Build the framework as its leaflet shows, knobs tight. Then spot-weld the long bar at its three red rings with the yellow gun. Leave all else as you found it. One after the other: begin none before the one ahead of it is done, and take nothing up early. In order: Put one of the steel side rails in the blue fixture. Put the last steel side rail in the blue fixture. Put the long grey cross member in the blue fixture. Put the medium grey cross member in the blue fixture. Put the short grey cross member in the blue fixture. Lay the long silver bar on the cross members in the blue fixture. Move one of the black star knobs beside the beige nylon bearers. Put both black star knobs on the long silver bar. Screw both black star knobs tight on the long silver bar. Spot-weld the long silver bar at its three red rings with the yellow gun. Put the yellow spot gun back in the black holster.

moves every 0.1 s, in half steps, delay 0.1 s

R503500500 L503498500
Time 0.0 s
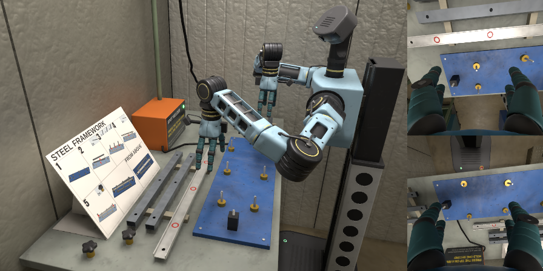C524 R563598539500600500466500406112t519434631i519566631m481566631r481434631e571574608 L505612462500600500534500594112t519566631i519434631m481434631r481566631e559588418

B501503501
B504512503
B508525506
B512537510
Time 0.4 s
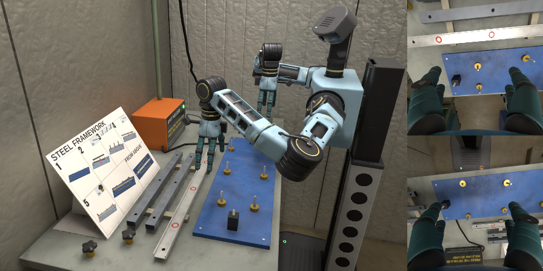C524 R561598537500600500466500406112t519434631i519566631m481566631r481434631e570574606 L504611460500600500534500594112t519566631i519434631m481434631r481566631e558588416

R496500493 B515546513
B517553515
B518557515
B518558515
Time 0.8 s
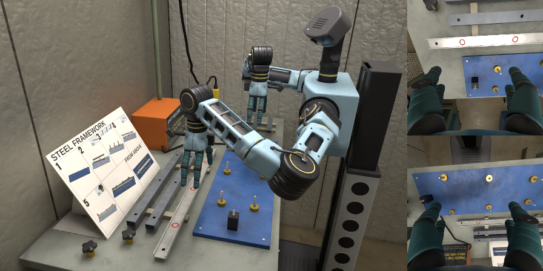C524 R548599517500600500470500405112t519434631i519566631m481566631r481434631e556574589 L493612438500600500530500595112t519566631i519434631m481434631r481566631e550589399

B517555515
B516550514
B513542511
B510532508
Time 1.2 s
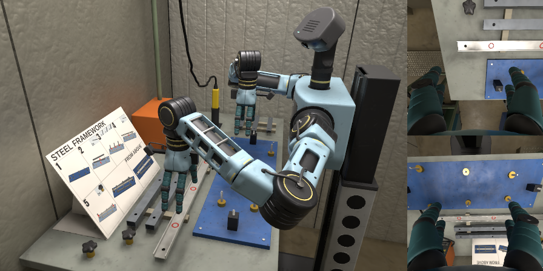C524 R534598494500600500474500403112t519434631i519566631m481566631r481434631e539574567 L483612413500600500526500597112t519566631i519434631m481434631r481566631e542588377

B506519505
hold
hold
hold
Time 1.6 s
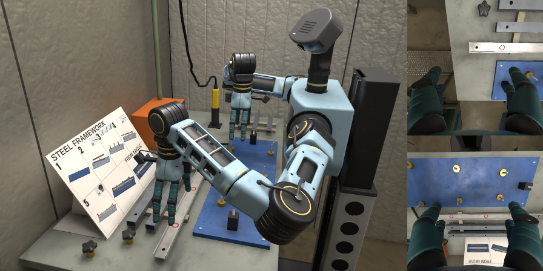C524 R530598488500600500475500403112t519434631i519566631m481566631r481434631e532574558 L480612406500600500525500597112t519566631i519434631m481434631r481566631e538589368

hold
hold
L500502497
hold
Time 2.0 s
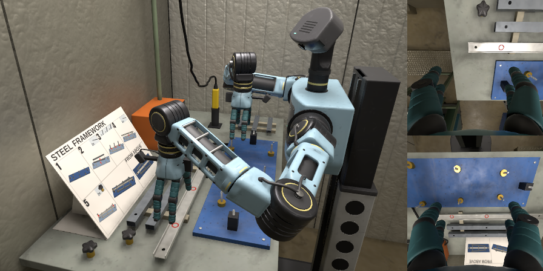C524 R530598488500600500475500403112t519434631i519566631m481566631r481434631e533574558 L480612406500600500525500597112t519566631i519434631m481434631r481566631e538588368

hold
hold
hold
hold
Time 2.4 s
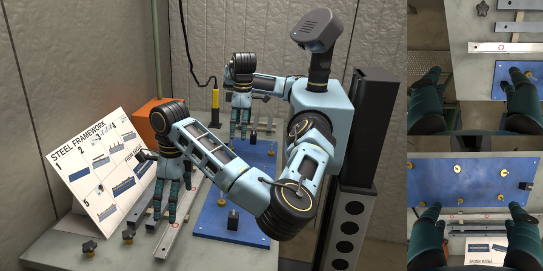C524 R531598488500600500475500403112t519434631i519566631m481566631r481434631e532574558 L480612406500600500525500597112t519566631i519434631m481434631r481566631e538588368

R485510513500488500500t500508500i500492500m500492500r500508500e504498515 L493506516500486500500t500492500i500508500m500508500r500492500e486508509
R467520526500474500500t500512500i500488500m500488500r500512500e509492532 L482514534500470500500t500488500i500512500m500512500r500488500e469514519
R440536540500456500500t500511500e517482551 L466522555500450500500t500488500i500512500m500512500r500488500e450526534
R420544551500442500500t500511499i500489499m500489499r500511499e522474557 L454530570498436501500t500489500i500511500m500511500r500489500e440526543
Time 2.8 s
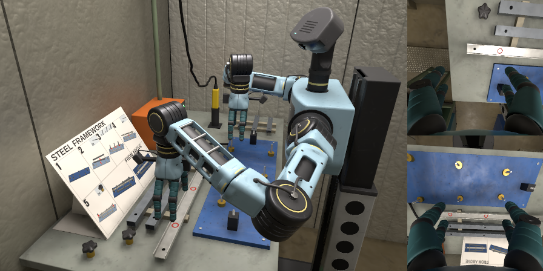C524 R527601490500600500484500401098t519443631i519558632m481558632r481442632e533574560 L478613409500600500515500599099t519557631i519442631m481442631r481558631e536589369

R410550558498434501500t500511500i500489500m500489500r500511500e524474556 L449534579498426501500t500489500i500511500m500511500r500489500e436520549
R405554562498430501500t500511500i500489500m500489500r500511500e518492543 L448536584498422501500t500489500i500511500m500511500r500489500e439504549
R404554563498430501500t500512500i500488500m500488500r500512500e513514534 L448536584501422502500t500489500i500511500m500511500r500489500e443496551
R402556564500428503500t500512500i500489500m500489500r500511500e505528522 L448538584500420503500t500489500i500511500m500511500r500489500e445488552
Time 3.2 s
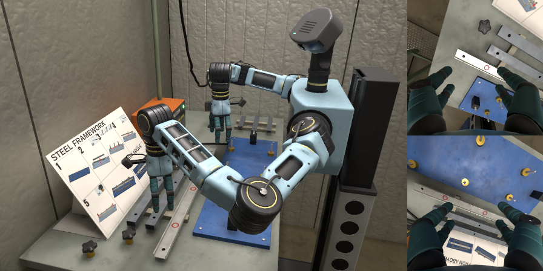C524 R512609500501600500522499402073t519456631i519546631m481546631r481454631e537570569 L469619422501600500473501596074t519544631i519454631m481454631r481546631e526593377

R401556563500428503500t500512500i500489500m500489500r500511500 L448538584500420503500t500489500i500511500m500511500r500489500e446488556
R403556561500428503500t500505500i500489500m500489500r500511500 L448538584500420503500t500494500i500511500m500511500r500489500e446496564
R404556563500428503500t500505500i500495500m500495500r500505500 L446538582500420503500t500495500i500505500m500505500r500495500e449504569
R404556563500430503500i500495500m500495500r500505500 L446540582500422503500t500496500i500505500m500505500r500495500
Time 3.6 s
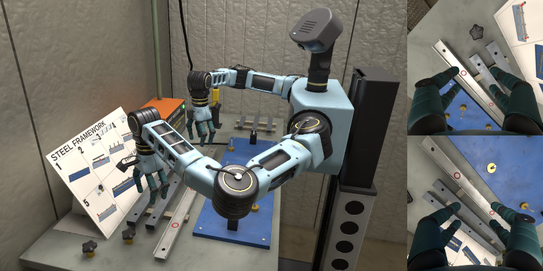C524 R494619510501600500560499420050t519468631i519533631m481533631r481467631e537575572 L460626436501600500432501573051t519533631i519466632m481466632r481534632e516591386

R404558563500430503500t500508499i500490498m500490498r500510498 L449552579500424503500t500495499i500506499m500506499r500494499
R404560560501430504500t500501500i500498500m500498500r500502500 L453562574500430503500t500487497i500520495m500520495r500480495
R413568555501436504500i500499500m500499500r500501500 L464566559501444502500t500499500i500502500m500502500r500498500
R425572548501444504500 L475556542503460503500t500503501
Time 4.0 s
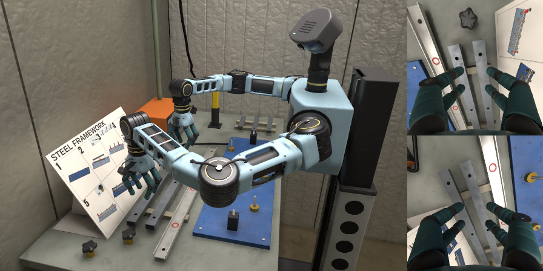C524 R477629520502600499587498451039t519472631i519527631m481527631r481473631e536580570 L451635449501600499407502538031t519524630i519477630m481477630r481523630e509594399

R446566535501458504500t500499500 L488536523501478504500i500492502r500508502
R464554523501470504500i500501500m500501500r500499500
R482534513 Lt500501500
hold
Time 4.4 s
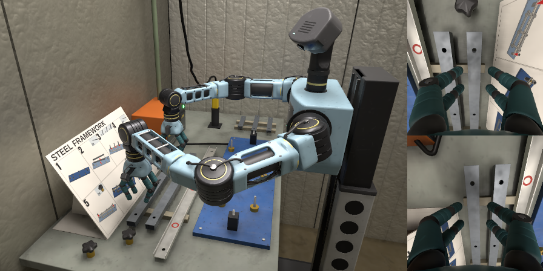C524 R468640526501600500596499474042t519470631i519529631m481529631r481471631e534585565 L448641453500600500403500525042t519530631i519471631m481472631r481529631e507596405

Lm500499500
hold
R503498500500500500500
hold
hold
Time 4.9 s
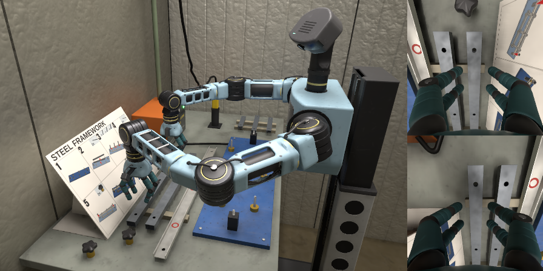C524 R467641527500600500597500475043t519470631i519529631m481529631r481471631e534586565 L448641453500600500403500525043t519530631i519471631m481471631r481529631e507597405

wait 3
R504498502 L504498502
R505498503
hold
R504498502 L504496502
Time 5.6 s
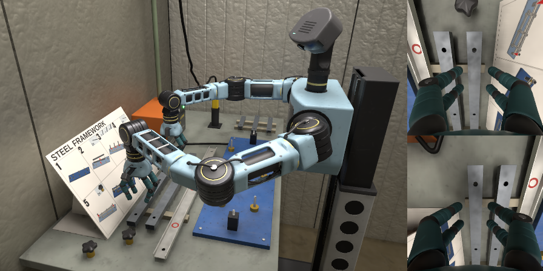C524 R467641527500600500597500475043t519470631i519529631m481529631r481471631e534586565 L448641453500600500403500525043t519530631i519471631m481471631r481529631e507597405

hold
hold
L503498500
R503508500 L503510500
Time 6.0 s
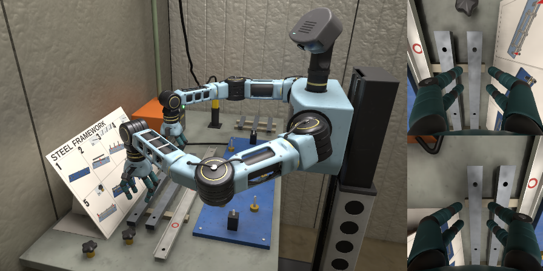C524 R468641527500600500597500475043t519470631i519529631m481529631r481471631e534586565 L449641453500600500403500525043t519530631i519471631m481471631r481529631e507597405

R504526502 L504528502
R504544502 L504544502
R504550502 L504550502502500499500
R503548500 L504548502
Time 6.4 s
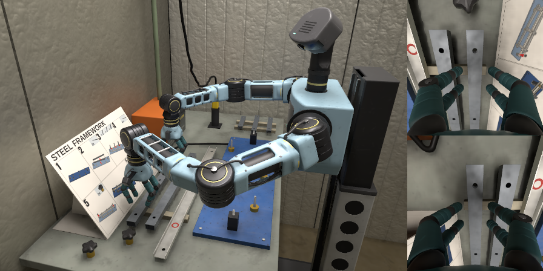C524 R468646527500600500597500475043t519470631i519529631m481529631r481471631e534588565 L449646453500600500403500525043t519530631i519471631m481471631r481529631e507598404

R503542500 L504540502
R503530500t500505500i500495500m500495500r500505500 L506530500t500495500i500505500m500505500r500495500
R504518502 L503518500
Rt500505500i500495500m500495500r500505500 Lt500495500i500506500m500505500r500494500
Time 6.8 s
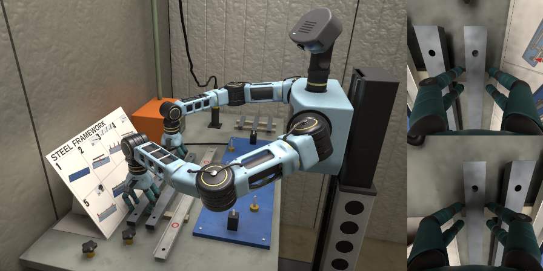C524 R468653527501600500597500475039t519473631i519528631m481528631r481472631e534591564 L449653454501600500403500525039t519528631i519473631m481472631r481527631e508601405

Rt500505500i500495500m500495500r500505500 Lt500494500i500506500m500506500r500494500
R503500500t500505500i500495500m500495500r500505500 Lt500494500i500506500m500506500r500494500
Rt500505500i500495500m500495500r500505500 Lt500494500i500506500m500506500r500494500
Rt500501500i500495500m500495500r500505500 Lt500499500i500502500m500501500r500498500
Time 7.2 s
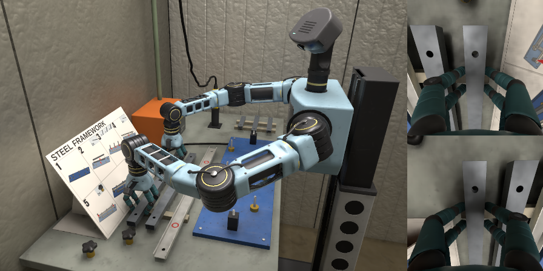C524 R468653527500600500597500475028t519478631i519522631m481522631r481478631e535592564 L449653454500600501403500525027t519521632i519478632m481478632r481522632e508601405

Rt500504498i500494498m500494498r500506498 Lt500492497i500512496m500512496r500488496
Rt500512496i500483494m500483494r500517494 Lt500485494i500523491m500523491r500477491
Rt500519493i500474488m500474488r500527488 Lt500480491i500530485m500530485r500470485
R503490500t500519493i500472487m500472487r500529487 L503488500m500529486r500471486
R503474500r500528487 L503472500
R503446500 L503446500
R504420502 L504420502i500529486
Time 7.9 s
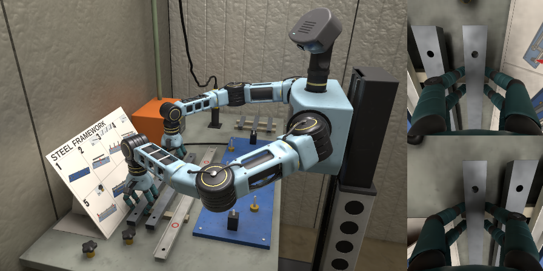C524 R468653527500600500597500475024t519480631i519520631m481520631r481480631e534591564 L449652453501600501403500525024t519519630i519480631m481480631r481520631e508601404

R504406502 L504406502
R504410502 L504410502
R503432500 L503432500
R503460500 L503460500
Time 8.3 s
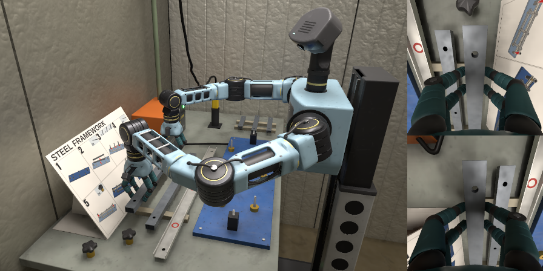C524 R468639527500600500597500475024t519480631i519520631m481520631r481480631e534586565 L449639454500600501403500525024t519519630i519480631m481480631r481520631e507596404

hold
hold
hold
R525496508e508494522 L526496506498498501500
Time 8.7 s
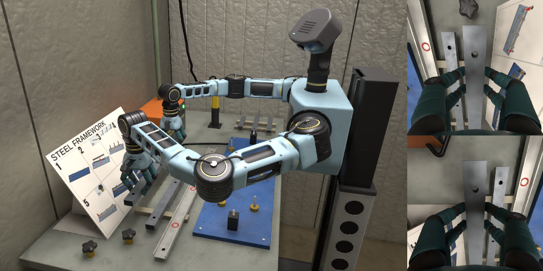C524 R468634527500600500597500475024t519480631i519520631m481520631r481480631e534584565 L449634453501600501403500525024t519519630i519480631m481480631r481520631e506594405

R547496515498498501500 L551496514
R576494525 L583494524498496501500
R595494532500496500500 L604492530
R606494536499496498500 L618494534499496498500e517500465
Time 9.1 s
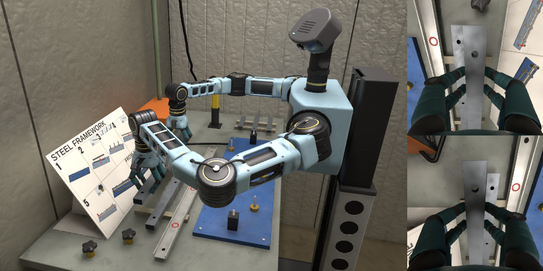C524 R475634529499600500597501476024t519480631i519520631m481520631r481480631e537583572 L457634456499600500403499524024t519520630i519480631m481480631r481520631e508595401

R612496536499496498500 L623496535499496498500e515498469
R615496537499496498500 L625498533499496498500
R616498538500496497500 L626496535499496498500e509496482
R616498538500496497500 L626496535500496497500e504490492
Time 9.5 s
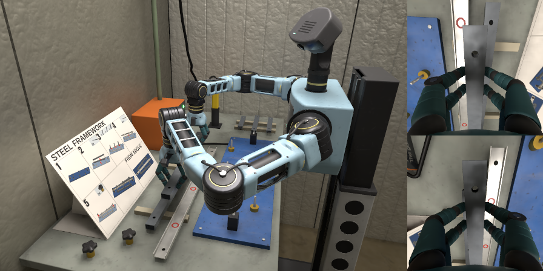C524 R494634535498600500598502478024t519480631i519520631m481520631r481480631e547585588 L477634462499600500402499522024t519519630i519480631m481480631r481520631e511595395

R615498537500496497500 L626498535500496497500e500492497
R613498538500496497500 L625498533500496497500
R611500535500496497500 L622500533500496497500
R600506531500496497500 L608506529499496498500e489496517
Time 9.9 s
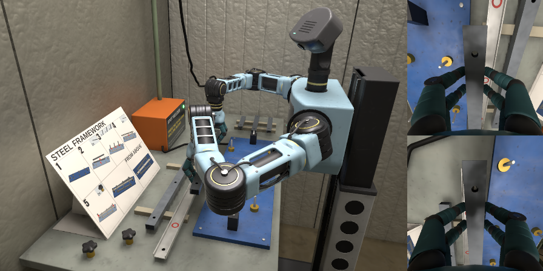C524 R512634542498600500598502481024t519480631i519520631m481520631r481480631e560585599 L498634467499600500402499519024t519519630i519480631m481480631r481520631e512594394

R586512527 L593514526499496498500t500483493e487494519
R568518521500498497500 L574520519e489494517
R553520516 L557520515500498497500e493508516
R532516510 L535514507e496508511
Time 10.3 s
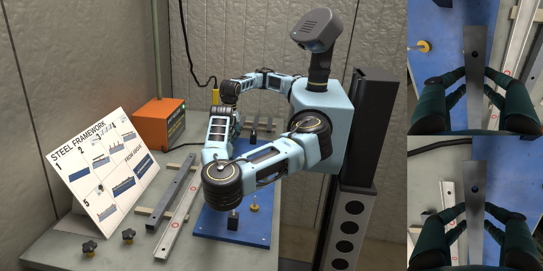C524 R526636546499600500598501483024t519480631i519520631m481520631r481480631e572586606 L513636472499600499401499517024t519520630i519480631m481480631r481520631e510594397

L518506503
R506500500
hold
R502498499500500500500
hold
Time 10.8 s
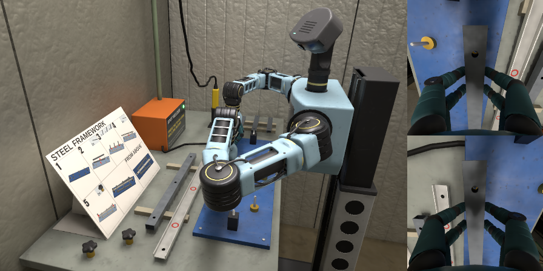C524 R529638547500600500599500483024t519480631i519520631m481520631r481480631e576586608 L517638473500600500401500517024t519520630i519480631m481480631r481520631e510595398

hold
hold
L500500497
R502498499
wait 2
R502504499 L503504497
R502510499 L503510497
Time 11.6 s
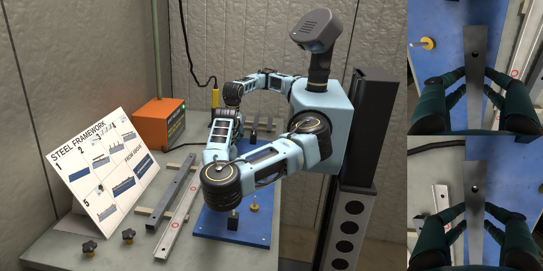C524 R529638547500600500599500483024t519480631i519520631m481520631r481480631e576586607 L516638472500600500401500517024t519520630i519480631m481480631r481520631e510595398

R502516499 L503516497
R502518499 L503518497
R502522499 L503524497
R502528499 L502528499
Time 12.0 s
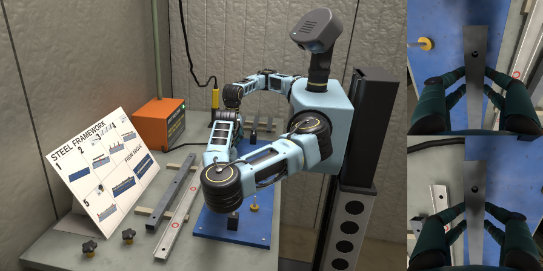C524 R529641547500600500599500483024t519480631i519520631m481520631r481480631e576587607 L516640472500600500401500517024t519520630i519480631m481480631r481520631e510596397

R503534500 L502534499
R503538500 L502538499
R503536500500500500500 L503538497
R503532500e497506497 L503532497
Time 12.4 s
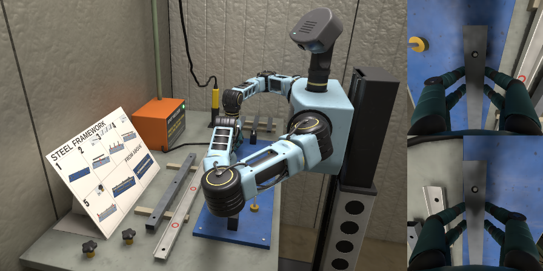C524 R529646547500600500599500483024t519480631i519520631m481520631r481480631e576590607 L516646472500600500401500517024t519520630i519480631m481480631r481520631e511599397

R502520499 L503520497
hold
hold
L502500499
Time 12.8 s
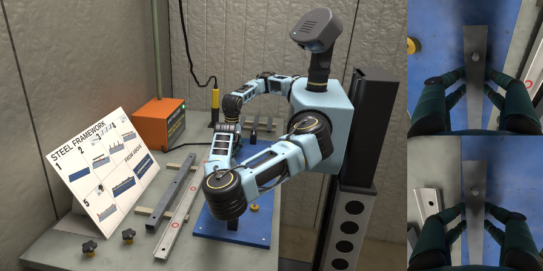C524 R529651547500600500599500483024t519480630i519520631m481520631r481480631e576590607 L516651472500600500401500517024t519520630i519480631m481480631r481520631e512600396

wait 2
Rt500509497i500485495m500485495r500514495 Lt500491497i500516494m500515494r500485494
Rt500501500i500501500m500501500r500501500 Lt500501500i500501500m500501500r500501500
Rt500498500i500502500m500502500r500498500 Lt500502500i500498500m500498500r500502500
R502496499t500496500i500504500m500504500r500496500 L502494499t500504500i500496500m500496500r500504500
R503478500t500492500i500508500m500507500r500492500 L502474499t500508500i500491500m500492500r500508500
R502452499t500491500i500508500m500508500r500491500 L502448499t500509501i500491500m500491500r500508500
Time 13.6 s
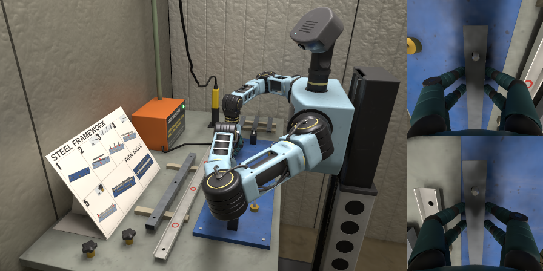C524 R529651547500600500599500483030t519477631i519523631m481523631r481477631e576590607 L516650472500600500401500517031t519523630i519477631m481477631r481523631e512600396

R502420499t500495500i500505500m500505500r500494500 L497416497t500505501i500494500m500494500r500506500
R495404494 L486398493i500498500r500502500
R465414480 L455412481500502500500
R433438465500502500500 L421442465500504500500
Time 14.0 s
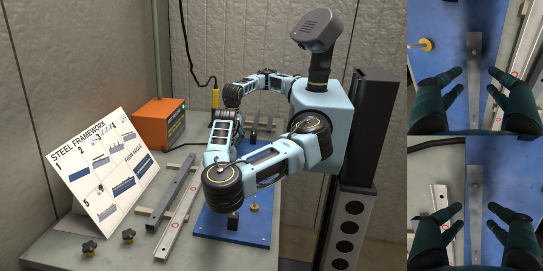C524 R528638547499600500599501483043t519470631i519529631m481529631r481470631e575587607 L515637472500600500401500517044t519530631i519470631m481470631r481530631e511596397

R405466449502504499500e401484450 L392474453
R394484443502506499500e400492440 L380490444500506500500
R390494438500506500500e402494431 L377498444500506500500
R392498440500506503500 L377498444501506502500
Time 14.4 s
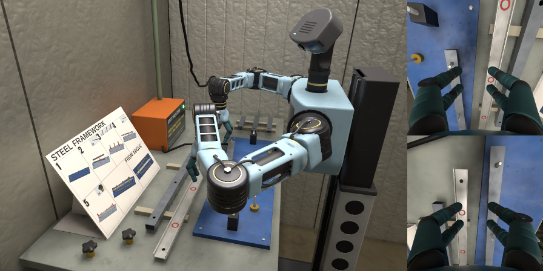C524 R513632539501600500598499481043t519470631i519529631m481529631r481470631e561584600 L497632464501600500402501520044t519530631i519470631m481470631r481530631e513592392

R390502441500506503500 L378500446500506503500
R391506443500506503500 L380504447500506503500
R401524448500506503500 L388522451
R414544454 L402540455500504503500
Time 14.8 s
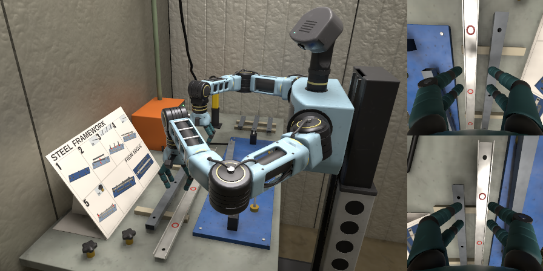C524 R494632529502600500597498477043t519470631i519529631m481529631r481470631e546584587 L477632455501600500403501523044t519530631i519470631m481470631r481530631e514590389

R439552468500504503500 L428552467
R459548480 L452550478
R481532490 L477534488
hold
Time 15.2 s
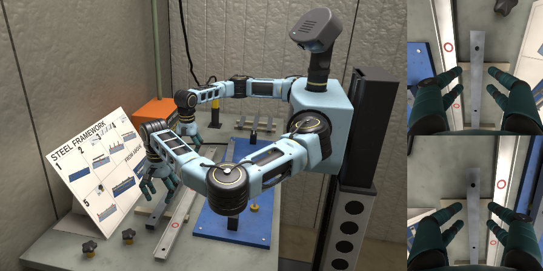C524 R483640523502600500597498475043t519470631i519529631m481529631r481470631e539587576 L464640449501600501403501524044t519530631i519470631m481470631r481530631e513592391

hold
R501500502 L503500503
hold
hold
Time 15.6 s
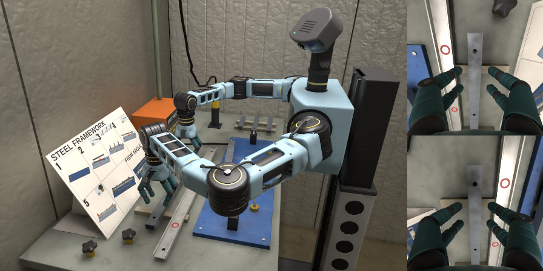C524 R482641523501600500597499475043t519470631i519529631m481529631r481470631e538588575 L463641449500600500403500524044t519530631i519470631m481470631r481530631e513593391

hold
hold
R503498503 L503498503
hold
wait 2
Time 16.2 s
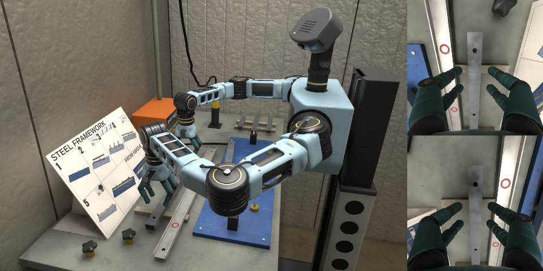C524 R482641523501600500597499475043t519470631i519529631m481529631r481470631e539588575 L463641449500600500403500524044t519530631i519470631m481470631r481530631e513593391

R504516502 L504516502500502500500
R504534502500500503500 L505534503
R505548503 L505548503
R504550502 L504548505
R504544502 L503542503
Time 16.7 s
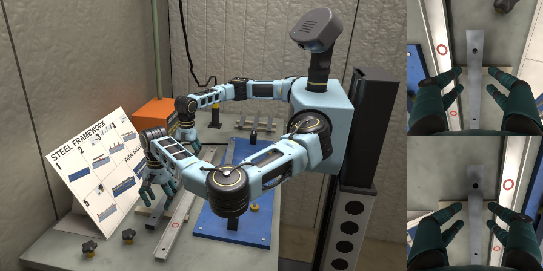C524 R483646523500600500597500475043t519470631i519529631m481529631r481470631e539590575 L464646449500600500403500525044t519530631i519470631m481470631r481530631e513594391

R503536500t500505500i500495500m500495500r500505500 L504536502t500494500i500505500m500505500r500495500
R503524500 L503524500
R503512500m500495500r500505500 Lt500494500i500505500m500505500r500495500
Rt500504500i500495500m500495500r500505500 Lt500494500i500506500m500505500r500495500
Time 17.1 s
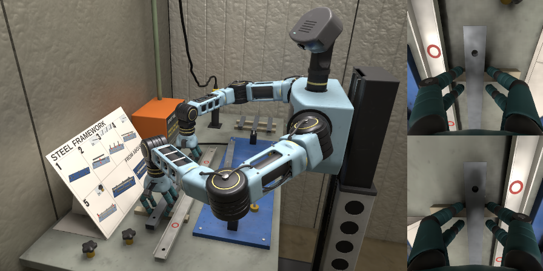C524 R483653523500600500597500475037t519474631i519527631m481527631r481473631e539593575 L464653450501600500403500525037t519526631i519473631m481473631r481527631e514597392

Rt500504500i500495500m500495500r500505500 Lt500494500i500506500m500505500r500495500
Rt500504500i500495500m500495500r500505500 Lt500494500i500506500m500505500r500495500
Rt500504500i500495500m500495500r500505500 Lt500499500i500501500m500505500r500495500
Ri500495499m500495499r500505499 Lt500497499i500502499m500501500r500499500
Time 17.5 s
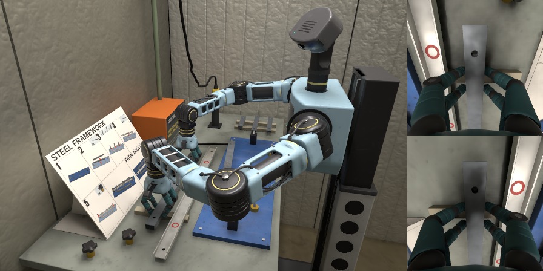C524 R483653523499600500597500475027t519478631i519522631m481522631r481478631e539593575 L464653450500600500403500525027t519521632i519478632m481478631r481521631e514597392

Rt500510497i500484494m500484494r500516494 L503500500t500490496i500513495m500512496r500488496
Rt500516493i500474488m500474488r500526488 Lt500483493i500524490m500522491r500478491
R501496502t500518492i500471486m500471486r500529486 L503496500t500479491i500531486m500530486r500471486
R501482502i500472487m500472487r500528487e497486500 L503482500498500501500m500529487
R503462500 L503462500r500473487
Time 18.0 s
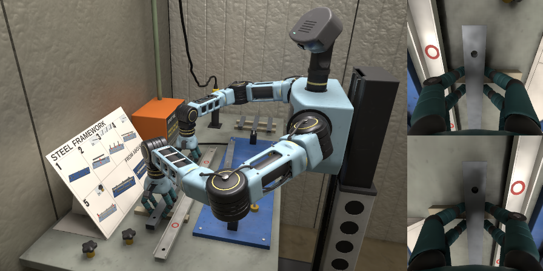C524 R483653523500600500597500475024t519480630i519520631m481520631r481480631e539593575 L464653450500600500403500525024t519519631i519479631m481479631r481519631e514597392

R504434502 L503432500
R504412502r500527488 L503410500
R504406502 L503406500
R504418502 L501418502
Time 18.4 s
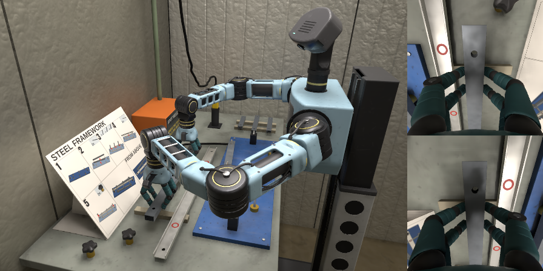C524 R483643523499600500597501475024t519480630i519520631m481520631r481480631e539589576 L464643450500600500403500525024t519519631i519479631m481479631r481519631e513594391

R501446502 L501446502
R501474502
hold
hold
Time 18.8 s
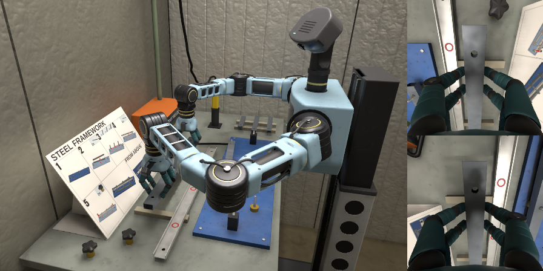C524 R483634523499600500597501475024t519480630i519520631m481520631r481480631e539585576 L464634450500600500403500525024t519519631i519479631m481479631r481519631e513591392

hold
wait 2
B496499500
B486496500
B471491500
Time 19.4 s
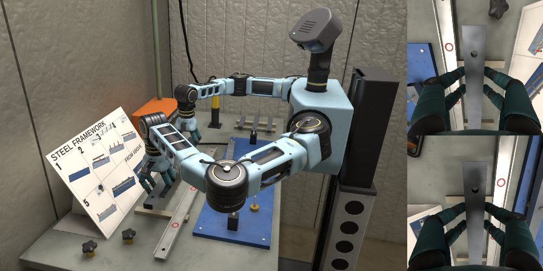C524 R483634523500600500597500475024t519480630i519520631m481520631r481480631e539585576 L464634450500600500403500525024t519519631i519479631m481479631r481519631e513591392

B458487500
B448484500
B444483500
B445483500
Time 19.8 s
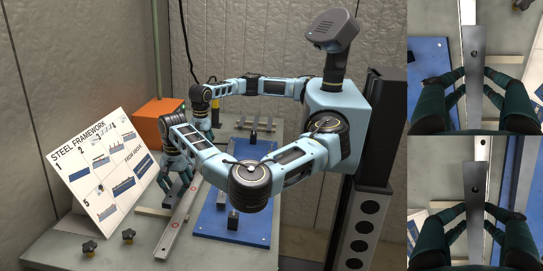C524 R499634524499600500597501476024t519480630i519520631m481520631r481480631e556585577 L480634451500600500403500525024t519519631i519479631m481479631r481519631e529591392

B452485500
B463488500
B477493500
hold
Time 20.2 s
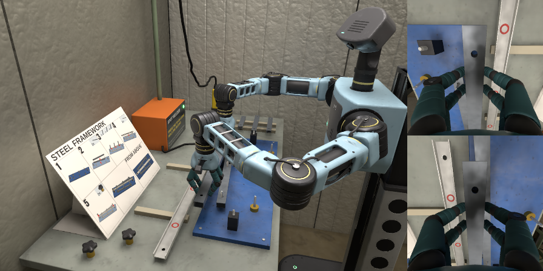C524 R519634525499600500597501475024t519480630i519520631m481520631r481480631e576585577 L500634451500600500403500525024t519519631i519479631m481479631r481519631e550591394

hold
hold
L504496499
hold
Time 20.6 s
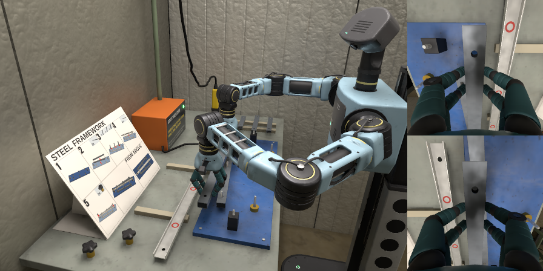C524 R522635525500600500597500475024t519480630i519520631m481520631r481480631e579585577 L503635452500600500403500525024t519519631i519479631m481479631r481519631e552591394

hold
hold
hold
hold
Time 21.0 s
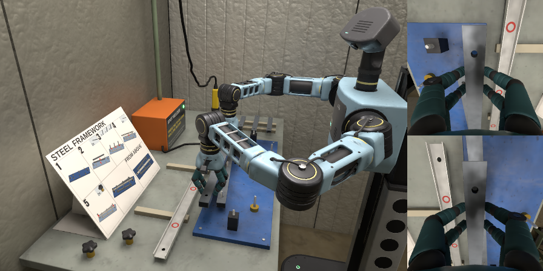C524 R523634525499600500597501476024t519480630i519520631m481520631r481480631e579585577 L504634451500600500403500525024t519519631i519479631m481479631r481519631e552591393

hold
R504496502500502500500
R504496502
R504498502500500500500 L504496502
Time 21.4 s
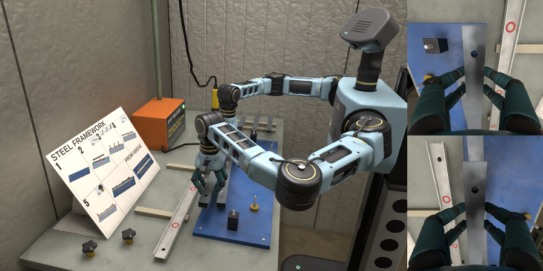C524 R522634525499600500597500475024t519480630i519520631m481520631r481480631e579585577 L504634451500600500403500525024t519519631i519479631m481479631r481519631e552591393

R521498506500500500500 L518496506
R544496512500502500500 L539496512500502500500
R576494519500504500500 L568494521500504500500
R600494525500506500500 L587494529500506500500
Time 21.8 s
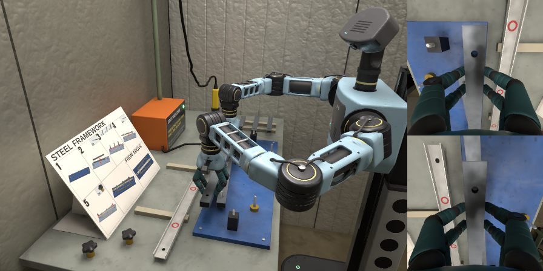C524 R525634525500600500597500475024t518480630i519520631m481520631r481480631e580585580 L506634452500600500403500526024t519519631i519479631m481479631r481519631e553591393

R617494530502506499500 L602494534500506500500
R622494530500506497500 L606496536499506498500
R625496530500506497500e563502565 L609496536499506498500
R625498530500506497500e566500560 L608498535500506497500
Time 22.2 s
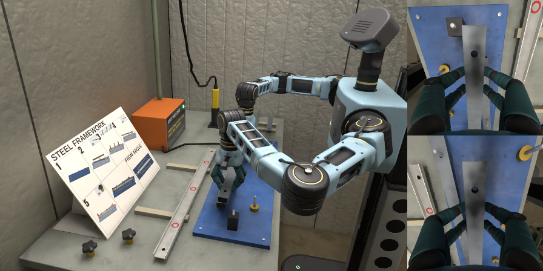C524 R542634530499600500596501472024t519480630i519520631m481520631r481480631e588586591 L521634457499600500404499529024t519519631i519479631m481479631r481519631e555592390

R617502530500506497500t500516494e565498555 L601502533500506497500t500481493m500529486
R606508526500506497500e561500545 L593508529500506497500e497508503
R585518520 L575518523
R563522515500504497500 L555522516499504498500
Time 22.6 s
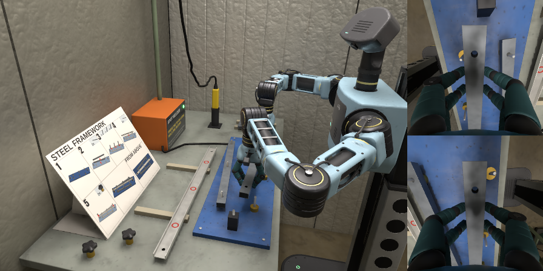C524 R562634535499600500595501468024t519480630i519520631m481520631r481480631e600586601 L538634463499600500405499532024t519519631i519479631m481479631r481519631e555593390

R539520509 L535520510
hold
hold
hold
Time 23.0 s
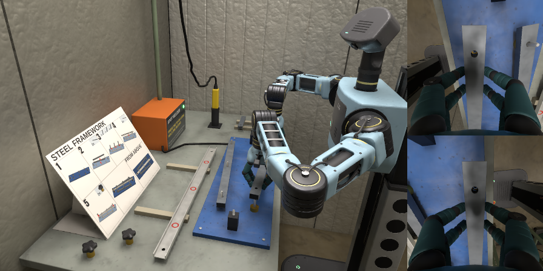C524 R570638537500600500594500467024t518480630i519520631m481520631r481480631e605588604 L545638465500600499406500534024t519519631i519479631m481479631r481519631e555594391

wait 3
L503498497
hold
hold
R503498500 L502498499
hold
hold
R503504500 L502504499
R503510500 L500510497501500502500
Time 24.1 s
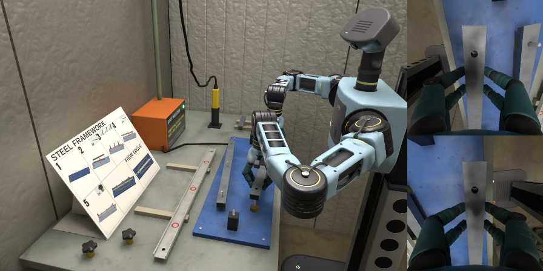C524 R570638537500600500594500467024t518480630i519520631m481520631r481480631e605588604 L545638465500600500406500534024t519519631i519479631m481479631r481519631e555594391

R503516500 L500516497
R503518500 L500518497
R503524500 L502522499
R503528500 L502528499500500500500
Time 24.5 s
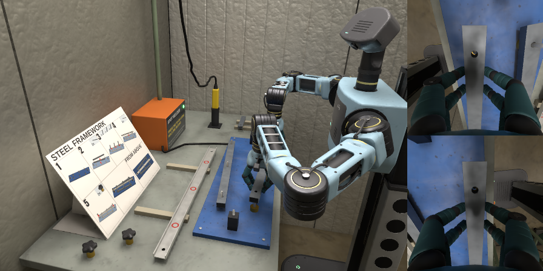C524 R570641536500600500594500467024t518480630i519520631m481520631r481480631e605589604 L545641465500600500406500534024t519519631i519479631m481479631r481519631e556595390

R503536500 L503534497
R503540500 L503538497
R503538500 L502538499
R504532502 L503534500
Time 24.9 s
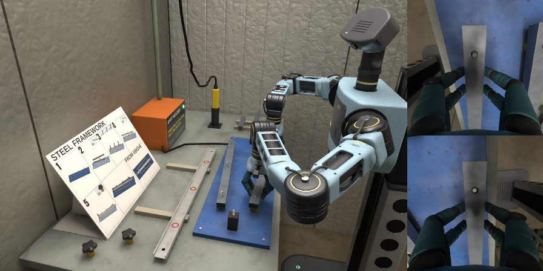C524 R570647536500600500594500467024t518480630i519520631m481520631r481480631e606591604 L545647465500600500406500534024t519519631i519479631m481479631r481519631e556597390

R504522502 L503520500
hold
hold
hold
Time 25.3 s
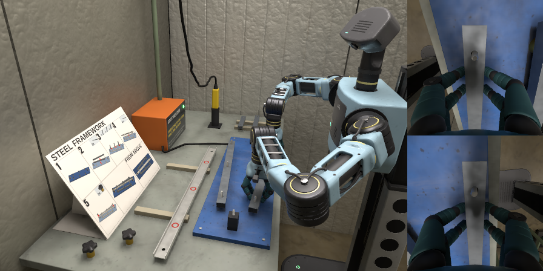C524 R570651536500600500594500467024t518480630i519520631m481520631r481480631e606593604 L545651465500600500406500534024t519519631i519479631m481479631r481519631e557599390

Rt500512496i500479491m500478491r500521492 L502502499t500486495i500523491m500523490r500479491
R503500500t500504499i500492498m500492498r500507498 L502500499t500495499i500508498m500508498r500493498
Rt500499500i500501500m500501500r500499500 Lt500501500i500499500m500499500r500501500
R503496500t500497500i500503500m500503500r500497500 L502496499t500503500i500497500m500497500r500503500
R503474500t500496500i500505500m500505500r500496500 L502476499t500505500i500495500m500495500r500505500
R501446502t500492500i500509500m500509500r500492500 L502446499t500510500i500491500m500491500r500509500
R501410507500506500500i500507500m500507500 L497412497t500508500i500493500m500493500
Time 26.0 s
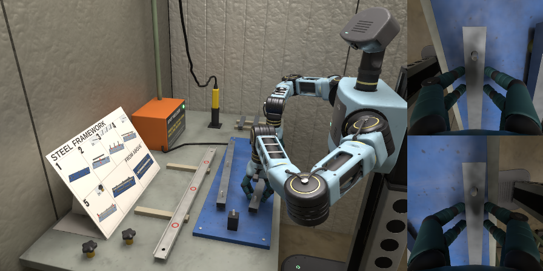C524 R570649537500600500594500467032t518476630i519524631m481524631r481476631e606593604 L545649465500600500406500534032t519523631i519475631m481475631r481524631e557598390

R503394516500514500500t500496501r500496500 L488394489t500505500i500496500m500496500r500505500
R502412540500536500500 L459410467500498500500t500501500
R503448566500558500500e554470527 L428440443
R501480585500576500500e575480533 L406468425499496498500e526474462
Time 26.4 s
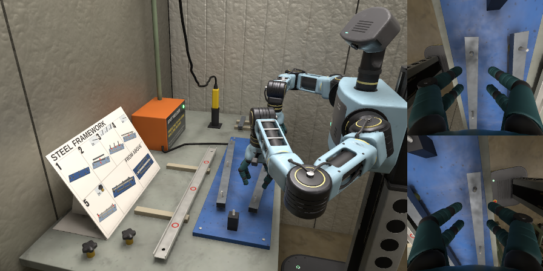C524 R570633541499600500590500456043t518470631i519530631m481530631r481471631e608587606 L541633462499600500406499533044t519530631i519470631m481470631r481530631e556593389

R502494592500582500500 L396482417500496500500e525480468
R502498592500584497500 L395486416500494500500
R503500594502584499500 L394490414498494501500
R502498592502584499500 L394490414498494501500
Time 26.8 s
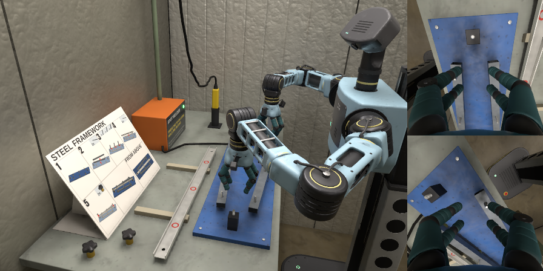C524 R570632556500600499559499419043t518470631i519530631m481530631r481471631e621584611 L524630448501600501405500531044t519530631i519470631m481470631r481530631e560589383

R502498592502582499500 L392490413
R502498592500582500500 L392490413500494503500
R502500592500582500500 L394492414
R503500594503582500500 L398492416498494504500
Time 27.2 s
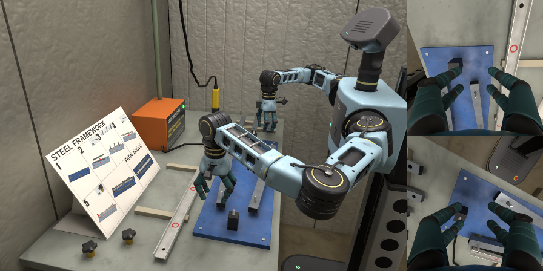C524 R570632572500600499514499401043t518470631i519530631m481530631r481471631e633583613 L505628434501600501404501528044t519530631i519470631m481470631r481530631e561588383

R503500594503582500500 L404492424497496503500
R502498592502584499500 L422492435497496503500
R502498592500584500500 L442494452
R502498592500584500500 L466496472
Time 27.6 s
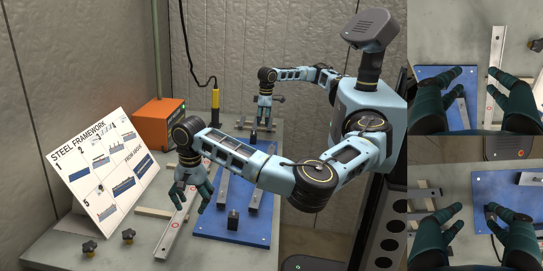C524 R570632588500600499465499406043t518470631i519530631m481530631r481471631e642582613 L490627421501600501403501526044t519530631i519470631m481470631r481530631e557587387

R502500592503582500500
R504500591503582500500
R504500591503582500500 L502500499
R502498592500582500500
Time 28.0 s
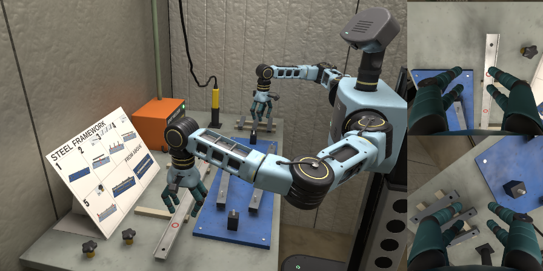C524 R571632604500600499425500434043t518470631i519530631m481530631r481471631e646582613 L486627419500600500403500526044t519530631i519470631m481470631r481530631e555587389

R502498592500582500500
R502500592503582500500
R504504591503582500500
R503524587503580500500
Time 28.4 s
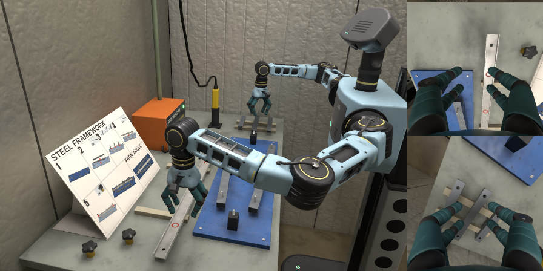C524 R571632620500600499403500477043t518470631i519530631m481530631r481471631e647582613 L486627419500600500403500525044t519530631i519470631m481470631r481530631e555587389

R502546582503574500500
R502558564503558500500
R502556546503542500500
R502538524
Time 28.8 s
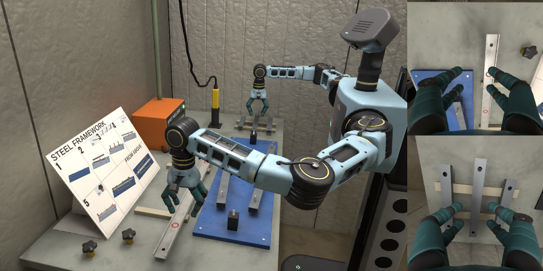C524 R571639633500600499402501518043t518470631i519530631m481530631r481471631e645583613 L486627419500600500403500525044t519530631i519470631m481470631r481530631e555587389

R502518509501510502500
R501504502
hold
hold
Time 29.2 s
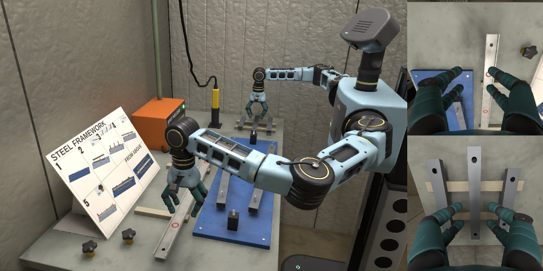C524 R571643635500600500403500525043t518470631i519530631m481530631r481471631e644584613 L486627419500600500403500525044t519530631i519470631m481470631r481530631e555587389

hold
hold
hold
R502498496
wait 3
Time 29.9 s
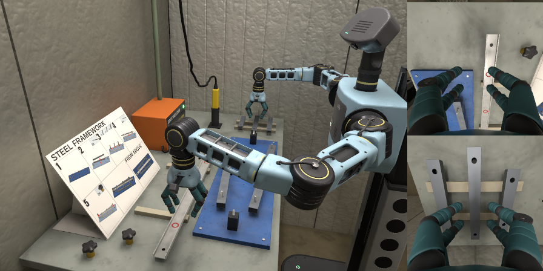C524 R571643635500600500403500525043t518470631i519530631m481530631r481471631e645583613 L486627419500600500403500525044t519530631i519470631m481470631r481530631e555587389

R502518496
R500536494
R499548493
R500548494502500499500
R502544496
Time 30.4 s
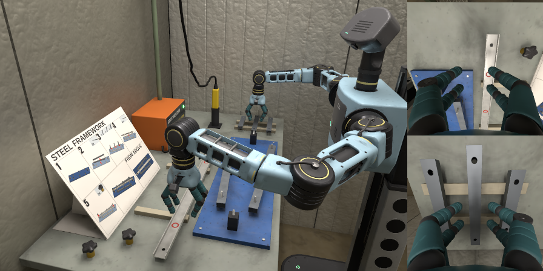C524 R571646634500600500403500525043t518470631i519530631m481530631r481471631e644584613 L486627419500600500403500525044t519530631i519470631m481470631r481530631e555587389

R503536497t500505500i500495500m500495500r500505500
R503524497
R502512499t500505500
Rt500505500i500495500m500495500r500505500
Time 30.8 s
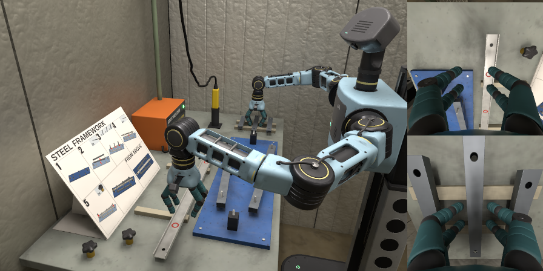C524 R571654634501600500403501525037t518474631i519527631m481527631r481474631e643585613 L486627419500600500403500525044t519530631i519470631m481470631r481530631e555587389

Rt500505500i500495500m500495500r500505500
Rt500505500m500495500r500505500
Rt500505500i500496500m500495500r500505500
Rt500505500i500496500m500495500r500505500
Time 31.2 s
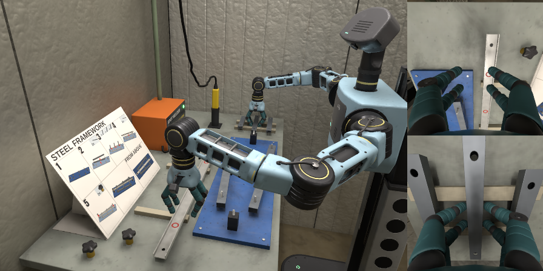C524 R571655634501600500403500525026t518479631i519522631m481522631r481479631e643586613 L486627419500600500403500525044t519530631i519470631m481470631r481530631e555587389

Rt500501500i500496500m500495500r500505500
Rt500502500i500499500m500498500r500501500
R502496499t500509497i500488496m500488496r500512496
R502482499t500516493i500478491m500478490r500522490
R502462499t500520490i500471486m500471485r500529485
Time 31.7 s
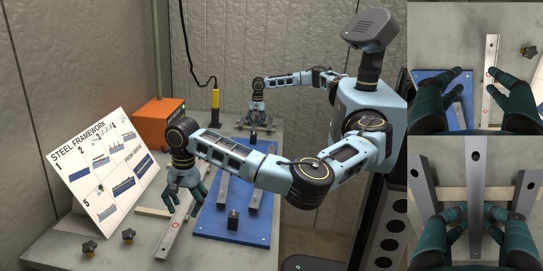C524 R571655634501600500403500525021t518483631i519519631m481519631r481482631e643585613 L486627419500600500403500525044t519530631i519470631m481470631r481530631e555587389

R502434499t500519491r500527486
R502412499t500517492
R502408499
R502420499
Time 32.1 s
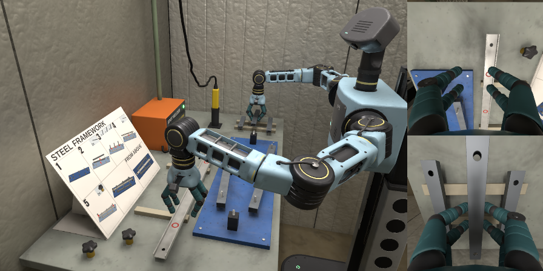C524 R571644634500600500403500525019t518484630i519519631m481518631r481483630e644584613 L486627419500600500403500525044t519530631i519470631m481470631r481530631e555587389

R502448499
hold
hold
R502496499
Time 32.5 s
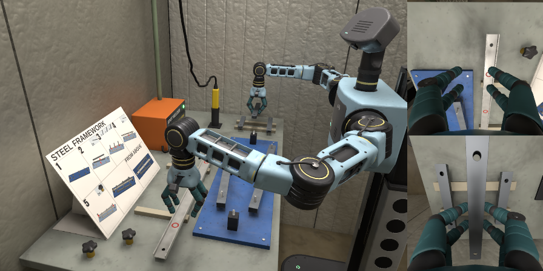C524 R571636634500600500403500525019t518484630i519519631m481518631r481483630e645583613 L486627419500600500403500525044t519530631i519470631m481470631r481530631e555587389

hold
hold
R498496476500486500500
R491496450500472500500
R484496416498454501500
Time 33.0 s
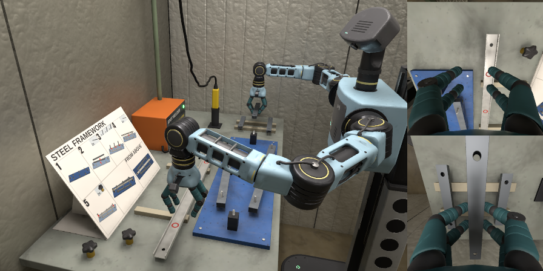C524 R570636632500600500402500521019t518484630i519519631m481518631r481483630e644583613 L486627419500600500403500525044t519530631i519470631m481470631r481530631e555587389

R479494397498442501500
R477494383498434501500
R475494377500430500500
R475496374500430500500
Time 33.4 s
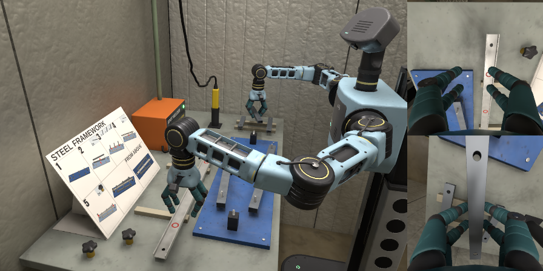C524 R567635615500600500401500488019t518484630i519519631m481518631r481483630e644583613 L486627419500600500403500525044t519530631i519470631m481470631r481530631e555587389

R474496376497430500500
R474496376497430500500
R474496376497428500500
R475498374498428501500e431512493
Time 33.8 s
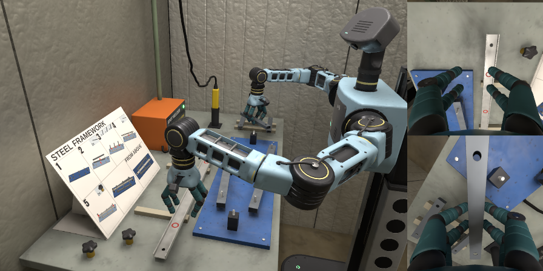C524 R562635595500600500414500449019t518484630i519519631m481518631r481483630e637585613 L486627419500600500403500525044t519530631i519470631m481470631r481530631e555587389

R475498374498428501500e426512489
R476498376498430501500e418512483
R476500379500432500500e414516479
R478506390500438500500e420516476
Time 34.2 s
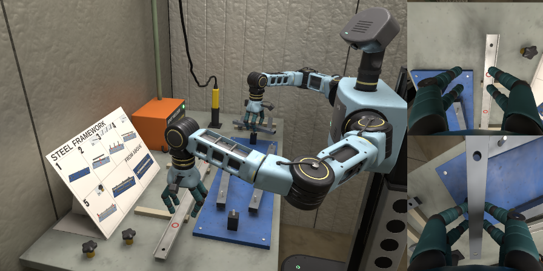C524 R557635573500600500442500418019t518484630i519519631m481518631r481483630e625587612 L486627419500600500403500525044t519530631i519470631m481470631r481530631e555587389

R481514403500446500500
R485520424497456500500
R488520439497466500500
R495516463498478501500t500516493i500471485m500471485r500526487
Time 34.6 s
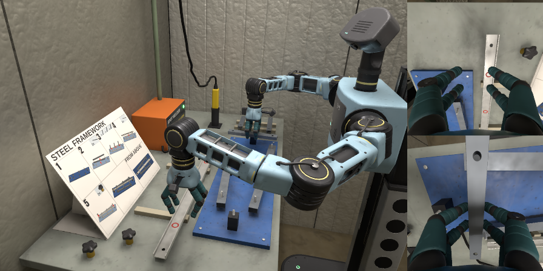C524 R554637557500600500470500405019t518484630i519519631m481518631r481483630e612590608 L486627419500600500403500525044t519530631i519470631m481470631r481530631e555587389

hold
R502500496
hold
hold
hold
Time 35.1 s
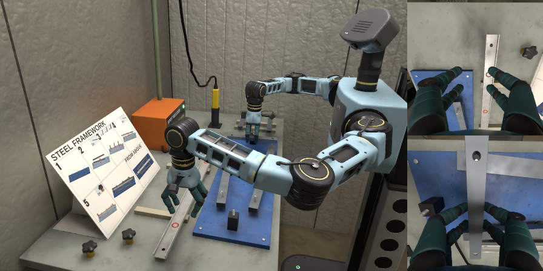C524 R553639554500600500477500403019t518484630i519519631m481518631r481483630e609592606 L486627419500600500403500525044t519530631i519470631m481470631r481530631e555587389

hold
R503498503
hold
hold
hold
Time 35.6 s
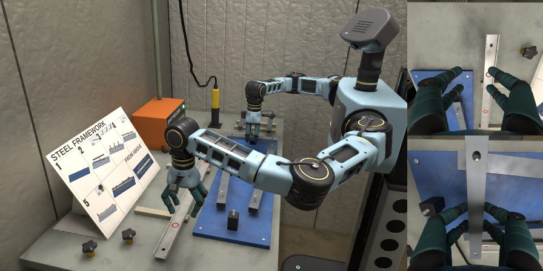C524 R553639554500600500477500403019t518484630i519519631m481518631r481483630e609591606 L486627419500600500403500525044t519530631i519470631m481470631r481530631e555587389

R503504500
R503510500
R503516500
R503518500
R503520500
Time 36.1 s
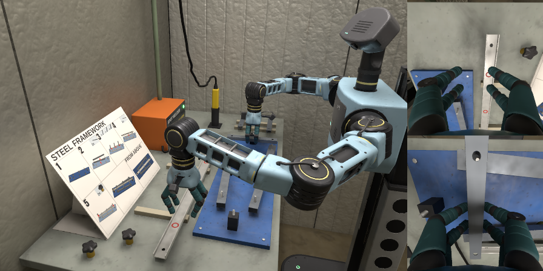C524 R553641554500600500477500403019t518484630i519519631m481518631r481483630e609592606 L486627419500600500403500525044t519530631i519470631m481470631r481530631e555587389

R503524500
R503526500
R503526500500500500500
R503516500
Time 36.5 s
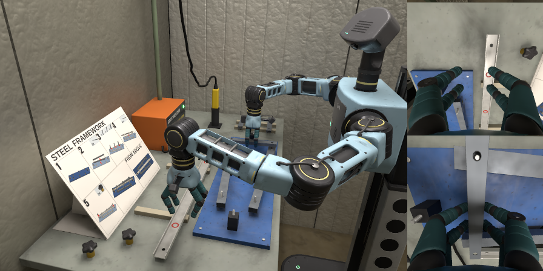C524 R553645554500600500477500403019t518484630i519519631m481518631r481483630e610594606 L486627419500600500403500525044t519530631i519470631m481470631r481530631e555587389

hold
hold
hold
Rt500508498i500485495m500485494r500514495
Rt500501500i500501500m500501500r500501500
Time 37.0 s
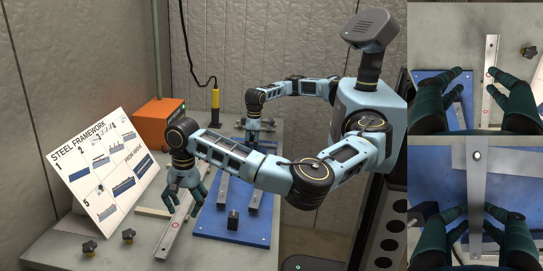C524 R553647554500600500477500403019t518484630i519519631m481518631r481483630e610594606 L486627419500600500403500525044t519530631i519470631m481470631r481530631e555587389

Rt500498500i500502500m500502500r500498500
R501494502t500496500i500504500m500504500r500496500
R501474502t500489500i500510500m500510500r500489500
R504448505500502500500t500489500i500511500m500511500r500489500
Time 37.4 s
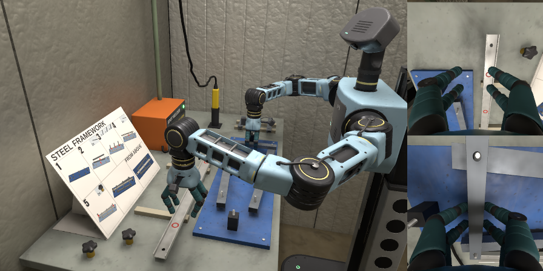C524 R553647554500600500477500403024t518481631i519522631m481521631r481481631e610594606 L486627419500600500403500525044t519530631i519470631m481470631r481530631e555587389

R511422517500510500500i500506500m500507500r500492500
R520412536500522500500
R534434568500540500500
R547464596499558498500
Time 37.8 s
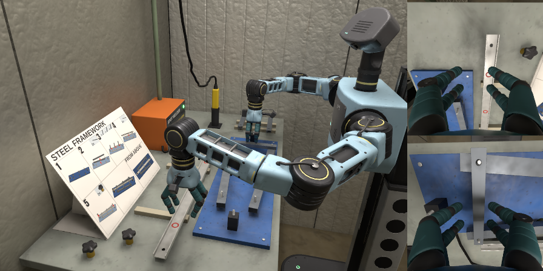C524 R554636556500600500472500404043t518471631i519530631m481530631r481471631e611591607 L486627419500600500403500525044t519530631i519470631m481470631r481530631e555587389

R557488617500568497500
R561498622500574497500
R560498624502574499500
R561500622502574499500
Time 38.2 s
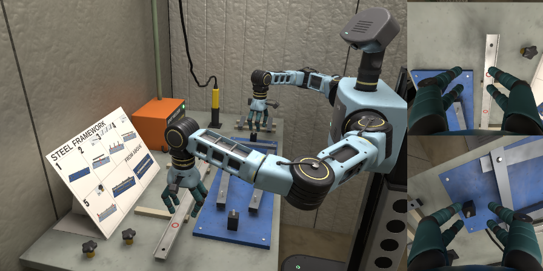C524 R562631574500600499440499420043t518470631i519530631m481530631r481471631e628587612 L486627419500600500403500525044t519530631i519470631m481470631r481530631e555587389

R559498623502574499500
R559498623502572499500
R561500622502572499500
R561500622502572499500
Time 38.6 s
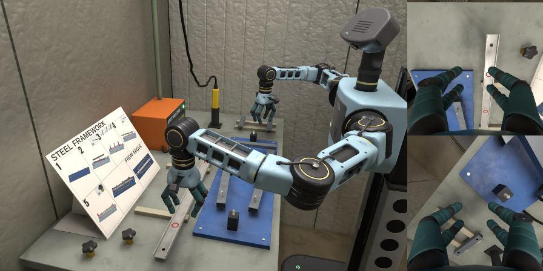C524 R572631595500600499412500453043t518470631i519530631m481530631r481471631e647582613 L486627419500600500403500525044t519530631i519470631m481470631r481530631e555587389

R561500622502574499500
R559504620502572499500e549486487
R553524610502566499500e538494489
R547546593503556500500e525500492
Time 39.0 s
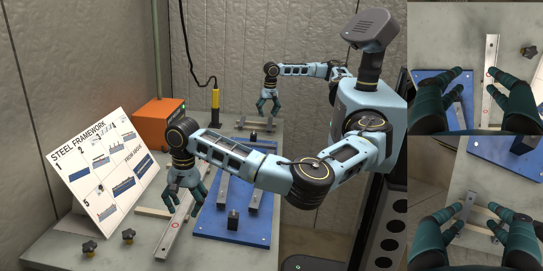C524 R582632616500600499400500494043t518470631i519530631m481530631r481471631e659578611 L486627419500600500403500525044t519530631i519470631m481470631r481530631e555587389

R534558568503542500500
R525554545503528500500
R514536522
hold
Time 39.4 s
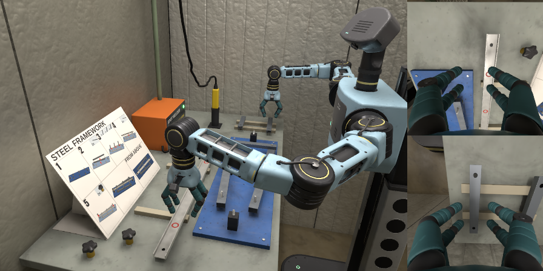C524 R589640629500600499403501523043t518470631i519530631m481530631r481471631e662578609 L486627419500600500403500525044t519530631i519470631m481470631r481530631e555587389

hold
hold
hold
hold
R500500497
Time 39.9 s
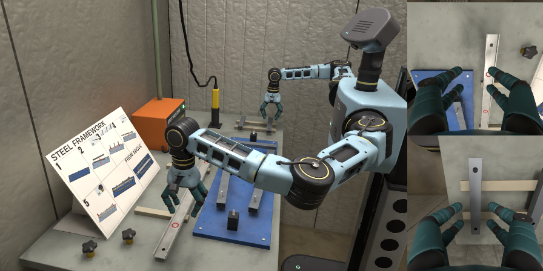C524 R589642631500600500403500525043t518470631i519530631m481530631r481471631e662578609 L486627419500600500403500525044t519530631i519470631m481470631r481530631e555587389

hold
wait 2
R500516494
R499534493500502500500
R498548491
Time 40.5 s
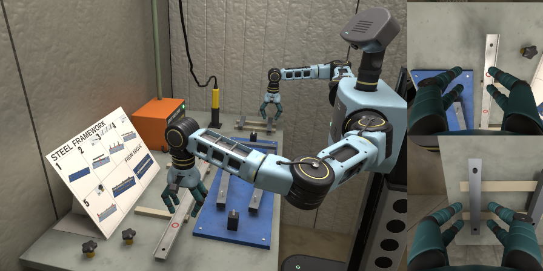C524 R589643630500600500403500525043t518470631i519530631m481530631r481471631e662578609 L486627419500600500403500525044t519530631i519470631m481470631r481530631e555587389

R500550494
R502544496
R503536497t500504500i500495500m500495500r500505500
R502524499
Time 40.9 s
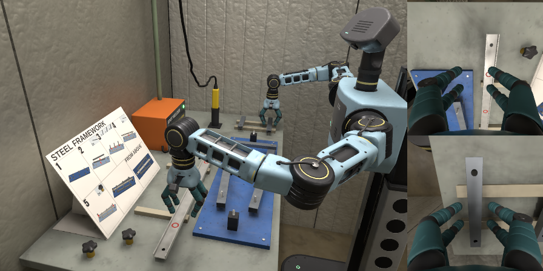C524 R589651629501600500403501525043t518470631i519530631m481530631r481471631e661579610 L486627419500600500403500525044t519530631i519470631m481470631r481530631e555587389

Rt500504500i500495500m500495500r500505500
R502504499t500504500i500495500m500495500r500505500
Rt500504500i500495500m500495500r500505500
Rt500504500i500495500m500495500r500505500
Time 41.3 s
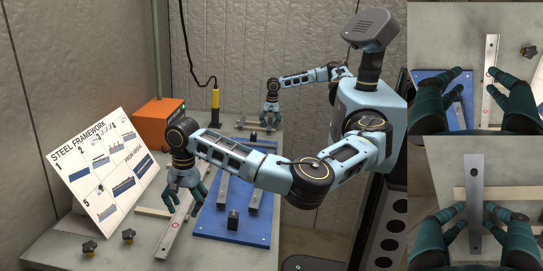C524 R589655629500600500403500525034t518475631i519525631m481525631r481476631e660579610 L486627419500600500403500525044t519530631i519470631m481470631r481530631e555587389

Rt500504500i500495500m500495500r500505500
Rt500504500i500495500m500495500r500505500
Rt500504500i500495500m500495500r500505500
Rt500504500i500500499m500499500r500499500
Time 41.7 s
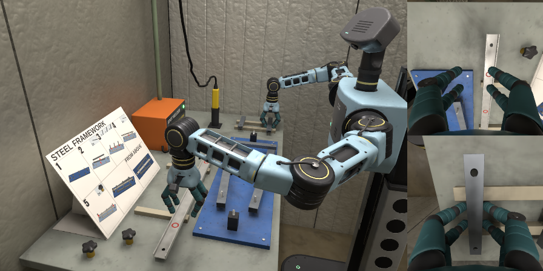C524 R589655629500600500403500525023t518480631i519519631m481519631r481481631e660579610 L486627419500600500403500525044t519530631i519470631m481470631r481530631e555587389

R502496499t500505498i500490496m500489496r500511496
R502482499t500512495i500479491m500479491r500522491
R502464499t500517492i500470486m500470485r500530485
R502434499
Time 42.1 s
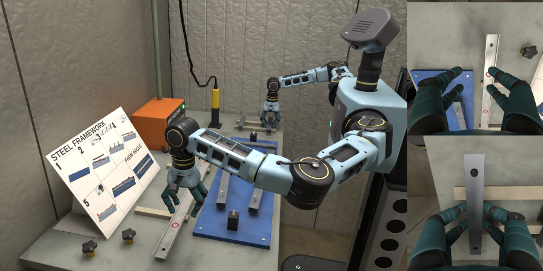C524 R589653629500600500403500525020t518482630i519518630m481518631r481482631e660579610 L486627419500600500403500525044t519530631i519470631m481470631r481530631e555587389

R502414499i500472487m500472486r500528486
R502408499
R502420499i500473487
R502448499
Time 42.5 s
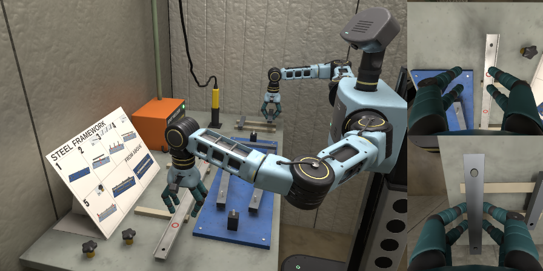C524 R589640629500600500403500525019t518482630i519517631m481517631r481483631e662577609 L486627419500600500403500525044t519530631i519470631m481470631r481530631e555587389

hold
hold
hold
R492498475500492500500
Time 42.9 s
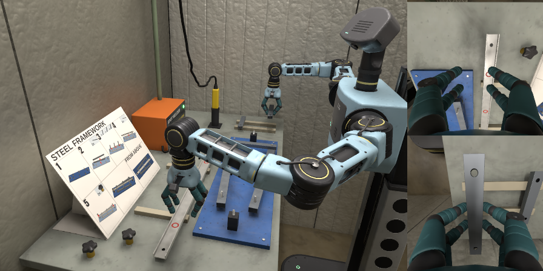C524 R589635629500600500403500525019t518482630i519517631m481517631r481483631e663577609 L486627419500600500403500525044t519530631i519470631m481470631r481530631e555587389

R482496447500482500500
R469496414500468500500
R461496392500460500500
R455496378498456501500
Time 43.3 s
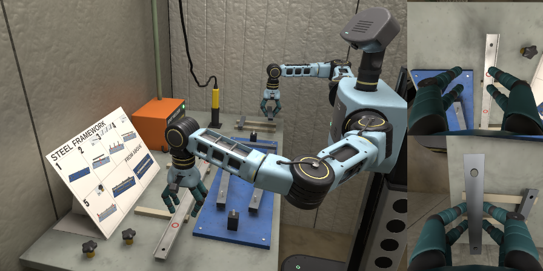C524 R585635620500600500401500514019t518482630i519517631m481517631r481483631e662577610 L486627419500600500403500525044t519530631i519470631m481470631r481530631e555587389

R451496371498454501500
R451496371498454501500
R450496369498452501500
R450496369498452501500
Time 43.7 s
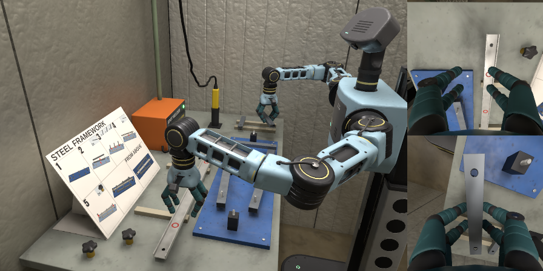C524 R577635599500600500401500487019t518482630i519517631m481517631r481483631e654580612 L486627419500600500403500525044t519530631i519470631m481470631r481530631e555587389

R450496369498452501500e397528508
R453498370498454501500e389528499
R453498370500454500500e381522493
R453498370500454500500e375526482
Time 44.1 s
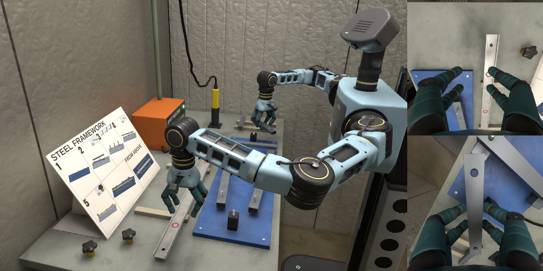C524 R568635577500600500408500460019t518482630i519517631m481517631r481483631e638585613 L486627419500600500403500525044t519530631i519470631m481470631r481530631e555587389

R451498371498452501500e373524471
R451498371497452500500
R451498371497452500500
R453498370498454501500
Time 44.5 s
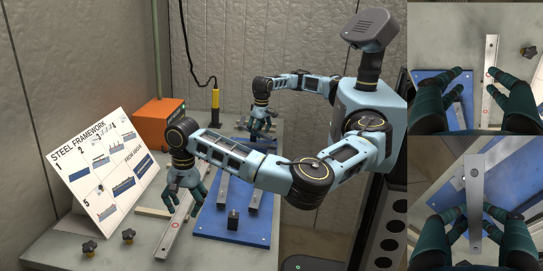C524 R560635555501600500423501436019t518482630i519517631m481517631r481483631e616589609 L486627419500600500403500525044t519530631i519470631m481470631r481530631e555587389

R453498370498454501500
R453500370498454501500
R453500373498454501500e399502408
R456502383498456501500e414498410
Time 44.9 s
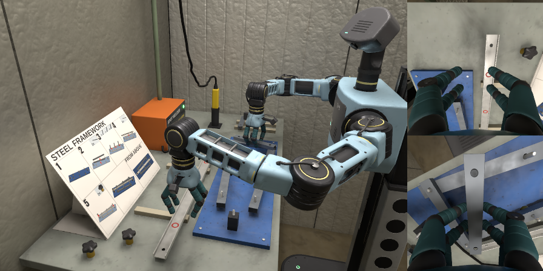C524 R551635533501600500443501418019t518482630i519517631m481518631r481483631e595592597 L486627419500600500403500525044t519530631i519470631m481470631r481530631e555587389

R459504393498460501500e429498413
R467510408497464503500e445500423
R470516418497470503500
R474518433498474504500
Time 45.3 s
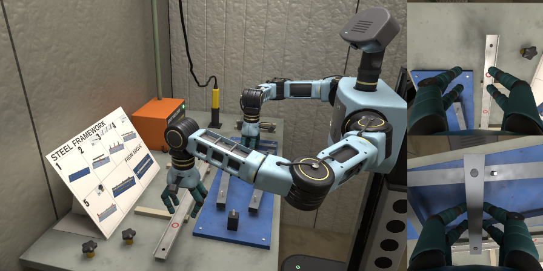C524 R544636514501600500464501407019t518482630i519517631m481518631r481483631e582592582 L486627419500600500403500525044t519530631i519470631m481470631r481530631e555587388

R479516444498480501500
R487510466498486501500
R493504485498494501500
R499500498
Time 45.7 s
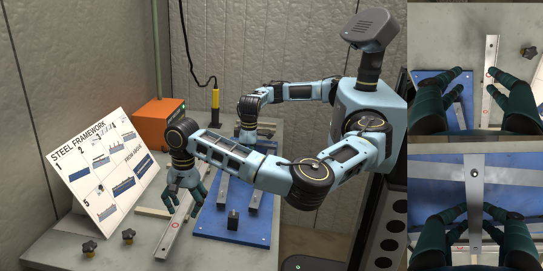C524 R541639505501600500475501403019t518482630i519517631m481518631r481483631e577592572 L486627419500600500403500525044t519530631i519470631m481470631r481530631e555587389

hold
hold
hold
hold
hold
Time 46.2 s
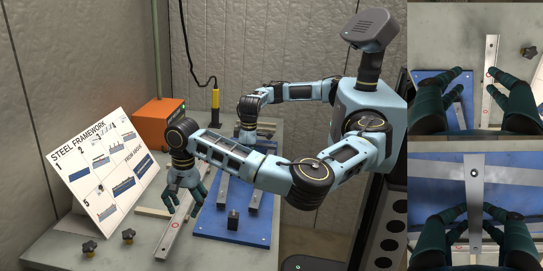C524 R540639505501600500475500403019t518482630i519517631m481518631r481483631e577592572 L486627419500600500403500525044t519530631i519470631m481470631r481530631e555587389

R504498505
hold
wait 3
R504504502
R504510502501500502500
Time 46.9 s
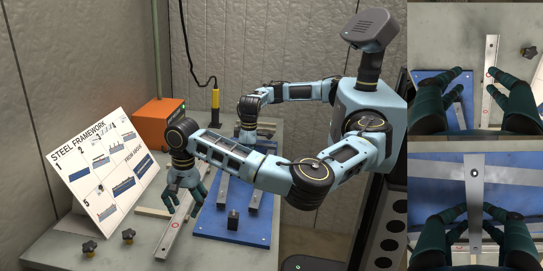C524 R540639505501600500475500403019t518482630i519517631m481518631r481483631e577592572 L486627419500600500403500525044t519530631i519470631m481470631r481530631e555587389

R504516502
R503518500
R503520500
R501524502
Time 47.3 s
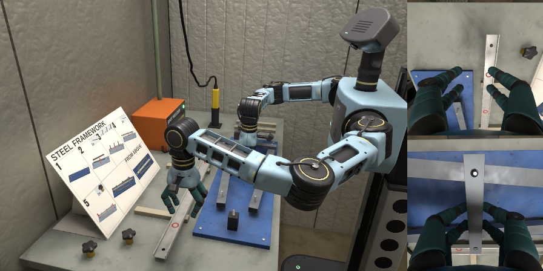C524 R541642505500600500475500403019t518482630i519517631m481518631r481483631e577593572 L486627419500600500403500525044t519530631i519470631m481470631r481530631e555587389

R503526503t500515494m500471485r500528485
R503524503
R504516502
hold
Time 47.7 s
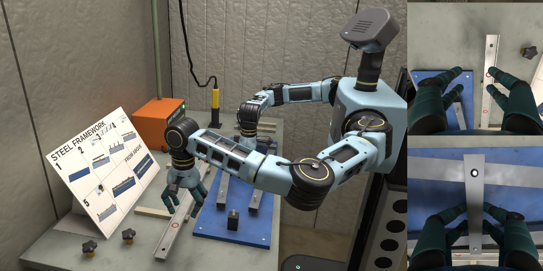C524 R541646505500600500475500403019t518482630i519517631m481517631r481483631e577595572 L486627419500600500403500525044t519530631i519470631m481470631r481530631e555587389

hold
Rt500512496i500479491m500478490r500522490
Rt500504499i500493498m500492498r500508498
Rt500499500i500501500m500501500r500499500
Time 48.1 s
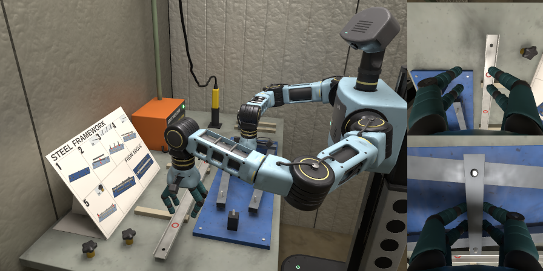C524 R541647505500600500475500403019t518482630i519517631m481517631r481483631e578596572 L486627419500600500403500525044t519530631i519470631m481470631r481530631e555587389

R501496502t500497500i500503500m500503500r500497500
R501474502t500495500i500505500m500505500r500495500
R501448504500502500500t500489501i500511500m500511500r500489500
R504422520500508500500t500491501
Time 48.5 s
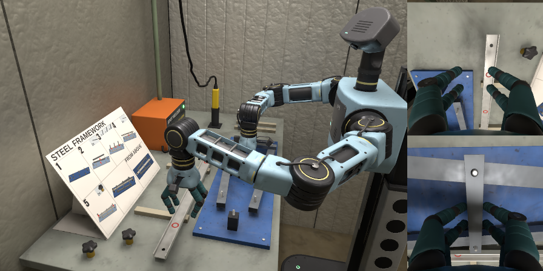C524 R540645505500600500475500403027t518478630i519521631m481522631r481478631e577596572 L486627419500600500403500525044t519530631i519470631m481470631r481530631e555587389

R506412545500514500500i500507500m500507500r500493500
R510434580500526500500
R513464612500536500500e548484585
R516488633500544500500
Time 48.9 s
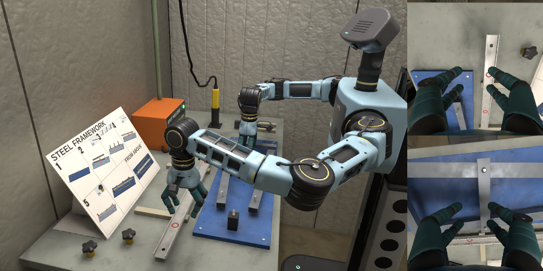C524 R541632514499600500465500406043t518470631i519530631m481530631r481470631e579591577 L486627419500600500403500525044t519530631i519470631m481470631r481530631e555587389

R514496640500546500500
R517498640502548499500
R515500639500548497500
R517500640502548499500
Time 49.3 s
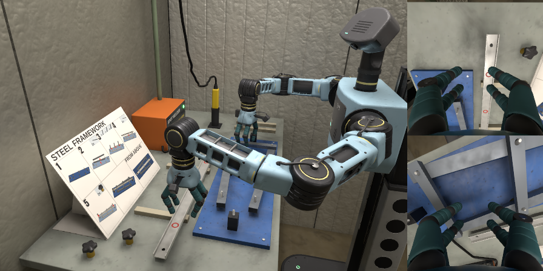C524 R543631537499600500442499419043t518470631i519530631m481530631r481470631e591590593 L486627419500600500403500525044t519530631i519470631m481470631r481530631e555587389

R515500642500548500500
R515500642502548499500
R514500640502548499500e580488545
R515500639502546499500e576484538
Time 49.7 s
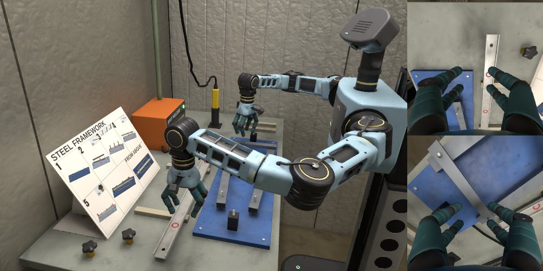C524 R545631560500600499421499438043t518470631i519530631m481530631r481470631e605590604 L486627419500600500403500525044t519530631i519470631m481470631r481530631e555587389

R515500639502546499500
R515500639501546502500
R515500639503546500500
R515500639503546500500
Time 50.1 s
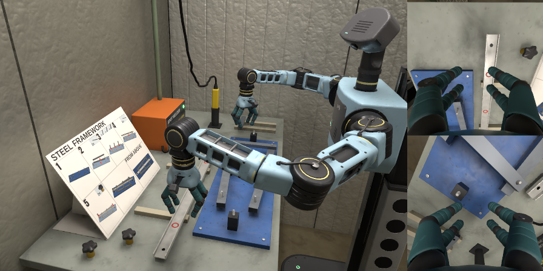C524 R548632584500600499408499462043t518470631i519530631m481530631r481470631e618587610 L486627419500600500403500525044t519530631i519470631m481470631r481530631e555587389

R514498637502548499500
R515500636500548500500
R515500636501548502500
R514500637503546500500
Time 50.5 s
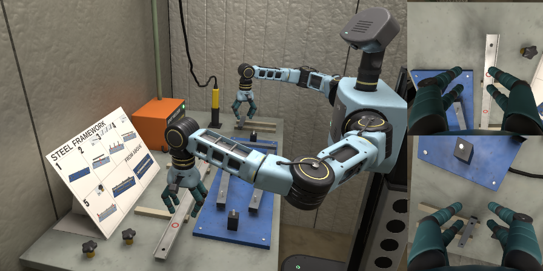C524 R550632608500600499401500489043t518470631i519530631m481530631r481470631e625586612 L486627419500600500403500525044t519530631i519470631m481470631r481530631e555587389

R514504635503544500500
R514524625503542500500
R512546607503536500500
R509558579503528500500
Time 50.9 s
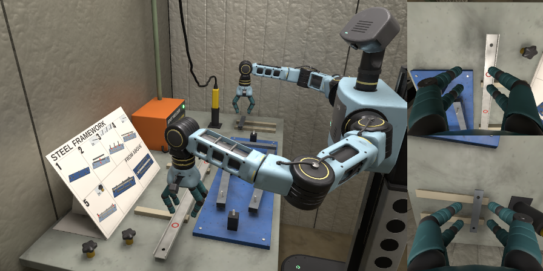C524 R552634630500600499401500515043t518470631i519530631m481530631r481470631e626586612 L486627419500600500403500525044t519530631i519470631m481470631r481530631e555587389

R506556550503518500500e489508496
R502538524
hold
hold
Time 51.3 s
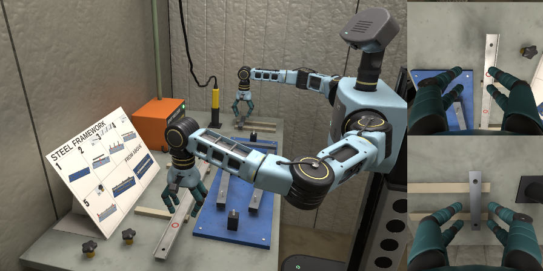C524 R553642639500600499403500525043t518470631i519530631m481530631r481470631e625588612 L486627419500600500403500525044t519530631i519470631m481470631r481530631e555587389

R502500499
hold
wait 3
R502498496
hold
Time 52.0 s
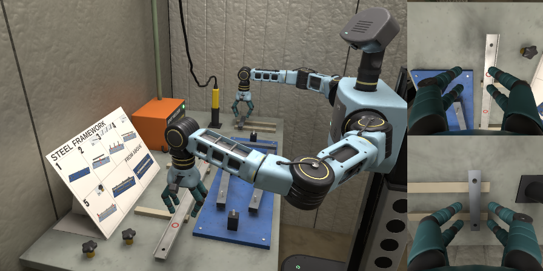C524 R553643639500600500403500525043t518470631i519530631m481530631r481470631e625588612 L486627419500600500403500525044t519530631i519470631m481470631r481530631e555587389

hold
R500498497
hold
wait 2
R503516497
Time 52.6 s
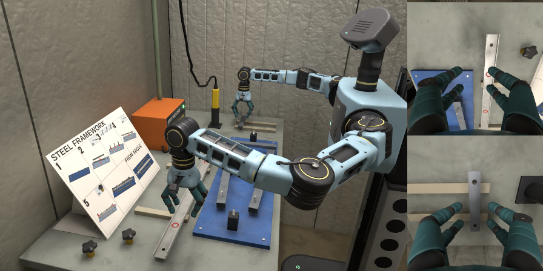C524 R552643639500600500403500525043t518470631i519530631m481530631r481470631e625588612 L486627419500600500403500525044t519530631i519470631m481470631r481530631e555587389

R503534497
R503548497
R502550499
R502544499
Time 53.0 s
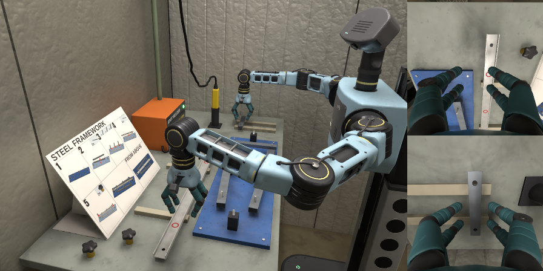C524 R553646639500600500403500525043t518470631i519530631m481530631r481470631e625589612 L486627419500600500403500525044t519530631i519470631m481470631r481530631e555587389

R502536499t500505500i500495500m500495500r500505500
R503522500
R503512500t500505500i500495500m500495500r500505500
Rt500505500i500495500m500495500r500505500
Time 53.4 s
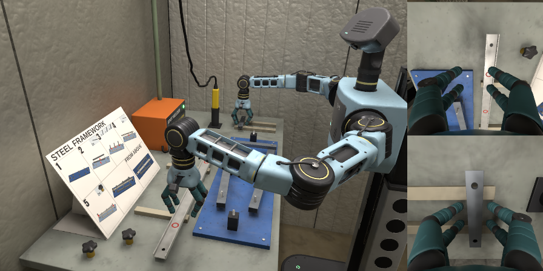C524 R553654639500600500403500525038t518474631i519527631m481527631r481473631e624591611 L486627419500600500403500525044t519530631i519470631m481470631r481530631e555587389

R502500499t500505500i500495500m500494500r500505500
Rt500505500i500495500r500505500
Rt500505500i500495500m500494500r500505500
Rt500505500i500495500m500494500r500505500
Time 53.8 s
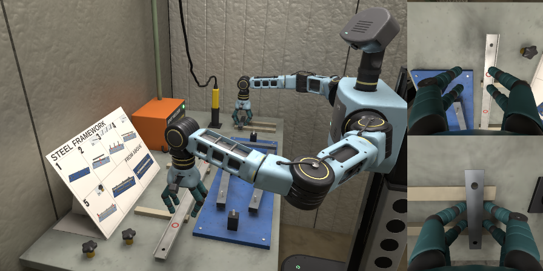C524 R553655639500600500403500525026t518479631i519522631m481521631r481478631e624591611 L486627419500600500403500525044t519530631i519470631m481470631r481530631e555587389

Rt500503500i500495500m500494500r500505500
Rt500502499i500498499m500498499r500502499
R502496499t500508497i500488496m500487495r500512496
R502482499t500516493i500478490m500477489r500522490
R502462499t500520491i500471486m500470485r500529486
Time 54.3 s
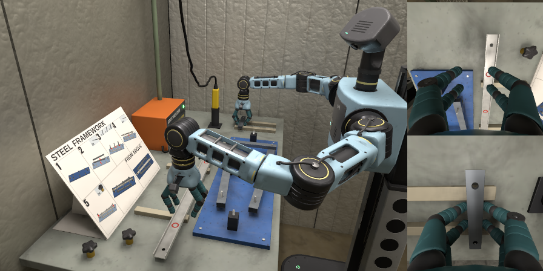C524 R553655639500600500403500525021t518482631i519519631m481519632r481481631e624591611 L486627419500600500403500525044t519530631i519470631m481470631r481530631e555587389

R502434499
R503414497t500518492
R503410497
R502420499
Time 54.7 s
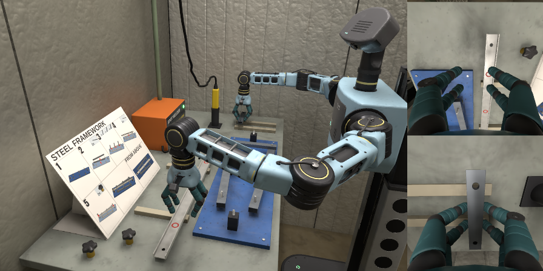C524 R553646639500600500403500525019t518483630i519518631m481518631r481483631e625589612 L486627419500600500403500525044t519530631i519470631m481470631r481530631e555587389

R502446499
hold
hold
hold
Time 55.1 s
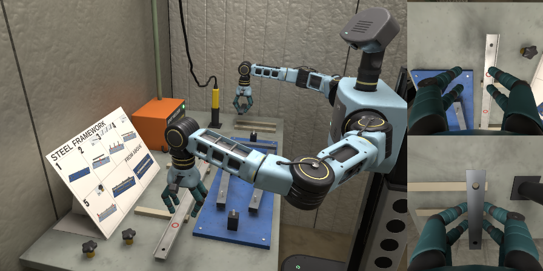C524 R553635639500600500403500525019t518483630i519518631m481518631r481483631e625587612 L486627419500600500403500525044t519530631i519470631m481470631r481530631e555587389

hold
B500504500
B500517500
B501533499
B501545499
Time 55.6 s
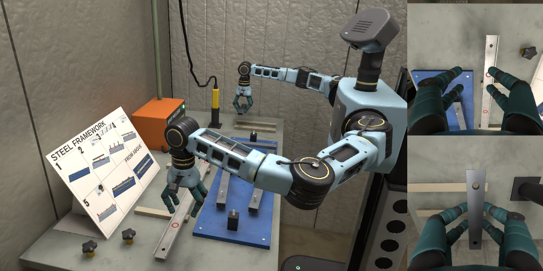C524 R552636638500600500403500525019t518483630i519518631m481518631r481483631e624587609 L486626418500600499403500525044t519530631i519470631m481470631r481530631e555587386

B501548499
B500543499
B500530499
hold
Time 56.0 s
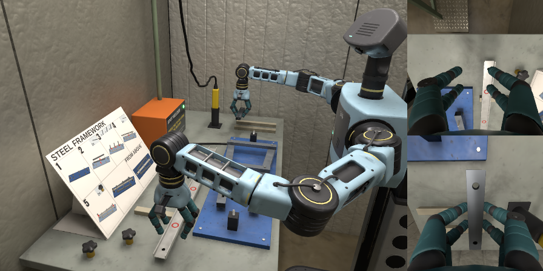C524 R547635618500600501403500525019t518483630i519518631m481518631r481483631e619587592 L480628398500600501403500526044t519530631i519470631m481470631r481530631e550587369

hold
hold
hold
R501494492500500500500
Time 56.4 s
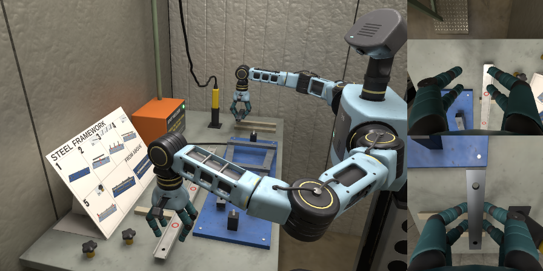C524 R547636617500600500403500525019t518483630i519518631m481518631r481483631e619587589 L480626397500600500403500526044t519530631i519470631m481470631r481530631e548587366

hold
hold
hold
R499498474500492500500
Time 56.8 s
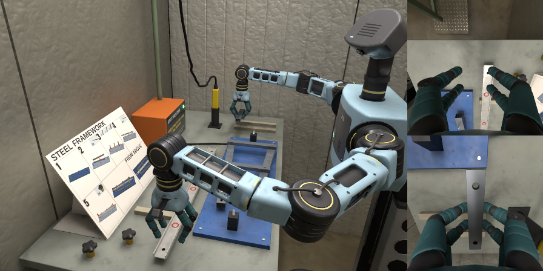C524 R547635616500600500403500525019t518483630i519518631m481518631r481483631e619587589 L480627396500600500403500526044t519530631i519470631m481470631r481530631e549587366

R496498443500484500500
R492496404500474500500
R489496381500466500500
R486496365500462500500
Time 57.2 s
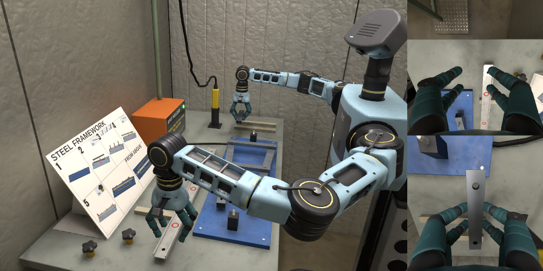C524 R546635608500600500402500518019t518483630i519518631m481518631r481483631e620587589 L480627397500600500403500526044t519530631i519470631m481470631r481530631e549587366

R485496358500460500500
R487498357497460500500t500517493
R485496355497458500500
R487496357497458500500e457506489
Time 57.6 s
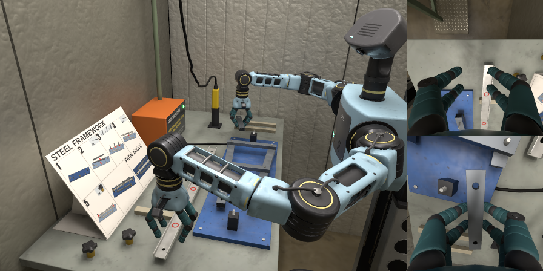C524 R543635585500600501400500496019t518483630i519518631m481518631r481483631e620588589 L480627396500600500403500526044t519530631i519470631m481470631r481530631e549587366

R485496355499458498500e449506486
R485496355499460498500e439508481
R485498355499460498500e432510476
R487498357498458501500
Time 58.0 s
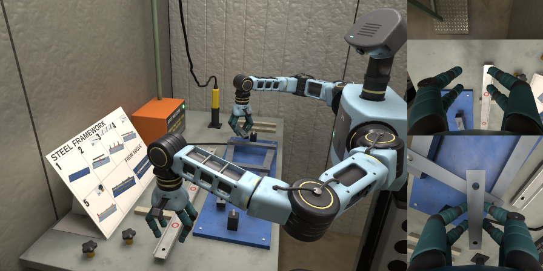C524 R541635561500600501404500472019t518483630i519518631m481518631r481483631e612589587 L480627396500600500403500526044t519530631i519470631m481470631r481530631e549587366

R487498357498458501500
R485498358498458501500
R485498358497460500500
R485498358497460500500
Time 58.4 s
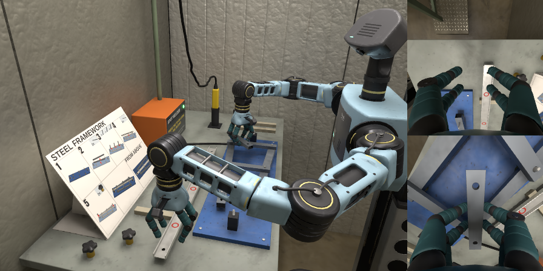C524 R538635537500600501414500449019t518483630i519518631m481518631r481483631e599591581 L480627396500600500403500526044t519530631i519470631m481470631r481530631e549587366

R486498360498460501500
R486498360498458501500e417498423
R486498360498458501500e421496415
R486498360498460501500
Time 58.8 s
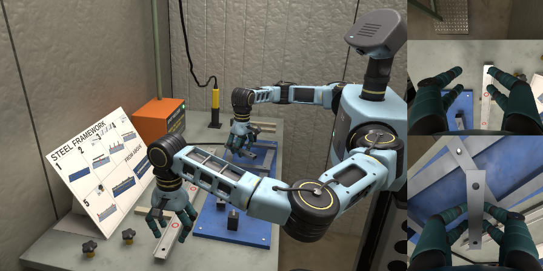C524 R535635513500600500428500430019t518483630i519518631m481518631r481483631e585593569 L480627396500600500403500526044t519530631i519470631m481470631r481530631e549587366

R486498360498460501500
R486500360498460501500
R486500363498460501500
R488502377498464501500
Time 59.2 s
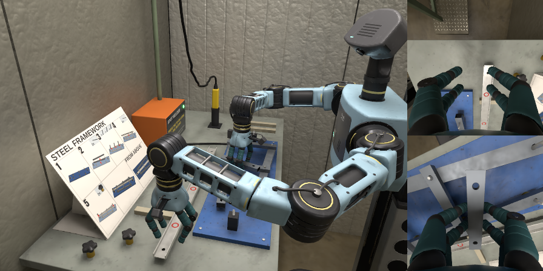C524 R532635489500600500447501415019t518483630i519518631m481518631r481483631e572592552 L480627396500600500403500526044t519530631i519470631m481470631r481530631e549587366

R489506391498468501500
R491512406498472501500
R492516416498474501500
R493516427498478501500
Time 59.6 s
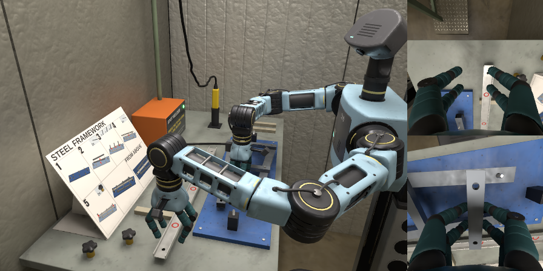C524 R530636469501600501465501406019t518483630i519518631m481518631r481483631e566592535 L480627396500600500403500526044t519530631i519470631m481470631r481530631e549587366

R494514440497482503500t500516494i500471485
R496508461
hold
hold
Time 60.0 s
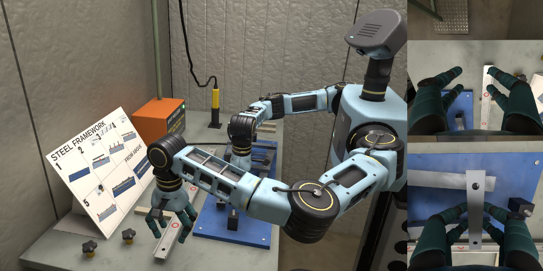C524 R529639457501600500476500403019t518483630i519518631m481518631r481483631e565592524 L480627396500600500403500526044t519530631i519470631m481470631r481530631e549587366

hold
hold
hold
hold
hold
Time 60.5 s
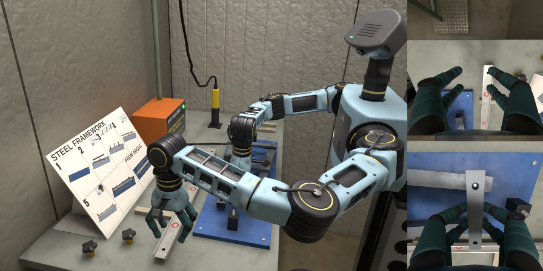C524 R528639457500600500476500403019t518483630i519518631m481518631r481483631e565592524 L480627396500600500403500526044t519530631i519470631m481470631r481530631e549587366

R504498505
hold
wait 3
R500504500501498502500
R499508498503498500500
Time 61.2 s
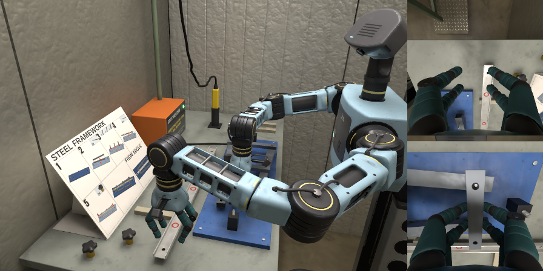C524 R528639457500600500476500403019t518483630i519518631m481518631r481483631e565592524 L480627396500600500403500526044t519530631i519470631m481470631r481530631e549587366

R500514500
R503516500
R503520500
R503524500e502506499
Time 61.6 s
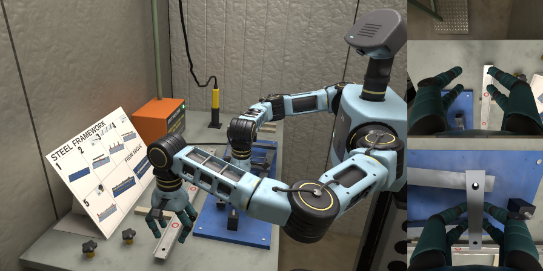C524 R528641457500600501477501403019t518483630i519518631m481518631r481483631e565593523 L480627396500600500403500526044t519530631i519470631m481470631r481530631e549587366

R503526500e502506499
R504524502
R504516502
hold
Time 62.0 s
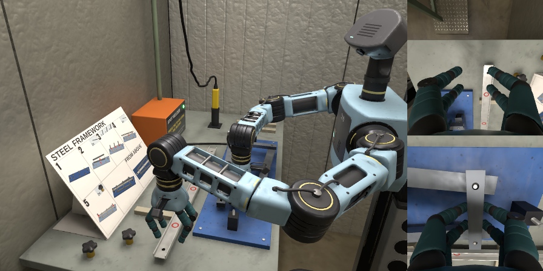C524 R528646457500600501477501403019t518483630i519518631m481517631r481483631e565594523 L480627396500600500403500526044t519530631i519470631m481470631r481530631e549587366

hold
R501500502
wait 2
Rt500509497i500485494m500485494r500515494 L498504525t500504500i500496500m500496500r500504500
Rt500501500i500501500m500501500r500501500 L491510552
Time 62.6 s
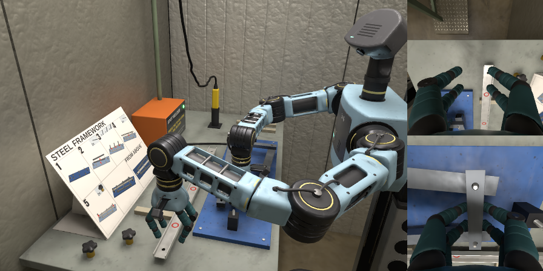C524 R528647457500600501477501403019t518483630i519518631m481517631r481483631e565595523 L480627396500600500403500526044t519530631i519470631m481470631r481530631e549587366

R501498502t500498500i500502500m500502500r500498500 L484518584i500497500
R501494502t500496500i500504500m500504500r500496500 L481526605
R501472502t500489500i500510500m500510500r500489500 L481546605500498500500
R501446504500498500500t500489500i500511500m500511500r500489500 L483562595
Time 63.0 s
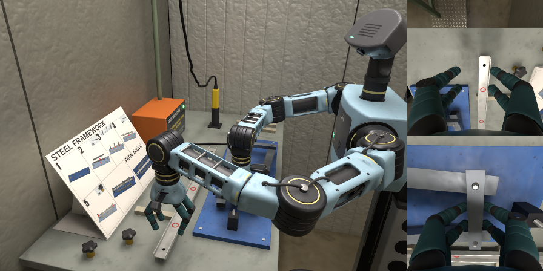C524 R528647457500600501477501403024t518480631i519521631m481520631r481480631e565594523 L477630407500600500403500526051t519533631i519467631m481467631r481533631e544588373

R498420520500490500500t500492500i500507500m500508500r500492500 L488566570
R492414543500478500500t500496500i500504500m500505500r500495500 L495556546
R483434579500458500500t500496500i500504500m500505500r500495500 L499536524
R474464611500444500500m500504500 L502518512
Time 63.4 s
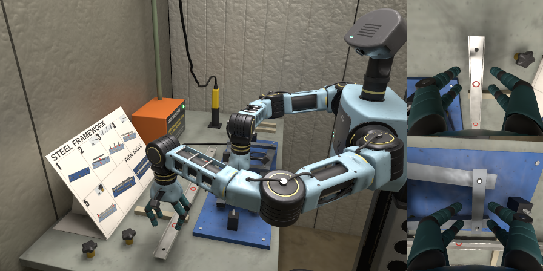C524 R527636459500600501482501402044t518470631i519530631m481530631r481470631e565590525 L474640421501600500403501525051t519534631i519467631m481467631r481533631e540592382

R469488631499434498500
R466496636499430498500r500499500e521492590
R466500636502428499500
R466500636503428500500
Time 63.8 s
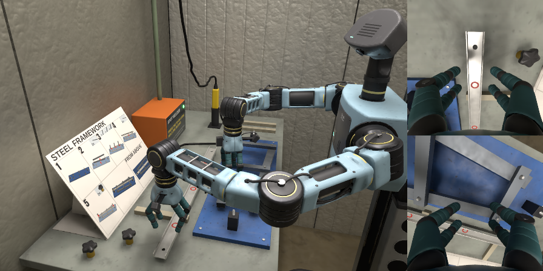C524 R522631479500600499517499401050t518467631i519533631m481533631r481467631e567588540 L474643422500600500403500525051t519534631i519467631m481467631r481533631e540593383

R466500636502428499500
R466498636500428500500
R467498638500428500500
R467498638501430502500
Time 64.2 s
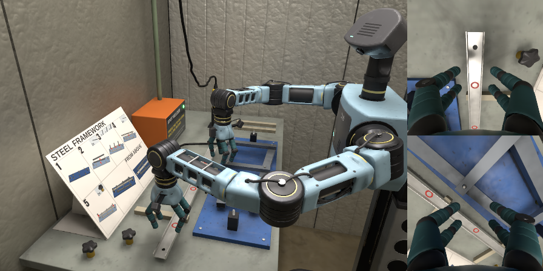C524 R515631502501600500556499417050t518467631i519533631m481533631r481467631e572587553 L474643422500600500403500525051t519534631i519467631m481467631r481533631e540593383

R466500636501430502500
R466506633501430502500
R470526622501436502500
R476548604501444502500
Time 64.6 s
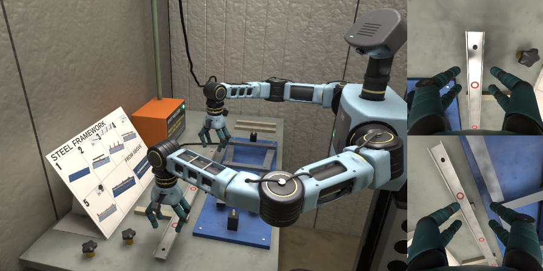C524 R509632525500600499585499447050t518467631i519533631m481533631r481467631e577586561 L474643422500600500403500525051t519534631i519467631m481467631r481533631e540593383

R482562578501458502500
R489558552503472500500e503514500 L503498500
R496540527
hold
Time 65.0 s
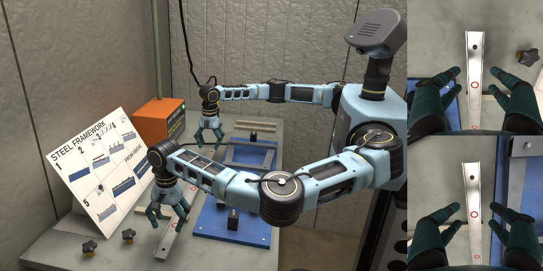C524 R505640540501600499596499473050t518467631i519533631m481533631r481467631e578589563 L474643422500600500403500525051t519534631i519467631m481467631r481533631e540593383

hold
hold
hold
hold
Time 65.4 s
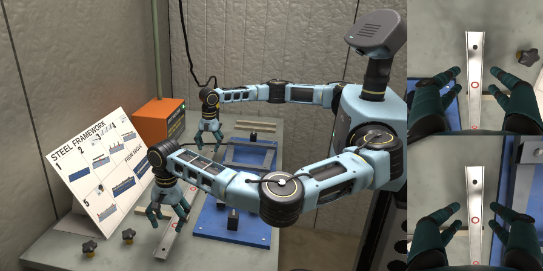C524 R505643542501600500597500475050t518467631i519533631m481533631r481467631e579589563 L474643422500600500403500525051t519534631i519467631m481467631r481533631e540593382

R502500499
R502500496
hold
hold
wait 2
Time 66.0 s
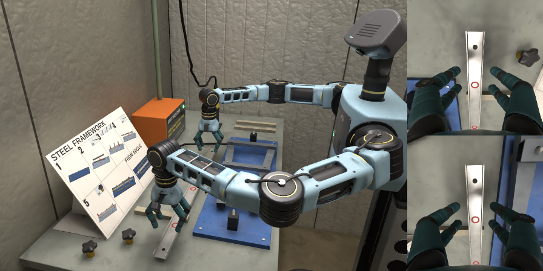C524 R505643541501600500597500475050t518467631i519533631m481533631r481467631e578589563 L474643422500600500403500525051t519534631i519467631m481467631r481533631e540593383

R503516503498500501500 L503516500
R504534505 L503536500
R504548505 L504550502498500501500
R503550503 L504550502
R503546500 L503544500
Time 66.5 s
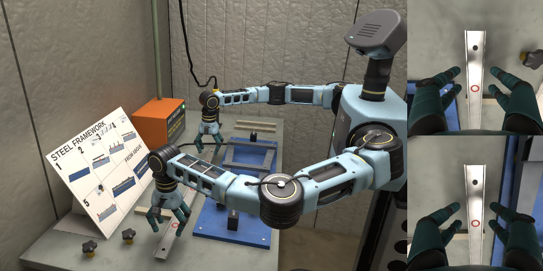C524 R505647542500600500597500475050t518467631i519533631m481533631r481467631e579591563 L474647422500600500403500525051t519534631i519467631m481467631r481533631e540595383

R503536500t500505500i500495500m500495500r500505500 L503536500t500495500i500505500m500505500r500495500
R503524500 L503524500
R503512500t500505500m500495500r500505500 L503514500t500495500i500505500m500505500
Rt500505500i500495500m500495500r500505500 Lt500495500i500505500m500505500r500495500
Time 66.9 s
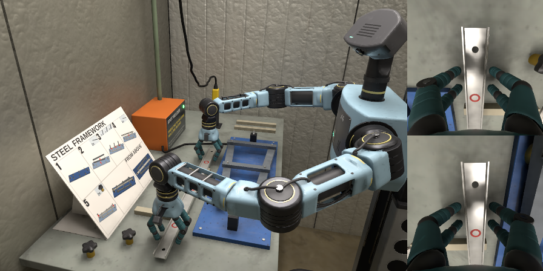C524 R505654542500600500597500475044t518470631i519530631m481531631r481469631e579594562 L474654422500600499403500525045t519530631i519470631m481469631r481531631e541597383

Rt500505500i500495500m500495500r500505500 Lt500495500i500505500m500505500r500495500
Rt500505500i500495500m500495500r500505500 Lt500495500i500505500m500505500r500495500
Rt500505500i500495500m500495500r500505500 Lt500494500i500505500m500505500r500495500
Rt500499500i500501500m500499500r500505500 Lt500499500i500500499m500499500r500499500
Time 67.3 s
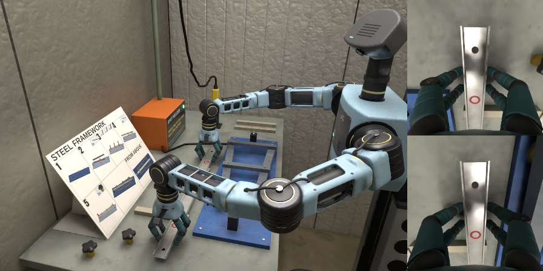C524 R505655542500600500597500475034t518475631i519526631m481526631r481475631e579595562 L474655422500600499403500525035t519525631i519474631m481474631r481525631e541598383

Rt500507498i500490497m500489497r500511497 Lt500492498i500511497m500511497r500490497
Rt500514495i500478492m500478492r500521492 Lt500485494i500523492m500522492r500479492
R503496500t500520493i500469488m500469487r500529487 L503496500t500480492i500531487m500531487r500471488
R503482500 L503480500i500530488m500529488
R503462500i500471488 L503460500
R503430500 L503430500r500473489
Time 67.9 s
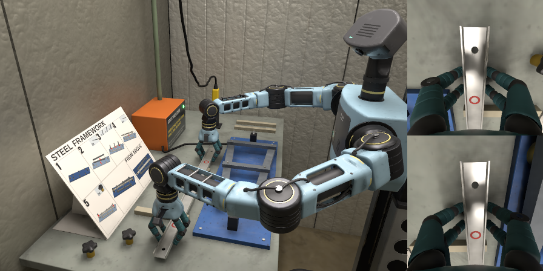C524 R505654542500600500597500475031t518477630i519524631m481524631r481477631e579594563 L474654422500600499403500525031t519523631i519476631m481476631r481523630e541598383

R506410500 L504408499
R506404500 L504404499
R506416500 L504416499
R503444500e492474494 L503444500
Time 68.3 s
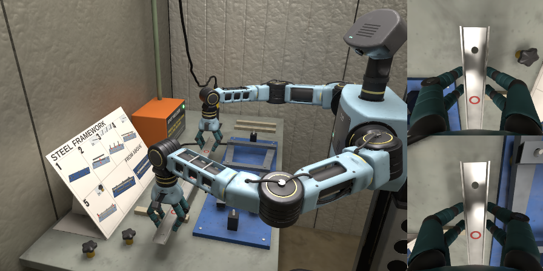C524 R505641542500600500597500475031t518477630i519524631m481524631r481477631e579590564 L474640422500600500403500525031t519523630i519476631m481476631r481523630e540593382

Re495484494 L503470500
hold
R503494500500498500500
hold
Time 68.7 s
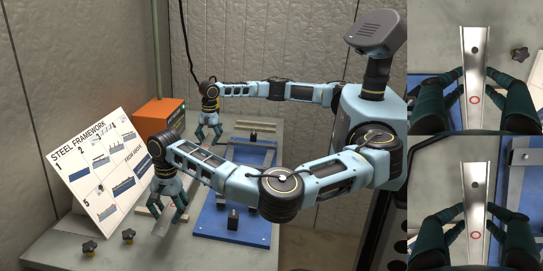C524 R505636542500600500597500475031t518477630i519524631m481524631r481477631e579586564 L474636422500600500403500525031t519523630i519476631m481476631r481523630e540590382

hold
R506496500
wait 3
R527496511 L527494511
R553494523 L553494523
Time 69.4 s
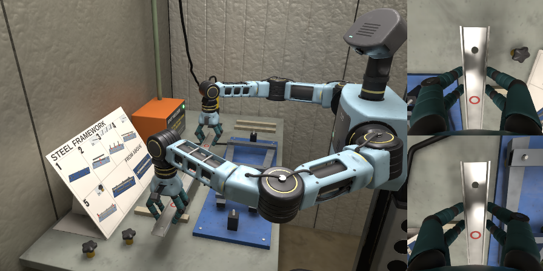C524 R505636542500600500597500475031t518477630i519524631m481524631r481477631e579586564 L474636422500600500403500525031t519523630i519476631m481476631r481523630e540590382

R586492540 L588492539
R609492549 L608492547
R622494554 L622492554
R626496556e607496572 L626494556502500499500
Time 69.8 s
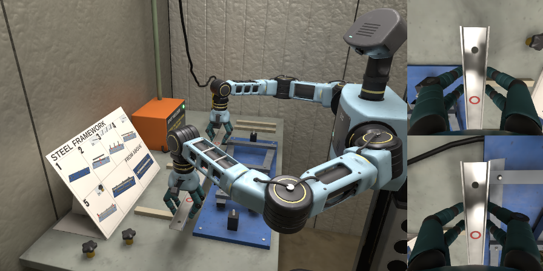C524 R519635548499600500597501475031t518477630i519524631m481524631r481477631e589587574 L488635429499600499403499525031t519523630i519476631m481476631r481523630e542592377

R626494556e613492562 L626494556
R626496556e615488552 L625496555
R620498553 L620498553
R612500549 L611502548
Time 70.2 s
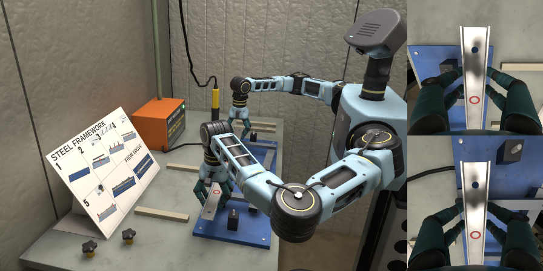C524 R539635558499600500597501475031t518477630i519524631m481524631r481477631e608587586 L509635438499600500403499525031t519523630i519476631m481476631r481523630e545594372

R592504540 L593504539
R570508530 L571508529
R543506516 L543506516
hold
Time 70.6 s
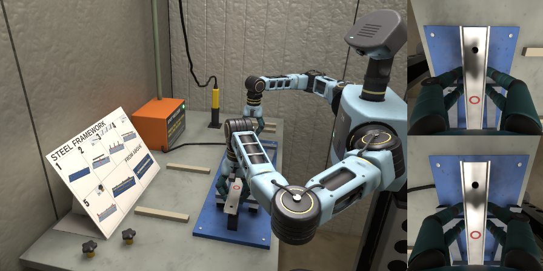C524 R554637564499600500597501475031t518477630i519524631m481524631r481477631e626585590 L524636445499600500403499525031t519523630i519476631m481476631r481523630e545596373

R507496502
L503498497
hold
hold
R502500499 L502502496
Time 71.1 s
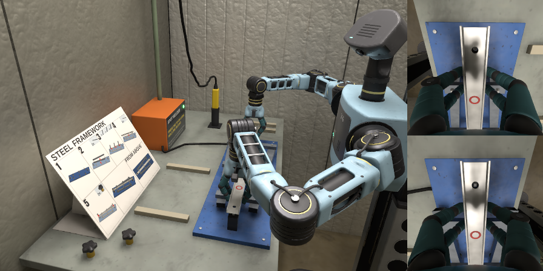C524 R556637565500600500597500475031t518477630i519524631m481524631r481477631e628585590 L525637446500600500403500525031t519523630i519476631m481476631r481523630e545597373

R500506497 L500506497
R500510497502500499500 L500512497
R502512499 L500514497
R503514497 L502516496
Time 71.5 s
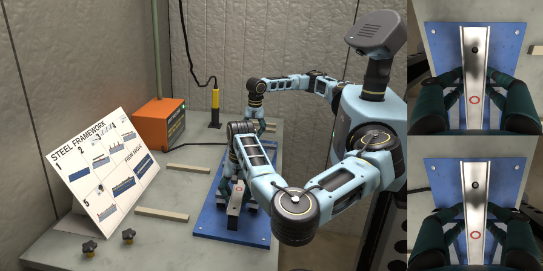C524 R555639565500600500597500475031t518477630i519524631m481524631r481477631e628585590 L525639446500600500403500525031t519523630i519476631m481476631r481523630e545597373

R503516497 L503516497
R503518497 L503518497
R503518500 L502518499
R502512499 L502512499
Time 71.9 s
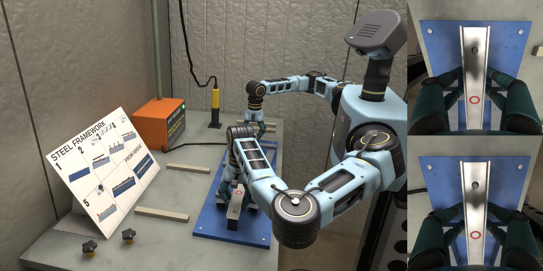C524 R555642565501600500597499475031t518477630i519524631m481524631r481477631e628586590 L525642446500600500403500525031t519523630i519476631m481476631r481523630e546598373

hold
hold
R503500497501500502500t500513496i500478492m500477492r500522492 L503500497t500487496i500523492m500523492r500480493
Rt500505499i500492498m500492498r500508498 Lt500495499i500508498m500508498r500493498
R502498499t500499500i500501500m500501500r500499500 L502498499t500501500i500499500m500499500r500501500
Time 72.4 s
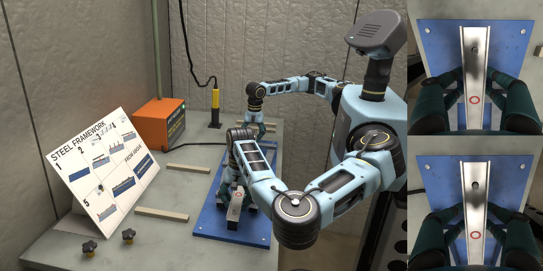C524 R555643565500600500597500475031t518477630i519524631m481524631r481477631e628586590 L525643446500600500403500525031t519523630i519476631m481476631r481523630e546599373

R502494499t500497500i500503500m500503500r500497500 L502494499t500503500i500497500m500497500r500503500
R502476499t500496500i500505500m500505500r500496500 L502476499502500499500t500504500i500495500m500495500r500504500
R503454497t500491500i500509500m500509500r500490500 L500454497t500509500i500491500m500491500r500509500
R504428492r500492500 L494428487i500493500m500493500
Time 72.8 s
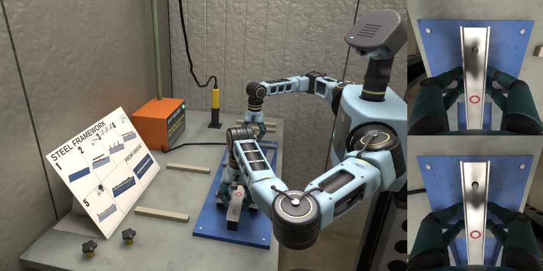C524 R555643565500600500597500475036t518474631i519527631m481526631r481474631e628586590 L525643446500600500403500525036t519526631i519473631m481473631r481526631e546599373

R507416484t500495500i500505500m500505500 L485416473t500505500i500496500m500496500r500505500
R508426472r500498500 L466432447500498500500
R510446465500500500500 L448456423
R508470469 L437478404
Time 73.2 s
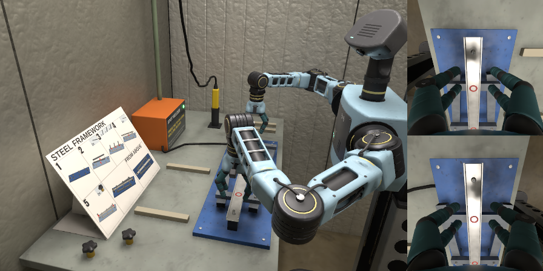C524 R556630563499600501597501475051t518467631i519534631m481534631r481467631e627584590 L522630442500600501403500525050t519533631i519467631m481467631r481533631e546594371

L432488398500498500500
L436492402
L442492410498496501500
L454494427
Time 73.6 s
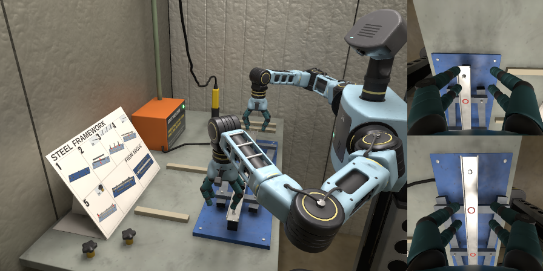C524 R557626559499600501597501475051t518467631i519534631m481534631r481466631e626584590 L511627426501600501403500524050t519533631i519467631m481467631r481533631e551591363

L465494446e513484484
L480496467e506490492
hold
hold
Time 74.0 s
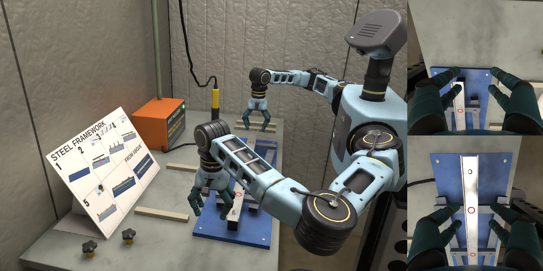C524 R557626559500600500597500475051t518467631i519534631m481534631r481466631e626583590 L504626415501600501403500522050t519533631i519467631m481467631r481533631e554589360

hold
hold
B503501499
B511503497
B524506494
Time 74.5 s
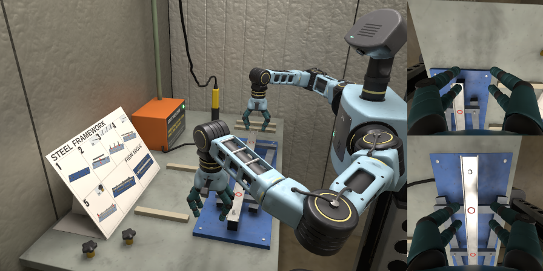C524 R557626559500600500597501475051t518467631i519534631m481534631r481466631e626583590 L504626415500600500403500522050t519533631i519467631m481467631r481533631e554589360

B536509492
R493502501 B545511489
B551512487
B555513486
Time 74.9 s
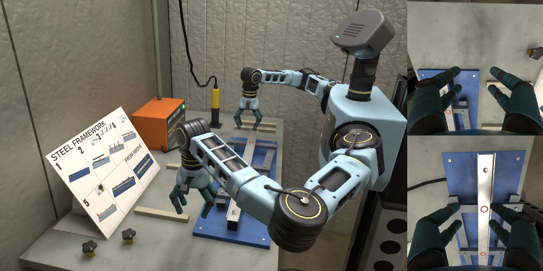C524 R545626561500600500596501473051t518467631i519534631m481534631r481466631e615583590 L489626418500600500403500524050t519533631i519467631m481467631r481533631e538589362

B555513487
B550512488
B543510489
B533508492
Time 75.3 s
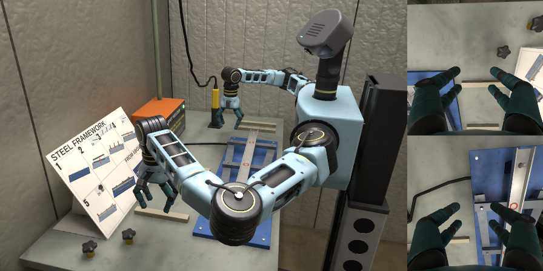C524 R526627565500600500595500469051t518467631i519534631m481534631r481466631e598583592 L464627424500600500404500528050t519533631i519467631m481467631r481533631e512589366

B521505495
hold
hold
hold
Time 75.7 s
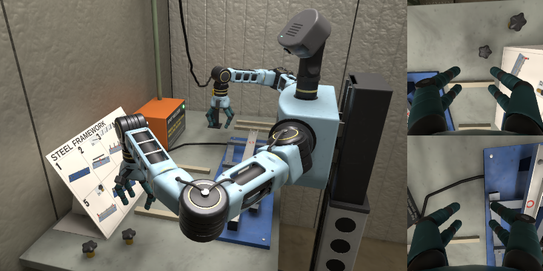C524 R518627567500600501595500468051t518467631i519534631m481534631r481466631e590583593 L454627427500600500405500530050t519533631i519467631m481467631r481533631e500589368

hold
hold
hold
hold
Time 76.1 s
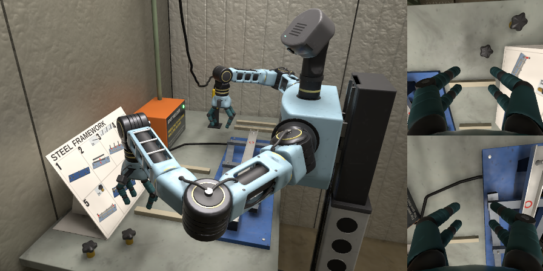C524 R519626567500600500595500468051t518467631i519534631m481534631r481466631e590583593 L455626427500600500405500530050t519533631i519467631m481467631r481533631e500589368

hold
L491512492
L475528482
L458544472
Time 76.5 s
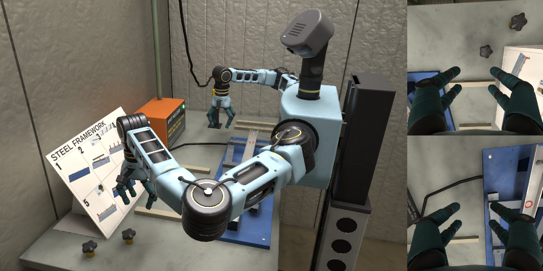C524 R519626567500600501595501468051t518467631i519534631m481534631r481466631e590583593 L454627427500600500405500530050t519533631i519467631m481467631r481533631e501589368

L452550468
L457546471
L467536476498502501500
L481522487
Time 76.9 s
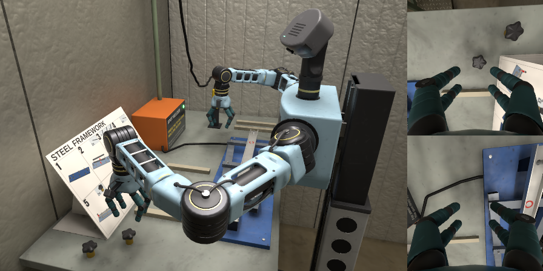C524 R518626567500600501595500468051t518467631i519534631m481534631r481466631e590583593 L447634422501600500404501530050t519533631i519467631m481467631r481533631e500591369

hold
L499502498500500503500
L502498499
hold
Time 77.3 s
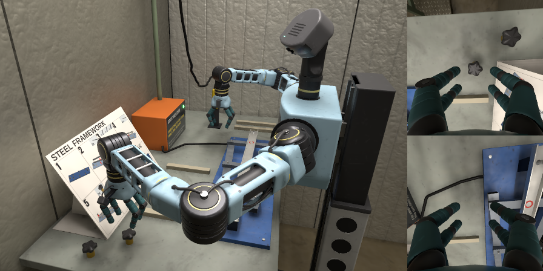C524 R519626567500600501595500468051t518467631i519534631m481534631r481466631e590583593 L444637421500600500405500531050t519533631i519467631m481467631r481533631e500592369

hold
L504522502t500498500i500503500m500503500r500497500
L504544505500498500500t500493499i500511498m500511498r500489498
L507560505t500498500i500504500m500504500r500496500
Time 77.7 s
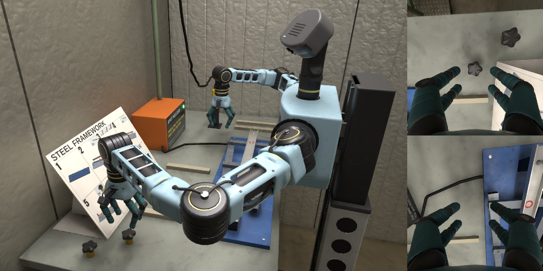C524 R519626567500600501595500468051t518467631i519534631m481534631r481466631e590583593 L444638421500600500405500530050t519533631i519467631m481467631r481533631e500592369

L505560503t500491499i500513498m500513498r500487498
L503552500t500500501i500498501m500498501r500502501
L503544500t500496501i500503501m500503501r500497501
L502528499t500497501i500503501m500502501r500498501
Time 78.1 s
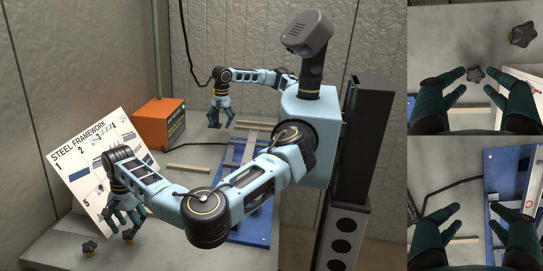C524 R519626567500600500595500468051t518467631i519534631m481534631r481466631e590583593 L444648421500600500404500530033t519526630i519477630m481477630r481523630e501595369

L502516499t500495500i500504501
L502504499t500494500i500505500m500504500r500496500
Lt500494500i500505500m500504500r500496500
Lt500495500i500505500m500504500r500496500
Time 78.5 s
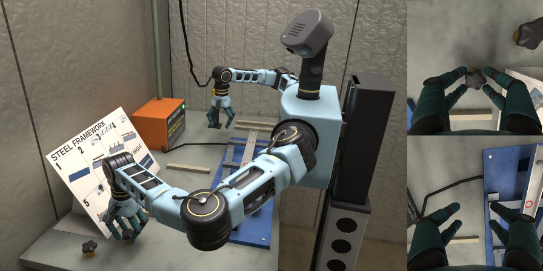C524 R519626567500600501595500468051t518467631i519534631m481534631r481466631e590583593 L444652421500600500405500530028t519522631i519479631m481478631r481521631e501596370

Lt500495500i500505500m500504500r500496500
Lt500497499i500505498m500504499r500497499
Lt500491497i500514495m500513496r500488496
Lt500485494i500522490m500522491r500479491
L503496500t500484493i500524489m500524490r500477490
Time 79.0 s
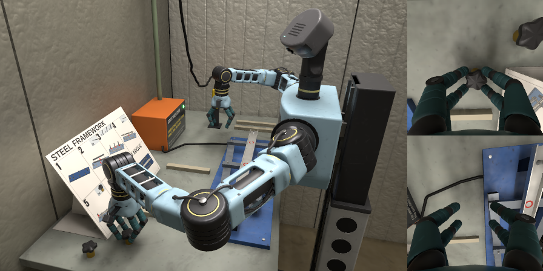C524 R519626567500600501595500468051t518467631i519534631m481534631r481466631e590583593 L444652421500600500404500530020t519518631i519482631m481481631r481519631e501596369

L503480500m500522490
L502458499m500522490
L502424499
L502398499
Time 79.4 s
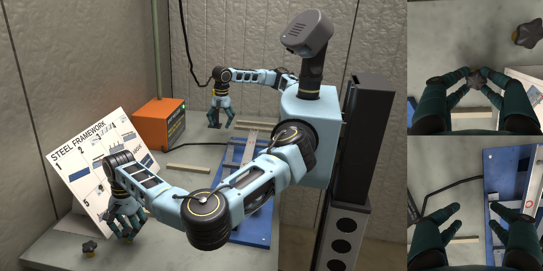C524 R519626567500600501595500468051t518467631i519534631m481534631r481466631e590583593 L444649421500600500404500530017t519516630i519483631m481482631r481517630e501595369

L501390502
L503402500
L501434502
hold
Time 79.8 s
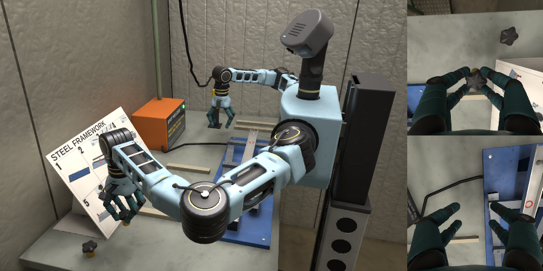C524 R519626567500600501595500468051t518467631i519534631m481534631r481466631e590583593 L444633421499600500404499530016t519516630i519484630m481482631r481517630e500591370

hold
hold
hold
L514500520
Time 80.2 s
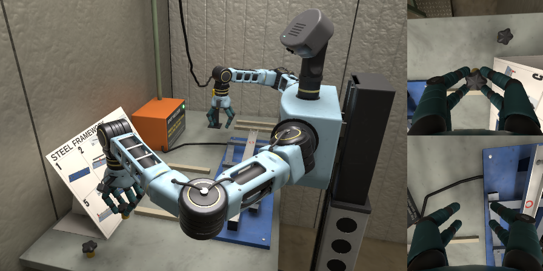C524 R518626567500600501595500468051t518467631i519534631m481534631r481466631e590583593 L444629421500600500404500530016t519516630i519484630m481482631r481517630e499590370

L528504542
L545508572
L557512593
L565514608502500499500t499488495
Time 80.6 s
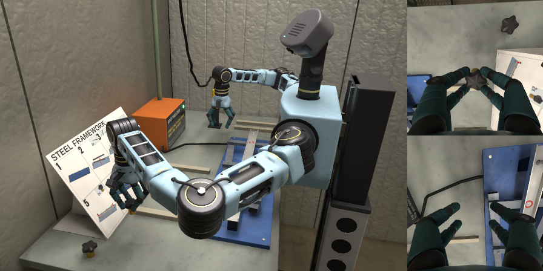C524 R519626567500600501595500468051t518467631i519534631m481534631r481466631e590583593 L449630429500600500404500530016t519516630i519484630m481482631r481517630e498591372

L567514614
L567514614e470514557
L569514612
L569514612
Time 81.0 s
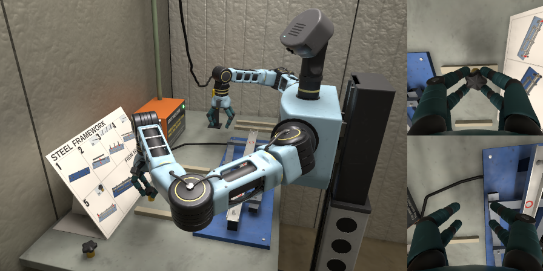C524 R519626567500600501595500468051t518467631i519534631m481534631r481466631e590583593 L460632448500600500404500529016t519516630i519484630m481482631r481517630e493594380

L570516614
L567524611
L562536602
L547558578
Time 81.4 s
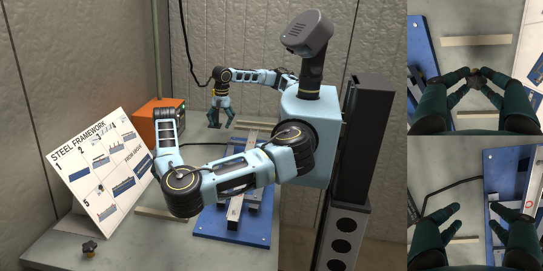C524 R519626567500600501595500468051t518467631i519534631m481534631r481466631e590583593 L471636468500600500404500529016t519516630i519484630m481482631r481517630e488596393

L531576549i501521490m501523489
L515572521
L507558505i501521491m501523489r501478490
L502540499
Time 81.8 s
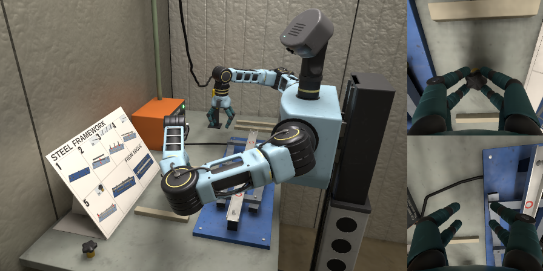C524 R519627568500600500595500468051t518467631i519534631m481534631r481466631e590583593 L476647477500600500404501530015t519516630i519484630m481482631r481518630e488602402

L502530496
hold
hold
hold
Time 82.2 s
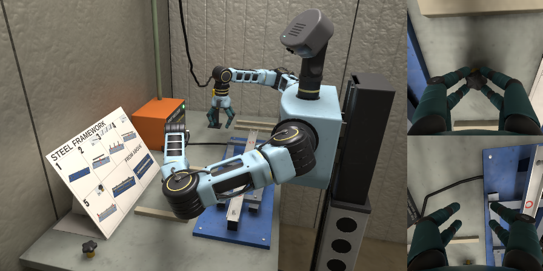C524 R519626567500600500595500468051t518467631i519534631m481534631r481466631e590583593 L476652477500600500404500530015t519516630i519485630m481482631r481517630e489604401

L500500497
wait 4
L500500497t499488496i501520491m501523489r501477489
hold
hold
Lt500494498i500510496m500512495r500488496
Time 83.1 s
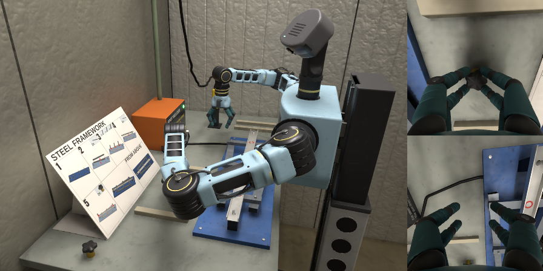C524 R519626567500600500595500468051t518467631i519534631m481534631r481466631e590583593 L476652476500600500404500530015t519516630i519485630m481483631r481517630e489604401

Lt500500499i500500501m500499500r500500501
Lt500502500i500498500m500498500r500502500
L500494497t500504500i500496500m500496500r500504500
L500474497t500511500i500489499m500490500r500511499
L502444499t499517501i500483500m500484500r500516500
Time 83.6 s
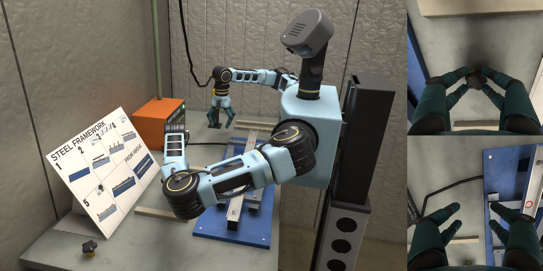C524 R519627567500600500595500468051t518467631i519534631m481534631r481466631e590583593 L476652476500600500404500530022t519519630i519481631m481479631r481521631e489604401

L502408499t499512501m500487500r500512500
L499386493i500492500m500494500r500506500e484438500
L483394465t500501500i500498500r500501500e489432478
R500500494t500501500i500499500m500498500r500502500 L463418432e499426443
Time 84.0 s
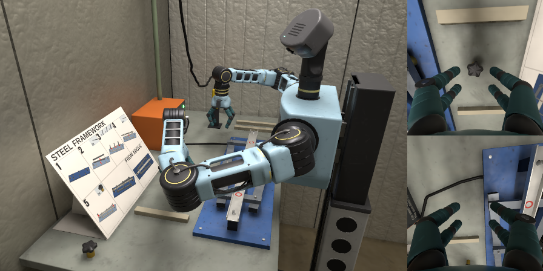C524 R519626567500600500595500468051t518467631i519534631m481534631r481466631e590583593 L476637476500600501404500530050t518533631i519466631m481466631r481533631e487599401

R491502477500502500500m500499500r500501500 L447454400e512448422
R479504450500506500500 L439478381500498500500
R464506420500510500500 L435494374
R455510400500514500500 L433498374
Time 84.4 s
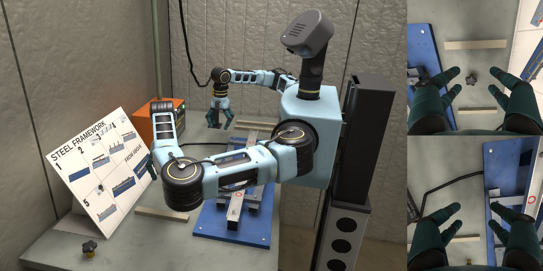C524 R516627563500600500594500466050t518467631i519533631m481533631r481467631e587584592 L467629460500600501404500529050t518533631i519467631m481467631r481533631e488589389

R450512385500516500500 L433500374
R446514380500516500500 L433500374
R446514378498516501500e386510458 L434500372
R445514376498516501500t500499500e389508449 L434498372498498501500
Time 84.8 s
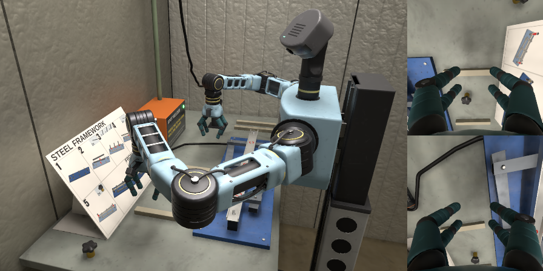C524 R507629544500600501591500458050t518467631i519533631m481533631r481467631e571587589 L455629438500600501404500529050t518533631i519467631m481467631r481533631e495588376

R445514376498516501500e393508441 L435498374
R445512376498516501500e394508430 L432500376
R446514378498516501500e400508422 L423508387
R445512379500516503500 L412514405
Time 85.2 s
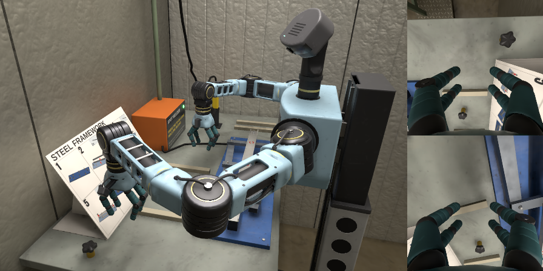C524 R498632523501600501586500449050t518467631i519533631m481533631r481467631e551588579 L444629417500600501404500528050t518533631i519467631m481467631r481533631e501586368

R445514379500516503500 L399528439
R443514380498516501500 L394538474
R443514380497516503500 L408540502
R445514382497516503500 L428534514
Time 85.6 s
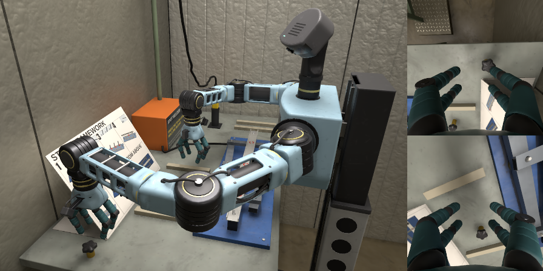C524 R488634502501600501581500441050t518467631i519533631m481533631r481467631e536589564 L426634406501600501404501528050t518533631i519467631m481467631r481533631e497587373

R450512385498516504500 L459520514
R454510392500514503500
R462508412500512503500
R471506435
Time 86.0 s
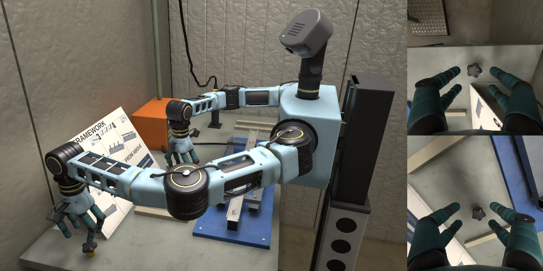C524 R479637482502600501575499434050t518467631i519533631m481533631r481467631e526590545 L419638408501600501404500528050t518533631i519467631m481467631r481533631e491588382

R483504465498504504500
hold
hold
hold
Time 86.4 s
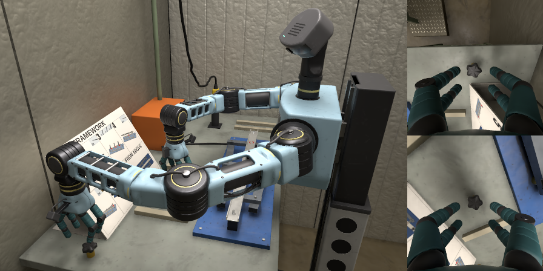C524 R476638476500600500573500432050t518467631i519533631m481533631r481467631e524589535 L419638408500600500404500528050t518533631i519467631m481467631r481533631e491588382

hold
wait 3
R503498503 L504496505
hold
L505496503
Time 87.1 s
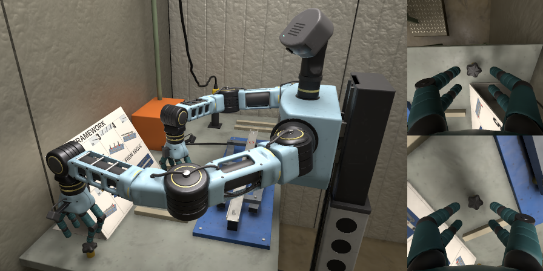C524 R476638476500600500573500432050t518467631i519533631m481533631r481467631e524589535 L419638408500600500404500528050t518533631i519467631m481467631r481533631e491588382

hold
hold
hold
R504522502500506500500t500503500i500497500m500496500r500504500e500502500 L507520505499498498500t500496500i500503500m500503500r500497500
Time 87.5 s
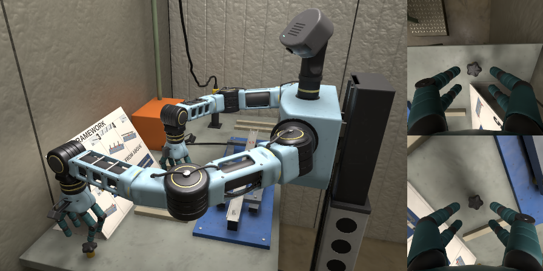C524 R476637476500600500573500432050t518467631i519533631m481533631r481467631e524589536 L419638408500600500404500528050t518533631i519467631m481467631r481533631e491588382

R505544503500510500500i500496500m500495499r500505499e503514503 L508542506497496500500t500497500i500504500m500504500r500496500
R504560505499512498500t500508499i500487498m500487498r500513498 L509558508t500492498i500513498m500513498r500487498
R503558503t500502500i500496500m500496500r500504500 L508558506t500497500i500504500m500504500r500496500
R503552503t500508499i500488498m500488498r500512498 L505550503500498500500t500491499i500512498m500512498r500488498
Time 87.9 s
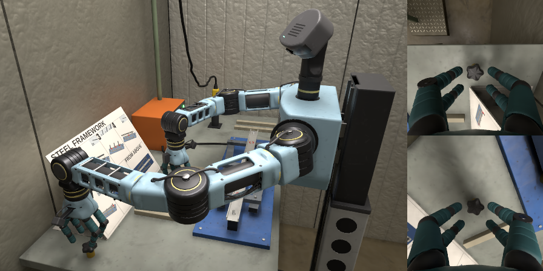C524 R476645476501600500570500429039t518472630i519527630m481526630r481474630e524591536 L420645409500600499404500526038t518527630i519473630m481473630r481526630e492590382

R504544502t500503501i500497501m500497501r500503501 L504542502t500497501i500503501m500503501r500497501
R504528502t500504501i500497501m500497501r500503501 L504528502t500496501i500503501m500503501r500497501
R503514500t500503501i500498501m500498501r500502501 L504516502t500496500i500502501m500503501r500498501
Rt500504500i500496500m500496500r500504500 Li500504501r500497501
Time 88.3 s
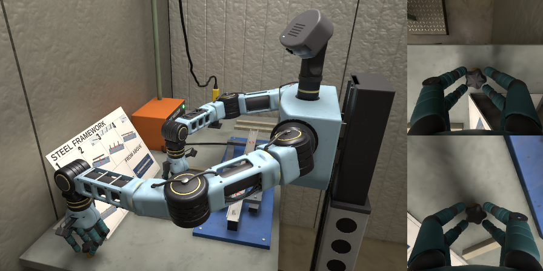C524 R476652477501600500569499428030t518476631i519522631m481521631r481479631e525595536 L420652409501600499403501526028t518523631i519478631m481478631r481522631e492593383

R503500500t500505500r500505500 Lt500495500m500505500r500496500
Rt500505500i500496500m500496500r500500501 Lt500498500i500505500m500505500r500496500
Rt500501500i500499500m500499500r500501500 Lt500501500i500501500m500501500r500499500
Rt500506498i500490497m500490497r500511496 L503498500t500495498i500510496m500509497r500491497
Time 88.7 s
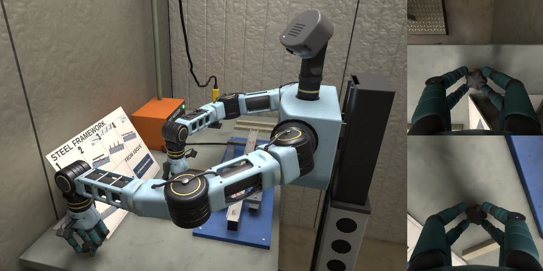C524 R476652476501600500569499428023t518480631i519520631m481519631r481481632e525595536 L420652409500600499403501526023t518519631i519481632m481481631r481519631e492593383

Rt500512495i500481492m500481492r500521491 Lt500488496i500519493m500518493r500482493
Rt500515493i500476489m500476489r500525488 Lt500488496i500518493m500517493
R501496502t500514494r500523489 L503494500
R504478502m500480491r500519492 L504478502
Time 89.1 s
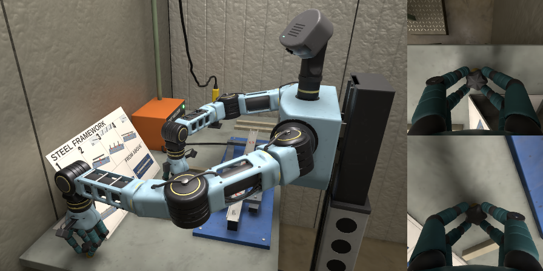C524 R476652476501600500569499428020t519482630i519518630m481515630r481487629e525595536 L420652409500600499403501526020t519518630i519483631m481483631r481517631e492593383

R503456500i500477490r500515494 L504456502
R504424502r500513494 L504422502
R503400503500502500500 L503398500
R503392503 L503390500t500489496i500517493r500483493
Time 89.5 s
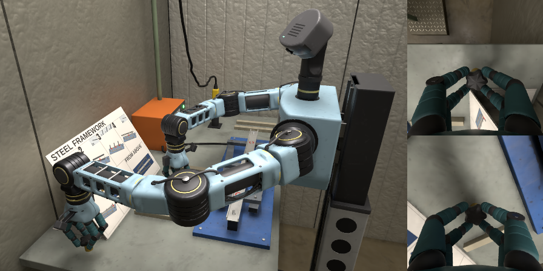C524 R476644476500600500569499428020t520481630i519517630m481514630r481488629e525593536 L420644409500600499403500526020t519518630i519483631m481483630r481517631e492591382

R503402500 L503400500t500488496i500520492m500518493r500481492
R503434500 L504432502t500486494i500522490m500520491r500478490
R503466500 Li500523489m500521490
Lt499488495i500520491m500518492r500481492
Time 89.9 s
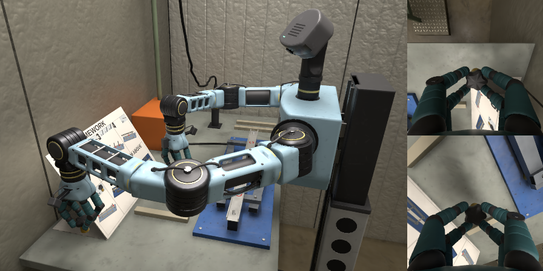C524 R476629477500600500569499427020t520481630i519517630m481514630r481488629e524586536 L420629409500600499403500526019t519517630i519483631m481483630r481517630e491585382

Lt499491497i500516493m500514494r500485494
Li500516494
hold
R506498513501496502500 L514498498
R508498535501490502500e506496529 L536498493
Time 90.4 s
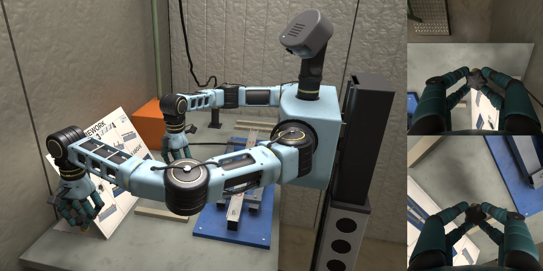C524 R476629477501600500569499427020t520481630i519517630m481514630r481488629e524585536 L420629409500600499403501526020t519518630i519482631m481483630r481517630e491585382

R514496564500484500500e514498557 L565498484500492500500
R519494591498476501500e524498584 L594496478500476500500t500490497i500518493m500516494r500484494
R523494611500472500500t498514495i501477489m501482492r501514494 L597494478500452500500t500488496i500520492m500518493r500482493e556502421
R525492623500468500500 L577494482502426499500t500486495i500522490m500520491r500479491
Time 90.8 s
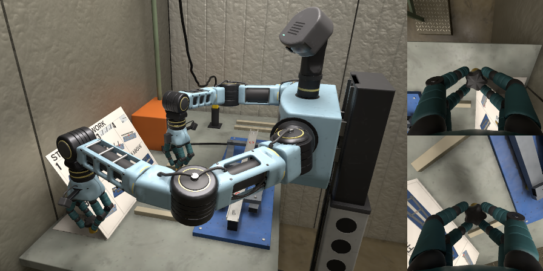C524 R478628485500600500574500433020t520481630i519517630m481514630r481488629e526585544 L428629407500600499402500521020t519518630i519482631m481483630r481517630e496585373

R525492628500466500500i501477489m501482492r501514494 L549492490502406499500i500523489m500521490r500478490
R526494630500466500500i501477489m501482492r501514494 L529494494502396499500
R523494627502468499500i501477489m501483492r501514494 L520494499502394499500m500520491
R525494620502470499500i501477489m501483492r502514494 L516492500502394499500
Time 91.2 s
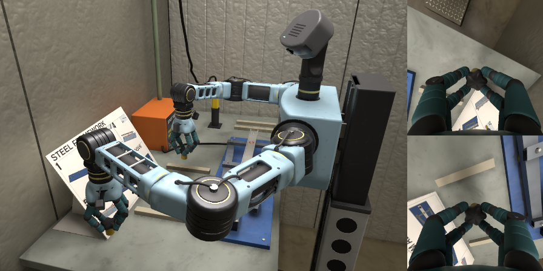C524 R481627506499600499586501449020t520481630i519517630m481514630r481488629e534586561 L439628405499600499404499473019t519518630i519483631m481484630r481516630e503585365

R522494604502472499500i502477489m502483492r502514494 L516492500500394500500
R519494581502478499500i502477489m502483492r502514494 L514494498500394500500
R512496555502486499500i502477489m502483492r502514494 L514494498500396500500
Ri502477489m502483492r502514494 L513494500500400500500
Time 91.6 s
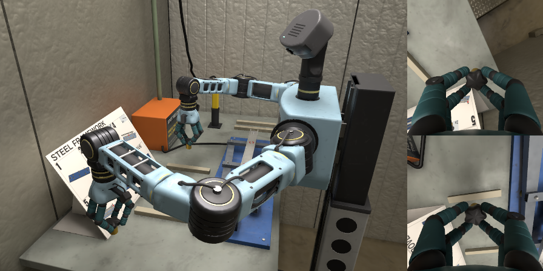C524 R485626524499600499593501464020t520481630i519517630m481514630r481488629e543586573 L441627405499600500438499422019t519518630i519483631m481485630r481516630e505585363

Ri502477489m502483492r502514495 L512494498502414499500
Ri502477489m502483492r502514495 L510494499500432500500
Ri502477489m502483492r502514494 L507496499500456500500
Ri502477489m502483492r502514494 L506496500500476500500
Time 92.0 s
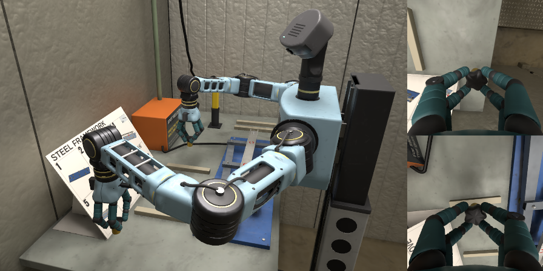C524 R485626528500600500594500466020t520481630i519517630m481514630r481488629e545586574 L442626404500600500486500401019t519518630i519483631m481485630r481516630e506585363

Ri502477489m502483492r502514494 L504498502
Ri502477489m502483492r502514494 Lt499491497i501516494m501512496r501486495
Ri502477489m502483492r502514494 Li501516494m501512496
Ri502477489m502483492r502514494 Li501516494m501512496
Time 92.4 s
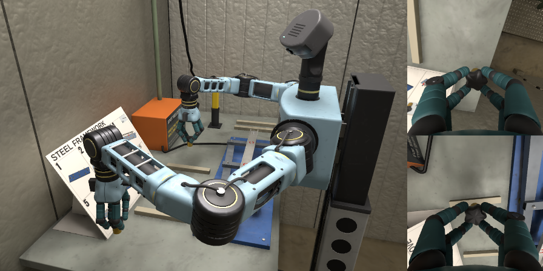C524 R485626528500600500594500466020t520481630i519517630m481514630r481488630e545586574 L443626404500600500496500400019t519518630i519483631m481484630r481516630e506585362

Ri502477489m502483492r502514494 Li501517493m501513495r501486494
Ri502477489m502483492r502514494 B495497501
Ri502477489m502483492r503514494 B487491502
Ri502477489m503483492r503514494 B477483504
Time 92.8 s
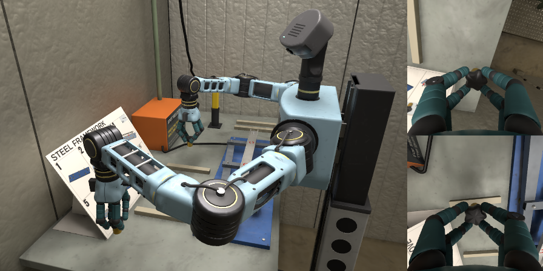C524 R485626527500600500594500466020t520481630i519517630m481514630r481488630e545586574 L443626404500600500496500400020t519518630i519482631m481484630r481516630e506585363

Ri503477489m503483492r503514494 B468477506
R510496505i503477489m503483492r503513494 B460471507
Ri503477489m503483492r503513494 B453467508
Ri503477489m503483492r503513494 B448463509
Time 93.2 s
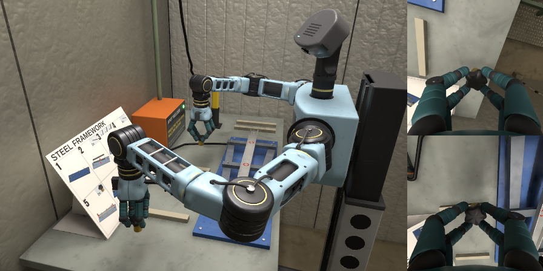C524 R499626530500600500595500468020t520481630i519517630m481514630r481488630e558586578 L459626407500600500498500400020t519518630i519482631m481484630r481516630e522585365

Ri503477489m503483492r503513494 B445461510
Ri503477489m503483492r503513495 B444459510
Ri503477489m503483492r503513495 B444460510
Ri503477489m503483492r503513495 B445461510
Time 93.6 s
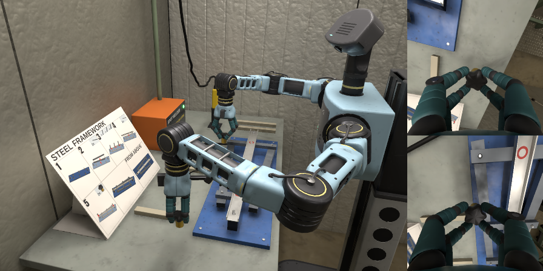C524 R521626535500600500595500470020t520481630i519517630m481514630r481488629e581586585 L483626410500600500500500400020t519518630i519482631m481484630r481516630e551585372

Ri503477489m503483492r503513494 B449463509
Ri503477489m503483492r503513494 B454467508
Ri503477489m503483492r503513494 B461472507
Ri503477488m503483492r503513494 B468478506
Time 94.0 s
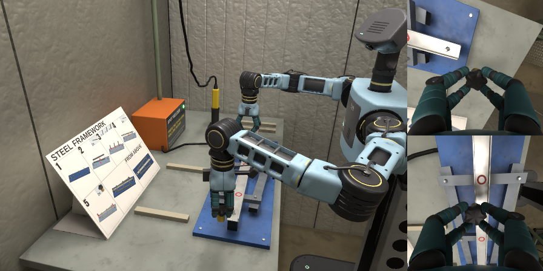C524 R547626542500600500596500473020t520481630i519517630m481514629r481488629e603586592 L513626416500600500503500400020t519518630i519482631m481484630r481516630e578585378

Ri503476488m503483492r504513494 B477484504
Ri503477489m504483492r504513494 B487491502
Ri503477489m504483492r504513494
Rt497515494i504477489m504483492r504513494
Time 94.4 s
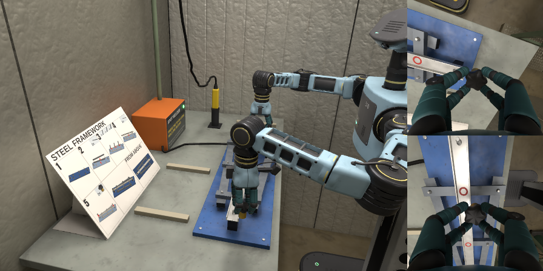C524 R558626545499600500597501474020t520481630i519517630m481513629r481487629e613586596 L526626419500600500504500400020t519518630i519482631m481484630r481516630e591585382

Ri504477489m504483492r504513494
Ri504477489m504483492r504513495
Ri504477489m504483492r504513495
Ri504477489m504483492r504513495
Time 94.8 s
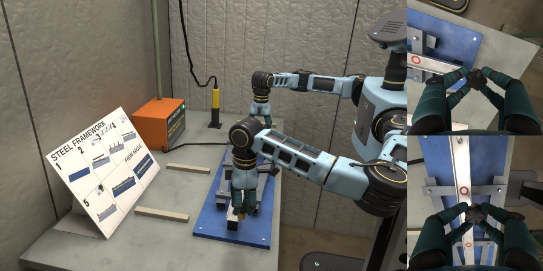C524 R557626544500600500597500474020t519481630i519517630m481514630r481488629e613586596 L525626418500600500504500400020t519518630i519482631m481484630r481516630e592585382

Ri504477489m504483492r504513495
Ri504477489m504483492r504513495
Ri504477489m504483492r504513495
Rt498515494i504477489m504483492r504513495
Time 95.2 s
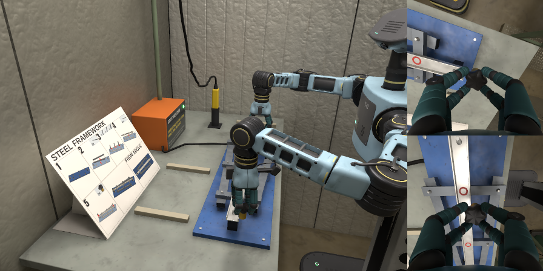C524 R558626545500600500597500474020t519481630i519517630m481514630r481487630e613586596 L526626418500600500504500400020t519518630i519482631m481484630r481516630e592585382

Ri504477489m504483492r504513495
Ri504477489m504483492r504513495 Li501517493m501513495r501486495
R503498503i504477489m504483492r504513495 L503498503500498500500
R502500524500490500500i504477489m504483492r504513495 L499498517500484500500
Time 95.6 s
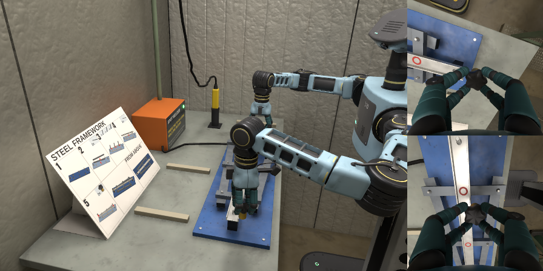C524 R558626545500600500597500474020t519481630i519517630m481514630r481487630e613586596 L526626418500600500504500400020t519518630i519482631m481484630r481516630e592585382

R504500551500480500500i504477489m504483492r504513495 L493498535500464500500
R505500587500464500500i504477489m504483492r504513495 L487498556500442500500
R507500614500454500500i504477489m504483492r504513495 L483498567500430500500t500489496i501519492m501516494r501484494
R506498628500448500500i504477489m504483492r504513495 L485498563500434500500t500487495i501522490m501518492r501481492
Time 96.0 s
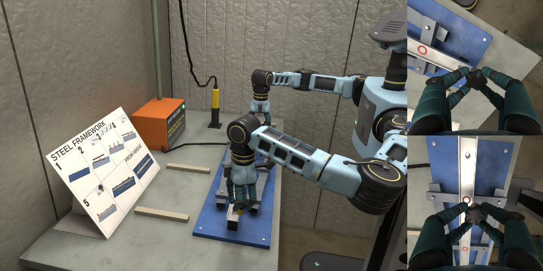C524 R558626554500600500599500487020t519481630i519517630m481514630r481487630e617586599 L524626424500600500527500404020t519518630i519482631m481484630r481516630e589586384

R506498625500450500500i504477489m504483492r504513495 L489498552500446503500t499485494i501524489m501520491r501479491
R505498605500458500500i504477489m504483492r505513495 L495498531500466503500i501524489m501519491r501479491
R505498580500466500500i504477489m504483492r505513495 Lt499486494i501524489m501519491r501479491
R504498549i504477489m504483492r505513495 Lt499488495i501521491m501517493r501482493
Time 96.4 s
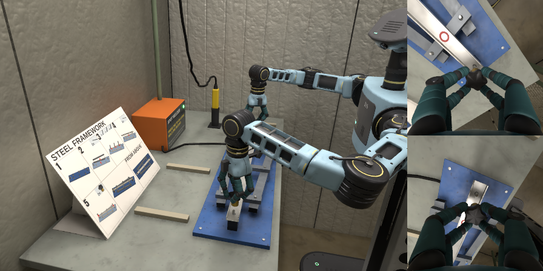C524 R559626574500600499599500515020t519481630i519517630m481514629r481487630e626586607 L522626432500600500554500416019t519517630i519482631m481484630r481516630e584587389

R504498523503490500500i504477488m504483492r505513494 Lt500491497i501517493m501512495r501487495
Ri504477488m504483492r505513494 Li501517493m501512495r501487495
Ri504477489m505483492r505513495 Li501517493m501512495r501486495
Ri504477489m505483492r505513495 Li501517493m501513495r501486495
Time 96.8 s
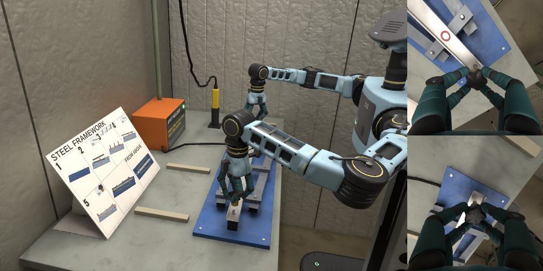C524 R559626579500600500598500522020t519481630i519517630m481514629r481487630e628586608 L522626432500600500555500416020t519518630i519482631m481484630r481516630e584587389

Ri504477489m505483492r505513495 Li501517493m501513495r501486494
Ri504477489m505483492r505513495 Li501517493m501512495r501486494
R502500499i504477489m505483492r505513495 Li501517493m501512495r501486494
R503500497i504477489m505483492r505513495 Li501517493m501512495r501486494
Ri505477489m505483492r505513494 L502500499i501517493m501512495r501486494
Ri505477489m505483492r505513494 Li501517493m501512495r501486494
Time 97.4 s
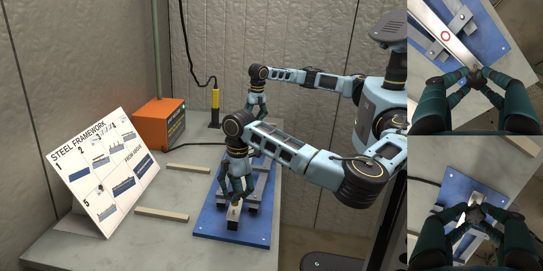C524 R559626578500600500598500522020t519480630i519517630m481513629r481487630e628586608 L522626432500600500554500416020t519518630i519482631m481484630r481516630e584587389

R502498499i505477489m505483492r505513495 Li501517493m501512495r501486495
Ri505477489m505483492r505512495 Li501517493m501512495r501486495
Ri505477489m505483492r505512495 Li501517493m501512495r501486495
Ri505477489m505483492r505513495 Li501517493m501512495r501486494
R503506500498498501500i505477489m505483492r505513495 L503504500500498500500i502517493m502512495r502486494
R503518500498496501500i505477489m505483492r505513495 L504516502502496499500i502517493m502512495r502486494
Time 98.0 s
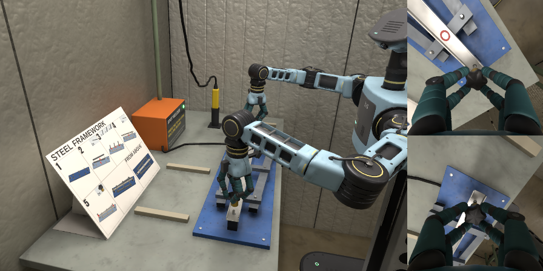C524 R559626578500600500598500522020t519481630i519517630m481514629r481487630e628586608 L521626432500600500554500416020t519518630i519482631m481484630r481516630e584587389

R504528502498494501500i505477489m505483492r505513495 L503526503500494497500i502517493m502512496r502486495
R503526500500494500500i505477489m505483492r505513495 L503526503i502517493m502512495r502486495
R501520502i505477489m505484492r505513495 L503520503500498500500i502517493m502512495r502486495
R503514500i505477489m505484492r505513495 L503514500i502517493m502512495r502486495
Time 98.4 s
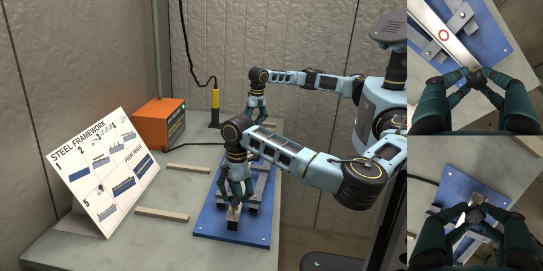C524 R559630578500600500597500525020t519480630i519517630m481513629r481487630e629588608 L521630433501600500557500418020t519518630i519482631m481484630r481516630e584588390

R503514500i505477489m505484493r505513495 L504512499i502517493m502512496r502486495
R503512500i505477489m505484493r505513495e500498500 L503512500i502517493m502512496r502486495
R503512500i505477489m505484493r505513495 L503510500i502517493m502512496r502486495
Ri505477489m505484493r505513495 Lt499488496i502519492m502514495r502484494
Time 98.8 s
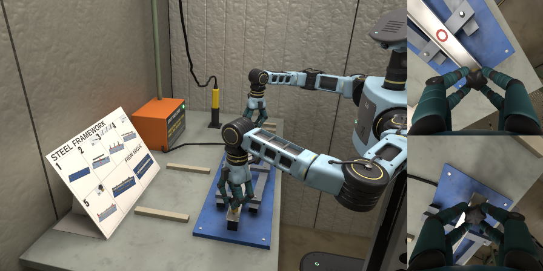C524 R559632578499600500597501525020t519480630i519516630m481513629r481487630e629588608 L522632433500600500557500418019t519518630i519482631m481484630r481516630e584588389

Ri505477489m505484493r505512495 Lt499487495i502522490m502517493r502481492
Ri505477489m505484493r505512495 Lt499485494i502524489m502519492r502479491
Ri505477489m505484493r506512495 Li502524489m502519492r502479491
Ri505477489m505484493r506512495 Li502524489m502518492r502479491
Ri505477489m505484493r506512495 Li502524489m502518492r502480491
R500506500i505477489m505484493r506512495 L500504500i502524489m502518492r502480491
R500500500i505477489m505484493r506512496 L500498500i502524489m502518492r502480491
Ri505477489m505484493r506512496 L498498501i502524489m502518492r502480491
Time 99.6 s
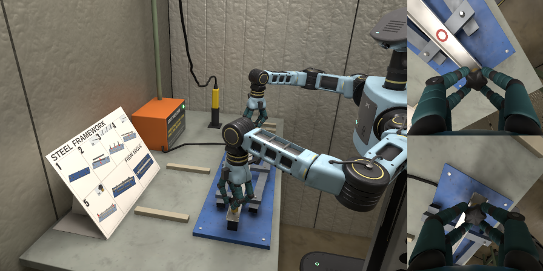C524 R559632578499600500597501525020t519480630i519516630m481513629r481487629e629587608 L522632433500600500557500418019t519517630i519483631m481485630r481516630e584588389

R498500501i505477489m506484493r506512496 L498500501i502524489m502518492r502480491
R499502498i505477489m506484493r506512495 L500500500i502524489m502518492r502480491
Ri505477489m506484493r506512495 L500500497t499490497i502517493m502512496r502486495
R502502496i505477489m506484493r506512495 L503498497t499491497i502517493m502511496r502487495
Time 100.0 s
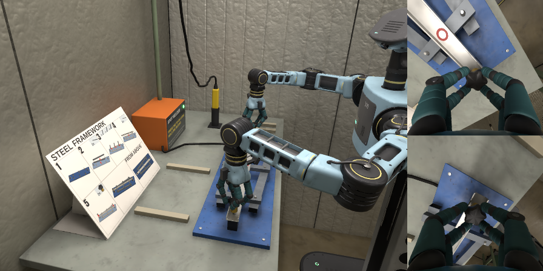C524 R559632578500600500597500525020t519480630i519516630m481513629r481487630e628587608 L521632433501600500557500418019t519517630i519483631m481485630r481516630e584589390

R505502496i505477489m506484493r506512495 L505500496t499490497i502517493m502511496r502487495
R507502496i505477489m506484493r506512495 L507500496i502517493m502512495r502486495
R509502498i505477489m506484493r506512495 L509500498i502517493m502512495r502486495
R508502501i506477489m506484493r506512495 L508500501t499488496i502519492m502515495r502484494
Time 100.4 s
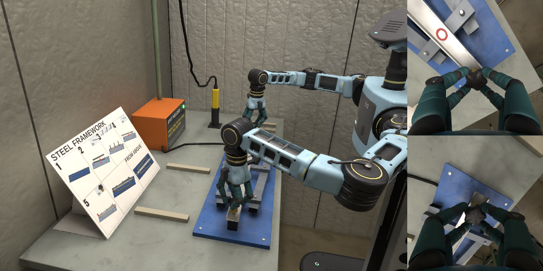C524 R559632578500600500597500525020t519480630i519517630m481513629r481487630e628587608 L521632432500600500557500418020t519518630i519482631m481484630r481516630e584588389

R507500505i506477489m506484493r506512495 L508500504t499487494i502522490m502517493r502482492
R505500506i506477489m506484493r506512495 L507500505t499485494i502524489m502519492r502480491
R504500507i506477489m506484493r506512495 L505502506i502524489m502519492r502480491
R501500507i506477489m506484493r506512495 L502502506t500486494i502524489m502520491r502481491
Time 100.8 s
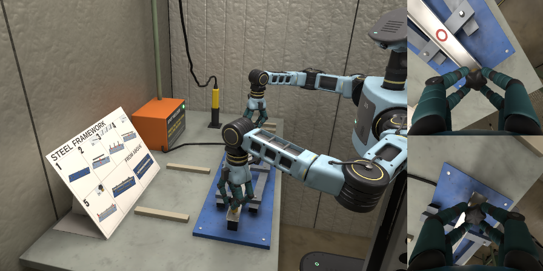C524 R559632578500600500597500525020t519480630i519516630m481513629r481487630e629588609 L522632433500600500557500418019t518517630i519482631m481484630r481516630e584588389

R498500507i506477489m506484493r506512495 L498502504i502524489m502519492r502481492
R494500505i506477489m506484493r506512495 L497502503i502524489m502519492r502481492
R494500502i506477488m506484492r506512495 L496502501i502524489m502519492r502481492
R494500500i506477488m506484492r506512495 L497500497i502524489m502519492r502481492
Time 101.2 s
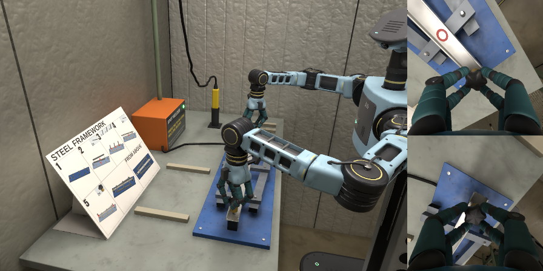C524 R559633578500600499597500525020t519480630i519517630m481513629r481487629e629588609 L521632433500600500557500418019t519517630i519482631m481484630r481515630e584589389

R497500497i506477489m506484493r506512496 L500498494t499491497i502518493m502513496r502487495
R502500496i506477489m506484493r506512495 L503498495i502517493m502512496r502487495
R505500496i506477489m506484493r506512495 L505500493i502517493m502512496r502487495
R507500496i506477489m506484493r506512495 L509500495t499490496i502519492m502514494r502486494
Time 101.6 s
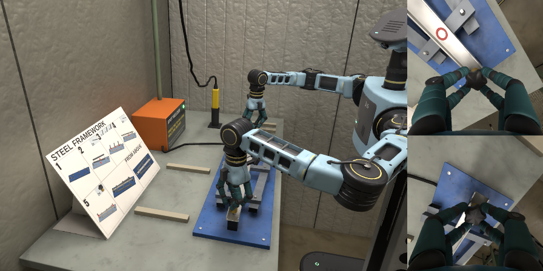C524 R559633578500600499597500525020t519480630i519517630m481513629r481487630e628588608 L521633432500600500557500418019t519517630i519482631m481484630r481516630e584589390

R509500498i506477489m506484493r506512495 L510500497t499488495i502521491m502516493r502483493
R507500502i506477489m506484493r506512495 L507502499t499487495i502523490m502519492r502481492
R501502504i506477489m506484493r506512495 L504504502t499486494i502524489m502519491r502480491
Ri506477489m506484493r506512495 Li502524489m502519492r502481492
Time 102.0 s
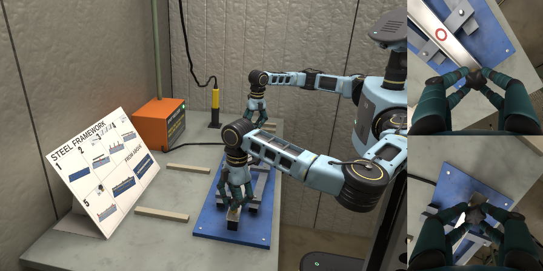C524 R559633578500600500597500525020t519480630i519516630m481513629r481487630e629588609 L522633432500600501557500418019t518517630i519482631m481484630r481515630e584589389

R500502503i506477489m506484493r506512495 Li502524489m502519492r502481492
Ri506477489m506484493r506512495 Li502524489m502519492r502481492
Ri506477489m506484493r506512495 L503500500i502524489m502519492r502481492
Ri506477489m506484493r506512495 Li502524489m502519492r502481492
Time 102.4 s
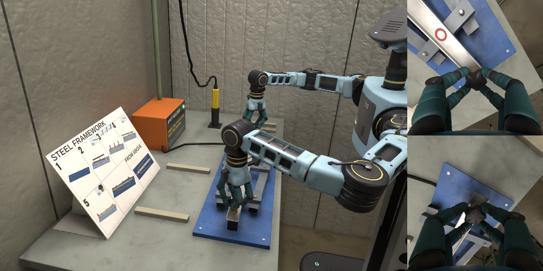C524 R559633578500600500597500525020t519480630i519516630m481513629r481487630e629588608 L522633432500600501557500418019t518517630i519482631m481484630r481515630e584589389

Ri506477489m506484493r506512495 Li502524489m502519492r502481492
R501502502t498523489i505468481m505475486r506522489 L503502500t500480491i502534481m502529485r502471485
R501504502t498529485i504461473m505467479r505531482 L503504500t500474486i501541472m502536477r502464476
R501506502i504461472m505466478r505531481 L503508500i501542472m502537476r502463476
R503508503i504460472m505466478r505530481 L504508499t499474486i501541472m502536476r502463475
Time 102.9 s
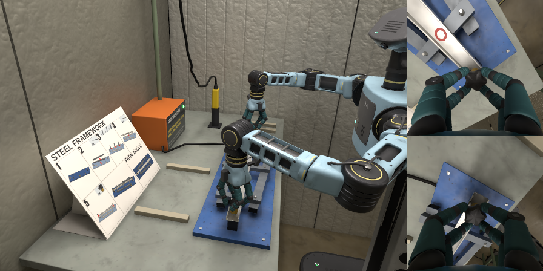C524 R559634578500600500597500525019t519481630i519516629m481513629r481488629e629588608 L521633432500600500557500418019t519517630i519482631m481485630r481515630e584589389

R503506503501520502500i504460472m505466478r505530482 L504508499499520498500i501541472m502536477r502464476
R501506504500560500500i504461472m505466478r505530482 L506506500499560498500i501541472m502536477r502464476
R501506504500600500500i504461472m505467478r505530482 L506506500499598498500i502541472m502536477r502464476
R501506504500624500500i505461472m505467478r505530482e500500500 L506504500500622500500i502541472m502536476r502464476
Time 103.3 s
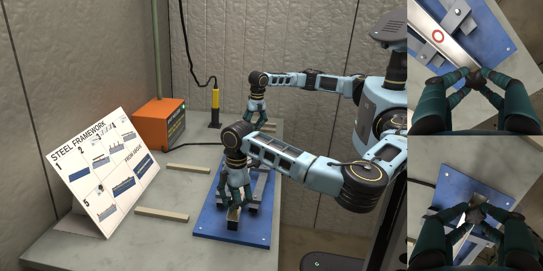C524 R559634578500600500599500514019t519481630i519516629m481513629r481488629e629589608 L521634432500600500547500412018t519516629i519482630m481485630r481514630e584589389

R501506504500632500500i505461472m505467478r505530482 L506504500498630501500i502541472m502536476r502464476
R504506505500632500500i505461472m505467478r505530482 L506504500498632501500i502541472m502536476r502464476
R504506505499634498500i505461472m505467478r505530482 L506504500497634500500i502541472m502536477r502464476
R504506505499634498500i505461472m505467478r505530482 L504504499497634500500i502541472m502536477r502464476
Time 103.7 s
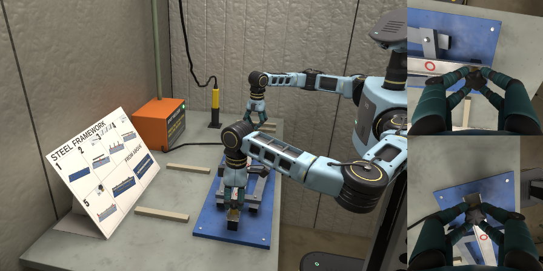C524 R559634577499600500583501445019t519481630i519516629m481513629r481489629e629589608 L521634433500600501477500403018t519516629i519482630m481486630r481514630e584589389

R504506505500634500500i505461472m505467478r505530482 L504504499498634501500i502541472m502536477r502464476e502496499
R505506503500632500500i505461472m505467478r505530482 L504504499500632500500t499475487i502541472m502536477r502464476
R505504503500632500500i505461472m505466478r505530482 L504504499500632500500i502541472m502535477r502464476
R505504503499632498500i505461472m505467478r505530482 L504504499500632500500i502541472m502535477r502464476
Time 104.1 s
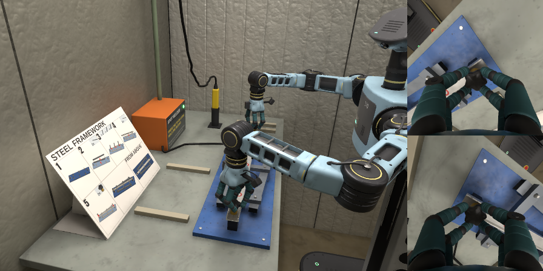C524 R558634578499600501520501402019t519481630i519516629m481513629r481489629e629589608 L521634433500600500415500447018t519516629i519482630m481486630r481514630e584589389

R507504502499634498500i505461472m505467478r506530482 L504504499498632501500i502541472m502535477r502464476
R506504500500634500500i505461472m505466478r506529482e500504500 L504504499500632503500i502541472m502535477r502464476
R506504500500634500500i505461472m505466478r506529482 L503504497501632502500i502541472m502535477r502464476e499494498
R506504500500632500500i505461472m505467478r506529482 L503504497500634500500i502541472m502535477r502464476
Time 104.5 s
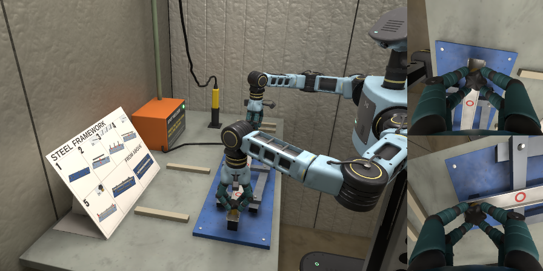C524 R558634578500600500446500416019t519481630i519516629m481513629r481489629e628591608 L522635433500600499402500521018t519516629i519482630m481486630r481514630e584588389

R507504499500632500500i505461472m505467478r506529482e500502500 L503504497500634500500i502541472m502535477r502464476
R506504498500632500500i505461472m505466478r506529482 L504504499500634500500i502541472m502535477r502464476
R506504498500634500500i505461472m505466478r506529482 L503504500503632500500i502541472m502535477r502464476
R506504498500634500500i505461472m505466478r506529482 L503504500503632500500i502541472m502535477r502464476
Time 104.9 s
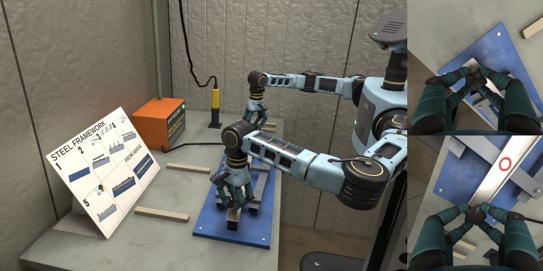C524 R559634578500600501403500477019t519481629i519516629m481513629r481489629e628591608 L522635433500600499445500584018t519516629i519482630m481486630r481514630e584587389

R504504499500634500500i505461472m505467478r506529482 L503504500502632499500i502541472m502535477r502464476
R503504497500632500500i505461472m505466478r506529482 L503504500500634500500i502541472m502535477r502464476
R503504497500632500500i505461472m505467478r506529482e499504498 L503504500500634500500i502541472m502535477r502464476
R503504497500632500500i505461472m505467478r506529482 L503504500502634499500i502541472m502535477r502464476
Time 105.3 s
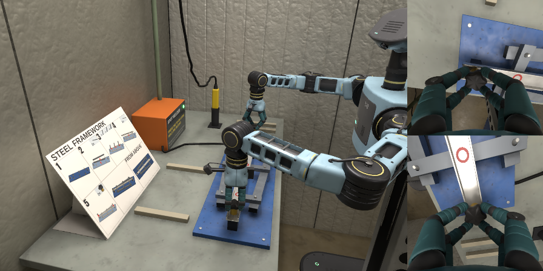C524 R559634578501600500415500552019t519481630i519516629m481513629r481489629e628592608 L522635432500600500519500598018t519516629i519482630m481486630r481514630e584587389

R502504499500634500500i505461472m505467478r506529482 L503504500502632499500i502541472m502535477r502464476
R502504499500634500500i505461472m505467478r506529482 L503504500502632499500i502541472m502535477r502464476
R502504499500634500500i505461472m506467478r506529482 L503504500502632499500i502541472m502535477r502464476
R500504500500632500500i505461472m506467478r506529482e495504497 L504504502500634500500i502541472m502535477r502464476
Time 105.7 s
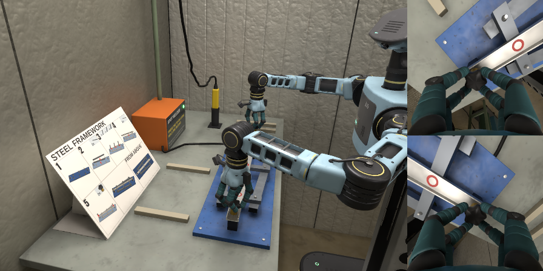C524 R559634578500600499476501597019t519481630i519516629m481513629r481489629e629593608 L522635432499600500582500557018t519516629i519482630m481486630r481514630e584587388

R500504500502632499500i505461472m506467478r506529482 L504502502499634498500i502541472m502535477r502464476
R500504500502632499500i505461472m506467478r506529482 L504502502499634498500i502542472m502535477r502464476
R500504500500614500500i505461472m506467478r506529482 L504502502499614498500i502542472m502535477r502464476
R500504503500574500500i505461472m506467478r506529482 L504502502499572498500i502542472m502535477r502464476
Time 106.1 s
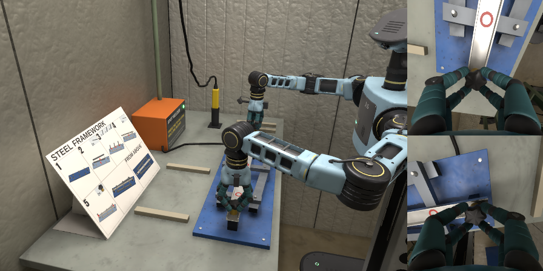C524 R559635578500600499550500586019t519481630i519516629m481513629r481489629e629594607 L521635432500600500599500483018t519516629i519482630m481486630r481514630e584587389

Ri505461472m506467478r506529482 L504502502499534498500i502542472m502535477r502464476
R500504503i505461472m506467478r506529482 Li502542472m502535477r502464476
Ri505461472m506467478r506529482 Li502542472m502535477r502464476
Ri505461472m506467478r506529482 Li502542472m502535477r502464476
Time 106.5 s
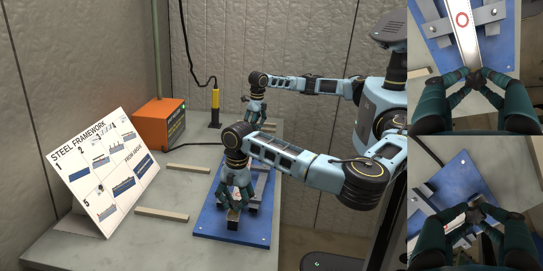C524 R559635578500600499575500566019t519481630i519516629m481513629r481489629e629594607 L521635432500600500588500453018t519516629i519482630m481486630r481514630e584587389

Rt499523489i502466479m503472484r503524487 Lt499480491i502535479m502529483r502470482
R500502503t499509497i502486494m502489495r502510496 Lt500492497i501515494m501512495r501487495
Rt500499500i500501500m500501500r500499500 Lt500501500i500499500m500499500r500501500
Rt500497500i500503500m500503500r500497500 Lt500503500i500497500m500497500r500503500
R500504506501496502500t500495500i500504500m500504500r500495500 L504504502500494500500t500505500i500496500m500496500r500505500
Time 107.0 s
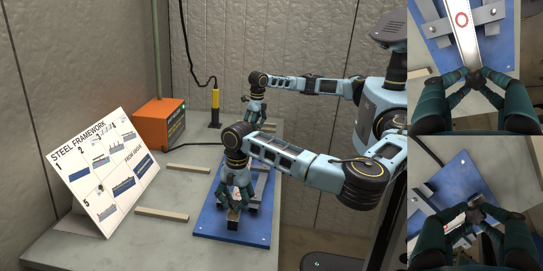C524 R559634578500600499575500566021t519480630i519518630m481514629r481488629e628594607 L521635432500600500588500453020t519516629i519480630m481484630r481515630e584587389

R500504506501460502500t499491501i500509501m500513501r500485501 L504504502500458500500t499511501i500492500m500489500r500513500
R500504506501416502500t499489501i500510501m500515501r500482501e497494500 L504502502500414500500t499511502i500491500m500487501r500513501
R501502504500380500500t499495501i500507501m500512501r500482501 L503500503499380498500t500507501i500492500m500486501r500509501
R501500502500364500500t500500501m500505501r500492501 L503498500500366500500t500502501i500497501m500494501
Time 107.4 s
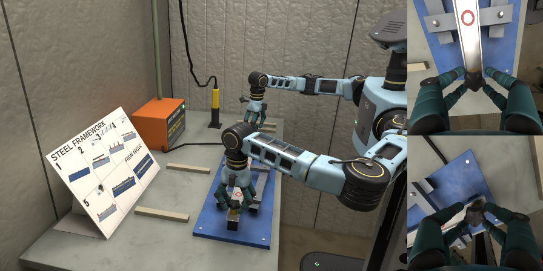C524 R559635578500600500561500579037t519472630i519525630m481524630r481477630e629594607 L522635432500600500596500472037t519526630i519473631m481476630r481525630e584588389

R503498500500362500500r500499501 L503498500500362500500i500501500m500499500
R503498500500360500500r500503500e498492501 L502498499500360500500m500502500e500496503
R503500500500360500500r500503500 L503498500500360500500
R503500500500360500500 L503498500500360500500i500501500
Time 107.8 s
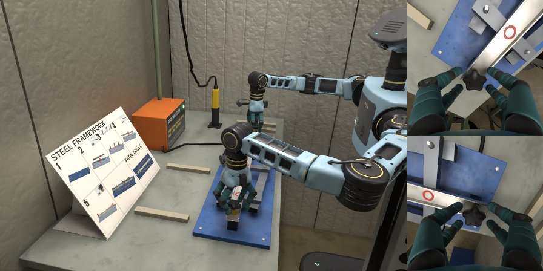C524 R559635578500600500485500599041t519472631i519529631m481529631r481469631e629593608 L522635432501600500587499549042t519528631i519471631m481470631r481528631e584588389

R503500500500362500500 L503500500498362501500m500501500
R503498500500362500500e497492500 L503500500498362501500
R503498500500362500500 L503500500498362501500
R501498502500360500500 L503498500500360500500
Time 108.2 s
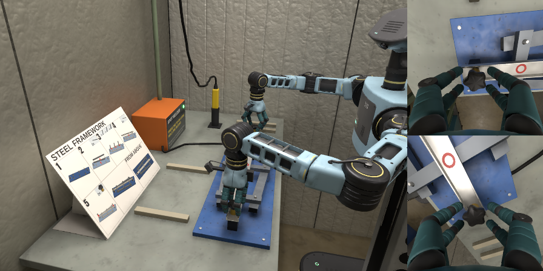C524 R559635578500600500417500556041t519472631i519529631m481529631r481471631e629592608 L522635432500600500524500597041t519528631i519471631m481471631r481528631e584588389

R503500500500360500500 L503498500500360500500
R502500499500360500500 L501498502500360500500
R502500499500362500500e497492500 L501500502500362500500
R500500500500362500500 L503500500500362500500
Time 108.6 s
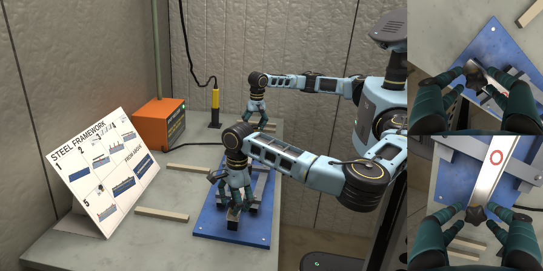C524 R559635578500600500403500478041t519472631i519529631m481529631r481471631e629592608 L522635432500600500445500583041t519528631i519472631m481471631r481528631e585588389

R501498502500360500500 L503498500500360500500e500496500
R503500500500360500500 L503498500500360500500
R503498500500360500500 L501498502500360500500
R503500500500362500500 L503500500499362498500
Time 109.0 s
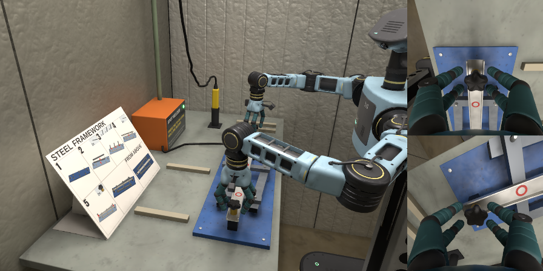C524 R559635578500600500450500413041t519472631i519529631m481529631r481471631e629590608 L522635432500600500401500516041t519528631i519472631m481471631r481528631e585588388

R503498500500362500500 L502500499499362498500
R503500500500360500500e496496498 L502498499500360500500
R502498499500360500500 L503498500500360500500
R502498499501360502500 L503498500500360500500
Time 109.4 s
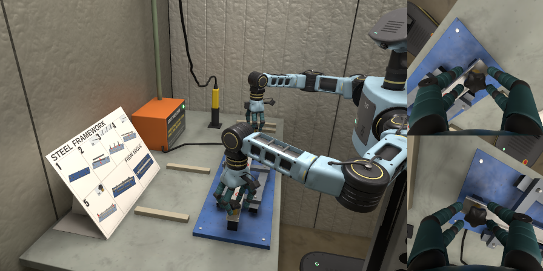C524 R559635578500600500529500404041t519472631i519529631m481529631r481471631e629590608 L522635432500600500421500439041t519528631i519472631m481471631r481528631e584589389

R502498499501362502500 L503500500500362500500
R503500500501366502500e497492500 L502500499500366500500
R503500500500402500500 L503498500500402500500
R503500500500446500500 L501498502500446500500
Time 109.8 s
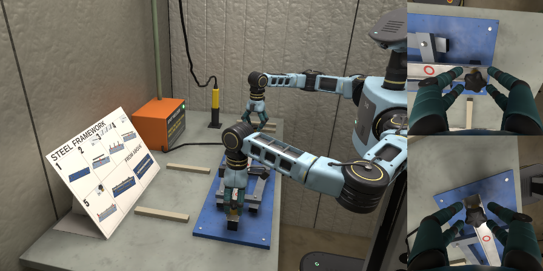C524 R559635578500600500590500456041t519472631i519529631m481529631r481471631e629589608 L522635432500600500490500400041t519528631i519472631m481471631r481528631e584589389

hold
hold
hold
Rt500505500i500496500m500495500r500504500 Lt500495500i500504500m500504500r500495500
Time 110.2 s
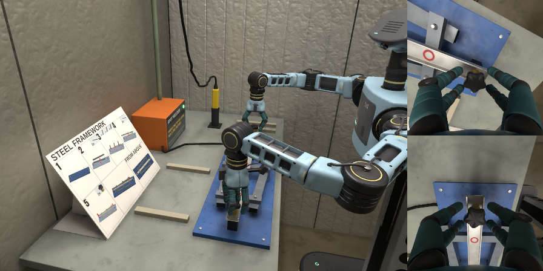C524 R559635578500600500598500478041t519472631i519529631m481529631r481471631e629589608 L522635433500600500514500401041t519528631i519472631m481471631r481528631e584589389

R503500500t500506500r500505500 L503500500i500505500m500505500
Rt500506500i500496500m500495500 Lt500495500r500495500
Rt500506500i500496500m500495500r500505500 Lt500495500i500505500m500505500r500495500
Rt500506500i500496500m500495500r500505500 Lt500495500i500505500m500505500r500495500
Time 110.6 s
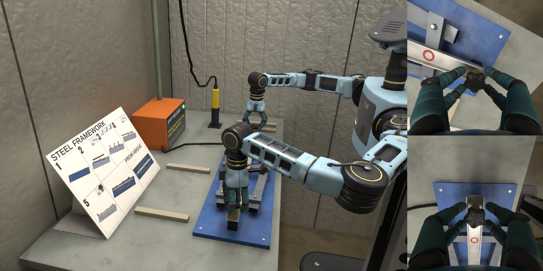C524 R559635578500600500598500478031t519478631i519525631m481524631r481475631e629589609 L522635433500600500514500401031t519523631i519476631m481475631r481524631e584590389

Rt500506500i500496500m500495500 Lt500495500r500495500
R501500502t500506500i500496500m500500499r500505500 Lt500495500i500505500m500505500r500495500
Rt500501499i500496500r500504500 Lt500500499i500505500m500505500r500499500
Ri500496500m500500499r500505500 Lt500501500i500499500m500502500r500501500
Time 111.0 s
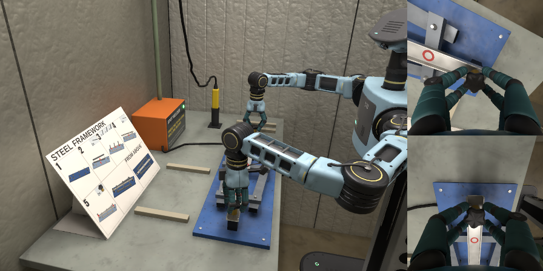C524 R559635578500600500598500478021t519483632i519521631m481523631r481480631e629589609 L522636432500600500514500401023t519519631i519480631m481480631r481520631e584590389

R503500500500508500500t500502499i500501500r500500501 L503500500500506500500t500488496i500516494m500516494r500483494
R503500500500546500500t500514496i500485495m500482495r500516494 L502500499500544500500t500476490i500531484m500530485r500466483
R503500500500588500500t500522491i500472487m500469487r500528486 L502500499500590500500t500475488i500534481m500532482r500465480
R503500500500622500500t500523489i500469484m500467485r500531483 L503498500500624500500t499480490i500530484m500528485r500471484
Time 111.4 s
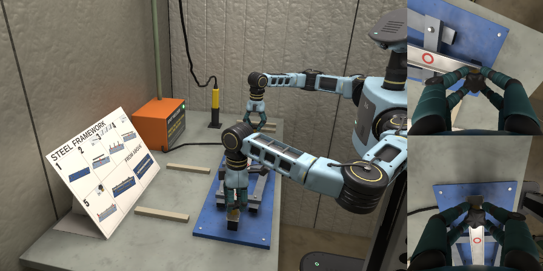C524 R559636578500600500594500465017t519485631i519518630m481522631r481483631e629589609 L522636432500600500501500400017t519515630i519482630m481484630r481516630e584590389

R503498500500636500500t499524487i500467481m500465481r500532480 L503496500500636500500t499479490i500534481m500531482r500469482e500494500
R503498500500640500500t499525486i500464478m500463478r500535477 L503496500500638500500t499477488i500537477m500535478r500466478
R502498499500640500500t498526484i500462474m500460475r500538474 L504496502500640500500t499474486i500540474m500538475r500462475
R500496500501640502500e495500497 L504496502498640501500
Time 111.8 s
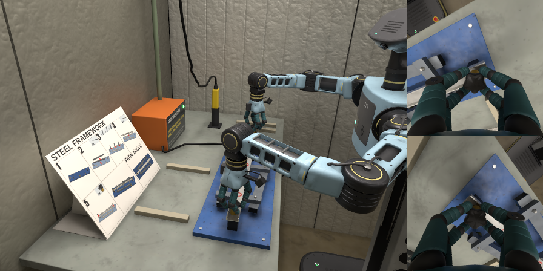C524 R559636578500600500542500409013t520488630i519517630m481519630r481485630e629590608 L521636432500600500430500429016t520515630i519483630m481484630r481515630e584589389

R500496500501640502500 L504496502498640501500
R500496500501640502500i500462475 L504496502500640500500m500536476
R500496503500640500500 L504496502500640500500
R500496503500638500500e495500497 L504496502500640500500
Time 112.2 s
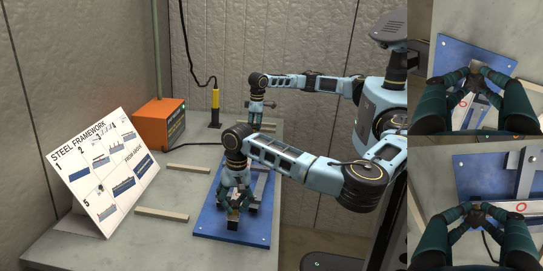C524 R559636578500600500462500408012t520488629i519517630m481519630r481485630e629591608 L521636432500600500400500503015t520515630i519484630m481485630r481515630e584589389

R498496504500640500500 L504496502500640500500
R498496504501640502500 L506496500500640500500
R500496506500640500500 L506496500500640500500
R500496506500640500500 L506496500500640500500
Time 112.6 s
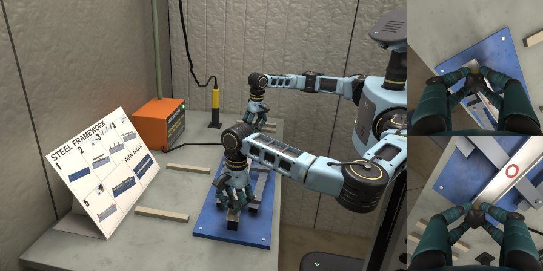C524 R559636578500600500406500465012t520488629i519516630m481518630r481485630e629591608 L521636432500600500434500575015t520515630i519484630m481485630r481515630e584589389

R500496506500640500500e495502497 L506496500500640500500
R501496507501640502500 L506496500500640500500e502494499
R501496507501640502500 L506496500500640500500
R501496507501640502500 L504496499500640500500
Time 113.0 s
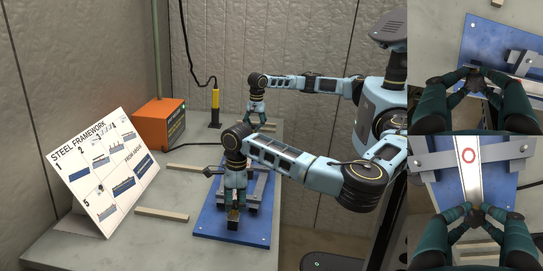C524 R559636577500600500410500544012t520488629i519516630m481518630r481485630e629592608 L521636433500600500511500599015t520515630i519483630m481485630r481515630e584588389

R502496506500640500500 L504496499500640500500
R504496507500640500500 L504496499500640500500
R504496507500640500500e496502498 L506496498500640500500t497475486i501539474m501536476r501462474
R505496506501640502500 L506496498500640500500
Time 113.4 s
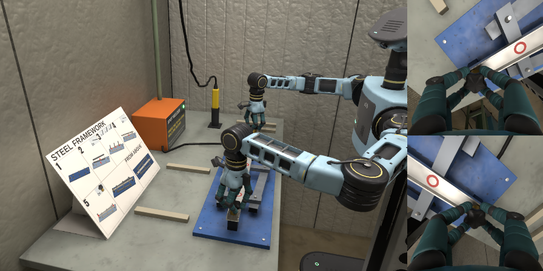C524 R558636578500600500471500596012t520488629i519516630m481518630r481485630e629593607 L521636433500600500580500559015t520514630i519483630m481485630r481515630e584588389

R505496506501640502500 L506494498500640500500e498496501
R505496506500640500500 L504494499500638500500i501539474m501536476r501463475
R505496503500634500500 L504494499500632500500i501539474m501536476r501463475
R505496503500596500500 L504494499500594500500i501539473m501536475r501463474
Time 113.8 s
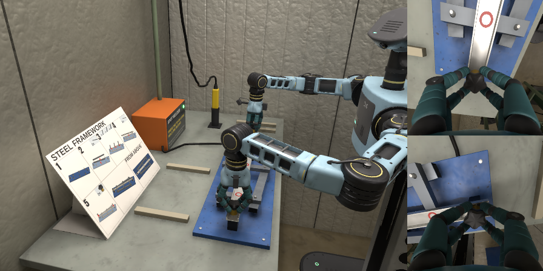C524 R558636578500600500542500591012t520488629i519516630m481518630r481485630e629594608 L521636433500600500600500492015t520515630i519483630m481485630r481515630e585587388

Li501539473m501536475r501463474
Li501539473m501536475r501463474
Li501539473m501536475r501463474
Li501539473m501536475r501463474
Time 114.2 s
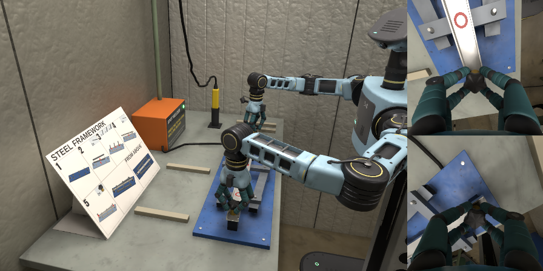C524 R558636578500600500575500566012t520488629i519516630m481518630r481485630e629594607 L522636433500600500588500452015t520515630i519483630m481485630r481515630e585587388

Li501539473m502536475r502463474
R505494503t499522487i500466479m500465479r500534478 Lt499487494i501522490m501520490r501479490
Rt499508495i500482491m500481491r500517491 Lt500499500i500499500m500500501r500501500
Rt499490501i500504500m500502500r500495500 L503492497t500502500i500498500m500498500r500502500
R504494502t499484502i500512501m500510501r500487501 L503492497500500500500t500504500i500497500m500496500r500504500
R503494500501476502500t499484502i500515502m500512501r500487501 L503494497500476500500t499511500i500491500m500490500r500510500
R502496499500436500500t498487501i500514502m500512501r500487501 L502496499500434500500t499512500i500490500m500489500r500512500
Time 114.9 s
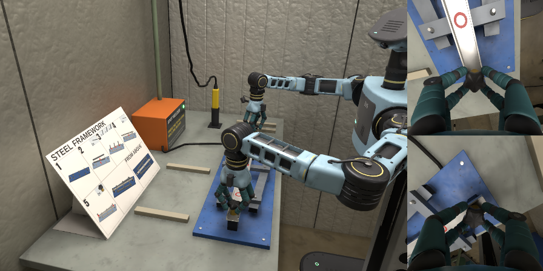C524 R559635578500600500575500566028t520477631i519521630m481522630r481478631e629594607 L522635432500600500588500452024t520518630i519478631m481481631r481518630e585587388

R502500499500396500500t499496500i500505500m500505500r500494500 L502500499500394500500t499510501i500490500m500490500
R503500500500376500500t499501500m500501500r500499500e498492501 L501500502500374500500t499504500i500497500m500495500r500505500
R503498500500368500500i500498500m500499500r500502500 L501498502500366500500m500499500
R503498500500368500500 L503498500500366500500t500499500e500498500
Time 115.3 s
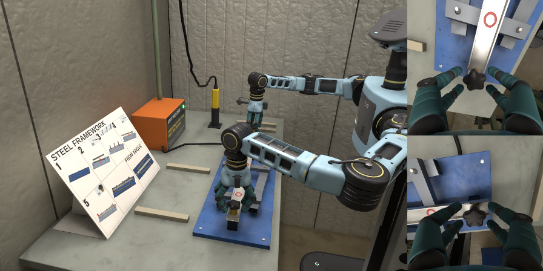C524 R559635578500600500527500596043t519470631i519529631m481530631r481470631e629594607 L522635432500600500600500509043t519529631i519470631m481471631r481529630e584588389

R503498500500368500500 L503498500500364500500
R501498502500368500500 L503498500500364500500i500501500
R501498502498368501500 L503498500500364500500
R501498502500368500500 L503498500498366501500
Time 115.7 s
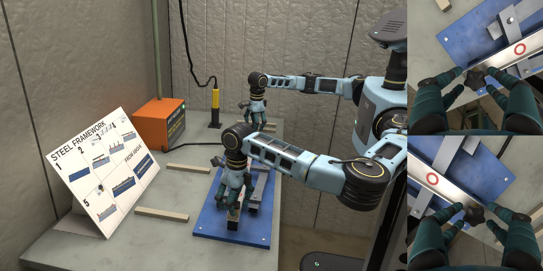C524 R559635578500600500451500587041t518472631i519528631m481529631r481471631e629593608 L522635432500600501563499578041t519528631i519471631m481471631r481529630e585587388

R503500500500368500500e497494500 L503498500498366501500
R503500500500368500500 L503498500500366500500
R503500500500368500500 L503500500500364500500
R503498500500368500500 L503500500500364500500e497498503
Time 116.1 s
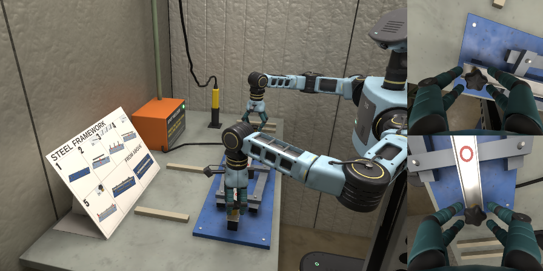C524 R559635578500600500404500528041t518472631i519528631m481529631r481471631e629592608 L522635432500600500488500599041t519528631i519471631m481471631r481529630e585588388

R503498500500368500500e497492500 L501500502500364500500
R502498499500368500500 L501498502500366500500
R502498499500368500500 L503498500500366500500
R502498499500368500500 L503498500500366500500
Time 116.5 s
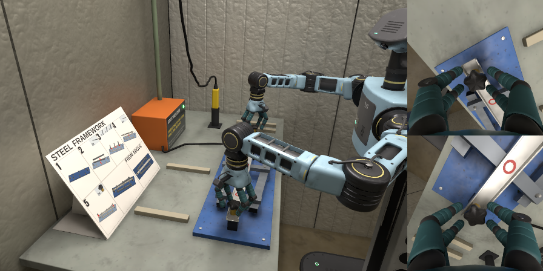C524 R559635578500600500412500452041t518472631i519528631m481529631r481471631e629591608 L522635432500600500421500561041t519528631i519471631m481471631r481529630e585588388

R503500500500368500500 L503498500500364500500
R503500500500368500500e497490500 L503498500500364500500
R503500500500368500500 L503498500499364498500
R503498500502368499500 L502498499499366498500
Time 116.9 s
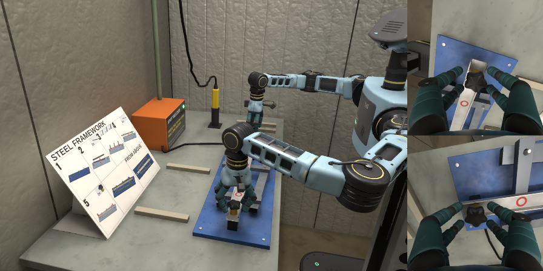C524 R559635578500600500471500404041t518472631i519528631m481529631r481471631e629591608 L522635432500600500401500486041t519528631i519471631m481471631r481529630e585588388

R501498502500368500500 L500498500499364498500
R500500500500366500500 L500498500500364500500
R502500499500366500500 L503500500500364500500
R503498500500368500500 L503500500500366500500
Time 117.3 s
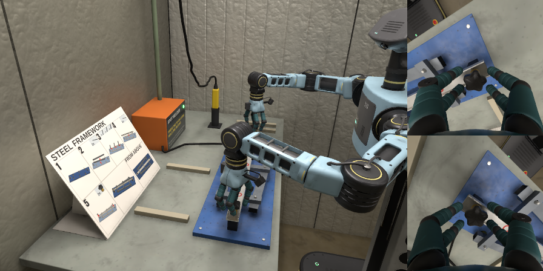C524 R559635578500600500547500412041t518472631i519528631m481529631r481471631e629590608 L521635432500600500441500419041t519528631i519471631m481471631r481529630e584589389

R503498500501368502500 L503500500500366500500e497498503
R503498500500368500500e497490500 L503498500500366500500
R503500500500390500500 L502498499500388500500
R503498500500432500500 L502498499500430500500
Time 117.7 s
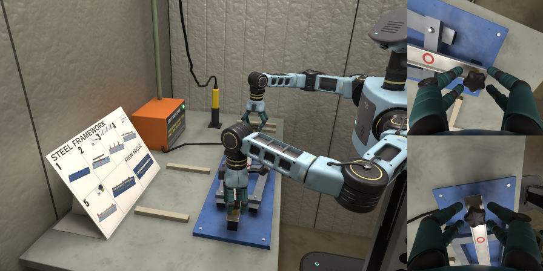C524 R559635578500600500595500470041t518472631i519528631m481529631r481471631e629589608 L522635432501600500516500401041t519528631i519471631m481471631r481529630e584589389

hold
hold
hold
hold
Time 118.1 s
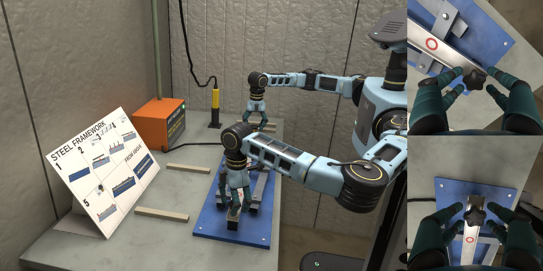C524 R559635578500600500600500490041t518472631i519528631m481529631r481471631e629588608 L522635432501600500537500407041t519528631i519471631m481471631r481529630e584589389

R503500500t500505500i500494500m500495500r500505500 L503500500t500496500i500505500m500504500r500496500
R503502500
Rt500505500r500505500 Lt500496500m500504500
Rt500505500i500494500m500495500r500505500 L503500500t500496500i500505500m500504500r500496500
Rt500505500i500494500m500495500r500505500 Lt500496500i500505500m500504500r500496500
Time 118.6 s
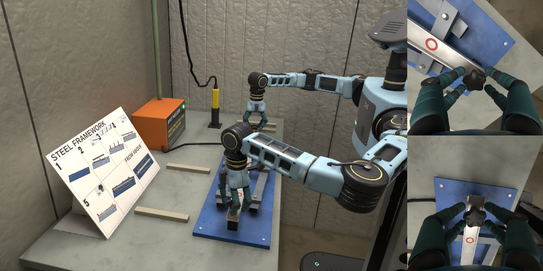C524 R559636578500600500600500490030t518477631i519523631m481525631r481476631e629589609 L522635432501600500536500407032t519524631i519476631m481475631r481525630e584589389

Rt500505500i500494500r500505500 Lt500496500m500504500
Rt500505500i500494500m500495500r500505500 Lt500496500i500505500m500504500r500496500
Rt500505500i500494500m500501500r500500499 Lt500496500i500504500m500504500
Rt500505500i500494500m500501500r500500499 Lt500496500i500505500m500499500r500496500
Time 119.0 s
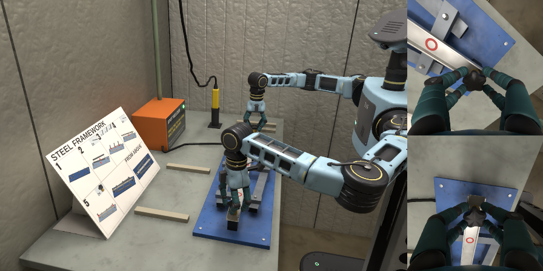C524 R559636578500600500599500490018t518483631i519517631m481521631r481479632e629589609 L522636432501600500536500407023t519519631i519481631m481479631r481521630e584589389

R502500499500508500500t500501499i500498499m500497499r500503499 L503498500500508500500t500496500i500499500m500499500r500501500
R502500499500544500500t500510495i500483492m500480493r500520493 L502498499500544500500t500496500i500499500
R502500499500586500500t500518491i500473485m500470487r500531486 L502498499500586500500t500496499i500509497m500509498r500492498
R500498500500616500500t500520490i500470482m500467484r500533483 L502498499500618500500t499486493i500527488m500526489r500475490
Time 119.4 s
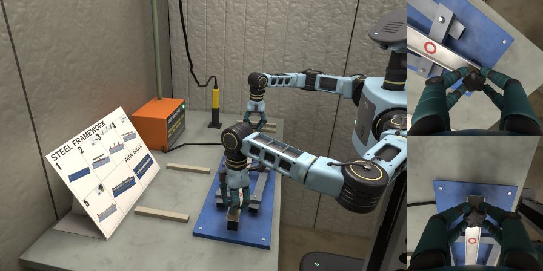C524 R559636578500600500597500477011t519486630i519513631m481520631r481481631e629589608 L522635432501600500524500403018t519515631i519481631m481478631r481521631e584589389

R500498500500628500500t500521489i500468480m500465481r500536480 L500500500500632500500t499476487i500540476m500540478r500461478
R500496500501632502500t500523488i500465476m500461477r500538477 L502498499500634500500t499475485i500541472m500541474r500459474
R500496500501632502500t499524486i500462472m500458472r500541473e499502498 L502498499500636500500
R500496500501632502500 L502498499500636500500i500538473
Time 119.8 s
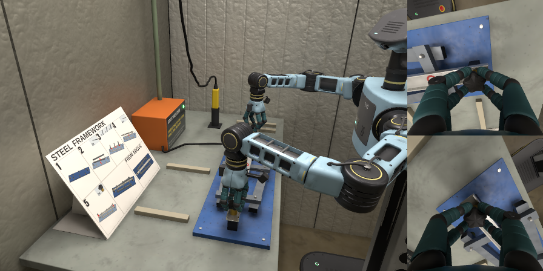C524 R559636578500600500556500417007t519488629i519512630m481520631r481483630e629590608 L522636432501600500451500413008t520510628i519487630m481483630r481519630e584589389

R500496500500632500500t499523487 L502498499500636500500
R500496500500634500500m500458473 L503498500500634500500
R498496501500634500500e495500497 L503498500500634500500
R500496503502634499500 L503496500500636500500
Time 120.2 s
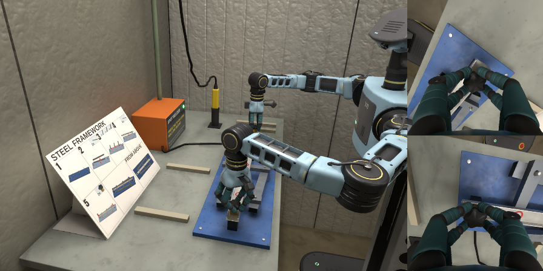C524 R559636578500600500482500402007t519489629i519512630m481519631r481483630e629591608 L522636432500600500403500475007t520510628i519487630m481483630r481519630e584589389

R500496503500632500500 L503496500500636500500
R500496503500632500500 L503496500498636501500
R498496504500632500500e495502497 L504496502498636501500
R500496506500634500500 L504496502498636501500
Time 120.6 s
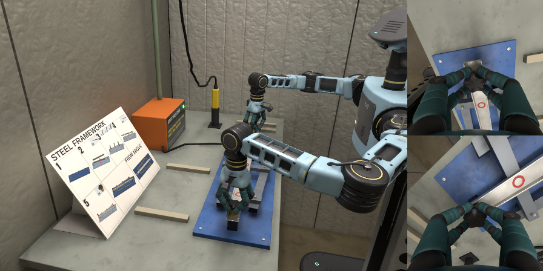C524 R559636578500600500418500443007t519489629i519512630m481519631r481483630e629591608 L521636432500600500414500552007t520510628i519487630m481484630r481519630e584589389

R500496506500634500500 L504496502500636500500e502494499
R500496506500634500500 L506496500500634500500
R502496506500632500500 L506496500500634500500
R502496506500632500500 L506496500500636500500
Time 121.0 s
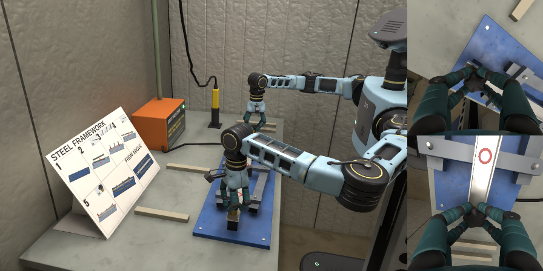C524 R559636578500600500402500517007t519488629i519511630m481519631r481482631e629592608 L521636432500600500477500597007t520510628i519487630m481484630r481519630e584588389

R502496506501632502500e500500500 L506496500500636500500
R502496506501634502500 L507496499501636502500
R504496505501634502500 L506496498501634502500
R504496505498634501500 L506496498501636502500
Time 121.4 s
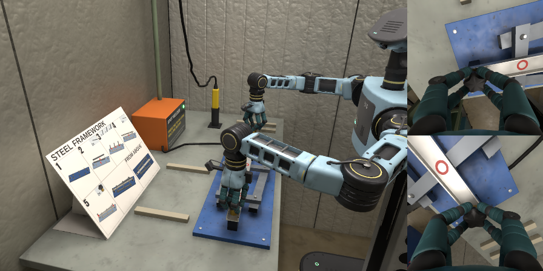C524 R558636578500600500442500582007t519488629i519511630m481519631r481482631e628592608 L521636433500600500554500584007t520510628i519487630m481484630r481519630e584588389

R504496505498632501500i501463473m501458472 L506496498500636500500
R505496503500632500500e499502498 L506496498500636500500
R505496503501632502500 L506496498500634500500
R505494503501634502500 L505496496500634500500
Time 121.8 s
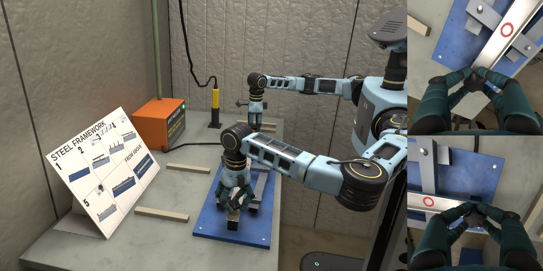C524 R558636578501600500516500599006t519488629i519511630m481519631r481482631e629594607 L521636433500600500598500520007t520510628i519487630m481484630r481519630e584588389

R505494503501626502500 L505496496500628500500
R506494500500590500500 L505496496500592500500e498494501
hold
Rt499522488i501464473m501458472r501541473
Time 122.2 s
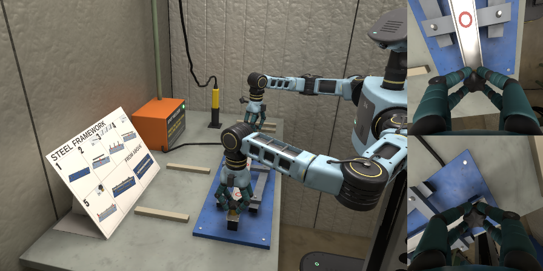C524 R559636578500600499573500568006t519488629i519511630m481519631r481482631e629595607 L521636433500600500590500455007t520510628i519487630m481484630r481519630e584588389

hold
R504494499501500502500 L503496495502500499500
hold
hold
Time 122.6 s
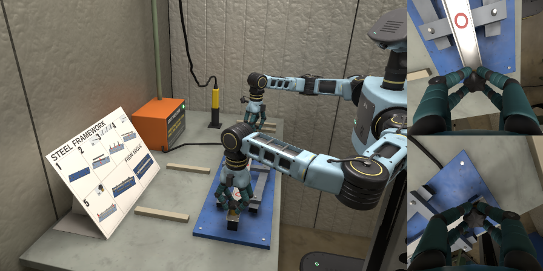C524 R559636578500600499576500565006t519488629i519511630m481519631r481482631e629595607 L521636433500600500588500452007t520510628i519487630m481484630r481519630e584587388

hold
Rt499512495i501479489m501476489r501523489 L503494495t499482490i500534477m500535478r500462477
Rt500501500i500501500m500501500r500501500 Lt499496497i500517490m500518491r500479490
Rt500498500i500502500m500502500r500498500 Lt499512502i500494499m500496499r500501499
R504496499500492500500t500496500i500504500m500504500r500496500 L505496496501492502500t499518503i500485501m500488501r500509501
R504498499500454500500t500489500i500513500m500510500r500490500 L503496497500454503500t499519503i500483501m500487501r500510501
R504498499500410500500t499485501i500517500m500512500r500488500e497494500 L504498499498410501500t499516502i500484501m500488501r500510501
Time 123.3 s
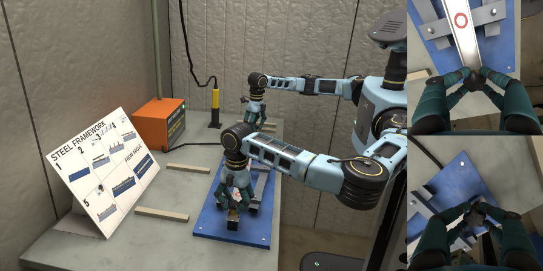C524 R559636578500600500575500566012t520485630i519514631m481522631r481479631e629595607 L522636433501600500588500453021t520519630i519482630m481480630r481521630e585587388

R502500499500378500500t499486501i500518500m500507500r500492500 L501500502500376500500t499505500i500494500m500495500r500505500
R501500502500366500500t499494501i500508500m500501500r500498500 L501500502500364500500t499499500i500499500m500499500r500501500
R500498500500362500500i500501500 L501498502500362500500i500502500
R501498502498362501500r500502500e498490501 L503498500500362500500m500501500
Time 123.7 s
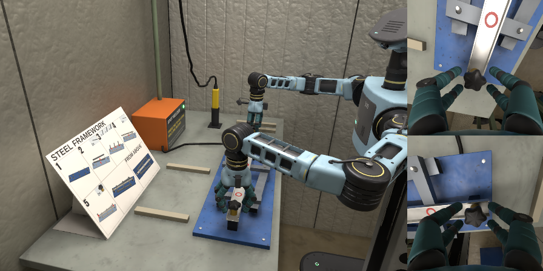C524 R559636578500600500525500597044t519470631i519531631m481531631r481470631e628594607 L522636432500600500599500512046t518531631i519469631m481470631r481530631e585587388

R503498500498362501500 L503498500500362500500m500501500
R503498500498362501500m500499500 L503498500500362500500
R503498500500360500500 L503498500500362500500e497496503
R501500502500360500500 L503498500498362501500
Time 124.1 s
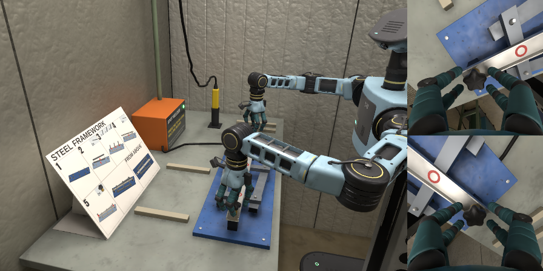C524 R559636578500600499446501584042t519471631i519529631m481529631r481471631e629593608 L522636432500600500560500580042t518529631i519471631m481471631r481529631e584588389

R501500502500362500500 L503498500498360501500
R503500500500362500500 L503498500498360501500
R503498500500362500500e497492500 L501498502500362500500
R503498500500362500500 L501498502500362500500
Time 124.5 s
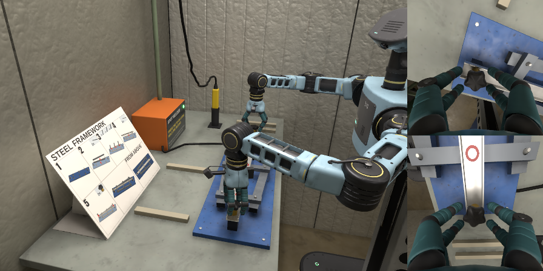C524 R559636578500600500402500518041t519471631i519529631m481529631r481471631e629592608 L522636432500600500482500598042t518529631i519471631m481471631r481529631e584588389

R502498499500362500500 L501498502500362500500
R502498499500362500500 L503500500500362500500
R502498499500360500500 L502500499500362500500
R501498502500360500500e497492500 L502500499500362500500
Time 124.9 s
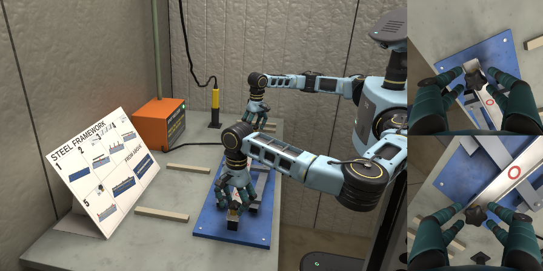C524 R559636578500600500419500441041t519471631i519529631m481529631r481471631e629591608 L522635433500600500416500554042t518529631i519471631m481471631r481529631e584588389

R501500502500362500500 L502498499498360501500
R503500500500362500500 L503498500500360500500
R503498500500362500500 L503498500499362498500e495494504
R503498500500362500500 L503498500500362500500
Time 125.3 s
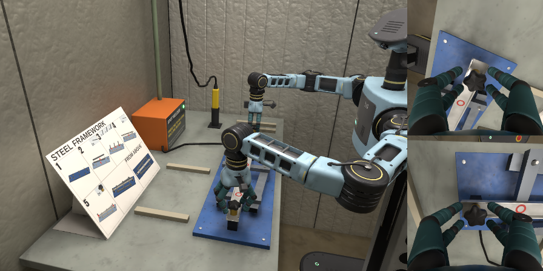C524 R559636578500600500488500401041t519471631i519529631m481529631r481471631e629590608 L522636432500600500403500476042t518529631i519471631m481471631r481529631e584589389

R503498500500362500500 L503498500500362500500
R503500500500362500500e496496498 L503498500500362500500
R503500500500360500500 L503500500500362500500
R502500499500360500500 L503500500500362500500
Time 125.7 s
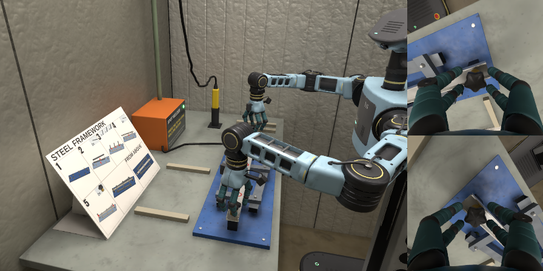C524 R559636578500600500564500423041t519471631i519529631m481529631r481471631e629590608 L522635432500600500451500413042t518529631i519471631m481471631r481529631e584588389

R502500499500360500500 L503498500500360500500
R502498499500370500500e501490502 L503498500500368500500
R503498500498408501500 L502498499500406500500
R501498502498452501500
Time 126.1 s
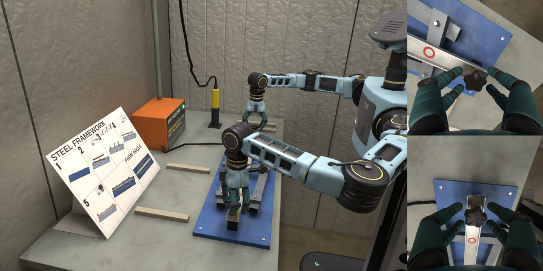C524 R559636578500600500600500494041t519471631i519529631m481529631r481471631e629589608 L522635432500600500530500404042t518529631i519471631m481471631r481529631e584589389

R503498500
R503500500501496502500
hold
hold
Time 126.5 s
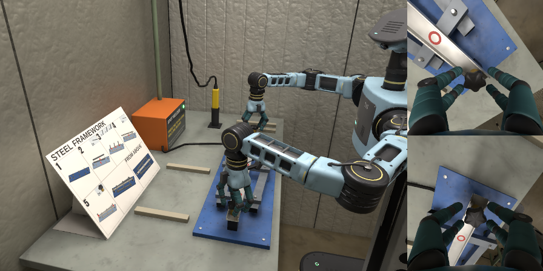C524 R559636578500600500599500516041t519471631i519529631m481529631r481471631e629588609 L522636432500600500549500413042t518529631i519471631m481471631r481529631e584589389

hold
Rt500505500i500495500m500495500r500505500 Lt500495500i500504500m500504500r500495500
L501500502
R503500500t500505500m500495500r500505500 Lt500495500i500504500m500504500r500495500
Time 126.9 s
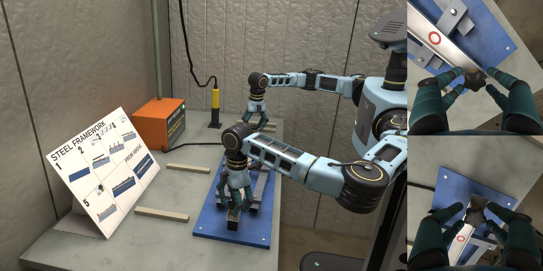C524 R559636578499600500599501516037t519473631i519527631m481527631r481473631e629588609 L522636432500600500549500413039t518527631i519472631m481472631r481527631e584589389

Rt500505500i500495500m500495500r500505500 Lt500495500i500504500m500504500r500495500
Rt500505500i500496500m500495500r500505500 L503500500t500495500i500504500m500504500r500495500
Rt500505500i500496500m500495500r500505500 Lt500495500i500504500m500504500r500495500
Rt500505500i500496500m500495500r500505500 Lt500495500i500504500m500504500r500495500
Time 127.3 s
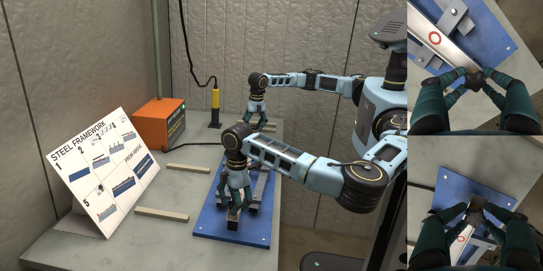C524 R559636578499600500599501516026t519479631i519522631m481521631r481479631e629588609 L522636432500600500549500413028t518521631i519477631m481477631r481521631e584589389

Rt500499500i500496500m500495500r500505500 Lt500495500i500504500m500504500r500495500
Rt500499500i500496500m500499500r500500499 Lt501500500i500504500m500499500r500495500
R503500500500508500500t500512496i500485495m500484494r500516494 L503498500500506500500i500499500m500499500r500495500
R501500502500546500500t500522491i500473487m500472486r500529486 L503498500500544500500t500493497i500509497m500509497r500492497
R500500500500590500500t500523489i500470484m500470484r500532483 L503498500500588500500t500481492i500526489m500527489r500475488
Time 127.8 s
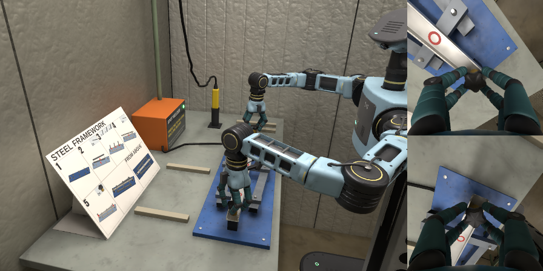C524 R559636578499600500599501515022t519480631i519518631m481518631r481481631e629588609 L522636432500600500548500413024t519519631i519479631m481478631r481517632e584589389

R501498502500622500500t500521490r500530484 L503498500500622500500t500477490i500533484m500533484r500469482
R503498500500634500500t499522489i500467481m500468481r500532481 L503498500500636500500t500477488i500535481m500534481r500467479
R503498500500638500500t499524488i500464477m500464477r500535478 L504496502500638500500t499475487i500537478m500536479r500464476
R503496500500640500500t499526486i500461473m500461474r500538474 L504496502500640500500t499473485i500540474m500538476r500462473
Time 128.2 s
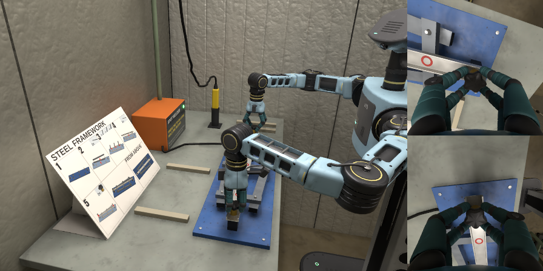C524 R559636578500600500590500457016t519485630i519517630m481516630r481484630e629589608 L521636432500600500491500400018t519515630i519481630m481483630r481514630e584589389

R501496502501640502500m500462474e495500497 L504496502500638500500
R501496502501638502500i500461474 L504496502500638500500i500540474
R501496502501638502500 L506496500500638500500
R501496502500638500500 L506496500500640500500
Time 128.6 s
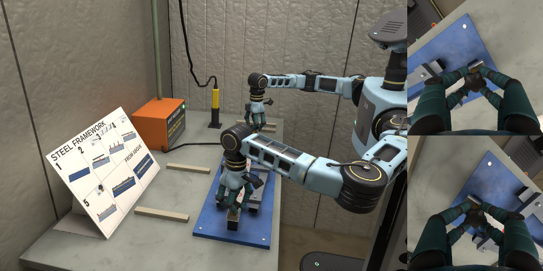C524 R559636578500600501530500405015t520485630i519517630m481515630r481485630e629590608 L521636432501600500421500438017t519514630i519482630m481483630r481514630e584589389

R501496502500640500500 L506496500500640500500e500494500
R501496502500640500500 L506496500500640500500
R500496503501640502500e495500497 L506496500500638500500
R500496503501638502500 L506496498500638500500
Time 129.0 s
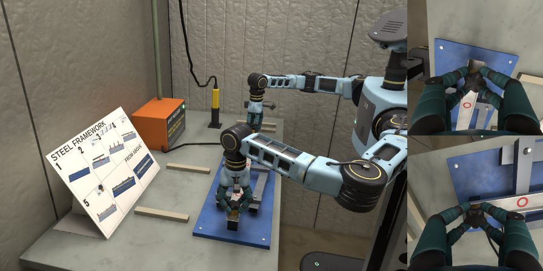C524 R559636578501600500460500408015t520485630i519517630m481515630r481485630e629591608 L521636433501600500400501505017t520515630i519482630m481484630r481514630e584589389

R500496503501638502500 L506496498501638502500
R501496504500638500500 L506496498500638500500
R501496504500640500500e499502498 L506496498500638500500
R503496503501640502500 L504496499500638500500
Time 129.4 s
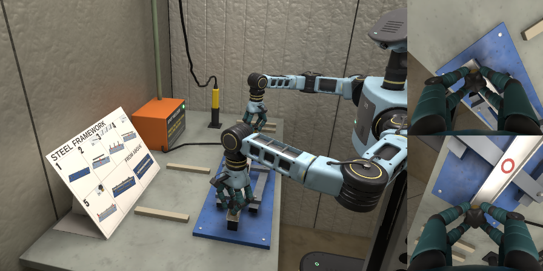C524 R559636578501600500403501476015t520485630i519517630m481515630r481485630e629592608 L521636433500600500444500583017t520515630i519482630m481484630r481514630e584588389

R503496503501640502500 L503496497500640500500
R503496503501640502500 L503496497500640500500
R503496503500638500500e499504498 L503494497500638500500
R503496503500638500500 L503494497500638500500
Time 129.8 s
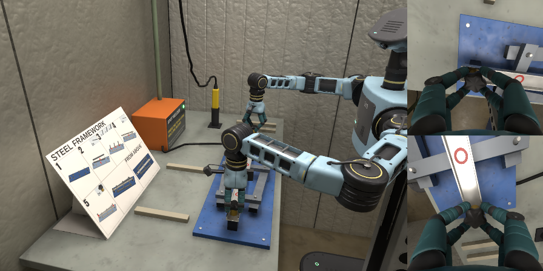C524 R559636578500600500416500554015t520485630i519517630m481514630r481485630e629593608 L522636433500600500522500598017t520515630i519482630m481484630r481514630e584588389

R503496503500638500500 L503494497500638500500
R503494503500640500500 L503494497500638500500e500494500
R503494503500640500500i501461473m501463475r501538475 L503494497500638500500
R504494502500640500500e496500498 L502494499500638500500
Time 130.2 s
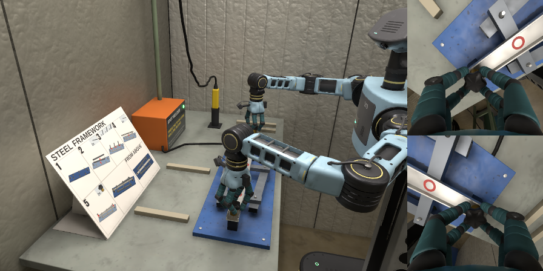C524 R559636578500600499482501598015t520485630i519516630m481514630r481485630e629594608 L522636433500600500586500551017t520515630i519482630m481484630r481514630e585588388

R503494500501640502500 L502494499500640500500
R503494500501632502500t498525487i501462474m501463475r501538475 L502494499500632500500
R503494500500594500500i501461474m501463475r501538475 L502494499500594500500
Ri501461474m501463475r501538475 L503494500500550500500
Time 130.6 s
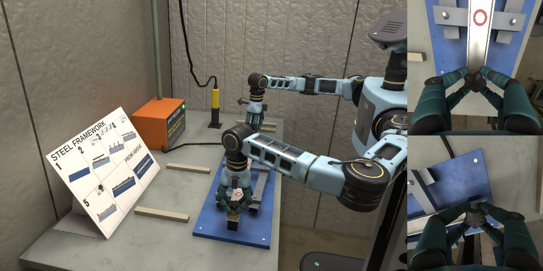C524 R559636578500600500559501581015t520485630i519516630m481514630r481485630e629594608 L522636432500600500596500473017t520514630i519482630m481484630r481514630e585588388

R503494500500516500500i501461474m501463475r501538475
Rt498522488i501464477m502466478r502535478
Rt498525487i501461474m501463475r501538475
Rt498523489i502464477m502466478r502535478
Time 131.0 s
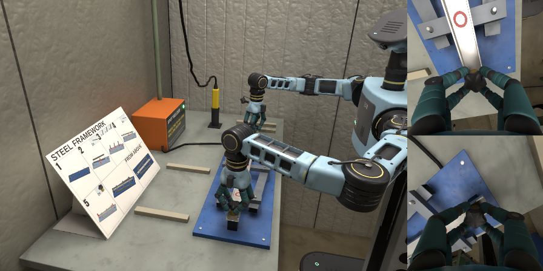C524 R559636578500600500575500566016t520485630i519517630m481515630r481485630e629595608 L522636432500600500588500453017t520514630i519482630m481484630r481513630e585588388

Rt498517492i502471483m502473485r502528485
Ri502471484m502473486r502527486
Ri502471483m502473485r502528485 L503490500
Ri502471483m502473485r502528485
Ri502471484m502473485r502528485
Rt498519492i502469482m502471484r502530484
Rt498521490i502465478m502467480r502533480
Rt498517492i502470483m502472485r502528485
Rt498520491i502467480m502469482r502531482
Rt499513495i501479490m501480491r501520491 Lt499483492i501527487m501524488r501475487
Rt500502499i500496499m500496499r500504499 L503488500t500497499i500505499m500504499r500495499
Rt500498500i500502500m500502500r500498500 Lt500502500i500498500m500498500r500502500
Rt500496500i500503500m500503500r500496500 L503490503t500503500i500496500m500497500r500503500
R504496502500482500500t499492500i500507500m500509500r500492500 L503492503500482500500t500508500i500493500m500493500r500510500
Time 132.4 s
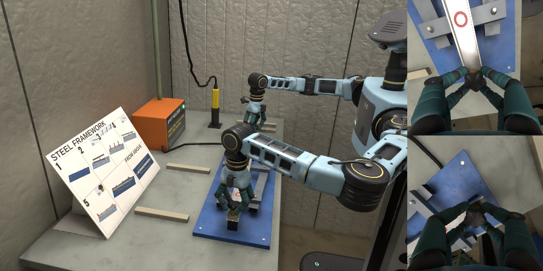C524 R559636578500600500575500566021t520483630i519519631m481517631r481483631e629595608 L522636432500600500588500453022t520517630i519479631m481481631r481516631e585588388

R503496503500442500500t499489501i500510500m500512500r500488500 L503496503500440500500t499512500i500490499m500489500r500514499e494492505
R501498502500400497500t499488501i500509500m500512500r500489500 L503500500500398500500i500492500m500488500
R501500502502374499500t499494500i500505500m500506500r500494500 L503500500500372500500t499505501i500497500m500493500r500506500
R502500499500364500500t499499500i500501500r500499500e497492500 L502500499500362500500m500499500
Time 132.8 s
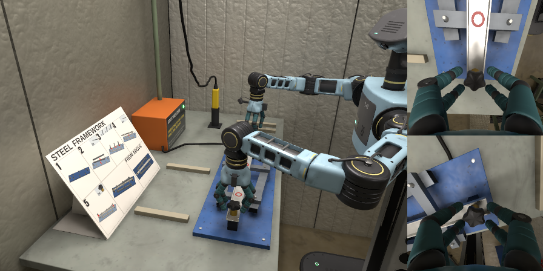C524 R559636578500600500547500588042t519471631i519528631m481528631r481472631e629594607 L522635433500600500599500488042t519528630i519470631m481471631r481528630e584587389

R503500500500362500500 L503500500500360500500
R503498500500362500500m500499500 L503498500500360500500
R503498500500362500500 L503498500500360500500
R503498500500362500500 L503498500500360500500
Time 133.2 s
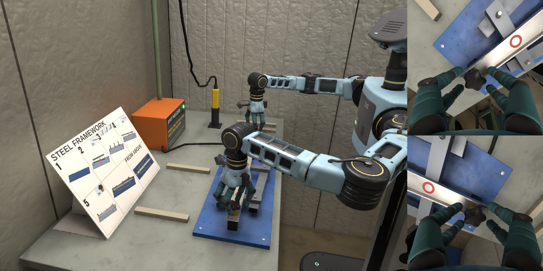C524 R559636578500600500468500595041t518471631i519529631m481529631r481472631e628593608 L522635433500600500576500565041t519528631i519471631m481471631r481529631e584587389

R503498500500362500500e497492500 L503500500498360501500
R503498500500362500500 L503500500498360501500
R503498500499362498500 L503498500500360500500
R503500500499362498500 L503498500500360500500
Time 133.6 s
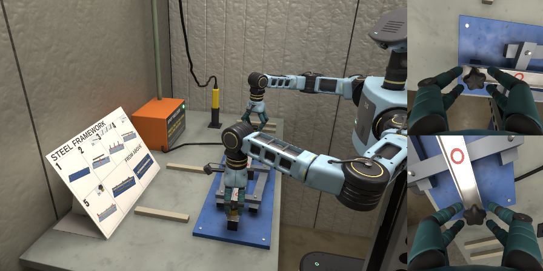C524 R559636578500600501409500542041t518471631i519529631m481528631r481472631e629592608 L522635433500600500504500600041t519528631i519471631m481471631r481529631e584587389

R501500502500362500500 L503498500500360500500
R501500502500362500500e497492500 L503498500500360500500
R503500500500362500500 L503498500500360500500
R502498499500362500500 L503498500500360500500
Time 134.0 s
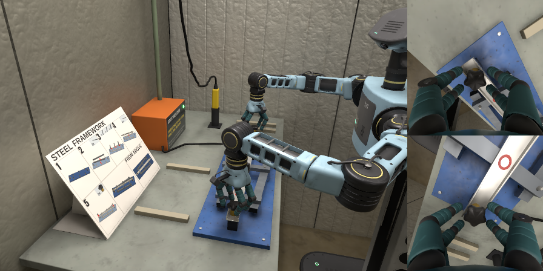C524 R559636578500600500407500463041t518471631i519529631m481528631r481472631e629592608 L522635433500600500429500571041t519528631i519471631m481471631r481529631e584588389

R502498499500362500500 L502498499500360500500
R502498499500362500500 L500498500500360500500e494496505
R503498500500362500500 L500498500499358498500
R503498500500362500500e501492502 L503498500499358498500
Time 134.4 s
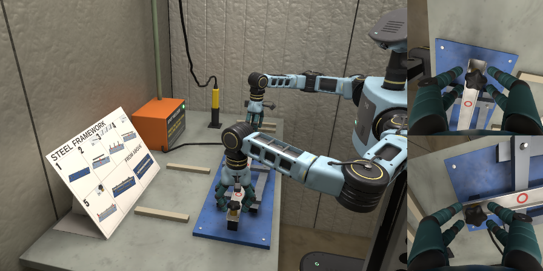C524 R559636578500600500463500407041t518471631i519529631m481528631r481472631e629591608 L522635433500600500400500496041t519528631i519471631m481471631r481529631e584589389

R503500500500360500500 L503500500500360500500
R503500500500360500500 L503500500500360500500
R503498500500362500500 L503500500500360500500
R501498502500362500500 L503498500500360500500
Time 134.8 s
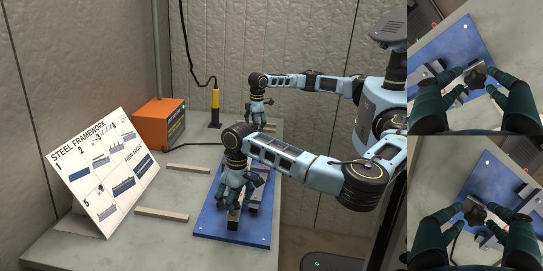C524 R559636578500600500543500410041t518471631i519529631m481528631r481472631e629590608 L522635433500600500436500423041t519528631i519471631m481471631r481529631e584588389

R500498500500362500500e496494498 L503498500500360500500
R502498499500362500500 L503498500500360500500
R502498499501362502500 L502498499500360500500
R503498500498380501500 L502498499500376500500
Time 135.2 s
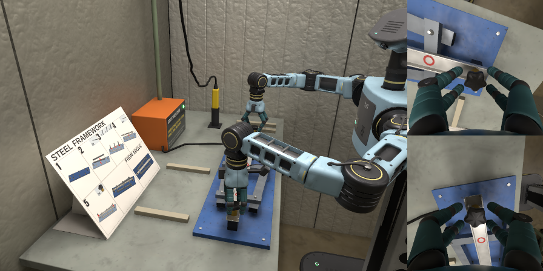C524 R559636578500600500595499470041t518471631i519529631m481528631r481472631e629589608 L522635433500600500513500401041t519528631i519471631m481471631r481529631e584589389

R503500500498420501500 L503498500500418500500
hold
hold
hold
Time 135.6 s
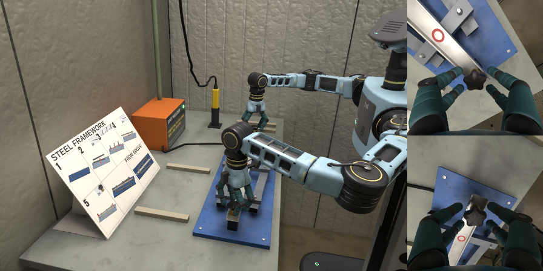C524 R559636578500600499599500514041t518471631i519529631m481528631r481472631e629589608 L522635433500600500556500417041t519528631i519471631m481471631r481529631e584590389

hold
hold
hold
L500502500
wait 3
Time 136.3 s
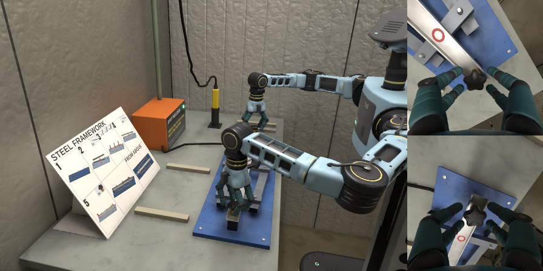C524 R559636578500600499599500514041t518471631i519529631m481528631r481472631e629589608 L522636433500600500556500417041t519528631i519471631m481471631r481529631e584590389

Rt500501500m500499500r500501500 L503500500t500498499i500501500r500499500
Rt500505500i500496500m500495500r500505500 Lt500494499i500505500m500504500r500495500
R503500500 L503502500t500495500
Rt500505500i500496500 Lt500496500i500505500m500504500r500495500
Rt500504500i500496500m500496500r500504500 Lt500496500i500505500m500504500r500495500
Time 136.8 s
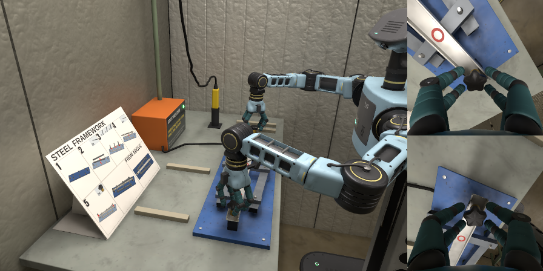C524 R559636578500600499599500514034t518476631i519526631m481525631r481475631e629589608 L522636433500600500556500417033t519524631i519475631m481474631r481525631e584590389

Rt500504500i500496500m500496500r500504500 Lt500495500i500504500m500504500r500495500
Rt500504500i500496500m500496500r500504500 Li500504500m500504500r500495500
Rt500504500i500496500m500496500r500504500 Lt500496500i500504500m500504500r500500501
Rt500504500i500496500m500496500r500499500 Lt500496500i500504500m500504500r500501500
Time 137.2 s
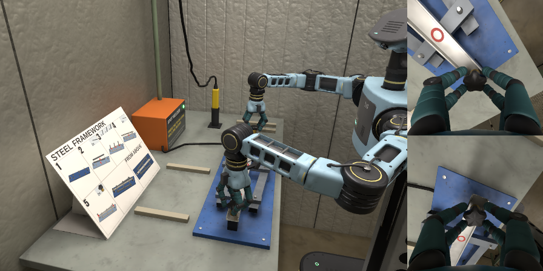C524 R559636578500600499599500514025t518480631i519522631m481521631r481478631e629589609 L522636433500600500556500417023t519519631i519479631m481478631r481521631e584590389

R501500502t500504500i500496500m500501500 Lt500495500i500504500m500504500
R501500502500506500500t500499500i500496500m500501500 L503498500500508500500t500501500i500504500m500499500
R503500500500542500500i500496500 L502498499500544500500i500504500
R503500500500582500500i500496500e496498498 L502498499500586500500t500494498i500507498m500508498r500492498
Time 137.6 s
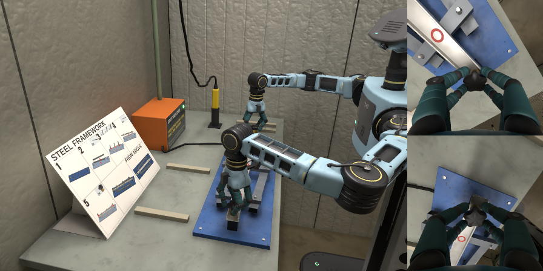C524 R559636578500600499599500512019t518482631i519517631m481522631r481477631e629589608 L522636433500600500553500415018t519517631i519483631m481479631r481522631e584590389

R502500499501614502500t500505499i500494498m500492498r500507498 L502498499500616500500t500482493i500523489m500525490r500474490
R502498499500626500500t500517494i500479490m500475490r500525491 L502498499500628500500t500473486i500536477m500538478r500461478
R500498497500628500500t500526487i500466478m500461478r500538479 L500498500500632500500t499472483i500539472m500540473r500458473e497492503
R500498500500628500500t500526485i500463473m500458473r500539475 L500498500500634500500t499476485i500538473m500539474
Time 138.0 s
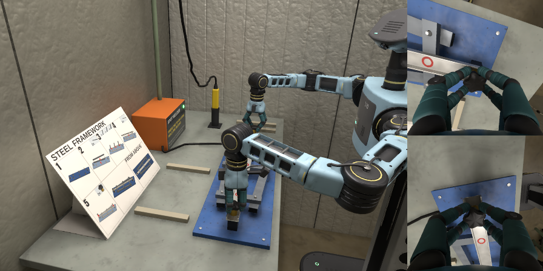C524 R559636578500600499587500450011t518486630i519512630m481520631r481482630e629589609 L522636433500600500491500400008t520510629i519486630m481483630r481519631e584590389

R500496500500628500500i500465475m500458473 L500496500500634500500t498477487
R500496500500628500500t500523487r500537476e496496498 L500496500500634500500i500537474r500460474
R499496498500630500500 L501496502500634500500t498478487
R498496501502630499500 L501496502500634500500
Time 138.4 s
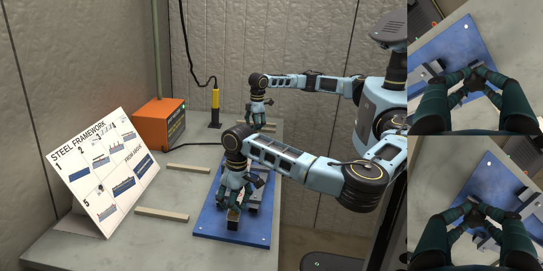C524 R559636578500600499530499404008t519487629i519511629m481519631r481483630e630590609 L522636432500600500423500436007t520509628i519487630m481484630r481519630e584589389

R498496501502630499500 L501496502500632500500
R498496501500628500500 L501496502500632500500
R500496503500628500500 L503496503500632500500
R498496504500628500500 L503496503500634500500
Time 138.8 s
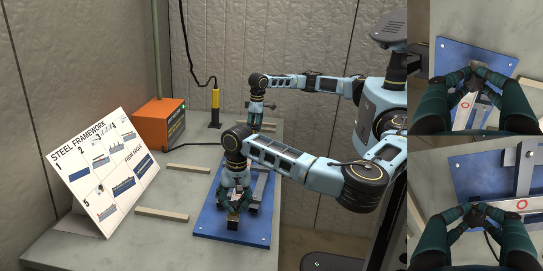C524 R559637578500600500456500410007t519487629i519511629m481519630r481483630e629591608 L521636432500600500400500509007t520509628i519487630m481484630r481519630e584589389

R498496504500630500500e495500497 L503496503498634501500
R500496506500630500500 L504496502498634501500
R500496506500630500500 L504496502498634501500
R500496506500628500500 L504496502500634500500
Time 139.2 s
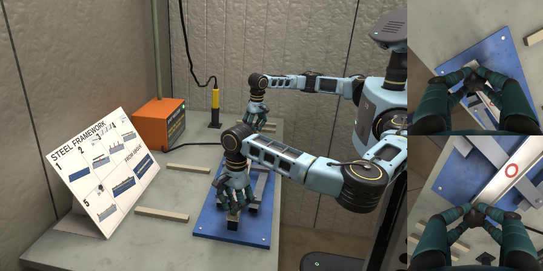C524 R559637577500600500406500466007t519487629i519511629m481519630r481483630e629591608 L521636432500600500436500577007t520509628i519487630m481484630r481519630e584589389

R502496506500628500500 L504496502500634500500e502494499
R502494506500630500500 L504496502500632500500
R502494506500630500500 L506496500500632500500
R502494506500630500500e500498500 L506496500500634500500
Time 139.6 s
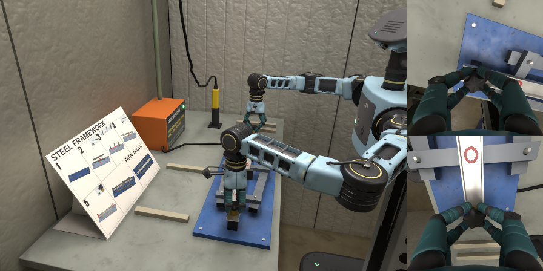C524 R559637577501600500408500539007t519487629i519511629m481519630r481483630e629592608 L521637432500600500509500600007t520509628i519487630m481484630r481519631e584588389

R505494506500630500500 L506496500501634502500
R505494506501630502500 L506496500501636502500
R507494505501630502500i501467477m501459473r501537476 L506494500501634502500
R507494505501632502500 L507494499500636500500
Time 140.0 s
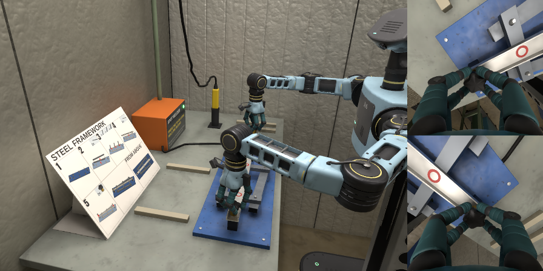C524 R558637578501600500459500591007t519487629i519510629m481519631r481483630e628592608 L521637433500600500576500565006t521509628i519487630m481485630r481520631e584588389

R505494503498632501500 L506494500500636500500
R507494502498626501500i501469478m501458472r501537476 L508494504500630500500m500532477
R508494501500592503500i500470477m500459473 L510494502501594502500e497494503
R508494501501552502500 L508494501501554502500
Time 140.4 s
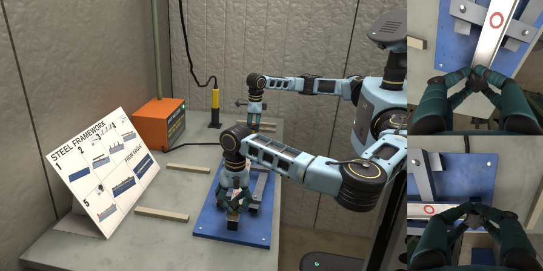C524 R558637578501600499522500598000t520489628i519506628m481520631r481483630e628594607 L521637432500600500600500505004t523506627i519486630m481490628r481517630e584588389

L510494499t495486491
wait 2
Rt499516491i500474480m500460475r500537477 Lt495489492m500530478r500462475
R510490499t499507496i500484489m500470484r500527486 L510492499t495496497i500527484m500520487r500472485
Rt499489503i500508501m500493497r500505498 Lt496514504i500503497m500497499r500495497
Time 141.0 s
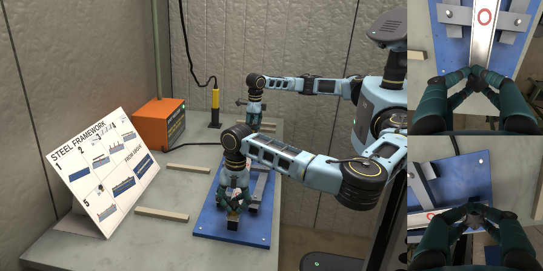C524 R558637578502600499540500592000t520493626i519504627m481519630r481483630e628594607 L521637433499600499599501485000t524501625i519486630m481491628r481517630e585587388

R509486498t499476505i500525504m500511501r500488502 L510488499t496526506i500485501m500479503r500512501
R509464498t499474505i500530504m500513501r500486502 L509468498t496531506i500481501m500477503r500515501
R510436502502508506500t498476503i500534503m500514500r500485501 L510442494t495534505i500480502m500476502r500514501
R506408516504504515500t499492500i500531501m500509500r500490500 L511412488t497525500i500490500m500487500
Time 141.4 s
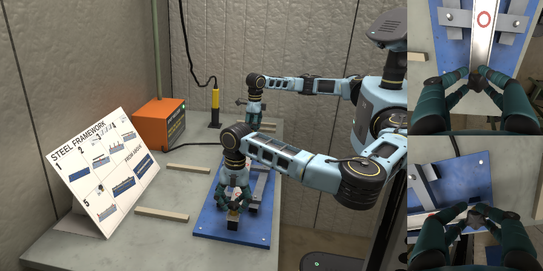C524 R558636578502600499542500591023t520475631i519513629m481527631r481475631e628594607 L521635433500600499599500483026t522519630i519477630m481477631r481526631e585587388

R487402537508500525500t499498500i500511500m500504500r500495500 L509398482t498506500i500497500m500496500r500503500
R467414570512494542500t500492500i500509500m500510500r500490500e538464526 L512398458t499496500m500502500r500499500
R461432596516492557500i500504500 L521406432499498498500t500492500
R459442613521490568500i500503500 L532414408
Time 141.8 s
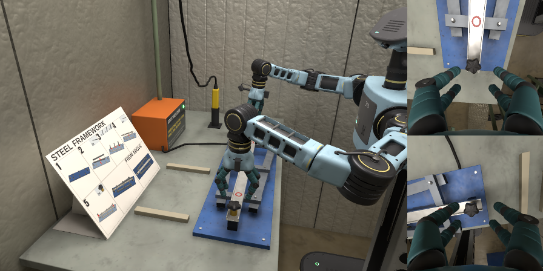C524 R556620583489599503542502591059t519464631i519540631m481535631r481464631e631589609 L523620430499600500598501481054t518537631i519467631m481466631r481534631e585583388

R459446616525490573500 L540420398497496500500
R456448618526488575500 L539428397497496500500t500499500
R452452619528490576500 L534436403497496500500
R451452622529490575500 L527448420497496500500e536478477
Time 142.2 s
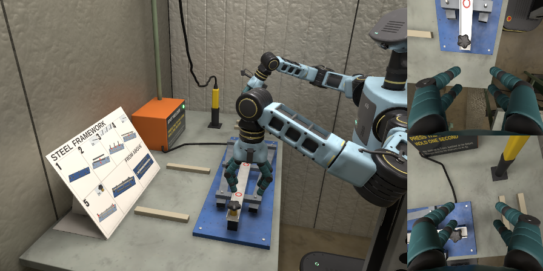C524 R548611603450586513535506593069t519457631i519543631m481543631r481457631e645587616 L528606414499600500598501482049t519533631i519468631m481468631r481533631e592580381

R454452620529492575500 L522460439e526478484
R456452616531494574500 L514476464e516480491
R458456609530494569500
R465466589525496557500
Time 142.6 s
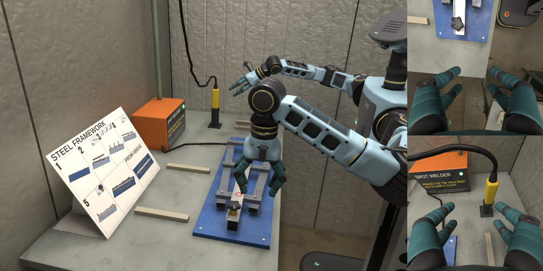C524 R538602623419555521528504596069t519457631i519543631m481543631r481457631e658587618 L532598402499600499599501484049t518532631i519468631m481468631r481533631e597576378

R474476569519496541500 L502500499500498500500
R487486540512498527500
hold
hold
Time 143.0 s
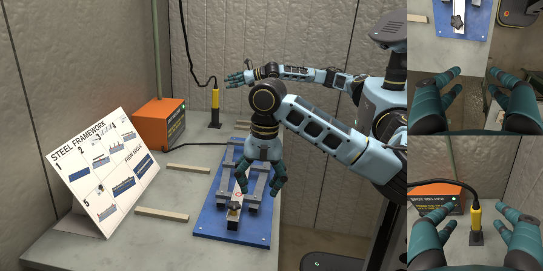C524 R533596636407528524525500597069t519457631i519543631m481543631r481457631e660589618 L532598402499600499599501485049t518532631i519468631m481468631r481533631e597576378

hold
hold
R502500499
R502506499 L503506500
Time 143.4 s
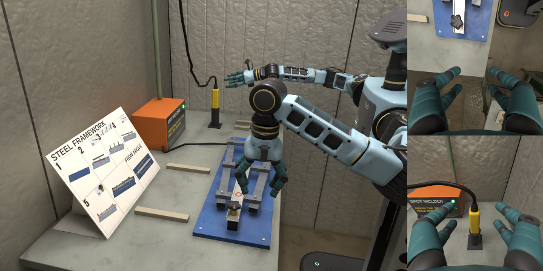C524 R532596637407526524525500597069t519457631i519543631m481543631r481457631e660589618 L532598401499600499599501485049t518532631i519468631m481468631r481533631e597576378

R502520499e497516500 L503520500e498520501
R502536499e497534500 L503538500e498538501
R503554500e497552500 L502554499e498554501
R503562500e499560498 L500562500e498558501
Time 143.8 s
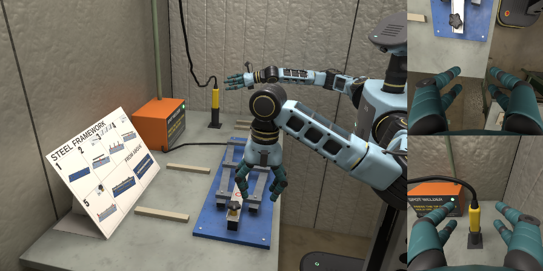C524 R532600637407526525525500597069t519457631i519543631m481543631r481457631e660591618 L532602402499600499599501485049t518532631i519468631m481468631r481533631e598578378

R503560500e499556498 L502560499e500556500
R502552499e497550500 L503550500e500548500
R502546499e497548500 L503546500e498546501
R502550499e497550500 L503548500e498548501
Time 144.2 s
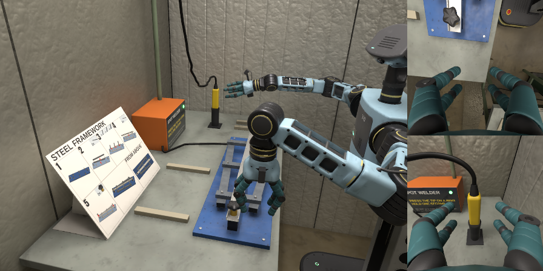C524 R532610637406526524525500597069t519457631i519543631m481543631r481457631e660600618 L532612401499600499599501485049t518532631i519468631m481468631r481533631e598588377

R503548500e497552500 L501550502e497550503
R503548500e497552500 L503550500e497552503
R503550500e497556500 L502552499e497554503
R502550499e497556500 L502550499e497556503
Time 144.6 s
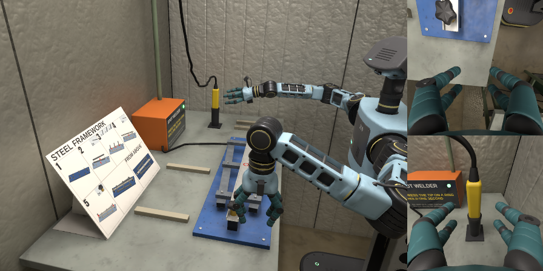C524 R532619637407526525525500597069t519457631i519543631m481543631r481457631e660609618 L532621402499600499599501485049t518532631i519468631m481468631r481533631e598596377

R502542499e497554500 L502540499e494552505
R502524499e497536500 L503524500
L503510500
hold
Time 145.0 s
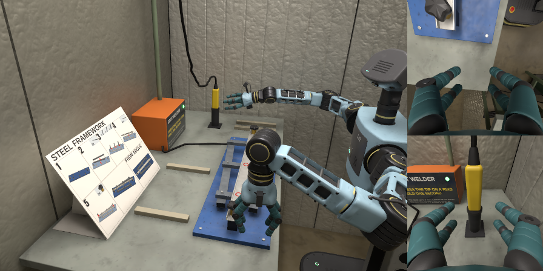C524 R532625637407526525525500597069t519457631i519543631m481543631r481457631e660618618 L532627402499600499599501485049t518532631i519468631m481468631r481533631e597605378

hold
hold
R478502505t500502500i500497500m500497500r500502500
R455502509t500511500i500487500m500488500r500511500
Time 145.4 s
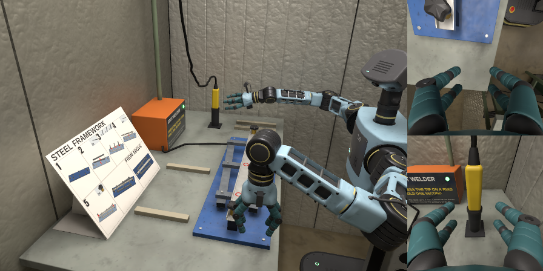C524 R532625637407526525525500597069t519457631i519543631m481543631r481457631e660618618 L532628402499600499599501485049t518532631i519468631m481468631r481533631e597605378

R438502513t500511500m500488500
R434502514t500507500i500499500m500494500r500506500
R441500513500500500500t500508498i500487498m500487498r500513498
R452498512t500503500i500497500m500497500r500504500
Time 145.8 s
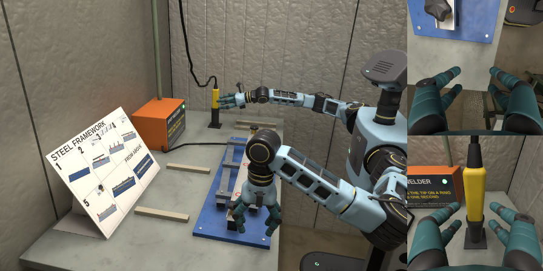C524 R522626639407526524525500597050t519467631i519534631m481533631r481466631e651620617 L532628402499600499599501485049t518532631i519468631m481468631r481533631e597605378

R471496506t500511498i500482497m500483497r500517497
R487498503t500499501i500502501m500502501r500498501
hold
Rt500503501i500503501m500502501r500498501
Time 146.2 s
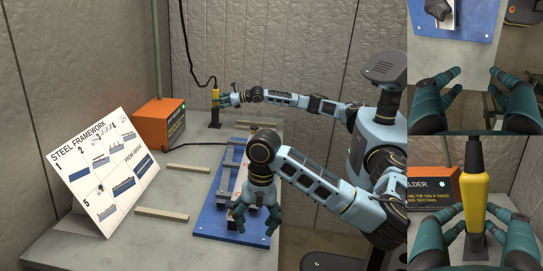C524 R517626640407526524525500597035t519473631i519525630m481525630r481475631e644621615 L532628402499600499599501485049t518532631i519468631m481468631r481533631e598605378

Rt500505500m500501500
Ri500499500r500501500
Rt500506500i500501500
Rt500501500i500499500m500499500r500502500
R503498500t500508497i500487497m500487497r500514496
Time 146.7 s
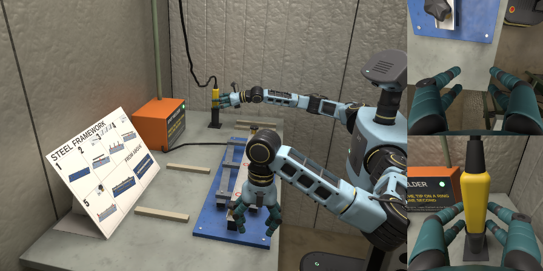C524 R517626640407526524525500597034t519477631i519528631m481527631r481473631e643621615 L532628401499600499599501485049t518532631i519468631m481468631r481533631e598605378

Rt500517493i500472490m500472490r500529489
Rt500527486i500460479m500460479r500540478
R503496500t500528486i500460477m500459477r500539477
R503484500
R503466500
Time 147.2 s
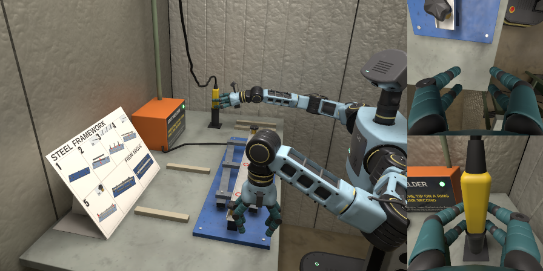C524 R516626640407526524525500597027t519480630i519523630m481523630r481480630e643621614 L532628401499600499599501485049t518532631i519468631m481468631r481533631e598605378

R504438499
R505414496
R505392496
R503386497e475460495
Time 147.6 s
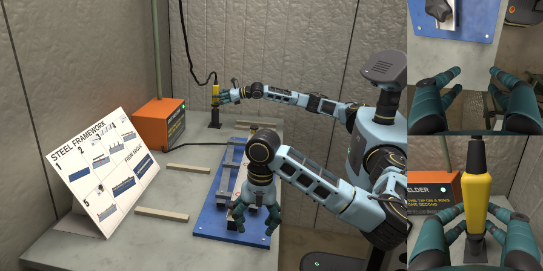C524 R517619641407526524525500597027t519480630i519523630m481523630r481480630e643619615 L532628402499600499599501485049t518532631i519468631m481468631r481533631e598605378

R503394497
R503410497
R506442498
hold
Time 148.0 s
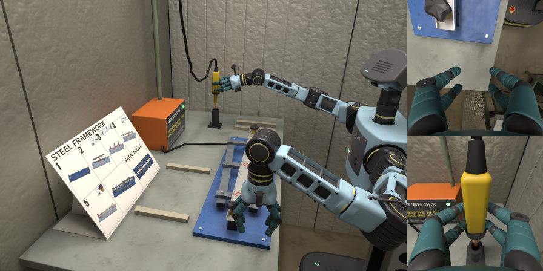C524 R516602640407527524525500597027t519480630i519523630m481523630r481480630e639613614 L532628402499600499599501485049t518532631i519468631m481468631r481533631e598605378

hold
hold
hold
hold
hold
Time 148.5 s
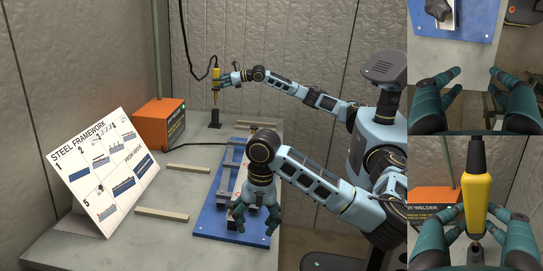C524 R517599640407526524525500597027t519480630i519523630m481523630r481480630e638612613 L532628402499600499599501485049t518532631i519468631m481468631r481533631e598605378

R505494496
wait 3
R512492477500492497500
R524490454501486492500
R536488425500476487500
R546488406499468483500
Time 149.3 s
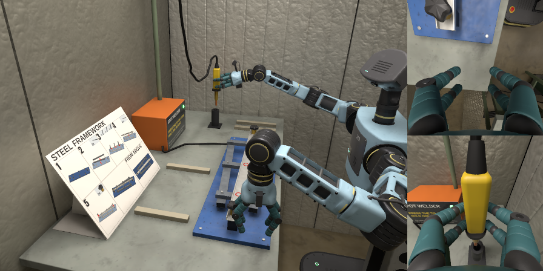C524 R518598637406528521522499598027t519480630i519523630m481523630r481480630e640612614 L532628402499600499599501485049t518532631i519468631m481468631r481533631e598605378

R550488392500462482500
R552490385499458483500
R551490384500458487500
R551490384498456488500
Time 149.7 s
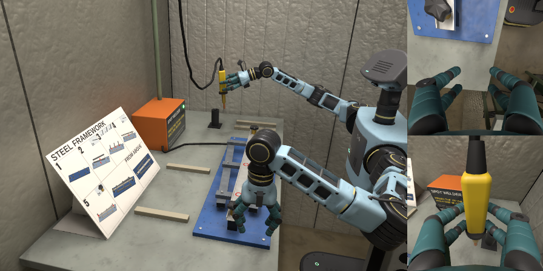C524 R525597621407537503503498600027t519480630i519523630m481523630r481480630e645612616 L532628402499600499599501485049t518532631i519468631m481468631r481533631e598605378

R552490385498456491500
R554490384498454494500e518498503
R554490384496454498500e518500503
R555492385496454501500e518500503
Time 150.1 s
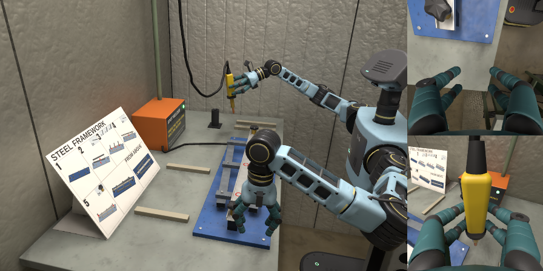C524 R534597601411542480478500598027t519480630i519523630m481523630r481480630e649612617 L532628402499600499599501485049t518532631i519468631m481468631r481533631e598605378

R554494387494454505500
R552496385494456508500
R552504385491456511500
R552516385490458513500
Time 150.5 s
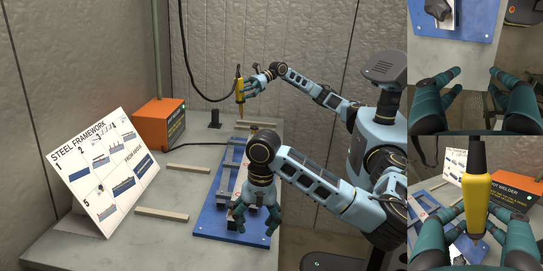C524 R542596581419539457454501589027t519480630i519523630m481523630r481480630e653612617 L532628402499600499599501485049t518532631i519468631m481468631r481533631e598605378

R551530389489460515500
R547538398490464516500
R536546422492472512500t500526488i500460477
R527548448494480508500
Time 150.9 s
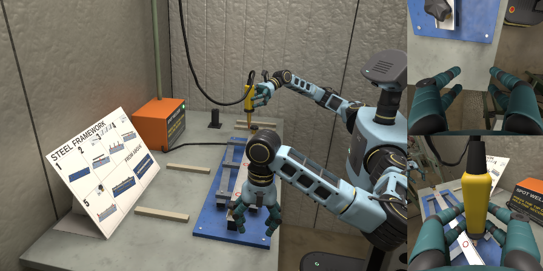C524 R551600562428530438435501576027t519480630i519523630m481523630r481480630e657615618 L532628402499600499599501485049t518532631i519468631m481468631r481533631e598605378

R515536474
hold
hold
hold
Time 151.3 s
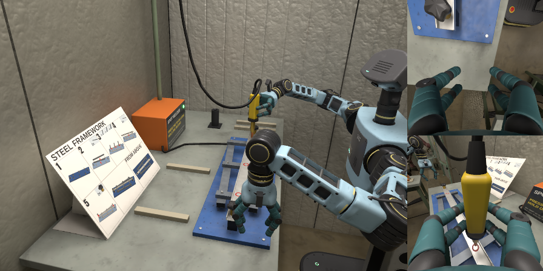C524 R554607555432526431429500570027t519480630i519523630m481523630r481480630e659617618 L532628402499600499599501485049t518532631i519468631m481468631r481533631e598605378

hold
hold
hold
hold
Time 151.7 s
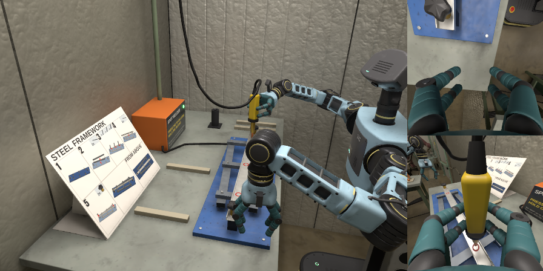C524 R554607555433526431429500570027t519480630i519523630m481523630r481480630e659617618 L532628402499600499599501485049t518532631i519468631m481468631r481533631e598605378

hold
hold
hold
R506504500
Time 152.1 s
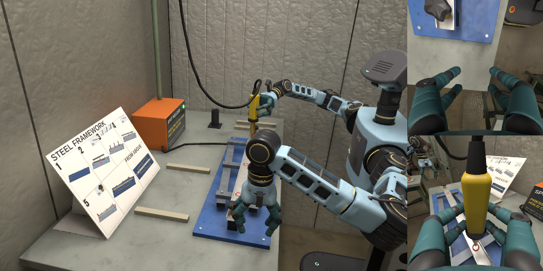C524 R554607555433526431429500570027t519480630i519523630m481523630r481480630e659617618 L532628402499600499599501485049t518532631i519468631m481468631r481533631e598605378

R506512500500500503500
R504518502
R504518502
R504516502
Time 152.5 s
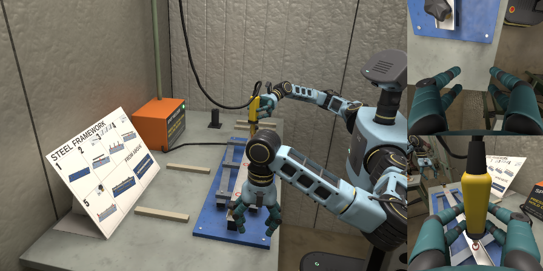C524 R554610555432525431429500570027t519480630i519523630m481523630r481480630e660617618 L532628402499600499599501485049t518532631i519468631m481468631r481533631e598605378

R504512499
R504510499
R503508500
R503508500
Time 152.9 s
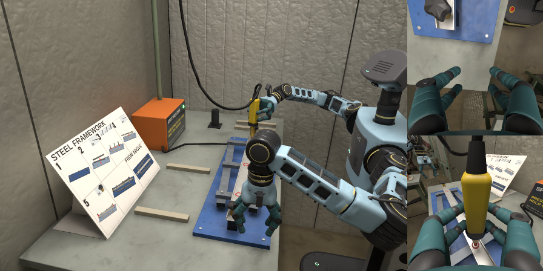C524 R554612555432525431429500570027t519480630i519523630m481523630r481480630e661618618 L532628402499600499599501485049t518532631i519468631m481468631r481533631e598605378

Rm500460476
hold
hold
hold
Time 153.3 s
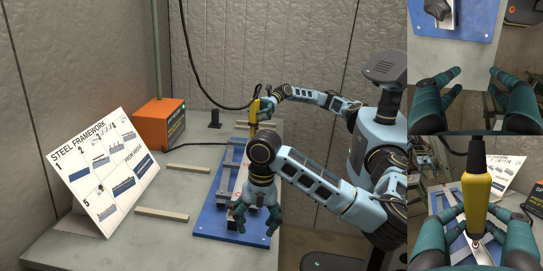C524 R554612555432525431429499570027t519480630i519523630m481523630r481480630e661618618 L532628401499600499599501485049t518532631i519468631m481468631r481533631e597605378

hold
hold
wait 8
R502480499
R499454493500498497500
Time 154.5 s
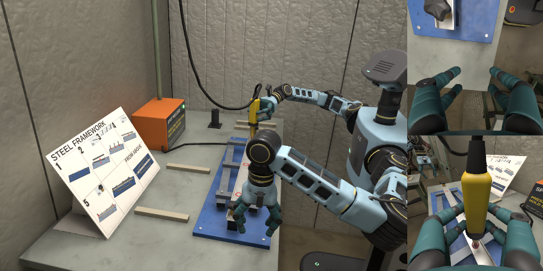C524 R554612555432525431429499570027t519480630i519523630m481523630r481480630e661618618 L532628401499600499599501485049t518532631i519468631m481468631r481533631e597605378

R489440459502492499500e444496495
R483444420502488499500
R474464386501482502500
R468480370500480500500
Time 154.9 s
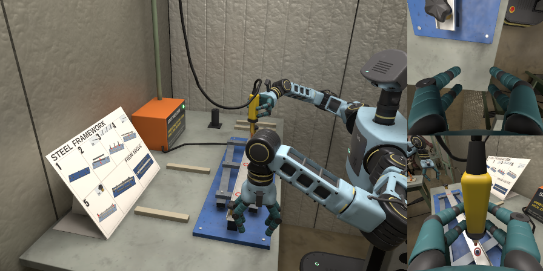C524 R552605550435526429426500567027t519480630i519523630m481523630r481480630e654618617 L532628402499600499599501485049t518532631i519468631m481468631r481533631e597605378

R466490364500478500500t500525489
R468494362498478501500
R469496364500480503500e391498443
R471498373498480504500e406500441
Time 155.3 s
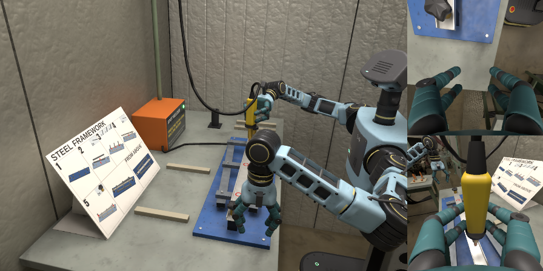C524 R546603527444527421418500558027t518480630i519523630m481523630r481480630e634619611 L532628402499600499599501485049t518532631i519468631m481468631r481533631e598605378

R479512400497484503500
R487526432
R496536467498496501500
R501532489
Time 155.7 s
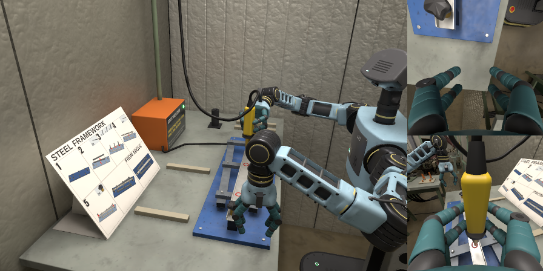C524 R541605508452526416413500550027t518480630i519523630m481523630r481480630e621620602 L532628401499600499599501485049t518532631i519468631m481468631r481533631e598605378

R504528499
R504520502
R504518502
R504514502
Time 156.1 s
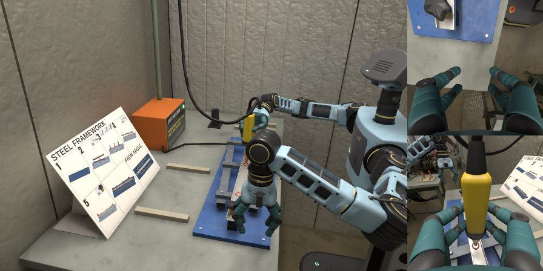C524 R541611507452526416413500549027t518480630i519523630m481523630r481480630e621622602 L532628401499600499599501485049t518532631i519468631m481468631r481533631e598605378

R504508502
hold
hold
R500506500
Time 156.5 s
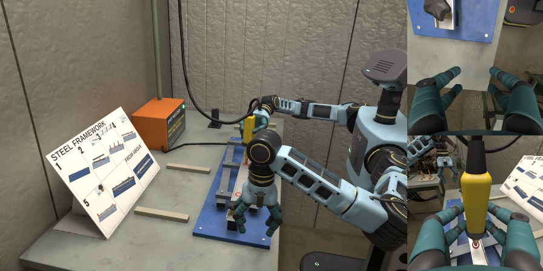C524 R541612507452525416413499549027t519480630i519523630m481523630r481480630e621623602 L532628401499600499599501485049t518532631i519468631m481468631r481533631e598605378

hold
hold
hold
hold
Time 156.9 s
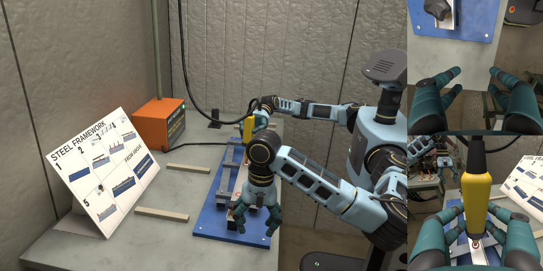C524 R541612507452525416413499549027t519480630i519523630m481523630r481480630e621623602 L532628401499600499599501485049t518532631i519468631m481468631r481533631e598605378

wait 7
R503484500
R502464496502498499500
R494446474500494500500
R489440447500490500500
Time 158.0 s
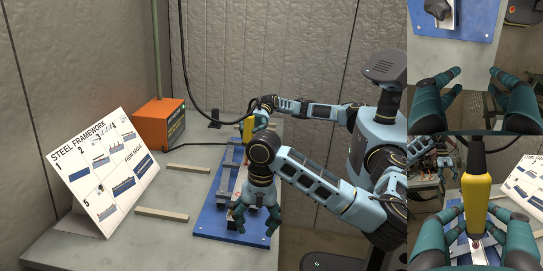C524 R541611506453526416413500549027t518480630i519523630m481523630r481480630e620623602 L532628401499600499599501485049t518532631i519468631m481468631r481533631e598605378

R483456415500486500500i500460476e433470436
R476474394500484500500
R471490385500482500500
R470494384500482500500
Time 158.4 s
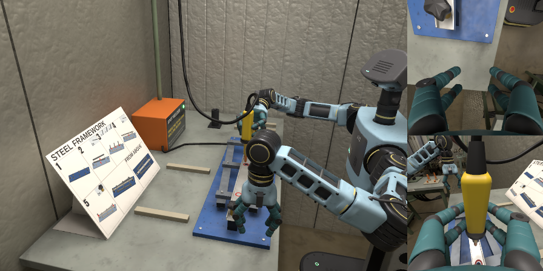C524 R538603494459526413410500543027t518480630i519523630m481523630r481480630e611618592 L532628401499600499599501485049t518532631i519468631m481468631r481533631e598605378

R473496384500482500500
R474496386498484501500
R474498389497484503500
R476500397497486503500
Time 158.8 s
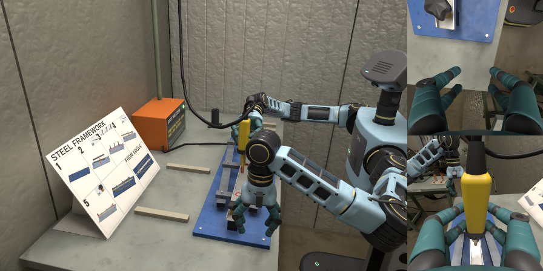C524 R532603474469527409405501532027t518480630i519523630m481523630r481480630e600617575 L532628401499600499599501485049t518532631i519468631m481468631r481533631e598605378

R484512422498488501500
R491524450e492508444
R499534477498496501500e497512474
R503534495
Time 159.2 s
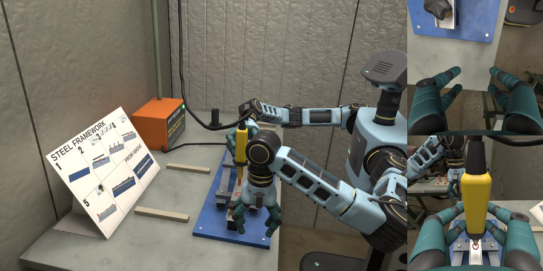C524 R528605459476526407403500525027t518480630i519523630m481523630r481479630e596617559 L532628401499600499599501485049t518532631i519468631m481468631r481533631e598605378

R504526502
R504520502
R504516502t500525490m500460475
R504514502
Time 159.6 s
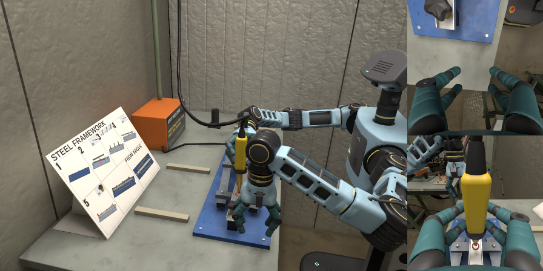C524 R528611458476525406403500524027t518480630i519523630m481523630r481479630e596620559 L532628401499600499599501485049t518532631i519468631m481468631r481533631e598605378

hold
hold
R501506502
hold
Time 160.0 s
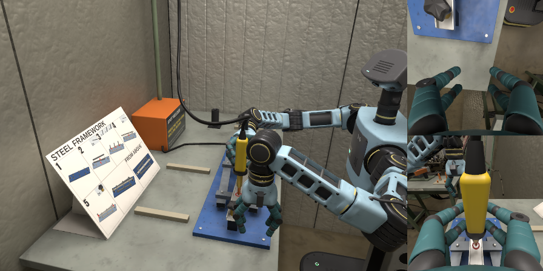C524 R529612458476525406403500524027t518479630i519523630m481522630r481479630e596621559 L532628401499600499599501485049t518532631i519468631m481468631r481533631e598605378

hold
hold
hold
hold
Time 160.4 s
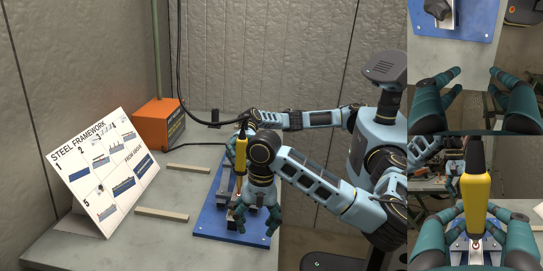C524 R528612458476525406403500524027t518479630i519523630m481522630r481479630e596621559 L532628401499600499599501485049t518532631i519468631m481468631r481533631e598605378

hold
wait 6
R501480502
R501452504503500500500
R502418521506504498500
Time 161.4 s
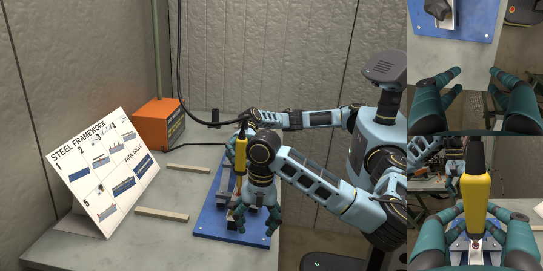C524 R528611458476525406403500524027t518479630i519523630m481522630r481479630e596621559 L532628401499600499599501485049t518532631i519468631m481468631r481533631e598605378

R505400546509508495500
R504418583514516491500
R499450613518522487500e519448573
R497478633520528486500e525454589
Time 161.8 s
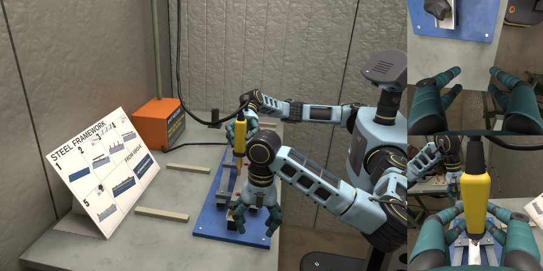C524 R528598467472532409405502530027t518479630i519523630m481522630r481479630e596611562 L532628401499600499599501485049t518532631i519468631m481468631r481533631e598605378

R495488640520530483500e531460586
R497490642520530486500e534466581
R498494640518532487500e536472574
R497494642517532489500e541474570
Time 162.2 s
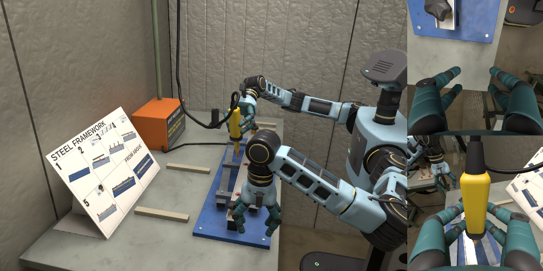C524 R526596490460545420412505547027t518479630i519523630m481522630r481479630e601605577 L532628401499600499599501485049t518532631i519468631m481468631r481533631e598605378

R497496642517534489500e544476565
R497494642515536490500e545478559
R495494640515536493500e546482555
R495494640512538495500e547486552
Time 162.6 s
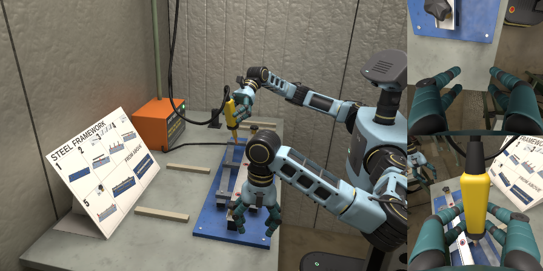C524 R525596514448554434424505564027t518479630i519523630m481522630r481479630e609601589 L532628401499600499599501485049t518532631i519468631m481468631r481533631e598605378

R495494640512538498500e546488548
R498496640512538498500e545490544
R497494642510538499500e545494541
R497494642508538501500e545496538
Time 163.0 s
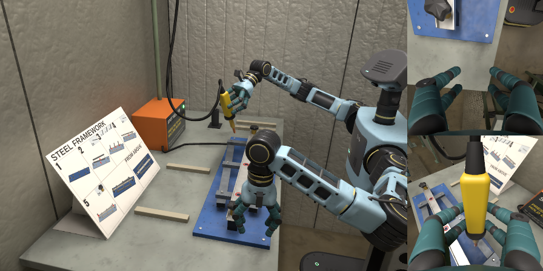C524 R523596538436559450439502580027t518479630i519522630m481522630r481479630e617598598 L532628401499600499599501485049t518532631i519468631m481468631r481533631e598605378

R495494640505538503500e545500535
R498494640505540506500e544502534
R498496640505540509500e546506532
R498496640503540510500e543508529
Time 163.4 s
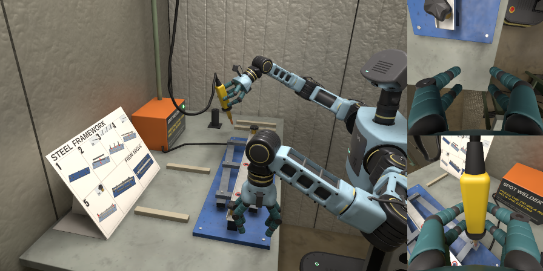C524 R522596561426559468459498591027t518479630i519522630m481522630r481479630e625598604 L532628401499600499599501485049t518532631i519468631m481468631r481533631e598605378

R495498640502538512500e536510524
R497496639502536514500e535514523
R495496637502536514500e535514520
R497496639501536517500e534512518
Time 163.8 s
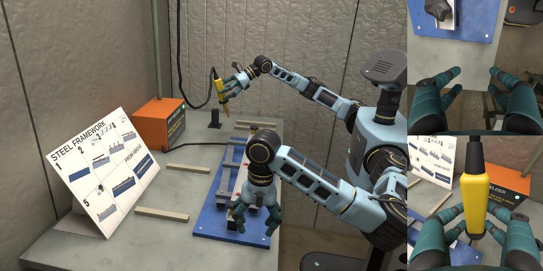C524 R520596585417554486480495598027t518479630i519522630m481522630r481479630e632600609 L532628402499600499599501485049t518532631i519468631m481468631r481533631e598605378

R497496639501536520500e529510515
R497496639498536523500
R495496637497534524500
R497496636498532525500
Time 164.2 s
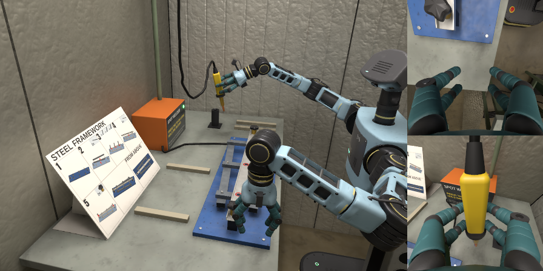C524 R519596609411545504501494600027t518479630i519522630m481522630r481479630e638602612 L532628402499600499599501485049t518532631i519468631m481468631r481533631e598605378

R497498636498530525500
R498500625498528525500
R499506608497524524500
R501518575500516518500
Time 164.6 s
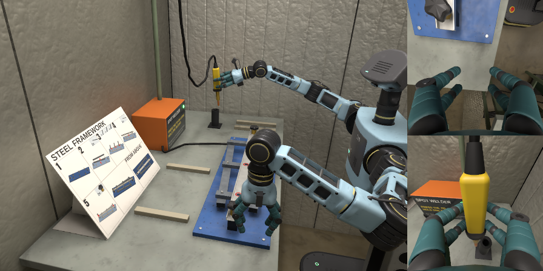C524 R517596632407532518519498598027t518479630i519522630m481522630r481479630e640605614 L532628402499600499599501485049t518532631i519468631m481468631r481533631e598605378

R502528546500510513500e508512504
R503524519
R502512506500502503500
hold
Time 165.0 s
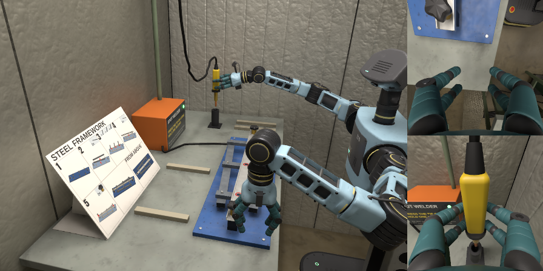C524 R517600641406525524524499597027t518479630i519522630m481522630r481479630e641608614 L532628402499600499599501485049t518532631i519468631m481468631r481533631e598605378

hold
hold
Rt501526488i499461477m499460476r499539477
R505500496
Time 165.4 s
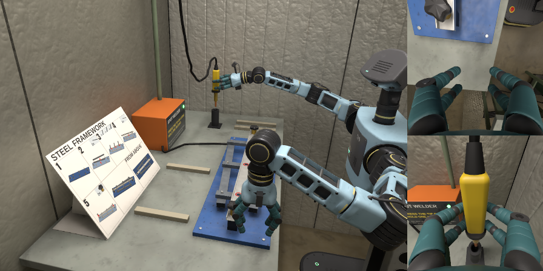C524 R517601641406526524524500597027t518479630i519522630m481522630r481479630e641608614 L532628402499600499599501485049t518532631i519468631m481468631r481533631e598605378

R503510495
R502520493
R502526496
R503530497
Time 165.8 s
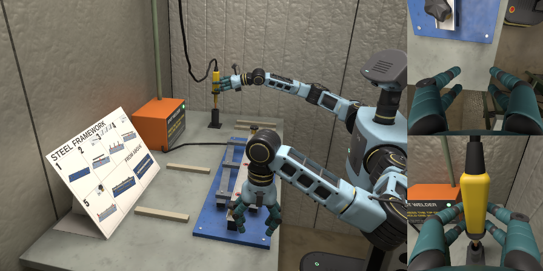C524 R517603640406526524524500597027t519479630i519522630m481522630r481479630e642608615 L532628402499600499599501485049t518532631i519468631m481468631r481533631e598605378

R503534497
R505540496497500500500
R505552496
R504564499
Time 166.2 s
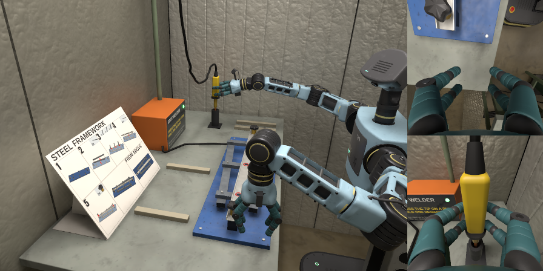C524 R517610640406526524525500597027t519479630i519522630m481522630r481479630e643611615 L532628402499600499599501485049t518532631i519468631m481468631r481533631e598605378

R504570499
R503562497
R505548496
R505530496
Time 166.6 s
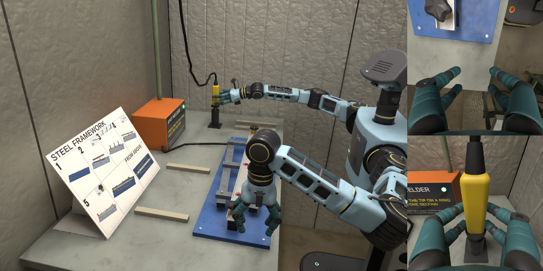C524 R517622640406526524525501597027t519479630i519522630m481522630r481479630e644614615 L532628402499600499599501485049t518532631i519468631m481468631r481533631e598605378

R505514496
hold
hold
hold
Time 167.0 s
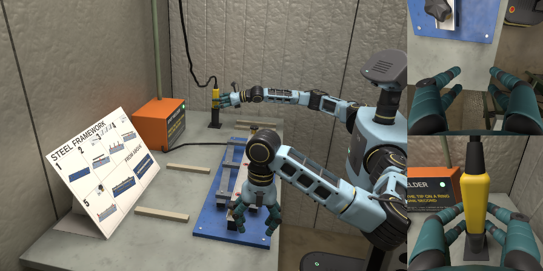C524 R517626640406526524525501597027t519479630i519522630m481522630r481479630e644616615 L532628402499600499599501485049t518532631i519468631m481468631r481533631e598605378

R502496499t500520492i499469485m499468484r499531484
R502494499t500507498i500489496m500488496r500511496
Rt500499500i500501500m500501500r500499500
R506494498t500497500i500503500m500503500r500497500
R523494493t500495500i500505500m500505500r500495500
R545496488t500484500i500516500m500515500r500484500
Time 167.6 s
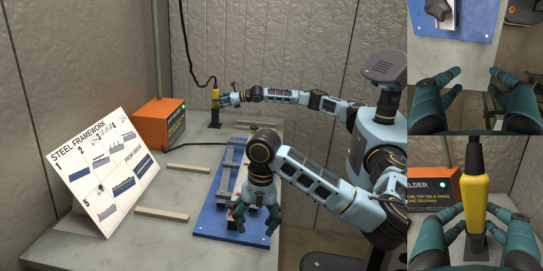C524 R517625640406526524525501597032t519477631i519525630m481525630r481477630e644616615 L532628402499600499599501485049t518532631i519468631m481468631r481533631e598605378

R571492482i500515501m500516501
R588484478t500490500i500509501m500510501r500489501
R593474477502500499500
R588468478
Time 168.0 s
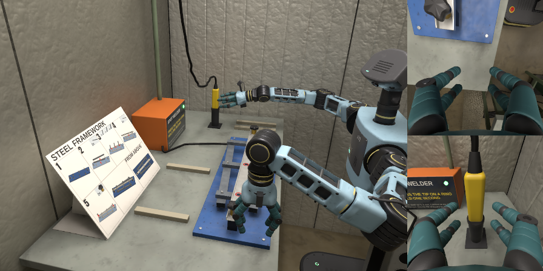C524 R526624638406526524525501597060t519462631i519538631m481538631r481463631e654615618 L532628402499600499599501485049t518532631i519468631m481468631r481533631e598605378

R573470481m500499500
R554476486
R532486491
hold
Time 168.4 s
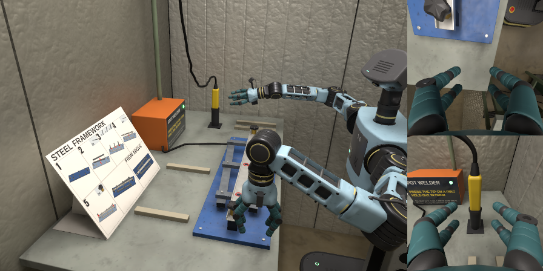C524 R539618634406526524525500597060t519462631i519538631m481538631r481462631e667613618 L532628402499600499599501485049t518532631i519468631m481468631r481533631e598605378

hold
hold
hold
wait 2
R501500502
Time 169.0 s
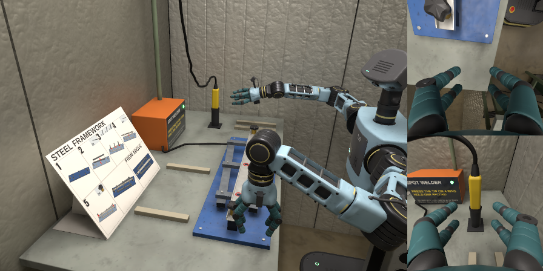C524 R541618634407526524525500597060t519462631i519538631m481538631r481462631e669612618 L532628402499600499599501485049t518532631i519468631m481468631r481533631e598605378

hold
hold
hold
hold
hold
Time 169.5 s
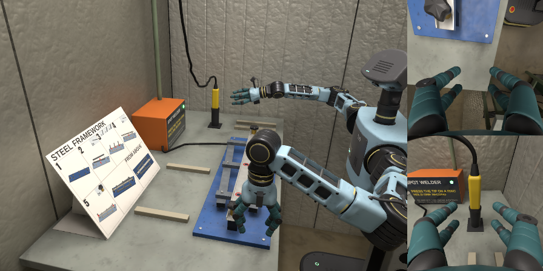C524 R541618634407526524525500597060t519462631i519538631m481538631r481462631e669612618 L532628402499600499599501485049t518532631i519468631m481468631r481533631e598605378

hold
hold
hold
hold
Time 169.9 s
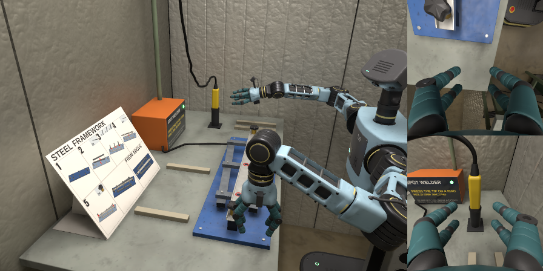C524 R541618634407526524525500597060t519462631i519538631m481538631r481462631e669612618 L532628402499600499599501485049t518532631i519468631m481468631r481533631e598605378

done
